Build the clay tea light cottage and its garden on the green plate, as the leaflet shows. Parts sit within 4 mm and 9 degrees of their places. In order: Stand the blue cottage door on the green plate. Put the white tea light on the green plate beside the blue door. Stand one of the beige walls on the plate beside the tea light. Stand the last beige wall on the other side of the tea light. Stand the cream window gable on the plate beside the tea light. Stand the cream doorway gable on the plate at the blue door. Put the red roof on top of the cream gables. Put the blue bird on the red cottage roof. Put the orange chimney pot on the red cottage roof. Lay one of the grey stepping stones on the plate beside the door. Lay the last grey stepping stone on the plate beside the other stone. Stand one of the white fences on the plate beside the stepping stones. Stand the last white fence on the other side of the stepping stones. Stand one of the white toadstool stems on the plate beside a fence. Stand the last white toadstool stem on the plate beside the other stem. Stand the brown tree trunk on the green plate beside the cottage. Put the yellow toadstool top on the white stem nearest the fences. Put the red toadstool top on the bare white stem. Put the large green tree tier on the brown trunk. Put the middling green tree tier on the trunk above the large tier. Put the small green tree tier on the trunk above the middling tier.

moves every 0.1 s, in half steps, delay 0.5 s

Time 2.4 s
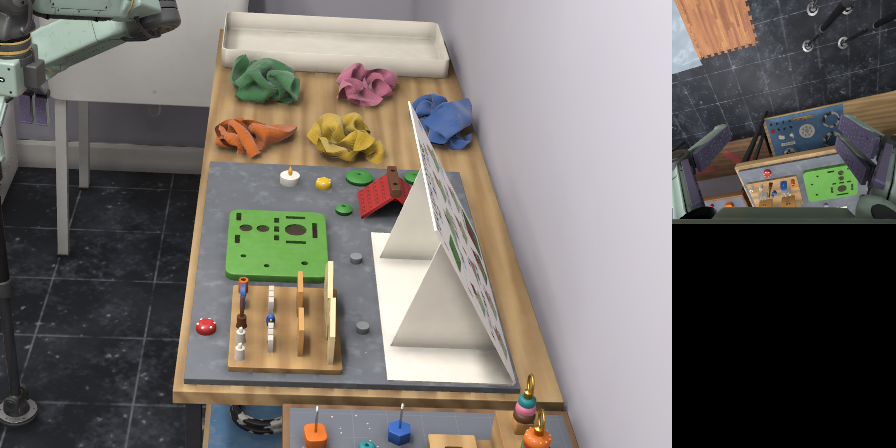C530 R393698638500600500518500598120e433668713

hold
B502498501
B507493505
B513486511
B520479516
B526472520
B530468523
B534465526
B536463527
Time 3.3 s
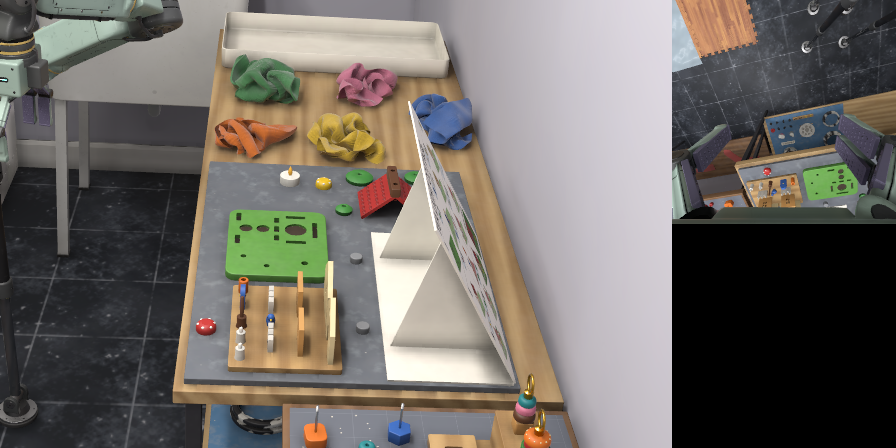C530 R397698636500600500517500599120e435668712

B537462528
B536463528
B535464527
B531468524
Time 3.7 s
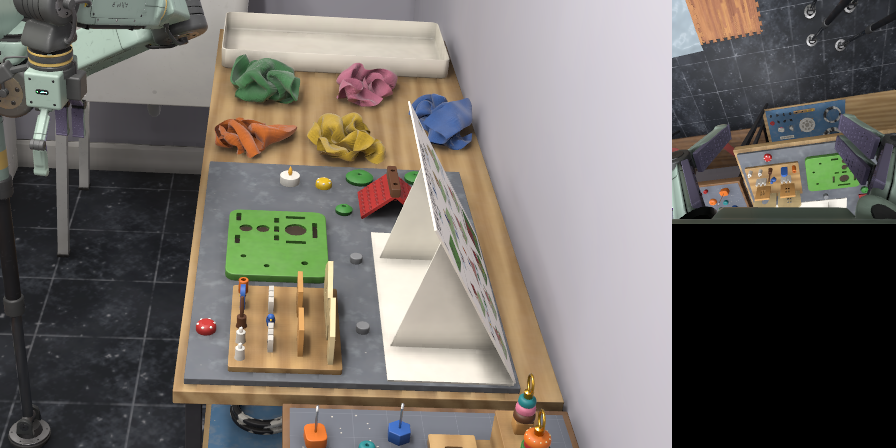C530 R415698627500600500510500599120e448668705

B526473520
B521478516
B515484512
B508491507
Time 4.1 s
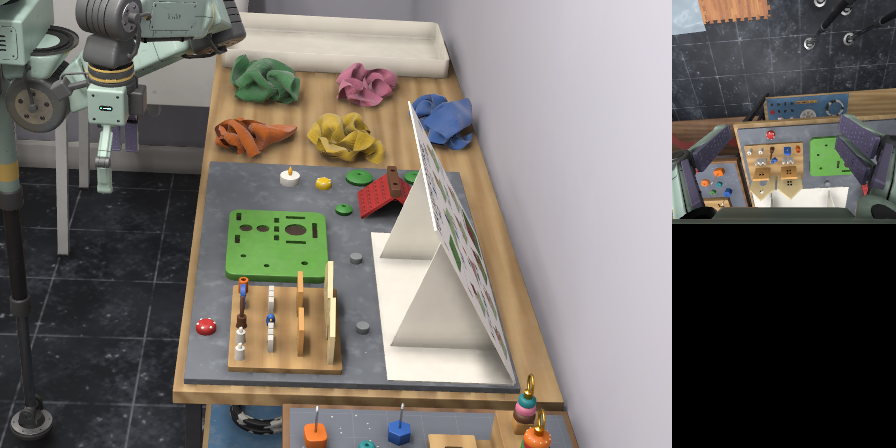C530 R438698618500600500501500600120e465668699

hold
hold
hold
hold
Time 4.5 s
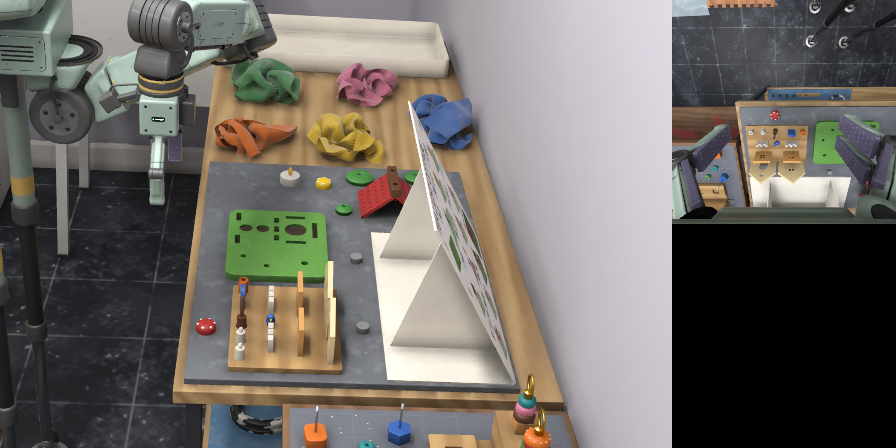C530 R452698614500600500497500600120e474669696

hold
hold
R523496509499486503500
R547490517499472506500
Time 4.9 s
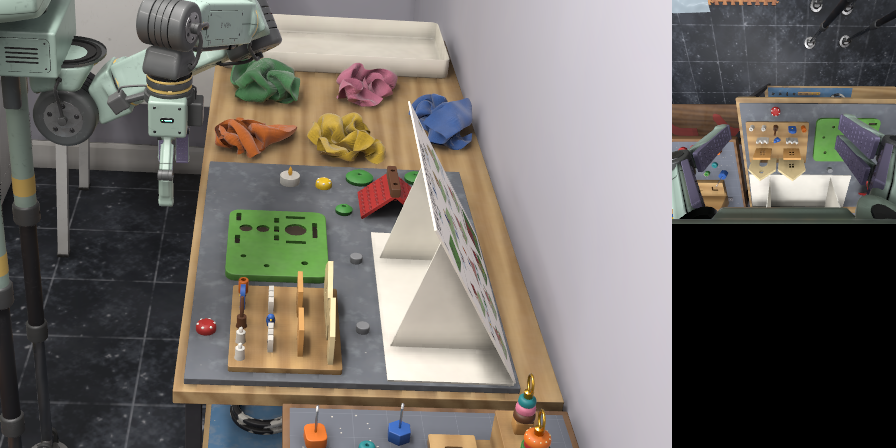C530 R454698613500600500496500600120e476668695

R562488522498466508500
R562488522498466508500
R562488522500466507500
R562488522499464506500
R562488522496464505500
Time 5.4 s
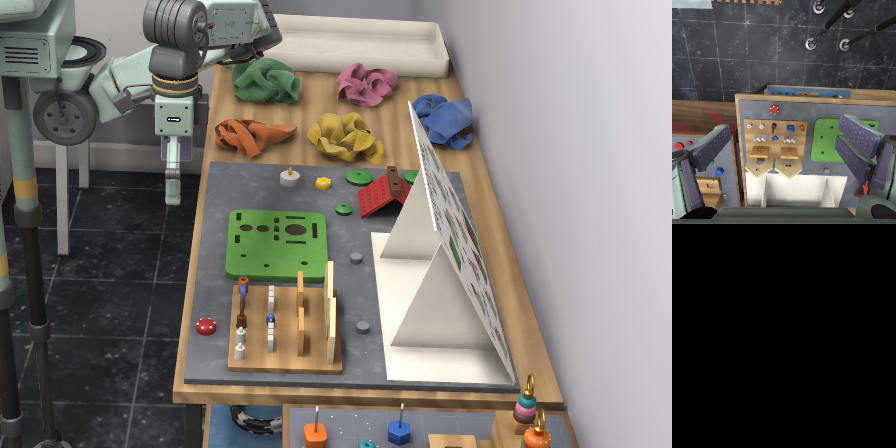C530 R459697615498600499485500599120e476669698

R564488521496464505500
R565488522497464507500
R565488522494464506500
R564488521493464504500
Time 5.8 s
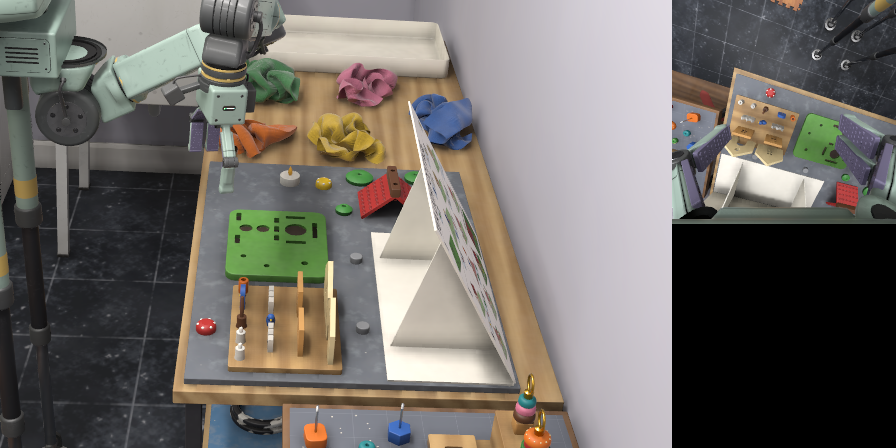C530 R473695620492600497460500592120e477669705

R564488521495464503500
R562488522496464505500
R562488522493464504500
R562488522492464503500
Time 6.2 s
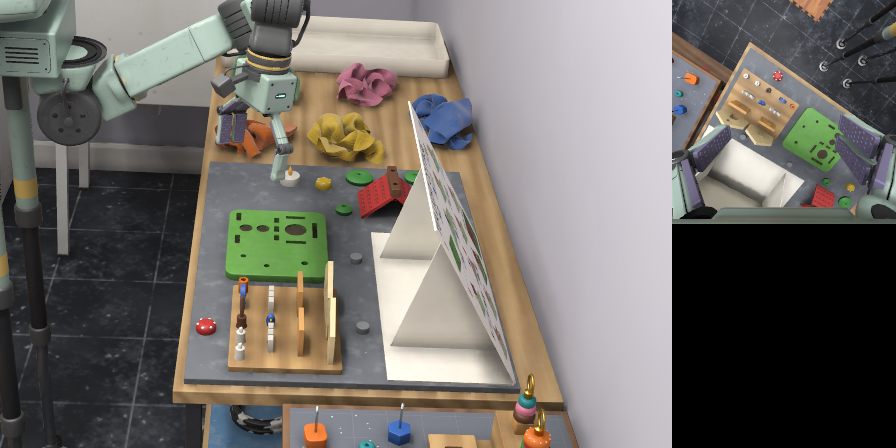C530 R485692624489599492439499579120e477669709

R562488522494466502500
R564488521495464503500
R564488521492464503500
R564488521491466501500
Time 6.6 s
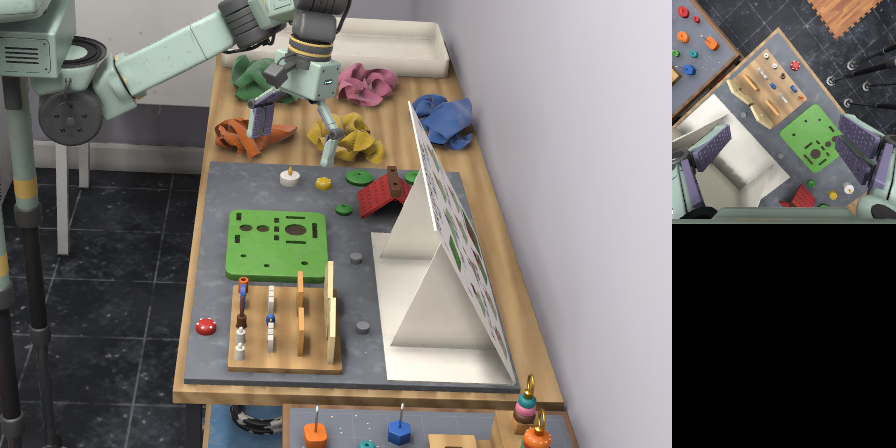C530 R501689630488598483417500556120e477670714

R564488521493464500500
R564488521493464500500
R564488521493464500500
R564488521493464500500
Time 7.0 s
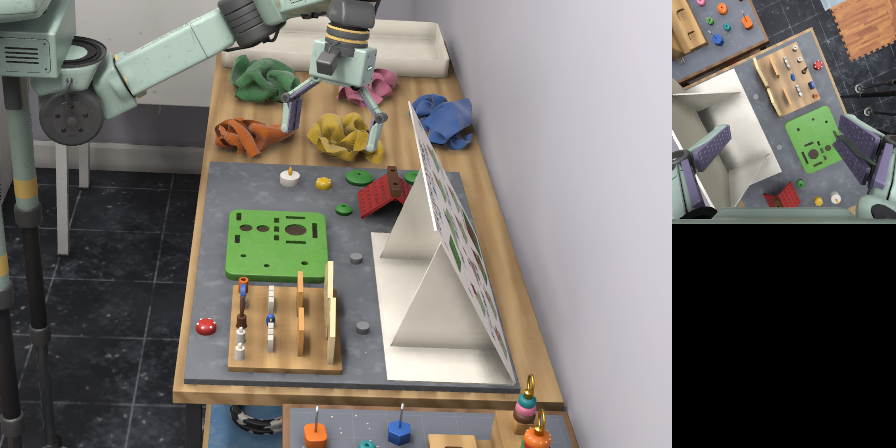C530 R515686634491597476405500531120e476670716

R564488521492466498500
R565488522493464497500
R562488522493464497500
R565488522493464497500
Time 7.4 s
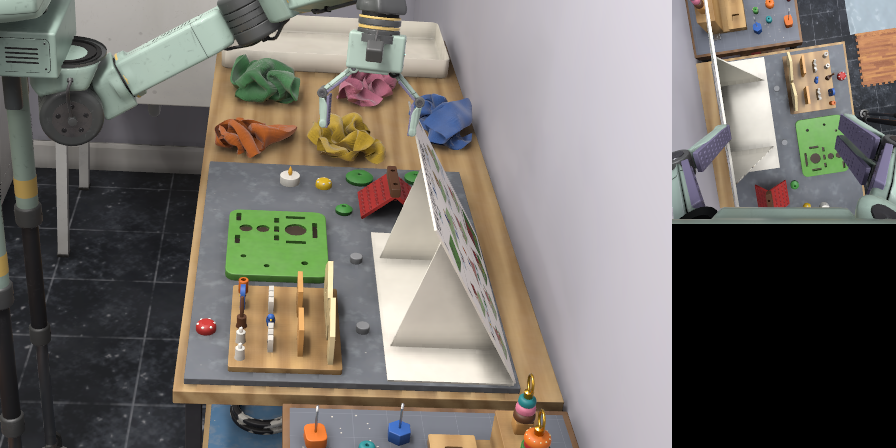C530 R529684639498595469400500504120e476669716

R565490522493464497500
R566492521492464495500
R566496521492464495500
R565502522494464494500
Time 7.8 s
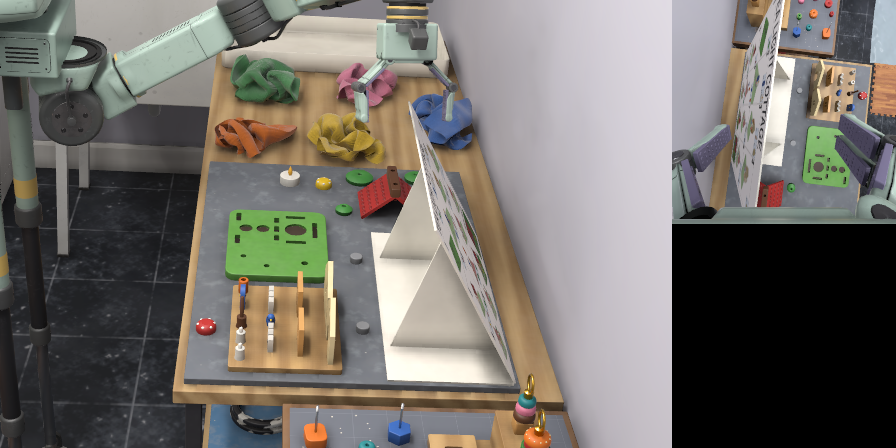C530 R543681644508593464403500477120e476669714

R565510522494464494500
R558522520494464494500
R552534518496464493500
R539544513496468493500e511524546
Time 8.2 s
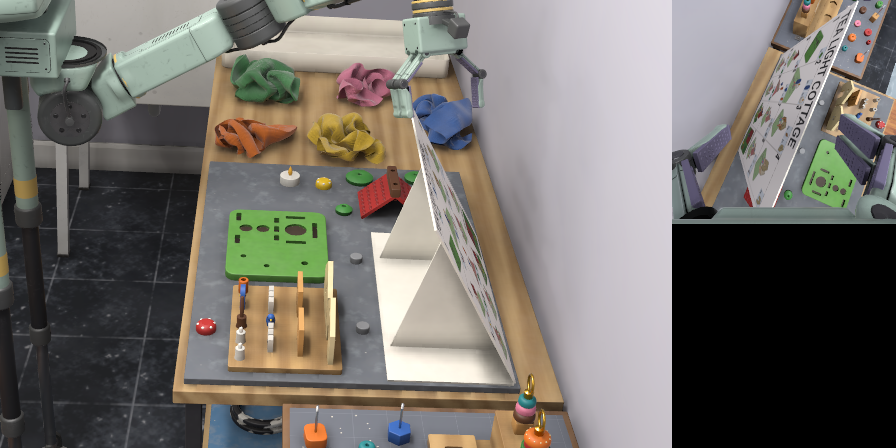C530 R558679649520591463412499452120e477669709

R520544506496474493500e512528554
R507526503498484497500
R501508502
hold
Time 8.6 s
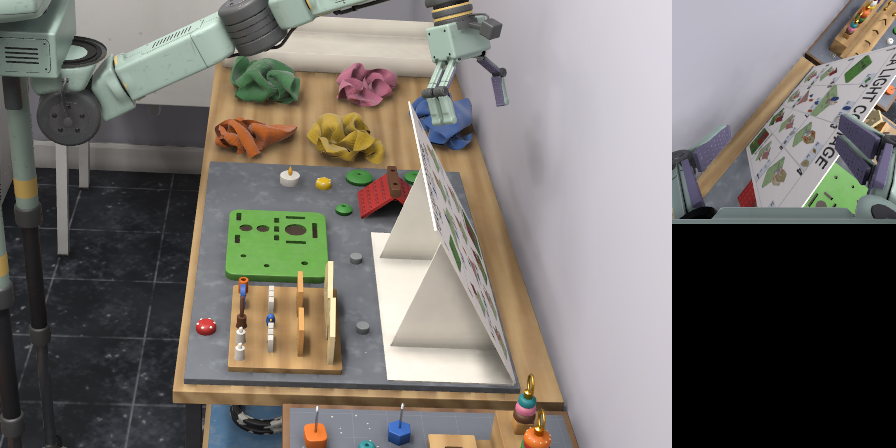C530 R571684654533588467429500429120e478671709

hold
R485478495501506502460
R465458487503512505460
R436462475507516507460e494488494
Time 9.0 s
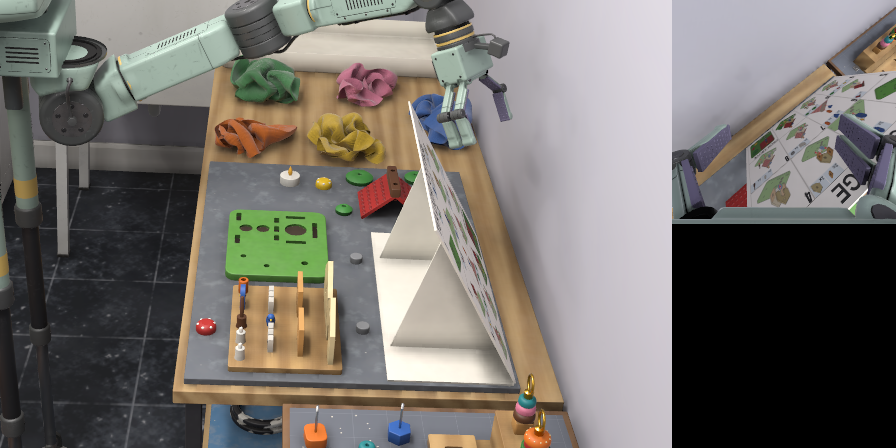C530 R574690655539587470439500421120e479675716

R414484467508518509460e496498519
R404504467508520509460
R402512466510522508460
R399516463511522510460
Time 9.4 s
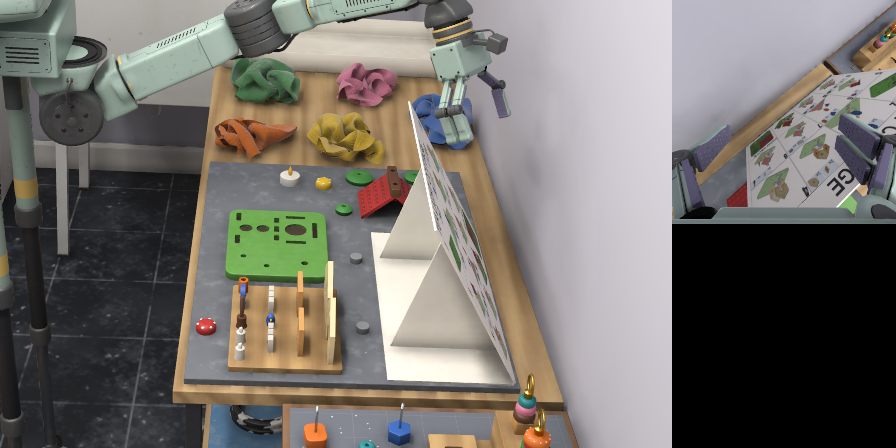C530 R570685653536588469435500424117e478672714

R399520463509520511460
R401520464508520509460
R402520466511520510460
R398524464511522510467
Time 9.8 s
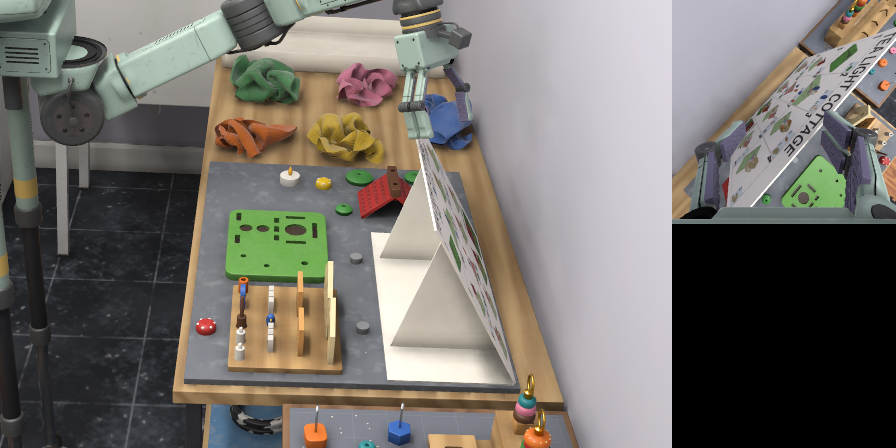C530 R550684646527591470425501434084e477672720

R399528463510522508500
R406532466512520507500
R406540466512520507500
R412548467512520507500
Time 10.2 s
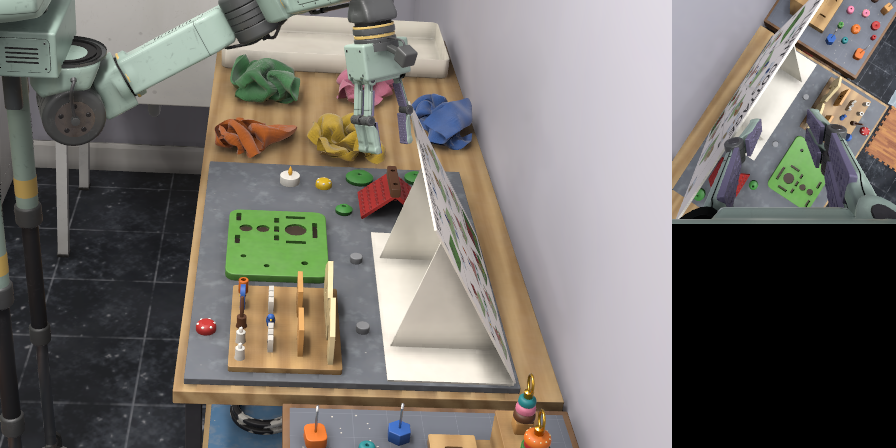C530 R528688638518595474416501446047e476671723

R417558471512522507500
R423568474512522507500
R434576476510520505500
R445586481512520504500
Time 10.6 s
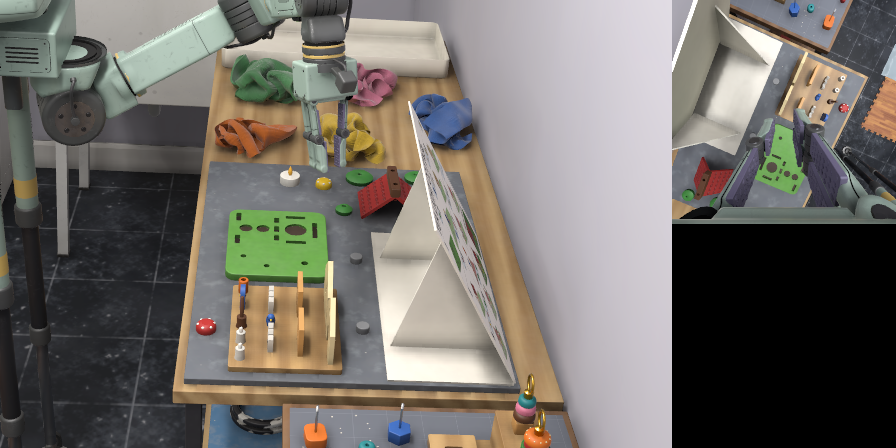C530 R507696630510597480408501460023e476671722

R457592485512520504500
R468598487512520504500
R477598494511520502500e520546480
R486582497508516502500
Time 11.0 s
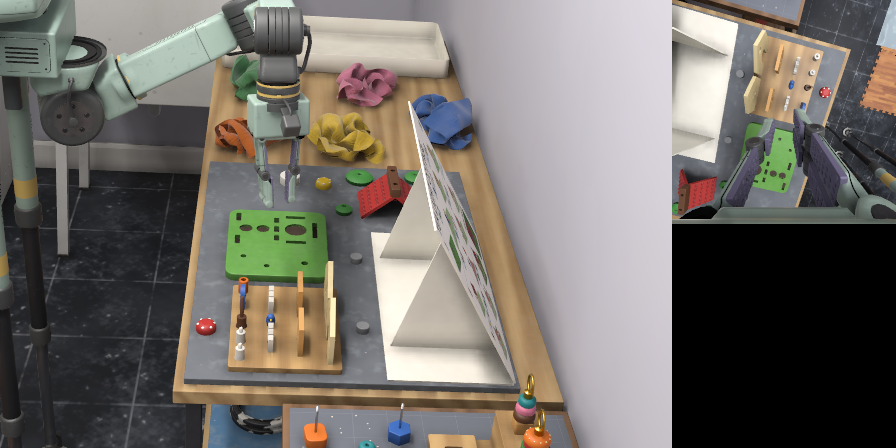C530 R490710624504599488403501475023e479674718

R494560499506512501500
R498530501503506501500
R500510500
hold
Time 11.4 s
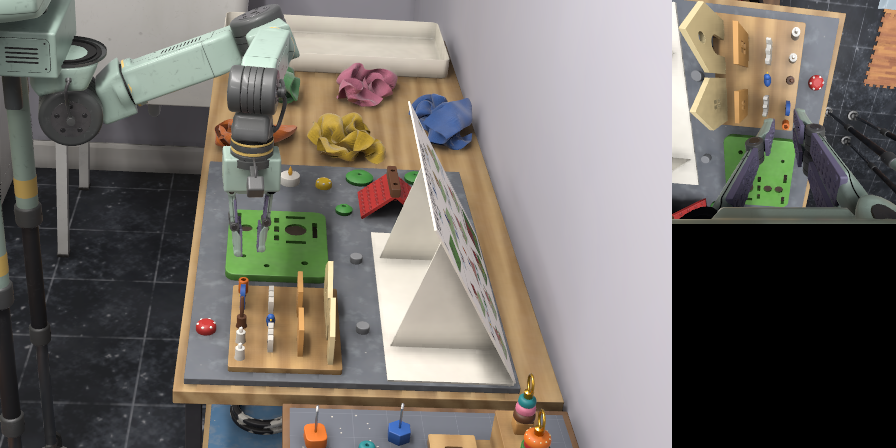C530 R482732622500600497400500490023e483682713

hold
R500526500
R501552502
R503548501
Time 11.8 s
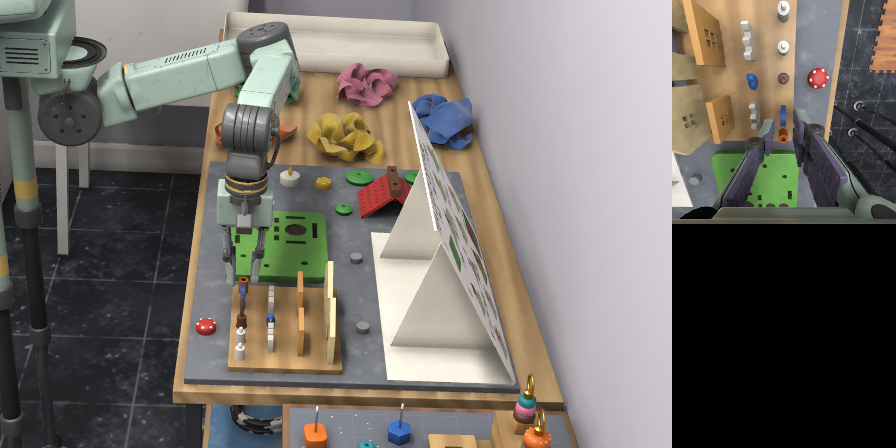C530 R481740621500600500400500496023e484686712

R500526500
R499510498
R500502500
hold
R500498500500500500477
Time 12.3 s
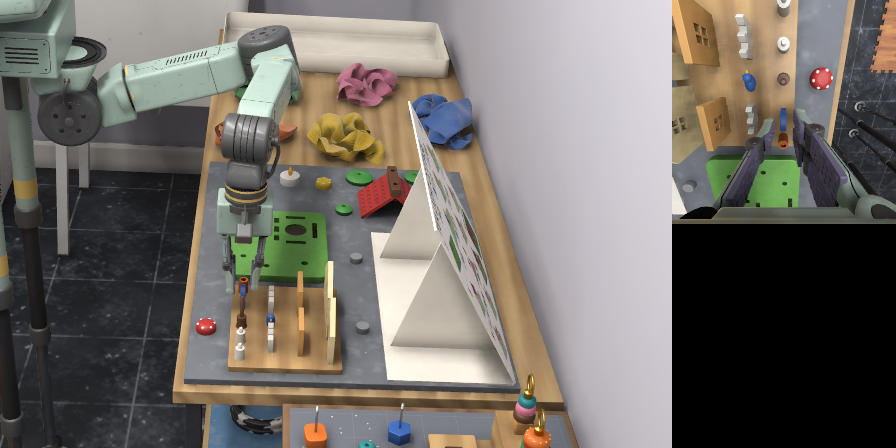C530 R481745622500600500400500496023e485689712

R500500500
hold
hold
hold
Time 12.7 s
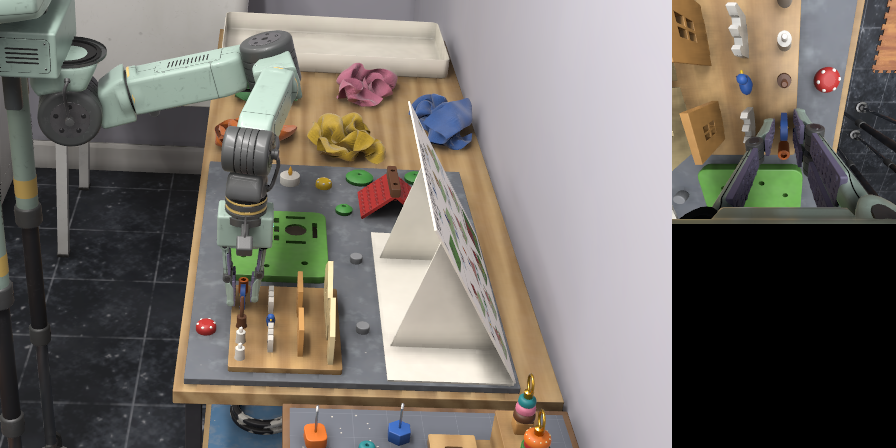C530 R481749622500600500400500496023e486690712

hold
hold
hold
hold
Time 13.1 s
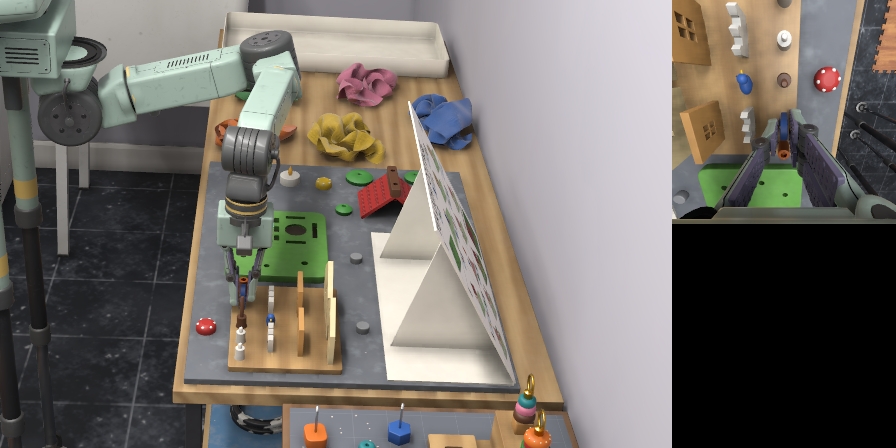C530 R481749622500600500400500496008e486690712

hold
R501470502
R501444509
R507444541
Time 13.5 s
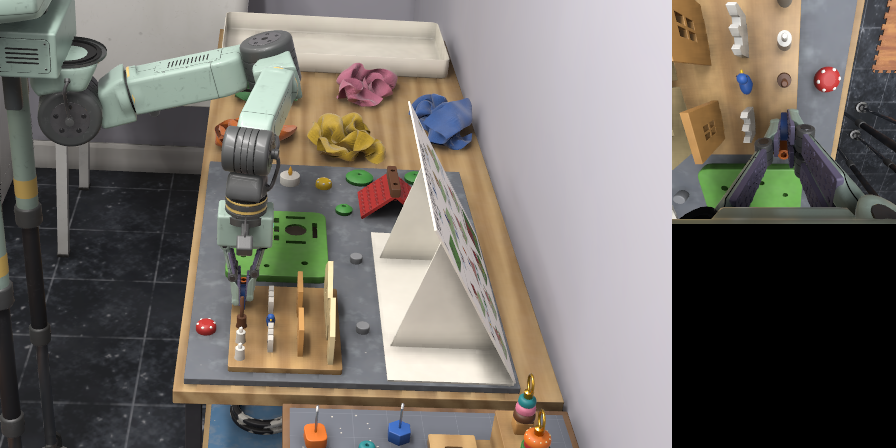C530 R481749622500600500400500496007e486690712

R514458577
R519480595
R519496602
R518504605
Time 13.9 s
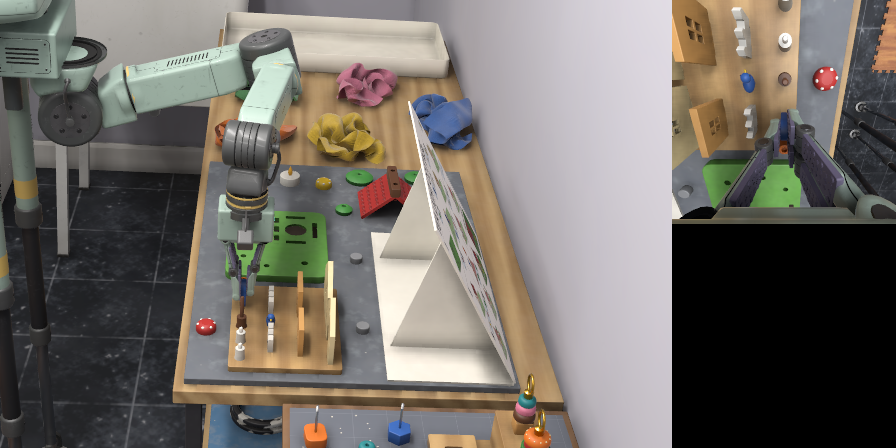C530 R482743622500600499400500496007e485688713

R519506602
R519506602
R520506604
R519508600e457526580
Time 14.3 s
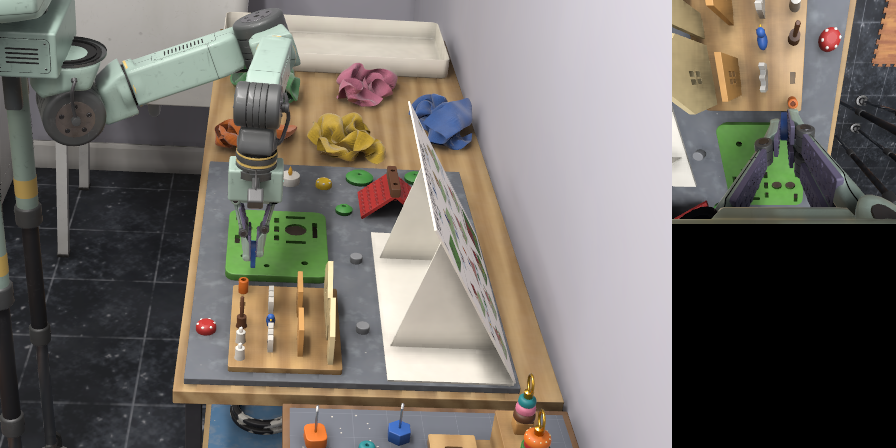C530 R485737642500600499400500496007e480686732

R518514593e456526572
R512526566e468526550
R506534534
R503524512
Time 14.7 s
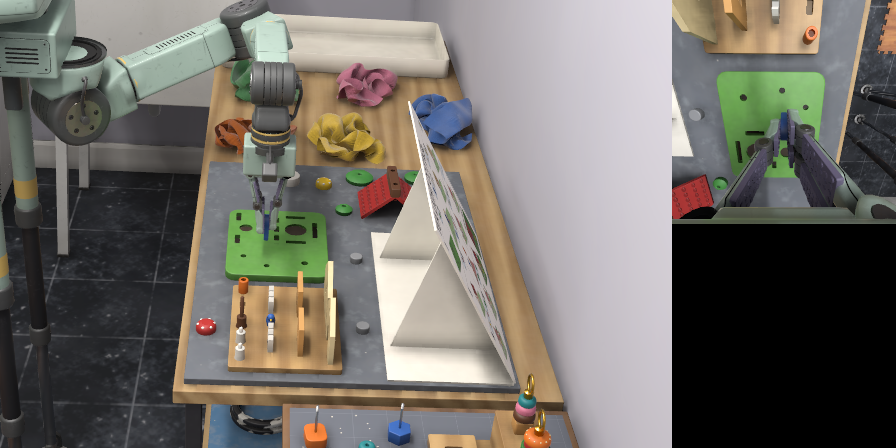C530 R489738662500600499400500496007e474689748

hold
hold
hold
R501504497
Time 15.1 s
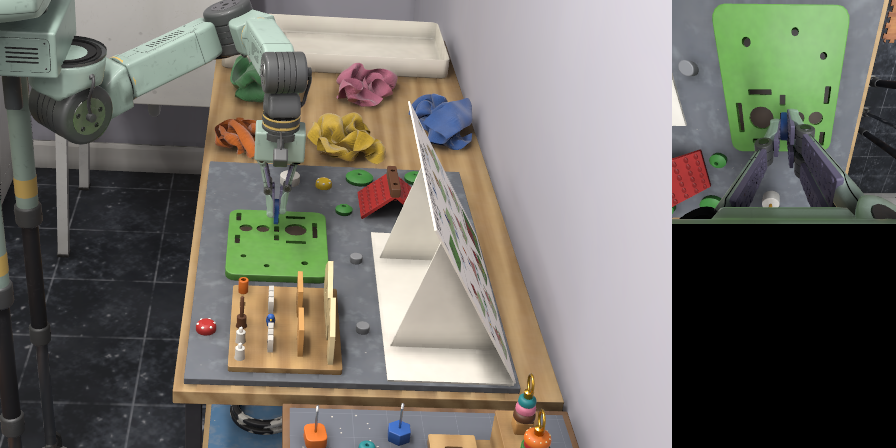C530 R492744680500600499400500496007e465696765

R502506499
R502508499
R500510500
R500512500
R500512500
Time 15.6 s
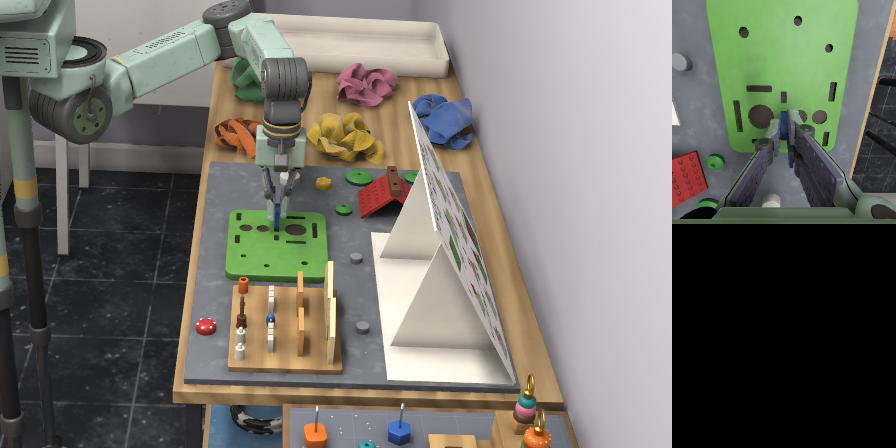C530 R492745680500600500400500496007e464697765

hold
hold
R500502500500500500510
R500502500500500500509
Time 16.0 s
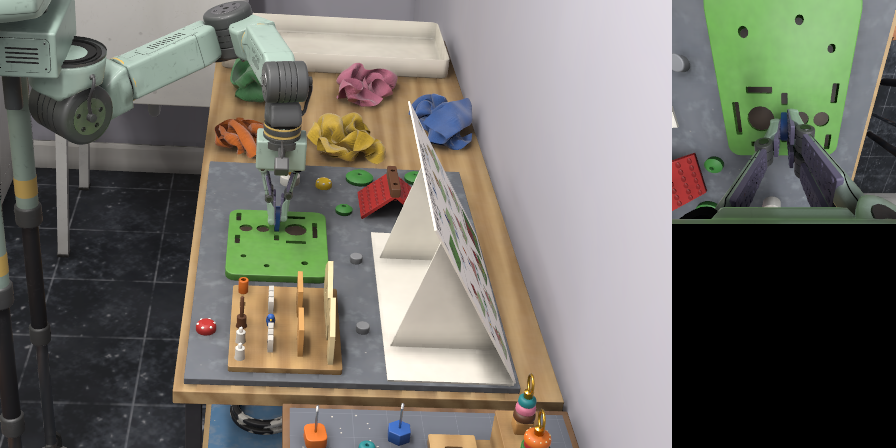C530 R492747680500600500400500496007e465698765

hold
hold
hold
hold
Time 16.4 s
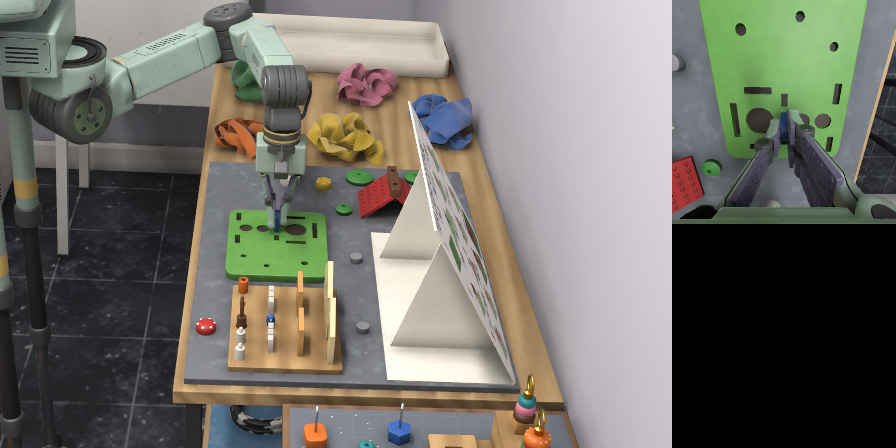C530 R492748680500600500400500496007e465698765

R500472500
R499446503500502500500
R501440521502510499500e482466509
R505448544502520499539e461458525
R506474565500528500500e451482542
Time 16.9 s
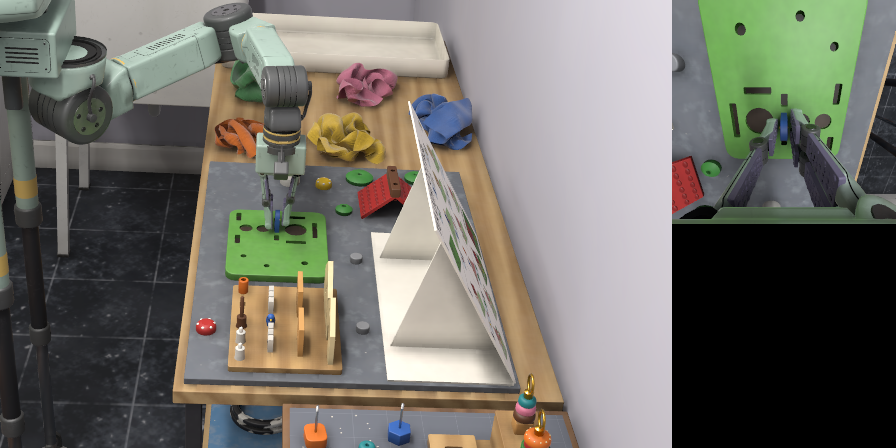C530 R492748680500600500400500496016e465698765

R506498579500532500500e449512550
R507510588501534502500e437502553
R507512588501534502500e438504548
R508512590500536500500e436502541
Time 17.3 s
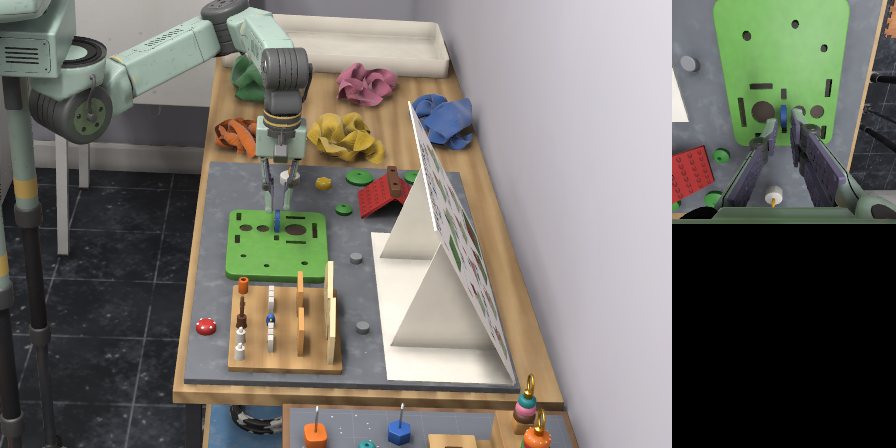C530 R492739682500600500400500499016e463693766

R507512588500536500500e434498538
R507512588502534499500e441510534
R507512584502532499500e450524530
R505510571501528502500e456506521
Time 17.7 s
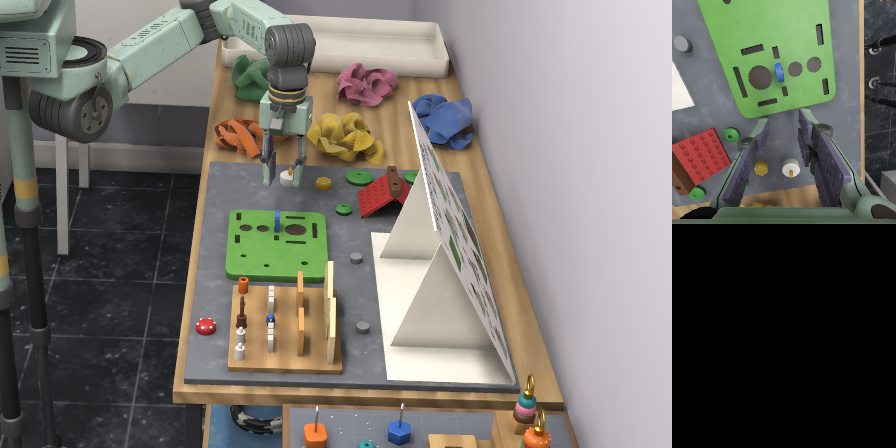C530 R494737701500600500403500526045e447692779

R504508554501522502500e464486511
R502504529502512499500e479486504
Re493492500
hold
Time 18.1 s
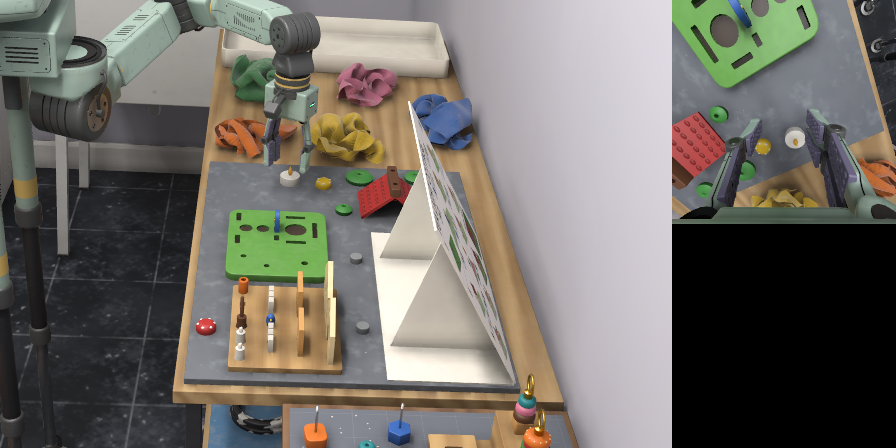C530 R496739718500600500412500547055e437693785

hold
R501518497
R501538497
R501546497
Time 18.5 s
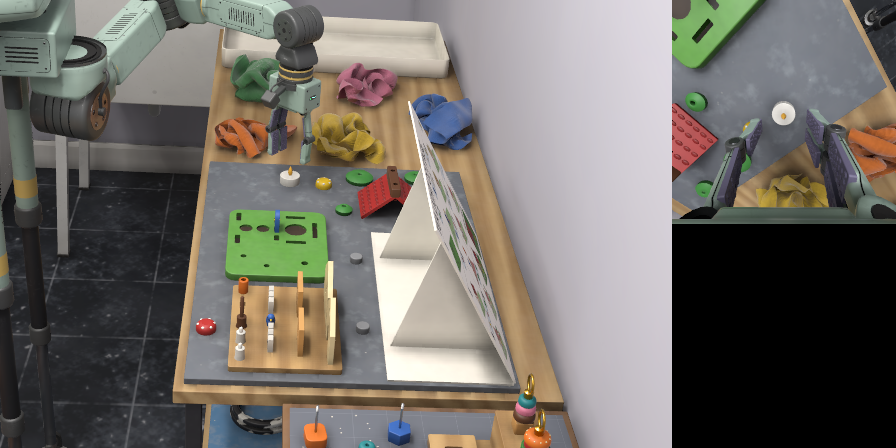C530 R496741730500600500421500561055e429693788

R500544500
R500534500
R500520500
R500510500
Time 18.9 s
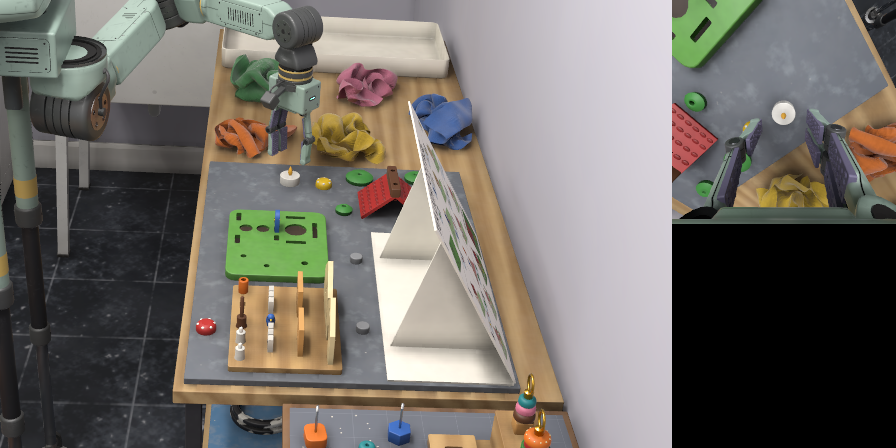C530 R497744730500600500421500561055e429695788

hold
hold
R500498500500500500475
hold
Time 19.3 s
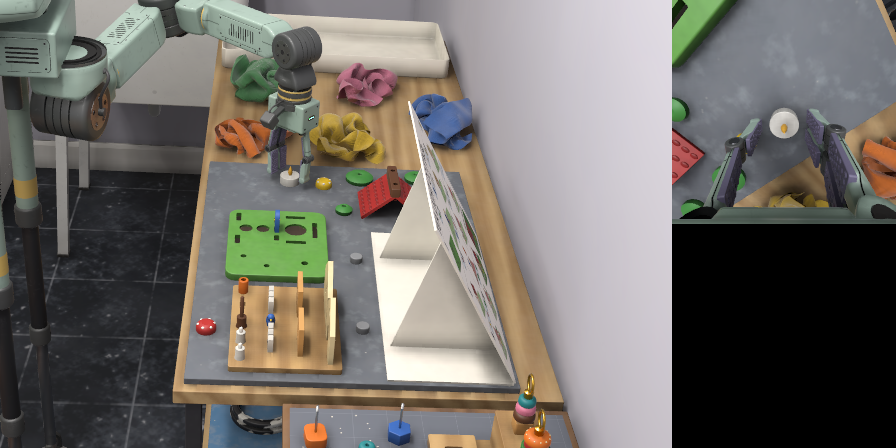C530 R497752729500600500421500561055e429698789

R500500500
hold
hold
hold
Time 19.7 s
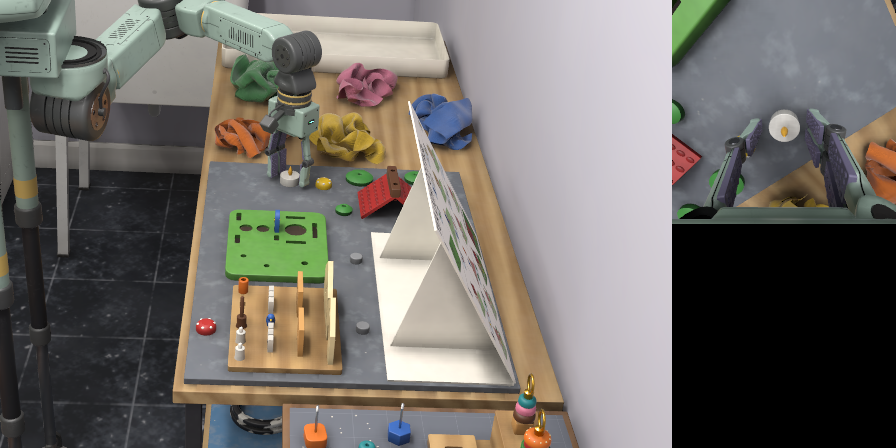C530 R497753729500600500421500561055e429699789

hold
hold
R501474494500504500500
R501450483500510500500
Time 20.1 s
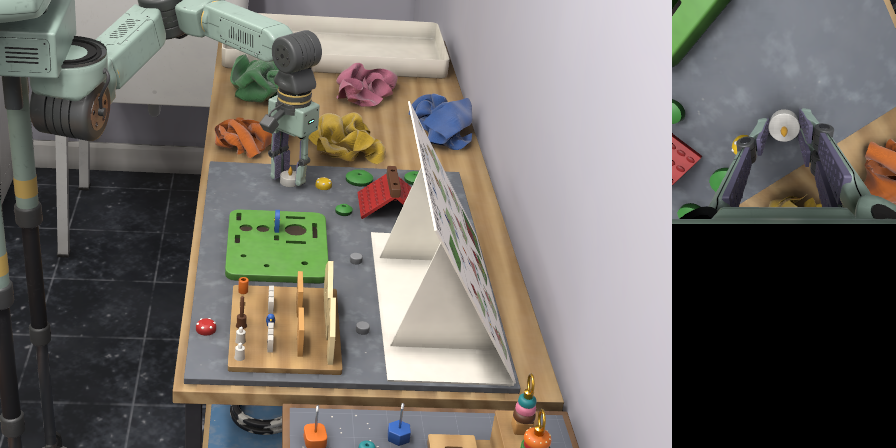C530 R497753729500600500421500561037e429699789

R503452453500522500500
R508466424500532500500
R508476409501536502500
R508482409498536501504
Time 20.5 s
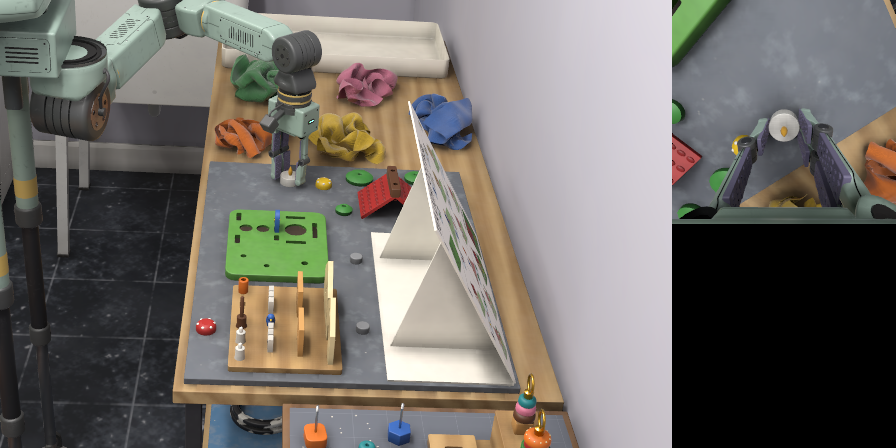C530 R497751729500600500422500562036e430698789

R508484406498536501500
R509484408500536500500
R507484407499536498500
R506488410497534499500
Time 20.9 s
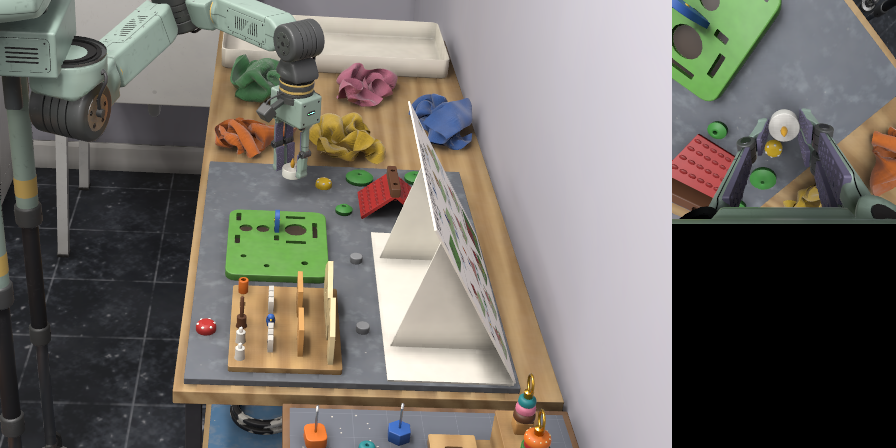C530 R498742715500600501436499577037e440693783

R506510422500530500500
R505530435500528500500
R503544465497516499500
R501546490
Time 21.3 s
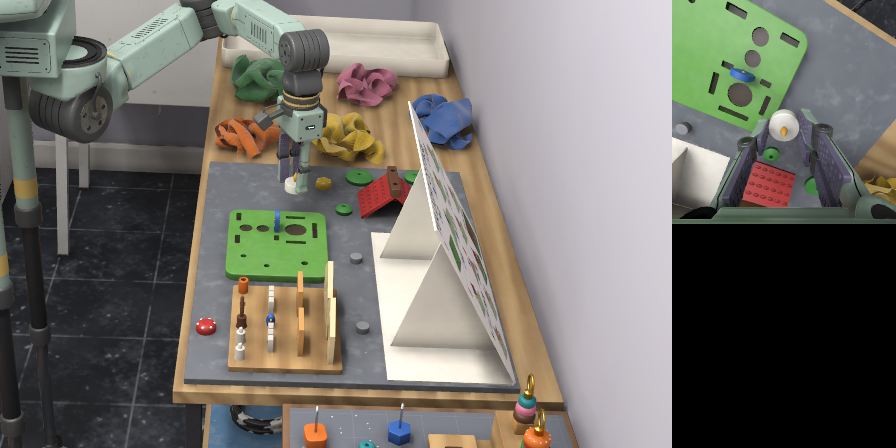C530 R500739694500600501460499592036e456690771

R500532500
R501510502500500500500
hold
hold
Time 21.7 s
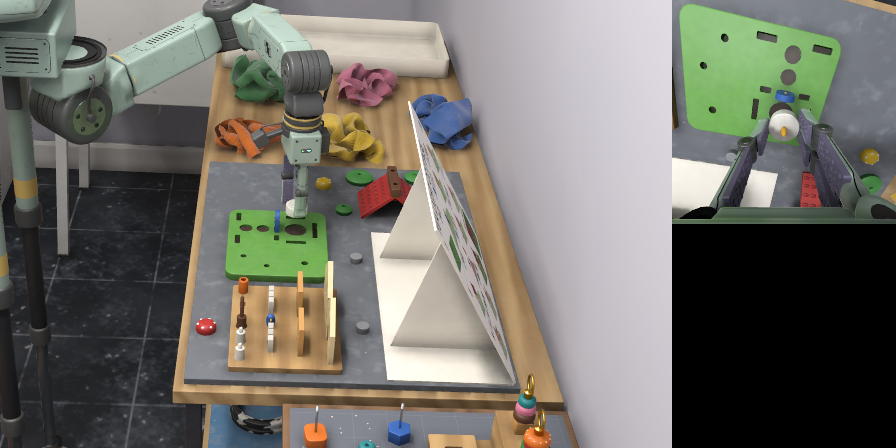C530 R501744680500600500479499598036e466693762

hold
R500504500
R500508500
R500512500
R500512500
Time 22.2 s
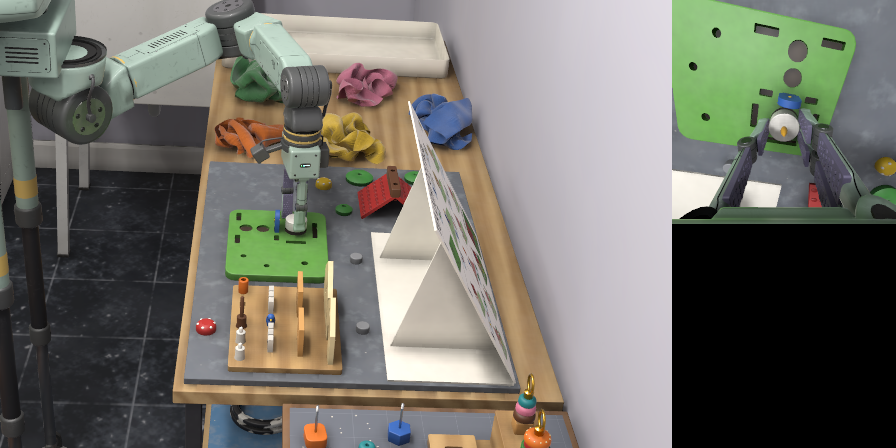C530 R501748680500600500479500598036e466695763

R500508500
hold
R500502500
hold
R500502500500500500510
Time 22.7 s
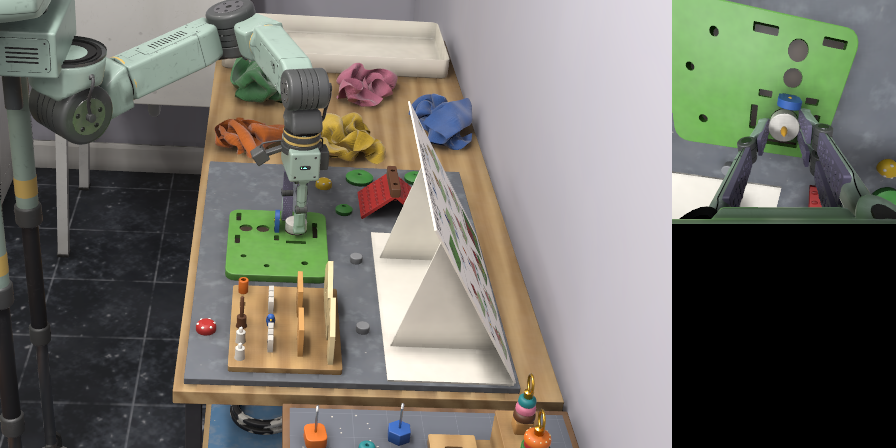C530 R501750680500600500479500598036e466696763

R500502500500500500509
hold
hold
hold
hold
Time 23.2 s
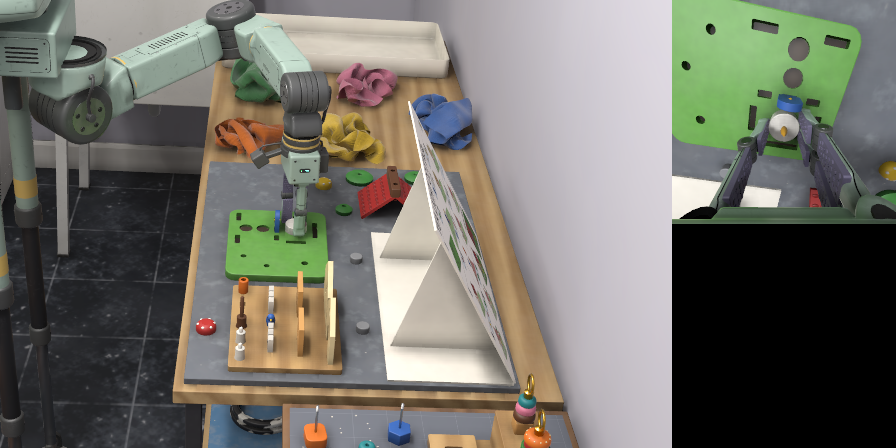C530 R501750680500600500479500598036e466696763

R500470500
R499440498500498500500
R499432491500486500500
R498440482500472500478
R495454467500466500500
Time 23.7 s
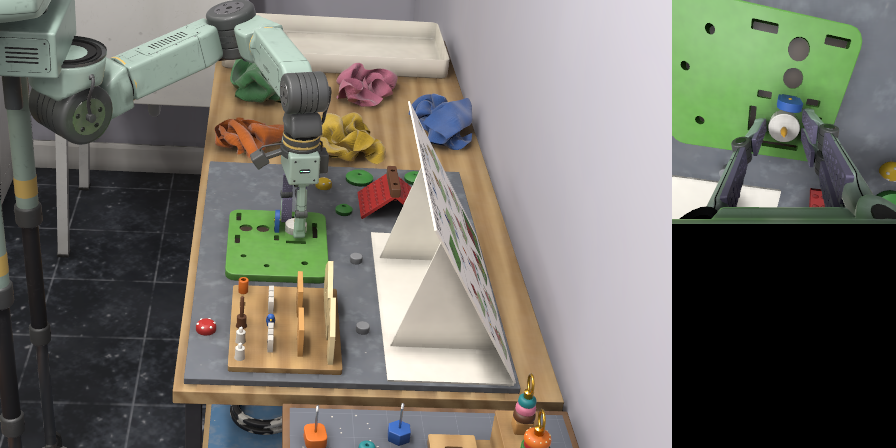C530 R501751680500600500479500598045e466696763

R493468452500464500500
R491480442500462500500
R491488442500462500500
R491494442500462500500
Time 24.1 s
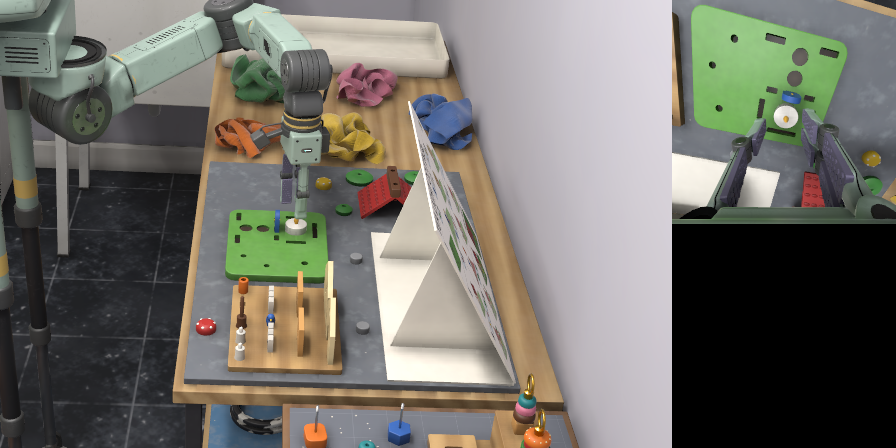C530 R500737678500600500468500595045e466689761

R491498439500464500500e523490451
R491502439500464500500e531508452
R491504442500462500500e526504452
R492504441499462498500
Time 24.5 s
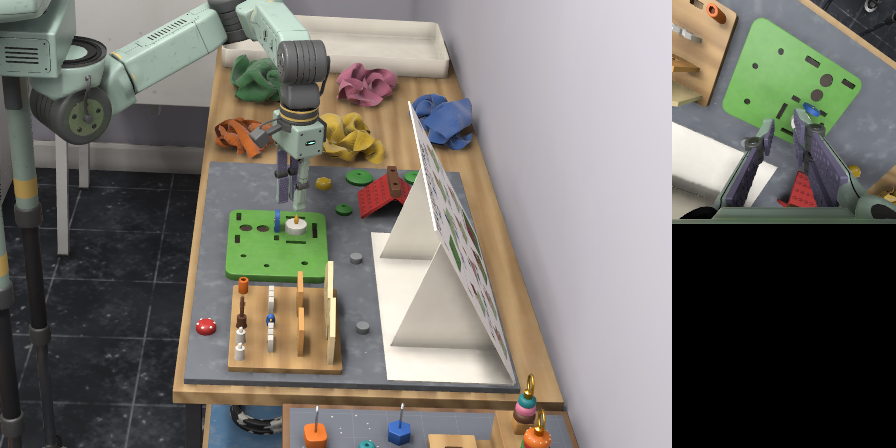C530 R499732668500600500446500584023e468683754

R493504438499462498500e521502448
R498504439498464501500e527518447
R501506440498462501500e522510445
R504506440500462500500e513496446
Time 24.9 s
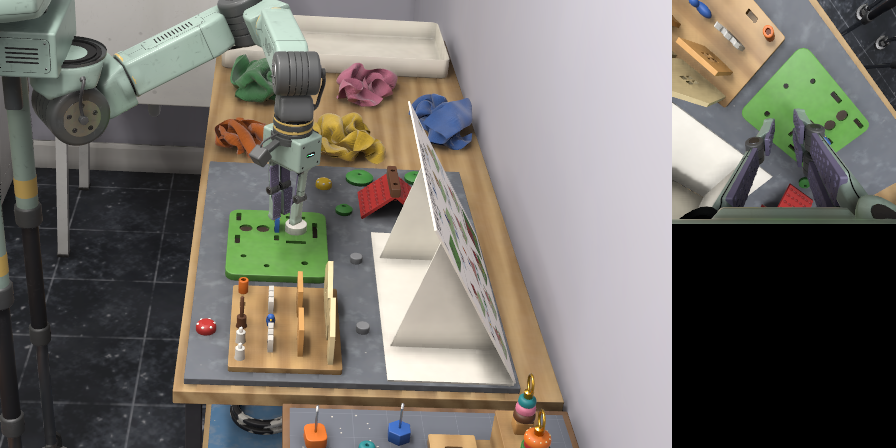C530 R497732655500600501424499566023e474681743

R510506441499464498500
R518508443499464498500
R524510446500462500500
R530512454500466500500
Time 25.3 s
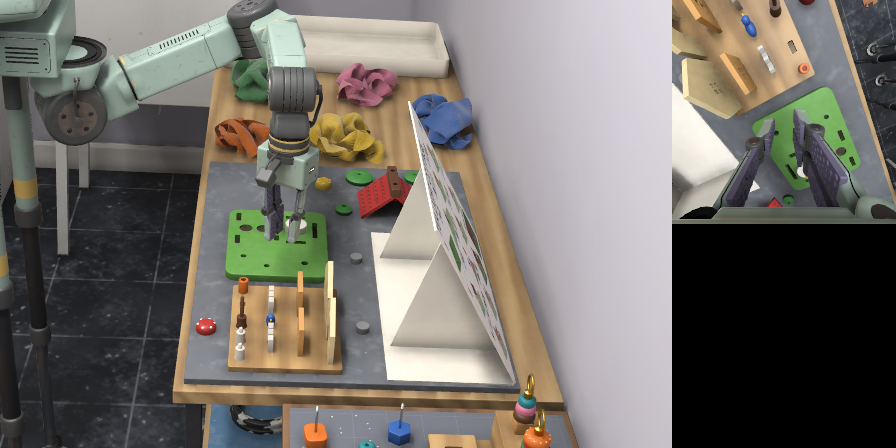C530 R496733640499600500407499538023e480682728

R530510466499472498500
R520506480499482498500
hold
hold
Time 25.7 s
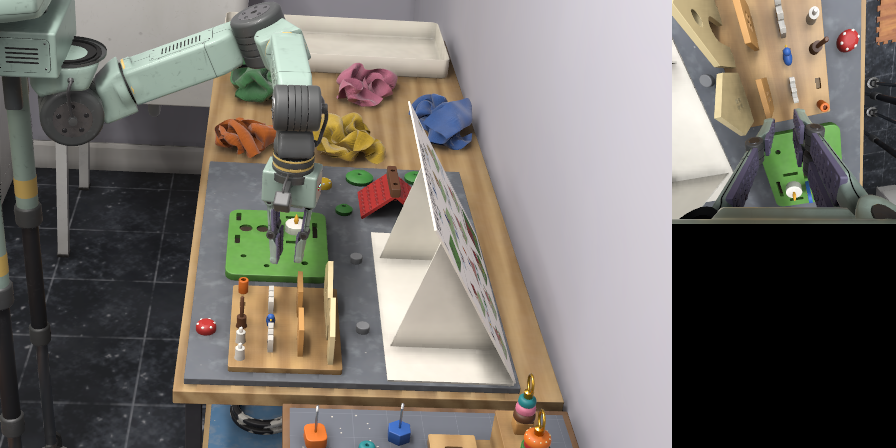C530 R500735627499600501400499510023e482681715

hold
hold
R500532500
R500560500
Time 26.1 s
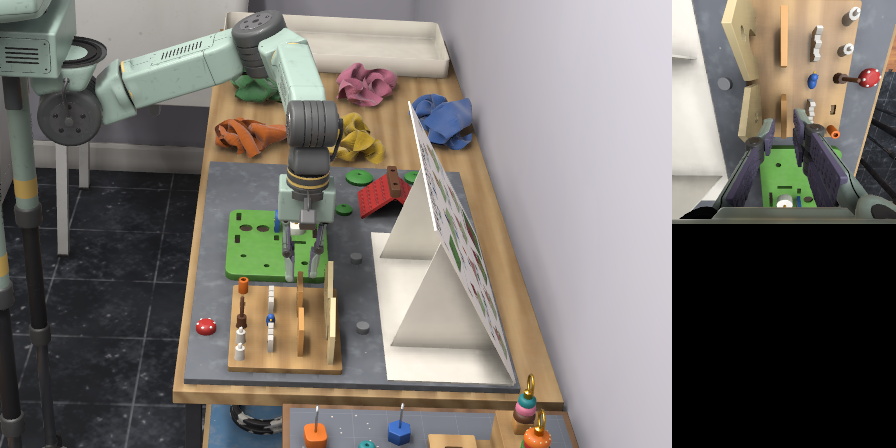C530 R504737622500600501400500496023e483681709

R500554500
R500528500
hold
R500502500
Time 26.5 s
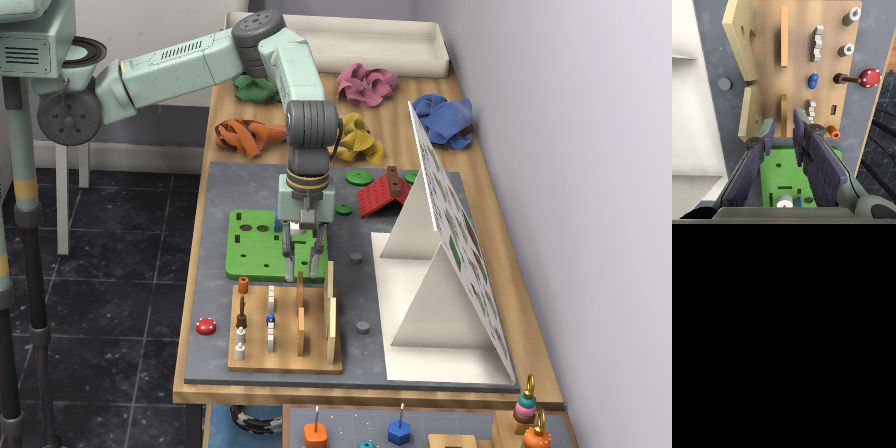C530 R504737622500600500400500496023e483681710

R500500500500502500477
hold
hold
hold
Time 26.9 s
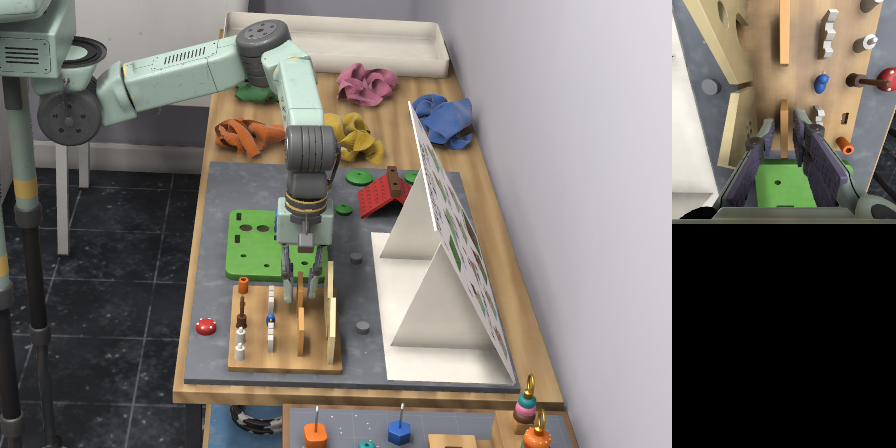C530 R504747622500600500400500496023e484686710

hold
hold
hold
hold
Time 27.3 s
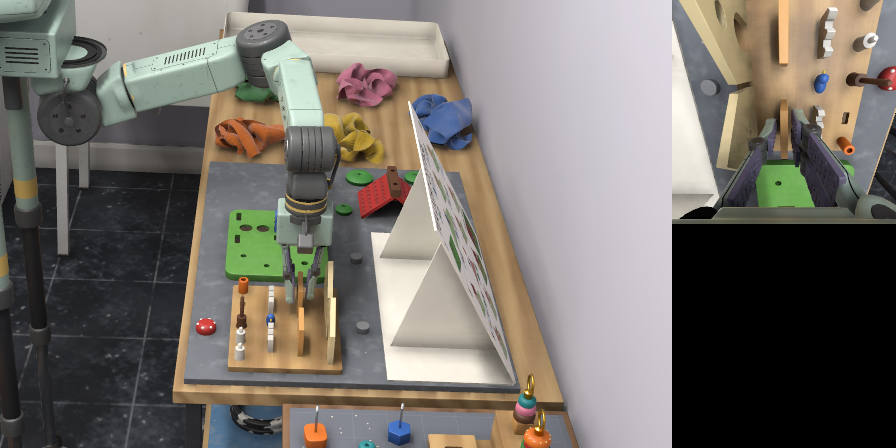C530 R504747622500600500400500497010e484686710

hold
hold
R500474500500498500500
R501450504500494500500
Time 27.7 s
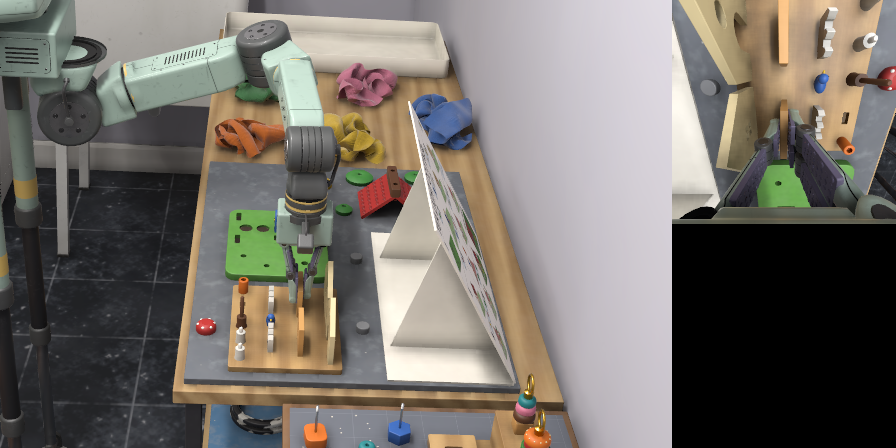C530 R504747622500600500400500497008e484686710

R498452523500482500500e493482522
R498466542500470500500e497502543
R499478553500464500500e495504551
R497486557500464500500
R498490559500466500500
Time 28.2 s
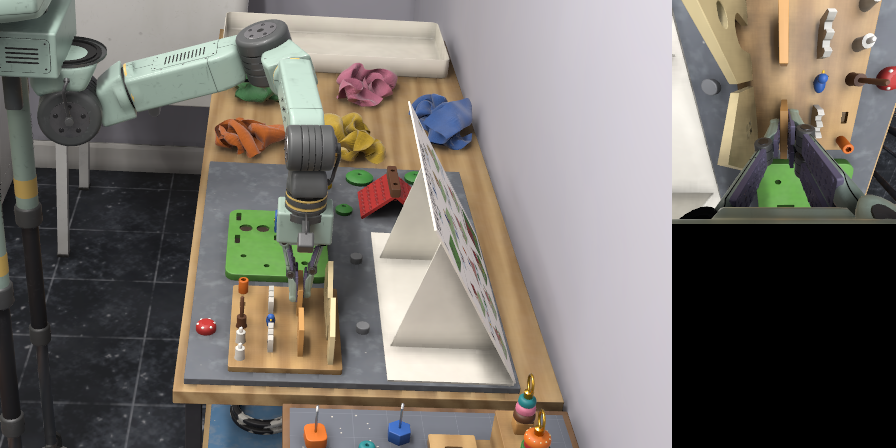C530 R504743622500600500400500496007e483683710

R498490559501466502500
R498490559501464502500e484496553
R497492557501464502500e491516551
R498492559500464500500e487514554
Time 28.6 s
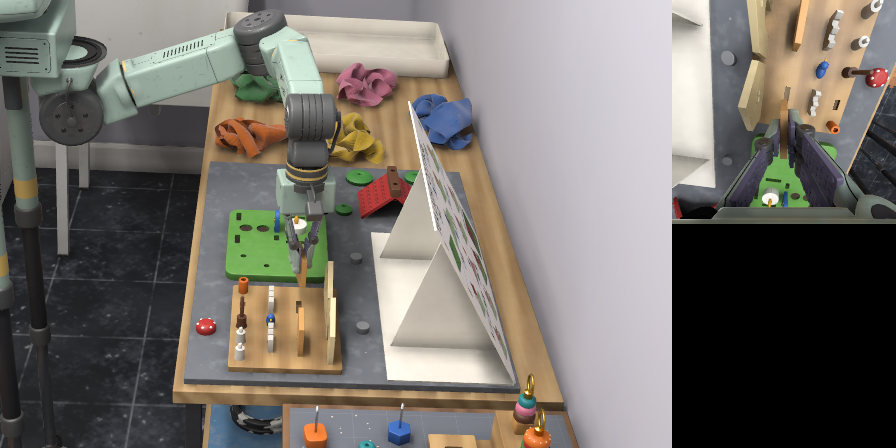C530 R503736632500600500404500473007e482682721

R498492559500466500500
R496490560501464502500
R497492557501464502500
R498492559500466500500
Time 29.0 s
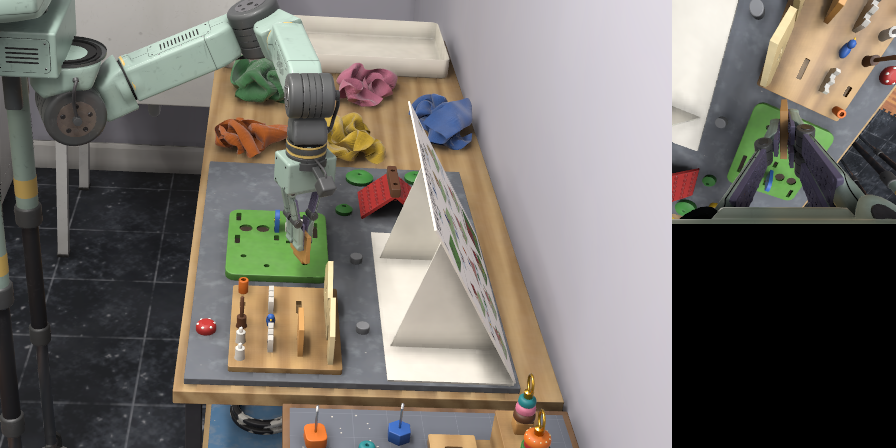C530 R503734645500600500414500448007e478682733

R498492559500466500500
R497492557501464502500
R498494559501464502500
R499498560500466500500e469504544
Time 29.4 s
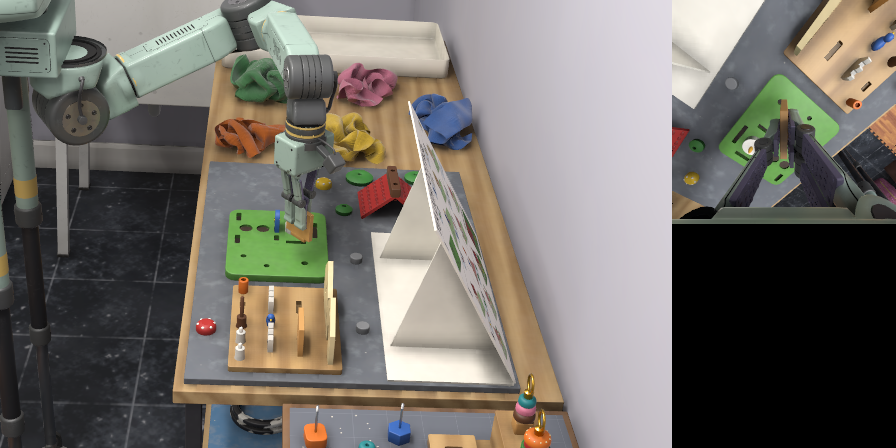C530 R502732658500600500432500427007e473681745

R496502560500464500500e477528546
R498510559503464501500e478528543
R498518556503466501500
R497528547501464502500
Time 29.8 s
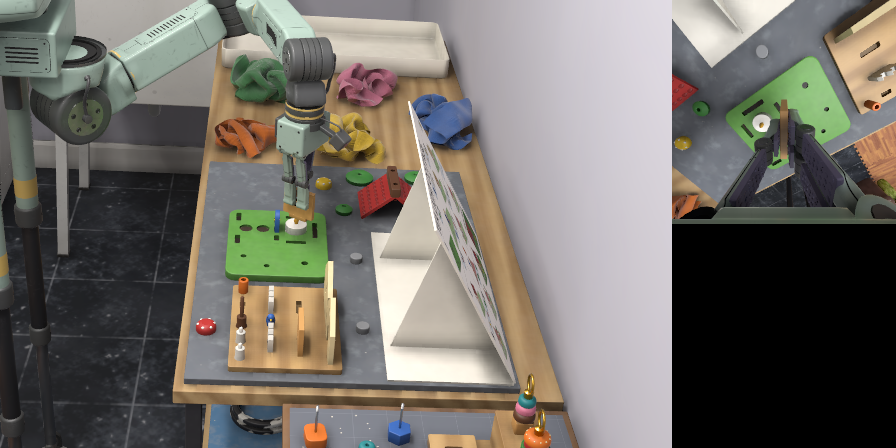C530 R501730671500600499454499411007e465678755

R498540537500466500500
R500546522500474500500
R499542510500484500500
R499524503500492500500
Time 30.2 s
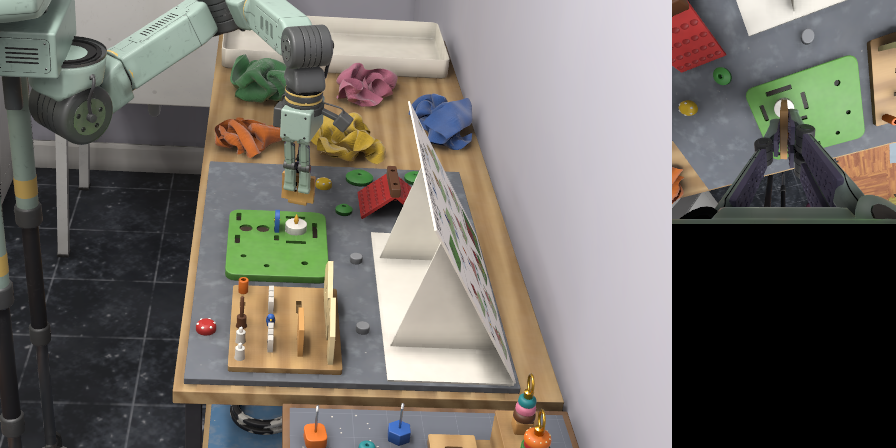C530 R501732684500600500479500402007e459683765

R500508500
hold
hold
R499504498
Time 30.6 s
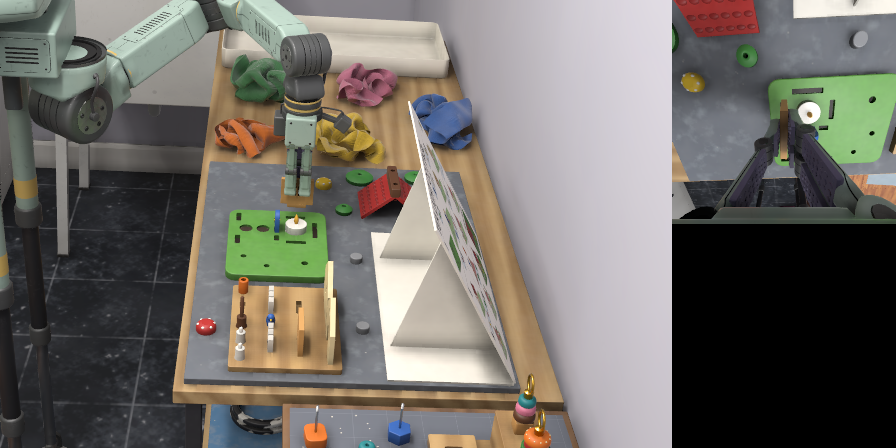C530 R500741691500600500502500400007e456685769

R500508500
R500510500
R500510500
R500510500
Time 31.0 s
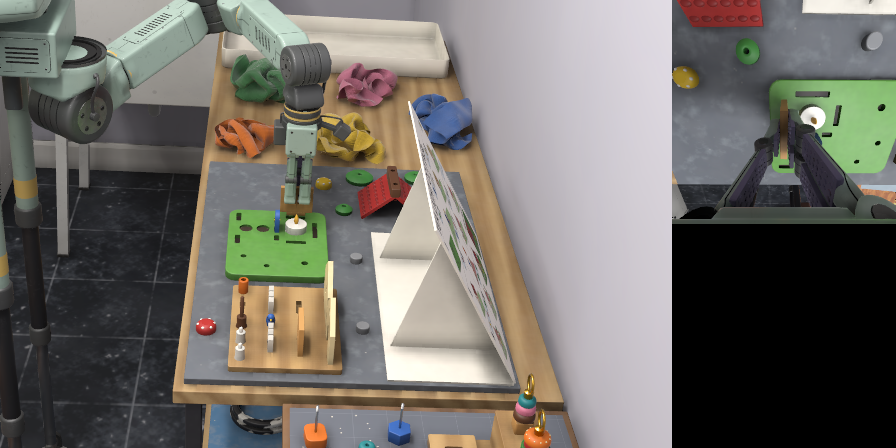C530 R501743691500600500504500400007e456685769

R500510500
R500506500
hold
hold
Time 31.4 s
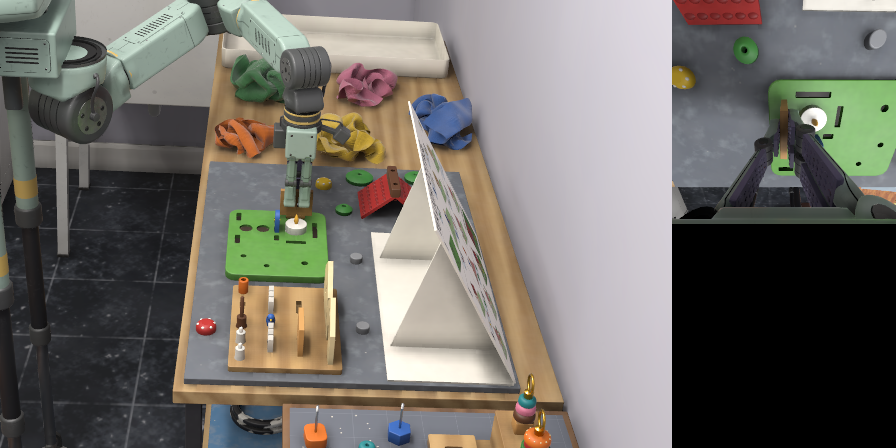C530 R500744691500600500504500400007e456686769

R500502500500500500510
R500502500500500500508
hold
hold
hold
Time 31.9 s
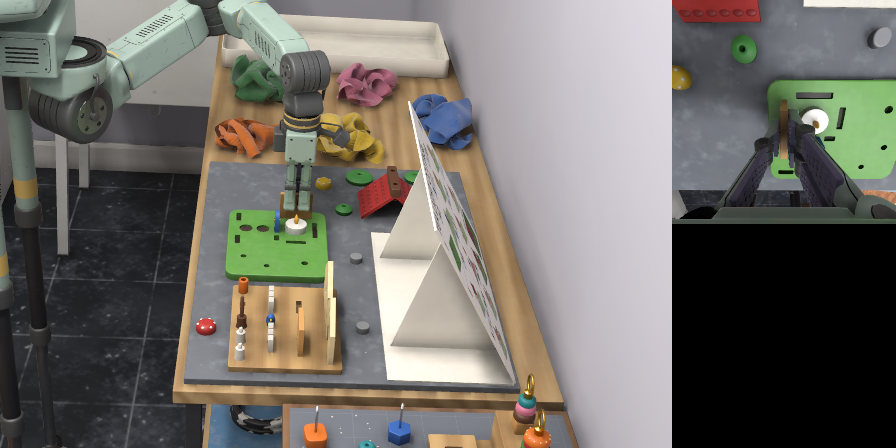C530 R500746691500600500504500400007e456687769

hold
hold
hold
hold
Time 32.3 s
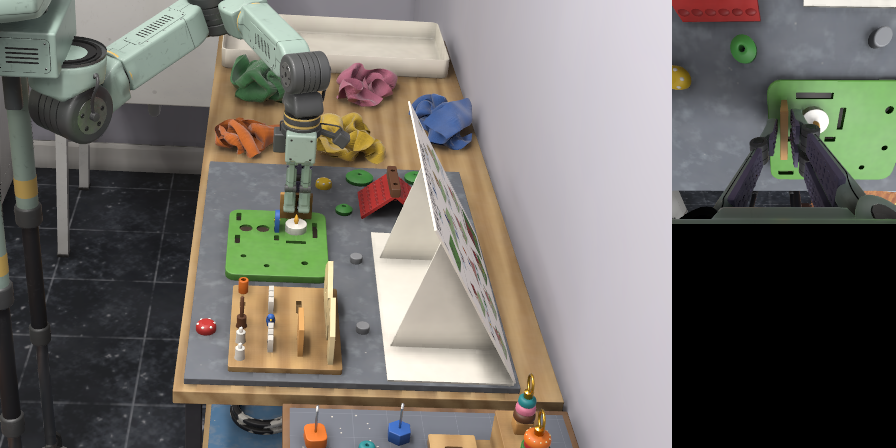C530 R500746691500600500504500400016e456687770

hold
R500472500
R501442497
R502430484500510500500
R501436468500520500507
R503458446500528500500
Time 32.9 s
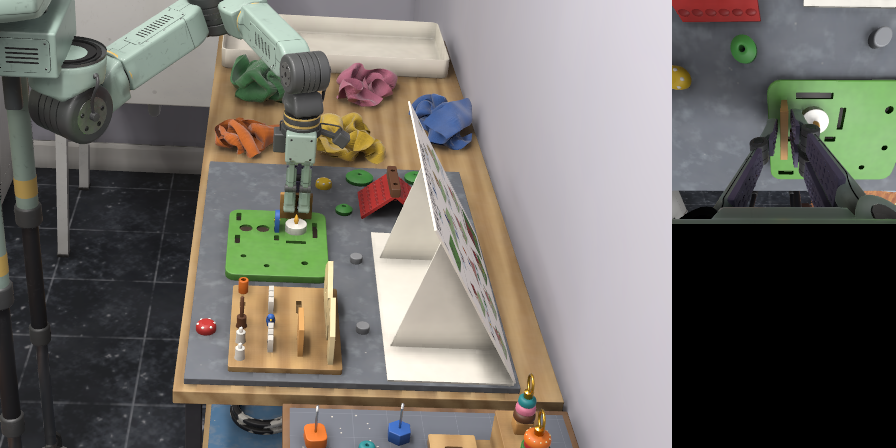C530 R500746691500600500504500400016e456687770

R504480428500534500500
R505494420500536500500
R504496421500536500500
R503496420499536498500
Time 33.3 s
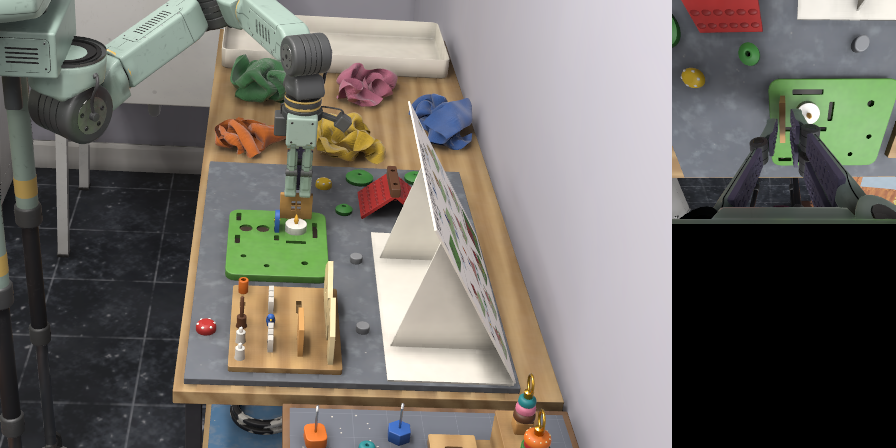C530 R501734688500600500499500400016e457681766

R503496420499536498500
R503498424500534500500
R505498423500536500500e537512433
R504496421499536498500
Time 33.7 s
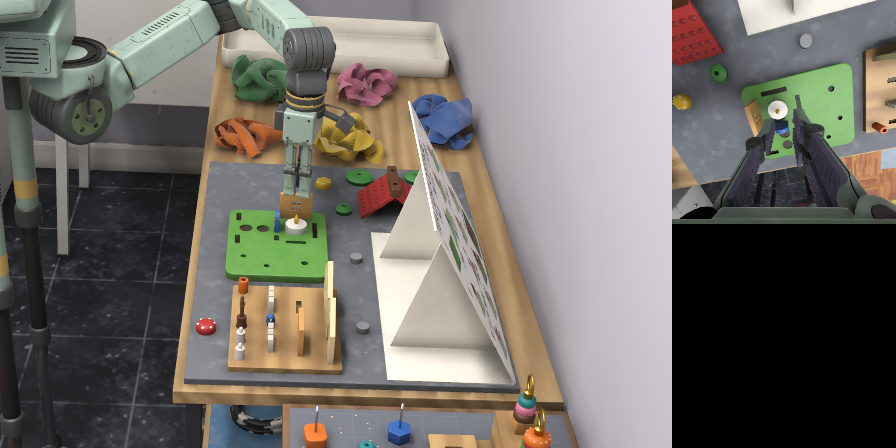C530 R501730673499600500474500404023e467680753

R503496420499536498500
R504496421500536500500
R504498419500536500500
R504498421499536498500
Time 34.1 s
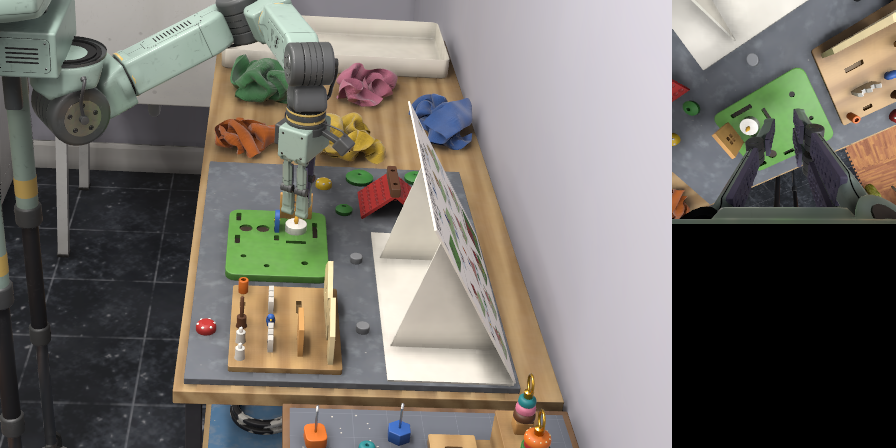C530 R502729656500600500449500414023e476681738

R504496421497536499500
R504496421497536499500
R504498421499536498500
R503500420499536498500
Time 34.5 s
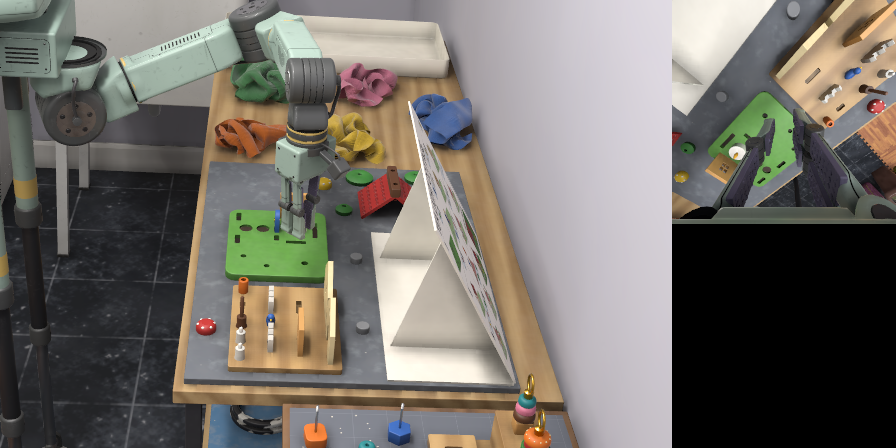C530 R503728638499600501427500432023e482682721

R502506422499534498500
R504516426499536498500
R504526433500534500500
R503538450500530500500
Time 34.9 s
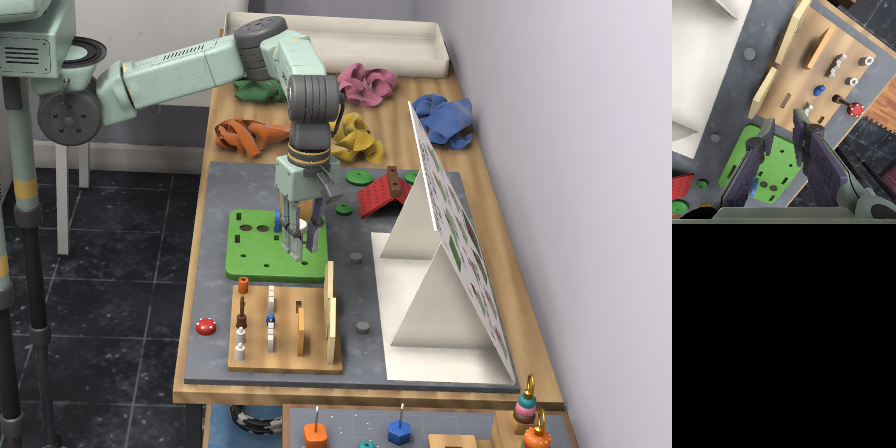C530 R504727620500600500411500455023e484684704

R500540471499524498500
R502526489499514498500
R501508497
hold
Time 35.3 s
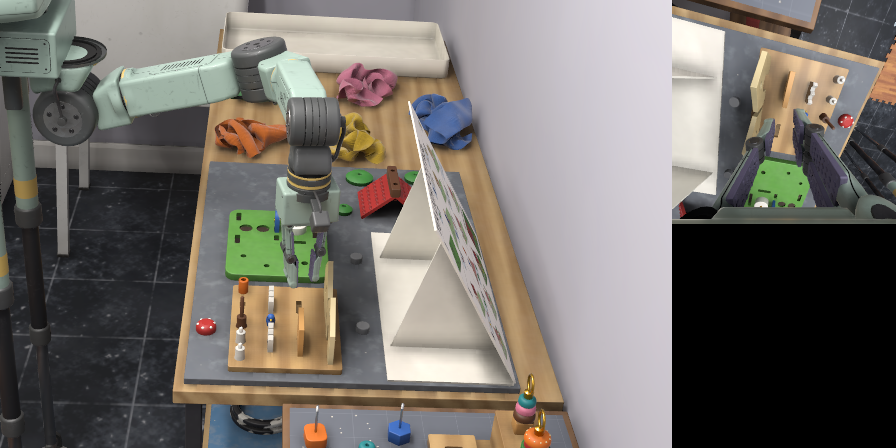C530 R505730603500600500402500481023e483687687

hold
hold
hold
R501532502
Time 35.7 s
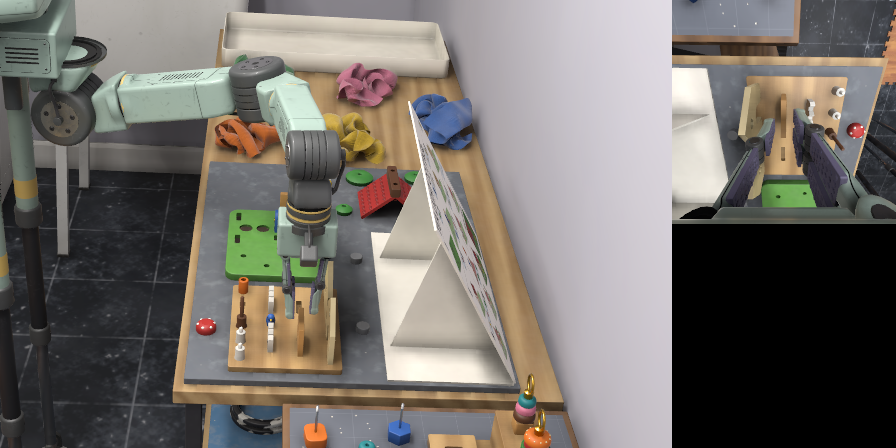C530 R505737597500600501400500496023e483691683

R501562502
R503556501
R500528500
hold
R500502500
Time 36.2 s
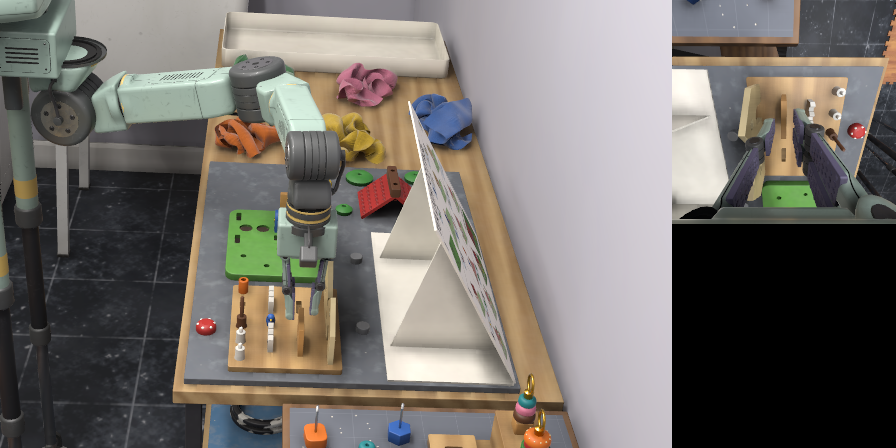C530 R505737597500600500400500496023e483692684

hold
R500500500498502501477
hold
R500500500500500500500
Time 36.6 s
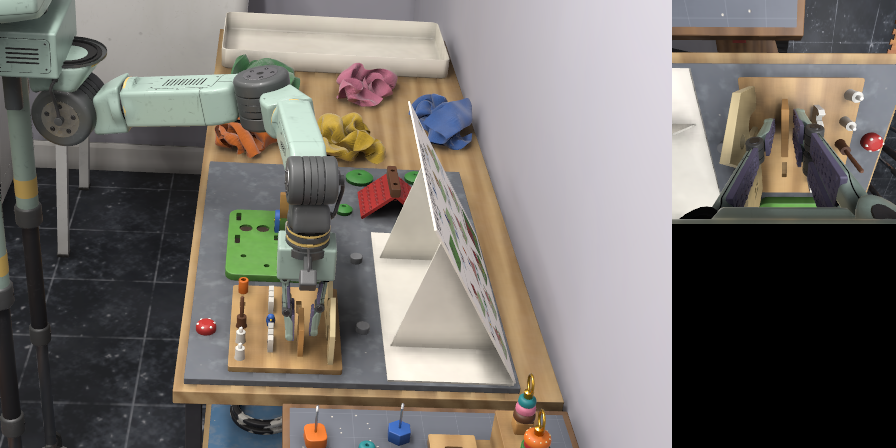C530 R505747597500600500400500496023e485695685

hold
hold
hold
hold
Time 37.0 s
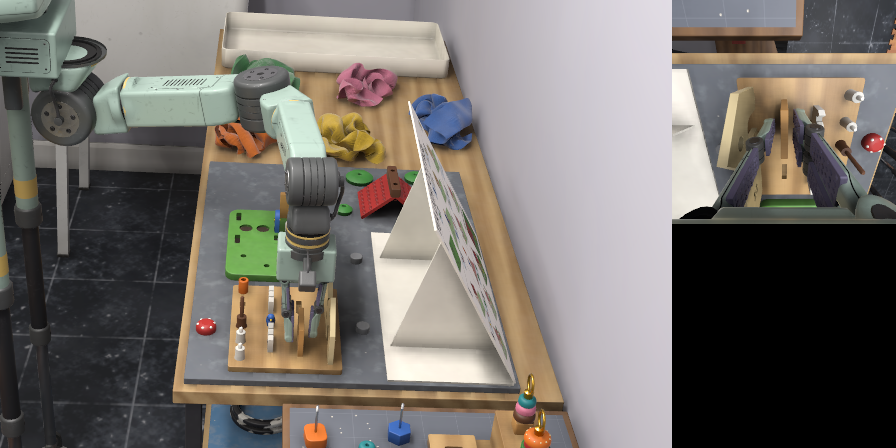C530 R505747597500600500400500497021e485696685

hold
hold
hold
R500474500500498500500
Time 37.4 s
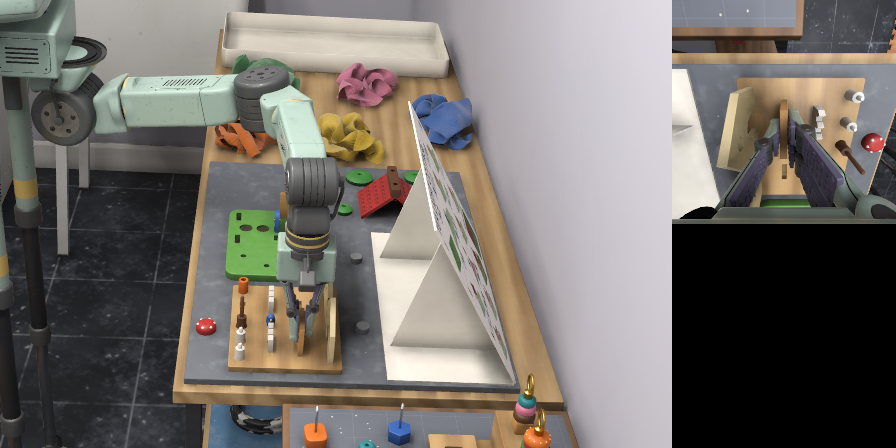C530 R505747597500600500400500496008e485696685

R499450506500494500500
R498454523500482500500
R499472543500470500500
R499486553500466500500
R497494557500466500500
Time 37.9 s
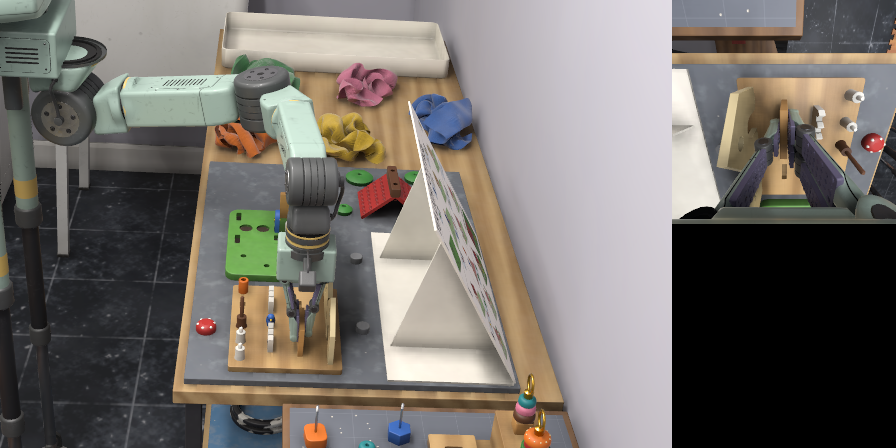C530 R505746597500600500400500496007e484694685

R497498557501466502500
R498500559501464502500
R498500559501464502500
R498498559500464500500
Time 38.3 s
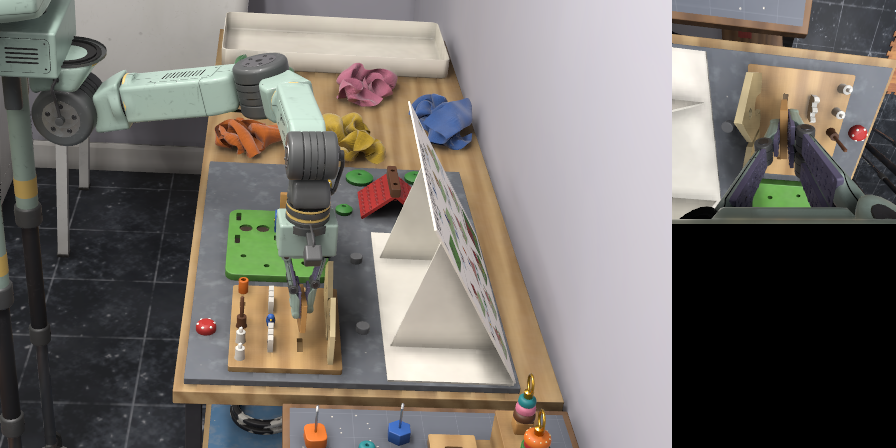C530 R505738604500600499402500480007e485690693

R498498559500464500500e497498557
R496500560501464502500
R498502559501466502500
R498500559501466502500
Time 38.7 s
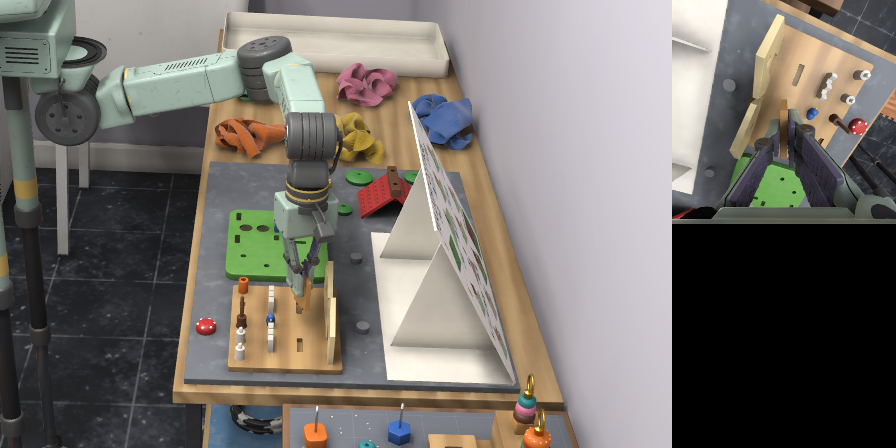C530 R504737615500600500409500458007e485688703

R497498557500466500500
R498498559500464500500
R497500557501466502500
R498500559501466502500
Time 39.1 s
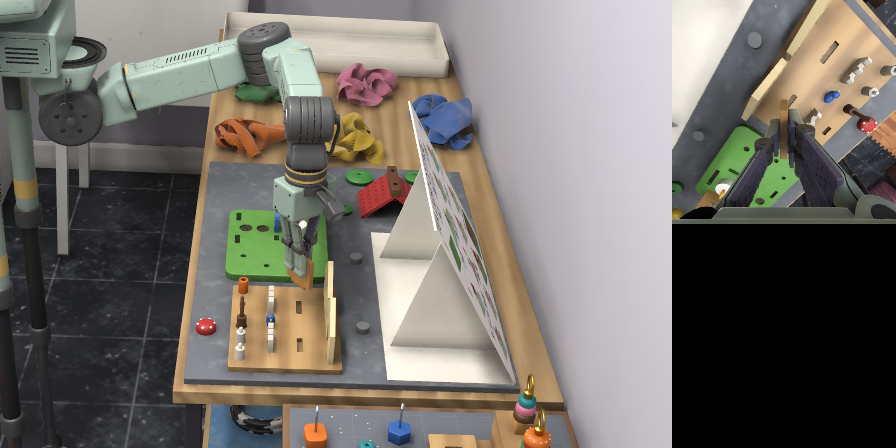C530 R503737630500600500427500432007e484687719

R498500559500464500500
R498500559500464500500
R498500559501464502500
R497500557501466502500
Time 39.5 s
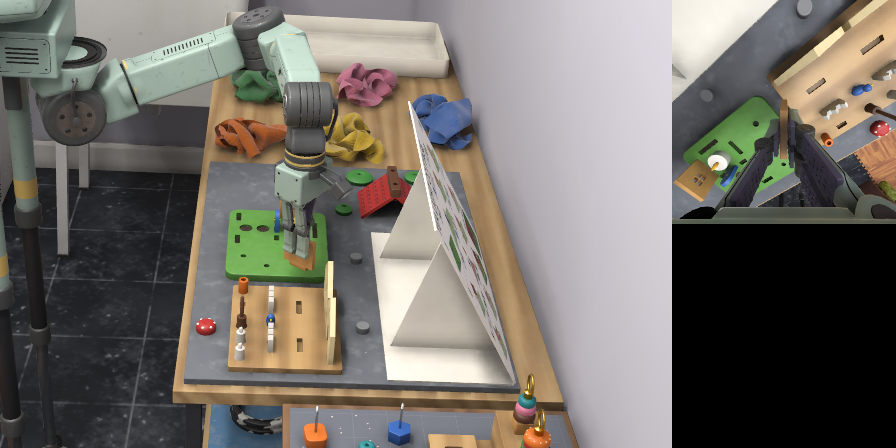C530 R503737643500600499448500415007e480685732

R497504557500466500500
R497508554500466500500
R498522542501472502500
R500530522501482502500
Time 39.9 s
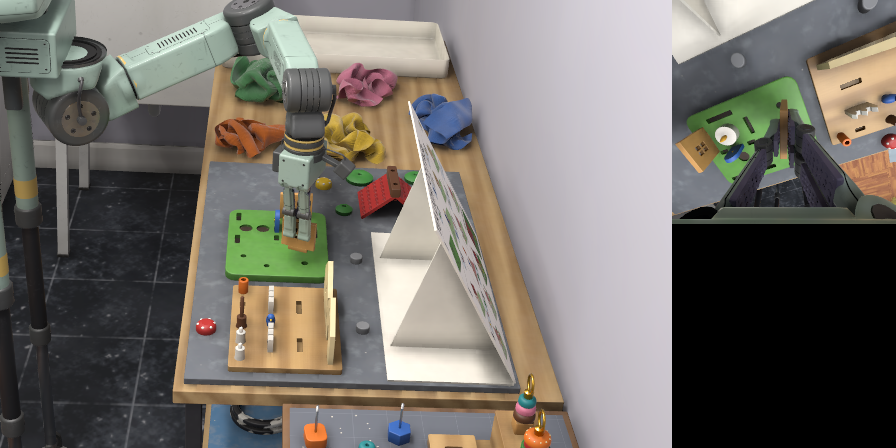C530 R502737654501600499470500405007e476683741

R501522509
R499508503
hold
hold
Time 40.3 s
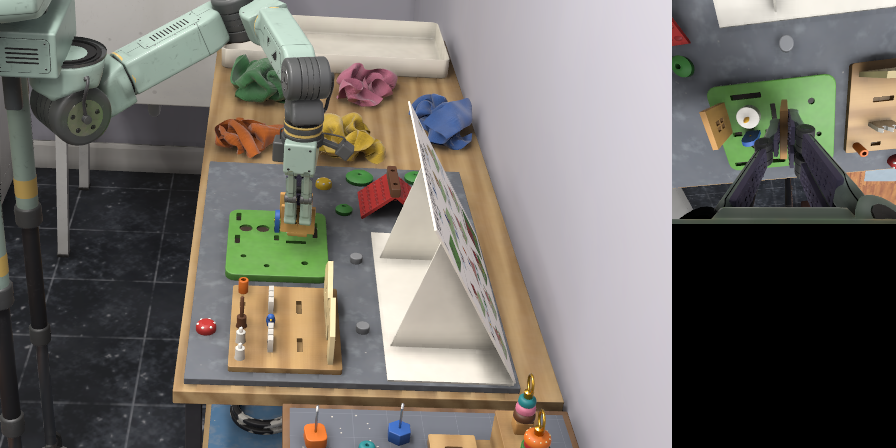C530 R501739668500600499498499400007e468682753

R502504499
R502508499
R500510500
R500508500
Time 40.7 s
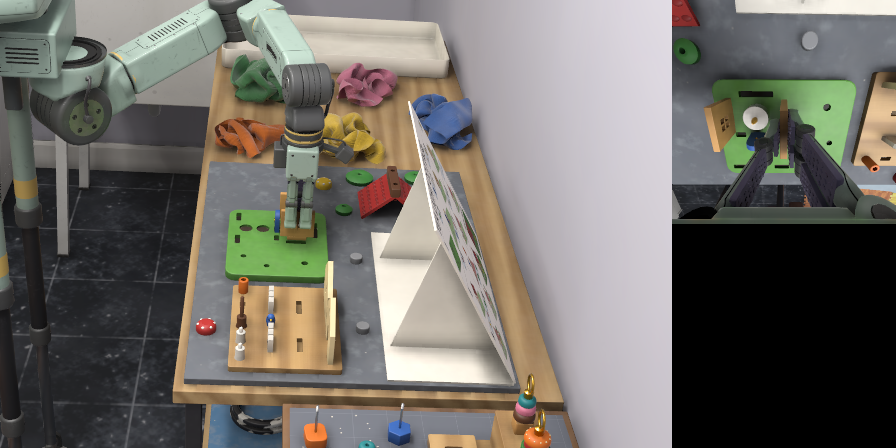C530 R501743670500600500504500400007e468683754

R500510500
R500512500
R500510500
hold
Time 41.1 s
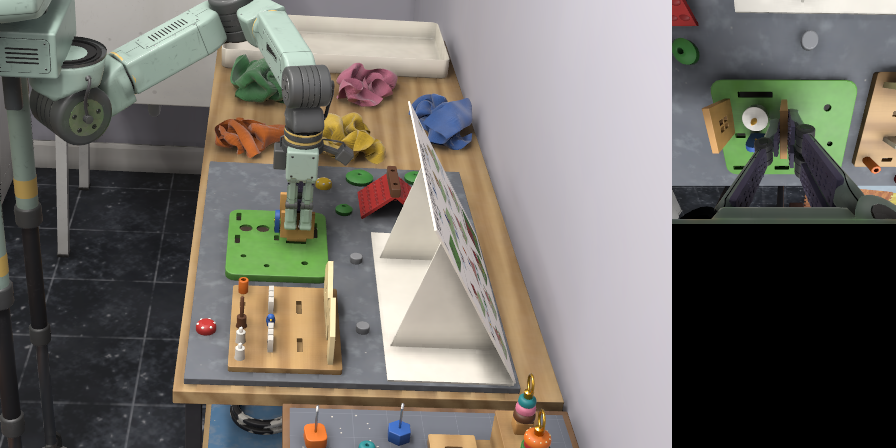C530 R501744670500600500504500400007e468683754

hold
R500502500500500500510
R500502500500500500508
hold
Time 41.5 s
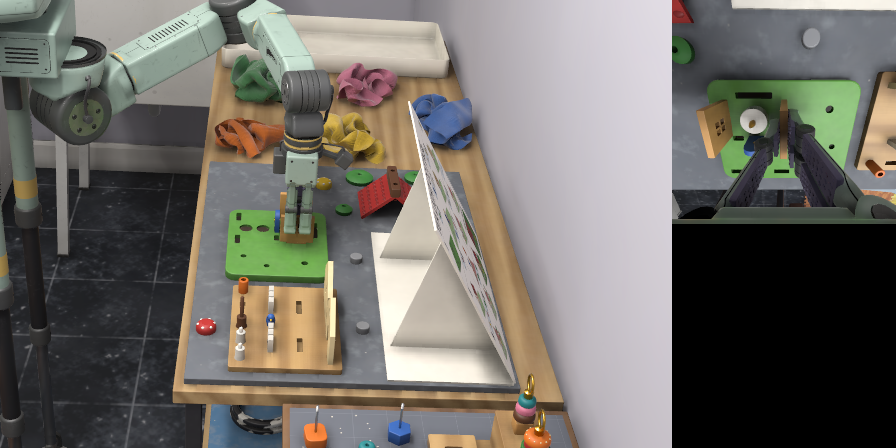C530 R501746670500600500504500400008e469684754

hold
hold
hold
hold
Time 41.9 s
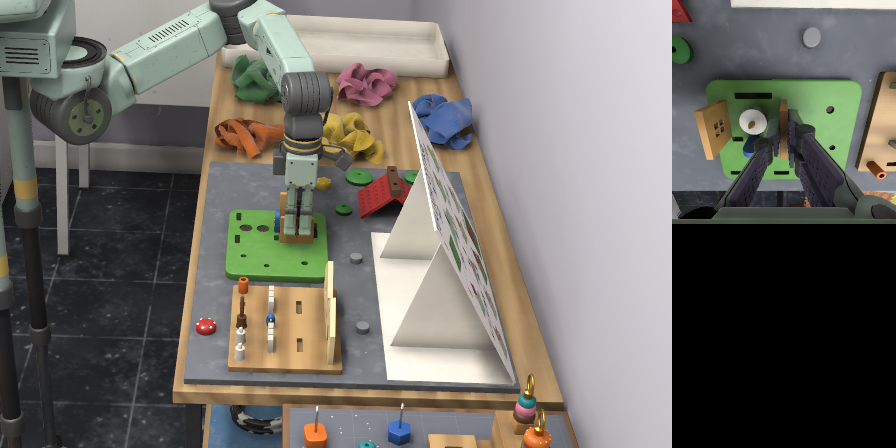C530 R501746670500600500504500400012e469684754

hold
hold
R500472500e499494498
R500444500
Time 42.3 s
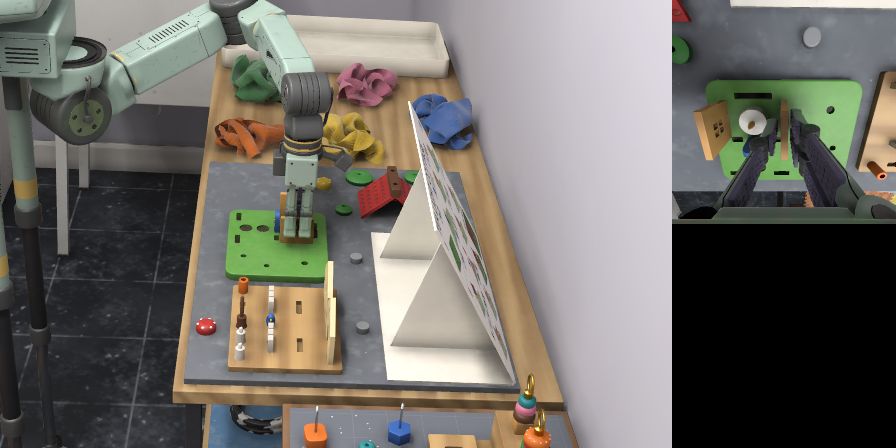C530 R501746670500600500504500400016e469684754

R501434494500508500500
R504440488500518500507
R506458477500526500500
R508476468500532500500
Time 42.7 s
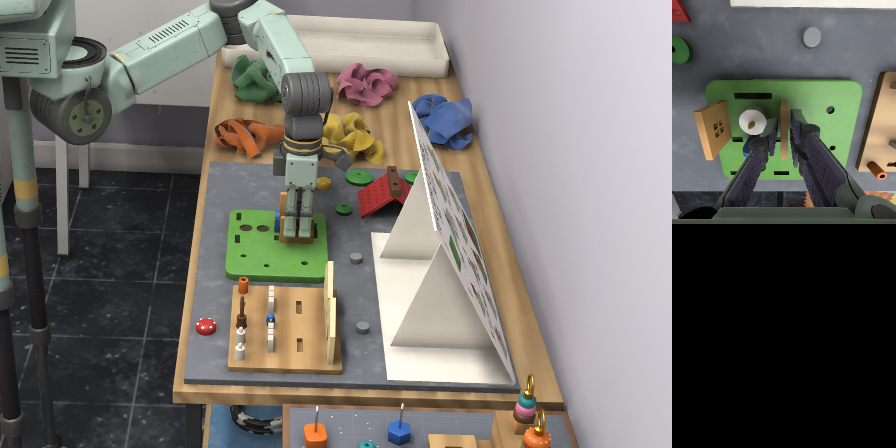C530 R501744670500600500504500400016e469684754

R510488465502536499500
R511492462500536500500
R513492461500536500500
R513494461500536500500
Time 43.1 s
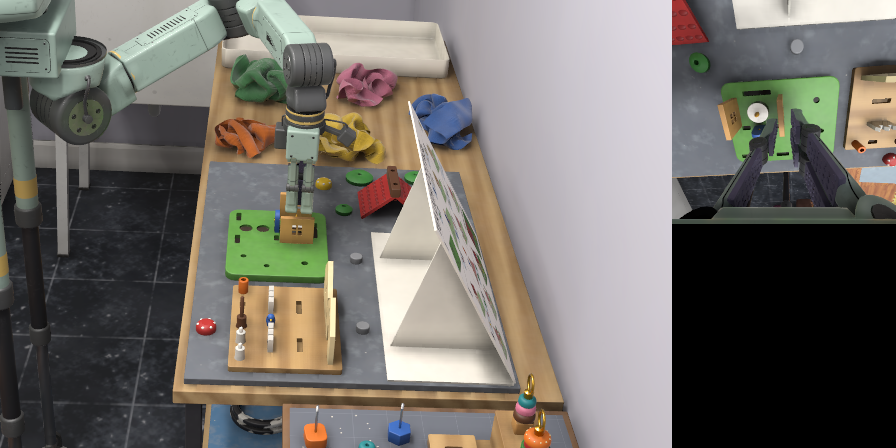C530 R502731667500600499492500400022e469680751

R511494462500534500500
R511494462500534500500
R511494462499536498500
R511496462499536498500
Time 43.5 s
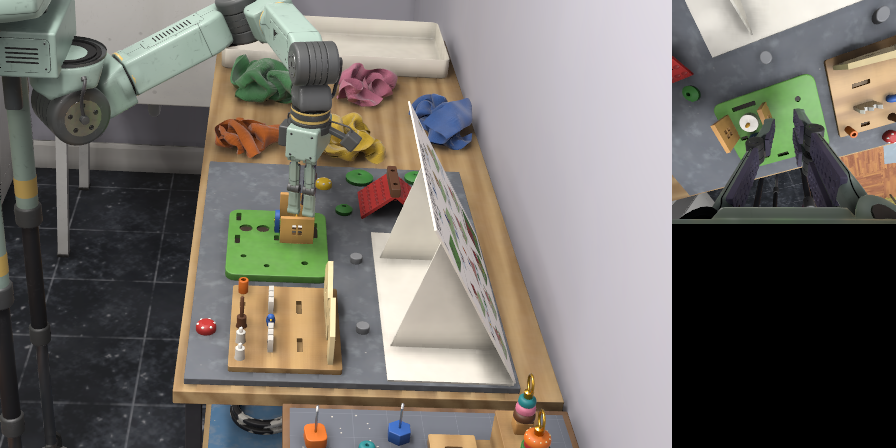C530 R505729659500600500465500406023e474681743

R511494462500534500500
R511494462500534500500
R511494462500536500500
R511494462499536498500
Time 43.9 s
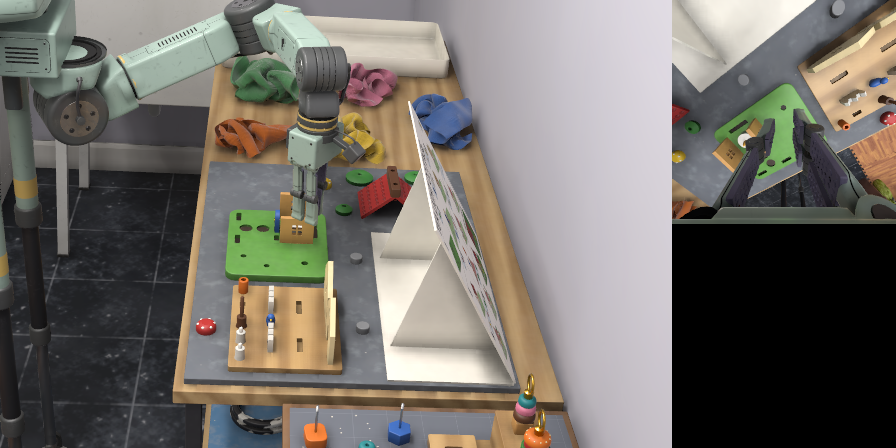C530 R507728650500600500441500419023e478682734

R511494462499534498500
R513494461500534500500
R512496459500536500500
R510496460499536498500
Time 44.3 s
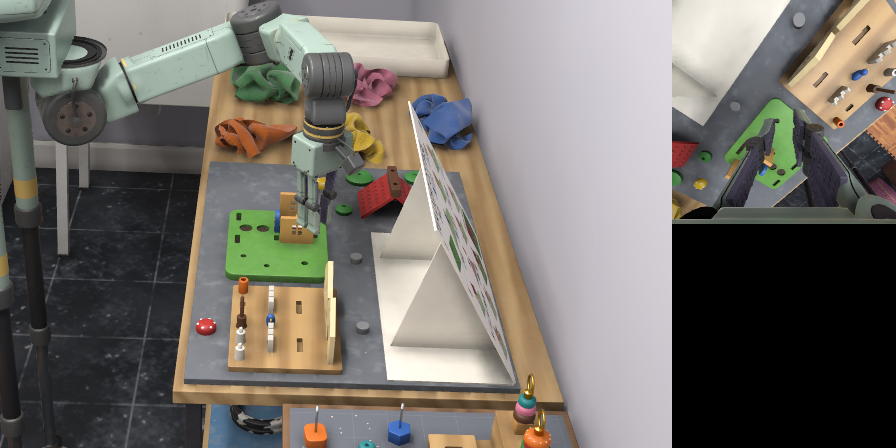C530 R510726642499600500421500438023e481684725

R511496462499534498500
R512498464500534500500
R510508465500534500500
R508514471499530498500
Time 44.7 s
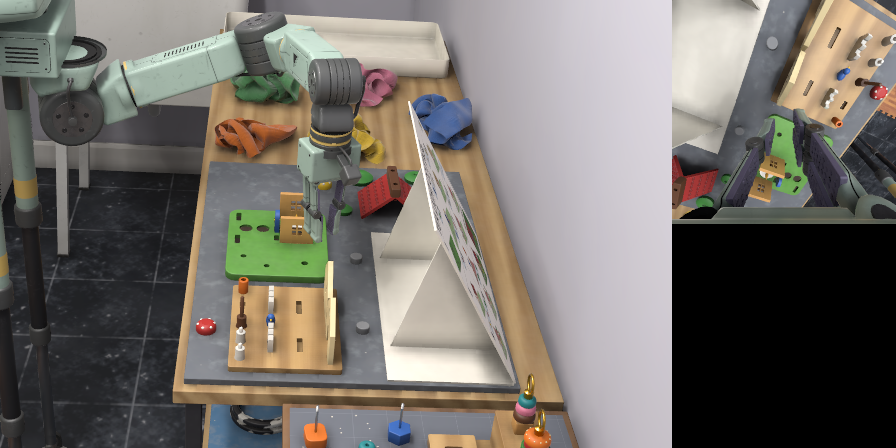C530 R512725633499600500407499462023e483685716

R504510483499520498500
hold
hold
hold
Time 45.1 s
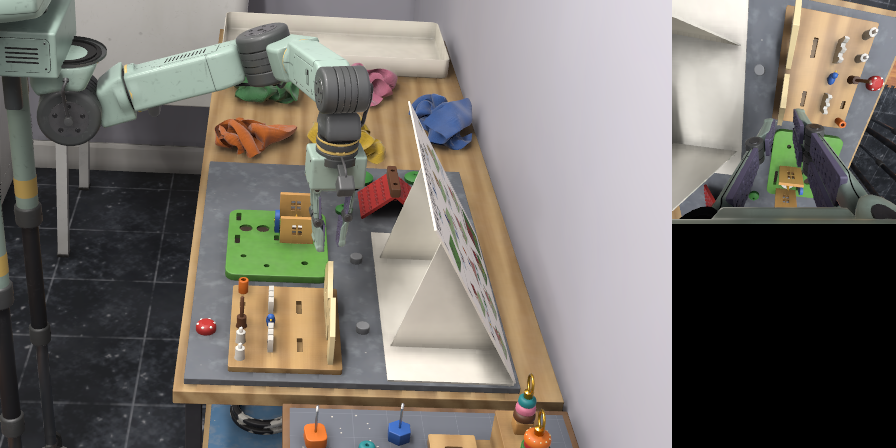C530 R514725626499600500401499484023e484686709

hold
R503522501
R503546501
R500556500
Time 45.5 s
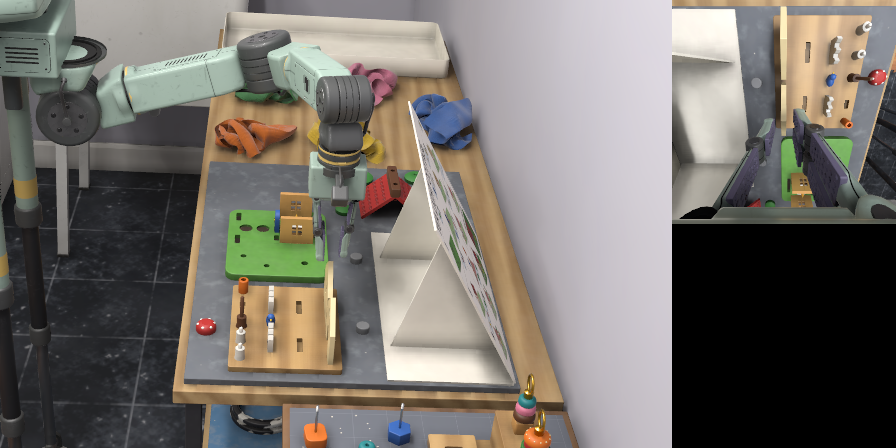C530 R515726623500600500400500496023e485687705

R499552498
R500538500
R500522500
hold
R500502500
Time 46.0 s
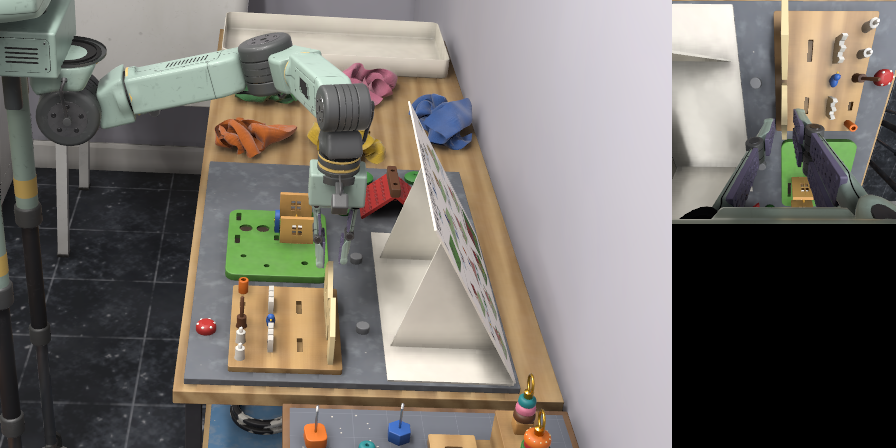C530 R515733623500600500400500496023e486691707

R500500500500500500477
hold
hold
hold
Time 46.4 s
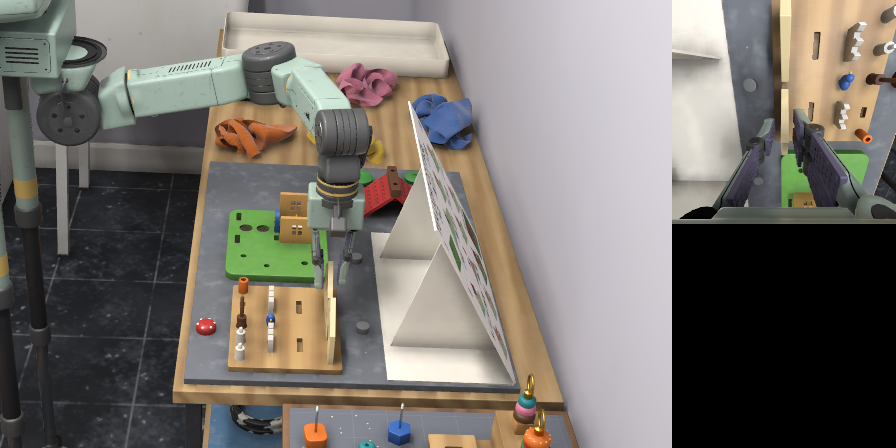C530 R515740623500600500400500496023e487694707

hold
hold
hold
hold
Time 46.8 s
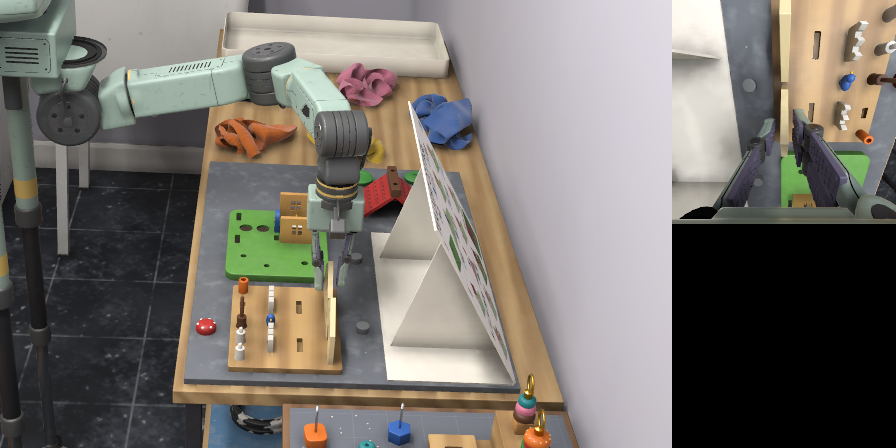C530 R515740623500600500400500496019e487694707

hold
hold
R500472500
R500442507
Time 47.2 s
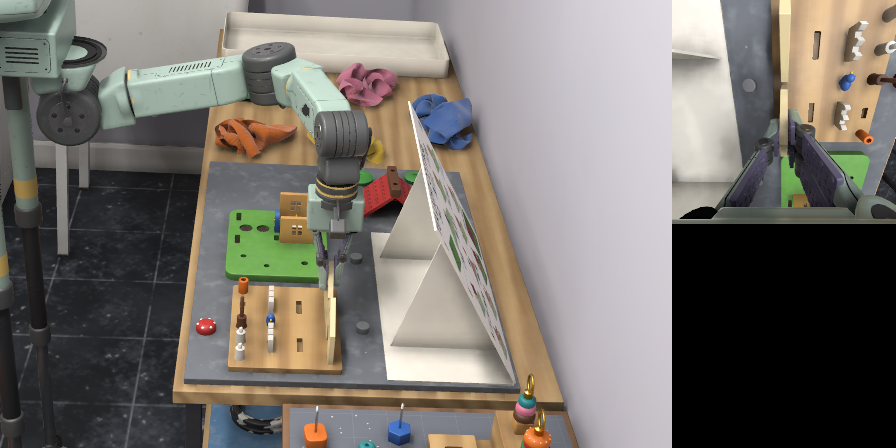C530 R515740623500600500400500496007e487694707

R496434538
R494440571e490480559
R493456593
R492470601
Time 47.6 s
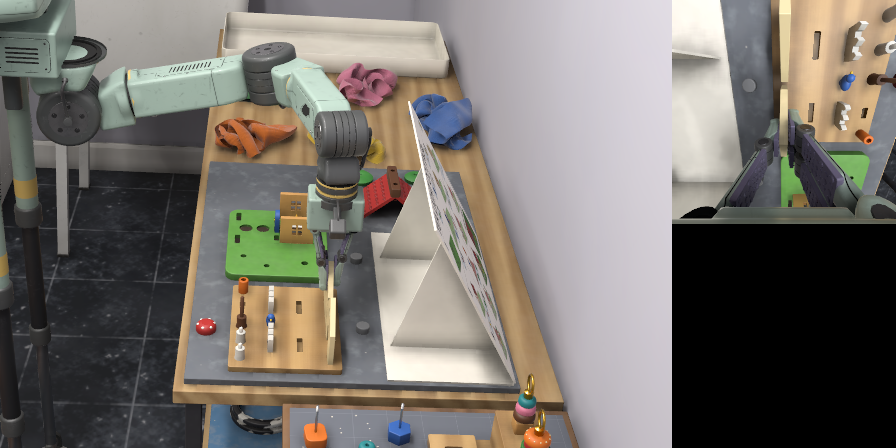C530 R515738623500600500400500496007e486693707

R491480604
R492482605
R492482605e460474588
R490482606e451470589
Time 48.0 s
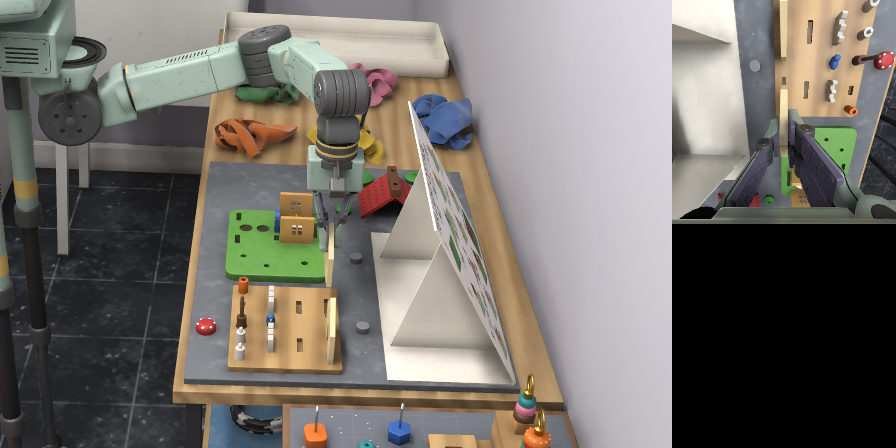C530 R514726636501600499400501496007e484688719

R488488603
R491504599
R496540567
R498572537
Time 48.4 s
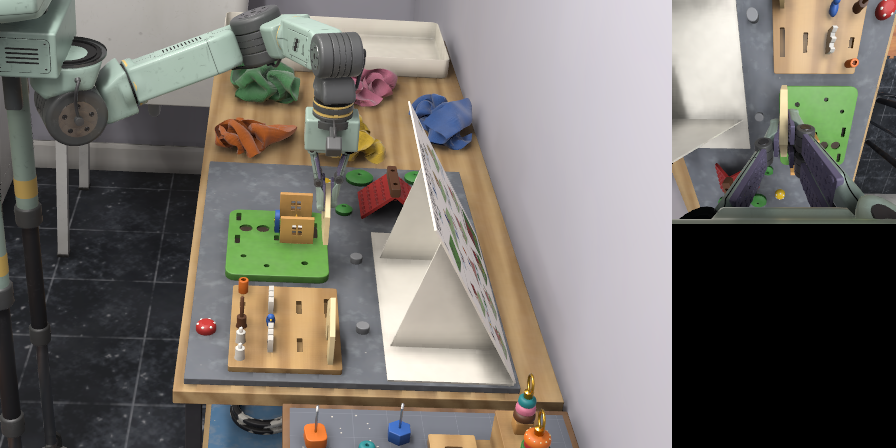C530 R512721659501600499400501496007e477685739

R500578514
R501558504
R500530500
R499510498
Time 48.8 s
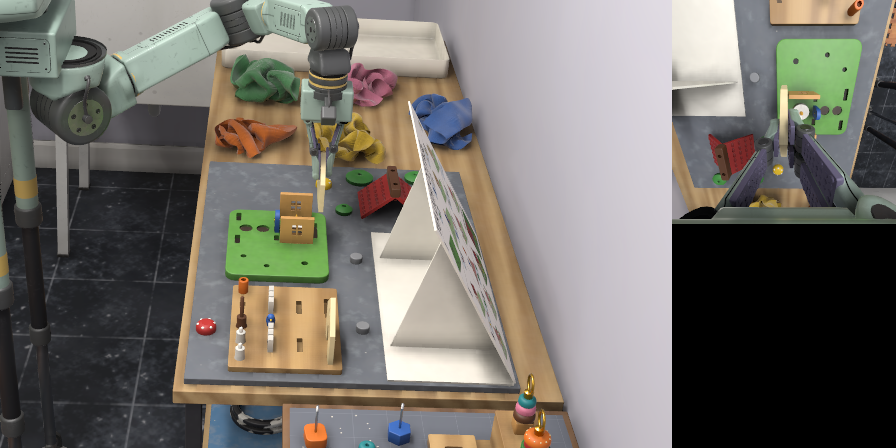C530 R510723679501600499400500496007e469686756

hold
hold
R497502499
R496504501
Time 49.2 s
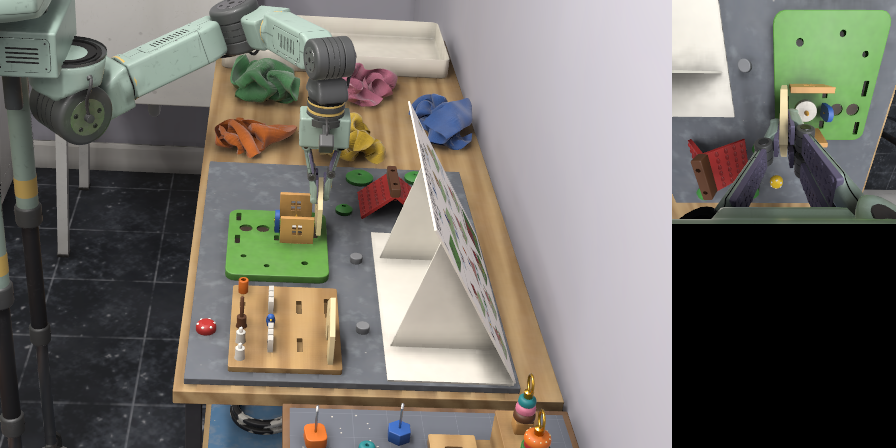C530 R510736681500600500400500496007e468692759

R497508499
R500510500
R500512500
R500512500
R500508500
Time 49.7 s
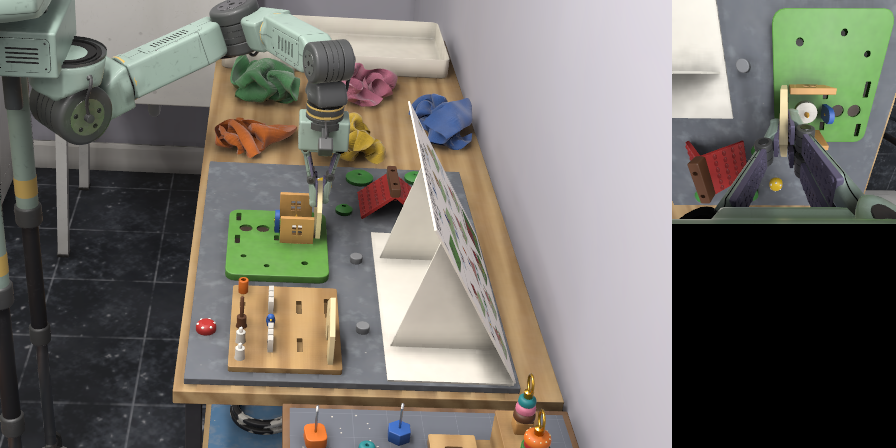C530 R510737680500600500400500496007e468693759

hold
R500502500
hold
R500502500500500500510
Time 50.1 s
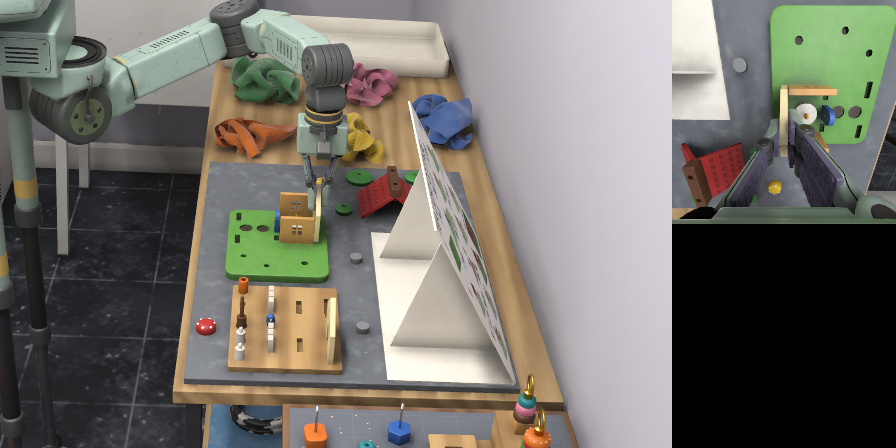C530 R509739680500600500400500496007e468694759

R500502500500500500509
hold
hold
hold
hold
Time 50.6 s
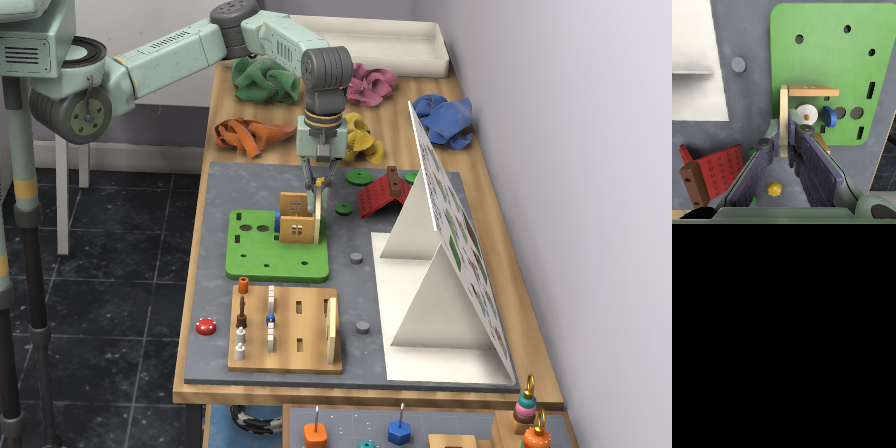C530 R509739680500600500400500496007e468694759

hold
hold
R500496500
R500474500
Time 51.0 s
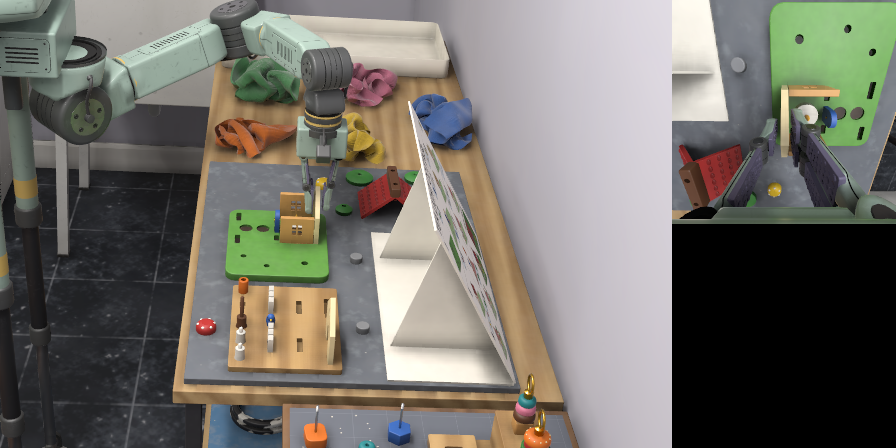C530 R509740680500600500400500496016e468694760

R500448500
R500426493
R502420482500500500507
R505446449
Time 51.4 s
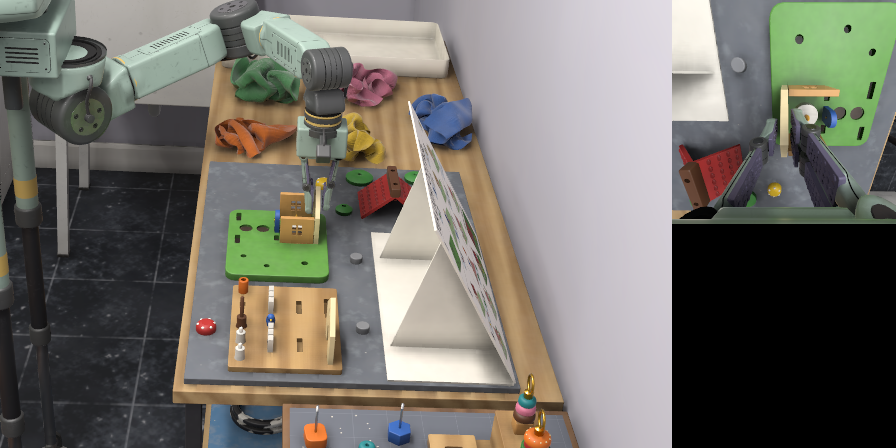C530 R509740680500600500400500496016e468694760

R506480417
R507498400
R508506399
R508506402
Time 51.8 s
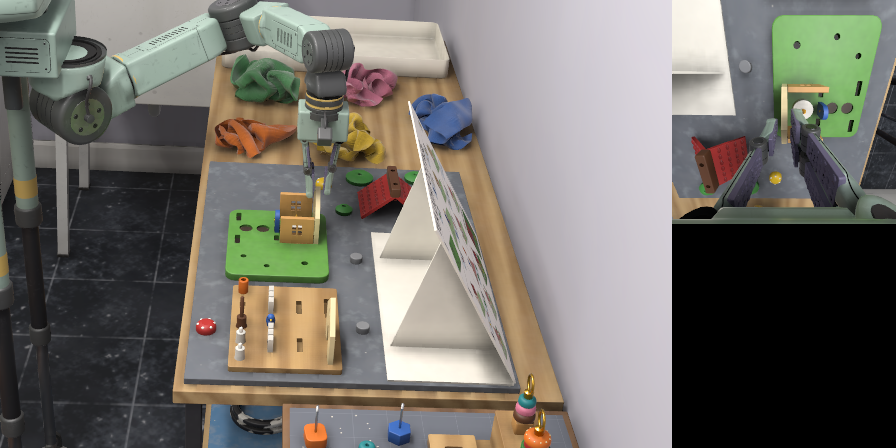C530 R510727679500600500400500496016e468686756

R508506402
R508508399
R508508402
R508508402
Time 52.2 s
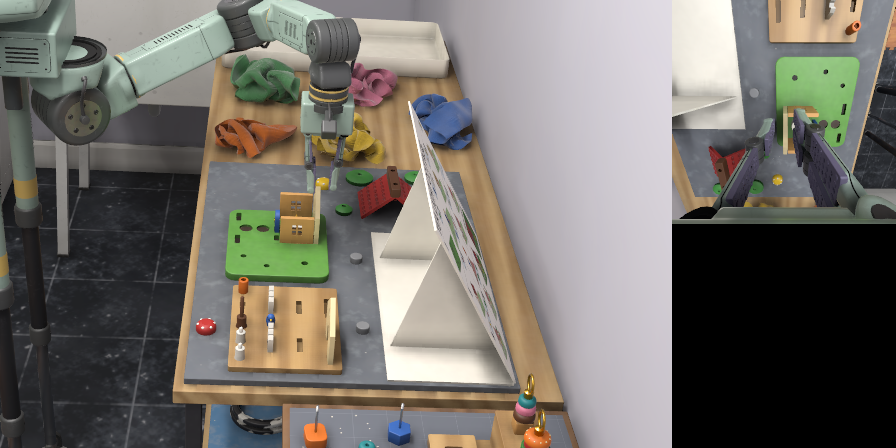C530 R511722662500600500400500496023e476683739

R509506401
R509506401
R507508405
R507508405
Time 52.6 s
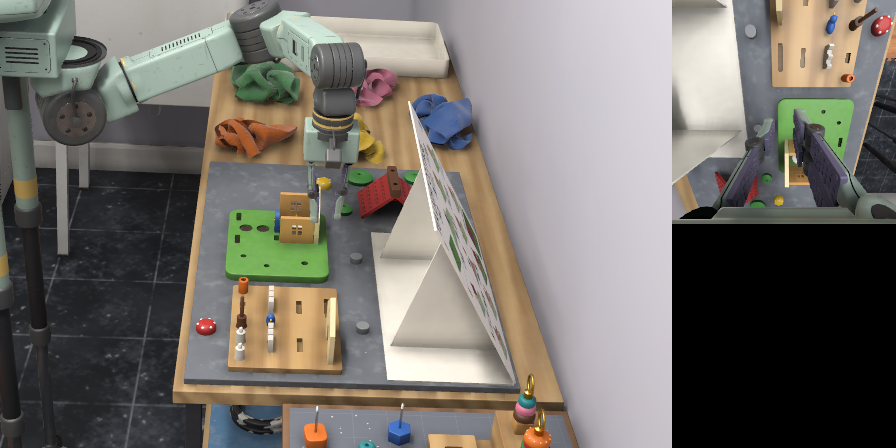C530 R513724640500600500400500496023e482682720

R508506409
R506506425
R506504446
R504502473
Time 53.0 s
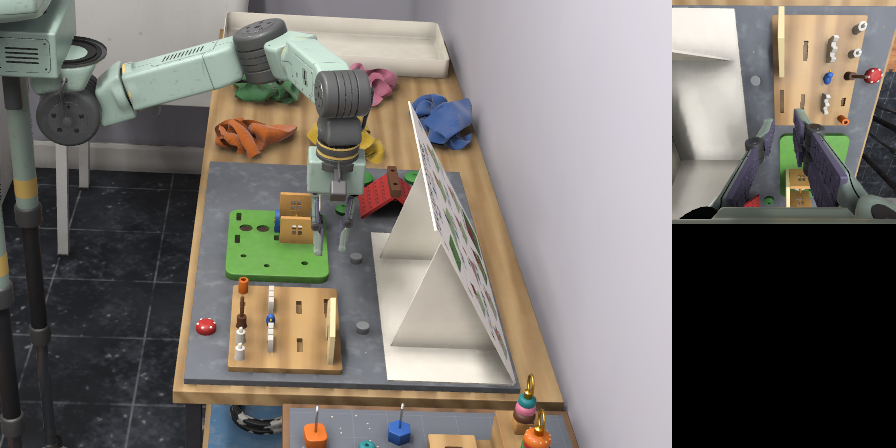C530 R515725618500600500400500496023e483683697

hold
hold
hold
R502524499
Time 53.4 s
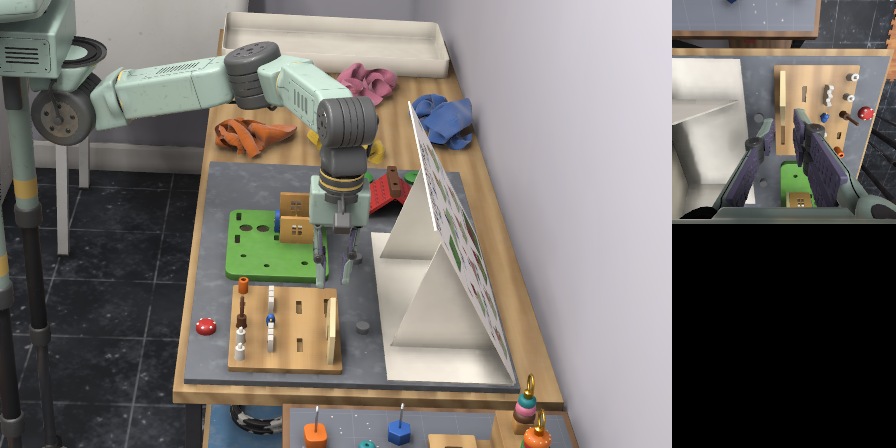C530 R516726600500600500400500496023e480685679

R502548499
R501558502
R500552500
R498538501
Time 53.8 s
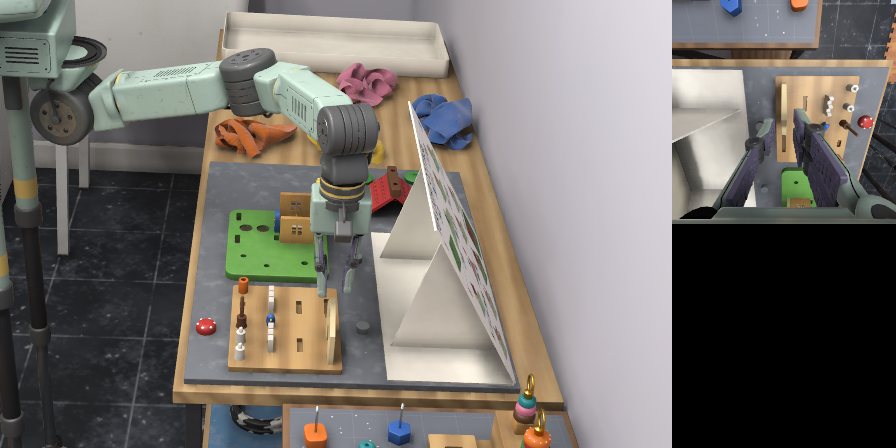C530 R516726598500600500400500496023e480685678

R500522500
R500510500
hold
hold
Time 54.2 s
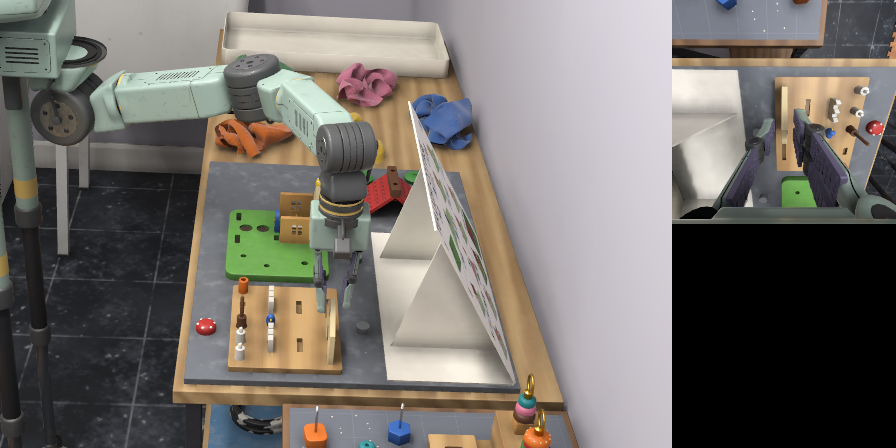C530 R516736598500600500400500496023e482690680

R500500500501498502477
hold
R500500500500500500500
hold
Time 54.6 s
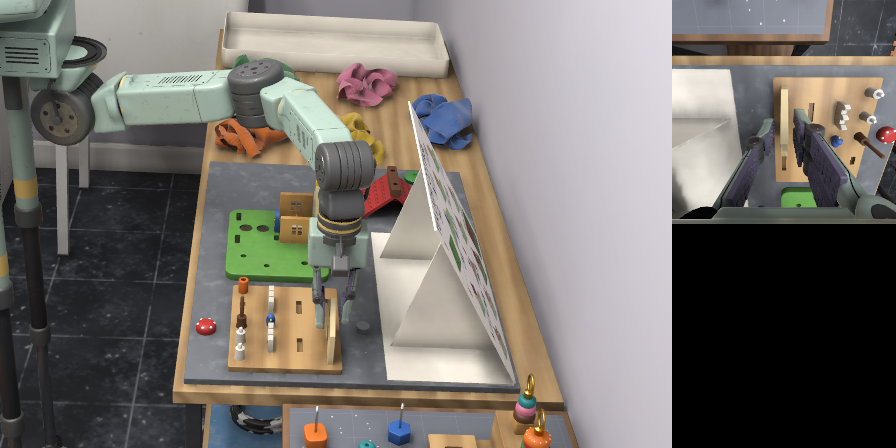C530 R516740598500600500400500496023e483692681

R500500500
hold
hold
hold
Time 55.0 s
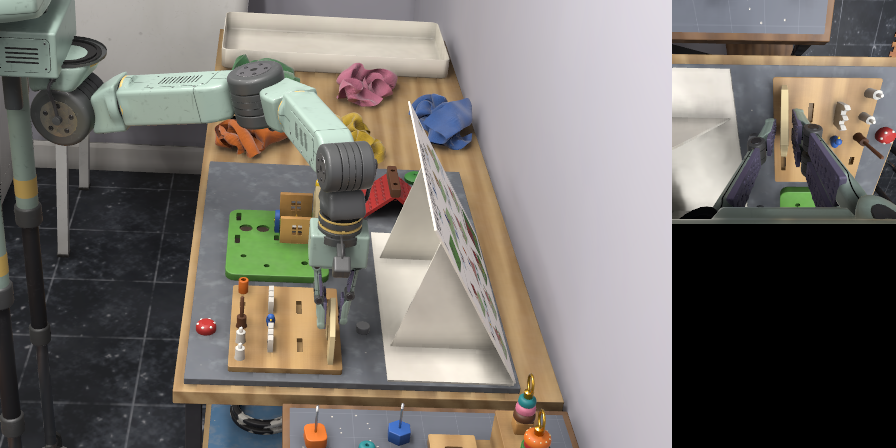C530 R516740598500600500400500495012e483692681

hold
hold
R500472500
R498444508
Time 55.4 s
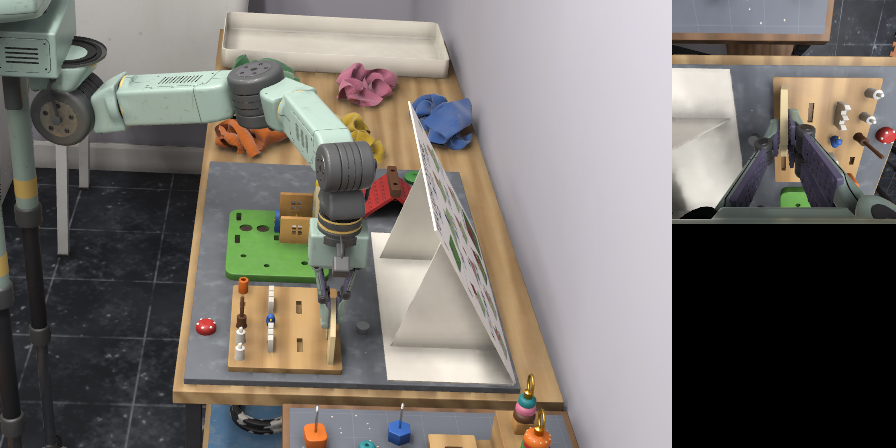C530 R516740598500600500400500496008e483692681

R488436536
R480446568
R476462587
R472476597
R471486598
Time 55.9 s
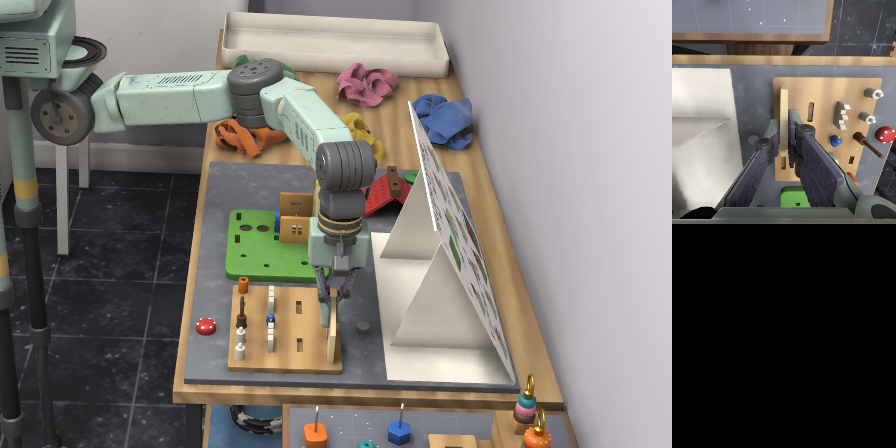C530 R516737598500600500400500496008e482689681

R471488598
R470488601e492498601
R470488601
R471490602
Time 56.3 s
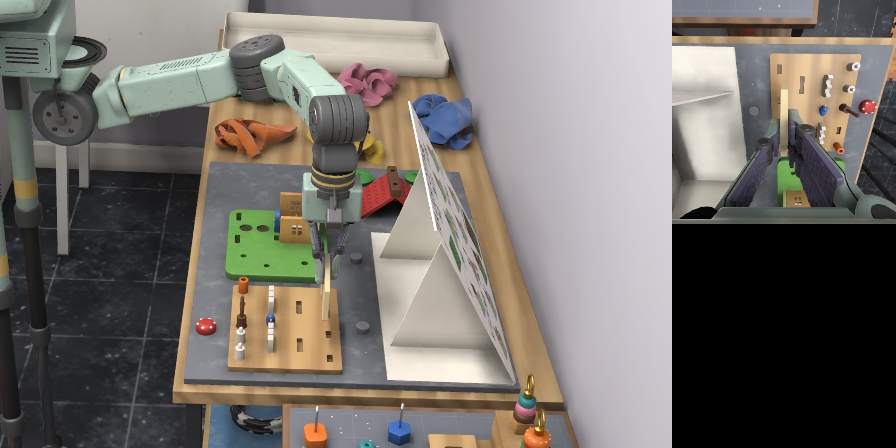C530 R512726613501600500400501496008e483683701

R470488601
R470488601
R470490601
R470490601
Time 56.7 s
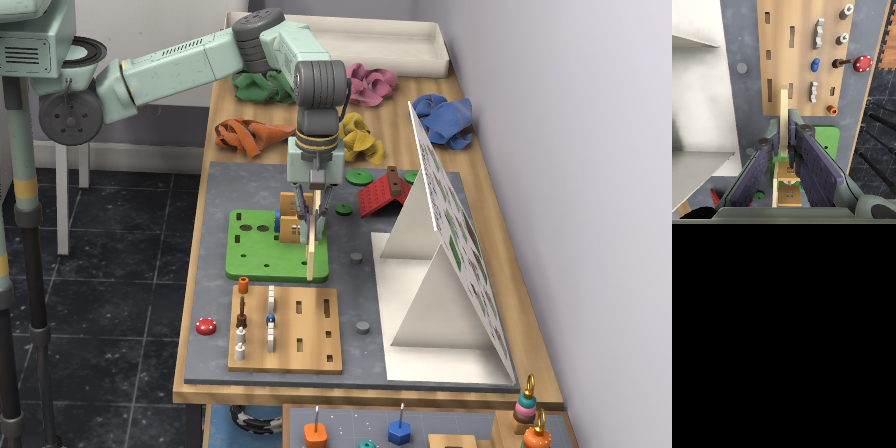C530 R505723635501600499400501496008e481682723

R469492599
R473512587
R480534568
R489546538e475516538
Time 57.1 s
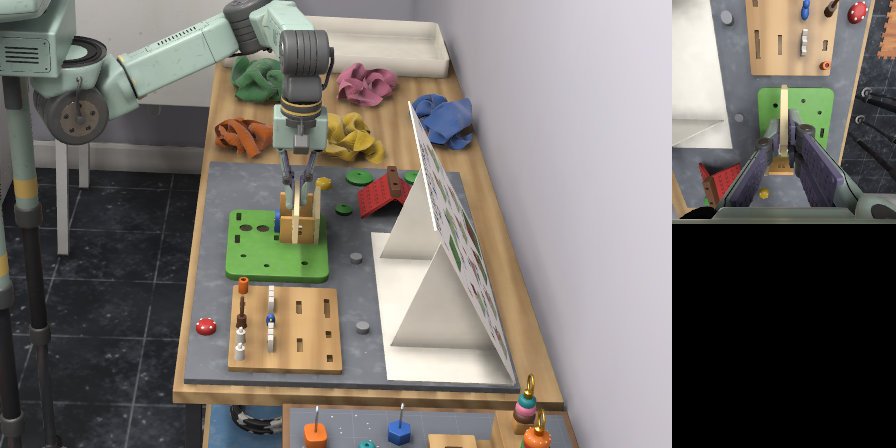C530 R499721657501600500400501496008e474682744

R496546512e481496519
R501530502e490490507
hold
R500500500
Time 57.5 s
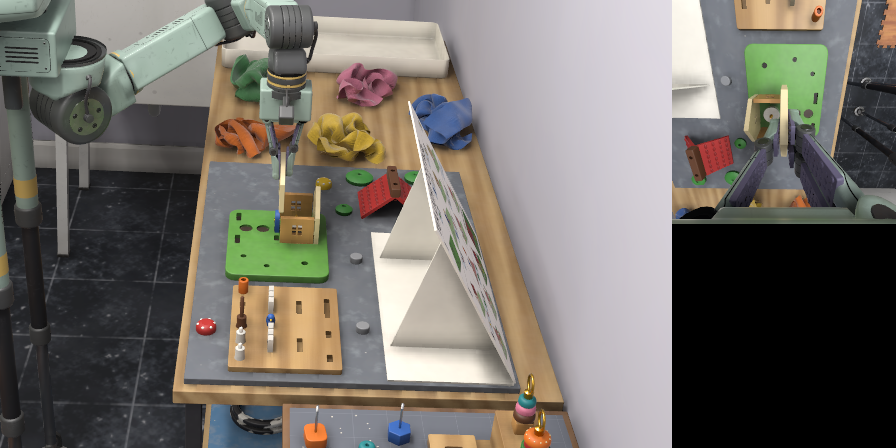C530 R492722677501600500400500495008e464686761

hold
R500502500
R503512501
R504526499
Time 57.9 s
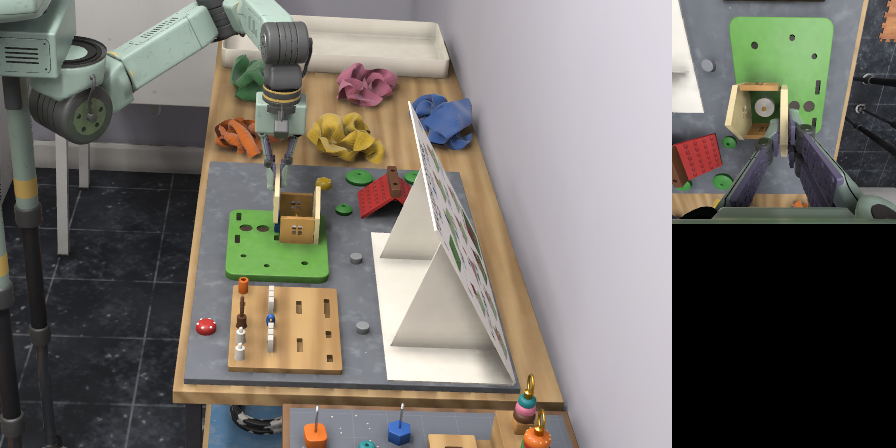C530 R492730680500600500400500496008e462685763

R503532501
R502532499
R500524500
R500514500
R500510500
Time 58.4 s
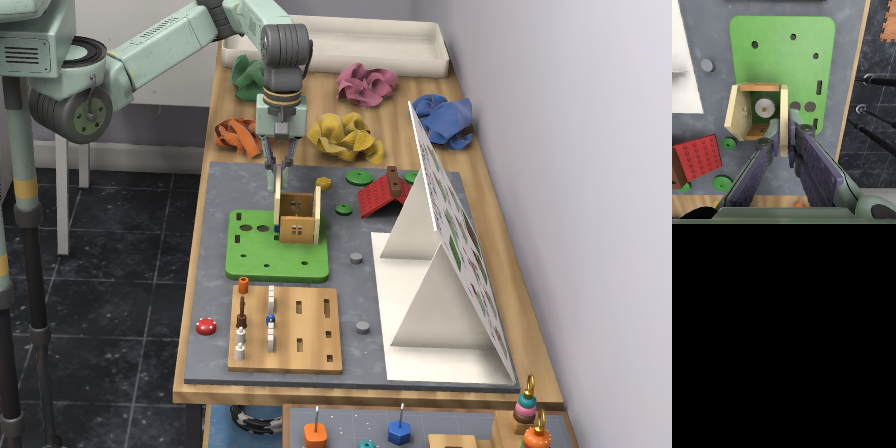C530 R492732680500600500400500495008e462686764

R500512500
hold
R500502500
hold
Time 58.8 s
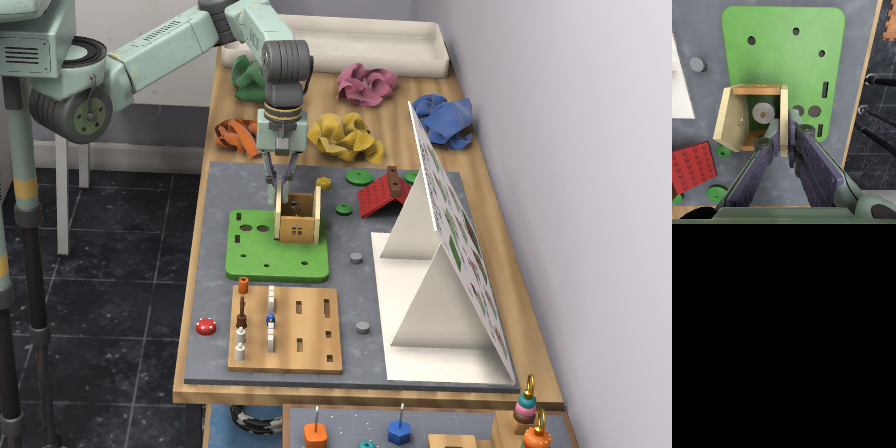C530 R492738680500600500400500496008e463689764

hold
R500502500500500500510
R500502500500500500508
hold
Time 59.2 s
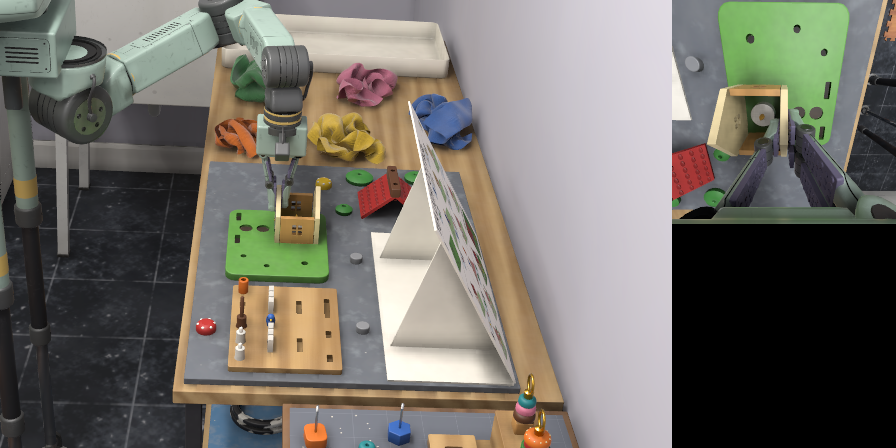C530 R492739680500600500400500496008e463689764

hold
hold
hold
hold
R500472500
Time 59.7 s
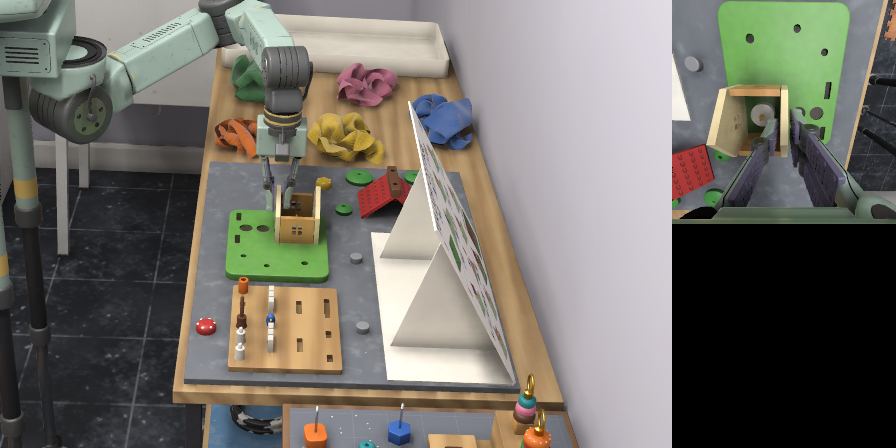C530 R492740680500600500400500496016e463690764

R501444502
R506424506
R516422514500500500520
R542450532
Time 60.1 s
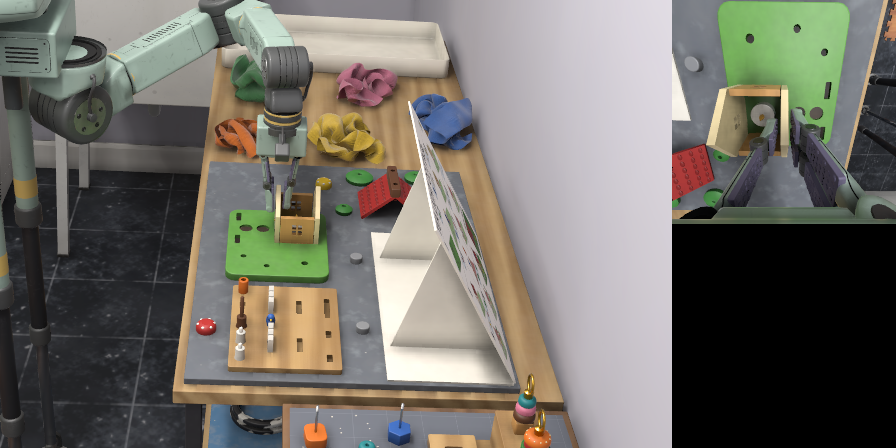C530 R492740680500600500400500496016e463690764

R568486553
R580508565
R580514565
R580516560
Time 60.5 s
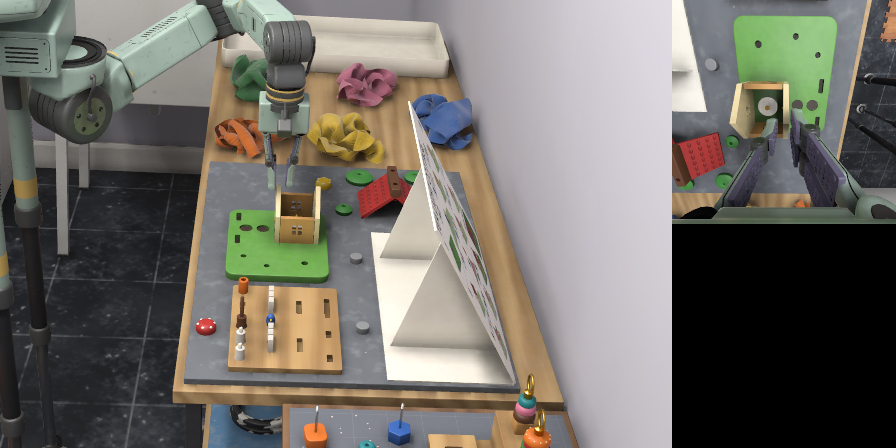C530 R494725681500600500400500496017e461683763

R581518559
R584522555e505492492
R587524549e509488485
R588522540
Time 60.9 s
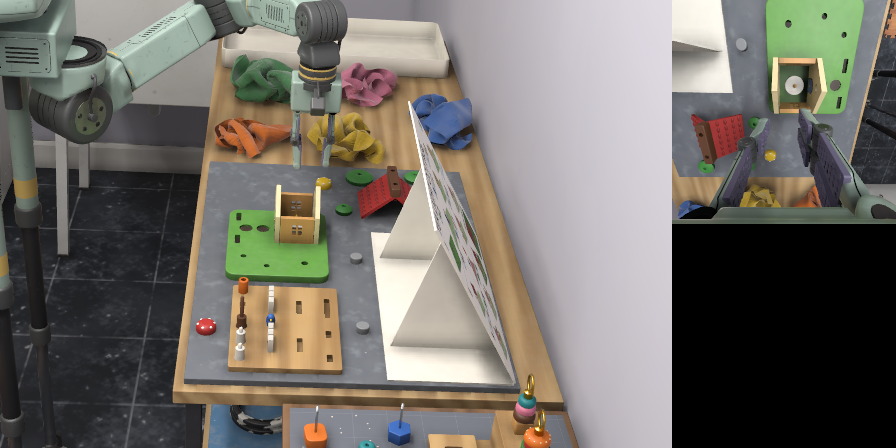C530 R510724694499600500400499496036e460686766

R589526535501498497500
R575526523
R552520514
R528510506
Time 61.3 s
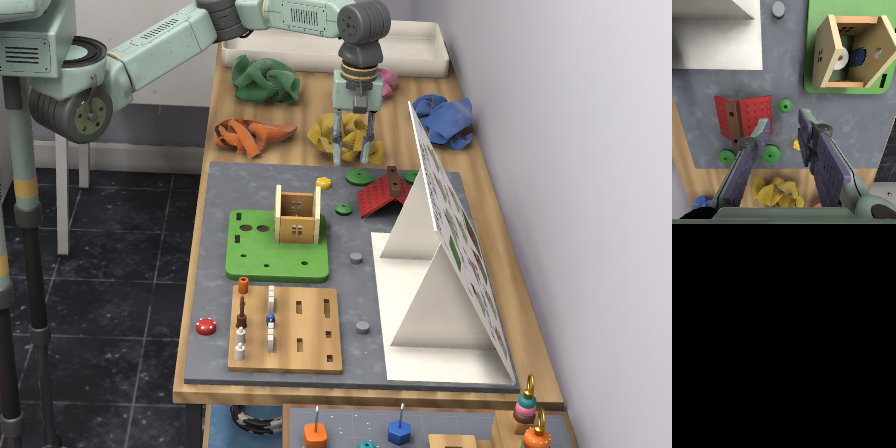C530 R528728706499600500400499496036e462687764

hold
hold
hold
R501524497
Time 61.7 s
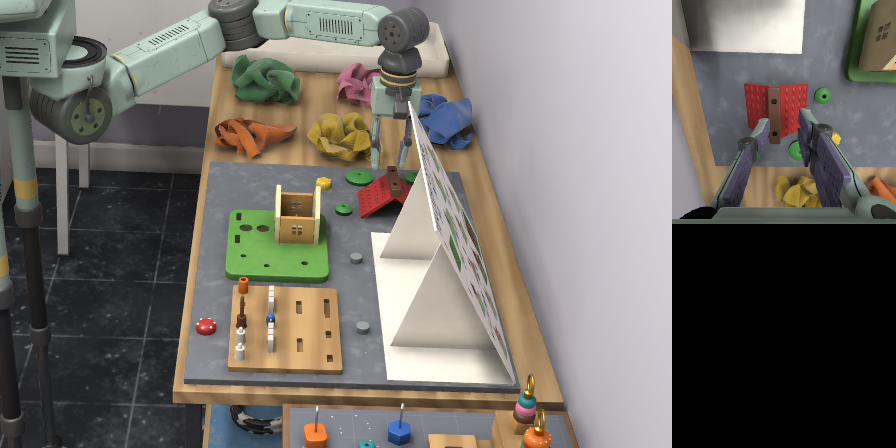C530 R544733711499600499400499495036e469690758

R501544497
R502542499
R500524500
hold
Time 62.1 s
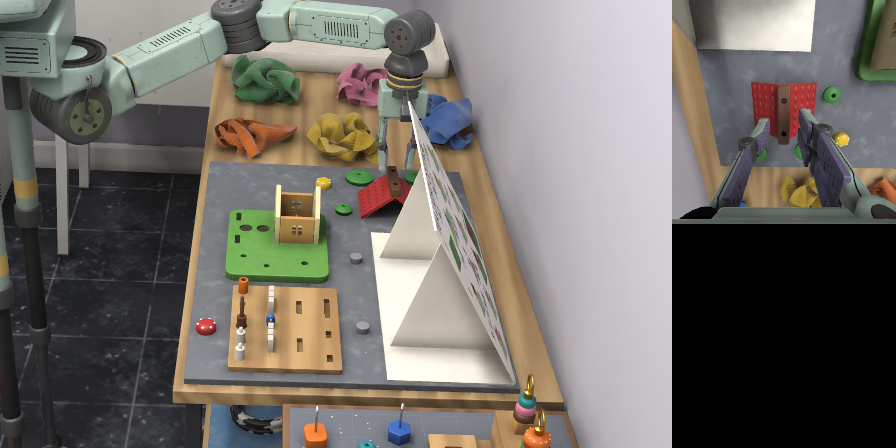C530 R545733712500600500400500495036e469690757

hold
R500500500500500500476
hold
hold
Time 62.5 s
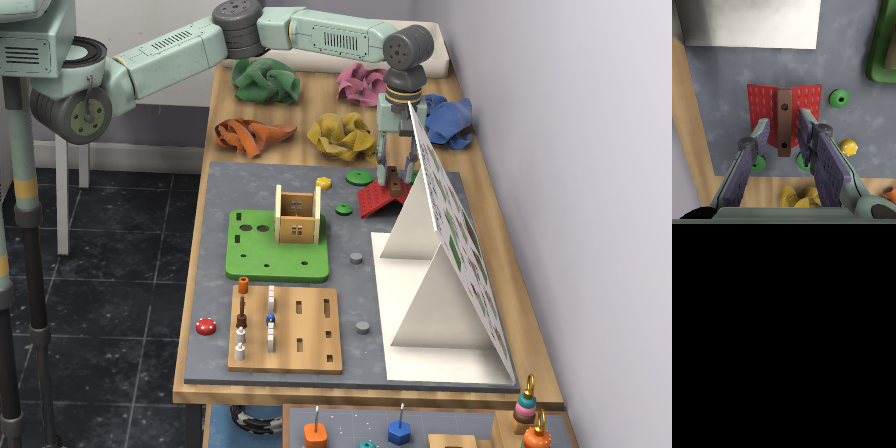C530 R545741711500600500400500495036e469694758

hold
hold
hold
hold
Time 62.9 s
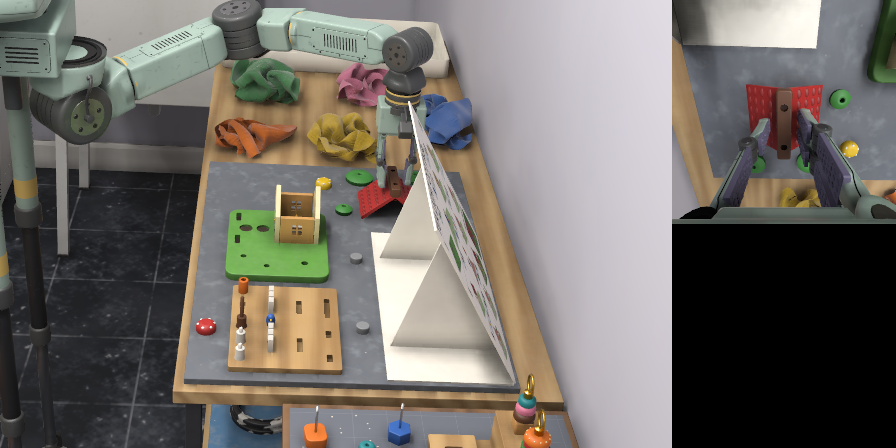C530 R545741711500600500400500495029e469694759

hold
R498474501500496500500
R493448504500488500500
R478438514500478500500
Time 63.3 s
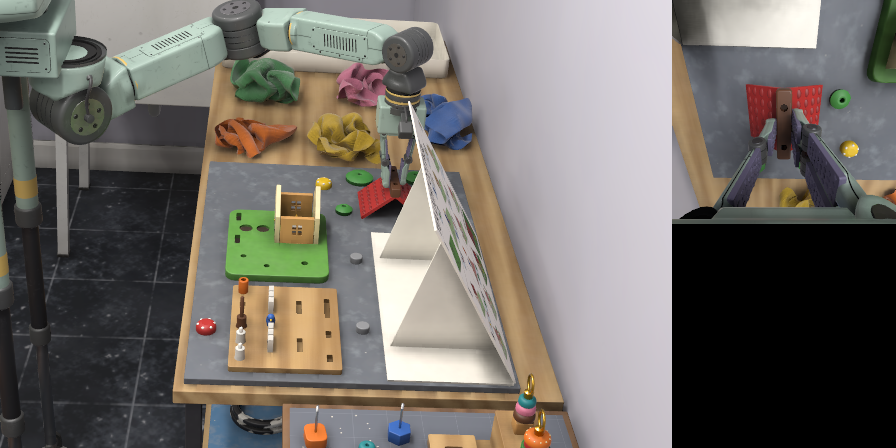C530 R545741711500600500400500495018e469694759

R467444526500468500500
R459450532500462500500
R453454531501462502500
R450456516501464502500
R447456499498462501500
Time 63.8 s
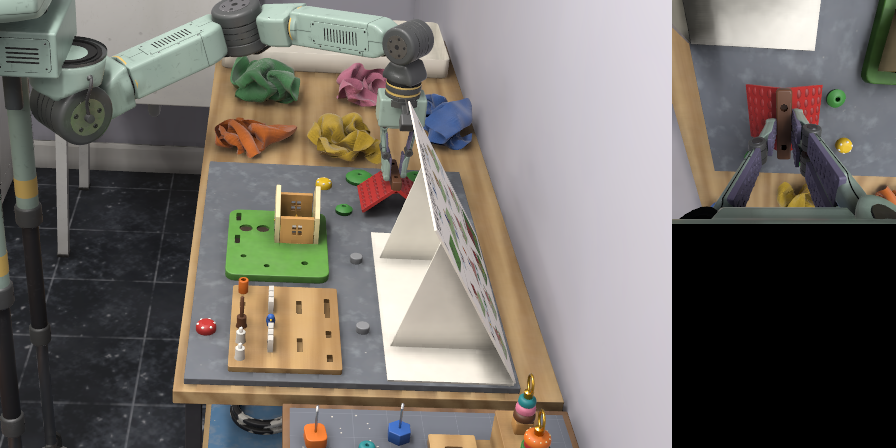C530 R544734712500600500401500488018e467689759

R448460482500462500500
R450464468501464502500
R454468456499464503500
R457470449498462501500
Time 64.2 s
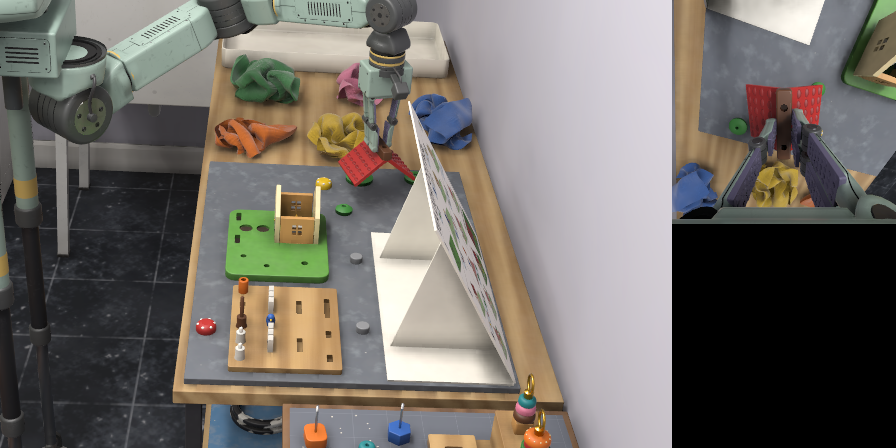C530 R534724718500600500408500461018e459683765

R461474447500462500500e495476489
R461476444500462500500e507492488
R463480443500464500500e509492485
R465484442498464501500e505482482
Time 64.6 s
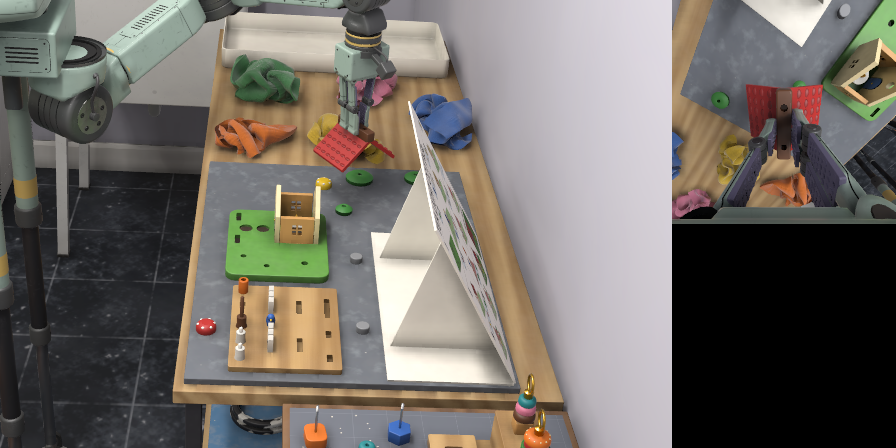C530 R523715713500600500423500437018e453676766

R465490442498462501500e512492482
R462498441500462500500e518504484
R464516445500462500500e525516486
R469530449498462501500e525516486
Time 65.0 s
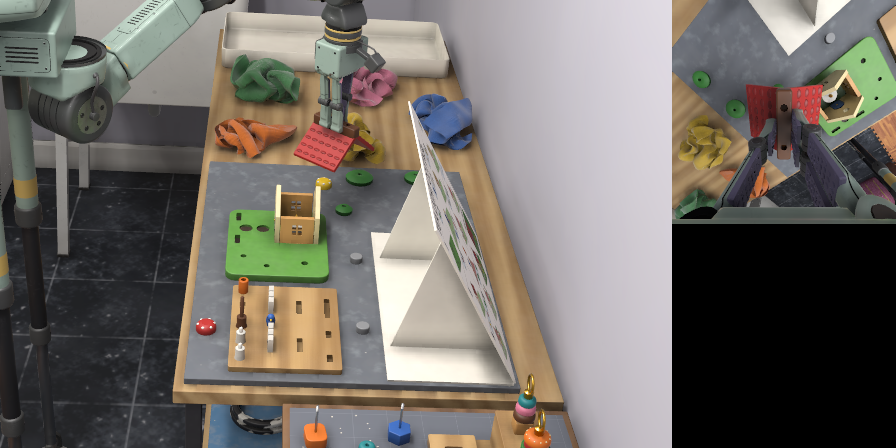C530 R514710701500600500444500417018e454672763

R477546460498462501500e513510494
R484558475500464500500e514522500
R491558487500470500500e519540507
R497552495498480501500e514536507
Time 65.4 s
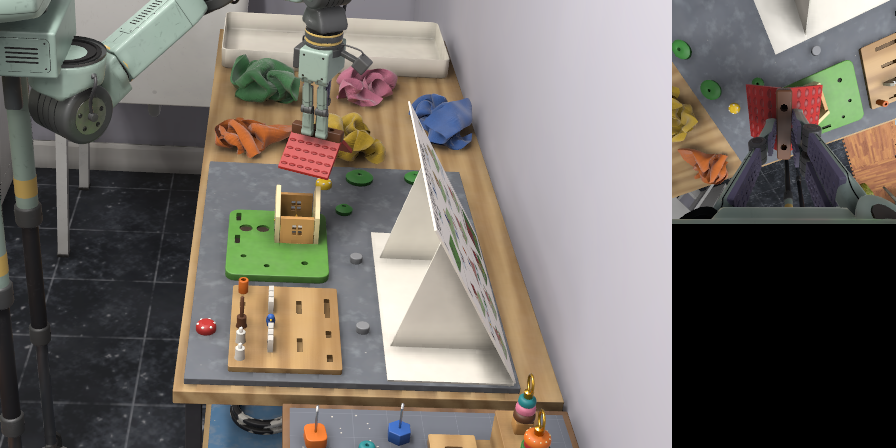C530 R507709690500600500467500406018e456671760

R499530498498490501500
hold
hold
hold
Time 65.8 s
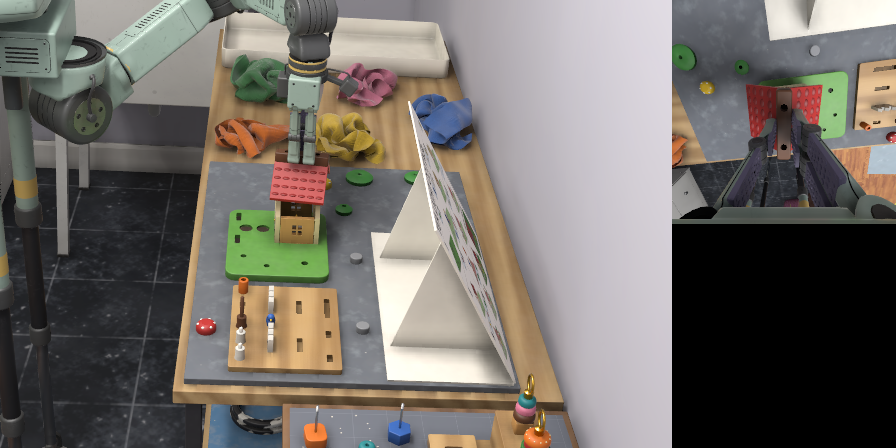C530 R501720681500600500497500400018e461677759

R501502502
R501506502
R500508500
R500506500
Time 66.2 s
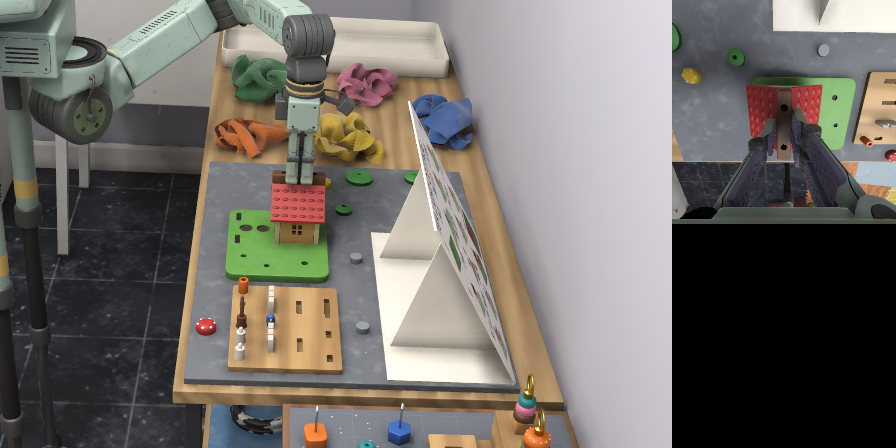C530 R501725680500600500504500400018e462679760

hold
hold
R500502500500500500510
R500502500500500500508
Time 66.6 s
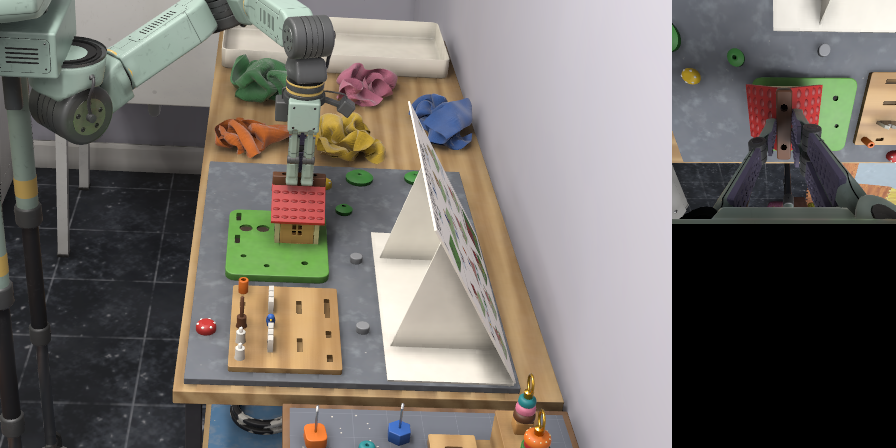C530 R501727680500600500504500400018e462680760

hold
hold
hold
hold
R500470500
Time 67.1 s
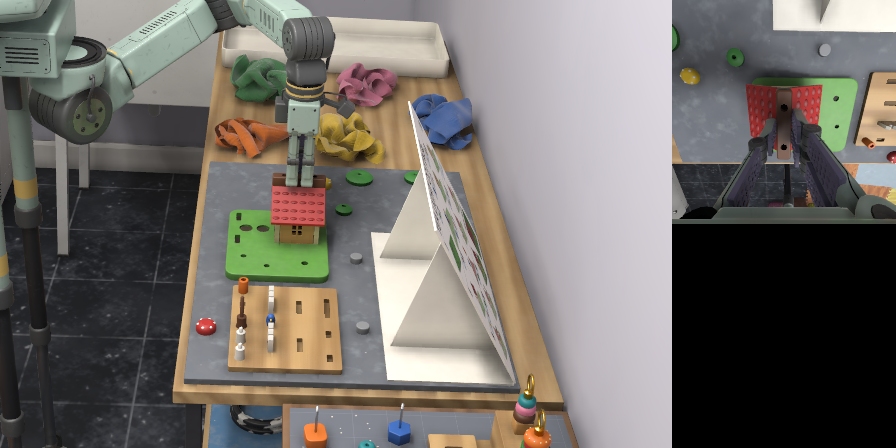C530 R501727680500600500504500400018e462680760

R499444496500504500503
R495456474500518500500
R496482453500532500500
R495504441502536499500
R494516439500536500500
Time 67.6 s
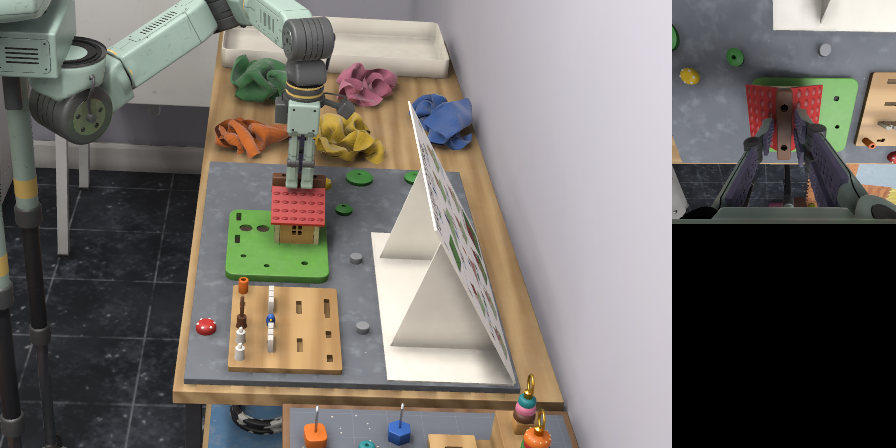C530 R501726680500600500504500400026e461679760

R493520438500538500500
R493520438500538500500
R493520438500538500500
R494520439500538500500
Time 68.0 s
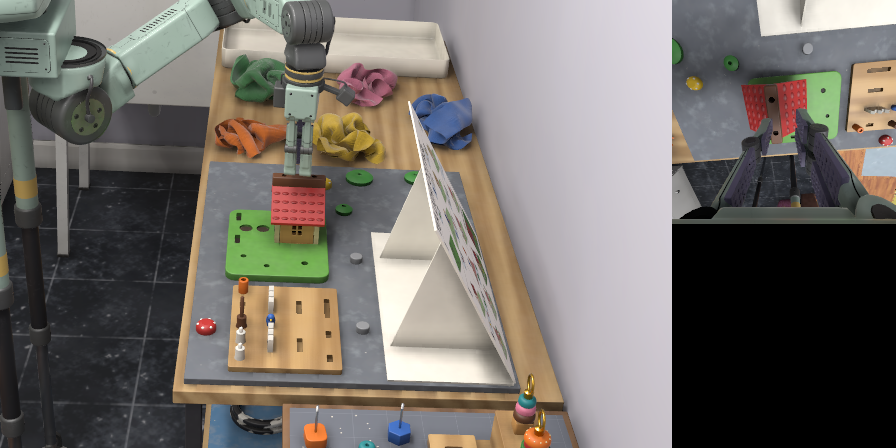C530 R500719673500600500488500401029e466677753

R494520439499538498500
R492520441497536499500
R491520439498538501500
R494520439500538500500
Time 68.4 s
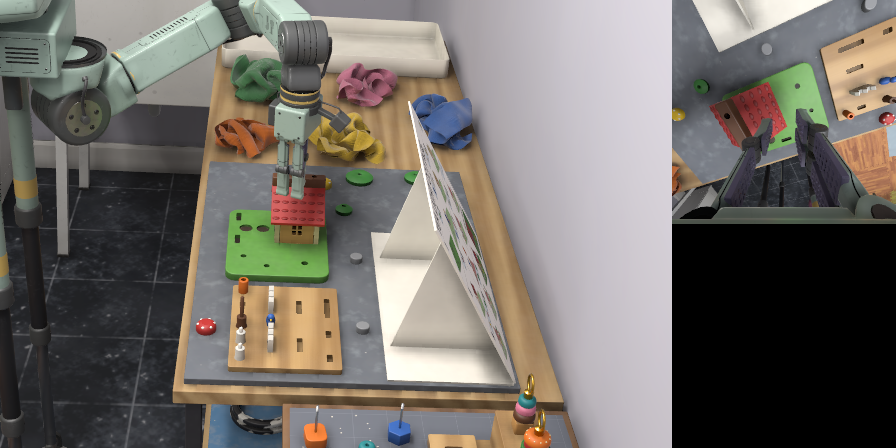C530 R499723660500600501460500408029e473680743

R494520439500538500500e523522444
R493520442499536498500
R494520439499536498500
R493520438500538500500
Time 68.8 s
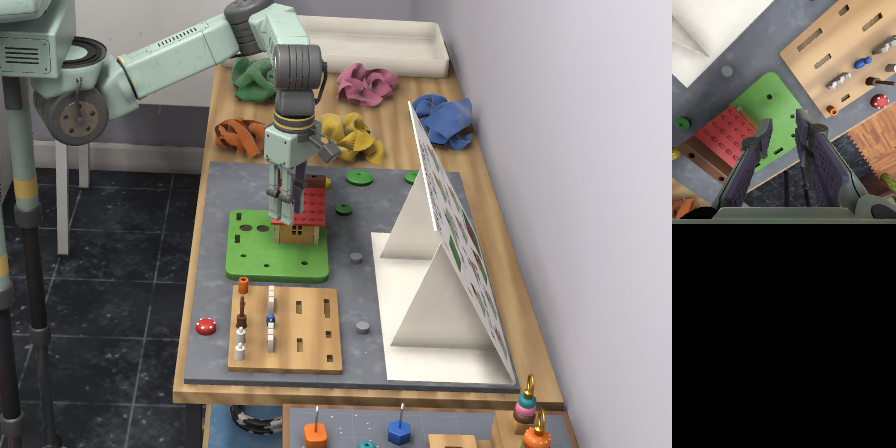C530 R497727646500600500436500423029e479683732

R493520438500538500500
R494520439497538499500
R493522442497538499500
R495524444500536500500
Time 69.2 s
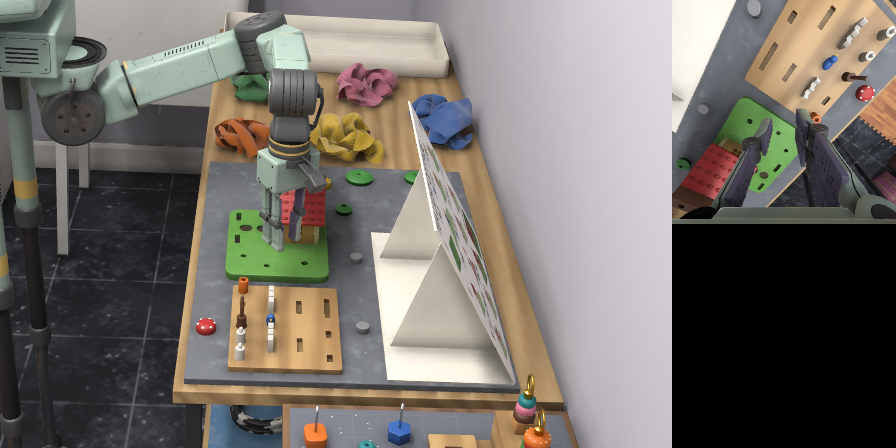C530 R496731635500600500418500442029e483686722

R495528448500534500500
R495530460499530498500
R497520481499518498500
hold
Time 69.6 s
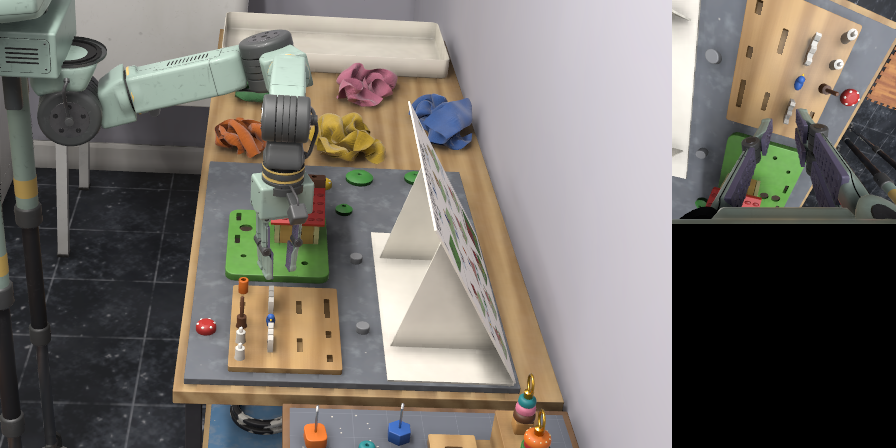C530 R494736619500600500404500472029e486691707

hold
hold
hold
R500526500
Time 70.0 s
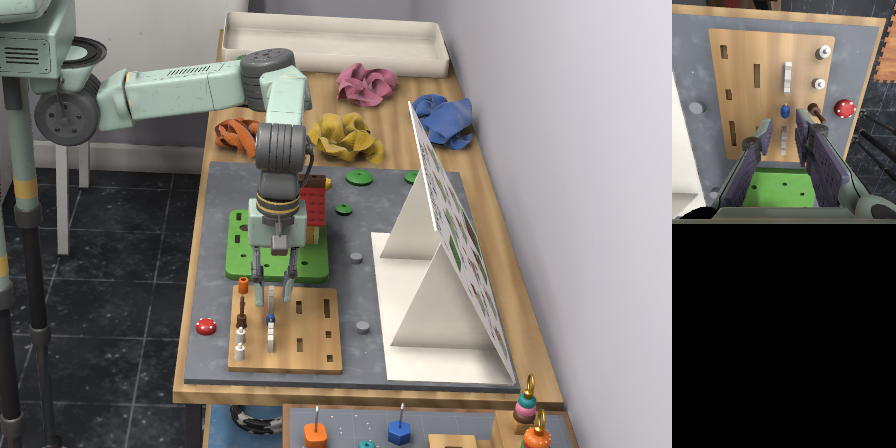C530 R493742610500600500400500495029e486694698

R502548499
R502544499
R500524500
R498510501
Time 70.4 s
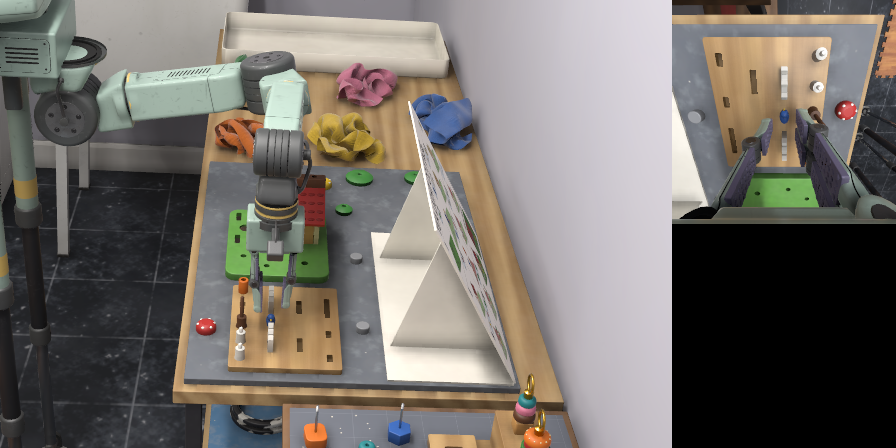C530 R493743610500600500400500496029e486694699

hold
hold
R500500500500500500480
hold
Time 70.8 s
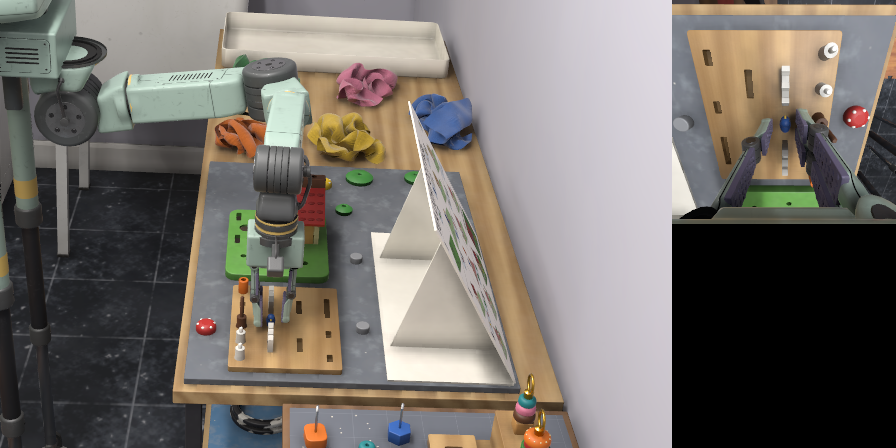C530 R493751609500600500400500496029e487698699

hold
hold
hold
hold
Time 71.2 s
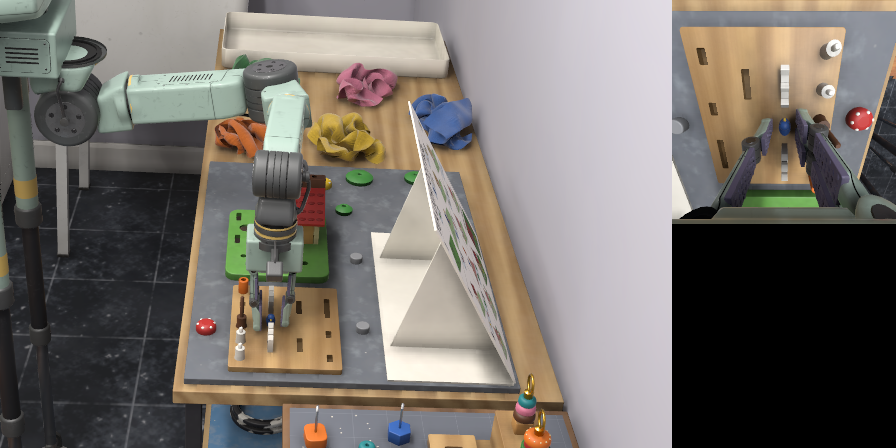C530 R493751609500600500400500496029e487698699

hold
hold
R500474500
R501446504
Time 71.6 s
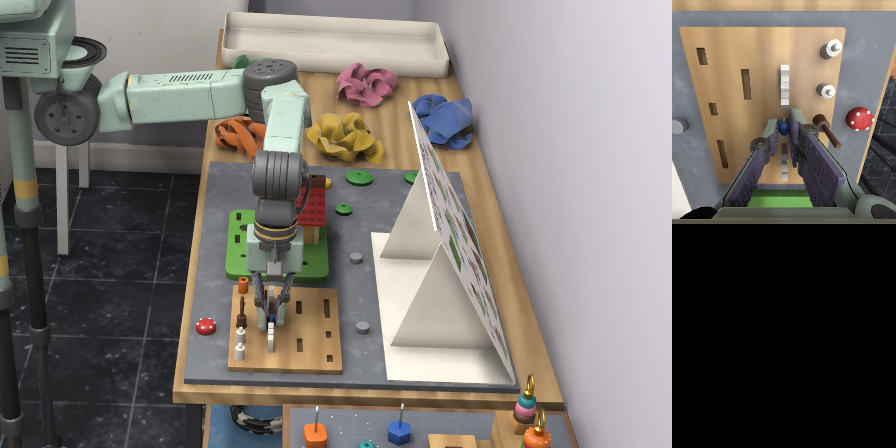C530 R493751609500600500400500496013e487698699

R500434529
R500434555
R501446575
R503458586e494490578
R503464593
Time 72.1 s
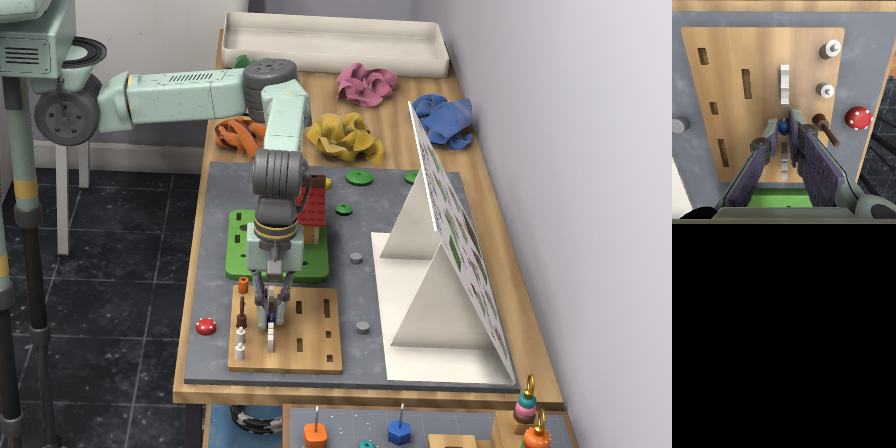C530 R493747609500600500400500496013e487695699

R503468593
R501470593501500502500
R502470592e467470586
R502468594e458462587
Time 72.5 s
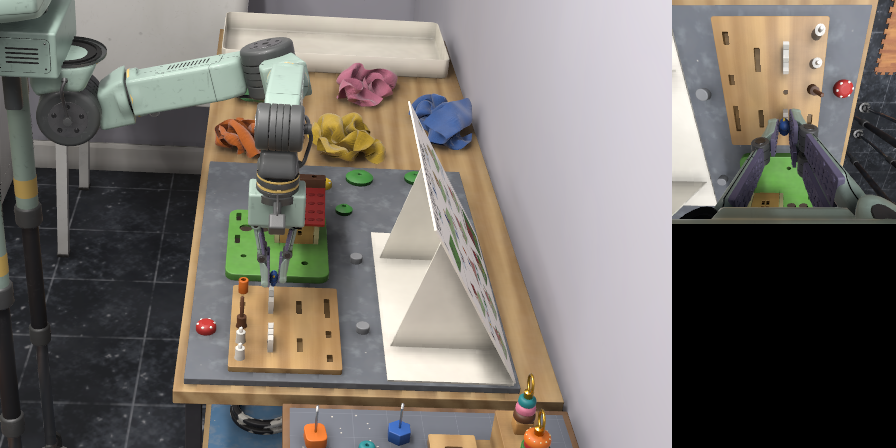C530 R493734622501600500400501496013e485690713

R502466594
R502468594
R502470592
R502472592
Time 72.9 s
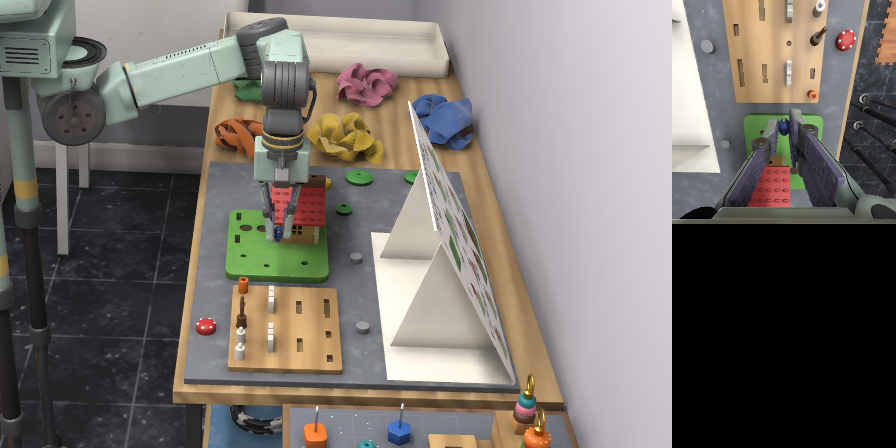C530 R494728640501600499400501496013e483689727

R503480589e447482565
R503502563e455482548
R501520531e477500527
R500520512
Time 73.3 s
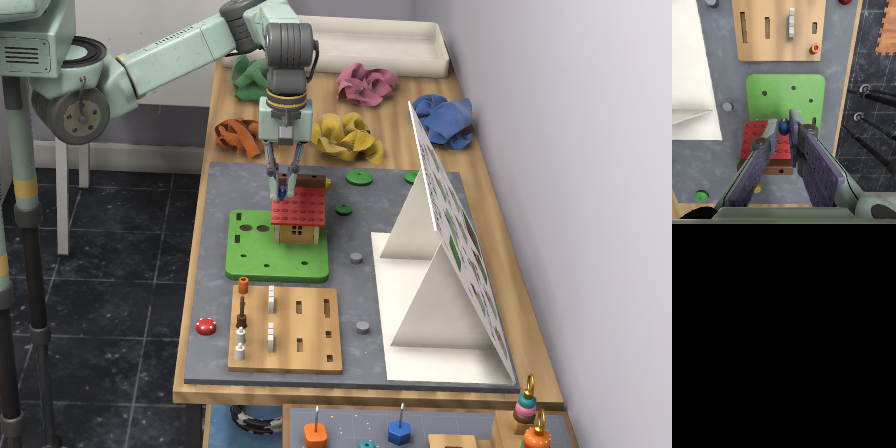C530 R494720663500600499400500496013e472684750

hold
R500500500
hold
hold
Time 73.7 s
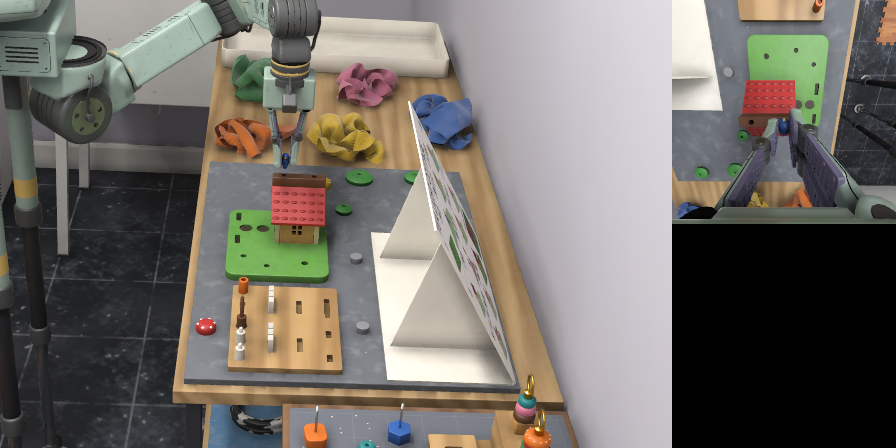C530 R494718679500600499400500496013e463683761

R499504498
R499508498
R502510499
R500510500
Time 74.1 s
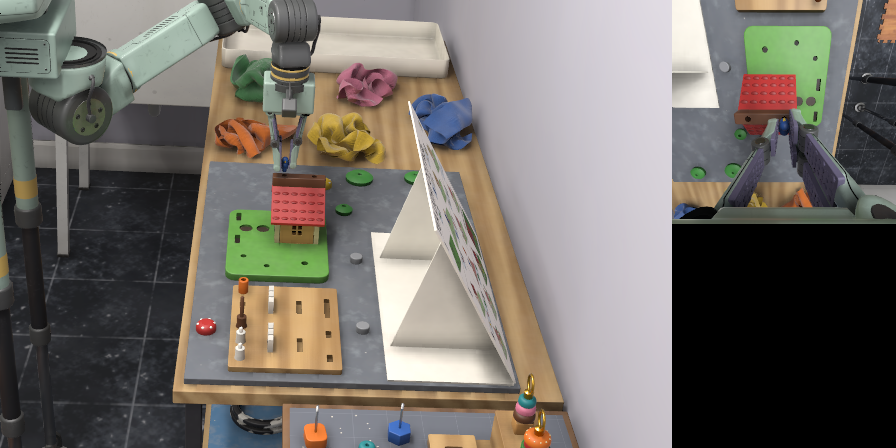C530 R495720680500600500400500496013e463683761

R500510500
R500512500
hold
hold
hold
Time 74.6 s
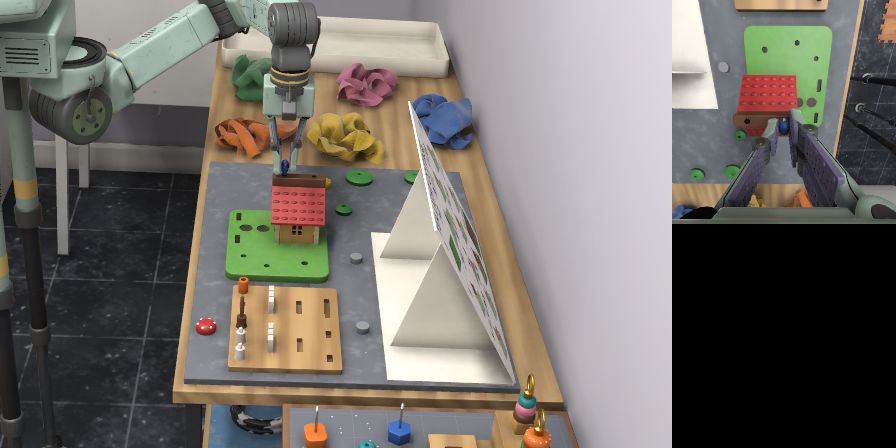C530 R495722680500600500400500496013e463684761

R500500500500500500510
hold
hold
hold
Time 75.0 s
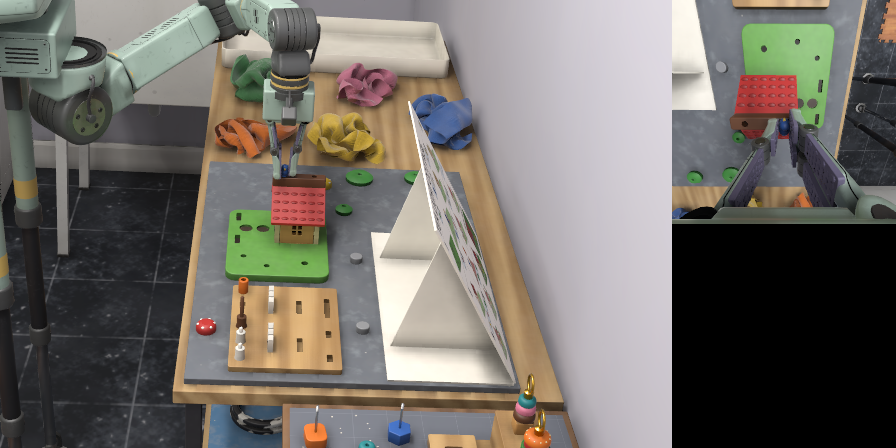C530 R495723680500600500400500496013e463685761

hold
hold
R500474500
R498452494
R490468466
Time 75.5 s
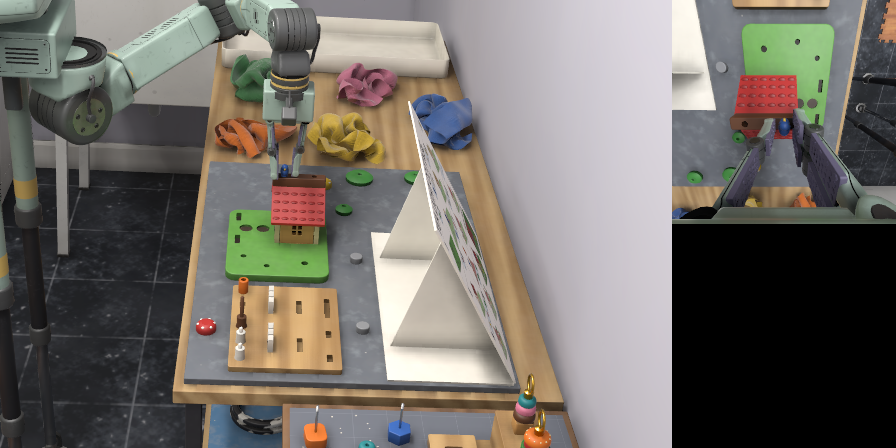C530 R495723680500600500400500496023e463685761

R484498434500500500507
R478526419
R476540415
R476546415
R477548417
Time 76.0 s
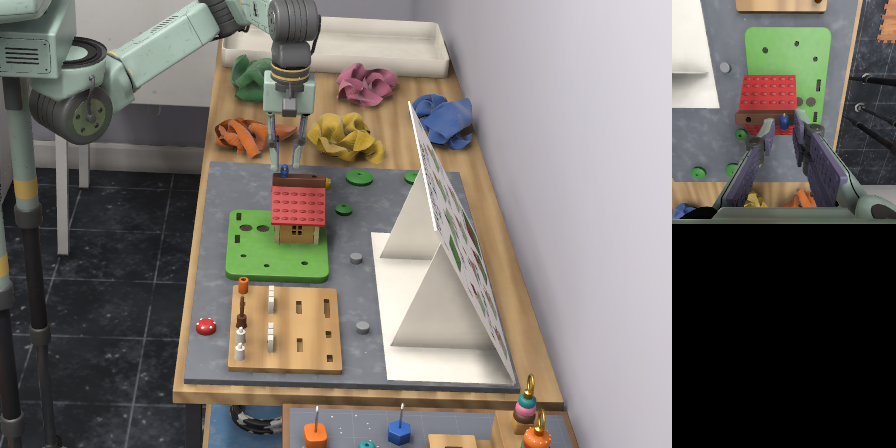C530 R494718679500600500400500496023e463682760

R477548417
R477548417
R478548419
R480548425
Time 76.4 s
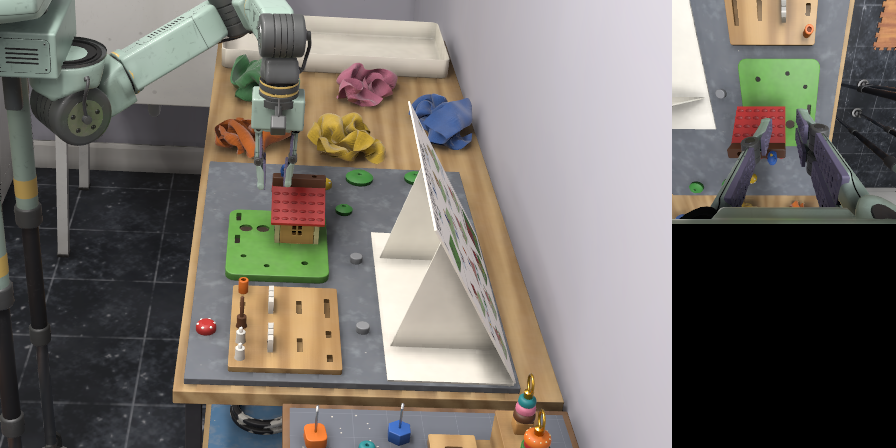C530 R489723661500600500400500496030e472679745

R485544443
R490538463
R496520483
R499506496
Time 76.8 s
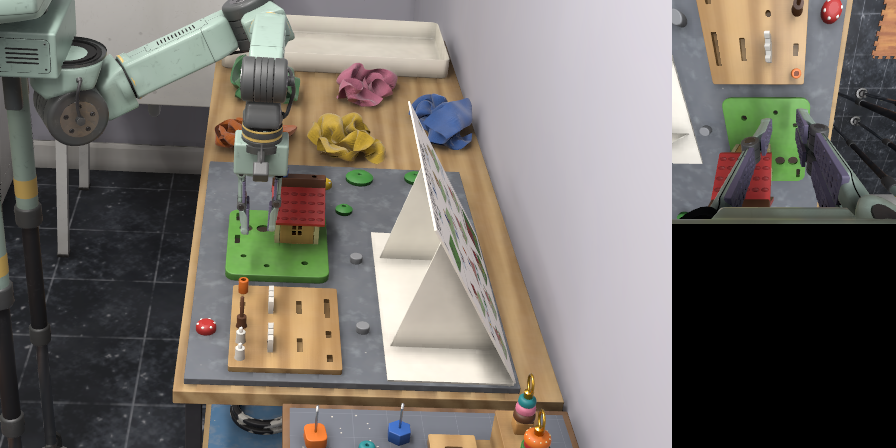C530 R484734642500600501400500496030e479681729

hold
hold
R500524500
R500544500
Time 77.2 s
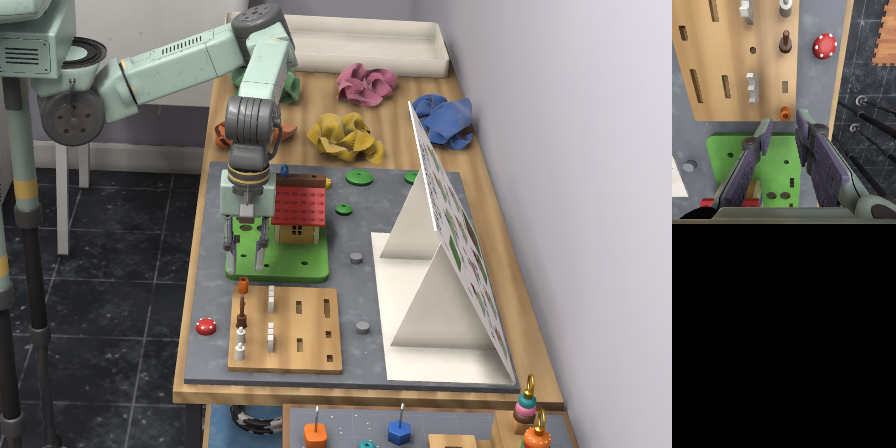C530 R481743631500600500400500496030e482683721

R498540501
R498522501
R500510500
hold
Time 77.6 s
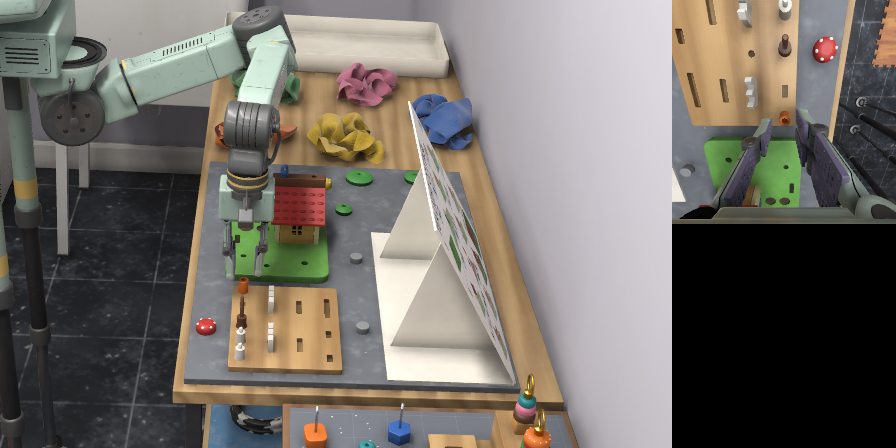C530 R481743631500600500400500496030e482684721

hold
R500498500500500500479
hold
hold
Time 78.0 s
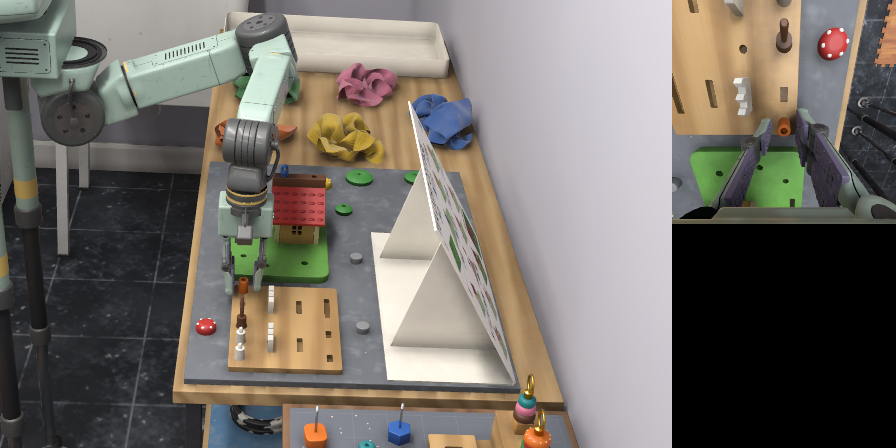C530 R481751631500600500400500496030e483687721

hold
hold
hold
hold
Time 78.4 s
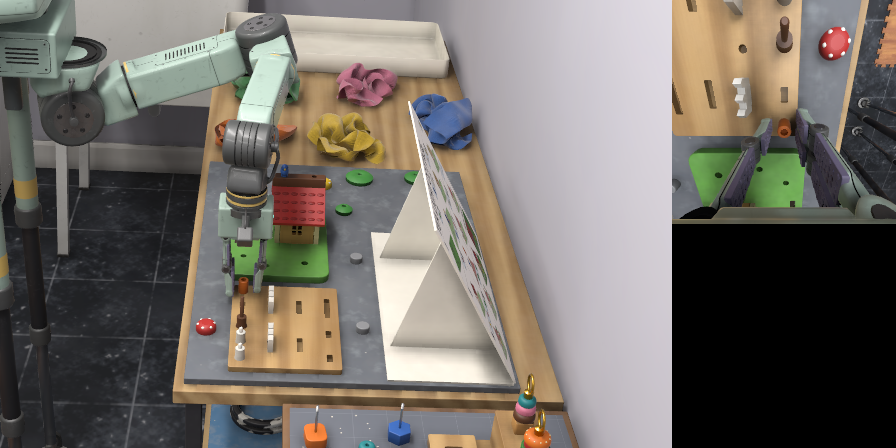C530 R481751631500600500400500496028e483687721

hold
R501474502500500500504
R503448505
R515434526
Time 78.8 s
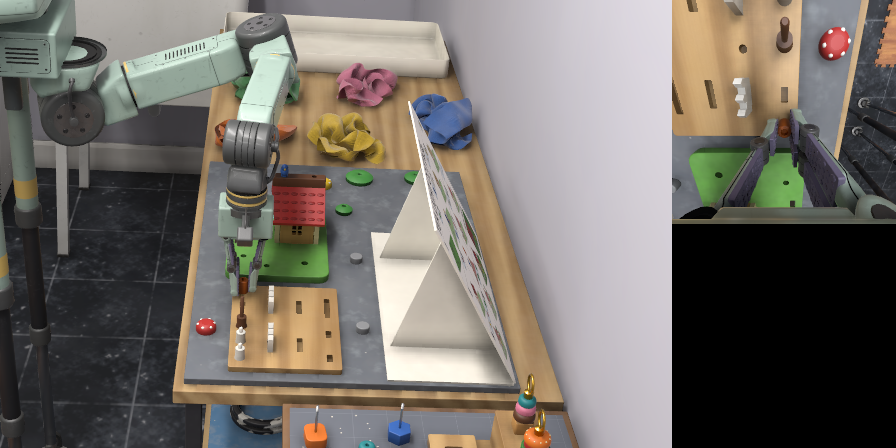C530 R481751631500600500400500496014e483687721

R527436552
R535440568
R539446570
R540450572
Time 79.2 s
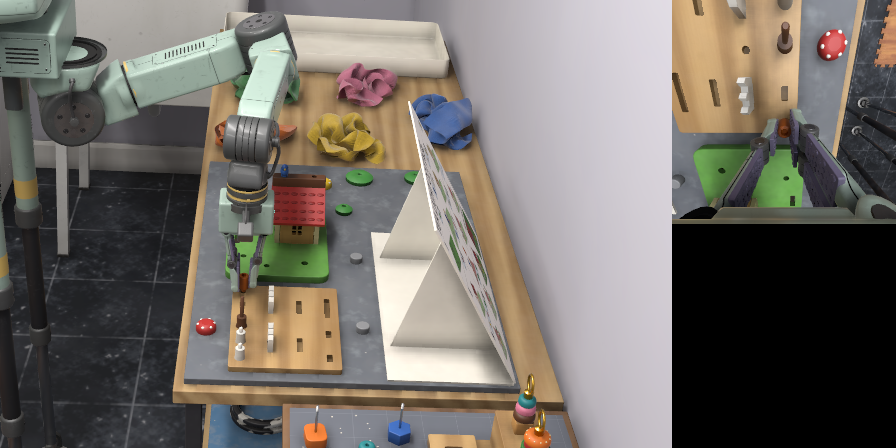C530 R481747631500600500400500496014e483686722

R539450575
R541450574
R540452572
R541452574
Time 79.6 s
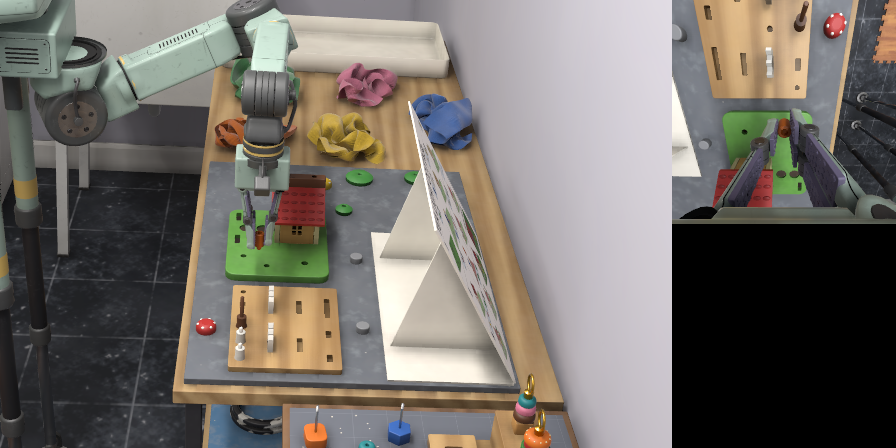C530 R489732645500600499400500496014e477680734

R541456574
R541470578
R538492573
R526520547
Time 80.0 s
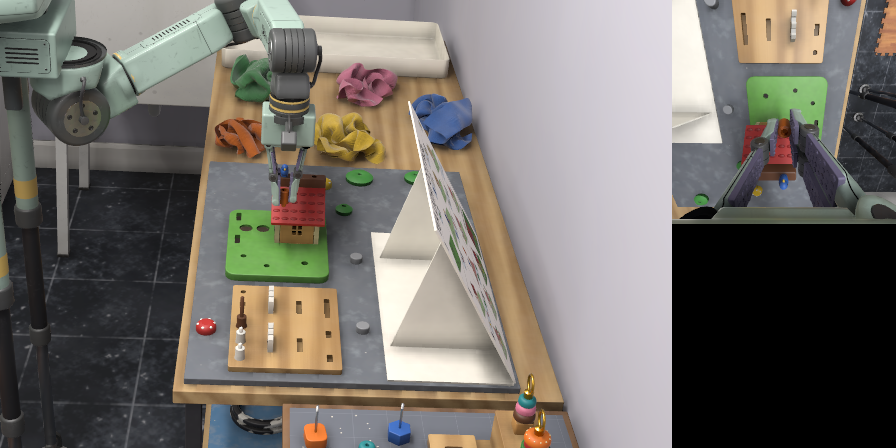C530 R497720661500600499400500496014e471679746

R511536517
R502528503
hold
R499502498
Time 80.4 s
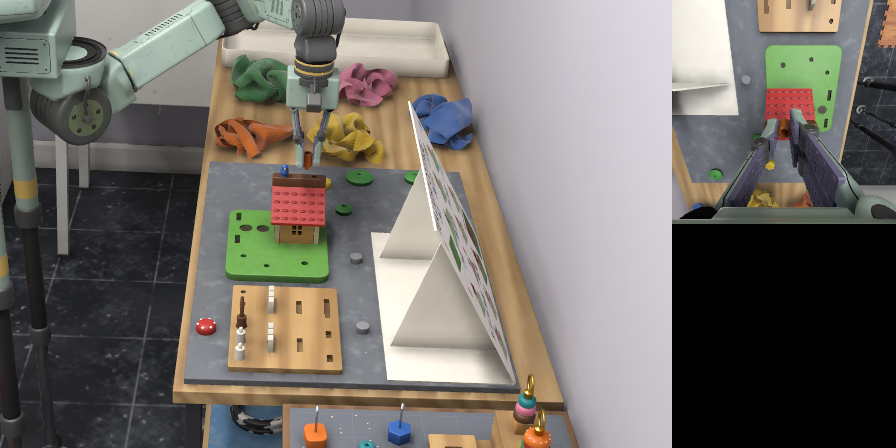C530 R506714678500600499400500496014e466679755

hold
hold
hold
R500502500
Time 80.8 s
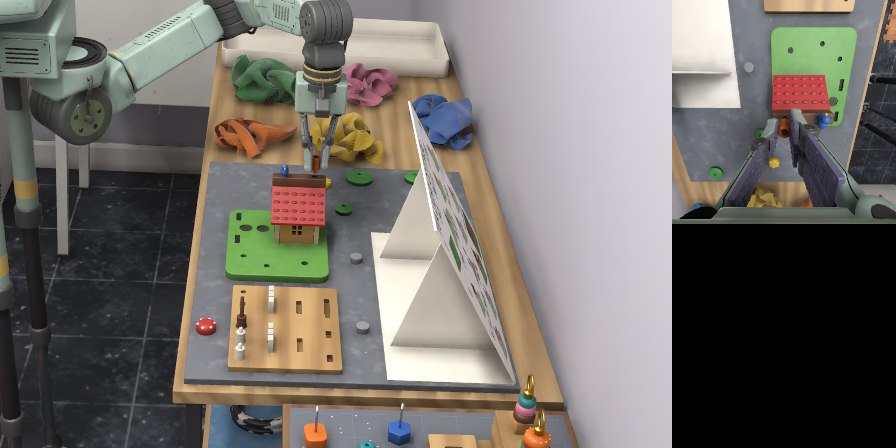C530 R508719680500600500400500496014e466682757

R500506500
R500510500
R500510500
R500512500
R500512500
hold
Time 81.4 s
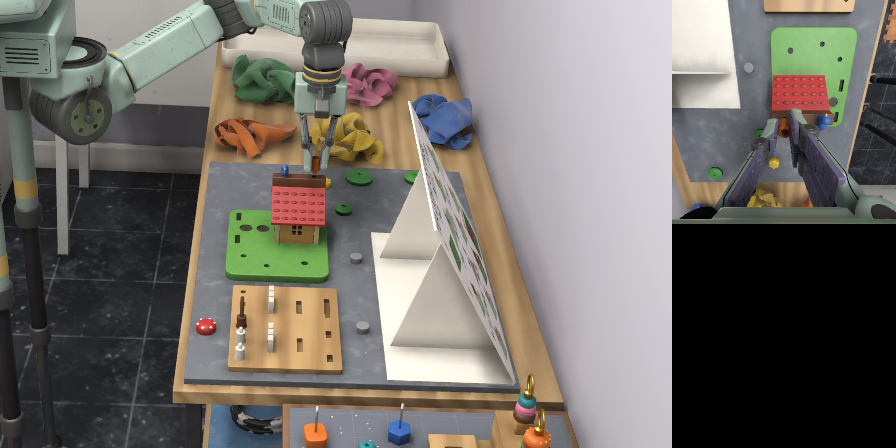C530 R508719680500600500400500496014e466682757

hold
R500500500
hold
R500500500500500500510
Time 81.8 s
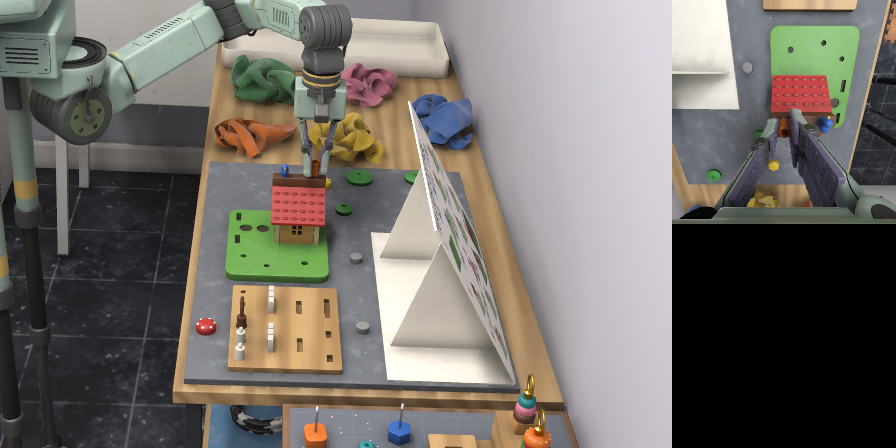C530 R508722680500600500400500496014e466683757

R500500500500500500509
hold
hold
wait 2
R500472500
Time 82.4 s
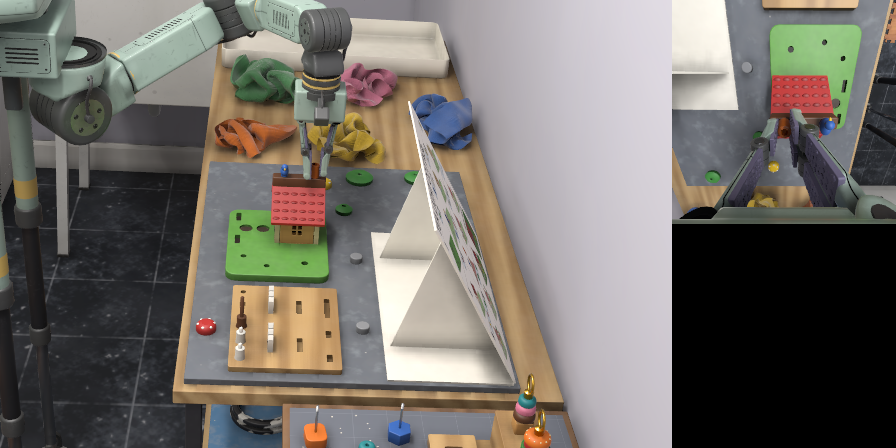C530 R508723680500600500400500496015e466684757

R501448497500502500500
R504452481502512499500
R509470463503524501517
R514498452503530501500
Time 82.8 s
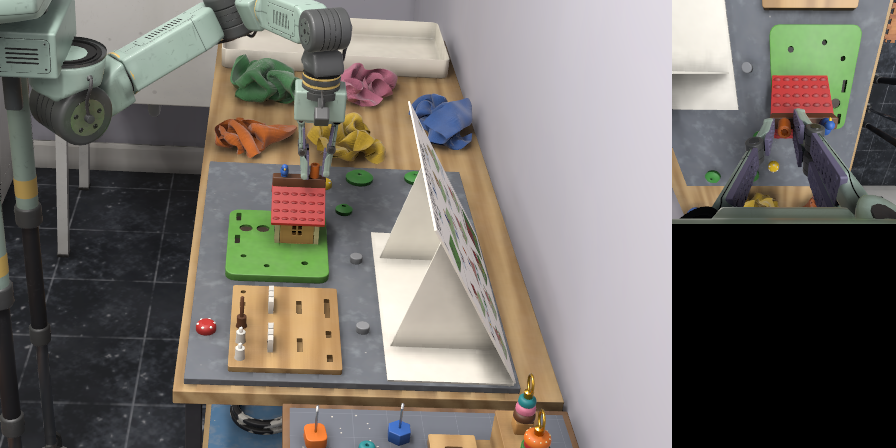C530 R508723680500600500400500496023e466684757

R514516448504534499500
R515524445504536499500
R515526445503534498500
R513526446503534498500
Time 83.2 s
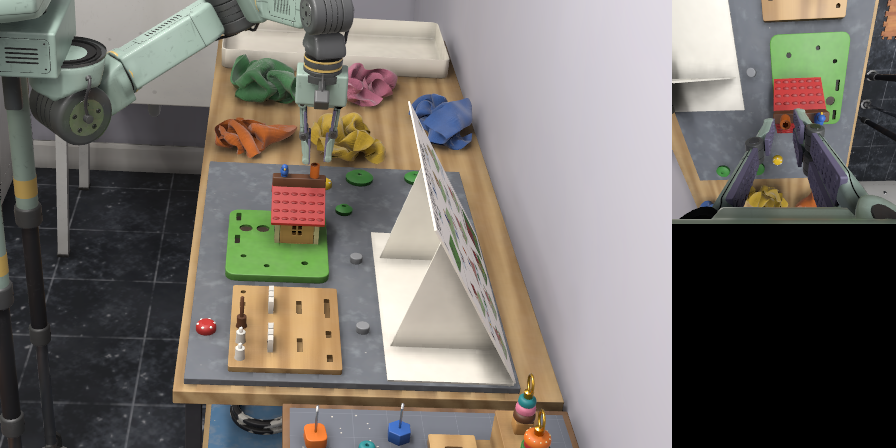C530 R509713676500600501400500506024e468679752

R515528445503536498500
R515526445501534497500
R513526446501534497500
R513526446502534496500
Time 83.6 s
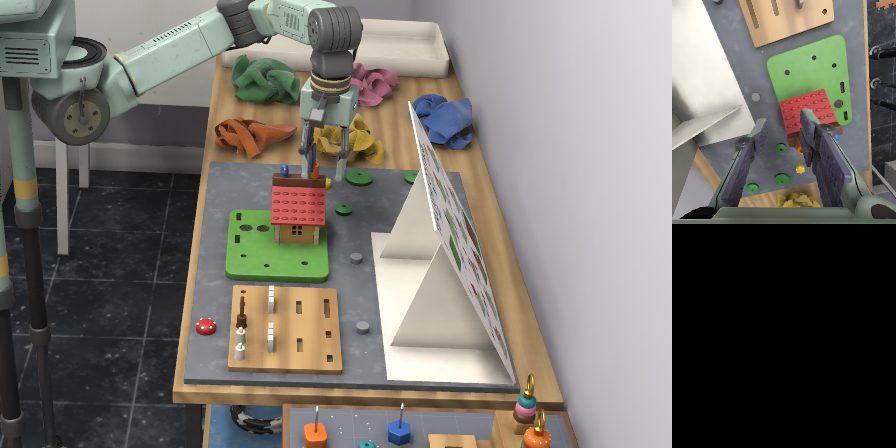C530 R512718664501600504405499531040e475681741

R515528445503536498500
R516526447502534499500
R515526445501536497500
R513524446501536494500
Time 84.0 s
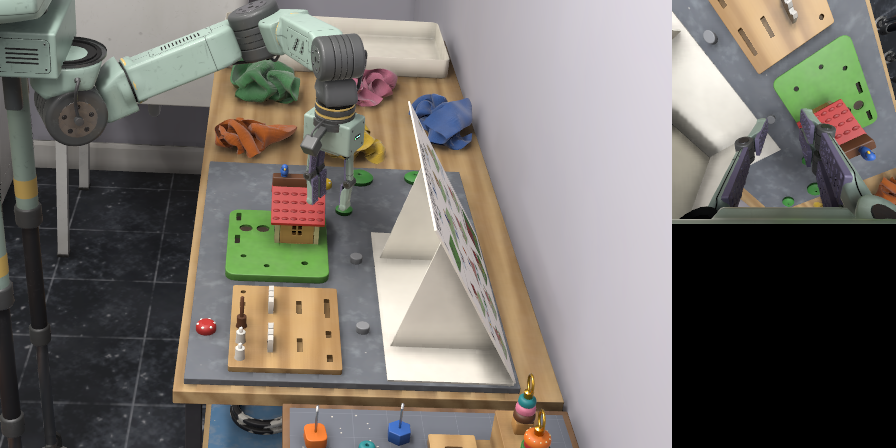C530 R515724652503600505417500555040e480685730

R513526446502534496500
R513526444502534496500
R513526444499536496500
R515526445499536496500
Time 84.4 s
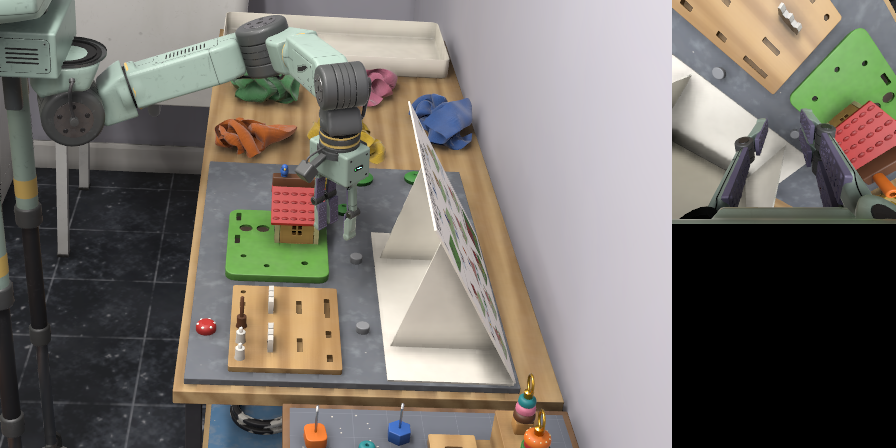C530 R518730640506600506435499576040e484688719

R516526447501534497500
R513528446501534497500
R514530448499534496500
R513532458499532496500
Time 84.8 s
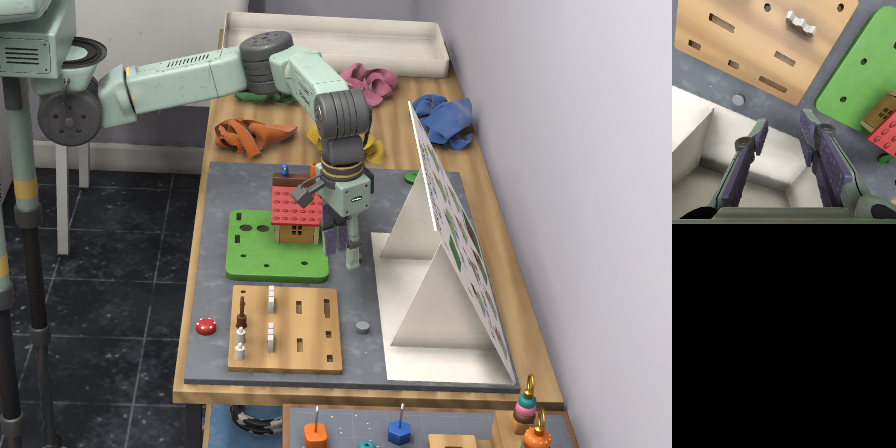C530 R521735628510599505458500591040e486691709

R511532469499526496500
R506520484499516496500
R502506496499506498500
hold
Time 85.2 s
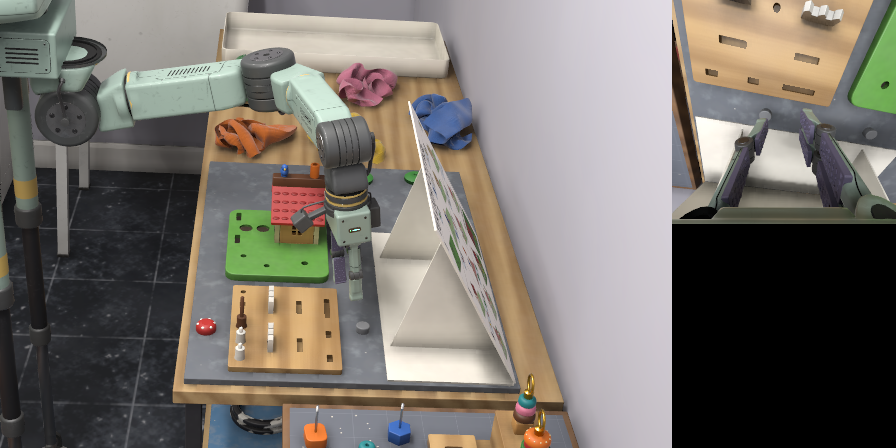C530 R524742616513599503483500599040e487694699

hold
R503518501
R507536500
R507536500
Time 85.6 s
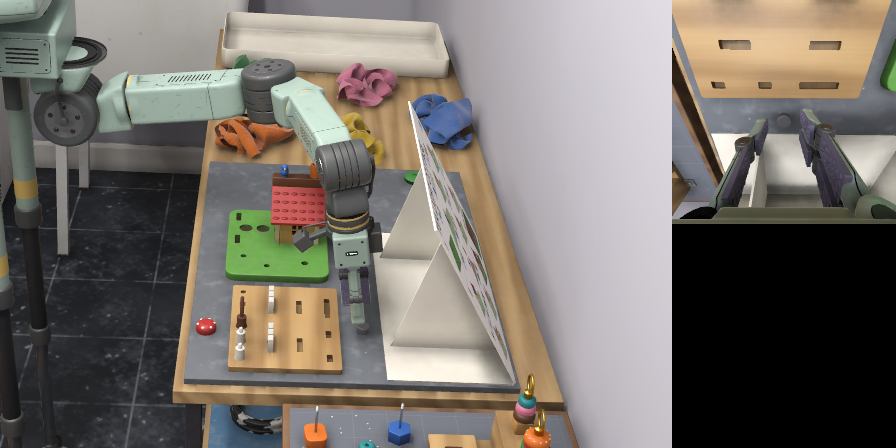C530 R526746612516599501496500600040e487697696

R503522501
R500508500
hold
hold
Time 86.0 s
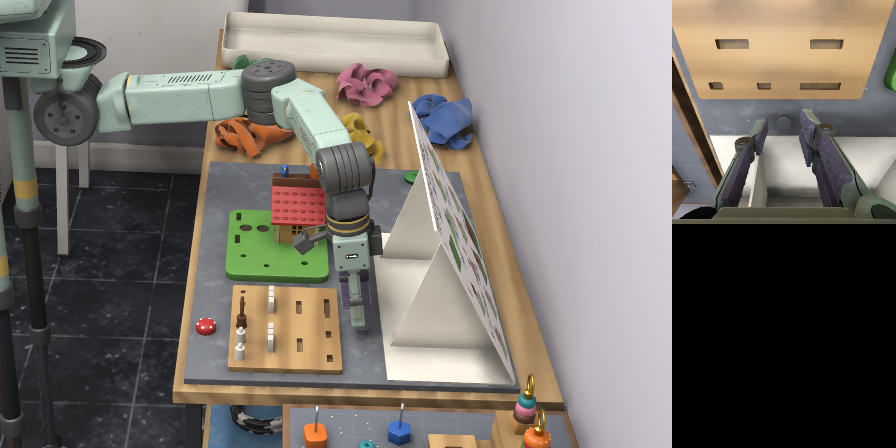C530 R527750612515599501496500600040e487699696

R500500500500500500475
hold
hold
hold
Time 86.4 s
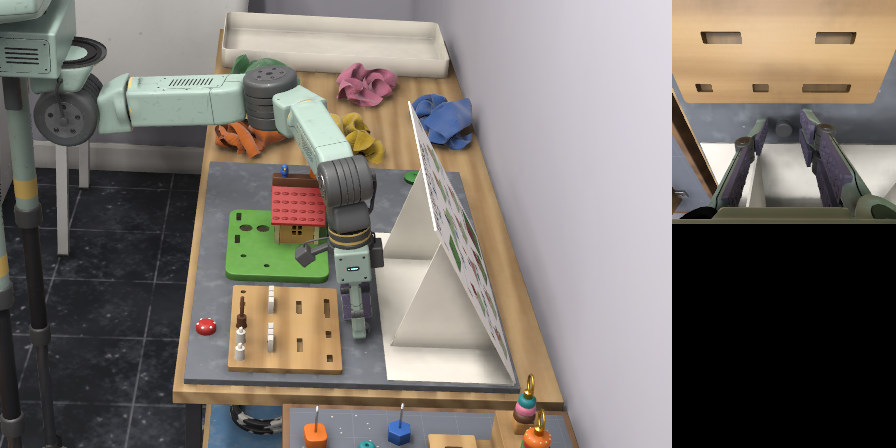C530 R527753612516599501496500600040e487700697

hold
hold
hold
hold
hold
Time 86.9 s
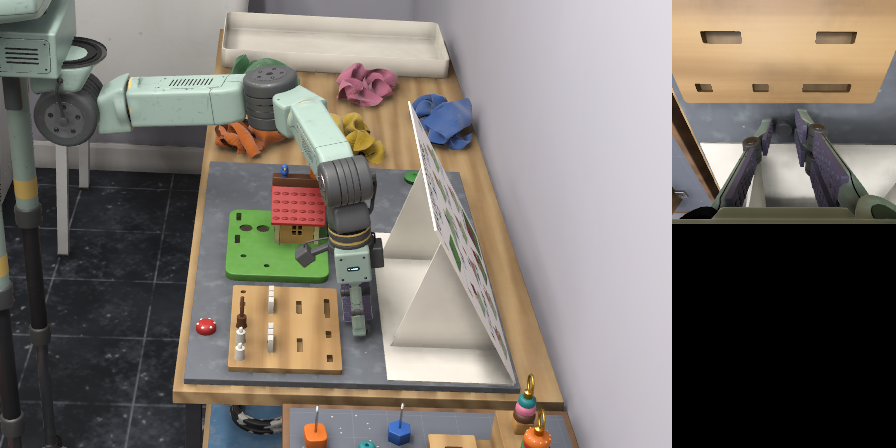C530 R527753612516599501496500600022e487700696

hold
R495474503
R485448510
R469438532
R456442557e499476560
R451448568
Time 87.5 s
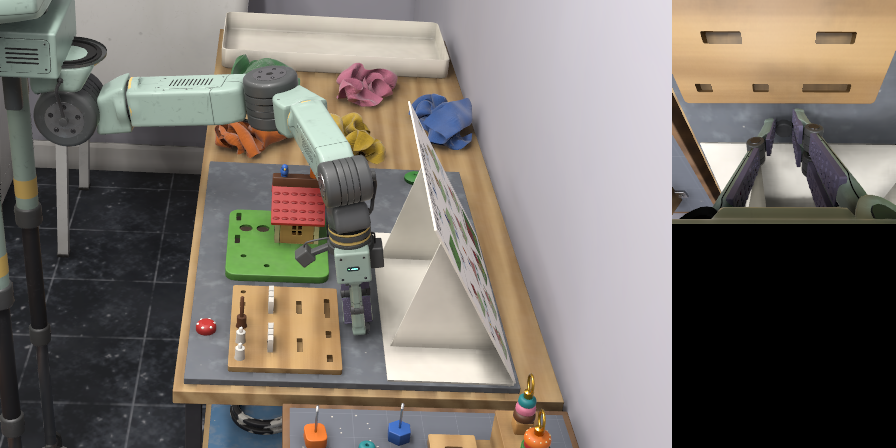C530 R527753612516599501496500600021e487700696

R447452573
R445452574
R447452573
R448454574
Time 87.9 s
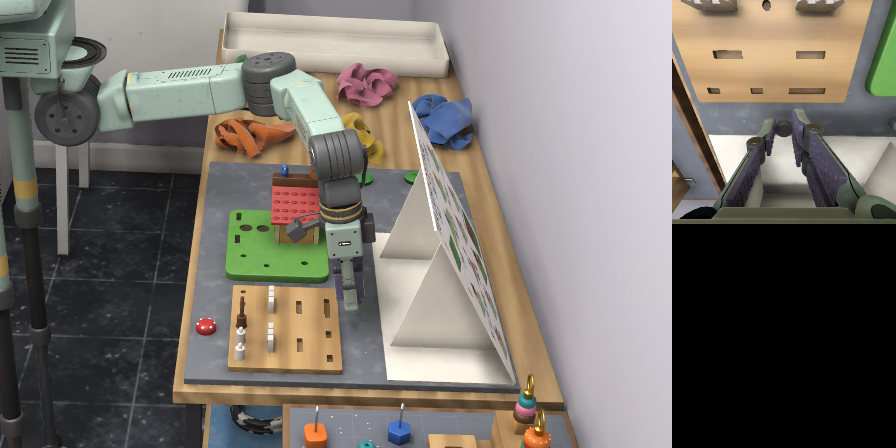C530 R521741619516599500496500600021e487694705

R448454574
R446454575
R445456576
R446460575
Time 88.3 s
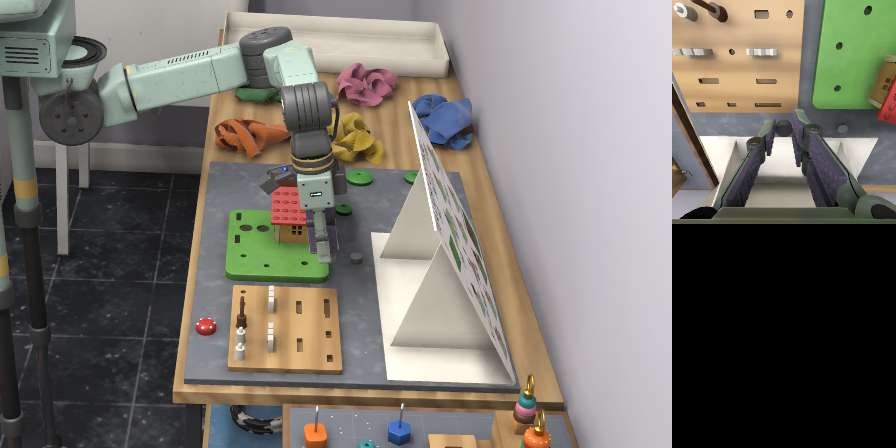C530 R509730635516599500496501600021e484689721

R446464578e451466575
R445476581e444470579
R445490581e450498578
R455520577
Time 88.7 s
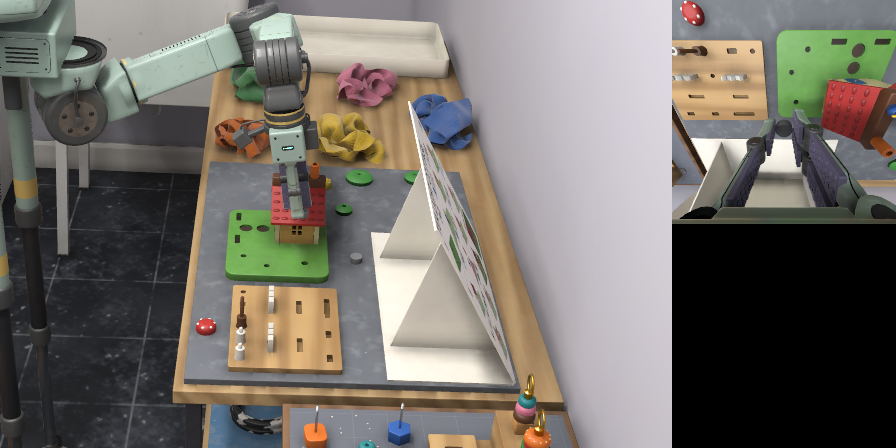C530 R499722649517599500496501600021e480686733

R466548570e451522572
R483574547e456514557
R499592524e478524536
R511598510
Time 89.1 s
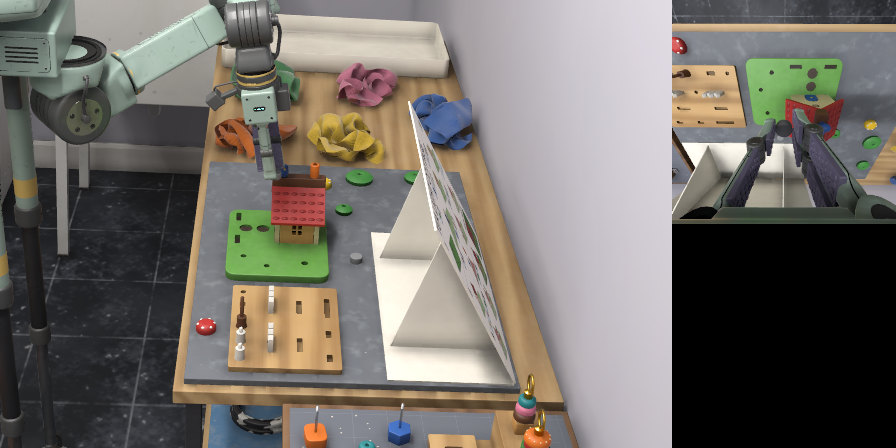C530 R485715668517599500496501600021e467681754

R514594503
R511574502
R507556500
R504528499
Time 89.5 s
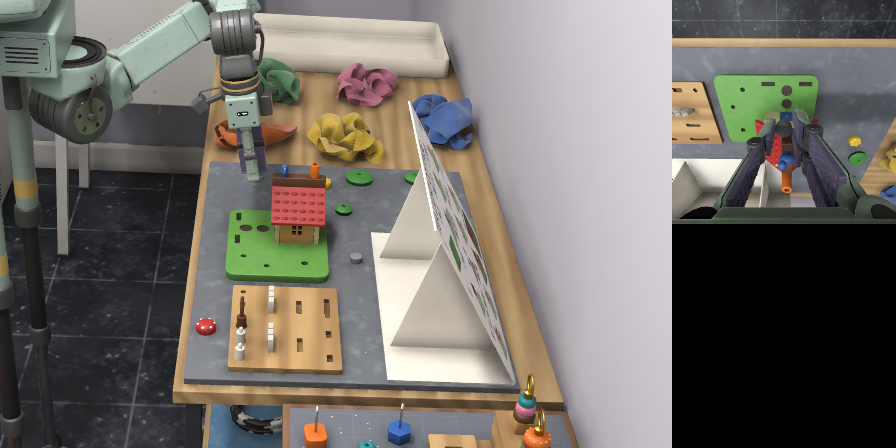C530 R481727679516599501496500600021e460684765

hold
hold
hold
R500504500
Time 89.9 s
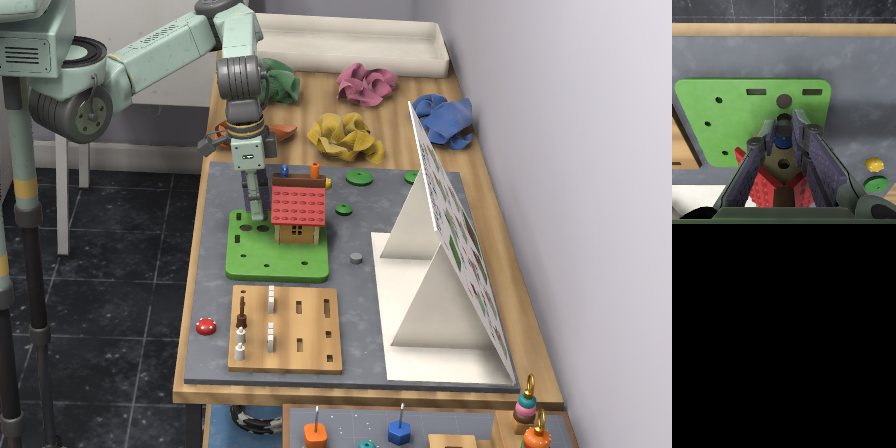C530 R484746680515599501496500600021e461693768

R501508502
R501510502
R500508500
R500504500
R500502500
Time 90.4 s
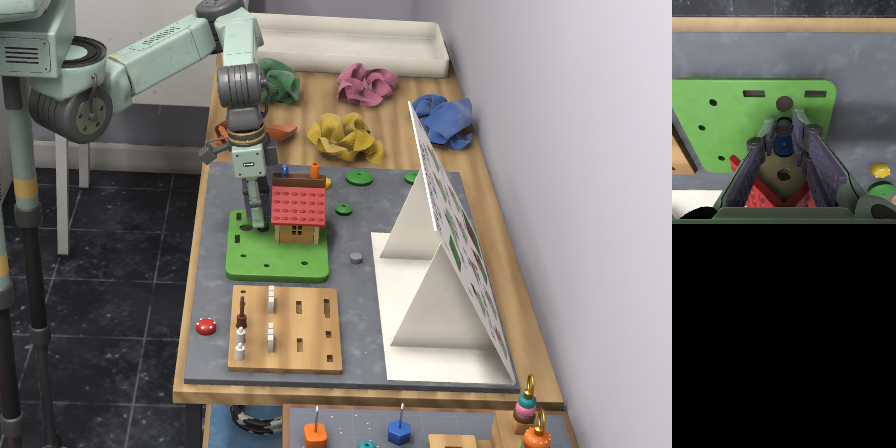C530 R484748679516599501496500600021e461695768

hold
hold
R500500500500500500510
R500500500500500500506
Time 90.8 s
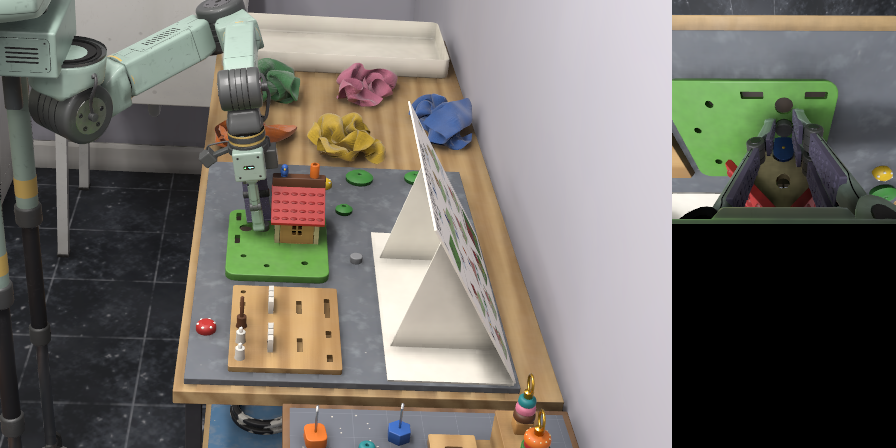C530 R484750680516599501496500600021e461695768

hold
hold
hold
hold
R496472501
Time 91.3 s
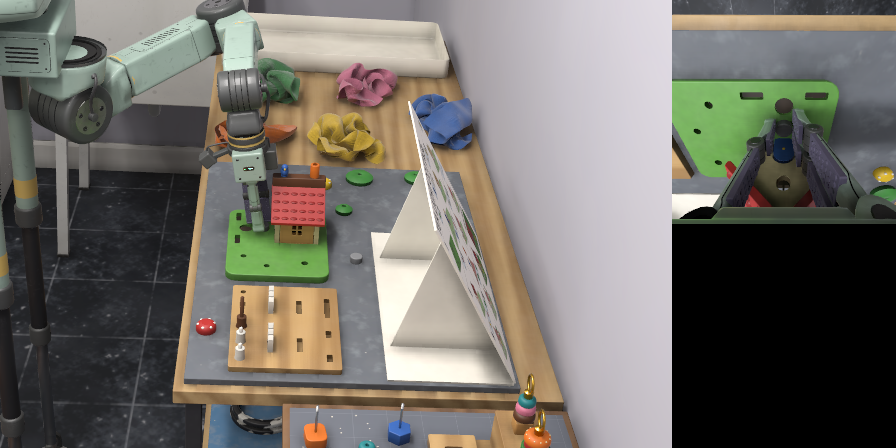C530 R484750680516599501496500600024e461695768

R490444499
R487422499
R487408499501498502512
R489400498499496503500
R492402495499496506500
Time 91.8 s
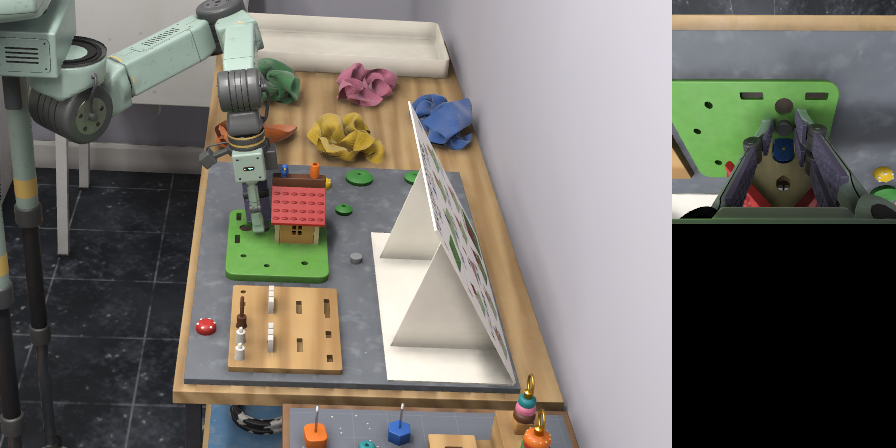C530 R484748680516599501496500600027e461694768

R505402492499496506500
R520408487501494504500
R546428479502494506500
R571454470502494506500
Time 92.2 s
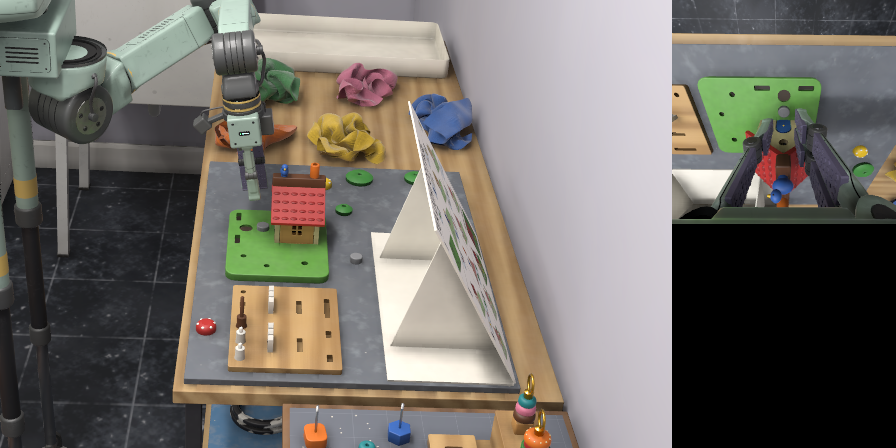C530 R481728679515599501495500600031e459685767

R586488468501494504500
R592516469499494503500
R591536472499496503500
R585548473499496503500
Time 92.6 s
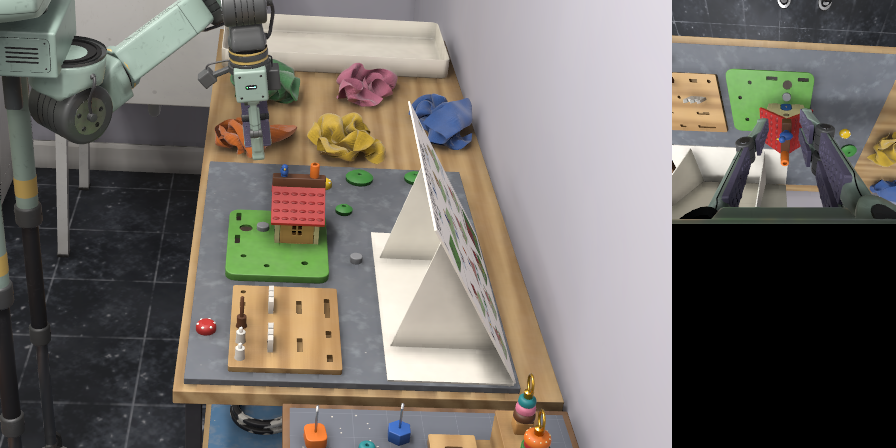C530 R485709677511599501491500600039e460676760

R581558474499494503500
R575566475498494504500
R565576479497494502500
R556584483498494501500
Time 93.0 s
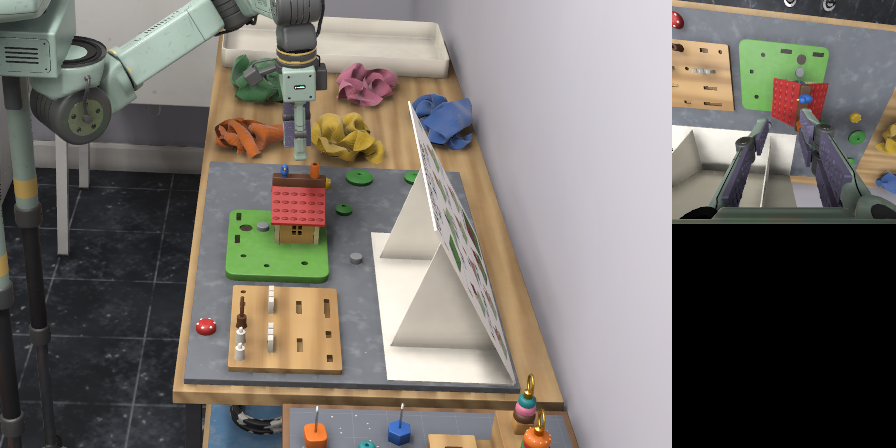C530 R502709671507600501487500599039e467676751

R542592487499494503500
R527592490499496503500
R516580495498496501500
R506556498
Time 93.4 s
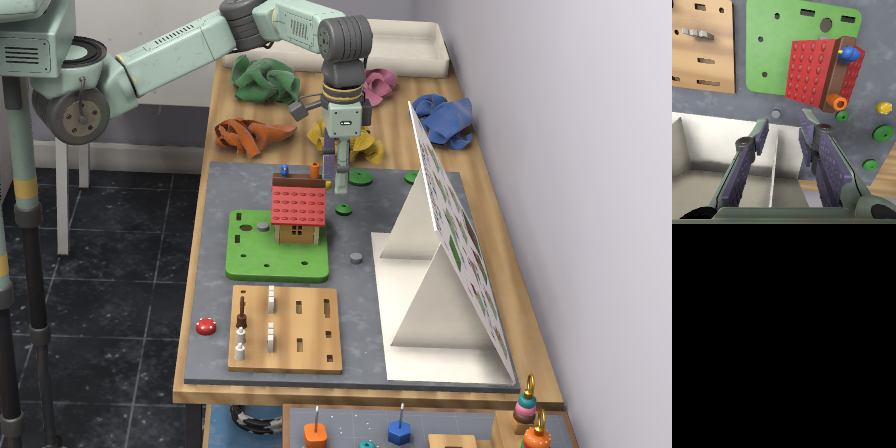C530 R521724665503600500483500598039e476685741

R502528499500498500500
R500510500
R500500500
hold
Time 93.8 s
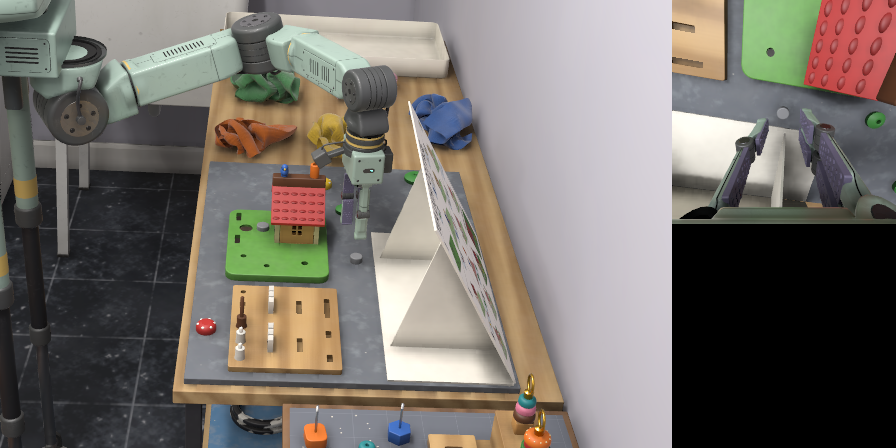C530 R527741663500600500480500598039e480692739

R500502500
R500518500
R500532500
R502532499
R500522500
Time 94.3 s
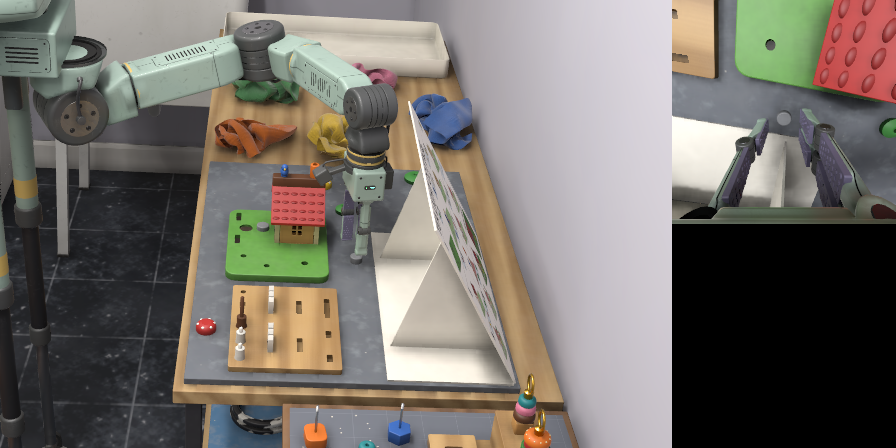C530 R527747663500600500478500598039e481696739

hold
R500502500
hold
R500500500500502500476
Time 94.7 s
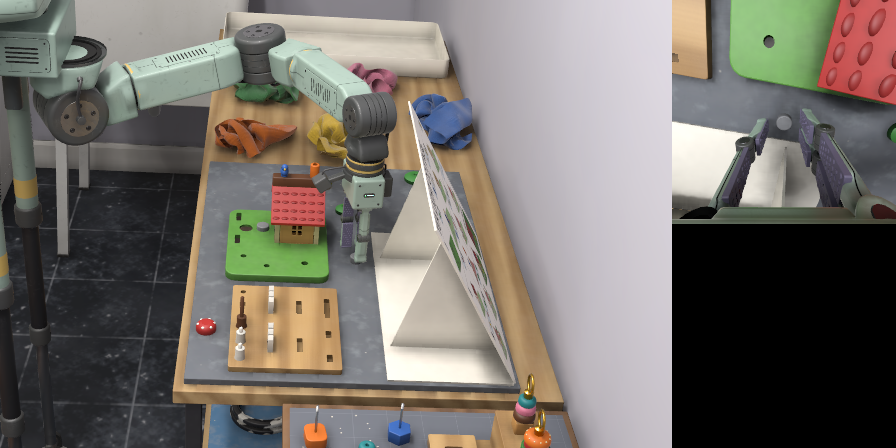C530 R528752662500600500478500598039e481699740

hold
R500500500500500500500
hold
hold
hold
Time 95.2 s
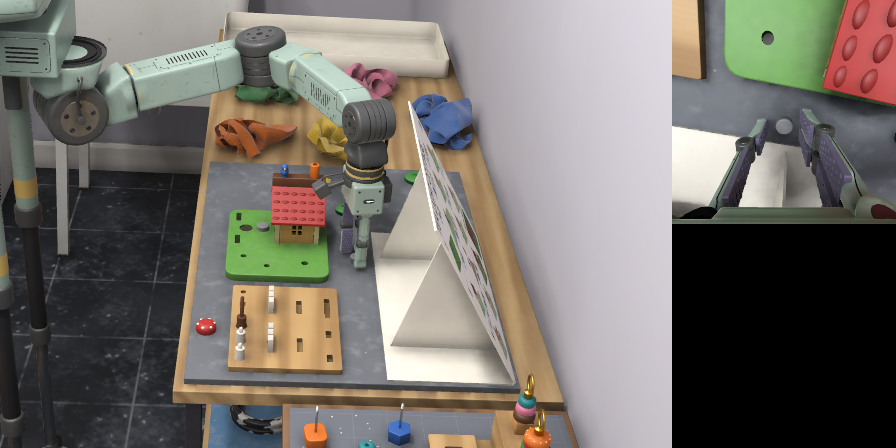C530 R528753662500600500478500598039e481699740

hold
hold
R500472500
R498440501500498500500
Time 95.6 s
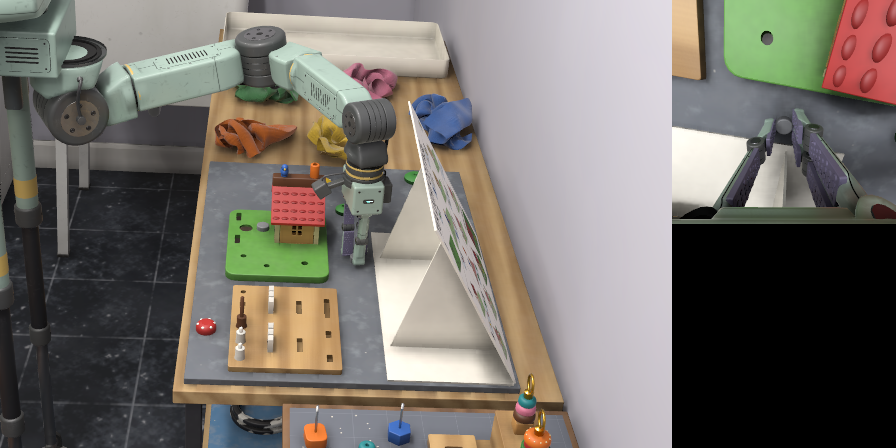C530 R528753662500600500479500598020e481699740

R494414502500496500500
R491404504500496500500
R484396505500496500500
R475402509501496502500
R461408513501496502500
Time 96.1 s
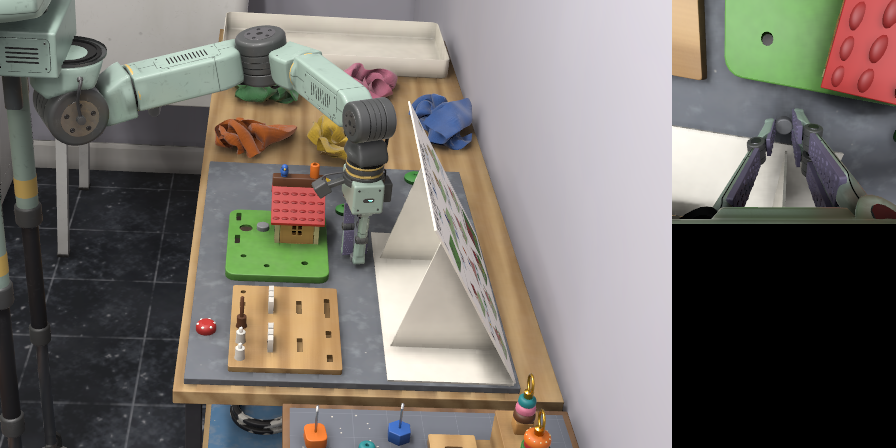C530 R528749662500600500479500598020e481696739

R447414518500494500500
R434428524500494500500
R420440528501496502500
R411460532501496502500
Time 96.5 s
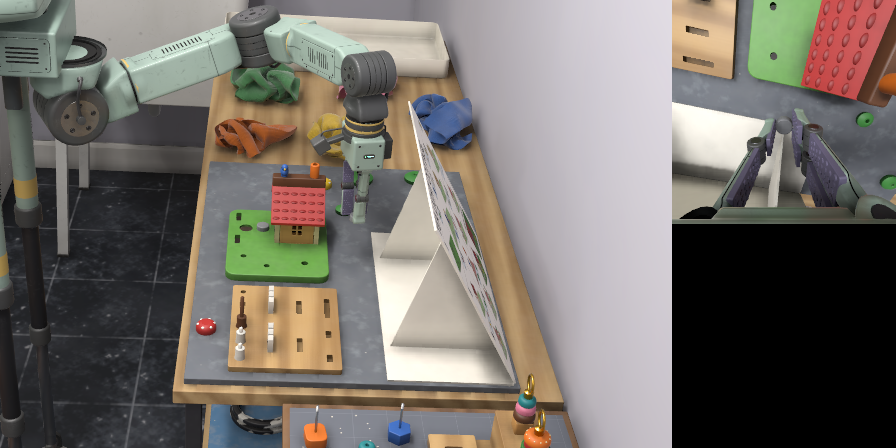C530 R525728663500600499475501597020e478685739

R408480534501494502500
R409508533
R413534531499496503500e462508556
R428562525499494503500
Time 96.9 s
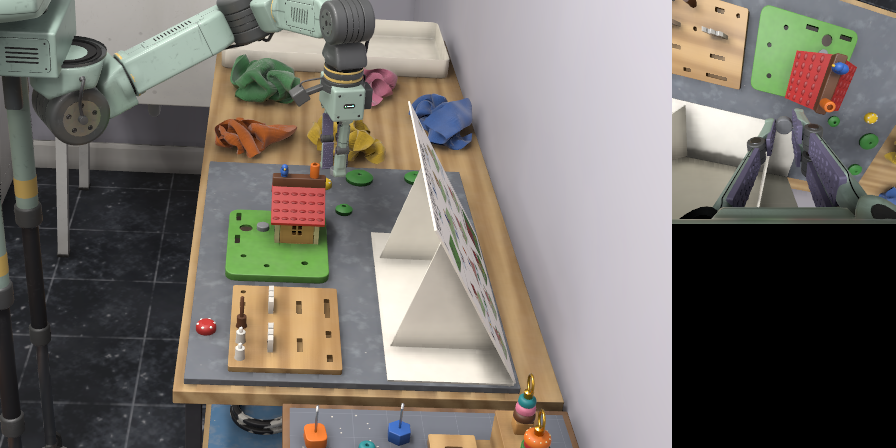C530 R512710668501600500472501596020e471676745

R442584521499494503500
R461600513499496503500
R474604507499496503500
R484602505499494503500
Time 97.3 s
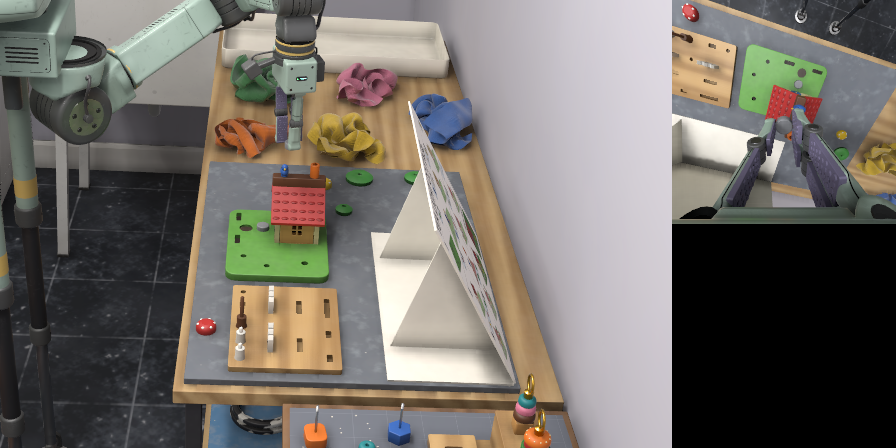C530 R492708675501600500469500595020e462675757

R491598504500496500500
R496582501499498498500
R497558499499498498500
R498530501
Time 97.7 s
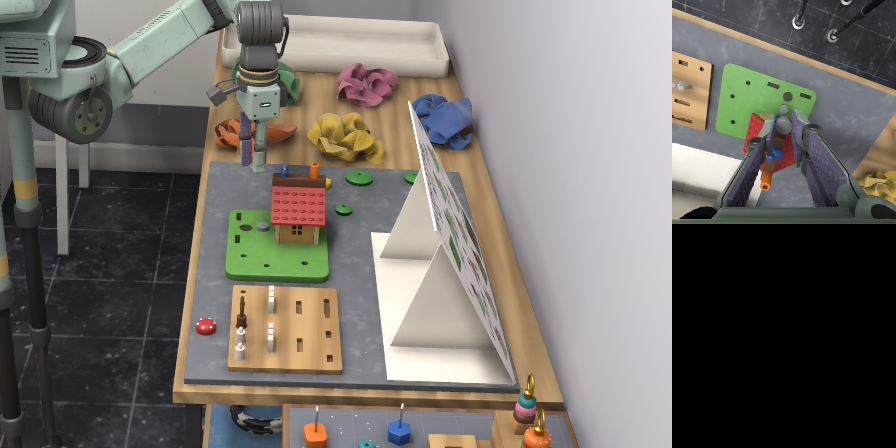C530 R481726679500600500465500594020e459684765

hold
hold
hold
R502504499
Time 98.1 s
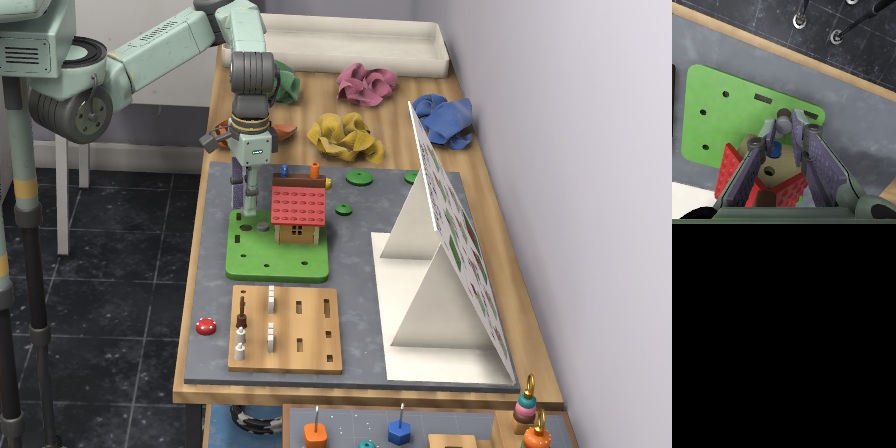C530 R479746679500600500462500593020e460692768

R502508499
R500512500
R500512500
R500508500
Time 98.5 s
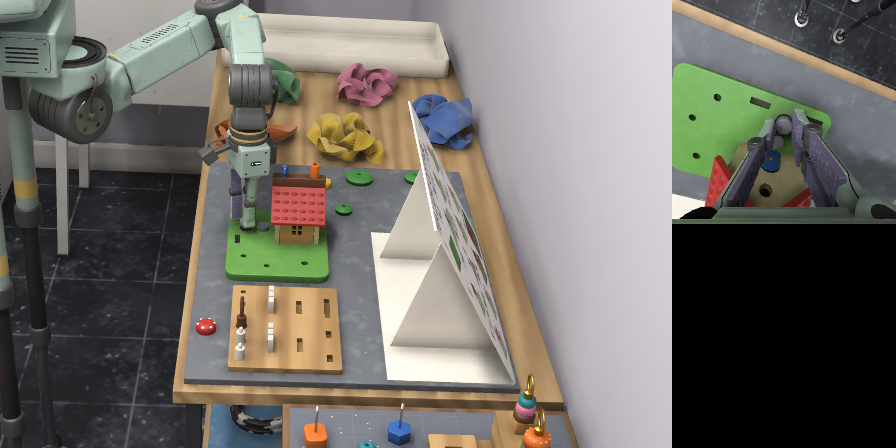C530 R479748679500600500462500593020e460692768

hold
hold
R500502500501500502510
R500502500501500502509
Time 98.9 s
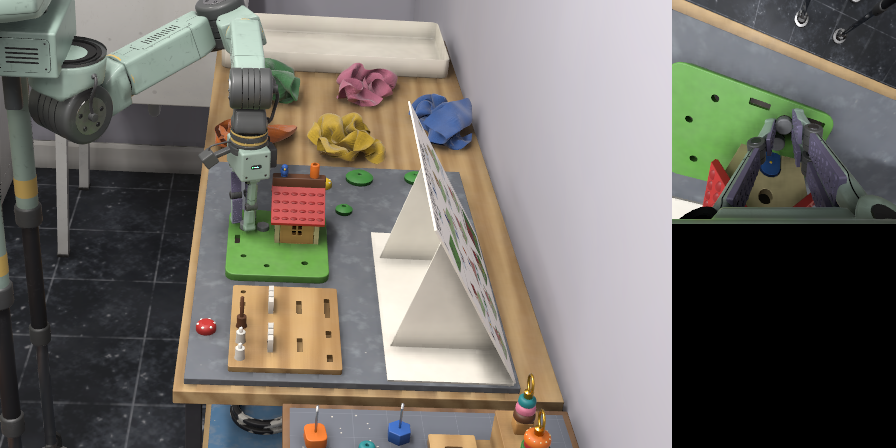C530 R479751679500600500462500593020e461693768

hold
hold
hold
hold
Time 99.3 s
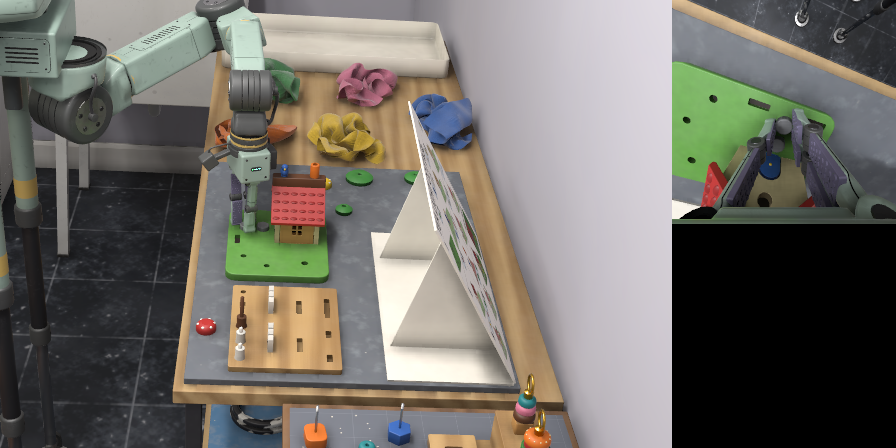C530 R479751679500600500462500593021e461693768

hold
hold
hold
R500472500500498500500
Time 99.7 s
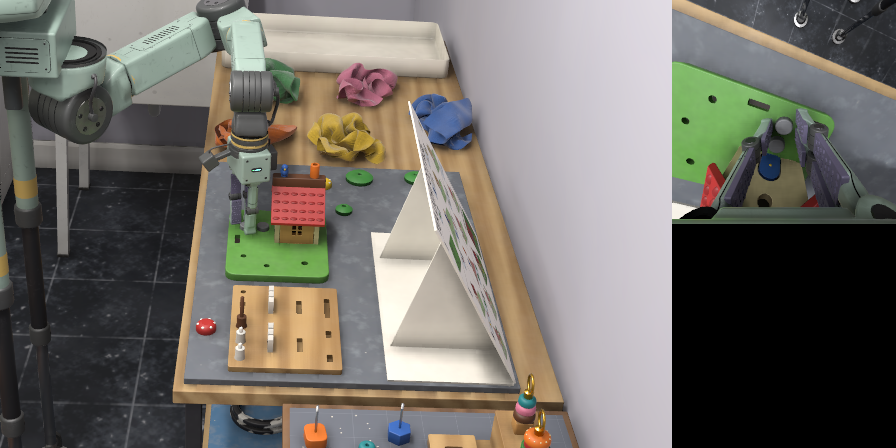C530 R479751679500600500462500593029e461694768

R500444500500494500494
R501432494500482500500
R503432486500470500500e494448483
R508434471500464500500e502442470
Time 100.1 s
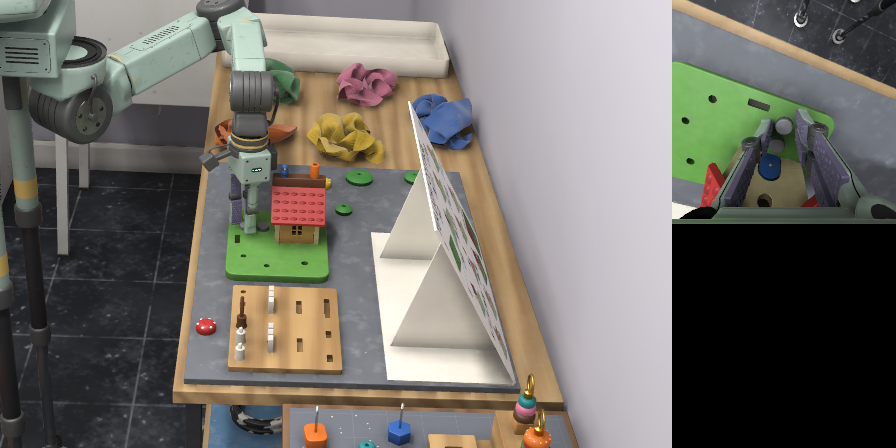C530 R479751679500600500462500593029e461694768

R510444457500464500500e513450458
R513462444500464500500e534480447
R517478434500464500500e545494440
R518494429500464500500e544494436
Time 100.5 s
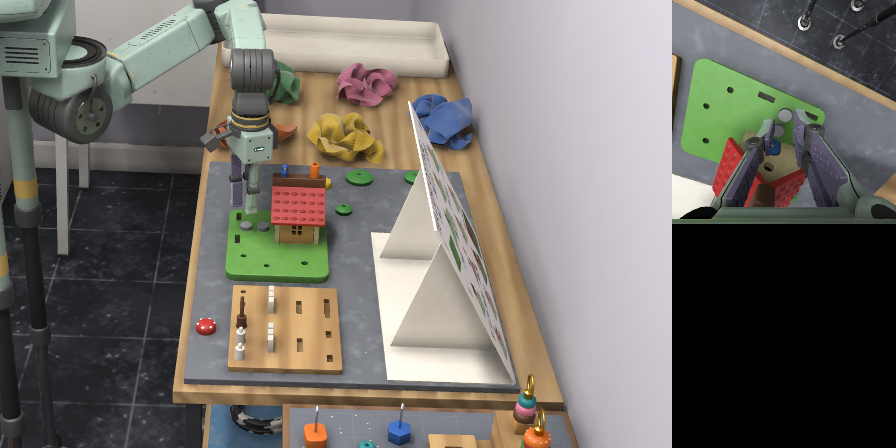C530 R479737678500600500450500587023e460685766

R517504427500464500500e546506435
R516512430499466498500e540508436
R517516431499466498500e531500437
R516518430499464498500e535516437
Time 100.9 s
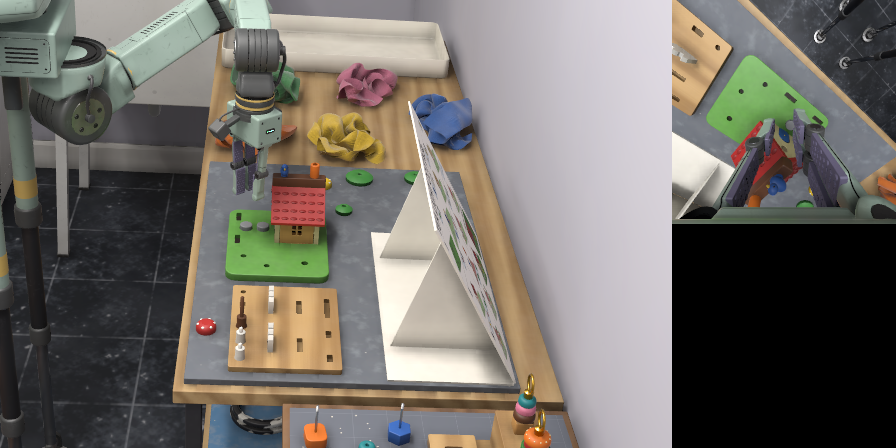C530 R482728666500600500428500570023e466679754

R515522428499464498500e536522434
R516524430499464498500
R517520431499464498500
R516520433497464499500
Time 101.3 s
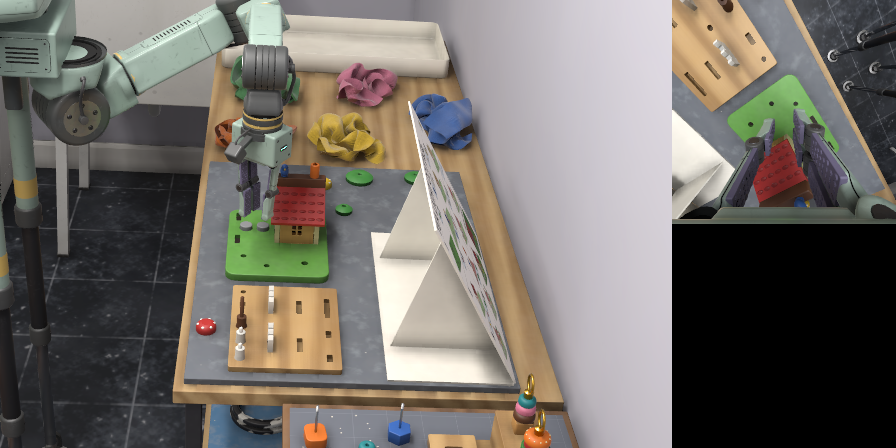C530 R486730651500600501412499548023e475679739

R515524435497466499500
R513528446500470500500
R511530462500476500500
R506520480499486498500
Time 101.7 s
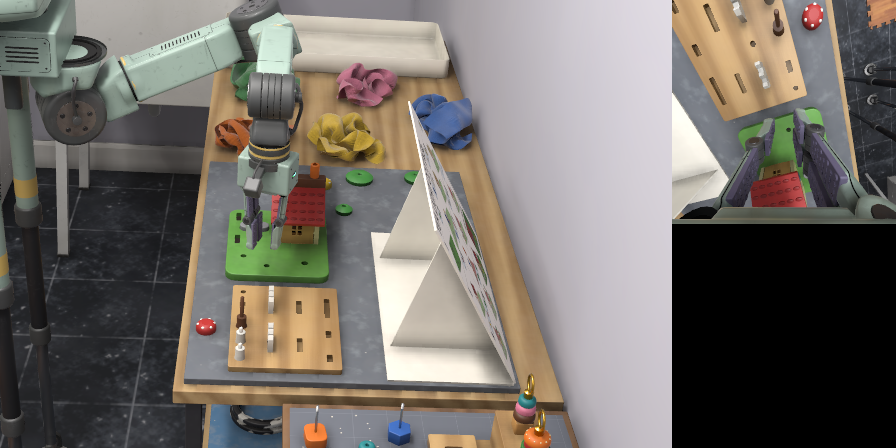C530 R490735635500600501402500521023e481681724

hold
hold
hold
R500526500
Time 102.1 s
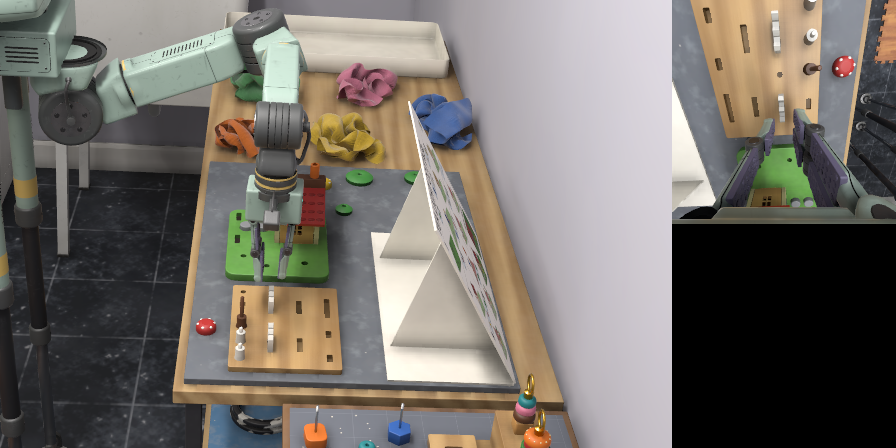C530 R492741623499600501400499498023e483682712

R500548500
R500544500
R500526500
R500510500
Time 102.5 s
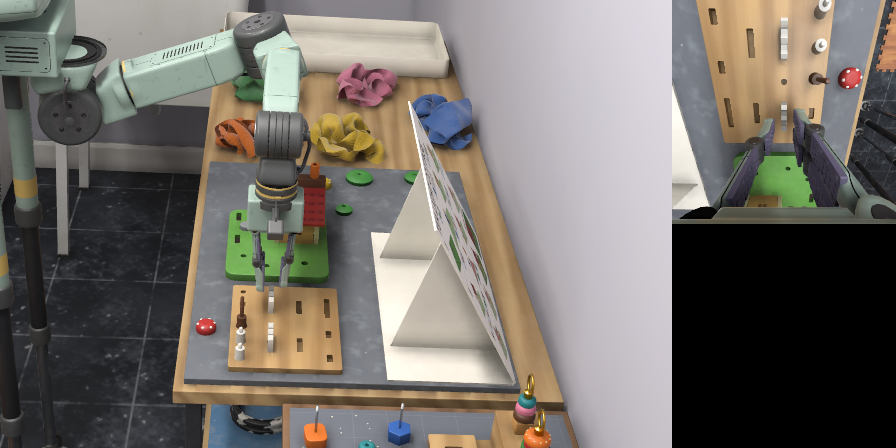C530 R493742622500600500400500496023e483682712

hold
hold
R500500500500500500477
hold
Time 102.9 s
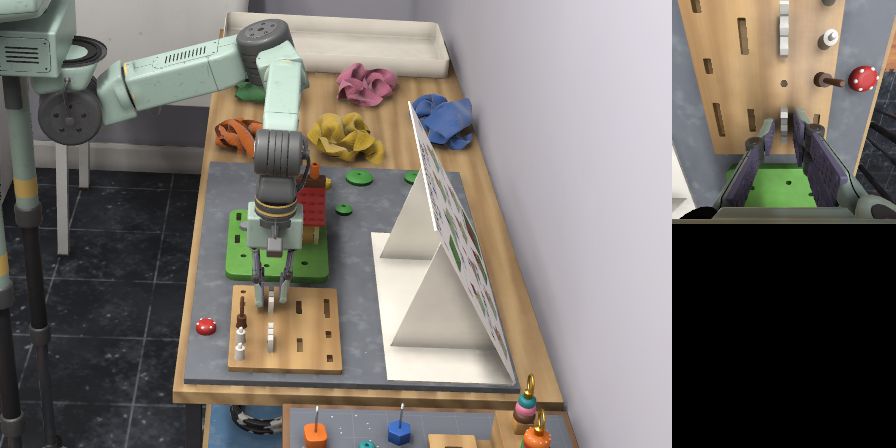C530 R493750622500600500400500496023e484686712

hold
hold
hold
hold
hold
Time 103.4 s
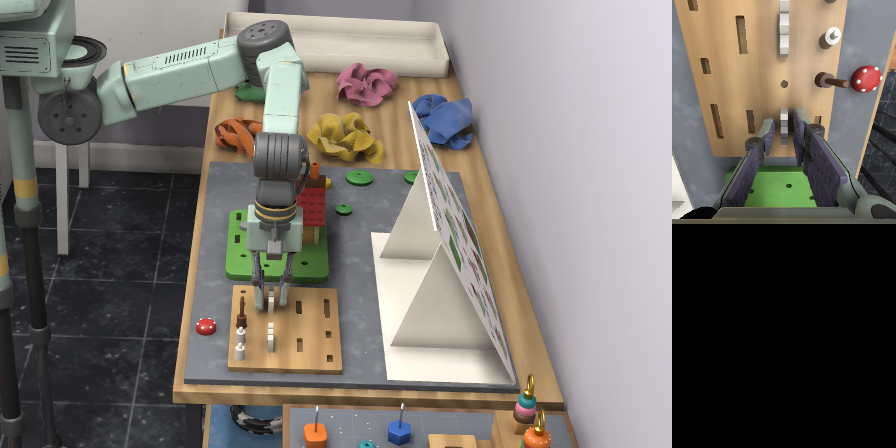C530 R493750622500600500400500496021e484686712

hold
hold
hold
R500470500
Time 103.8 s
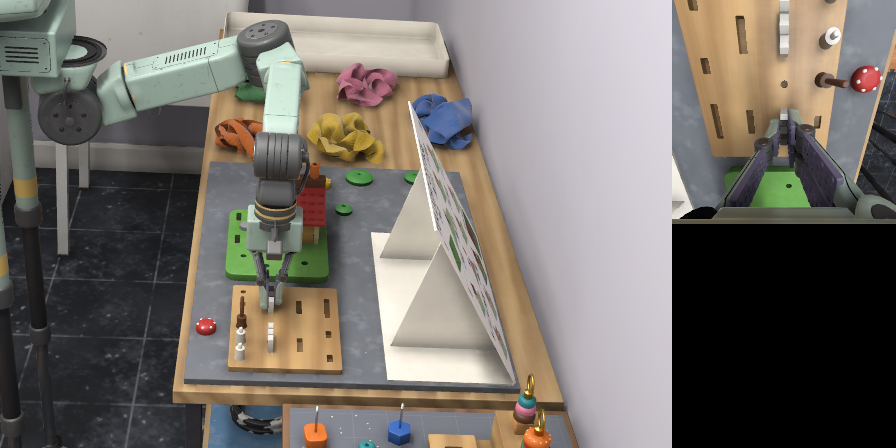C530 R493750622500600500400500496008e484686712

R498442508
R488438541e491488542
R481452574e493510574
R477472593
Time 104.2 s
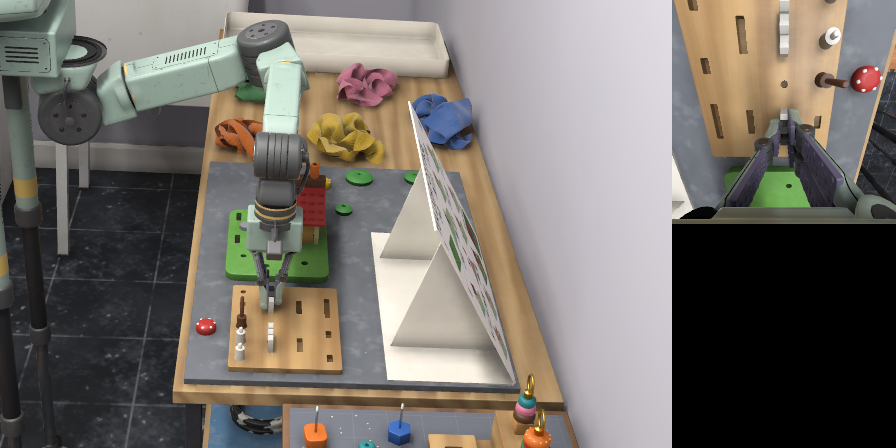C530 R493750622500600500400500496007e484686712

R474486600
R472492604
R472496604
R472496607
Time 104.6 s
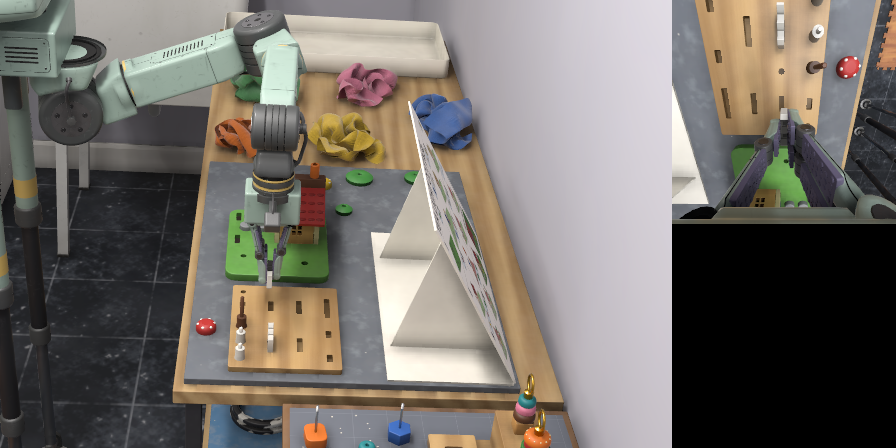C530 R490739631501600499400501496007e482684721

R472496607
R472498604e436508596
R472504604e428510595
R473520598e430524586
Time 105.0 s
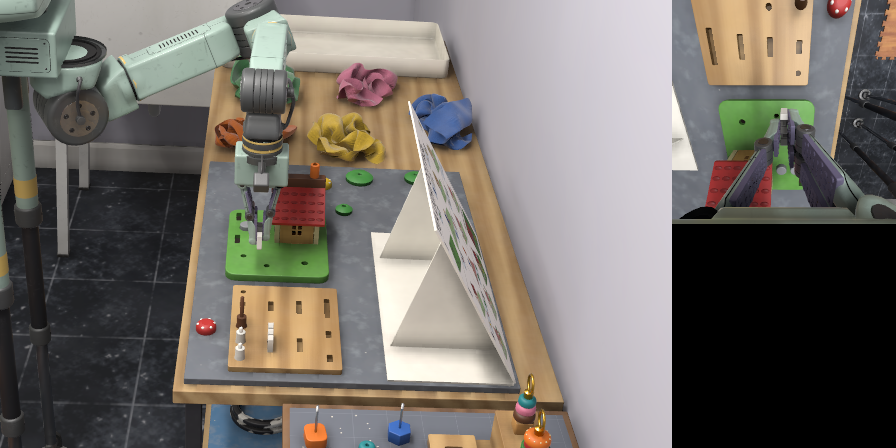C530 R485736653501600499400501496007e475684742

R477536589
R487546556
R494548523
R499532506
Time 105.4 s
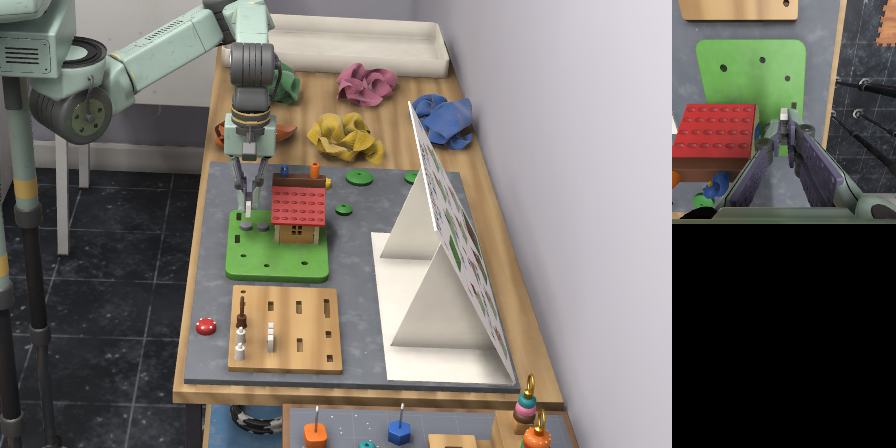C530 R478736676501600499400501496007e462686764

R498512501
hold
hold
R502504499
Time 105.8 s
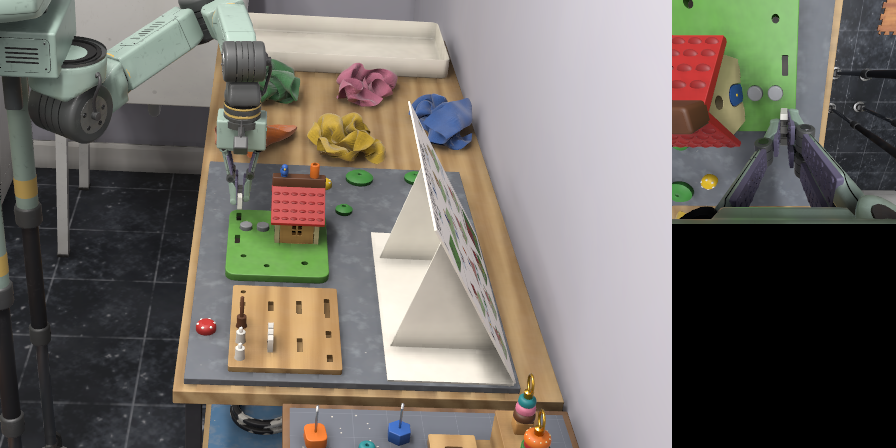C530 R475745689500600500400500496007e452693775

R502508499
R500510500
R498510501
R501510502
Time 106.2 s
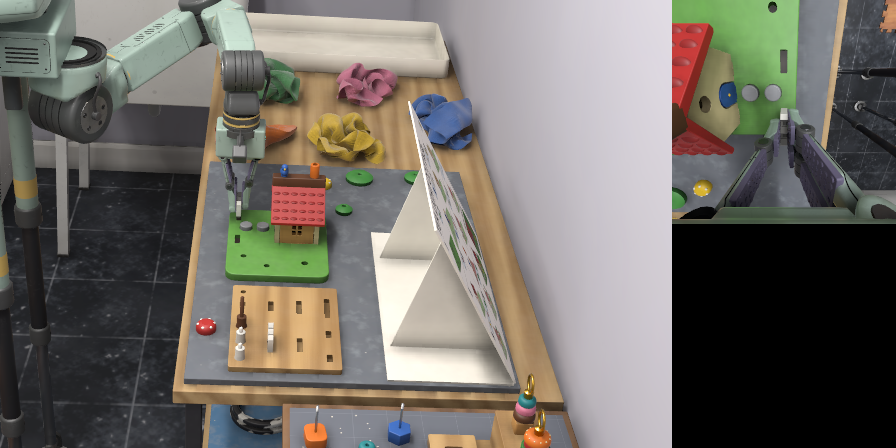C530 R475746689500600500400500496007e452694776

R501510502
R500508500
hold
hold
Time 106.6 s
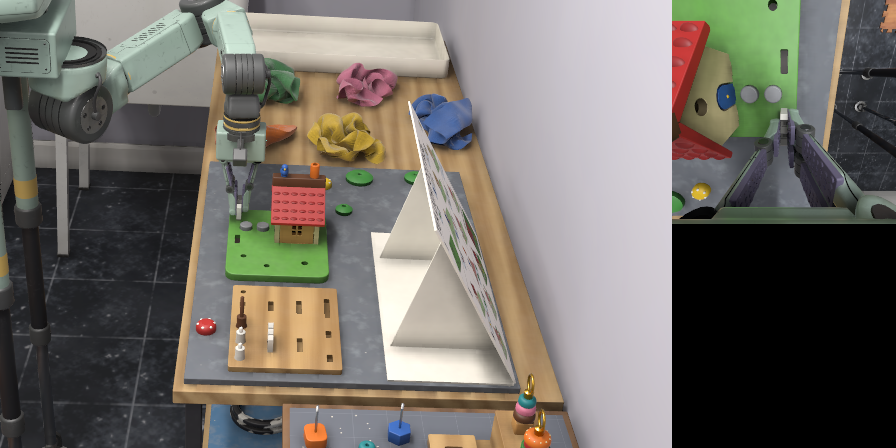C530 R475748689500600500400500496007e452695776

R500502500498500501510
R500502500498500501508
hold
hold
hold
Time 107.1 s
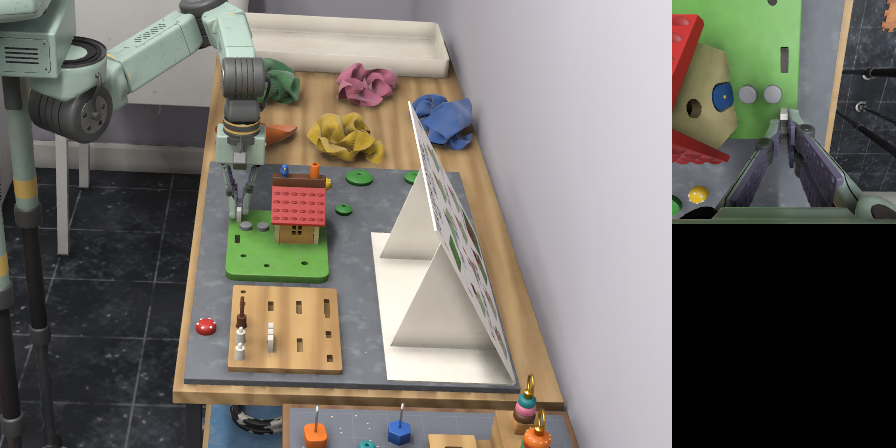C530 R475749689500600500400500496007e452696776

hold
R500470500
R501440494
R506434470
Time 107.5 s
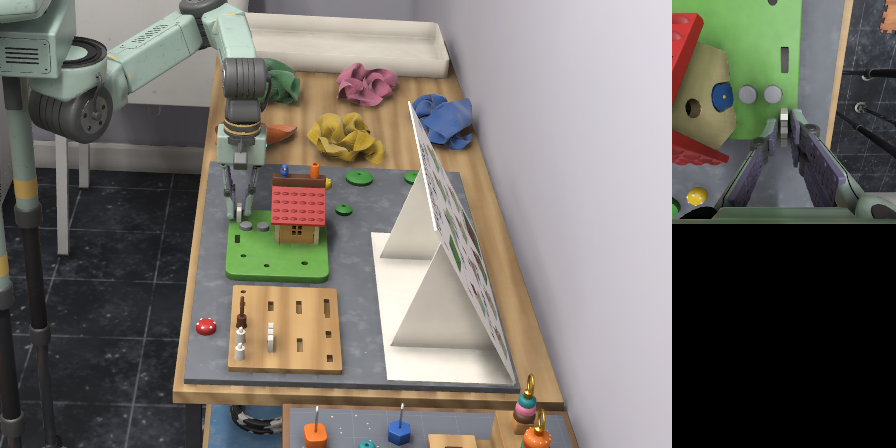C530 R475750689500600499400500496016e452696776

R511444440500500500508
R518466414
R522484398
R521494393
R521496396
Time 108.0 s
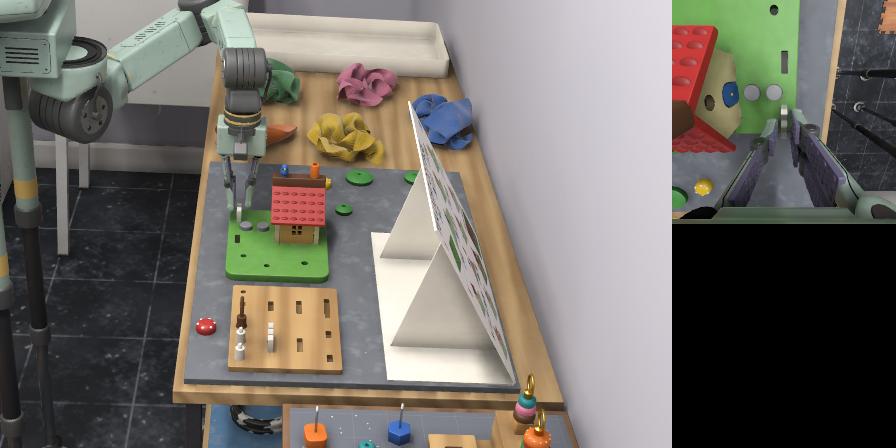C530 R475741688500600499400500496016e454691773

R521496396
R521496393
R523496392e547510396
R522496395e546528394
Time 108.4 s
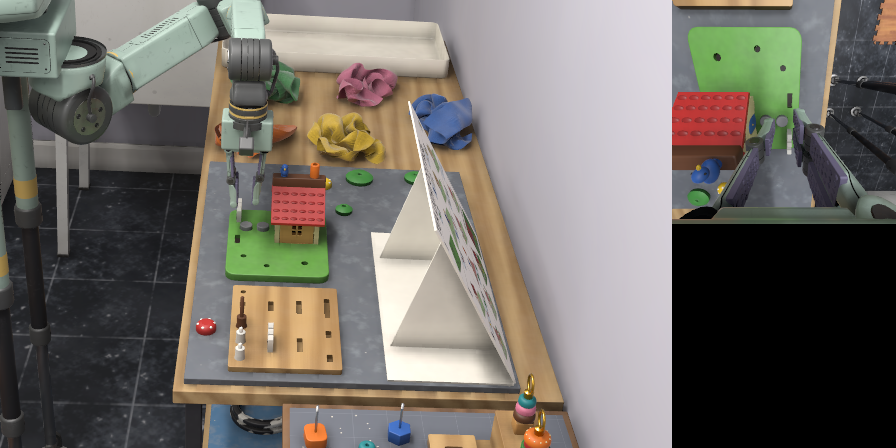C530 R479735668500600500400500496024e468683754

R522498395e532520396
R523498392e518506393
R521498393e510502394
R522502395
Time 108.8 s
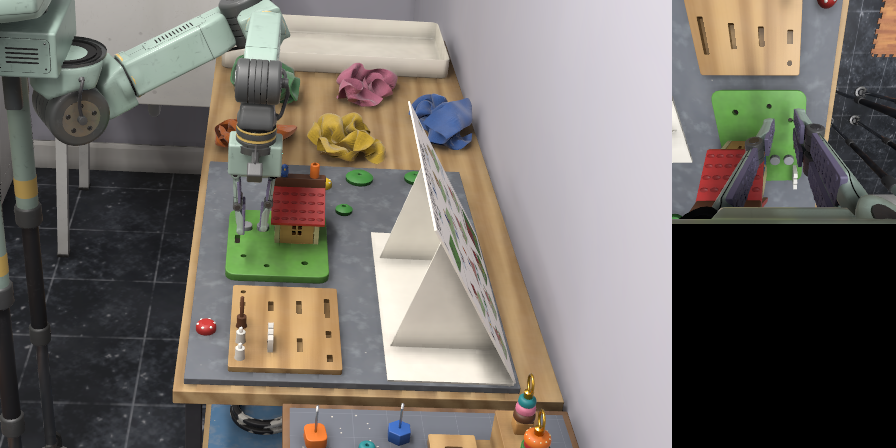C530 R484734645499600500400499496024e479681731

R522514398
R520528406
R515540435
R509546463
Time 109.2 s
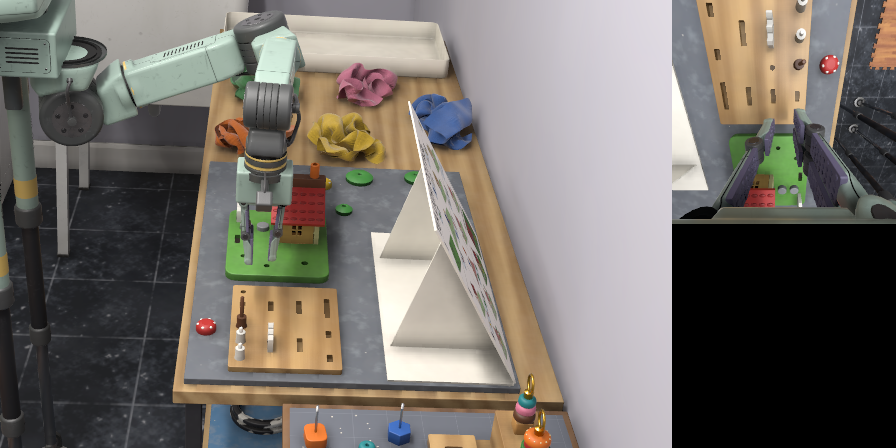C530 R489733621499600500400499496024e483683707

R506532487
hold
hold
hold
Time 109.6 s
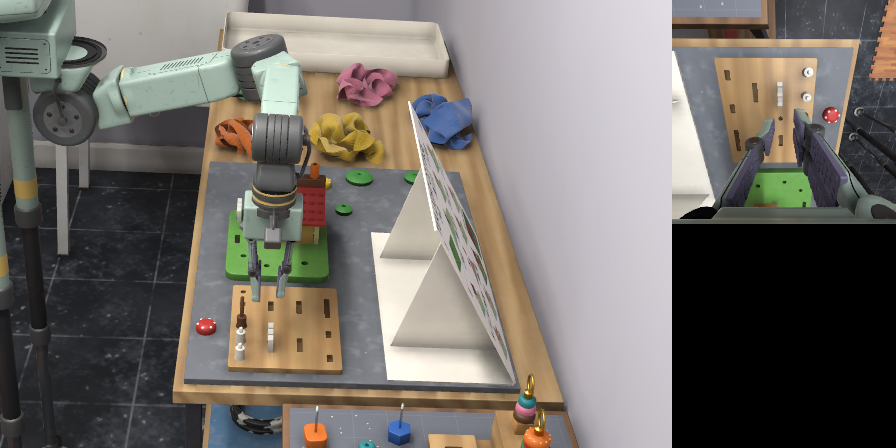C530 R493736600499600500400499496024e483687688

R503526501
R503550501
R500546500
R500524500
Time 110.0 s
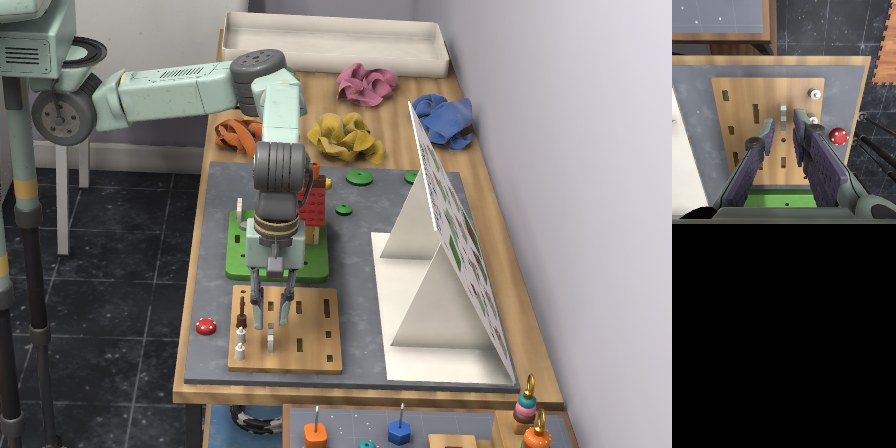C530 R493742597500600500400500496024e483689687

R500510500
hold
hold
R498500501500500500476
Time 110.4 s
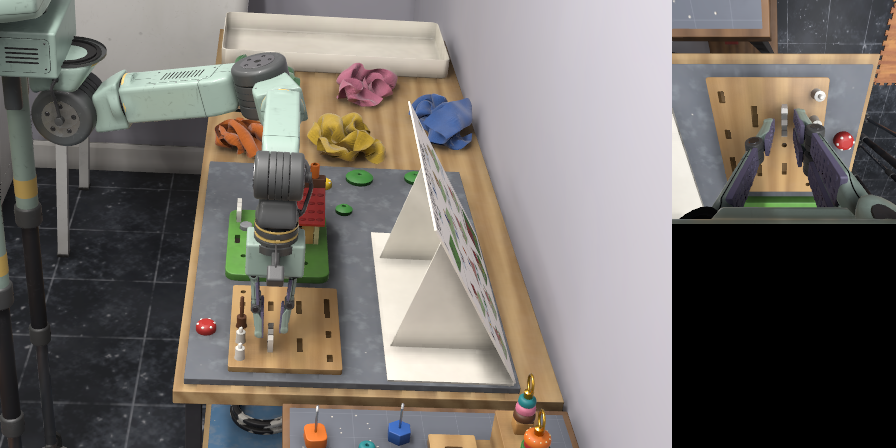C530 R494748597500600500400500496024e484692687

hold
hold
hold
hold
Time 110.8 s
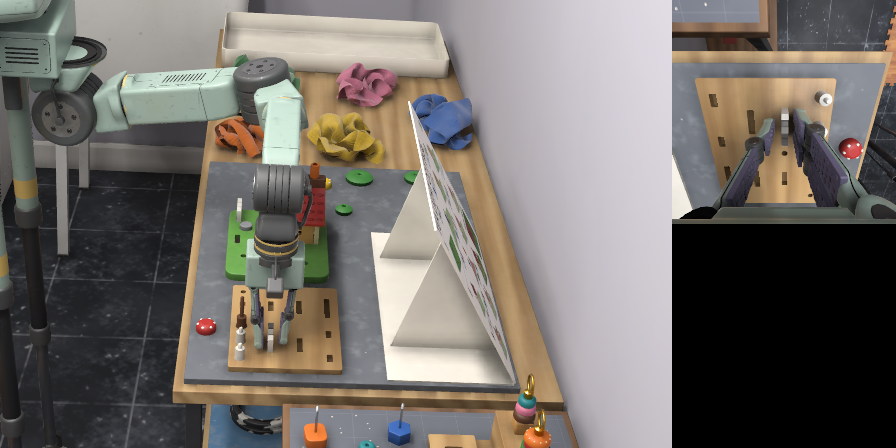C530 R494751597500600499400500496024e485693687

hold
hold
hold
hold
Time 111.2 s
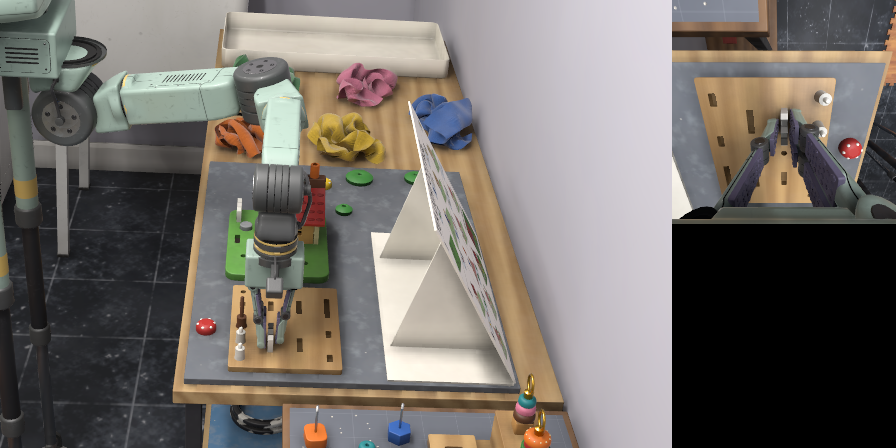C530 R494751597500600499400500496008e485693687

hold
R500472500
R499446506
R492436529
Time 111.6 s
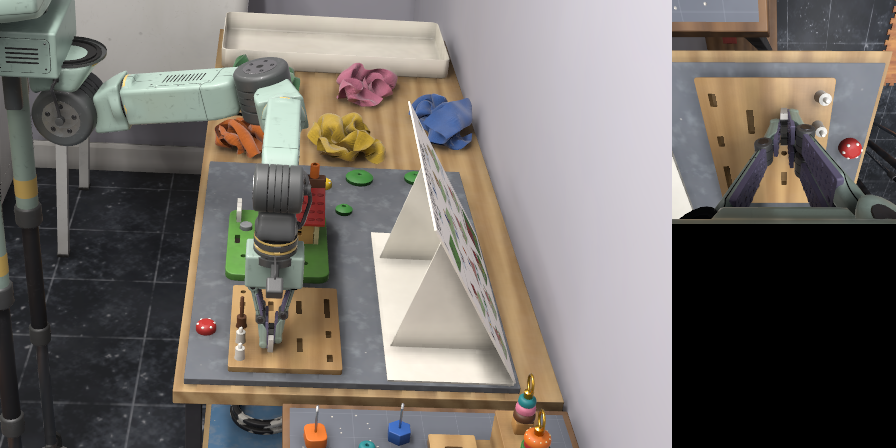C530 R494751597500600499400500496007e485693687

R487442556
R483462580
R479484592
R477500596
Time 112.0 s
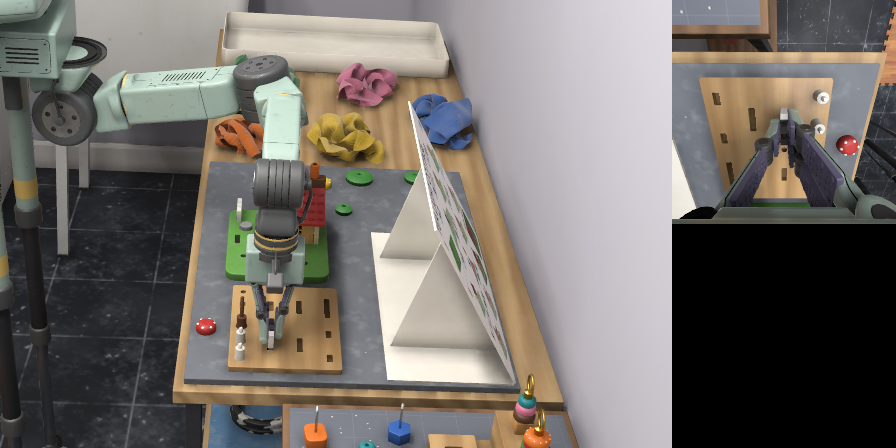C530 R494745598500600499400500496007e484690688

R475506597
R477508596
R476510599
R476510599
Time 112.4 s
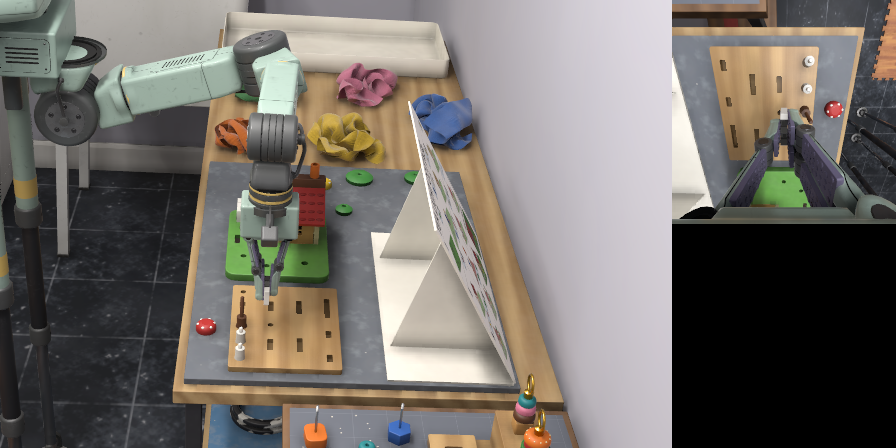C530 R490736613501600499400501496007e484685704

R477510596
R477510596e471516591
R477510596e465520589
R476512595e458520587
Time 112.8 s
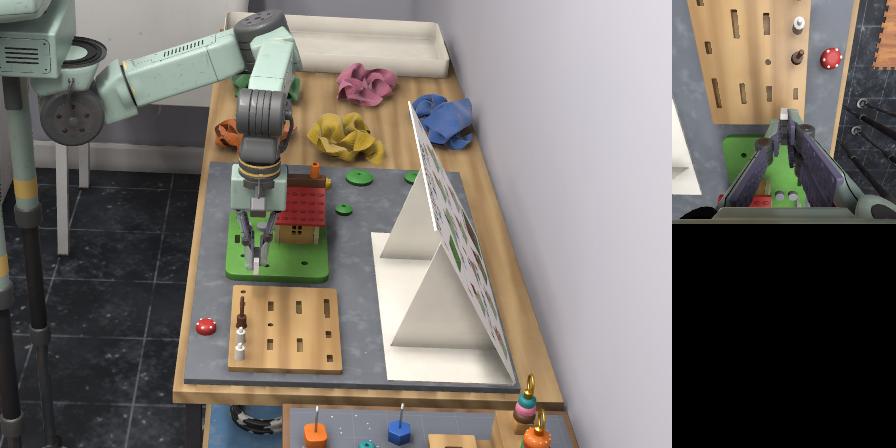C530 R484738635501600499400501496007e481684726

R477518589
R485528562
R494534530
R498526511503500501500
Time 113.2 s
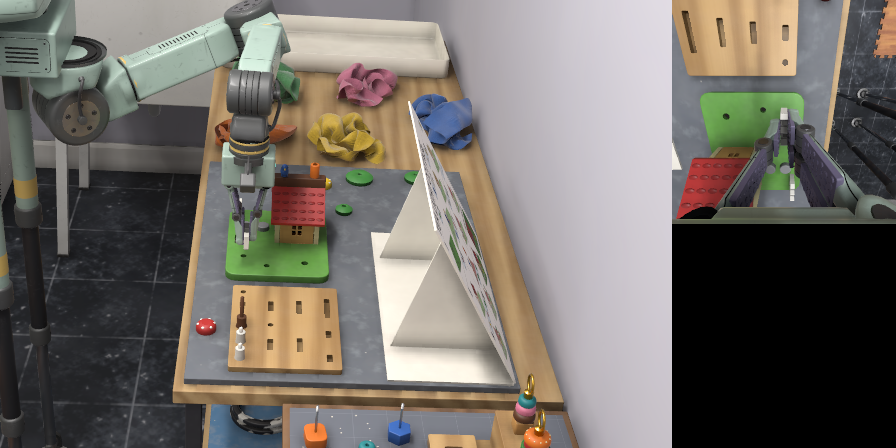C530 R479740656500600499400500496007e475687746

hold
hold
hold
R502504499
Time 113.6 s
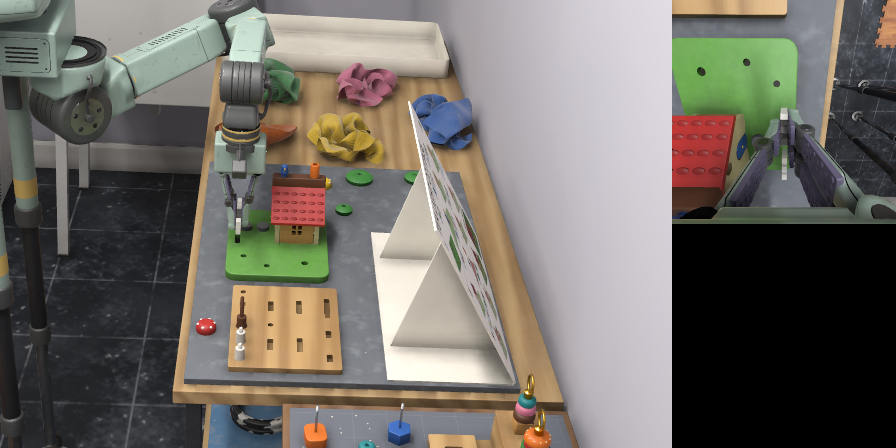C530 R476745670500600499400500496007e468692760

R502506499
R500508500
R500510500
R500512500
R500512500
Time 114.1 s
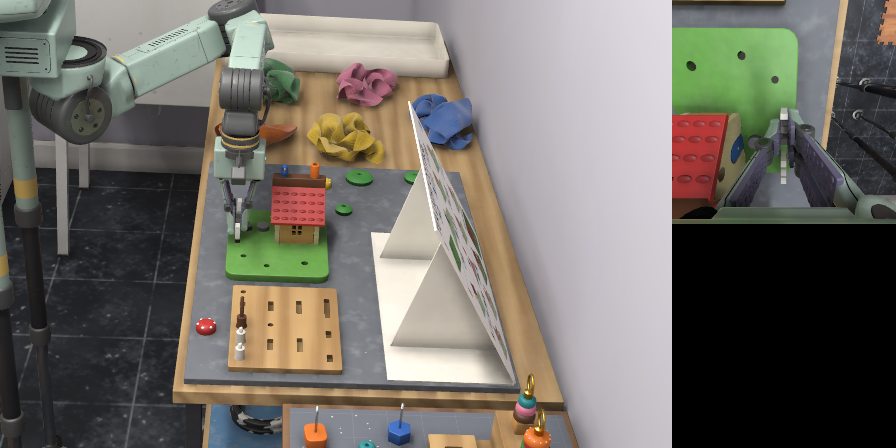C530 R476746670500600500400500496007e468692760

R500508500
hold
hold
R500502500500500500510
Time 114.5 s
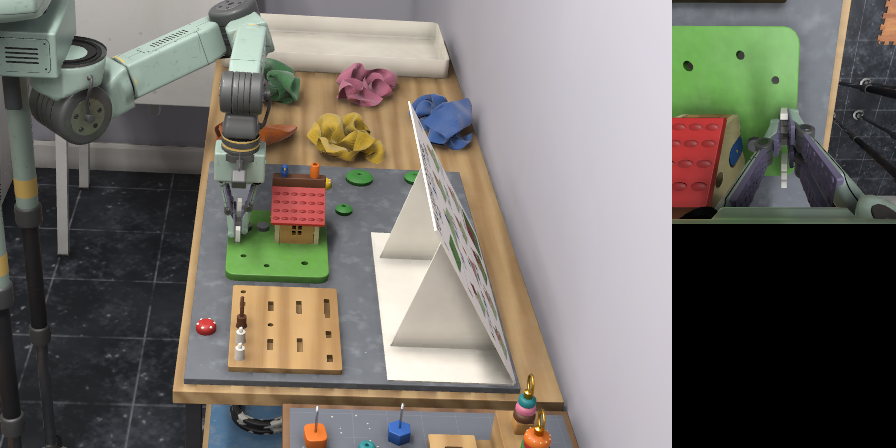C530 R476748670500600500400500496007e468693760

R500502500500500500509
hold
hold
hold
hold
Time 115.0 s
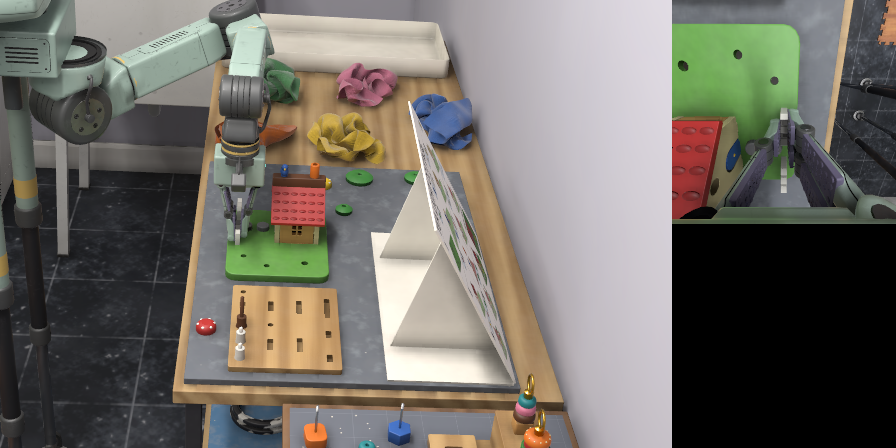C530 R476750670500600500400500496007e468694760

hold
hold
R500472500
R501446497
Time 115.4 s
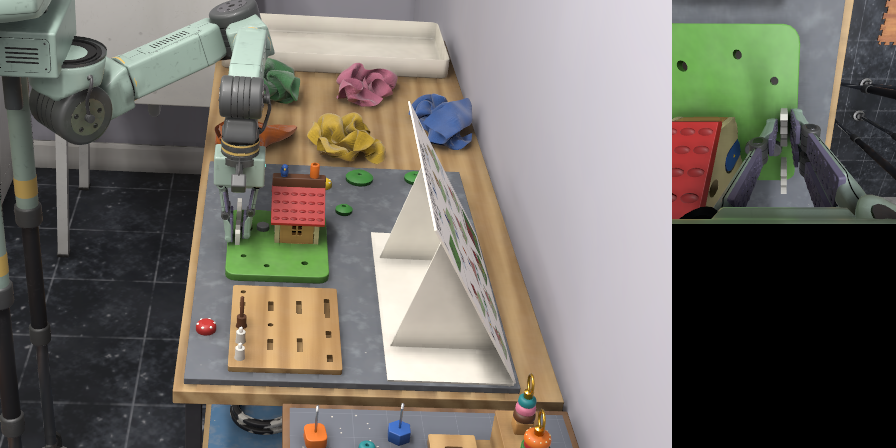C530 R476750670500600500400500496016e468694760

R502436477
R504442452500500500512
R505462427
R508482409
R509494401
R509496401
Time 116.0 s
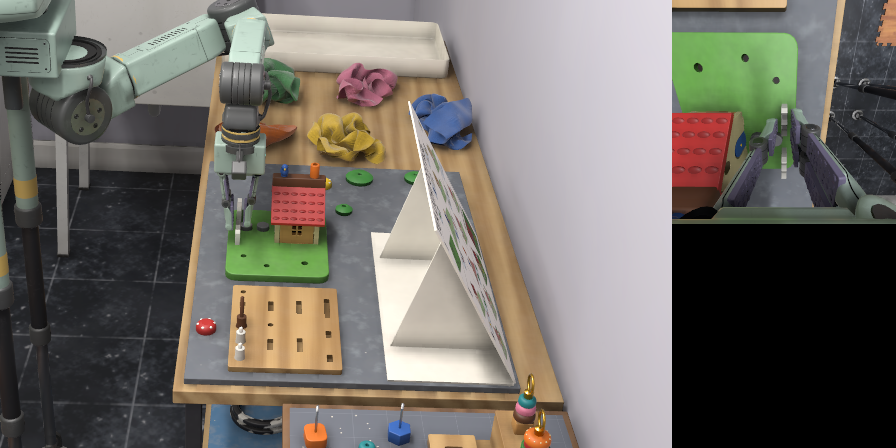C530 R476740668500600500400500496016e468689758

R509496401
R508496399
R508498399
R509498404
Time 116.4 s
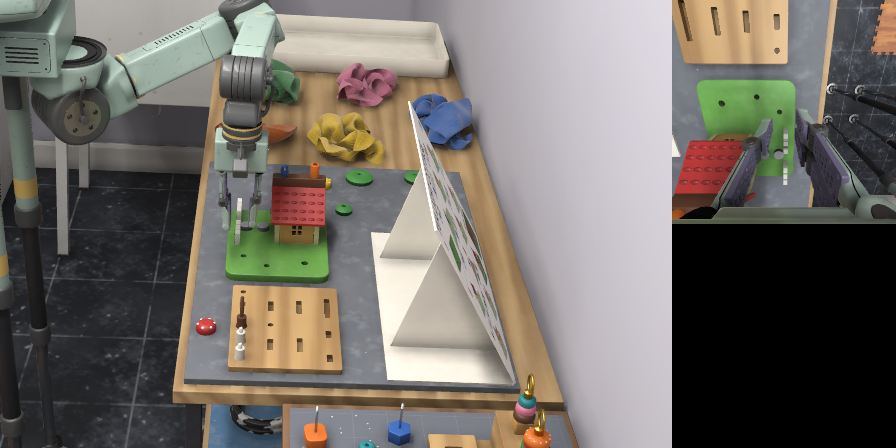C530 R478735650500600500400500496028e476683739

R511498402
R511504402
R509518408
R509530418
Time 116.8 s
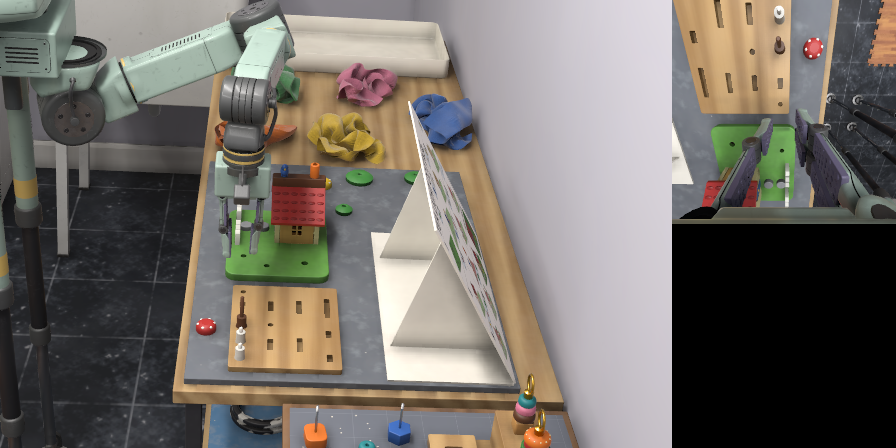C530 R480734627500600500400500496028e482680717

R507540441
R504542469
R503528491
hold
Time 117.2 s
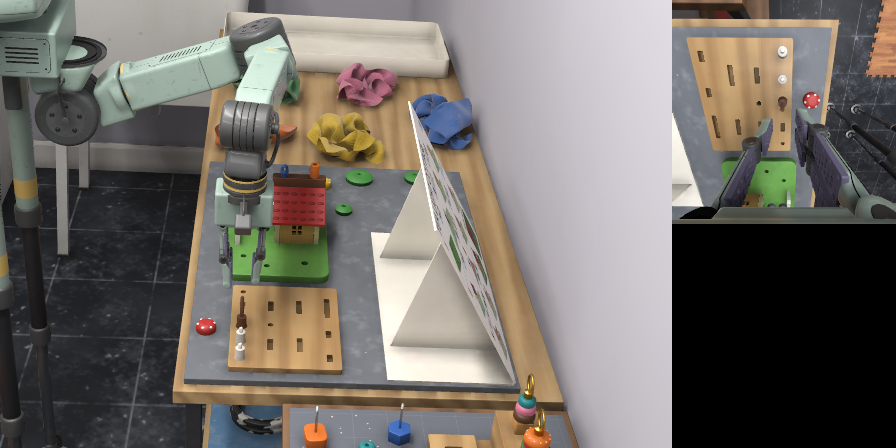C530 R482735606500600500400500496028e482681696

hold
hold
R500524500
R500546500
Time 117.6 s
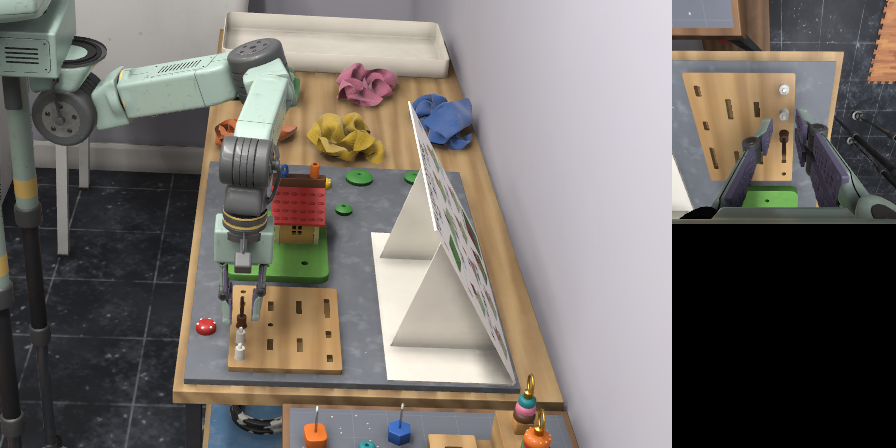C530 R482742598500600500400500496028e482685688

R502542499
R500524500
R500510500
hold
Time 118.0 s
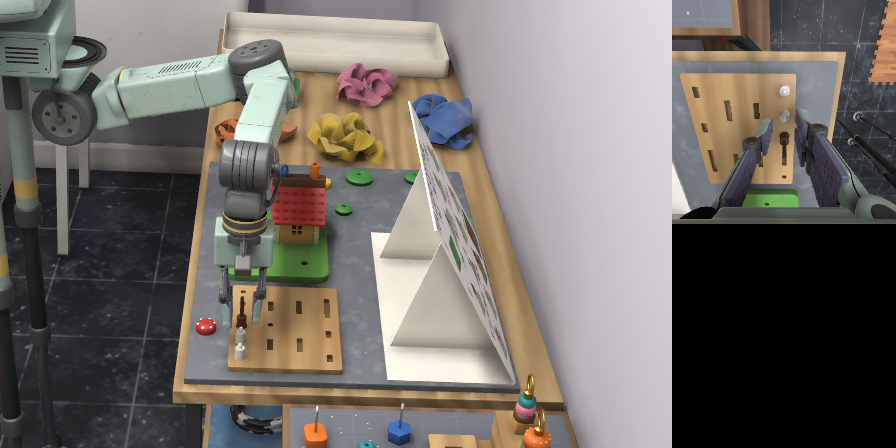C530 R482744598500600500400500496028e483686688

R500500500
R500500500500500500480
hold
R500500500
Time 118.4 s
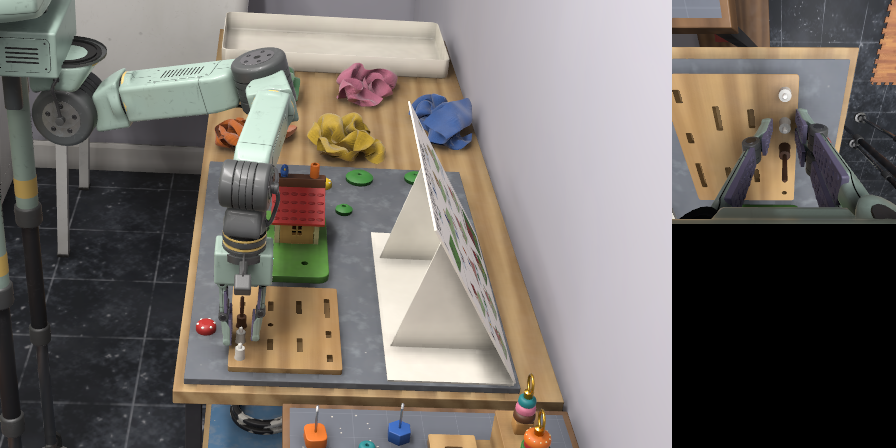C530 R483751598500600500400500496028e484689688

hold
hold
hold
hold
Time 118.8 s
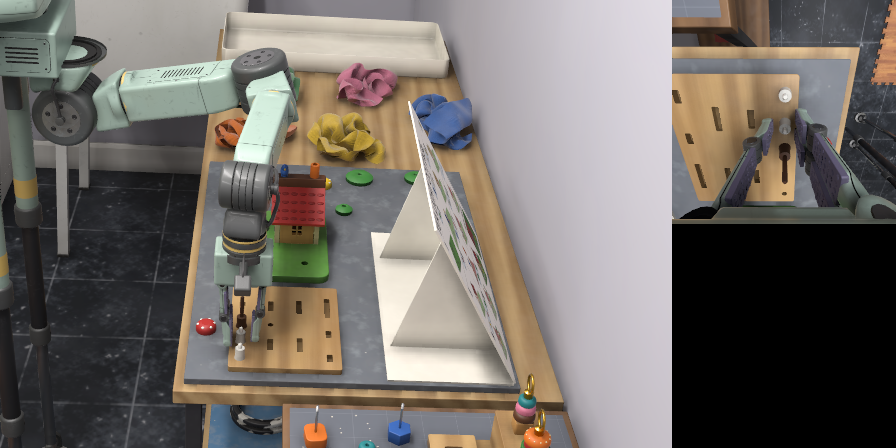C530 R483751598500600500400500496025e484689688

hold
R500472500
R499442503
R499420513
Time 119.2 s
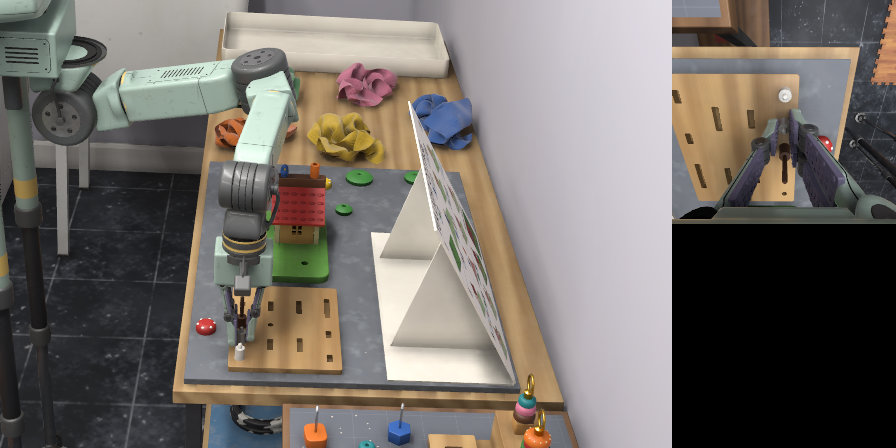C530 R483751598500600500400500496013e484689688

R498412530
R497426557
R496452581
R497484595e504496590
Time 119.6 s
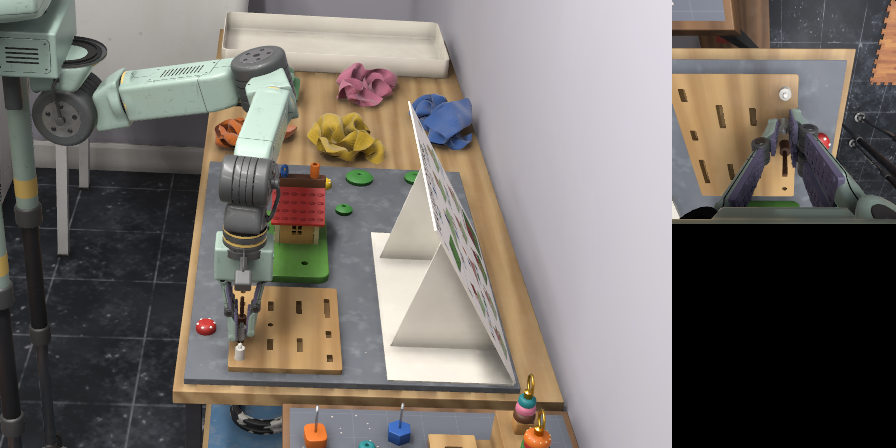C530 R483744598500600499400500496013e483686689

R496506600
R495522599
R493532600
R495534599
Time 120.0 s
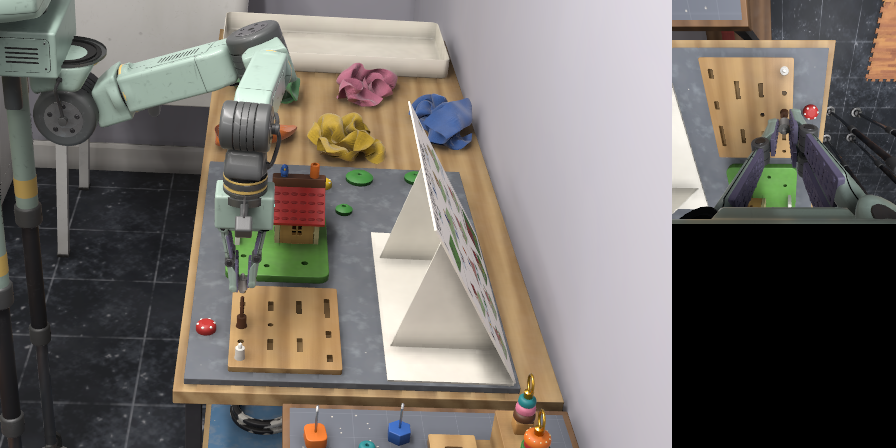C530 R482730607501600499400501496013e481680695

R495536599
R494538597
R496540589
R497544562
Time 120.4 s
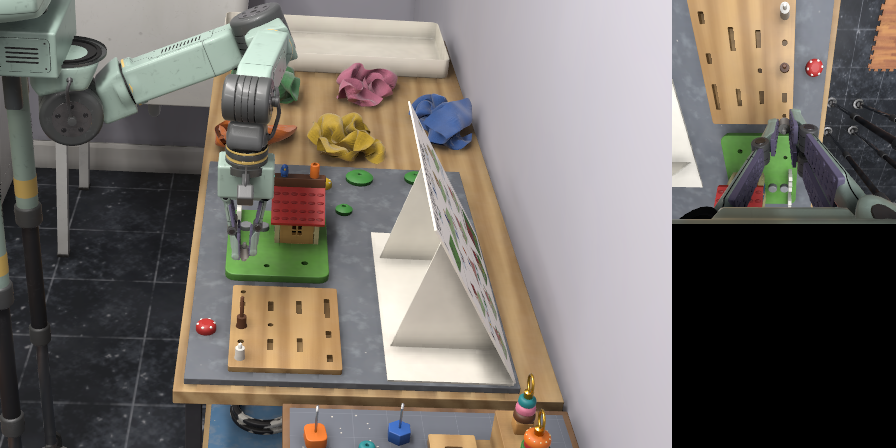C530 R481732631501600499400501496013e481681722

R498544530
R499528510
hold
hold
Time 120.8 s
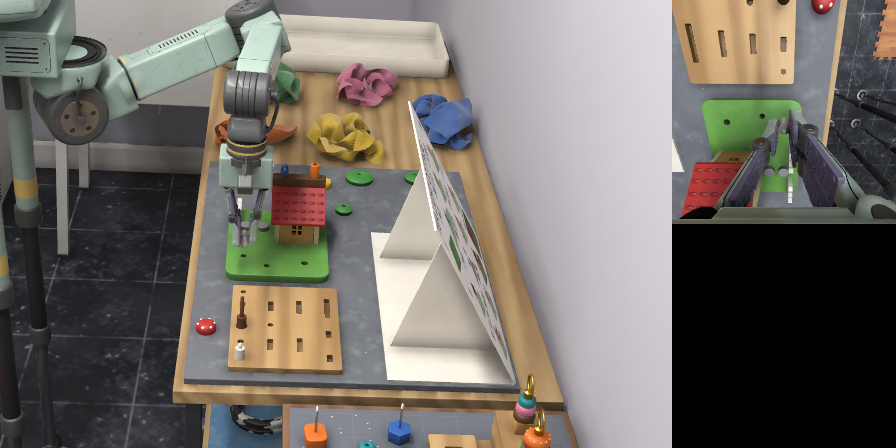C530 R480740652501600499400501496013e476686743

hold
R499504498
R500508500
R500510500
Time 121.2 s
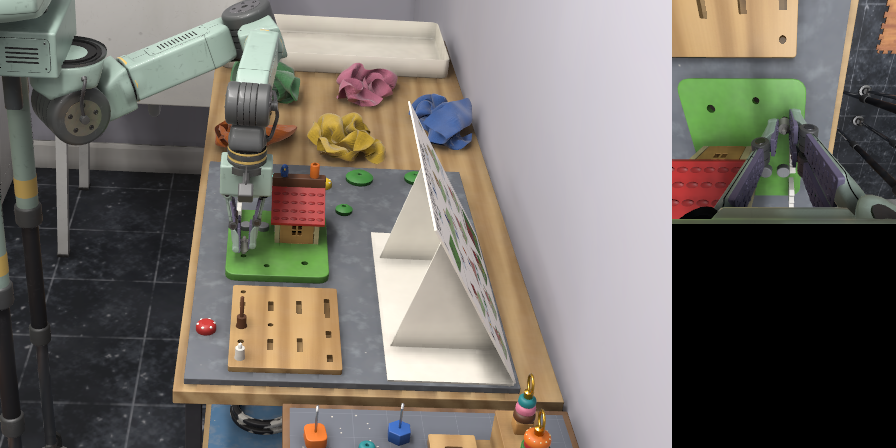C530 R479746656500600500400500496013e475689747

R500508500
R500510500
R500512500
hold
hold
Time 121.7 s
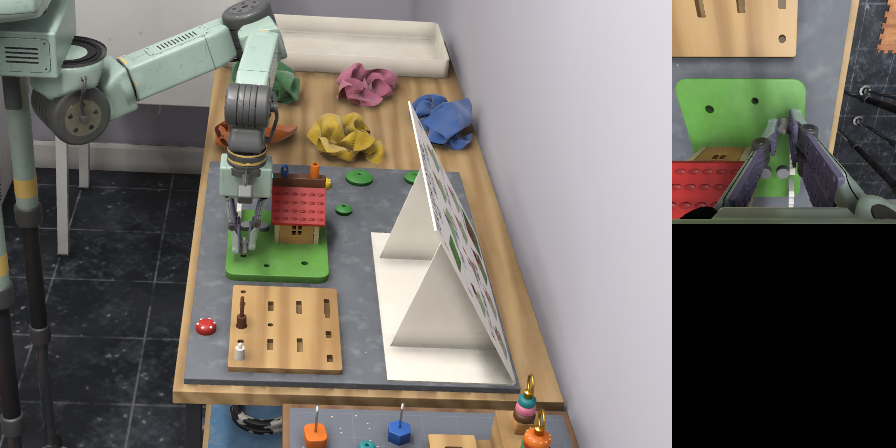C530 R479747656500600500400500496013e475689747

hold
R500502500501498502510
R500502500501498502509
R500500500500500500500
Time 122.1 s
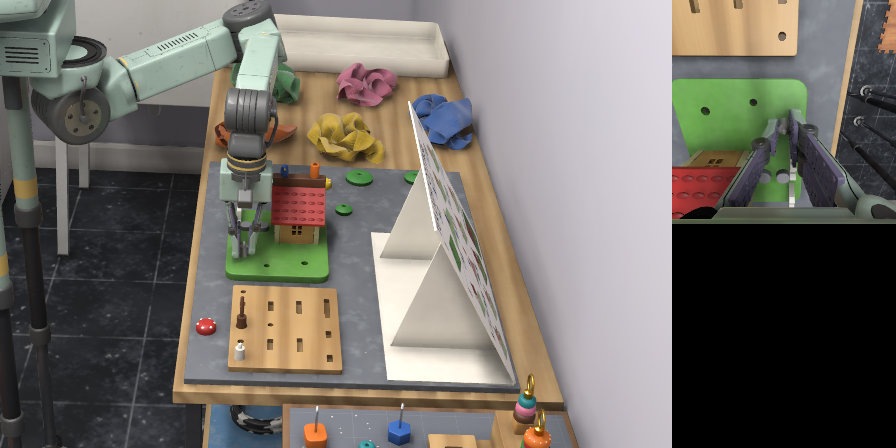C530 R479750656500600500400500496013e475690747

hold
R500500500
hold
hold
hold
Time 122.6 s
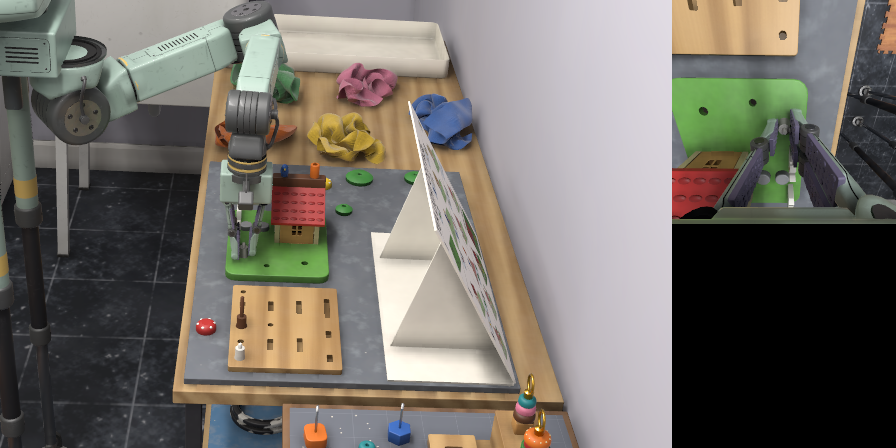C530 R479750656500600500400500495021e476690747

R500472500
R501444494
R503436467
R504448436500500500507
R504468414
R503488402
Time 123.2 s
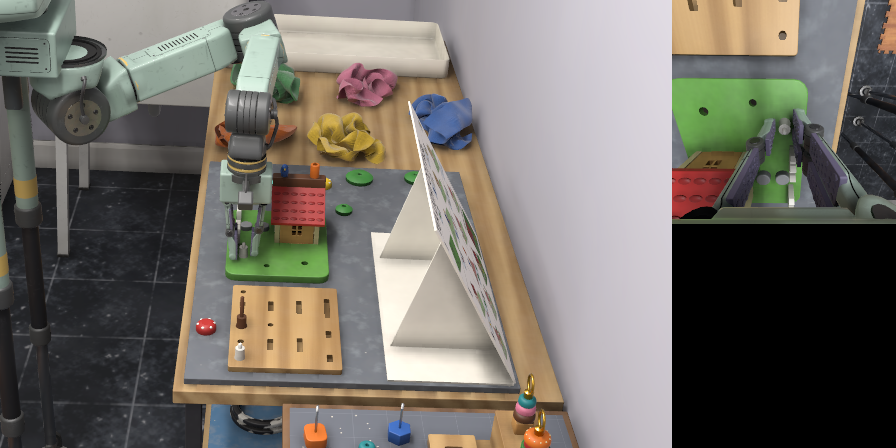C530 R479749656500600500400500496022e475689747

R506498396
R507500393
R505500394
R503502398
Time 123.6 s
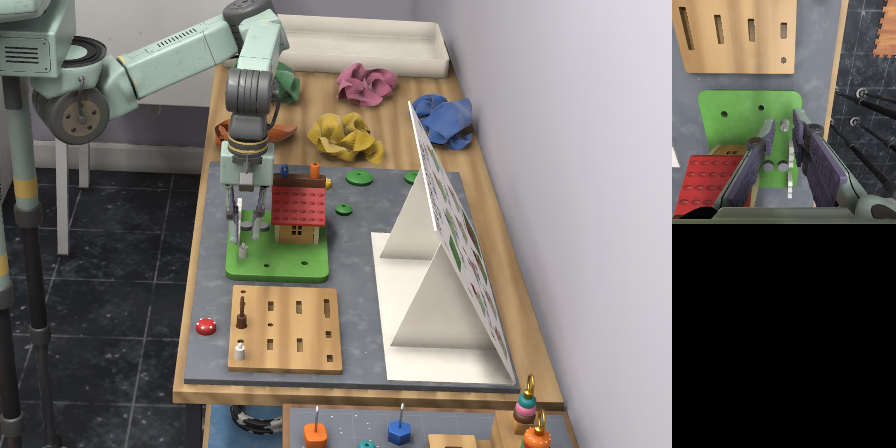C530 R480737647500600500400500495022e478683734

R506502399
R506504396
R507508397
R506516406
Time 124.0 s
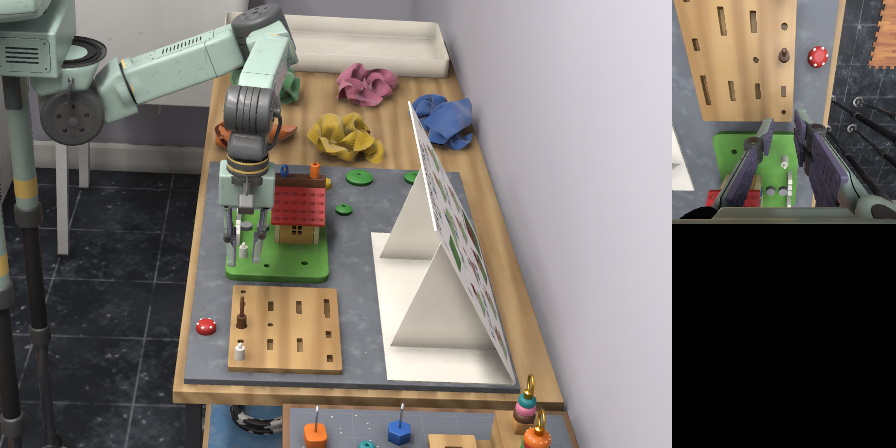C530 R481736627499600500400499495029e482681716

R503528431
R503536457
R504524483
R502510496
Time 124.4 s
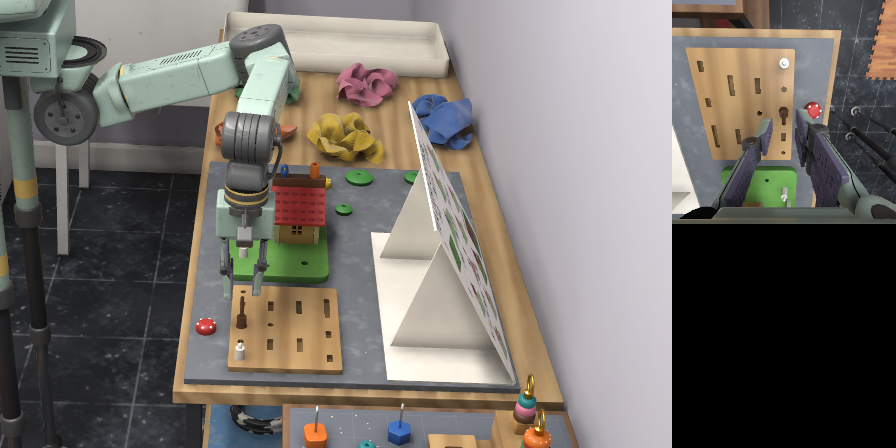C530 R482736604499600501400499495029e482682694

hold
hold
R500524500
R500546500
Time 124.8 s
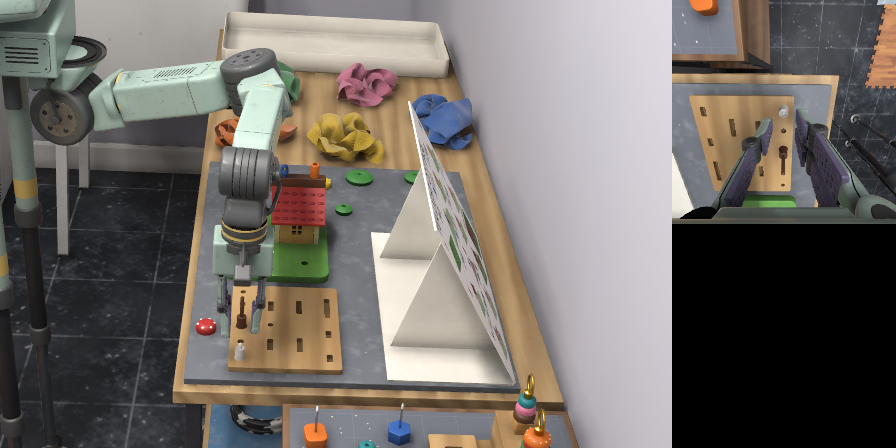C530 R483742588500600500400500495029e480687678

R500542500
R500522500
R501510502
hold
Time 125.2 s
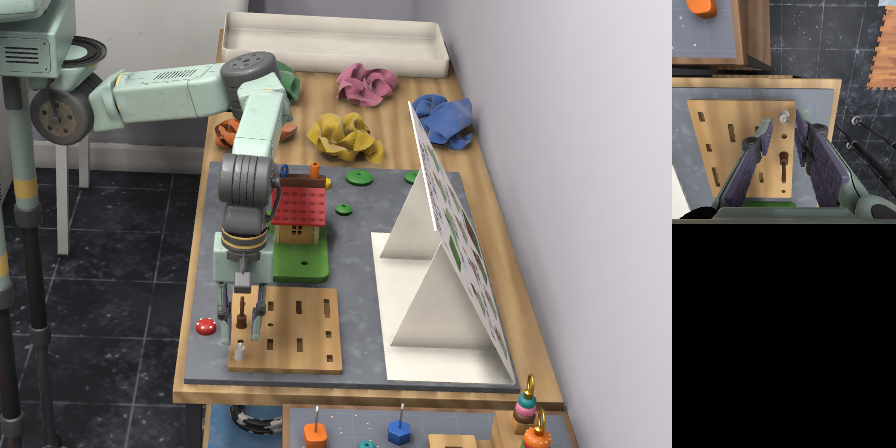C530 R483743588500600500400500495029e481688678

R500500500
R500500500500500500480
hold
R500500500
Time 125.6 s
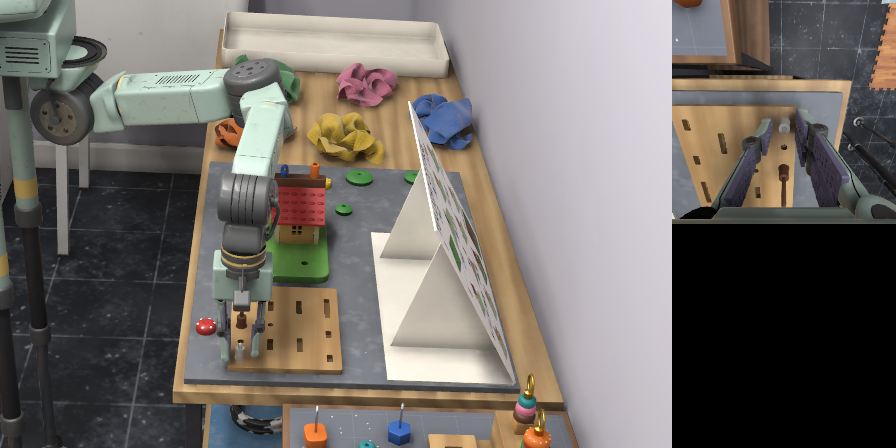C530 R483751588500600500400500495029e481691678

hold
hold
hold
hold
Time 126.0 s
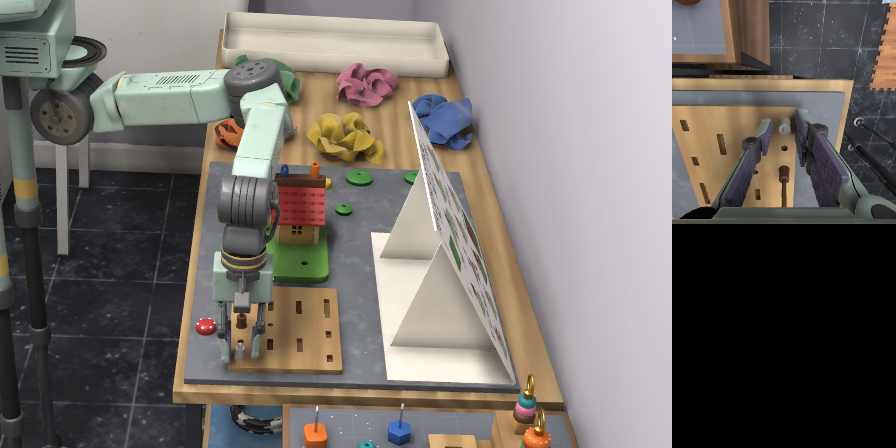C530 R483751588500600500400500495025e481691678

hold
R500470500
R501440504
R503422522
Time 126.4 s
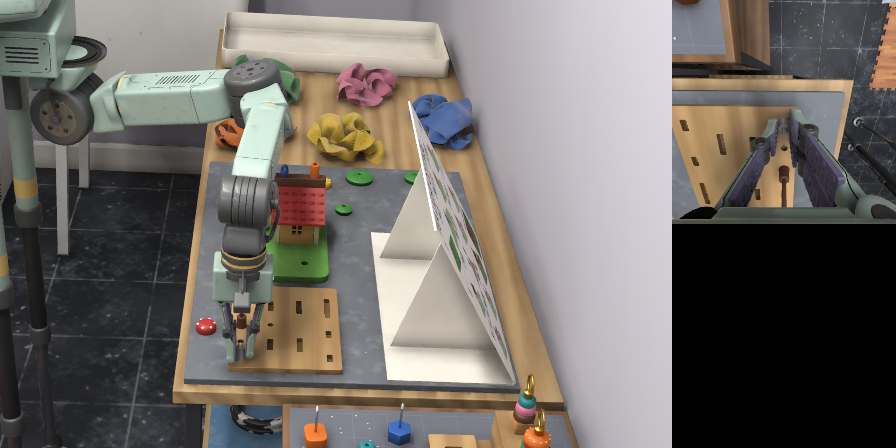C530 R483751588500600500400500495013e481691678

R504420543
R507440569
R509464592
R512488602
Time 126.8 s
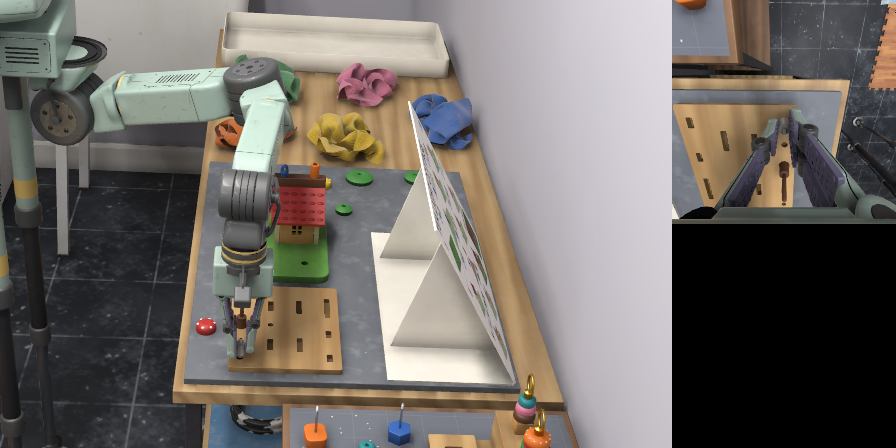C530 R483744588500600500400500495013e481688678

R512506602
R513514604e506512601
R512518602
R512522602
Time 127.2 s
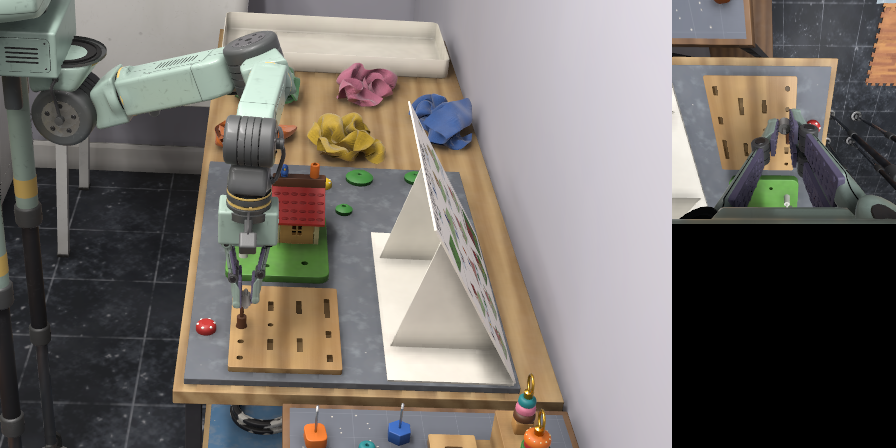C530 R484731603501600499400501495013e481680693

R510524601
R511532598
R511542586
R505546556
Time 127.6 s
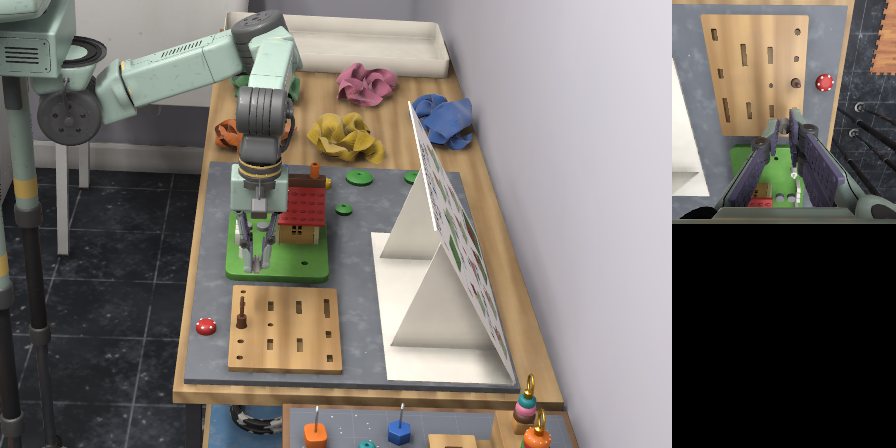C530 R487733625500600499400500495013e482681716

R502546525
R500530507
hold
hold
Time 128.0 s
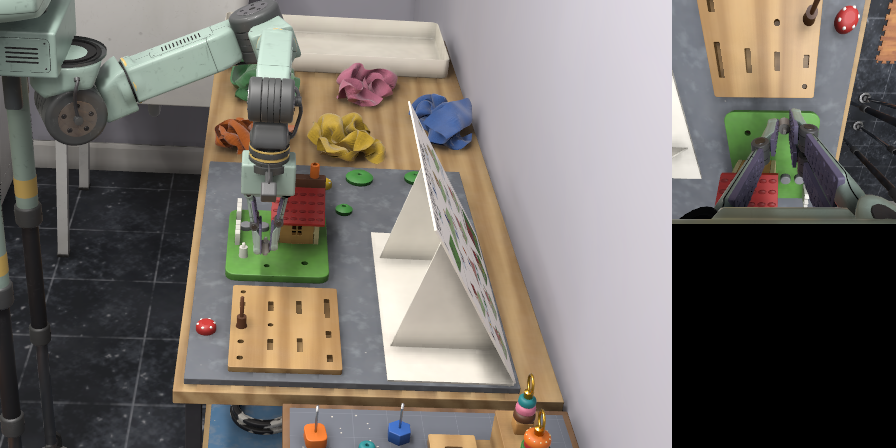C530 R489740646500600499400500495013e479686736

hold
R502504499
R503508501
R501510502
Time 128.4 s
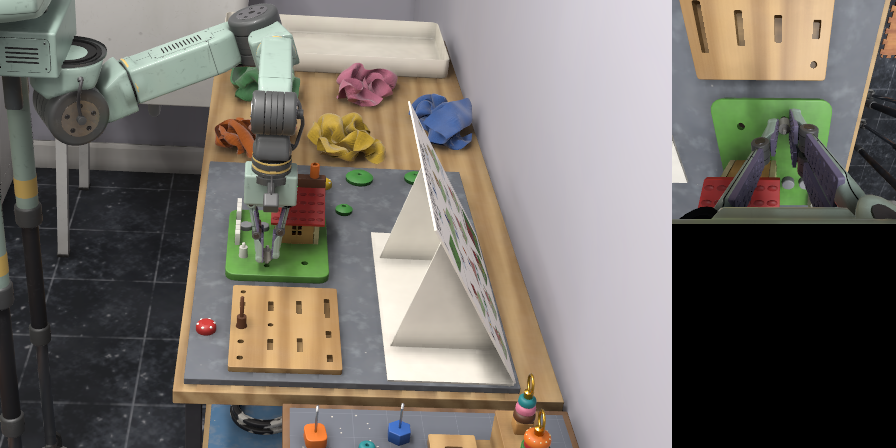C530 R489746650500600500400500495013e479689739

R500510500
R500510500
R500512500
hold
hold
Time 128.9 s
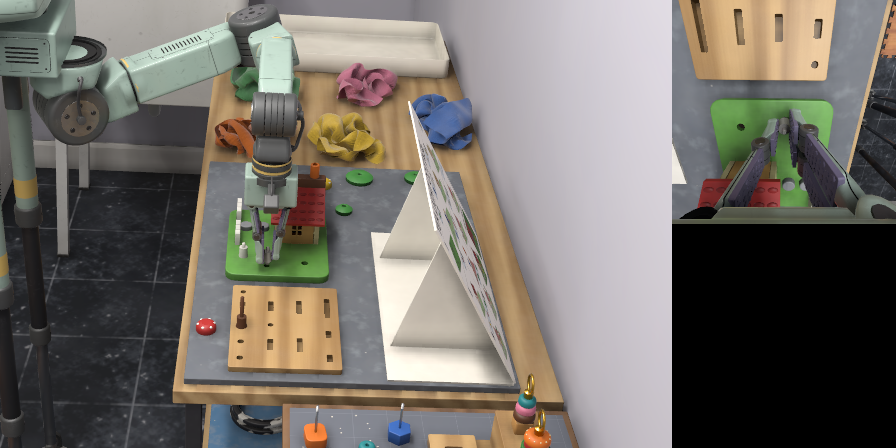C530 R490748650500600500400500495013e479689740

hold
R500500500500502500510
R500500500500502500509
R500500500500500500500
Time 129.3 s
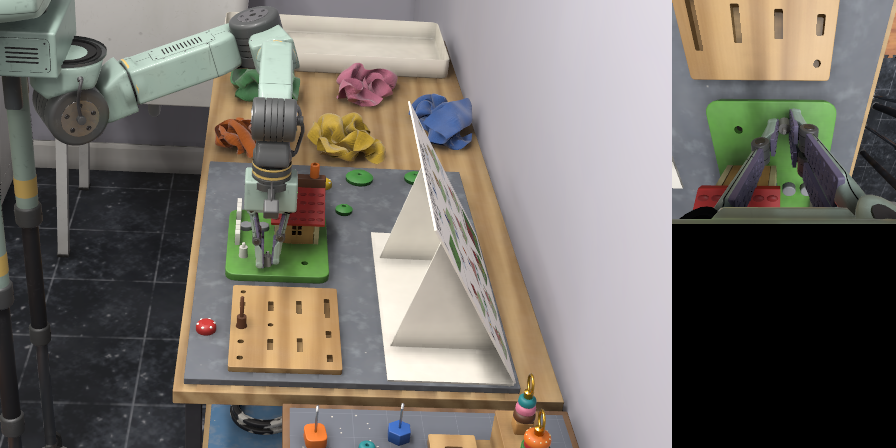C530 R490750650500600500400500495013e479690740

hold
hold
hold
hold
hold
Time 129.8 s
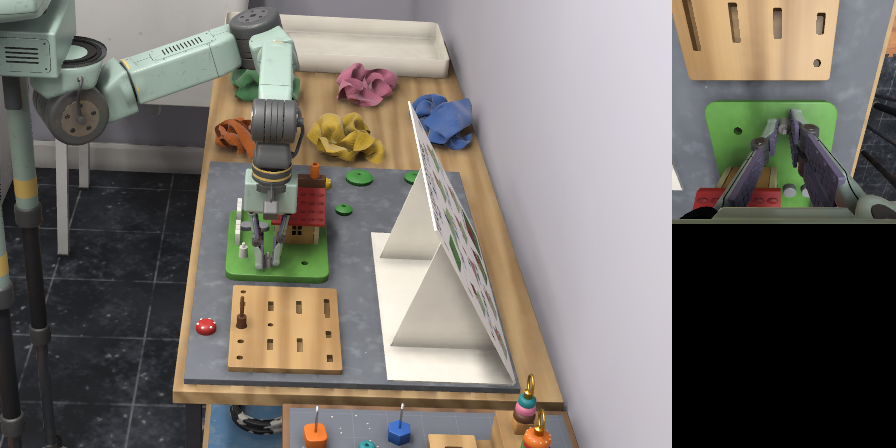C530 R490750650500600500400500496020e479690740

R500476500
R499452496
R493448471
R489454443500500500507
R488470422
R484484413
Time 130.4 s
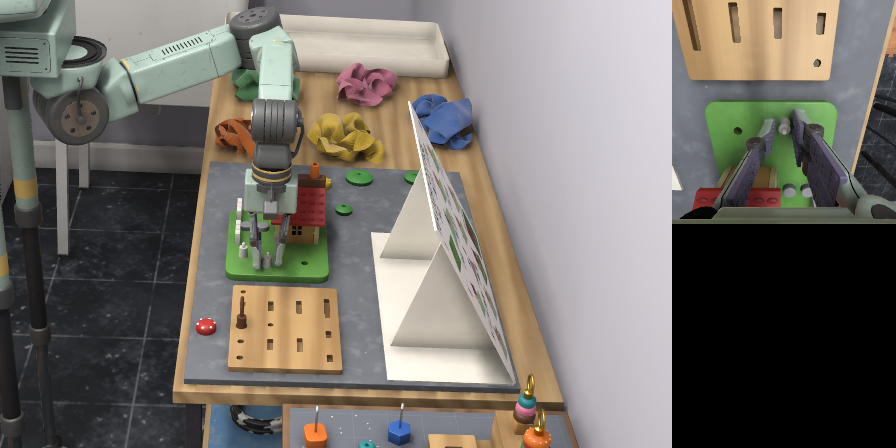C530 R490748650500600500400500496022e479689740

R483492411
R483492408
R484492410
R484492417
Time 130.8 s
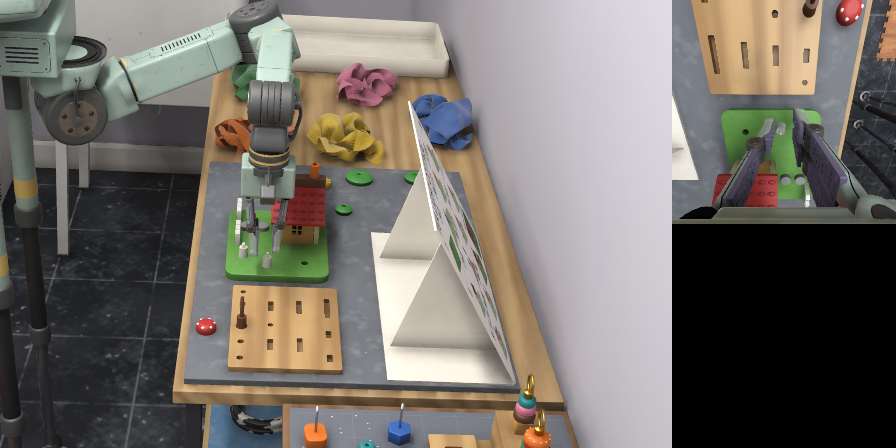C530 R488738639500600500400500496026e481684729

R487494432
R492496451
R495498474
hold
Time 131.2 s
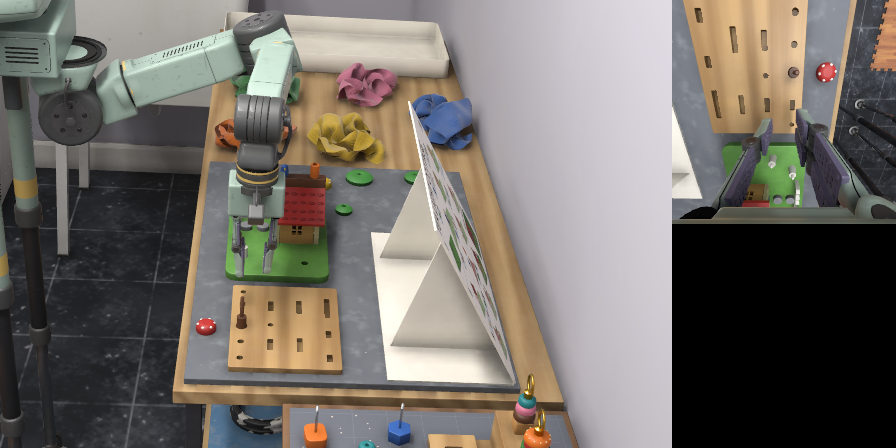C530 R485736621500600500400500496029e483682714

R500500500
hold
R500504500
R503526501
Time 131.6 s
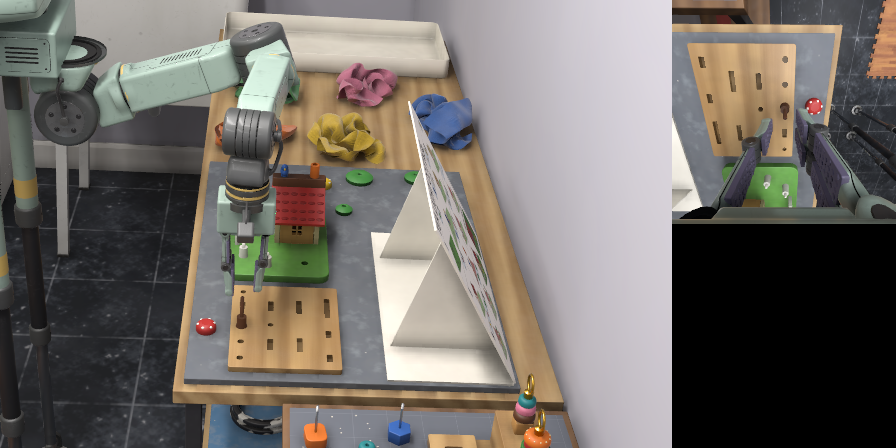C530 R482735608500600500400500496029e483682698

R503550501
R500560500
R500558500
R500542500
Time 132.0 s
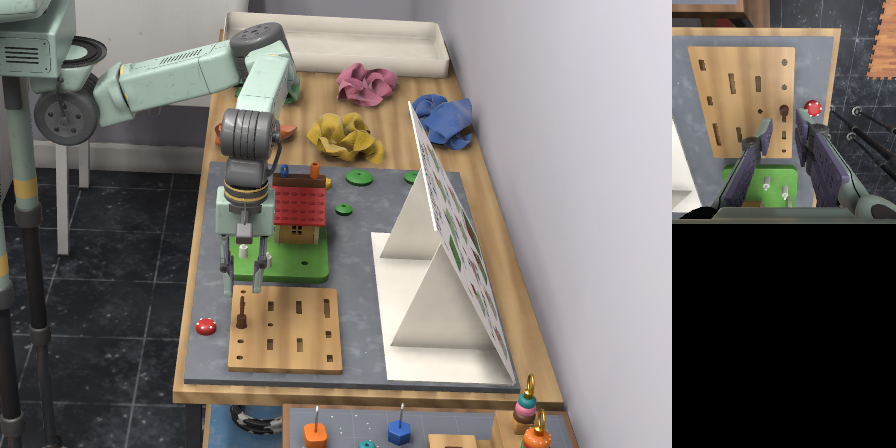C530 R482736608500600500400500496029e483682698

R498526501
hold
R500502500
R502500499500500500480
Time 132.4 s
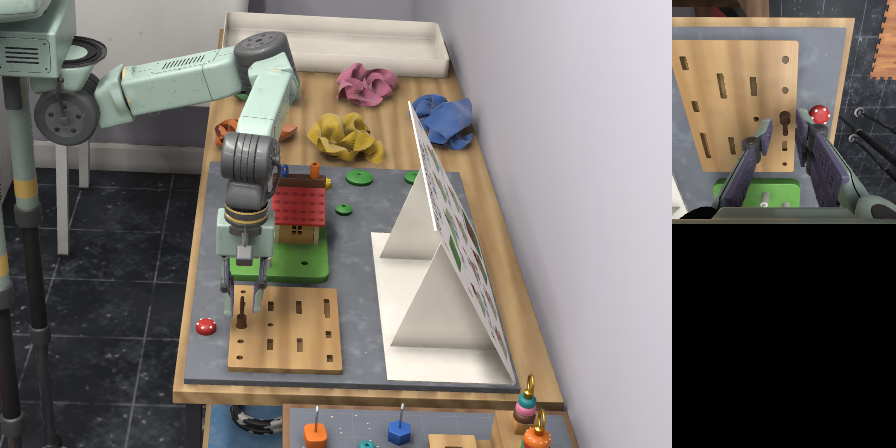C530 R482747608500600500400500496029e485687698

hold
hold
hold
hold
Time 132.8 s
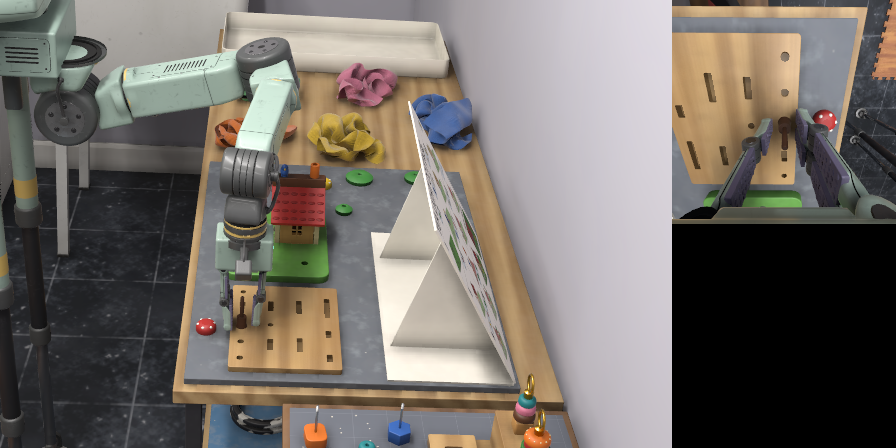C530 R482751608500600500400500496029e485689698

R500500500
hold
hold
R502470503
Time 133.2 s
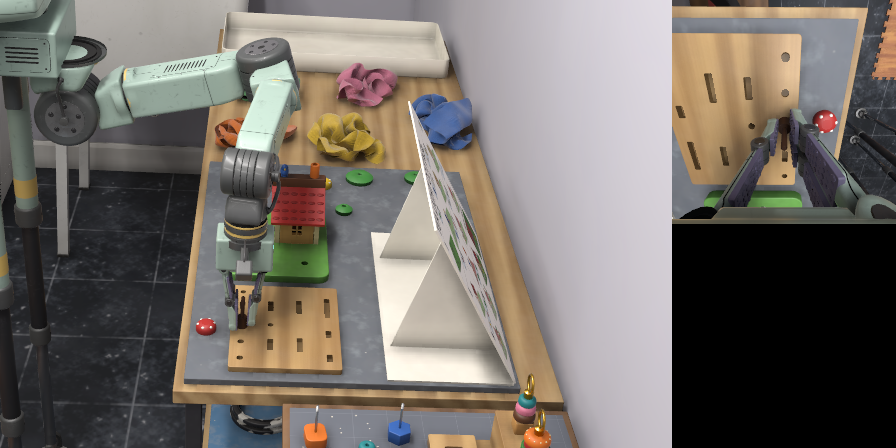C530 R482751608500600500400500496013e485689698

R506444513
R522450545
R540474579
R548492593
R550496596
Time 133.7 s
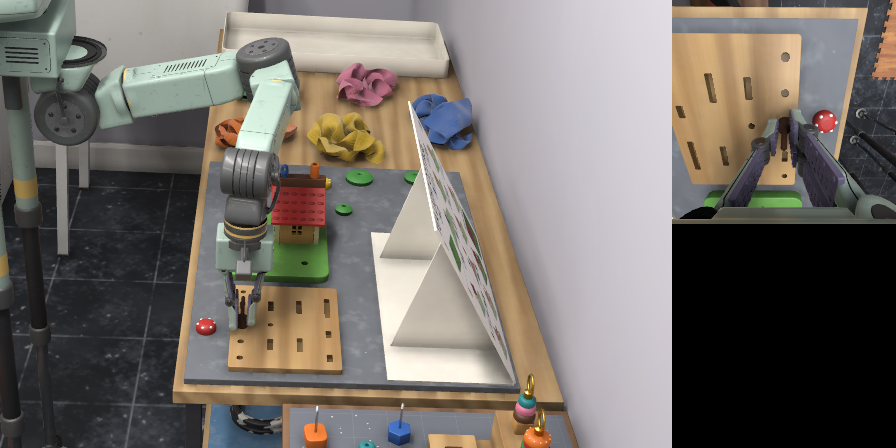C530 R482748608500600500400500496013e485687698

R548500595
R550500599
R550502596
R546508589
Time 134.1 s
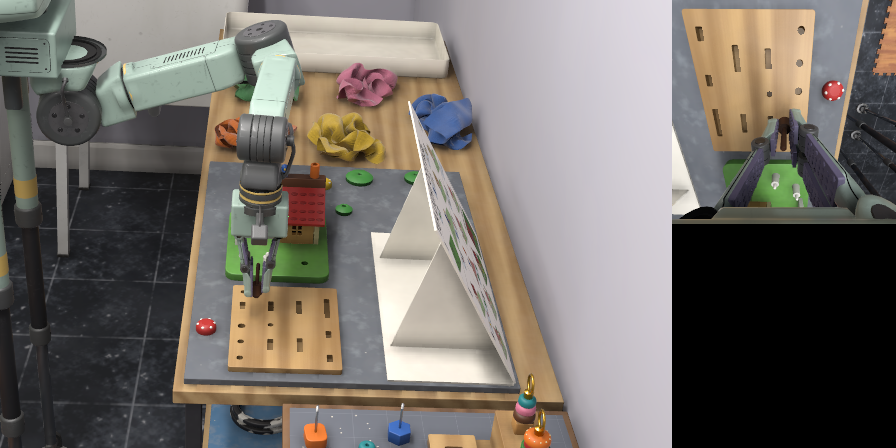C530 R490741623500600499400500496013e484685713

R533524565
R517534534e497524525
R508524512
R502508503
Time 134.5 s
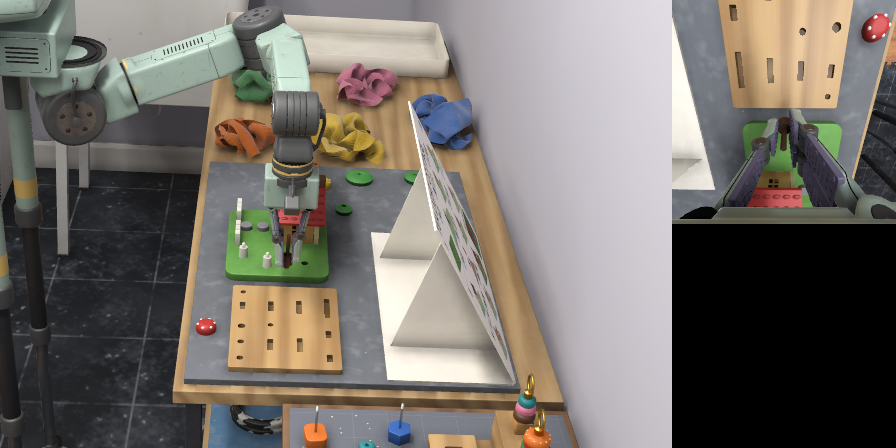C530 R501741644500600499400500496013e480686732

hold
hold
R500504500
R500508500
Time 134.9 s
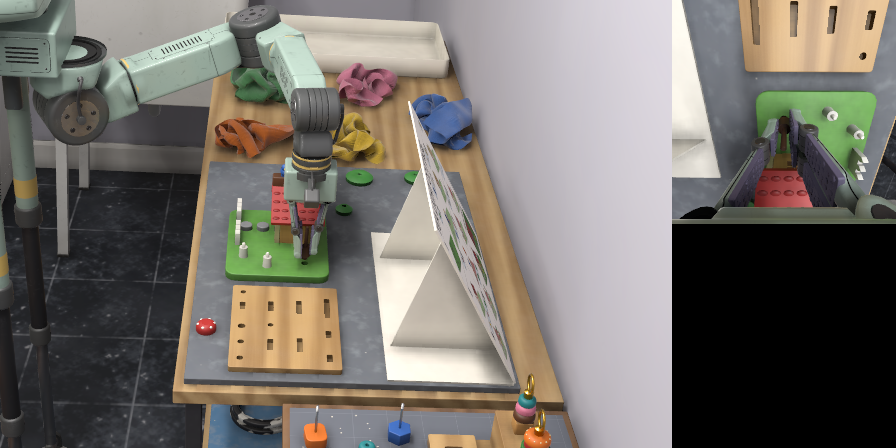C530 R506746653500600500400500496013e479690740

R499510498
R499510498
R500510500
R500512500
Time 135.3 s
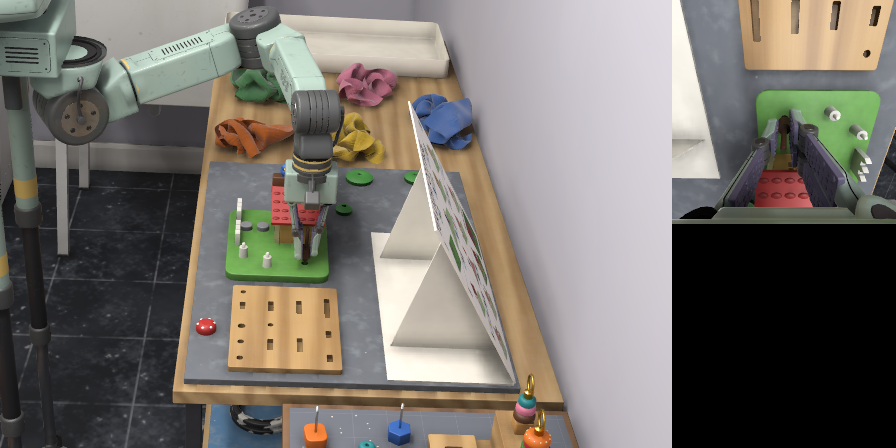C530 R506747654500600500400500496013e479690740

hold
hold
hold
R500502500500500500510
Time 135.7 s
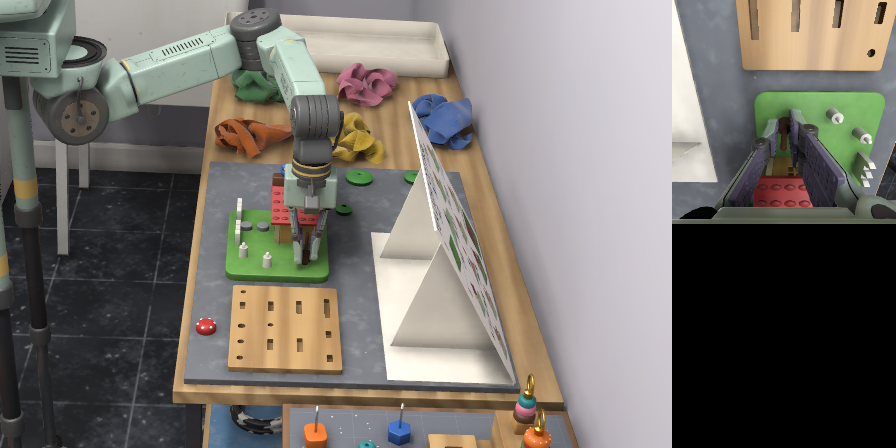C530 R506749653500600500400500496013e479691740

R500502500500500500509
hold
hold
hold
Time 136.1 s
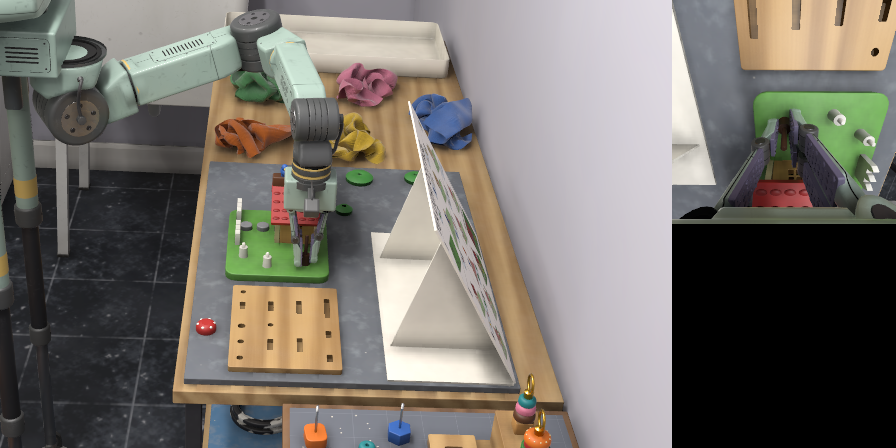C530 R506750653500600500400500496013e479692740

hold
R500470500
R500440500
R501418504
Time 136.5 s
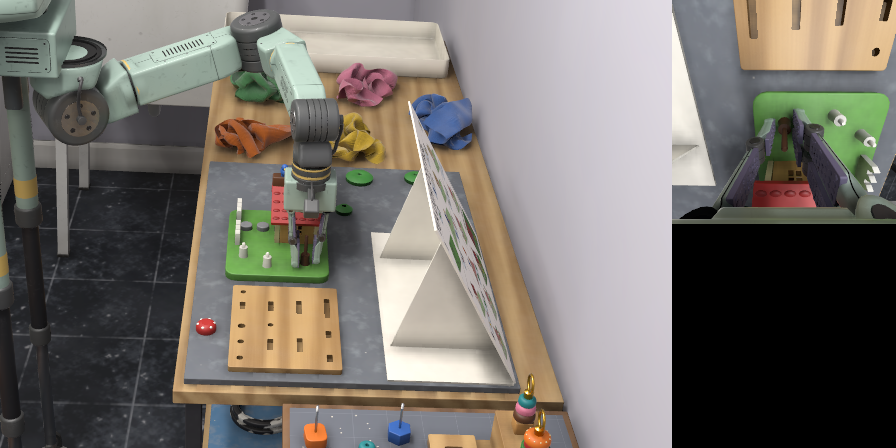C530 R506750653500600500400500496022e479692740

R502404511500500500527
R502400525
R503408538
R508422559
R508440578
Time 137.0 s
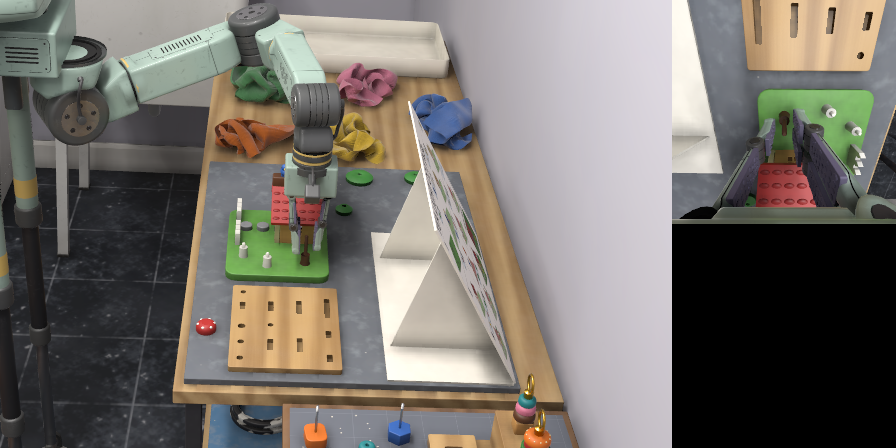C530 R506741654500600500400500496022e478689739

R509466592
R510486601
R512504602
R510516601
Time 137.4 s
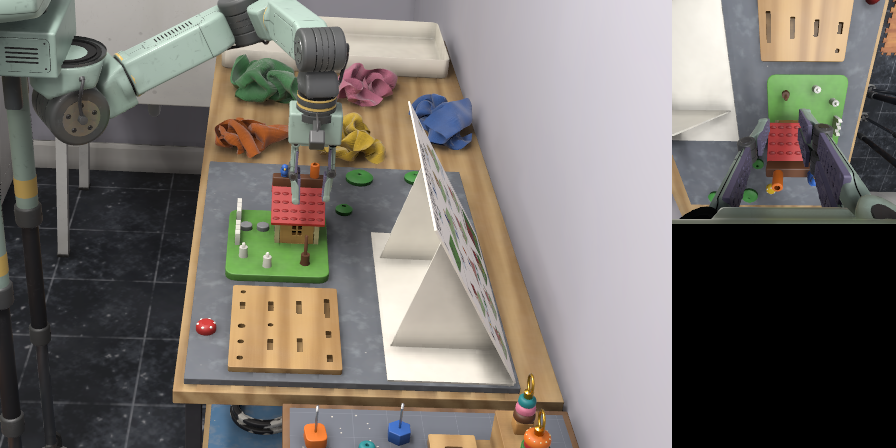C530 R507718662500600500400500496045e472678744

R510526601
R509532599
R510536596e447506551
R509542592e447504547
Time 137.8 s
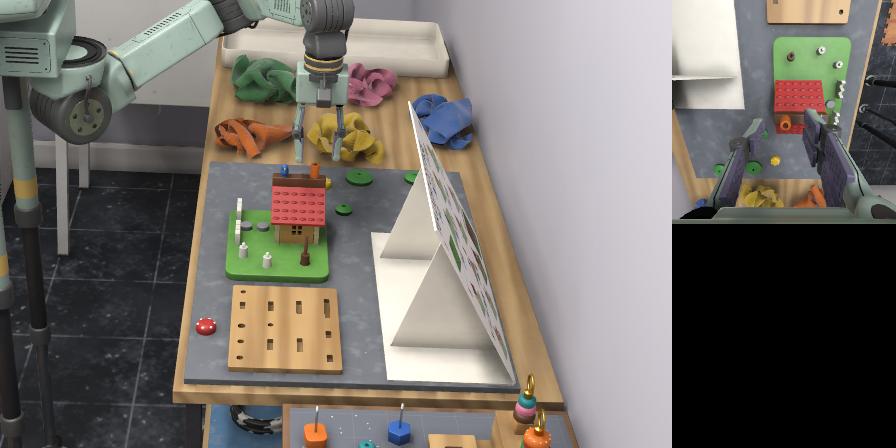C530 R509714684500600499400500496049e464680758

R510548589
R508560583
R507572569
R506578553
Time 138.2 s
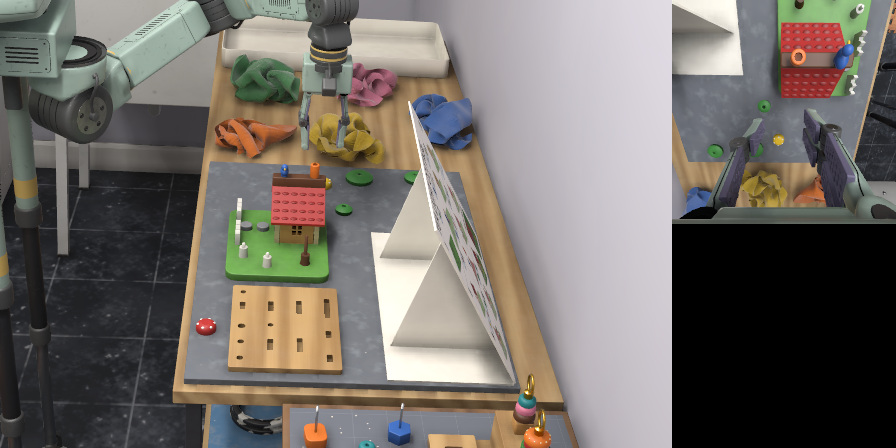C530 R511720703500600499400500496049e457685768

R503570534
R502554513
R501528504
hold
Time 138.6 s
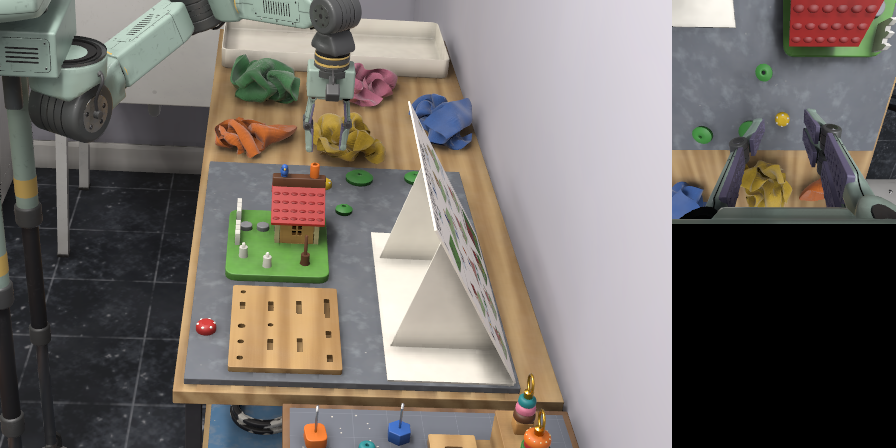C530 R513734723500600499400500496049e445692780

hold
hold
R499524498
R498546497
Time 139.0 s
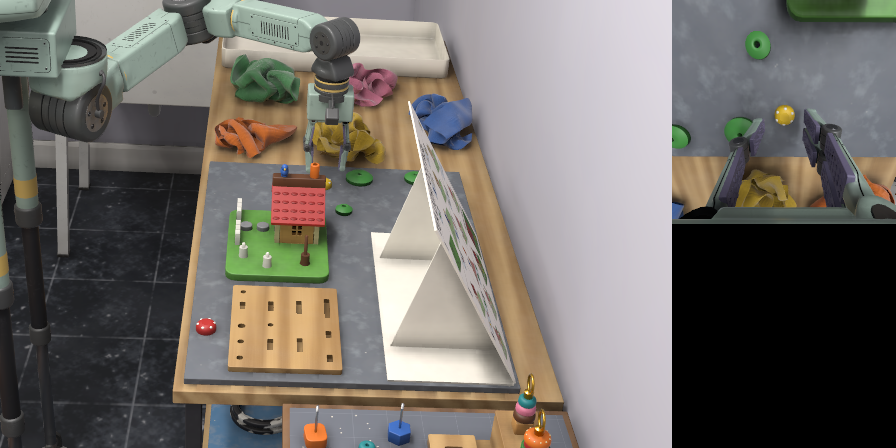C530 R513746728500600500400500496049e443698783

R498542497
R501524497
R500510500
hold
R500500500500500500476
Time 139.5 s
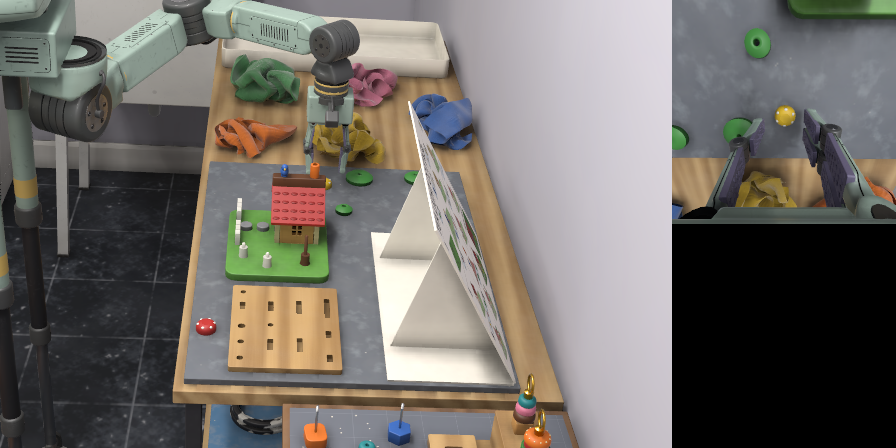C530 R513749728500600500400500496049e443701783

R500500500
hold
hold
hold
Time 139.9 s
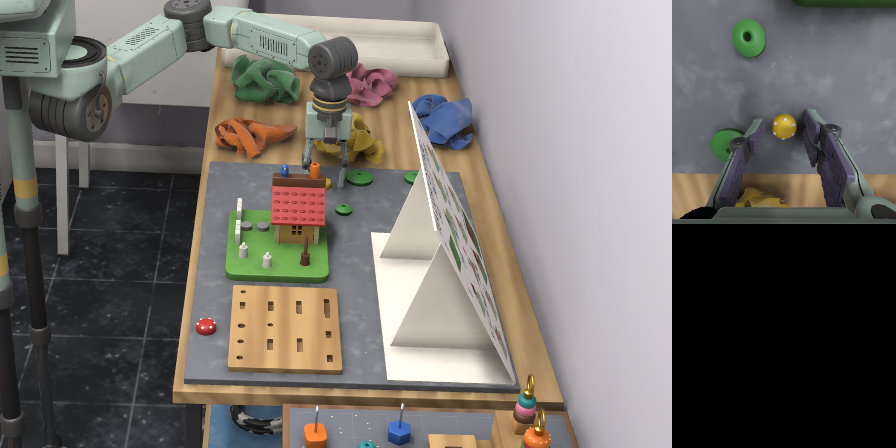C530 R513754728500600500400500496049e443702784

hold
hold
hold
R499470498
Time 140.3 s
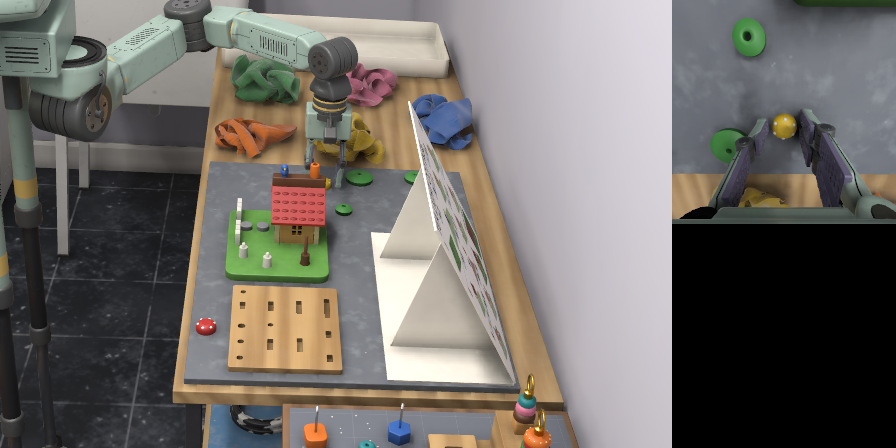C530 R513754728500600500400500496032e443702784

R497438492
R486420471
R476420449
R468424433
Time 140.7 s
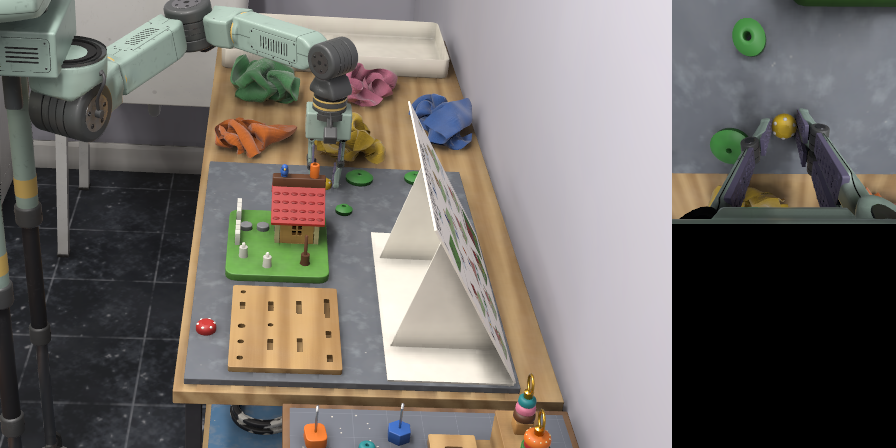C530 R513754728500600500400500496031e443702784

R463434424
R461442418
R462446415
R461446414
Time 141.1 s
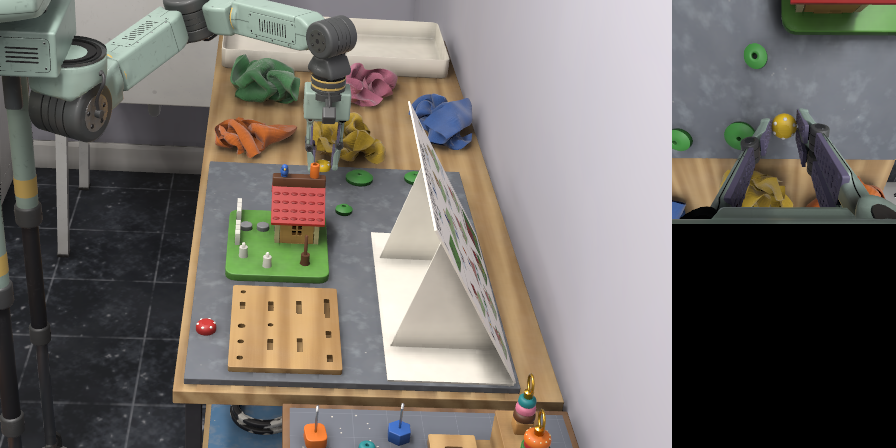C530 R510738722501600500400501496031e444694781

R460448416
R458448413
R458452410
R457462409
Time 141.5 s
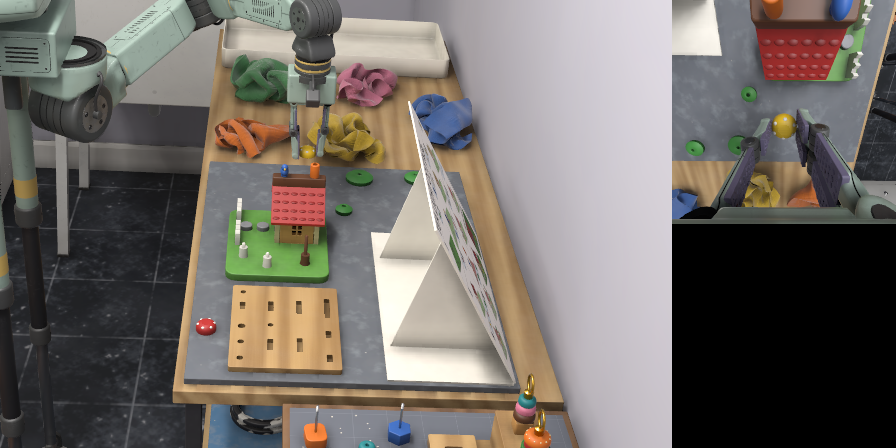C530 R503726706501600500400501496031e447686776

R456476407e549492440
R456502407e553506439
R459532412e546506442
R468562433e550534456
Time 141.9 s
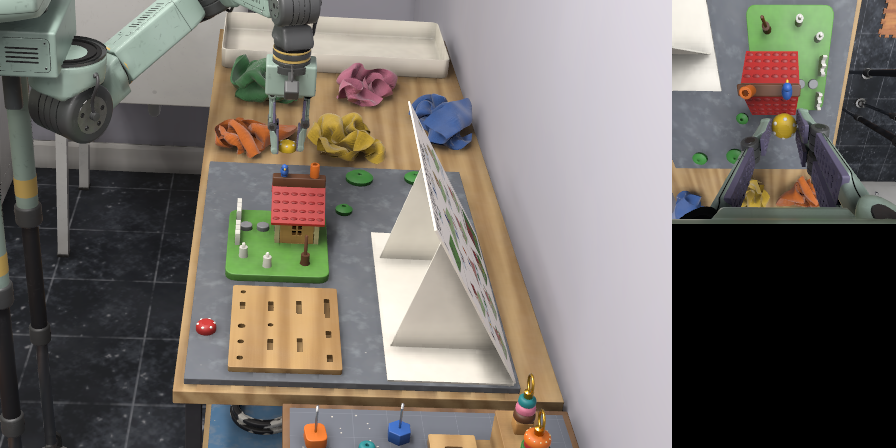C530 R493714685500600500400500496031e455674764

R477586450e548552471
R487602468
R492600484
R496586493
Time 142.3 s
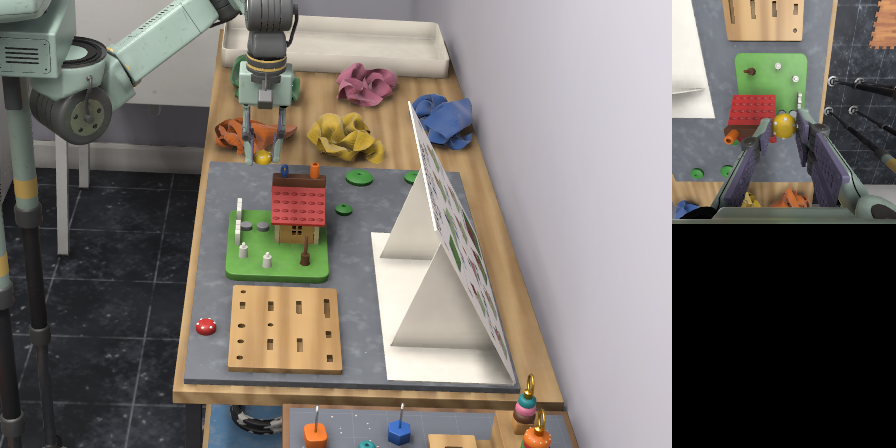C530 R483714664500600501400500496031e465672750

R499564498
R500534500
hold
hold
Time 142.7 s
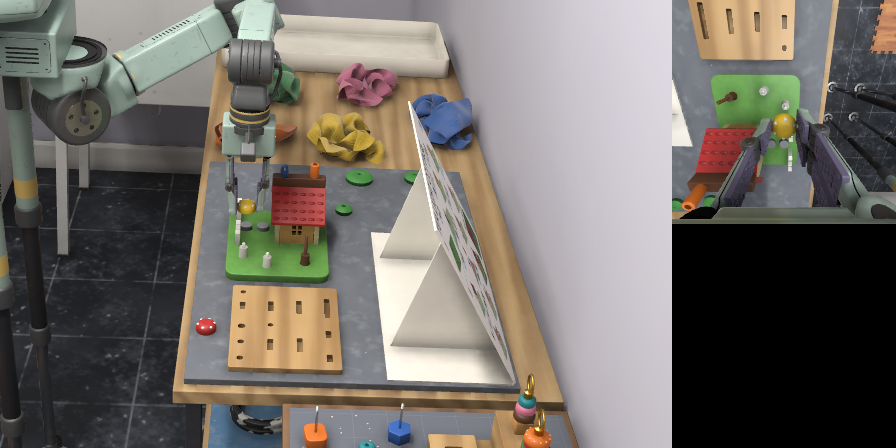C530 R479734656500600500400500496031e473682746

hold
hold
R501504502
R501508502
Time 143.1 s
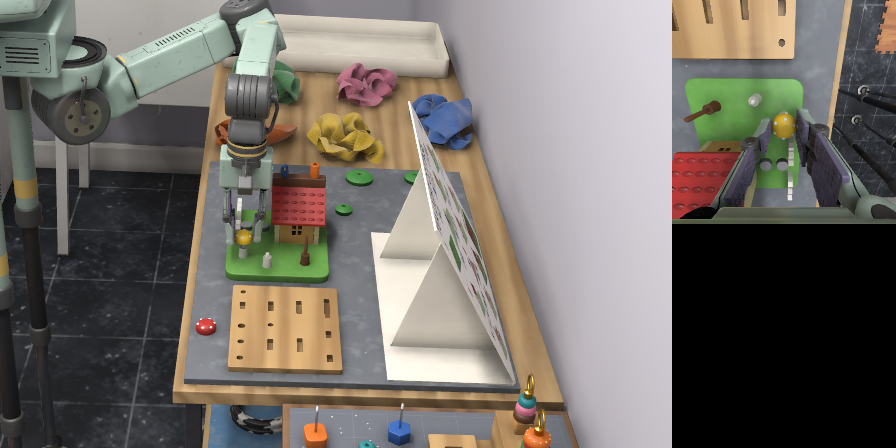C530 R479743656500600500400500496031e474686746

R500510500
R500510500
R500512500
R500514500
hold
R500502500
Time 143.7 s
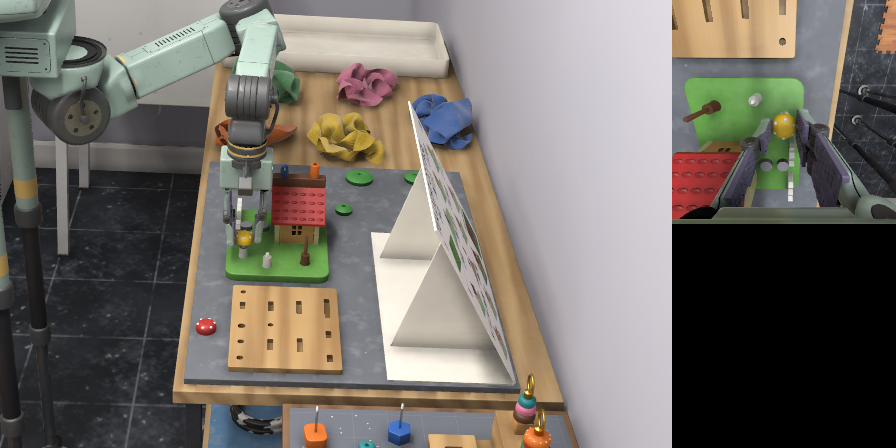C530 R479744656500600500400500496031e474686747

hold
hold
R500502500500500500510
R500502500500500500509
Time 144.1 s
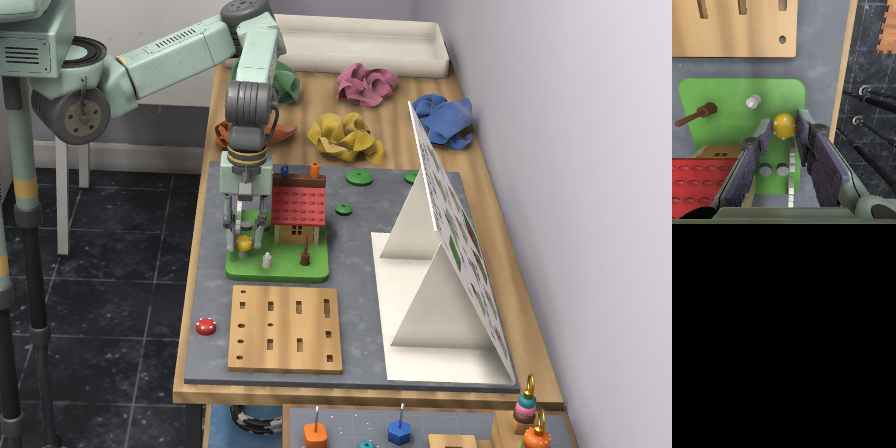C530 R479746656500600500400500496031e475687747

hold
hold
hold
hold
R500474500
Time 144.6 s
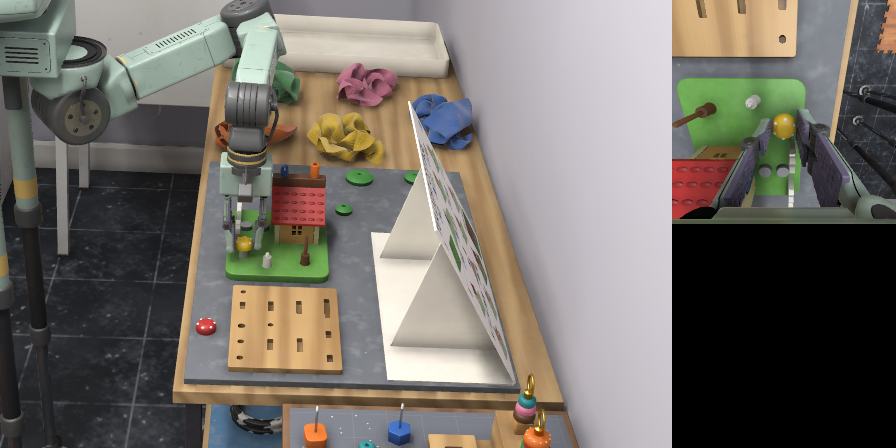C530 R479747656500600500400500496037e475687747

R499452496500496500510
R494460473501484502500
R488480448501472502500
R486498438500468500500e528502437
R485508433499466498500e533518433
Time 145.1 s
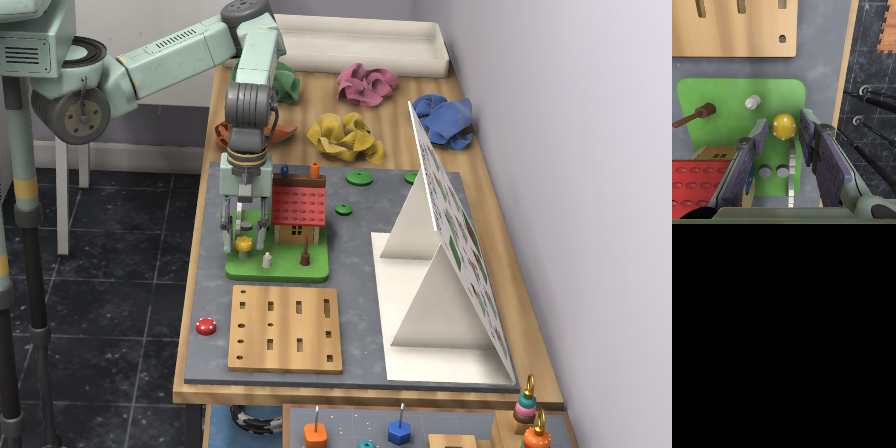C530 R479744656500600500400500496040e474686747

R485512433500466500500
R485512433500466500500
R484512432499466498500e520512432
R484512432499466498500e522526431
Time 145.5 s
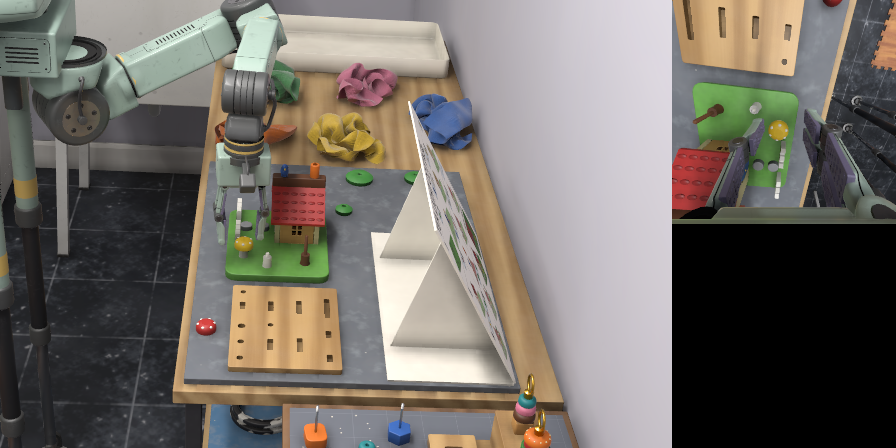C530 R478739649500600500402500481050e475682741

R485512433498468501500
R485512433498468501500
R485512433499466498500
R486512435499466498500
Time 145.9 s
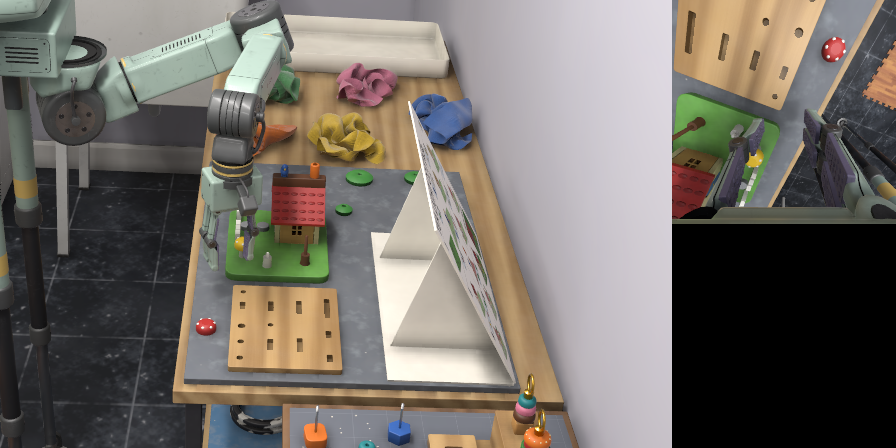C530 R474741632500600501412500453050e482684721

R488510441500470500500
R489508454498478501500
R493504474497488499500
hold
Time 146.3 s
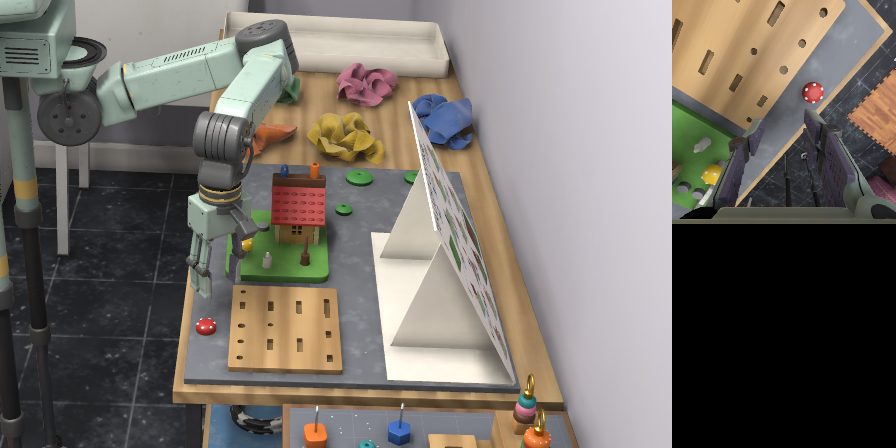C530 R471744617500600501426500433050e484684706

hold
R500500500500500500500
R500500500
R500504500
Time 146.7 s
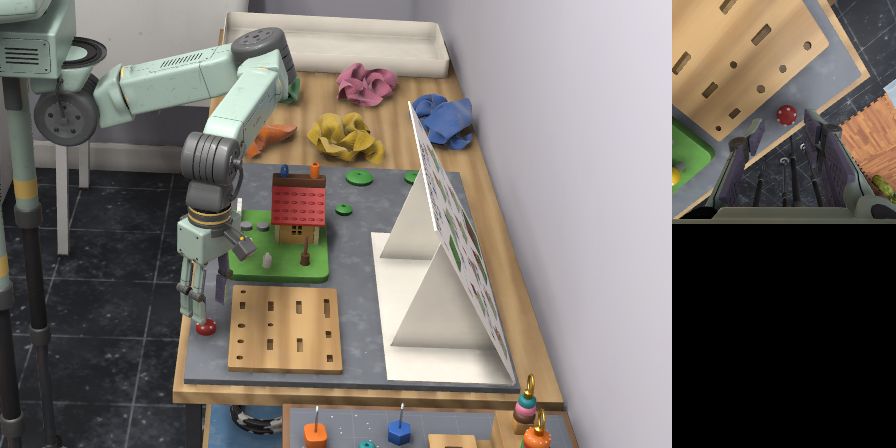C530 R468746607500600500439500421050e483684696

R501524502
R501544502
R500540500
R500524500
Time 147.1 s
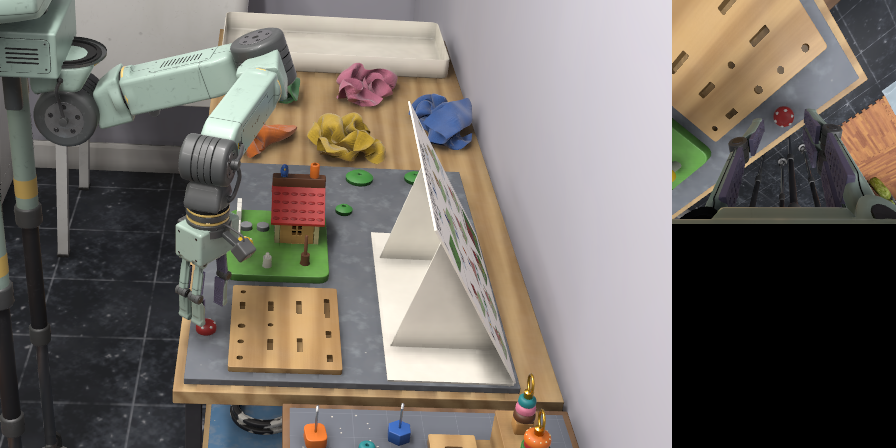C530 R468746607500600500439500421050e483683696

R500510500
hold
hold
R500500500500500500475
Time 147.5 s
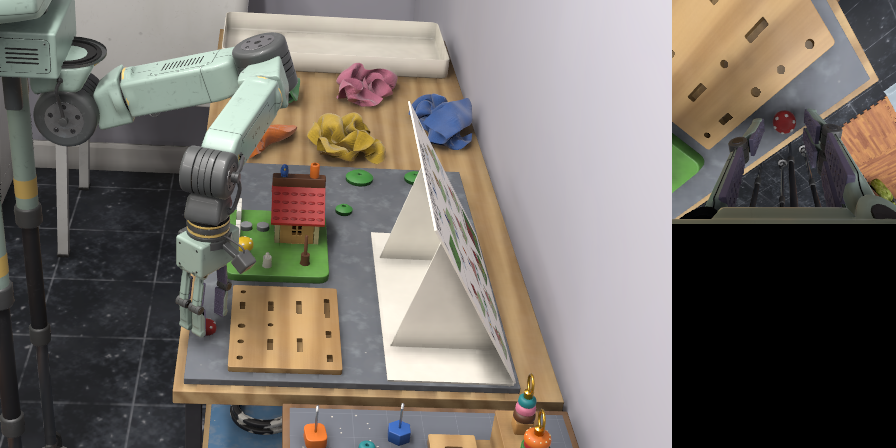C530 R468753607500600500439500421050e484686696

hold
hold
hold
hold
hold
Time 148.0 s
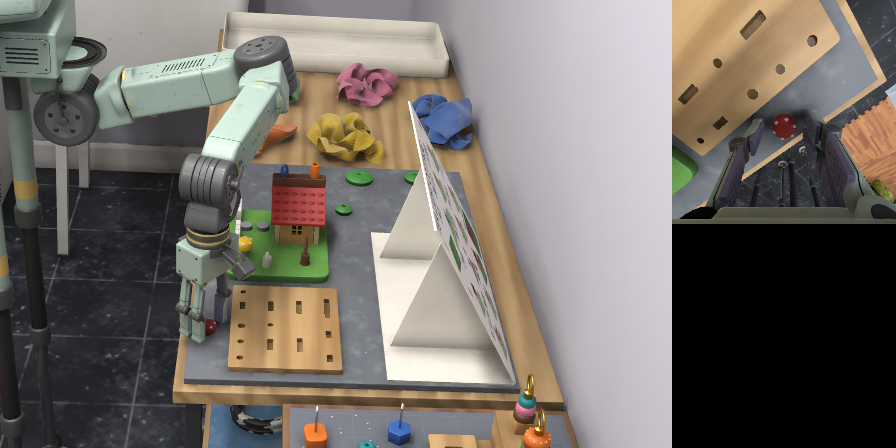C530 R468754607500600500439500421050e484687696

hold
hold
R503474505
R507450515500502500500
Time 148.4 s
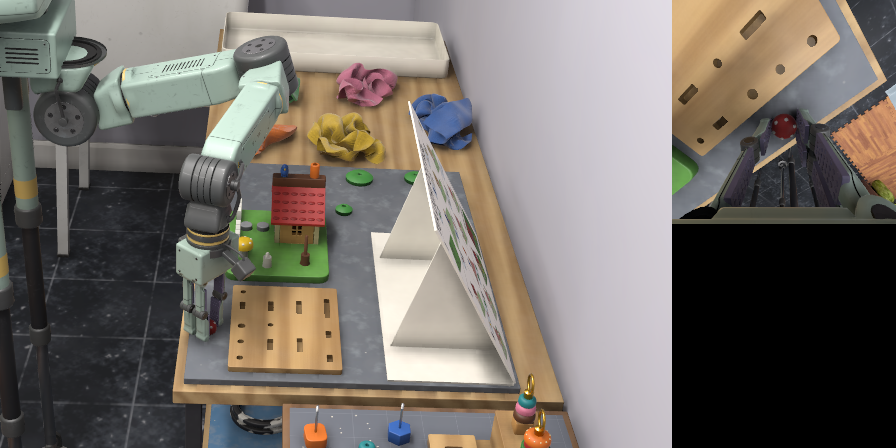C530 R469754607500600500439500421031e484687696

R521450544500506500500
R536462574500510500500
R544474586500510500500
R545480588501510502500e496506589
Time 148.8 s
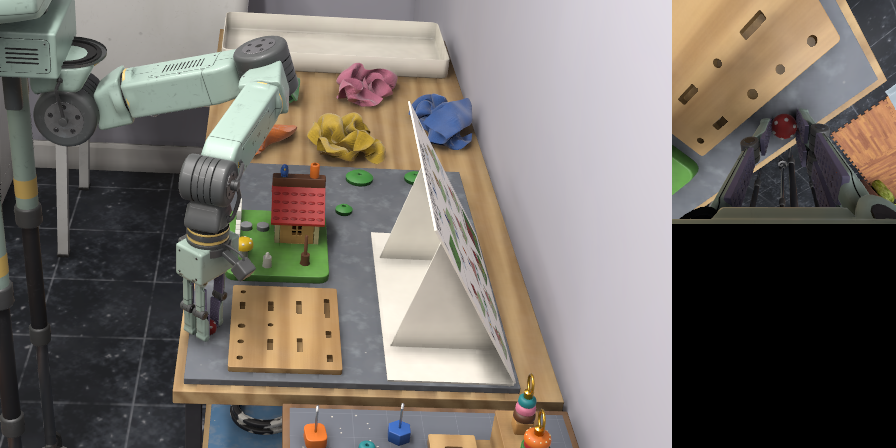C530 R469754607500600500439500421031e484687696

R544482590503510501500e491508589
R544482590503510501500
R546484589502510499500
R543492584500510500500
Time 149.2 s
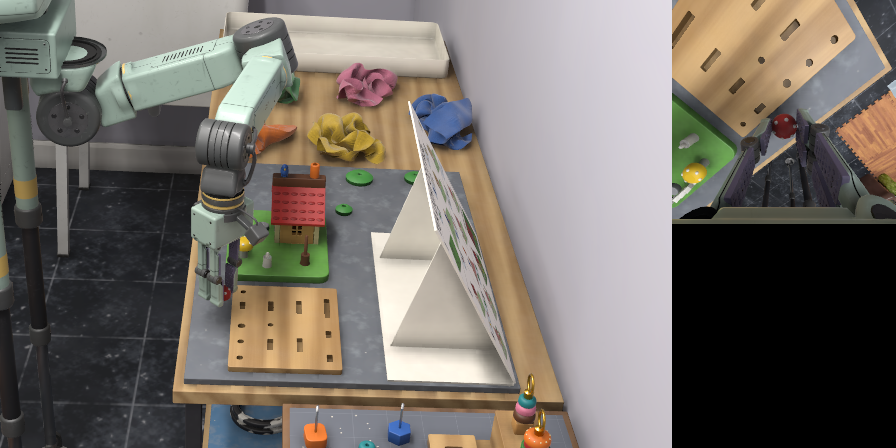C530 R476743621500600499434500425031e483683712

R529512560
R515526531503504501500
R507520510502502499500
R503508501
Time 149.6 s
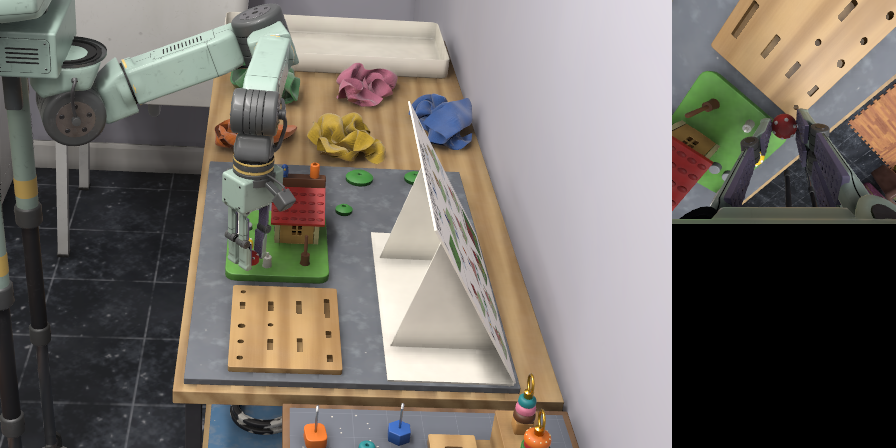C530 R486739641500600500428500430031e480684731

R500502500
hold
hold
R500502500
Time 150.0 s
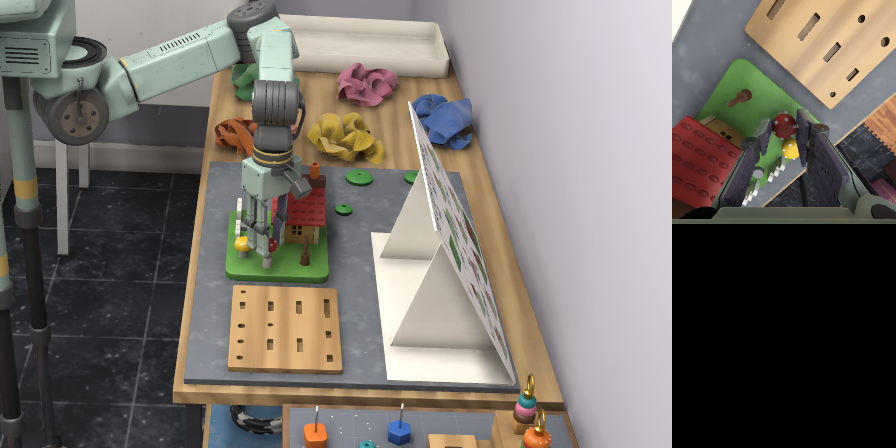C530 R490743650500600500426500433031e478687739

R500506500
R500510500
R500510500
R499512498
R499514498
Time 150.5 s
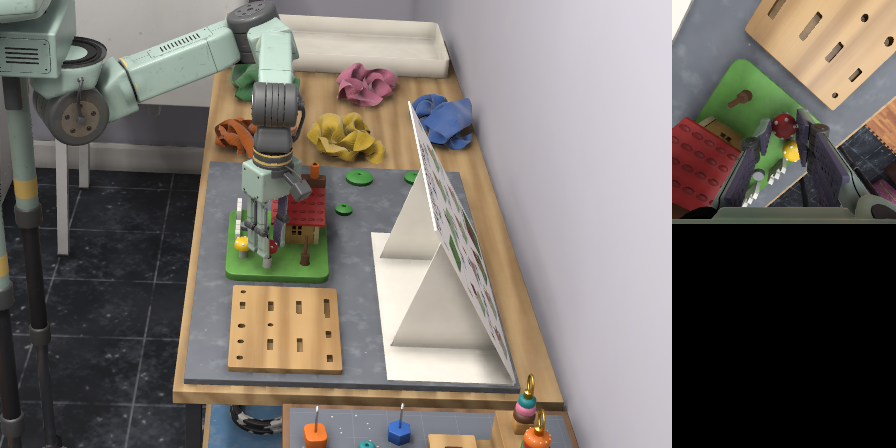C530 R490743650500600500426500433031e478687739

hold
hold
R500502500
hold
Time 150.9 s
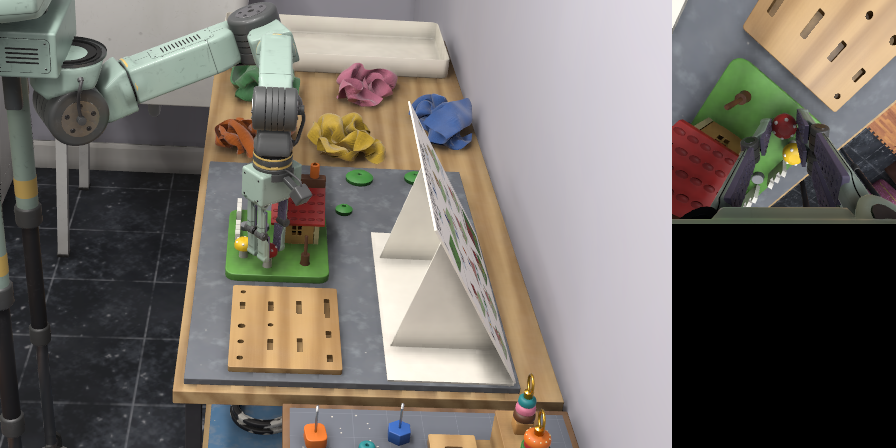C530 R490745650500600500426500432031e478688739

R500502500500500500510
R500502500500500500509
hold
hold
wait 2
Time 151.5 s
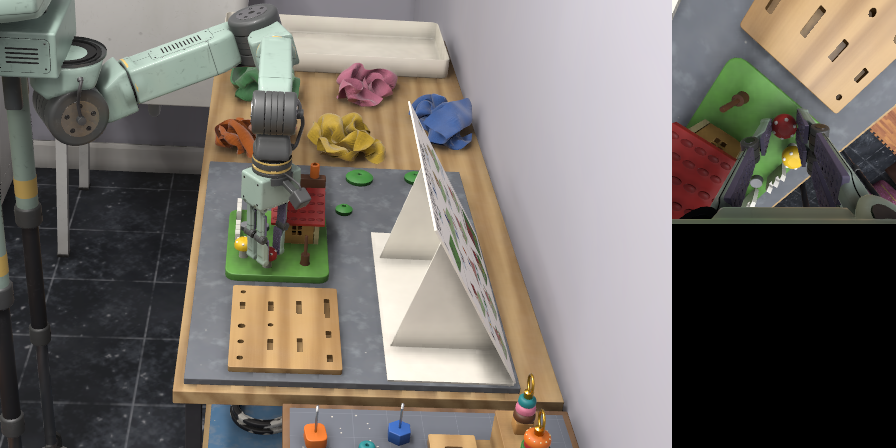C530 R490746650500600500426500433031e479689739

R501470502
R501436502500502500531
R503412508500508500500
R509400518501512502500
R516402535501512502500
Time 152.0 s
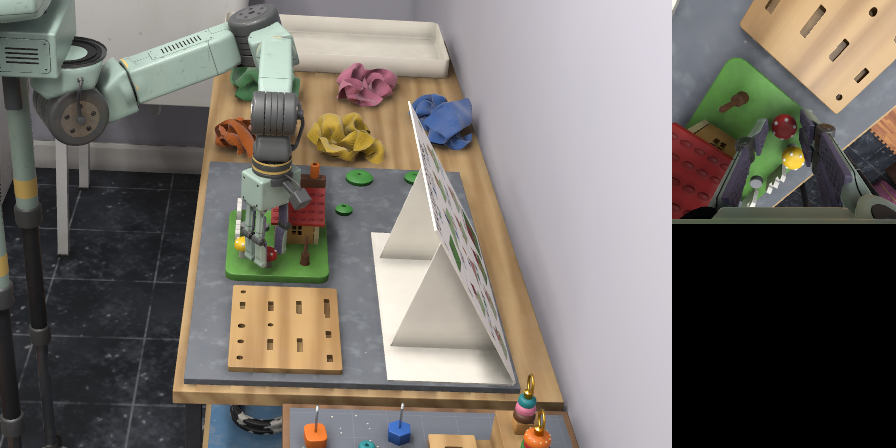C530 R490747650500600500426500433040e479689739

R524414551500512500500e480482527
R534434571500512500500e478498540
R541454585501514502500
R545474595503514501500
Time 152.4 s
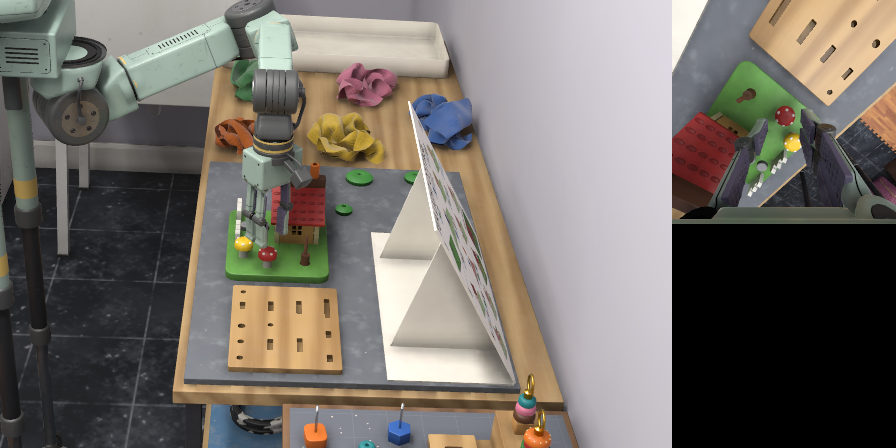C530 R490732651500600500424500436047e476682740

R546492597502512499500e465502556
R545506595500512500500e459498558
R547514601500512500500e462510556
R545520599502512499500e462510548
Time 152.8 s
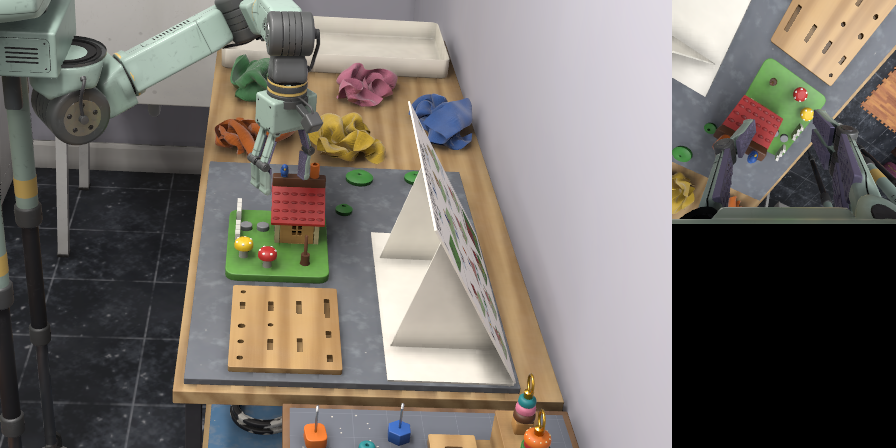C530 R496715664500600499418499443071e471680748

R546524597502512499500e461502542
R545524595502514499500e469510537
R545528595502514499500e479524533
R543534591500512500500e475514528
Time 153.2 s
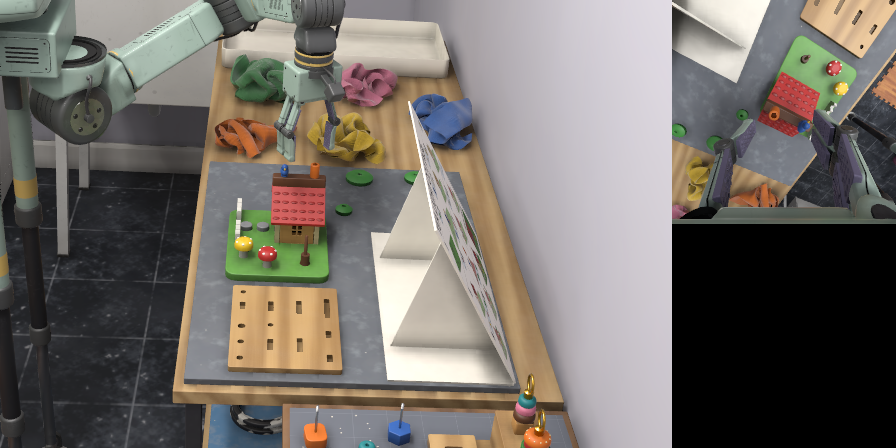C530 R506713685500600499413499451071e463682761

R543540591500512500500e473504525
R539546586502512499500e481514522
R538556580502512499500
R533570569502512499500
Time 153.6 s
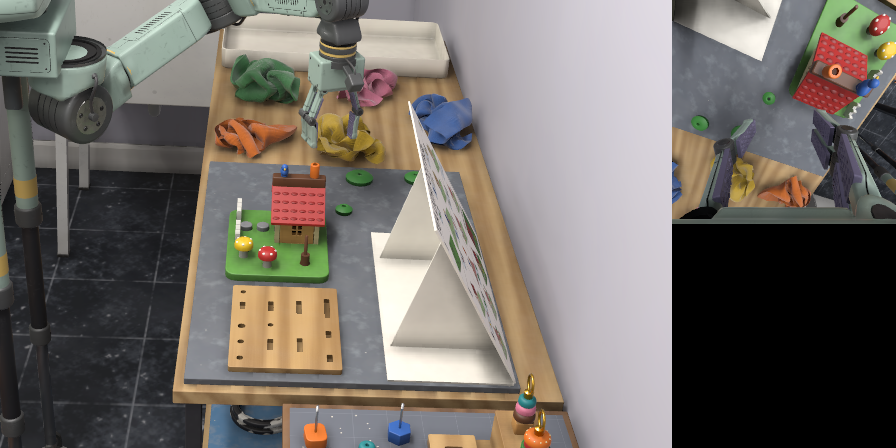C530 R516718706500600500408500461071e456685769

R526578555502512499500
R517574534501510497500
R507560515499508498500
R502532503500504500500
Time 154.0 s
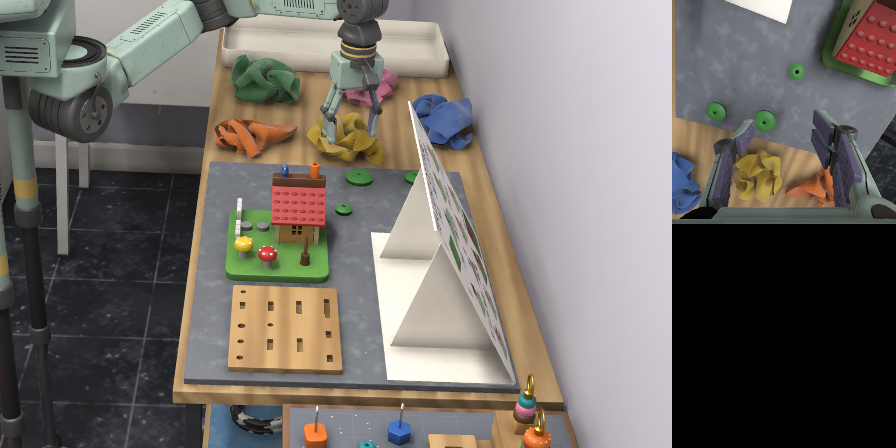C530 R525728726499600500405499469071e452689774

hold
hold
hold
R498522497
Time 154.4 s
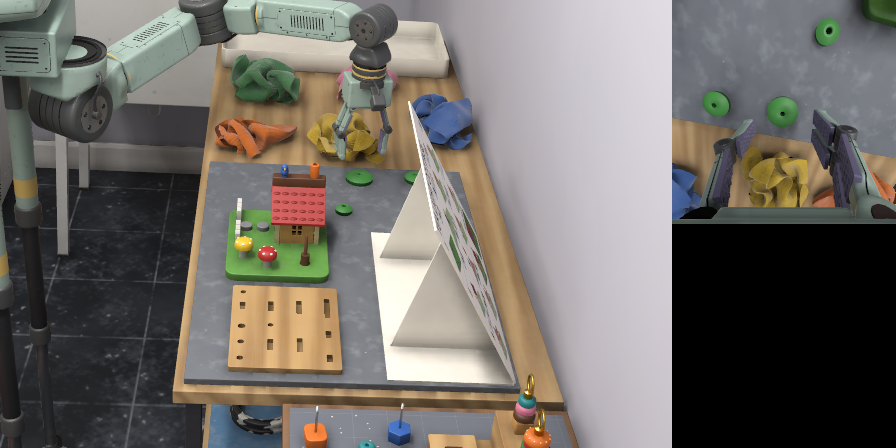C530 R530744737500600500403500477071e451698777

R499542496
R499538498
R499522498
R500510500
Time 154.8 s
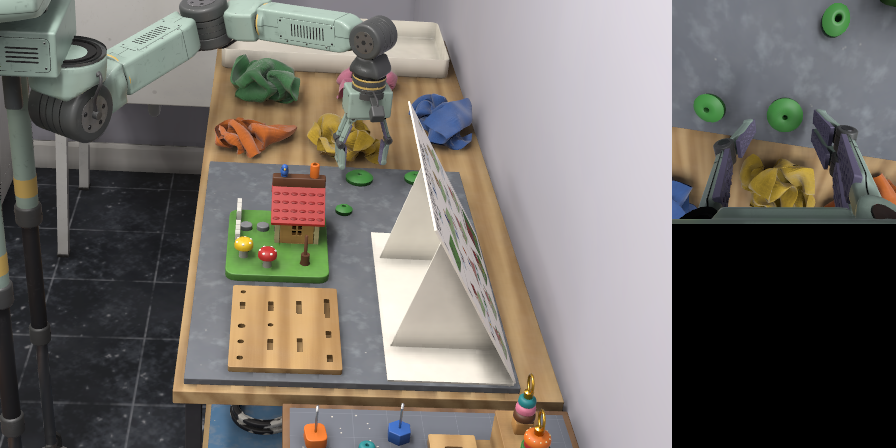C530 R531747737500600500402500478071e451698777

R500504500
hold
R500500500500500500476
hold
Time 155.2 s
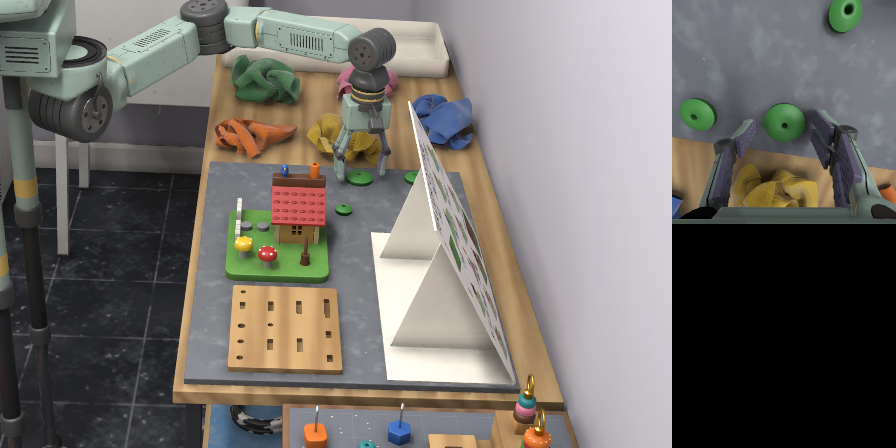C530 R530754736500600500402500478071e451702778

hold
hold
hold
hold
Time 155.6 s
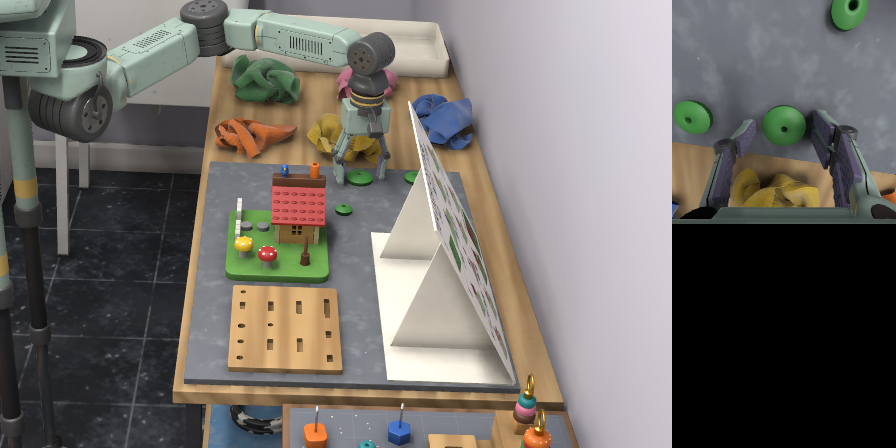C530 R530754736500600500402500478071e451702778

hold
hold
hold
hold
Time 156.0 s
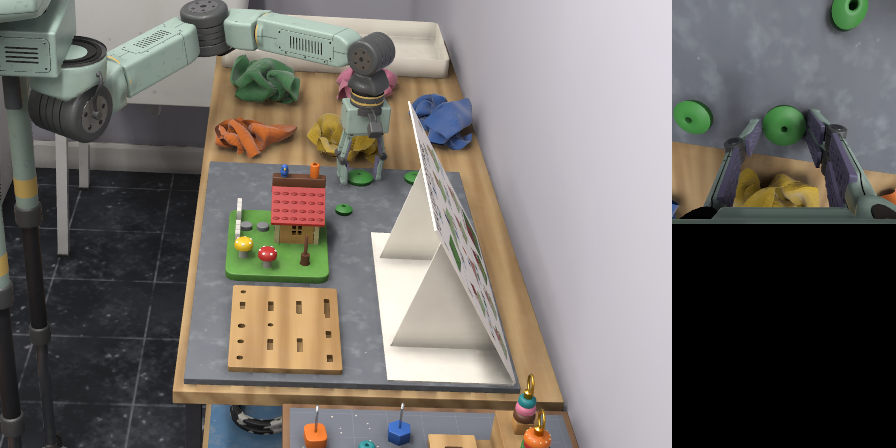C530 R530754736500600500402500478052e451702778

R499468498
R498436497
R495412482
R489408464
R485410443
R479422428
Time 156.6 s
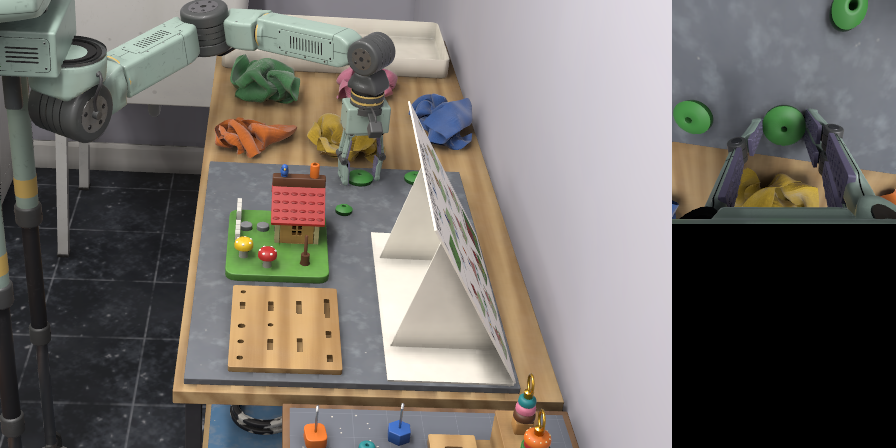C530 R530752736500600500402500478052e451701778

R475438418
R473446410
R471454404
R472460401
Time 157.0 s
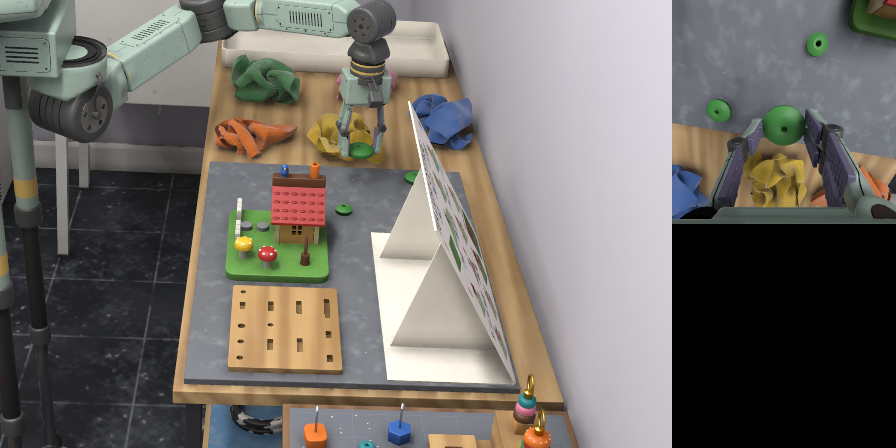C530 R529735731500600500402500478052e452693776

R471466400
R469472401
R468476396
R470482395
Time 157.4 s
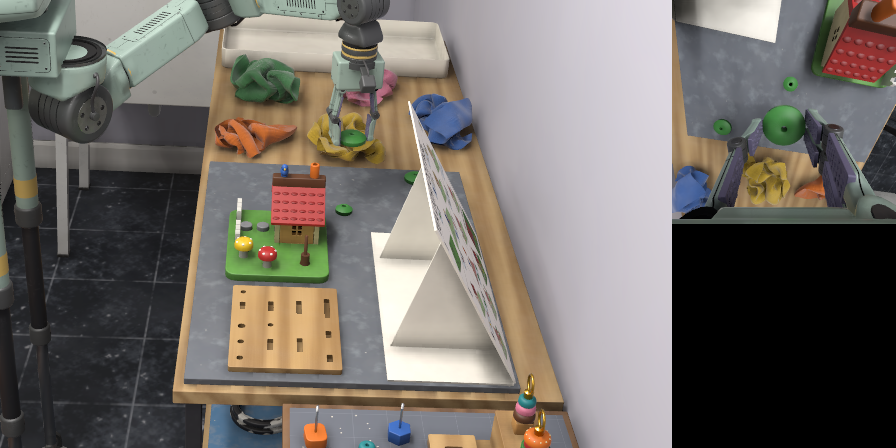C530 R522720709500600500402500478052e457682767

R470494398
R468504396
R471524400
R474546412
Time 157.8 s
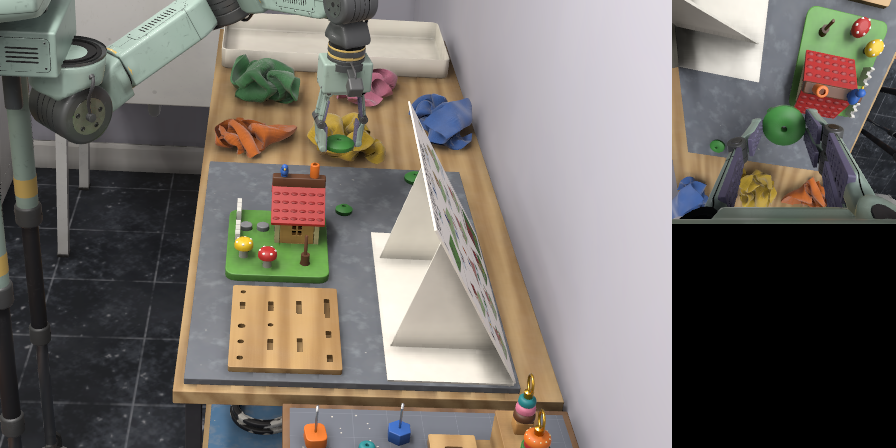C530 R516714690500600500402500478052e461677759

R481570434
R488586455
R493582478
R498562494
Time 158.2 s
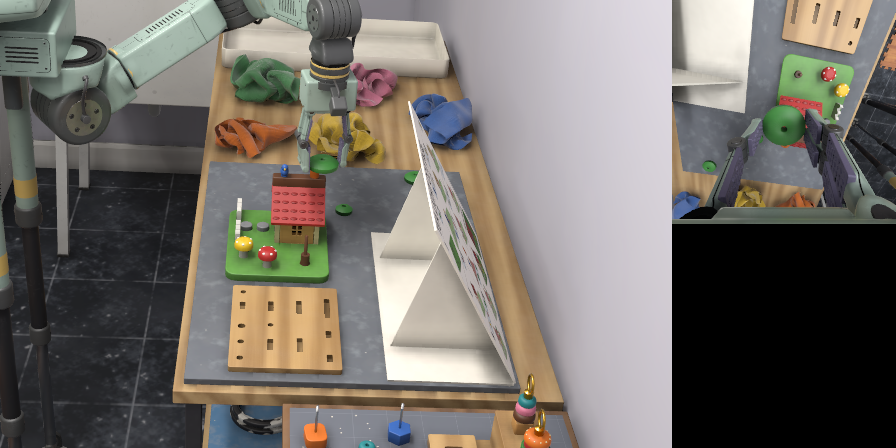C530 R509715664500600501402500478052e470673743

R500532500
hold
R500500500
hold
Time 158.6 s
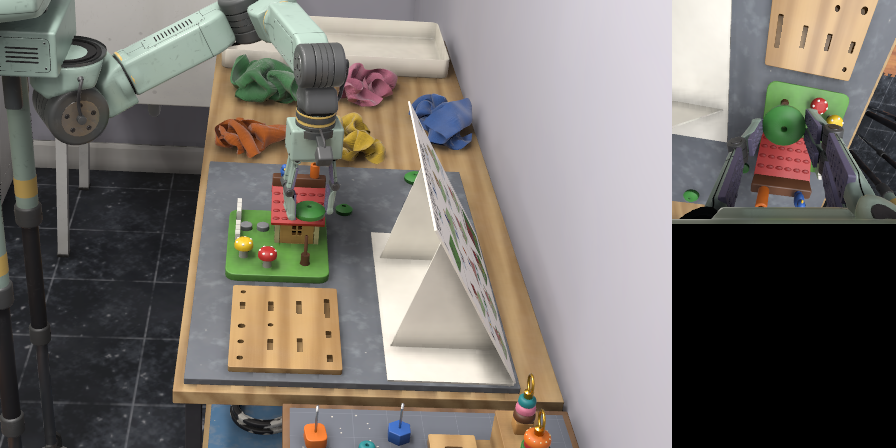C530 R505731653500600501402500478052e475679738

hold
R500504500
R501508502
R501510502
R498510501
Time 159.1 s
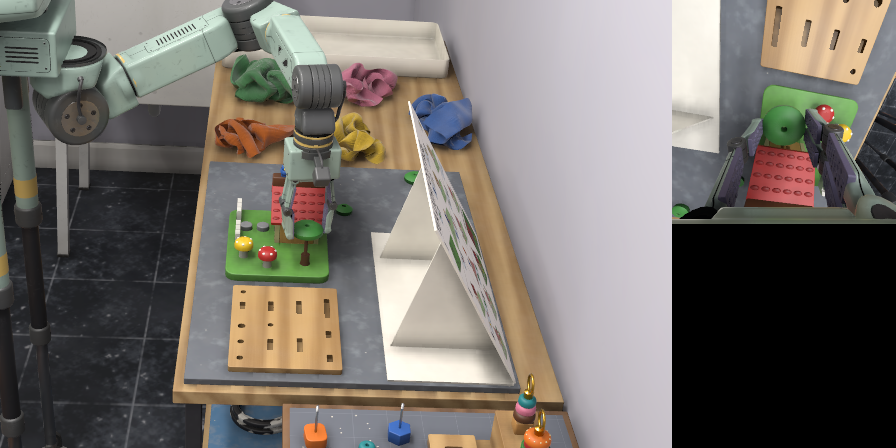C530 R505736653500600500402500478052e476681738

R498510501
R500508500
R502506499
hold
R500500500
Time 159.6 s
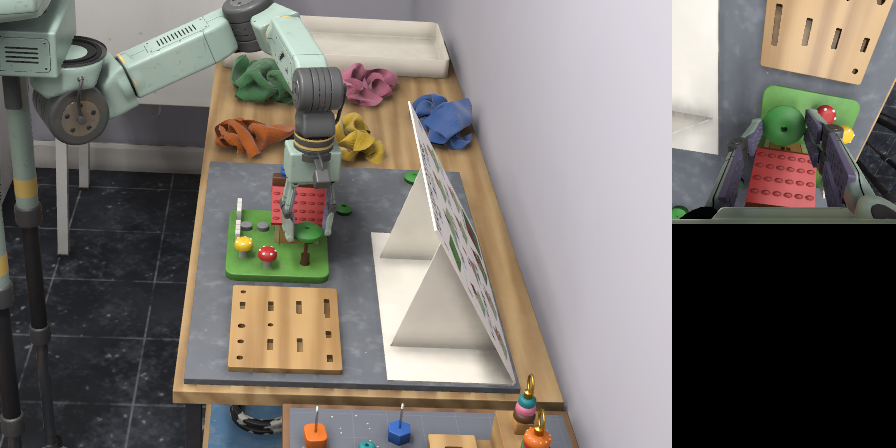C530 R506737653500600500402500478052e476682739

hold
hold
hold
R500512500
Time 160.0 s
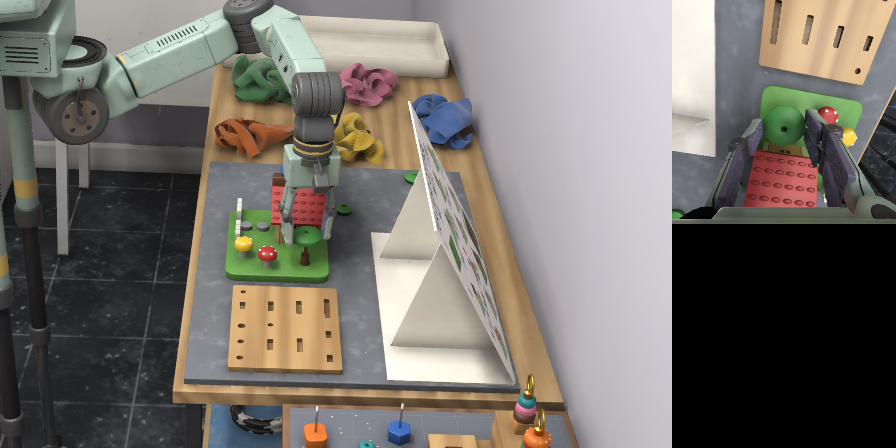C530 R505739653500600500402500478052e476682739

R500524500
R500530500500502500500
R500528500
R500520500
R500514500
hold
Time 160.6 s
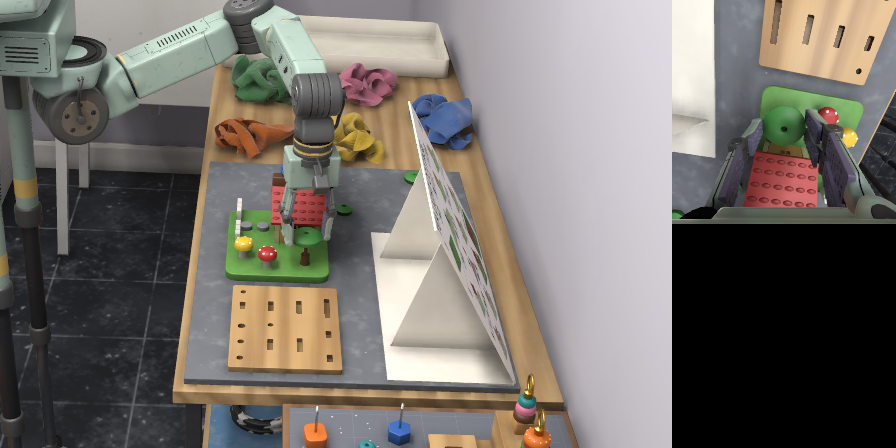C530 R505741653500600500402500478052e477683739

hold
R500502500500500500510
R500502500500500500509
hold
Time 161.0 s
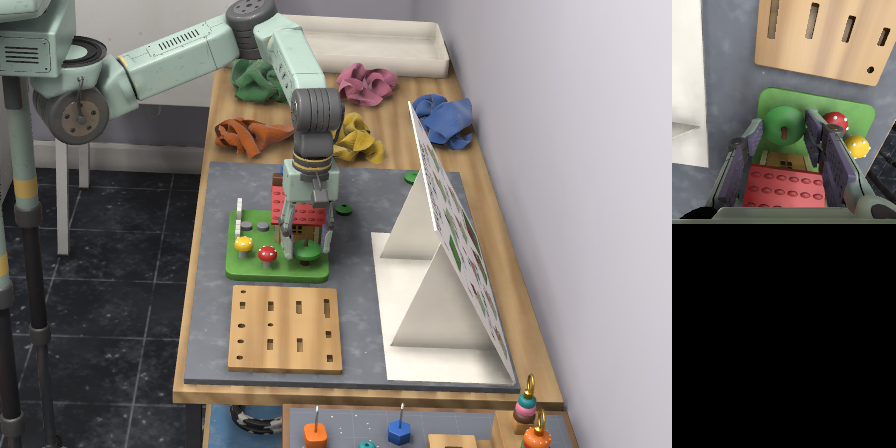C530 R505746653500600500402500479052e478685739

hold
hold
hold
R500472500
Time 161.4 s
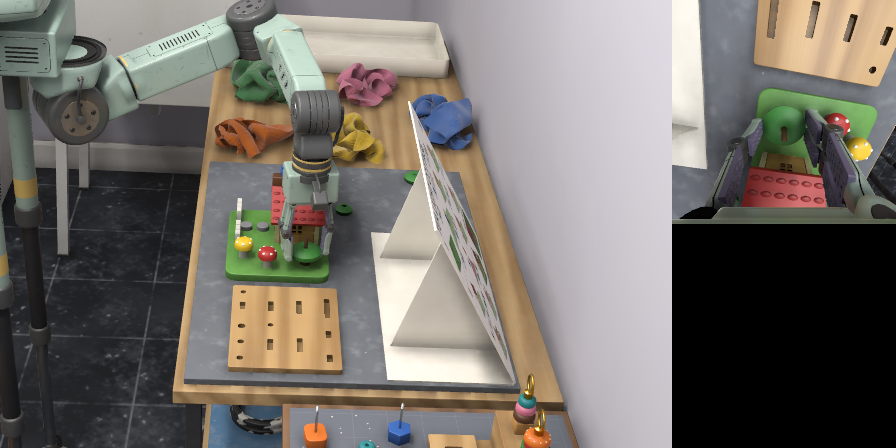C530 R505747653500600500402500479056e478686739

R501442502
R505418508
R510410520
R521410536
R530420550
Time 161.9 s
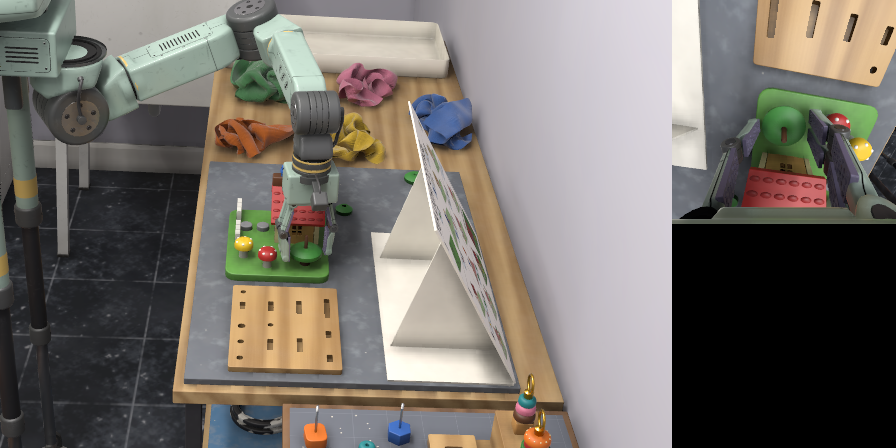C530 R505746653500600500402500479061e477685739

R539432563
R543446570
R546458575
R550468580
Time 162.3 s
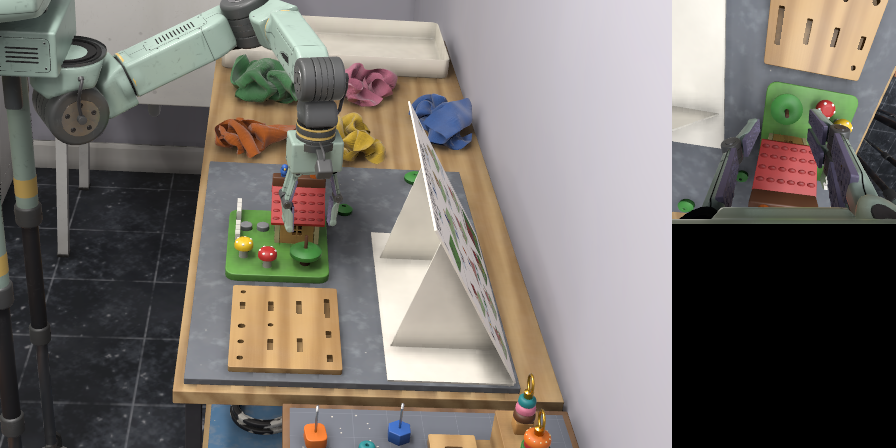C530 R507728656500600500402500479061e473677740

R552474583
R550480584
R550486584
R553492585
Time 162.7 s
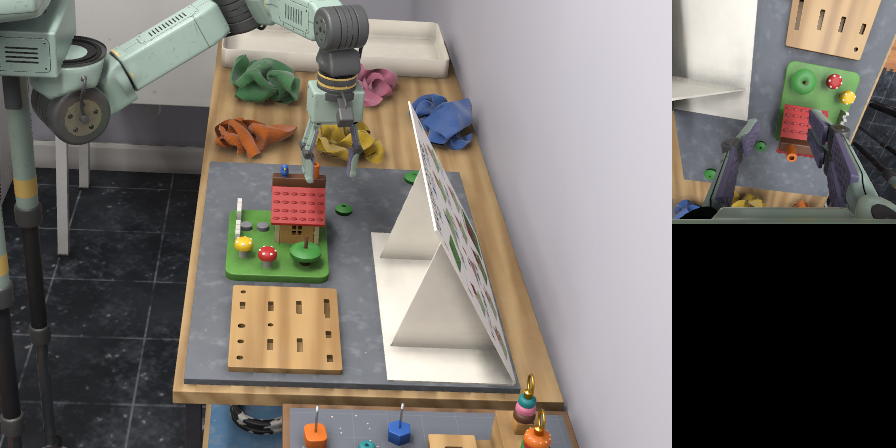C530 R516714671500600500402500479061e469674746

R553496585
R555500588
R552506588
R553514585
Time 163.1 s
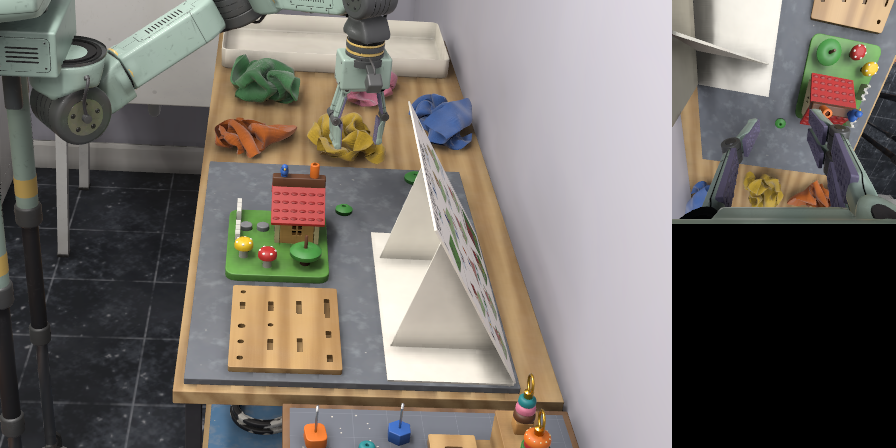C530 R527708689500600500402499479061e467675751

R551526582
R548536578
R545548573
R541562564
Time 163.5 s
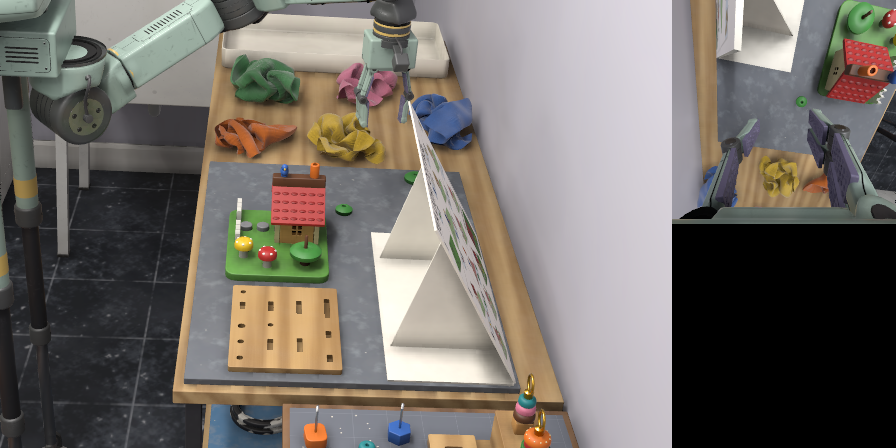C530 R539707709499600500402499479061e467677752

R535576554
R529586541
R520592530
R513590520
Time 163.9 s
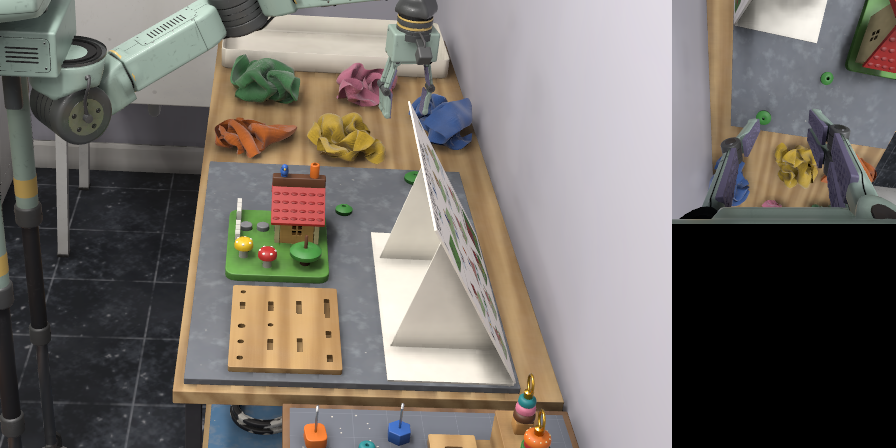C530 R550714727499600499402499479061e469682753

R507578510
R502558503
R500530500
R500508500
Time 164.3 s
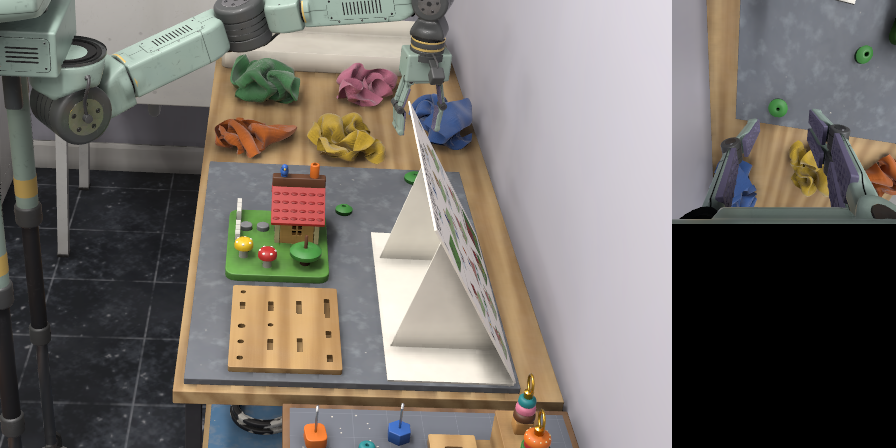C530 R556728737499600500402499479061e471689754

hold
hold
R501522497500498500500
R499542496
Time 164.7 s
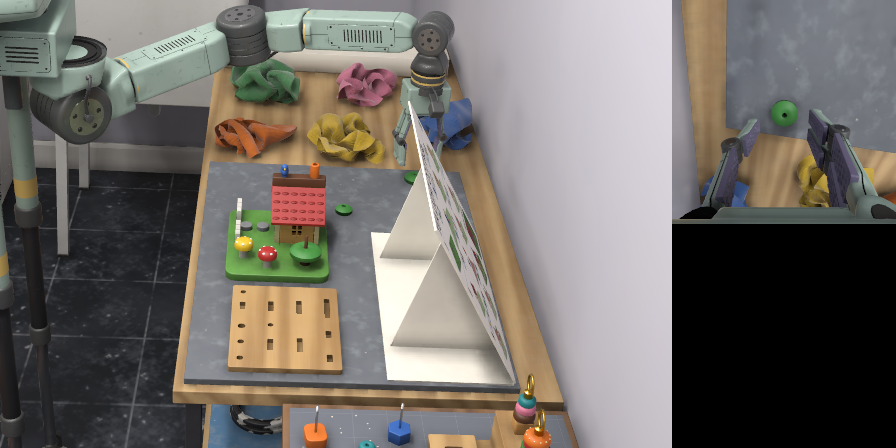C530 R558746740500600500402500479061e471698758

R499540498
R500524500
R500510500
hold
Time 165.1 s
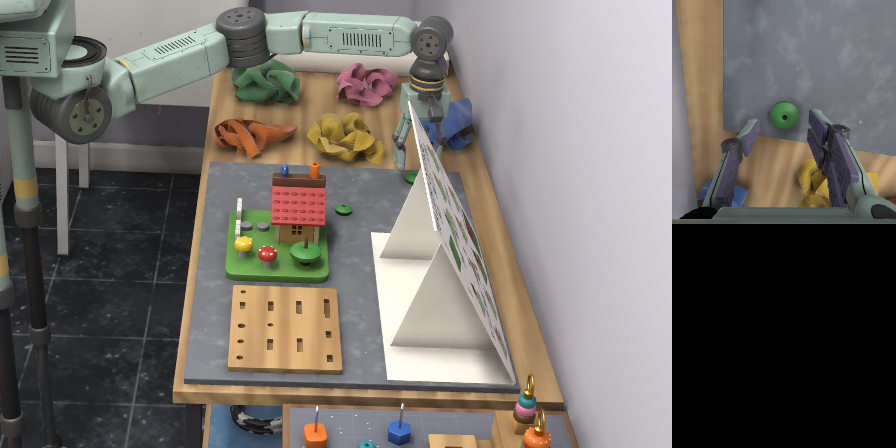C530 R558748740500600500402500479061e471699758

hold
R500500500500500500475
hold
hold
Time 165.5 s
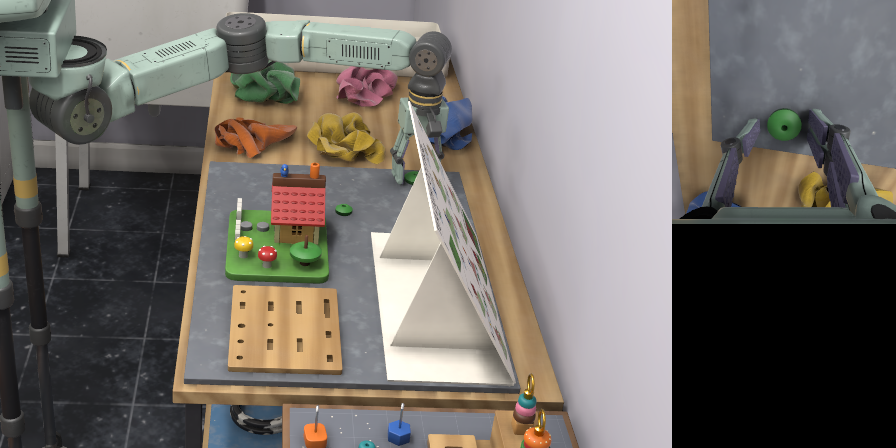C530 R558754740500600500402500478061e470702759

hold
hold
hold
hold
hold
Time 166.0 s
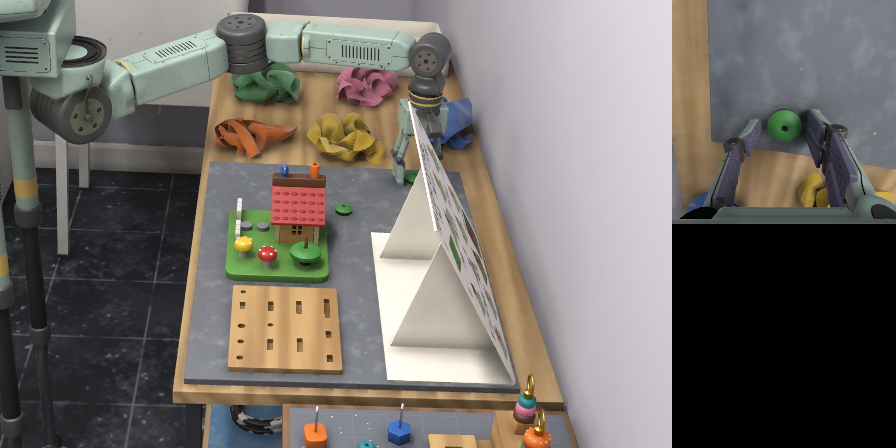C530 R558754740500600500402500478051e470702759

hold
hold
R499470498
R499438498
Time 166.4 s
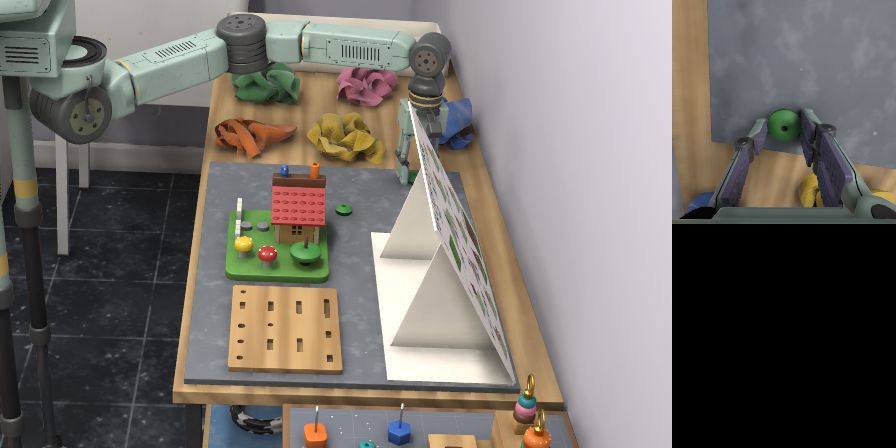C530 R558754740500600500402500478041e470702759

R497412495
R492400488
R486398478
R481400467
R471410452
R465424442
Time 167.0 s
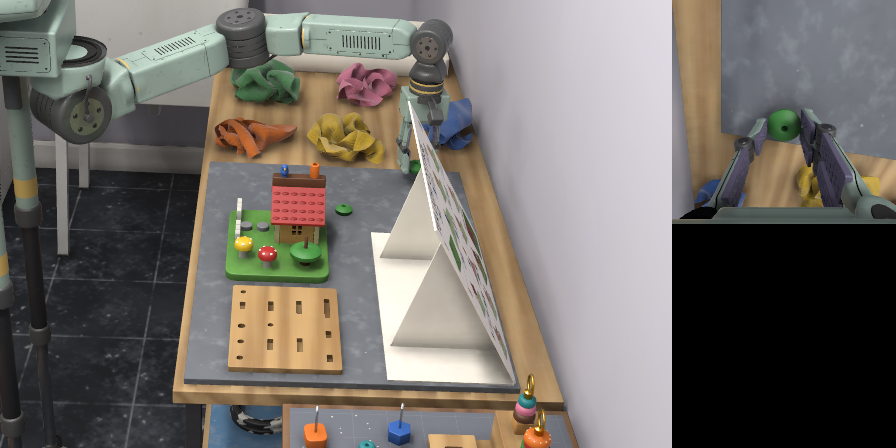C530 R558742739500600500402500478041e470696757

R457438430
R450452420
R449470414
R447482411
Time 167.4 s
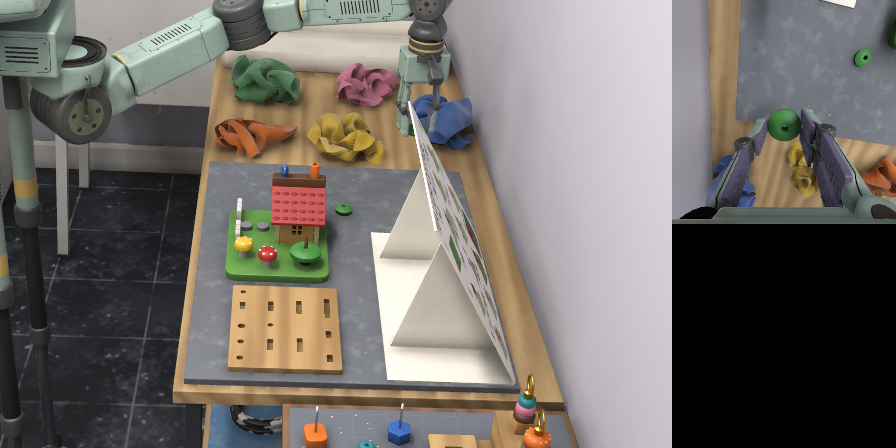C530 R553721732500600500402500478041e469685754

R446494409
R445500407
R446508409
R443512406
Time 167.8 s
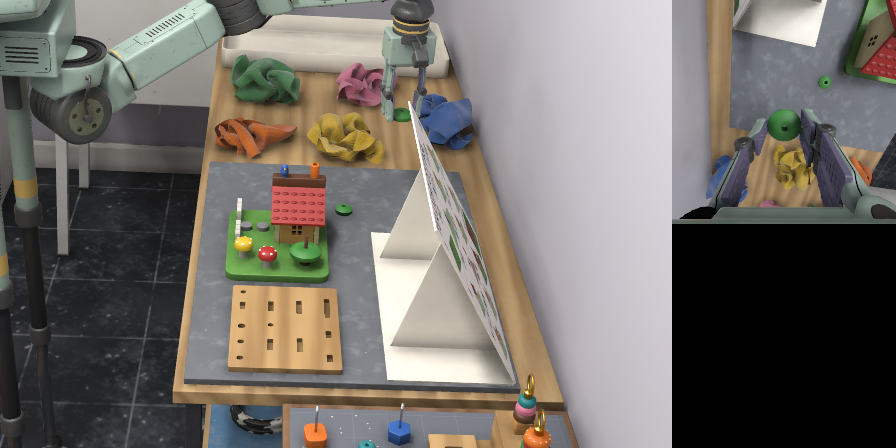C530 R543710715500600501402501478041e467678753

R445512412
R444514410
R446518409
R447524411
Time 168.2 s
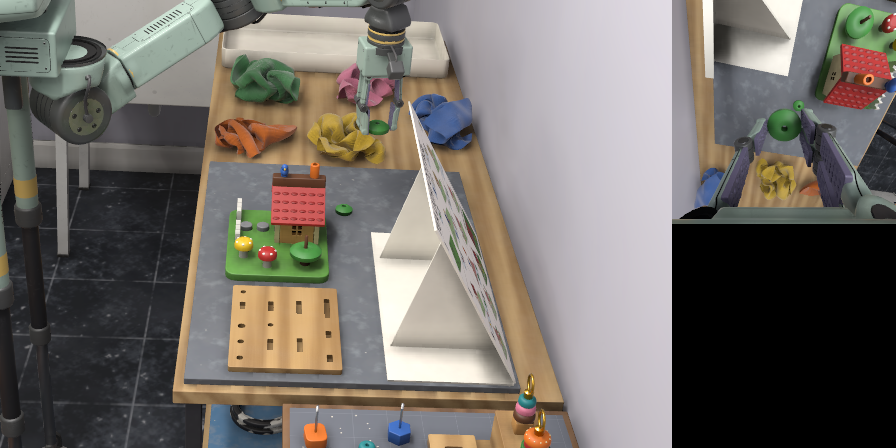C530 R531709695500600501402500478041e466676751

R450536416
R452546422
R460562435
R469576449
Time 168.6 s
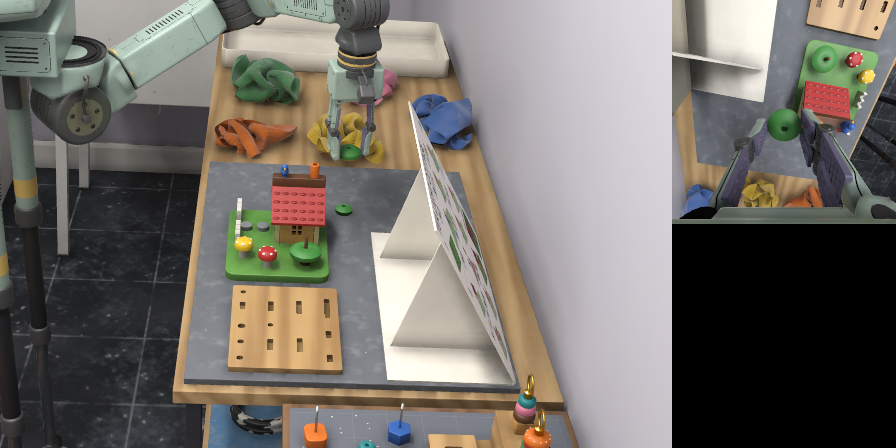C530 R518713675500600501402500478041e469674746

R483572470
R492558488
R499532498
hold
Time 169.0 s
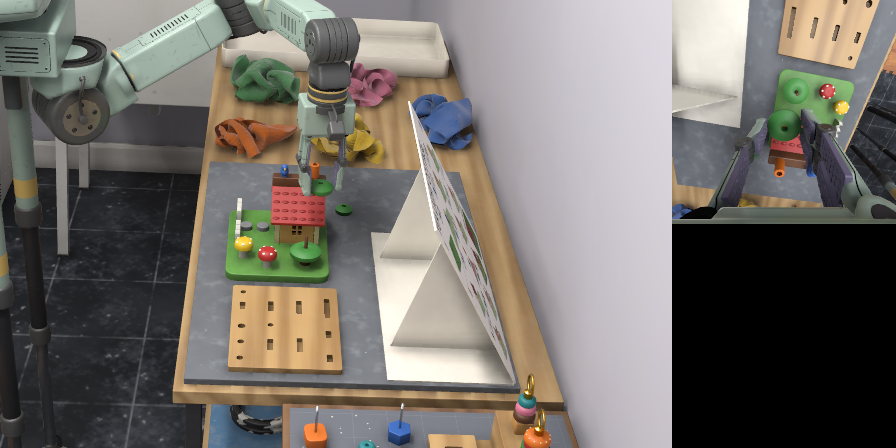C530 R508723658500600501402500478041e473676739

R500500500
hold
R500500500
R500504500
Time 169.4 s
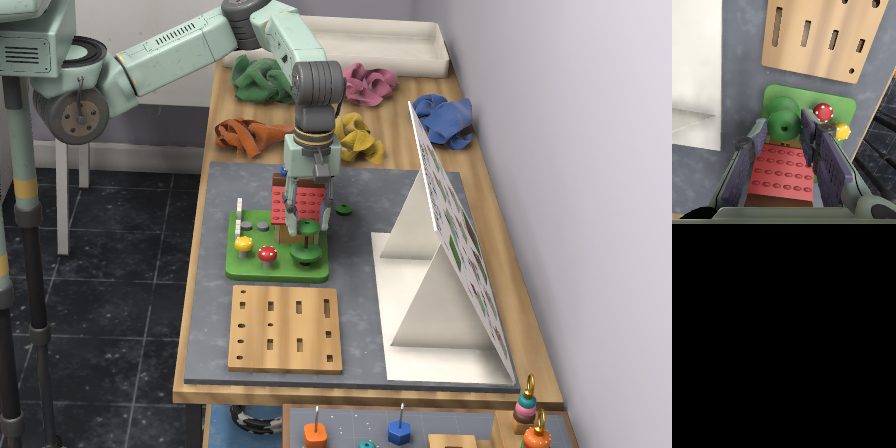C530 R505735654500600500402500478041e476681738

R500508500
R500508500
R501508502
R501510502
R500510500
R500506500
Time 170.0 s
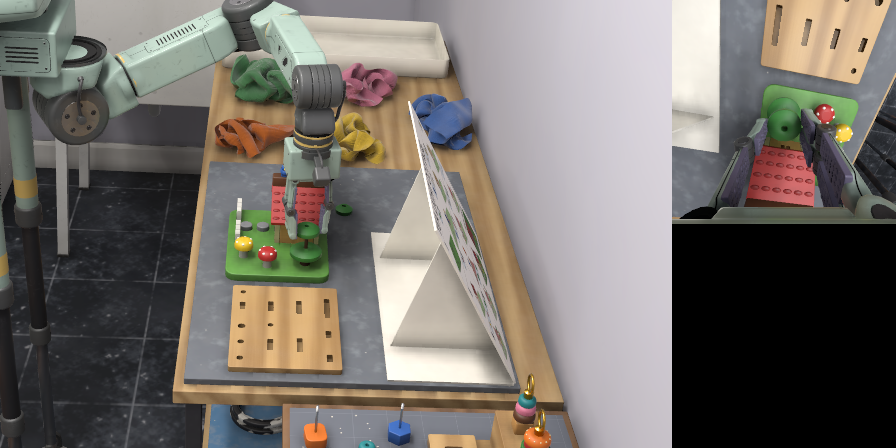C530 R505736653500600500402500478041e476681739

hold
hold
R500512500
R500522500
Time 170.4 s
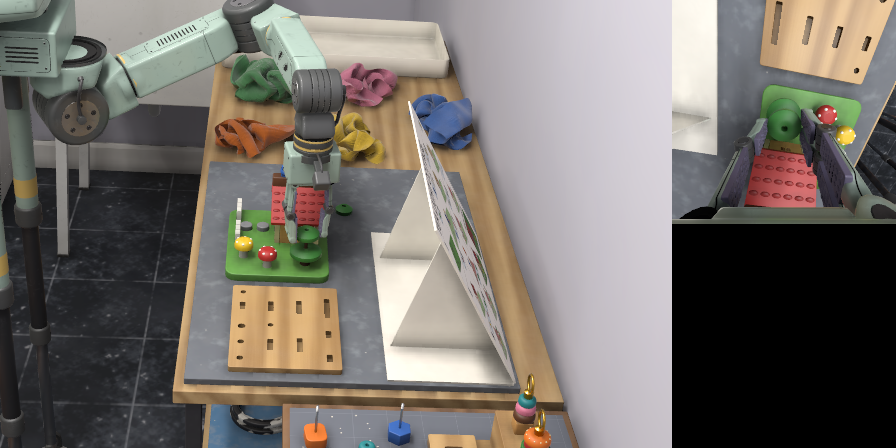C530 R505738654500600500402500478041e476682739

R500520500
R500512500499502498500
R500506500
R500502500500500500500
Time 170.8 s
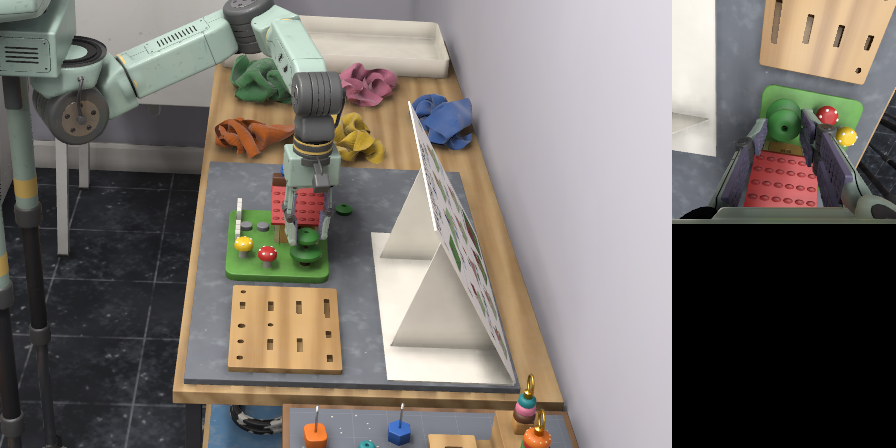C530 R505739654500600500402500478041e477683739

hold
hold
R500502500500500500510
R500502500500500500509
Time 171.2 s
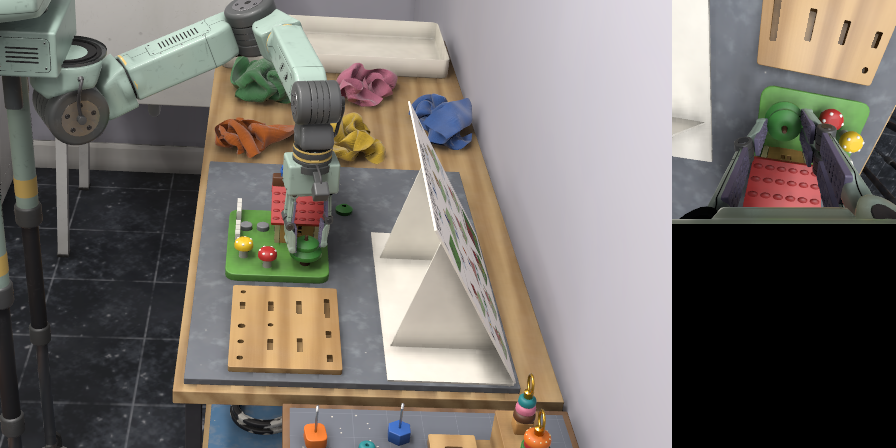C530 R505743654500600500402500479041e477684739

hold
hold
hold
hold
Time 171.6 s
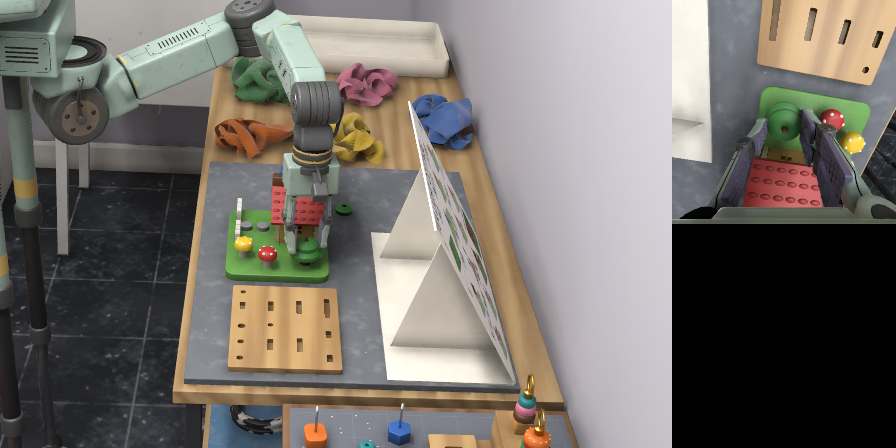C530 R505743654500600500402500479041e477684739

R500472500
R501444502500502500500
R503422512500506500500
R509414525500508500500
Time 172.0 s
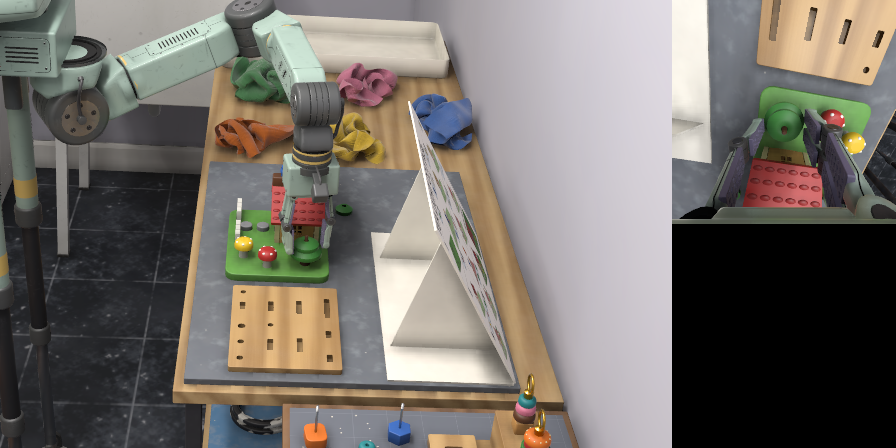C530 R505743654500600500402500479050e477684739

R514418543500510500500
R520426561500510500500
R526440574501510502500
R527454582501510502500
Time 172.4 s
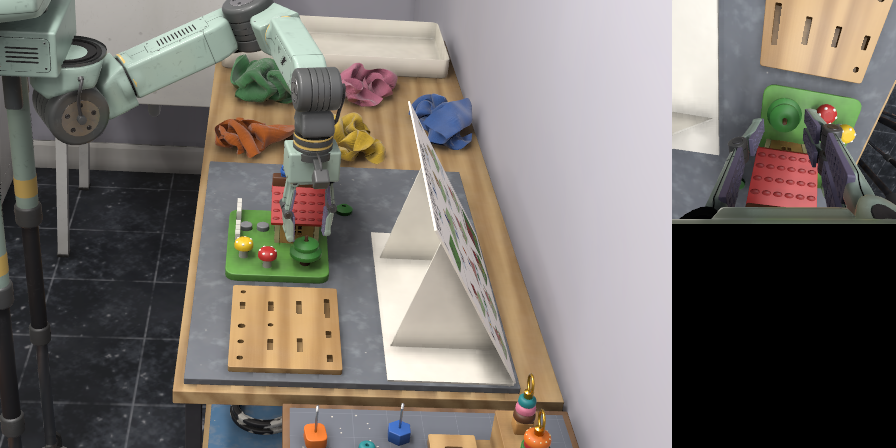C530 R506732655500600500402500481050e475680739

R530466586500510500500
R531474592502510499500
R531492592502512499500
R532512589500512500500
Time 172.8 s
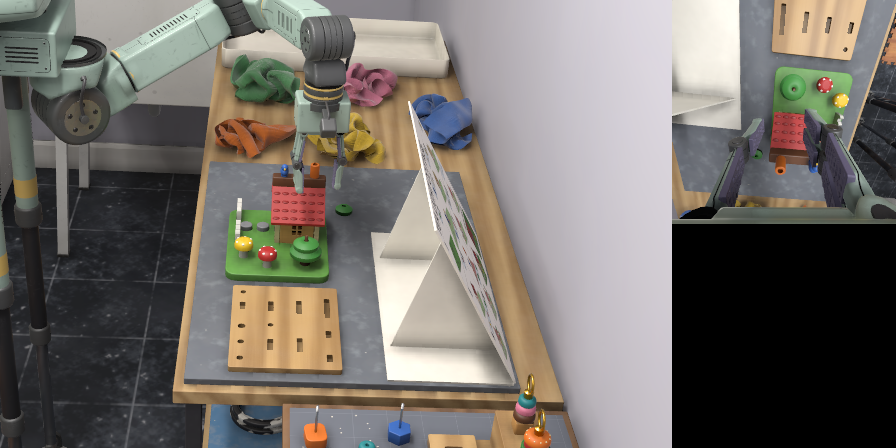C530 R509717665500600499401500487050e471676743

R528540580501510502500
R521564565503510501500
R516580547502510499500
R512592533502510499500
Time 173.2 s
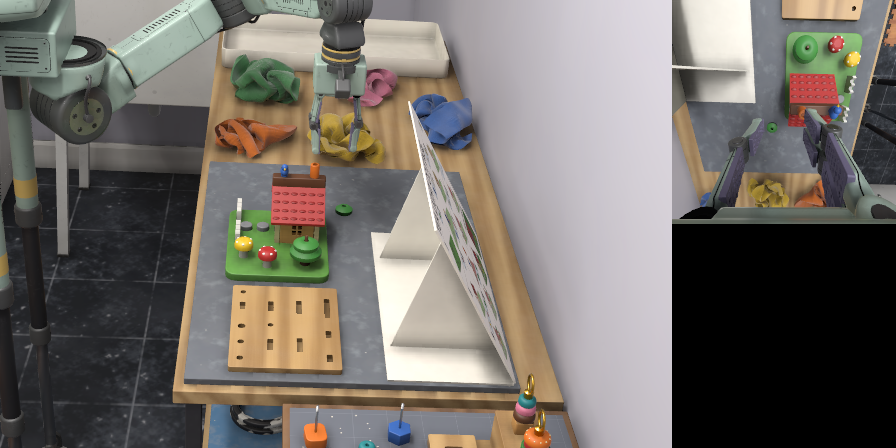C530 R517711687500600500400500497050e464677755

R509594521500510500500
R504592514500510500500
R502574506500508500500
R499556503500506500500
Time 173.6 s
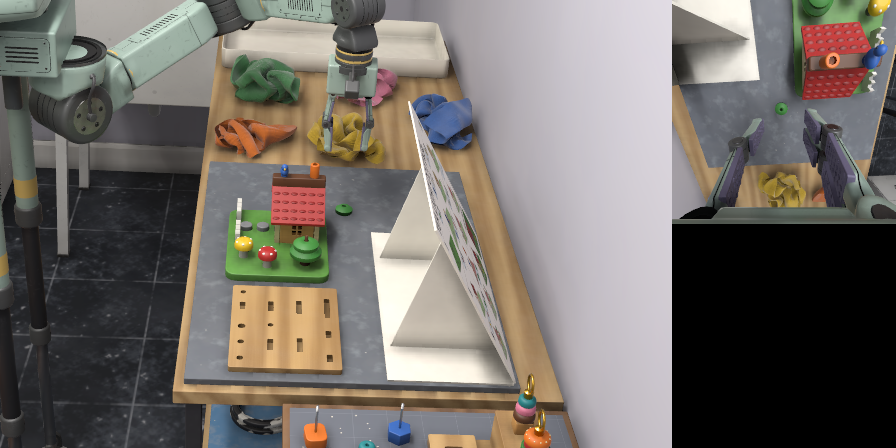C530 R522723701500600500400500505050e461685764

R500526500
hold
hold
R500500500
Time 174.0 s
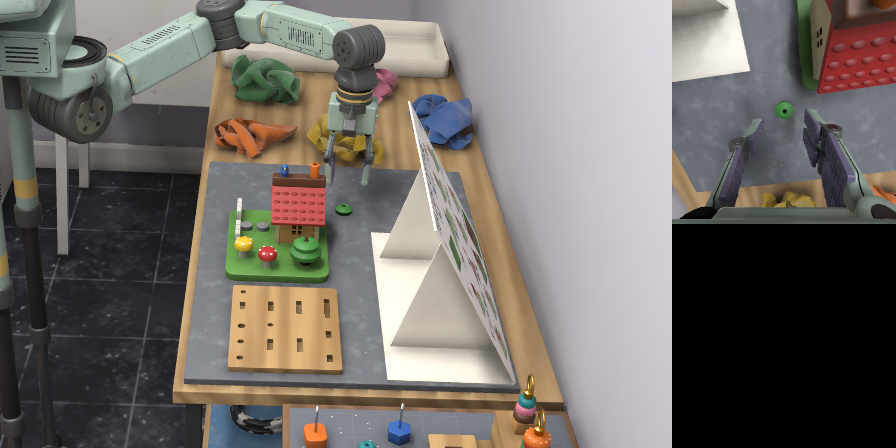C530 R523743705500600500401500512050e461696769

R500504500
R499522498
R498540497
R499540498
R500524500
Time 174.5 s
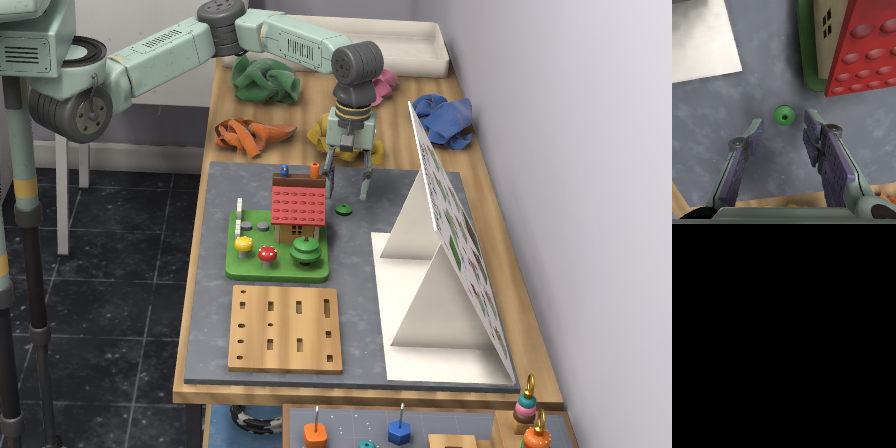C530 R523746705500600500401500513050e461697769

R500510500
hold
hold
R500500500500500500474
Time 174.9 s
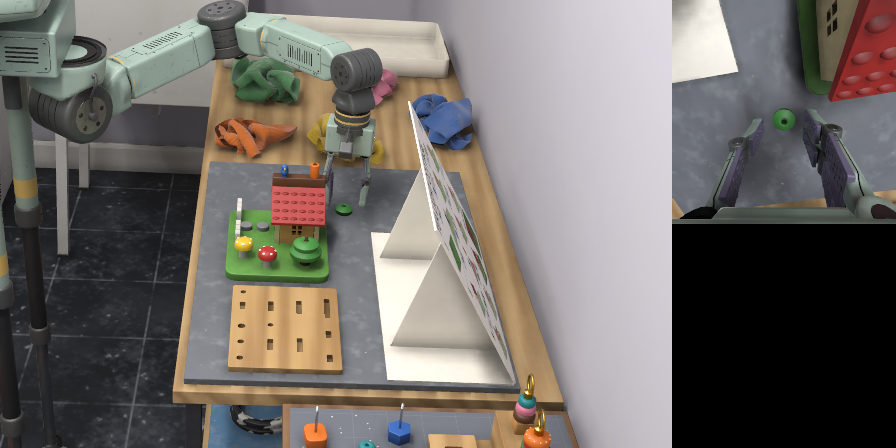C530 R523752704500600500401500513050e461701770

hold
hold
hold
hold
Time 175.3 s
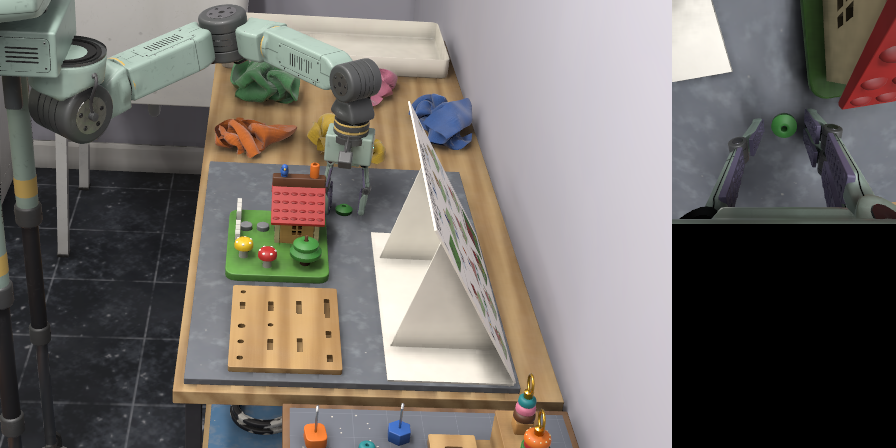C530 R523754704500600500401500513050e461701770

hold
hold
hold
hold
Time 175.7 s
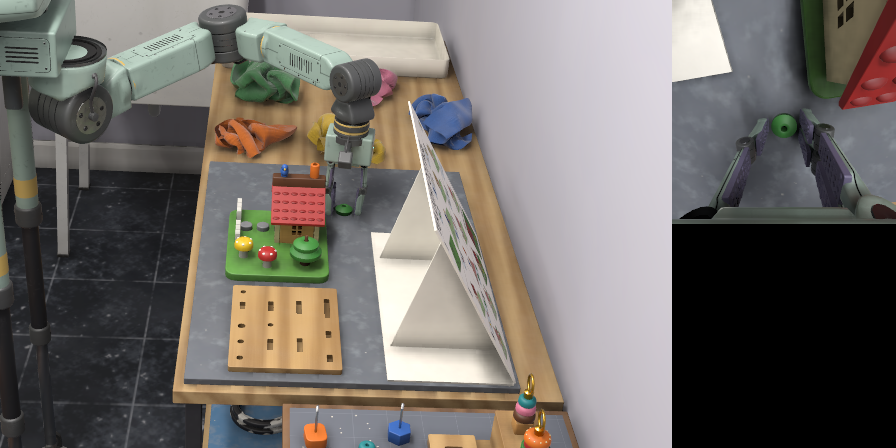C530 R523754704500600500401500513031e461701770

hold
R501470502
R504438502
R510414508
R518402512
R513400498
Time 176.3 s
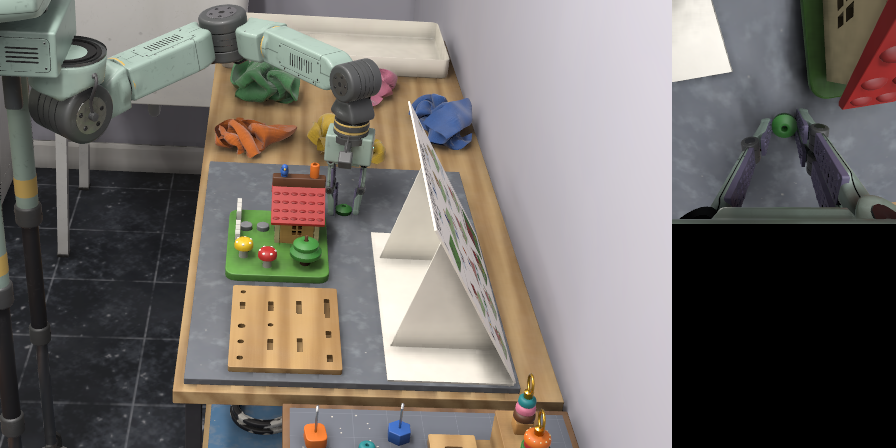C530 R523754704500600500401500513030e461701770

R504404476
R488420448
R476432427
R469448415
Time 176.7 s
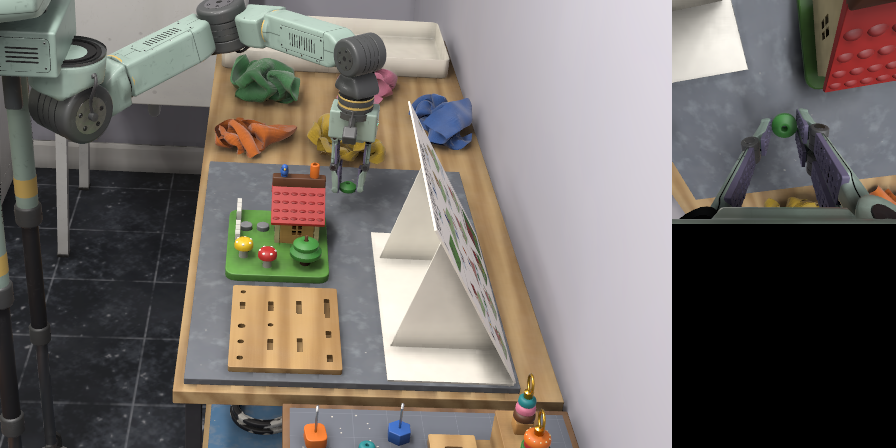C530 R525737706500600500401500513030e461693767

R464456409
R462462408
R462470408
R461484404
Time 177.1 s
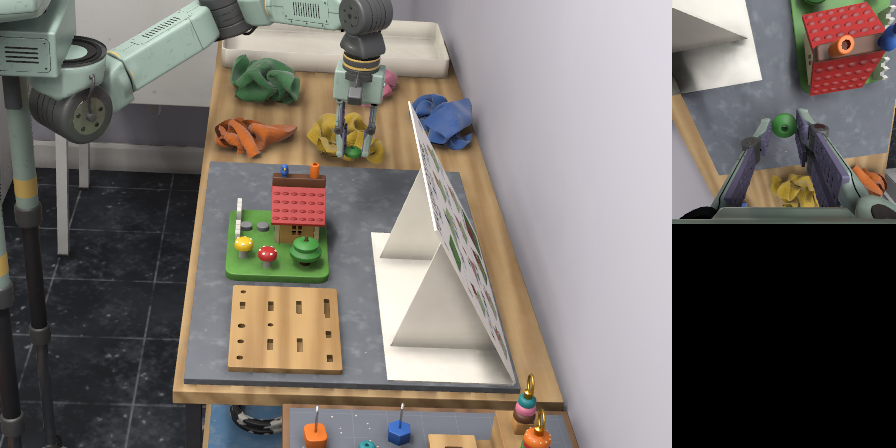C530 R523719696500600500401500513030e464683760

R463504407
R464534416
R471564433
R482586454
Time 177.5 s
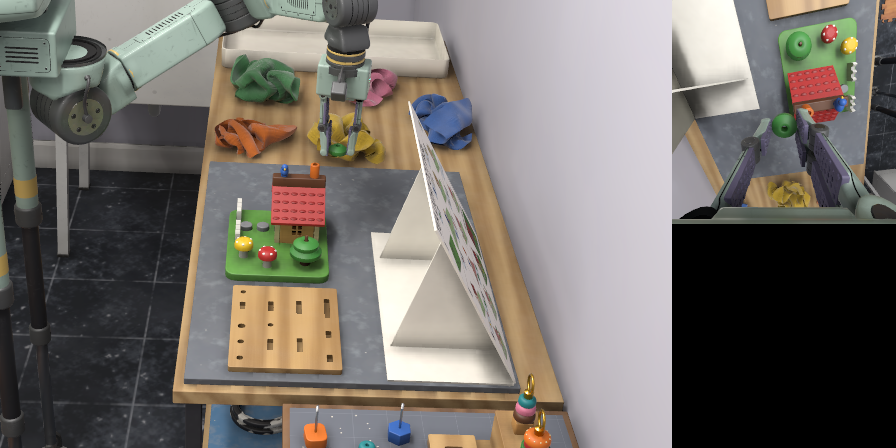C530 R514710675500600500401500513030e469676748

R490596473
R496582491
R498562497499502498500
R500530500
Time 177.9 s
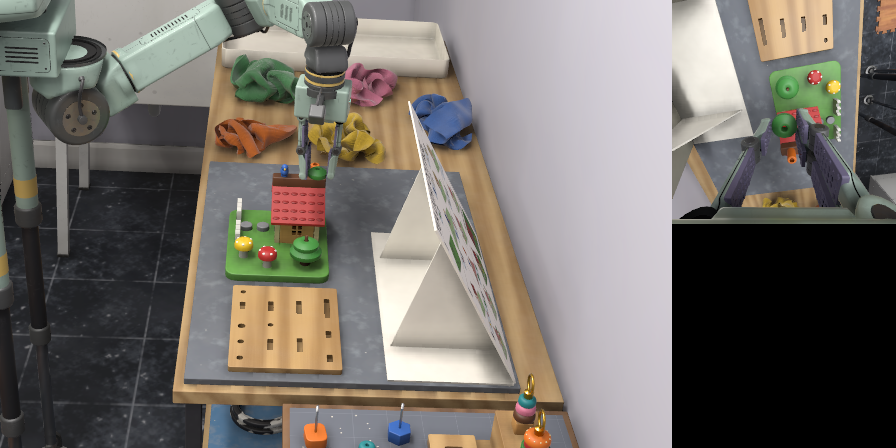C530 R507717657500600501401500513030e474676738

R500510500500500500500
hold
hold
R501502502
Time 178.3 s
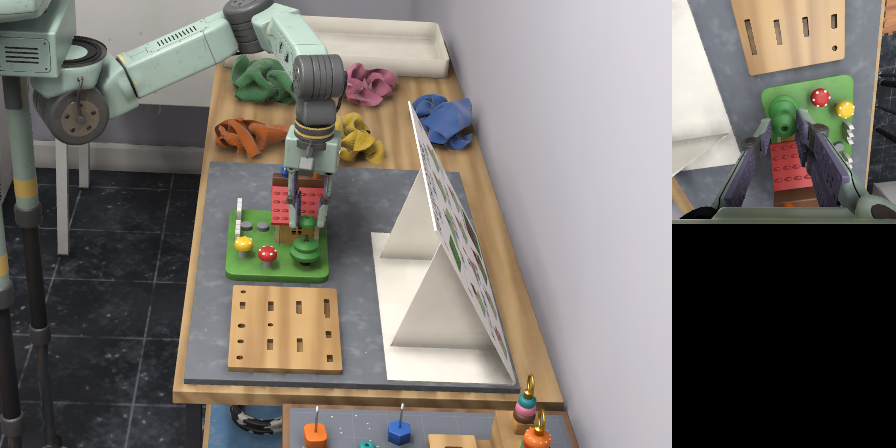C530 R505734653500600500401500514030e477683738

R501506502
R500510500
R500510500
R500512500
R500514500
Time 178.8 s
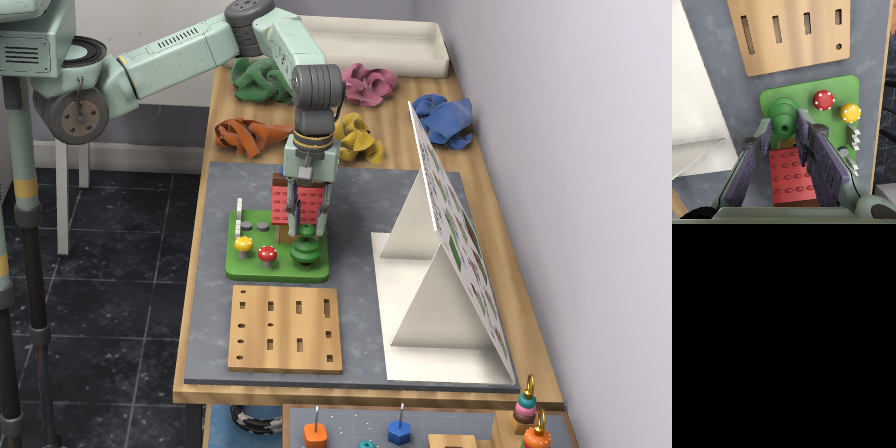C530 R506736654500600500401500514030e477684739

R500510500
R500504500
hold
hold
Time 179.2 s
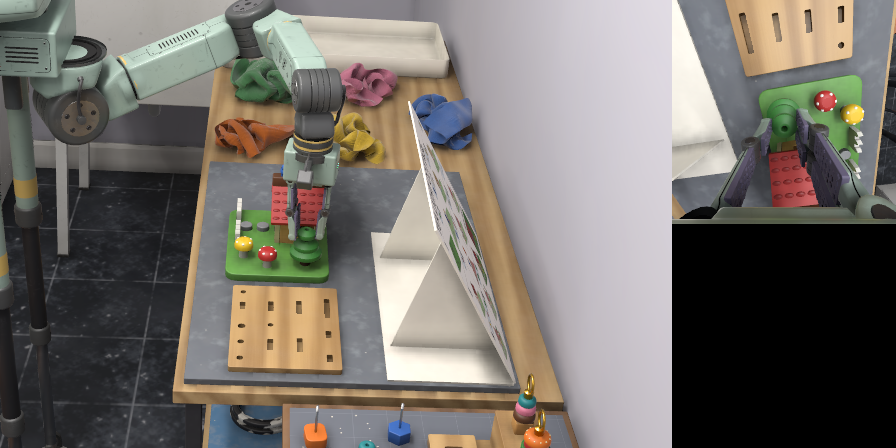C530 R506738653500600500401500514030e477685739

R500500500500500500510
R500500500500500500509
hold
hold
hold
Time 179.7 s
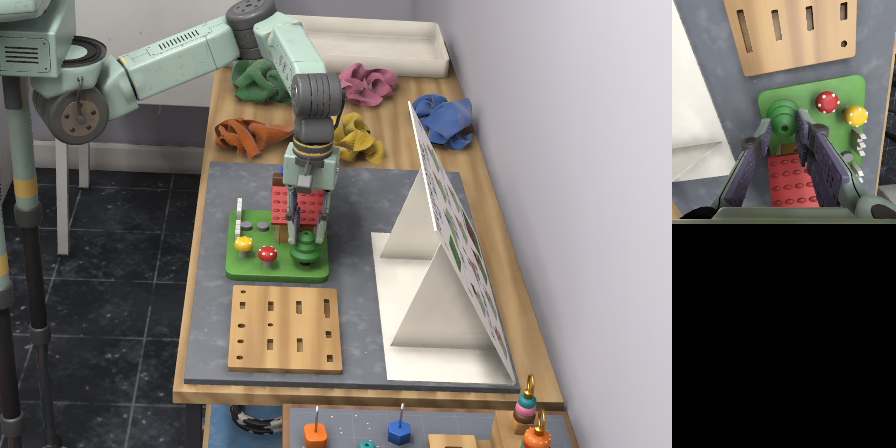C530 R506739654500600500401500514030e478685739

hold
hold
hold
R500474500
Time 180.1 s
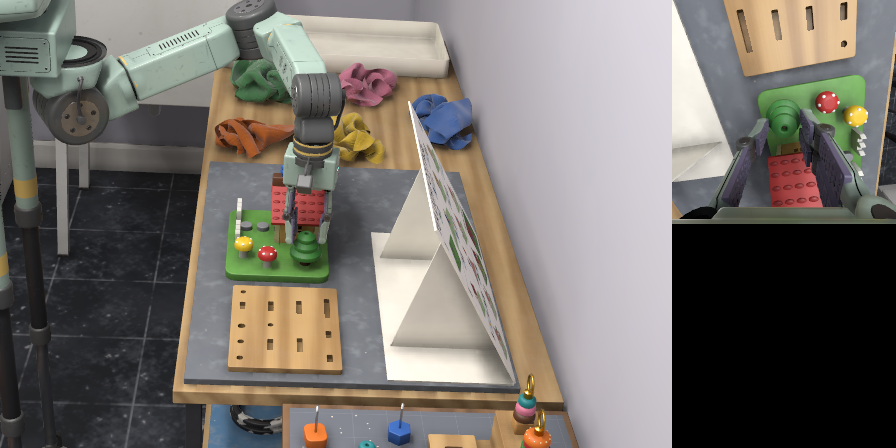C530 R506739654500600500401500514039e478685739

R494448499500500500531
R469438489
R440440477
R424448471
R420456469
R420460469e504492476
R422462472e513506472
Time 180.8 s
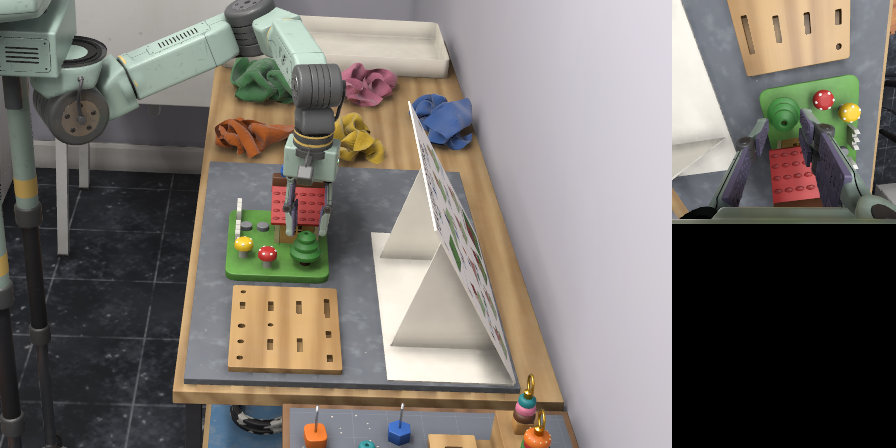C530 R504732653500600500401500514043e476681738

R434468476e508498476
R455476482
R477488491
R493498497
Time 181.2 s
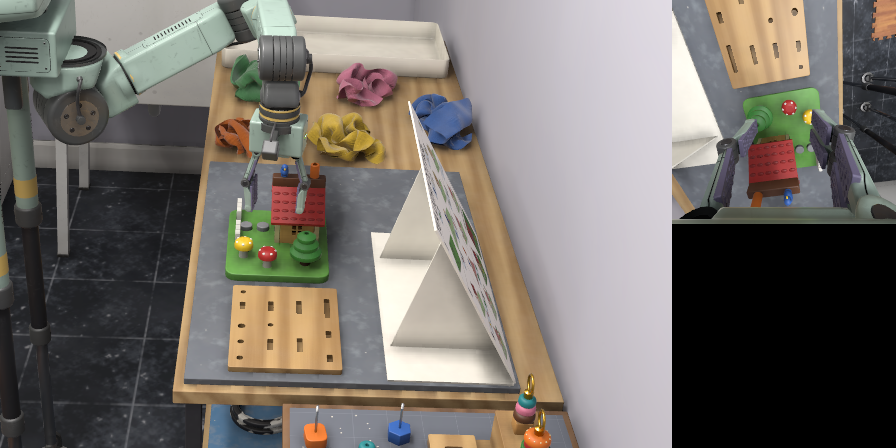C530 R488721647501600500401501514070e475675734

hold
R500500500
hold
hold
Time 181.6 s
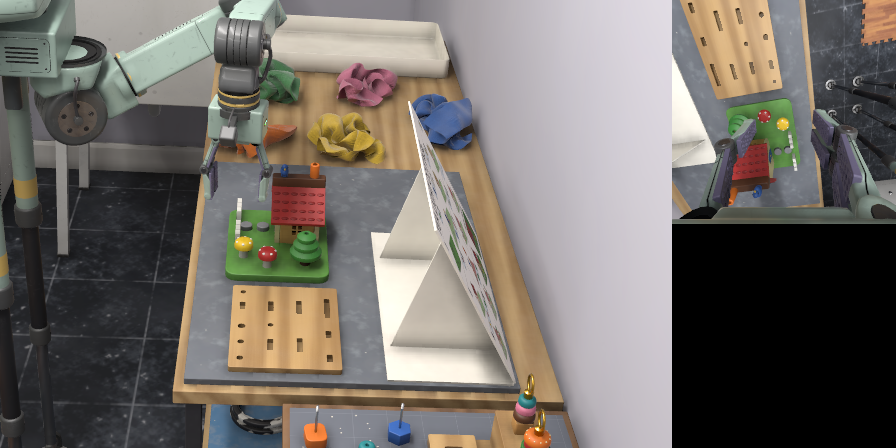C530 R475714642501600500401501514070e475673730

hold
hold
hold
hold
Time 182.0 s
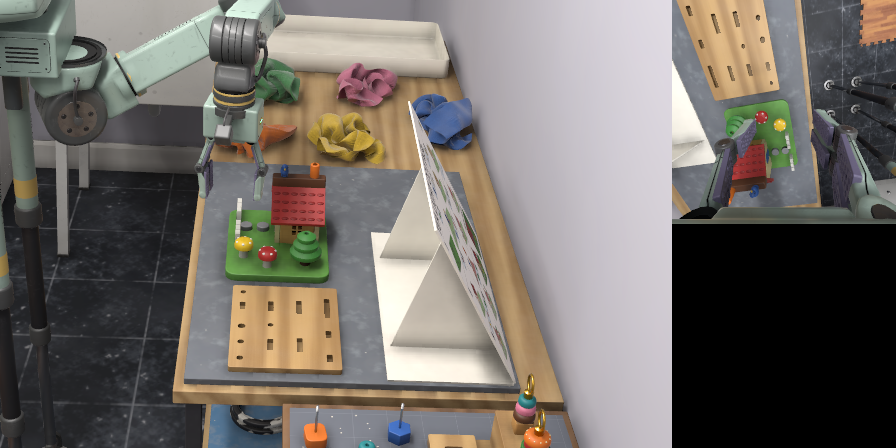C530 R475714642500600500401500514070e476673730

hold
hold
hold
hold
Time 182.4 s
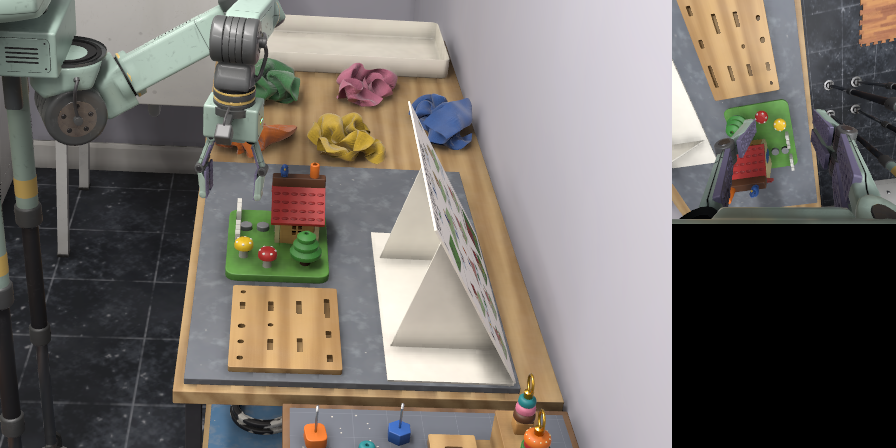C530 R475714642500600500401500514070e476673730

hold
hold
hold
hold
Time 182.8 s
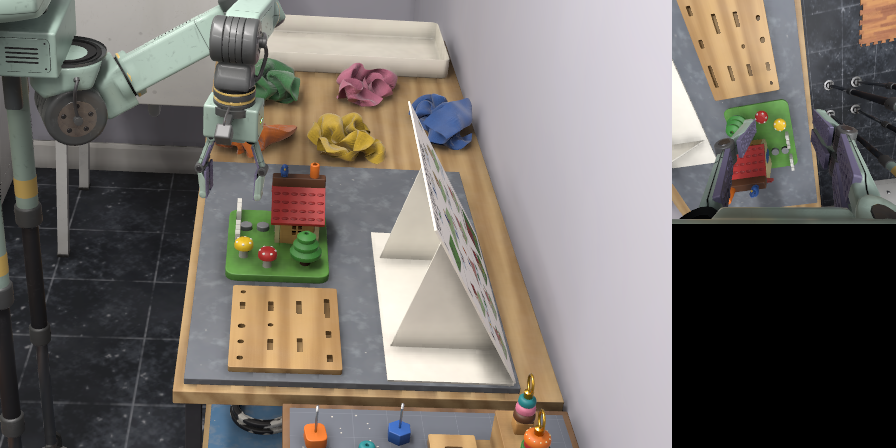C530 R475714642500600500401500514070e476673730

done
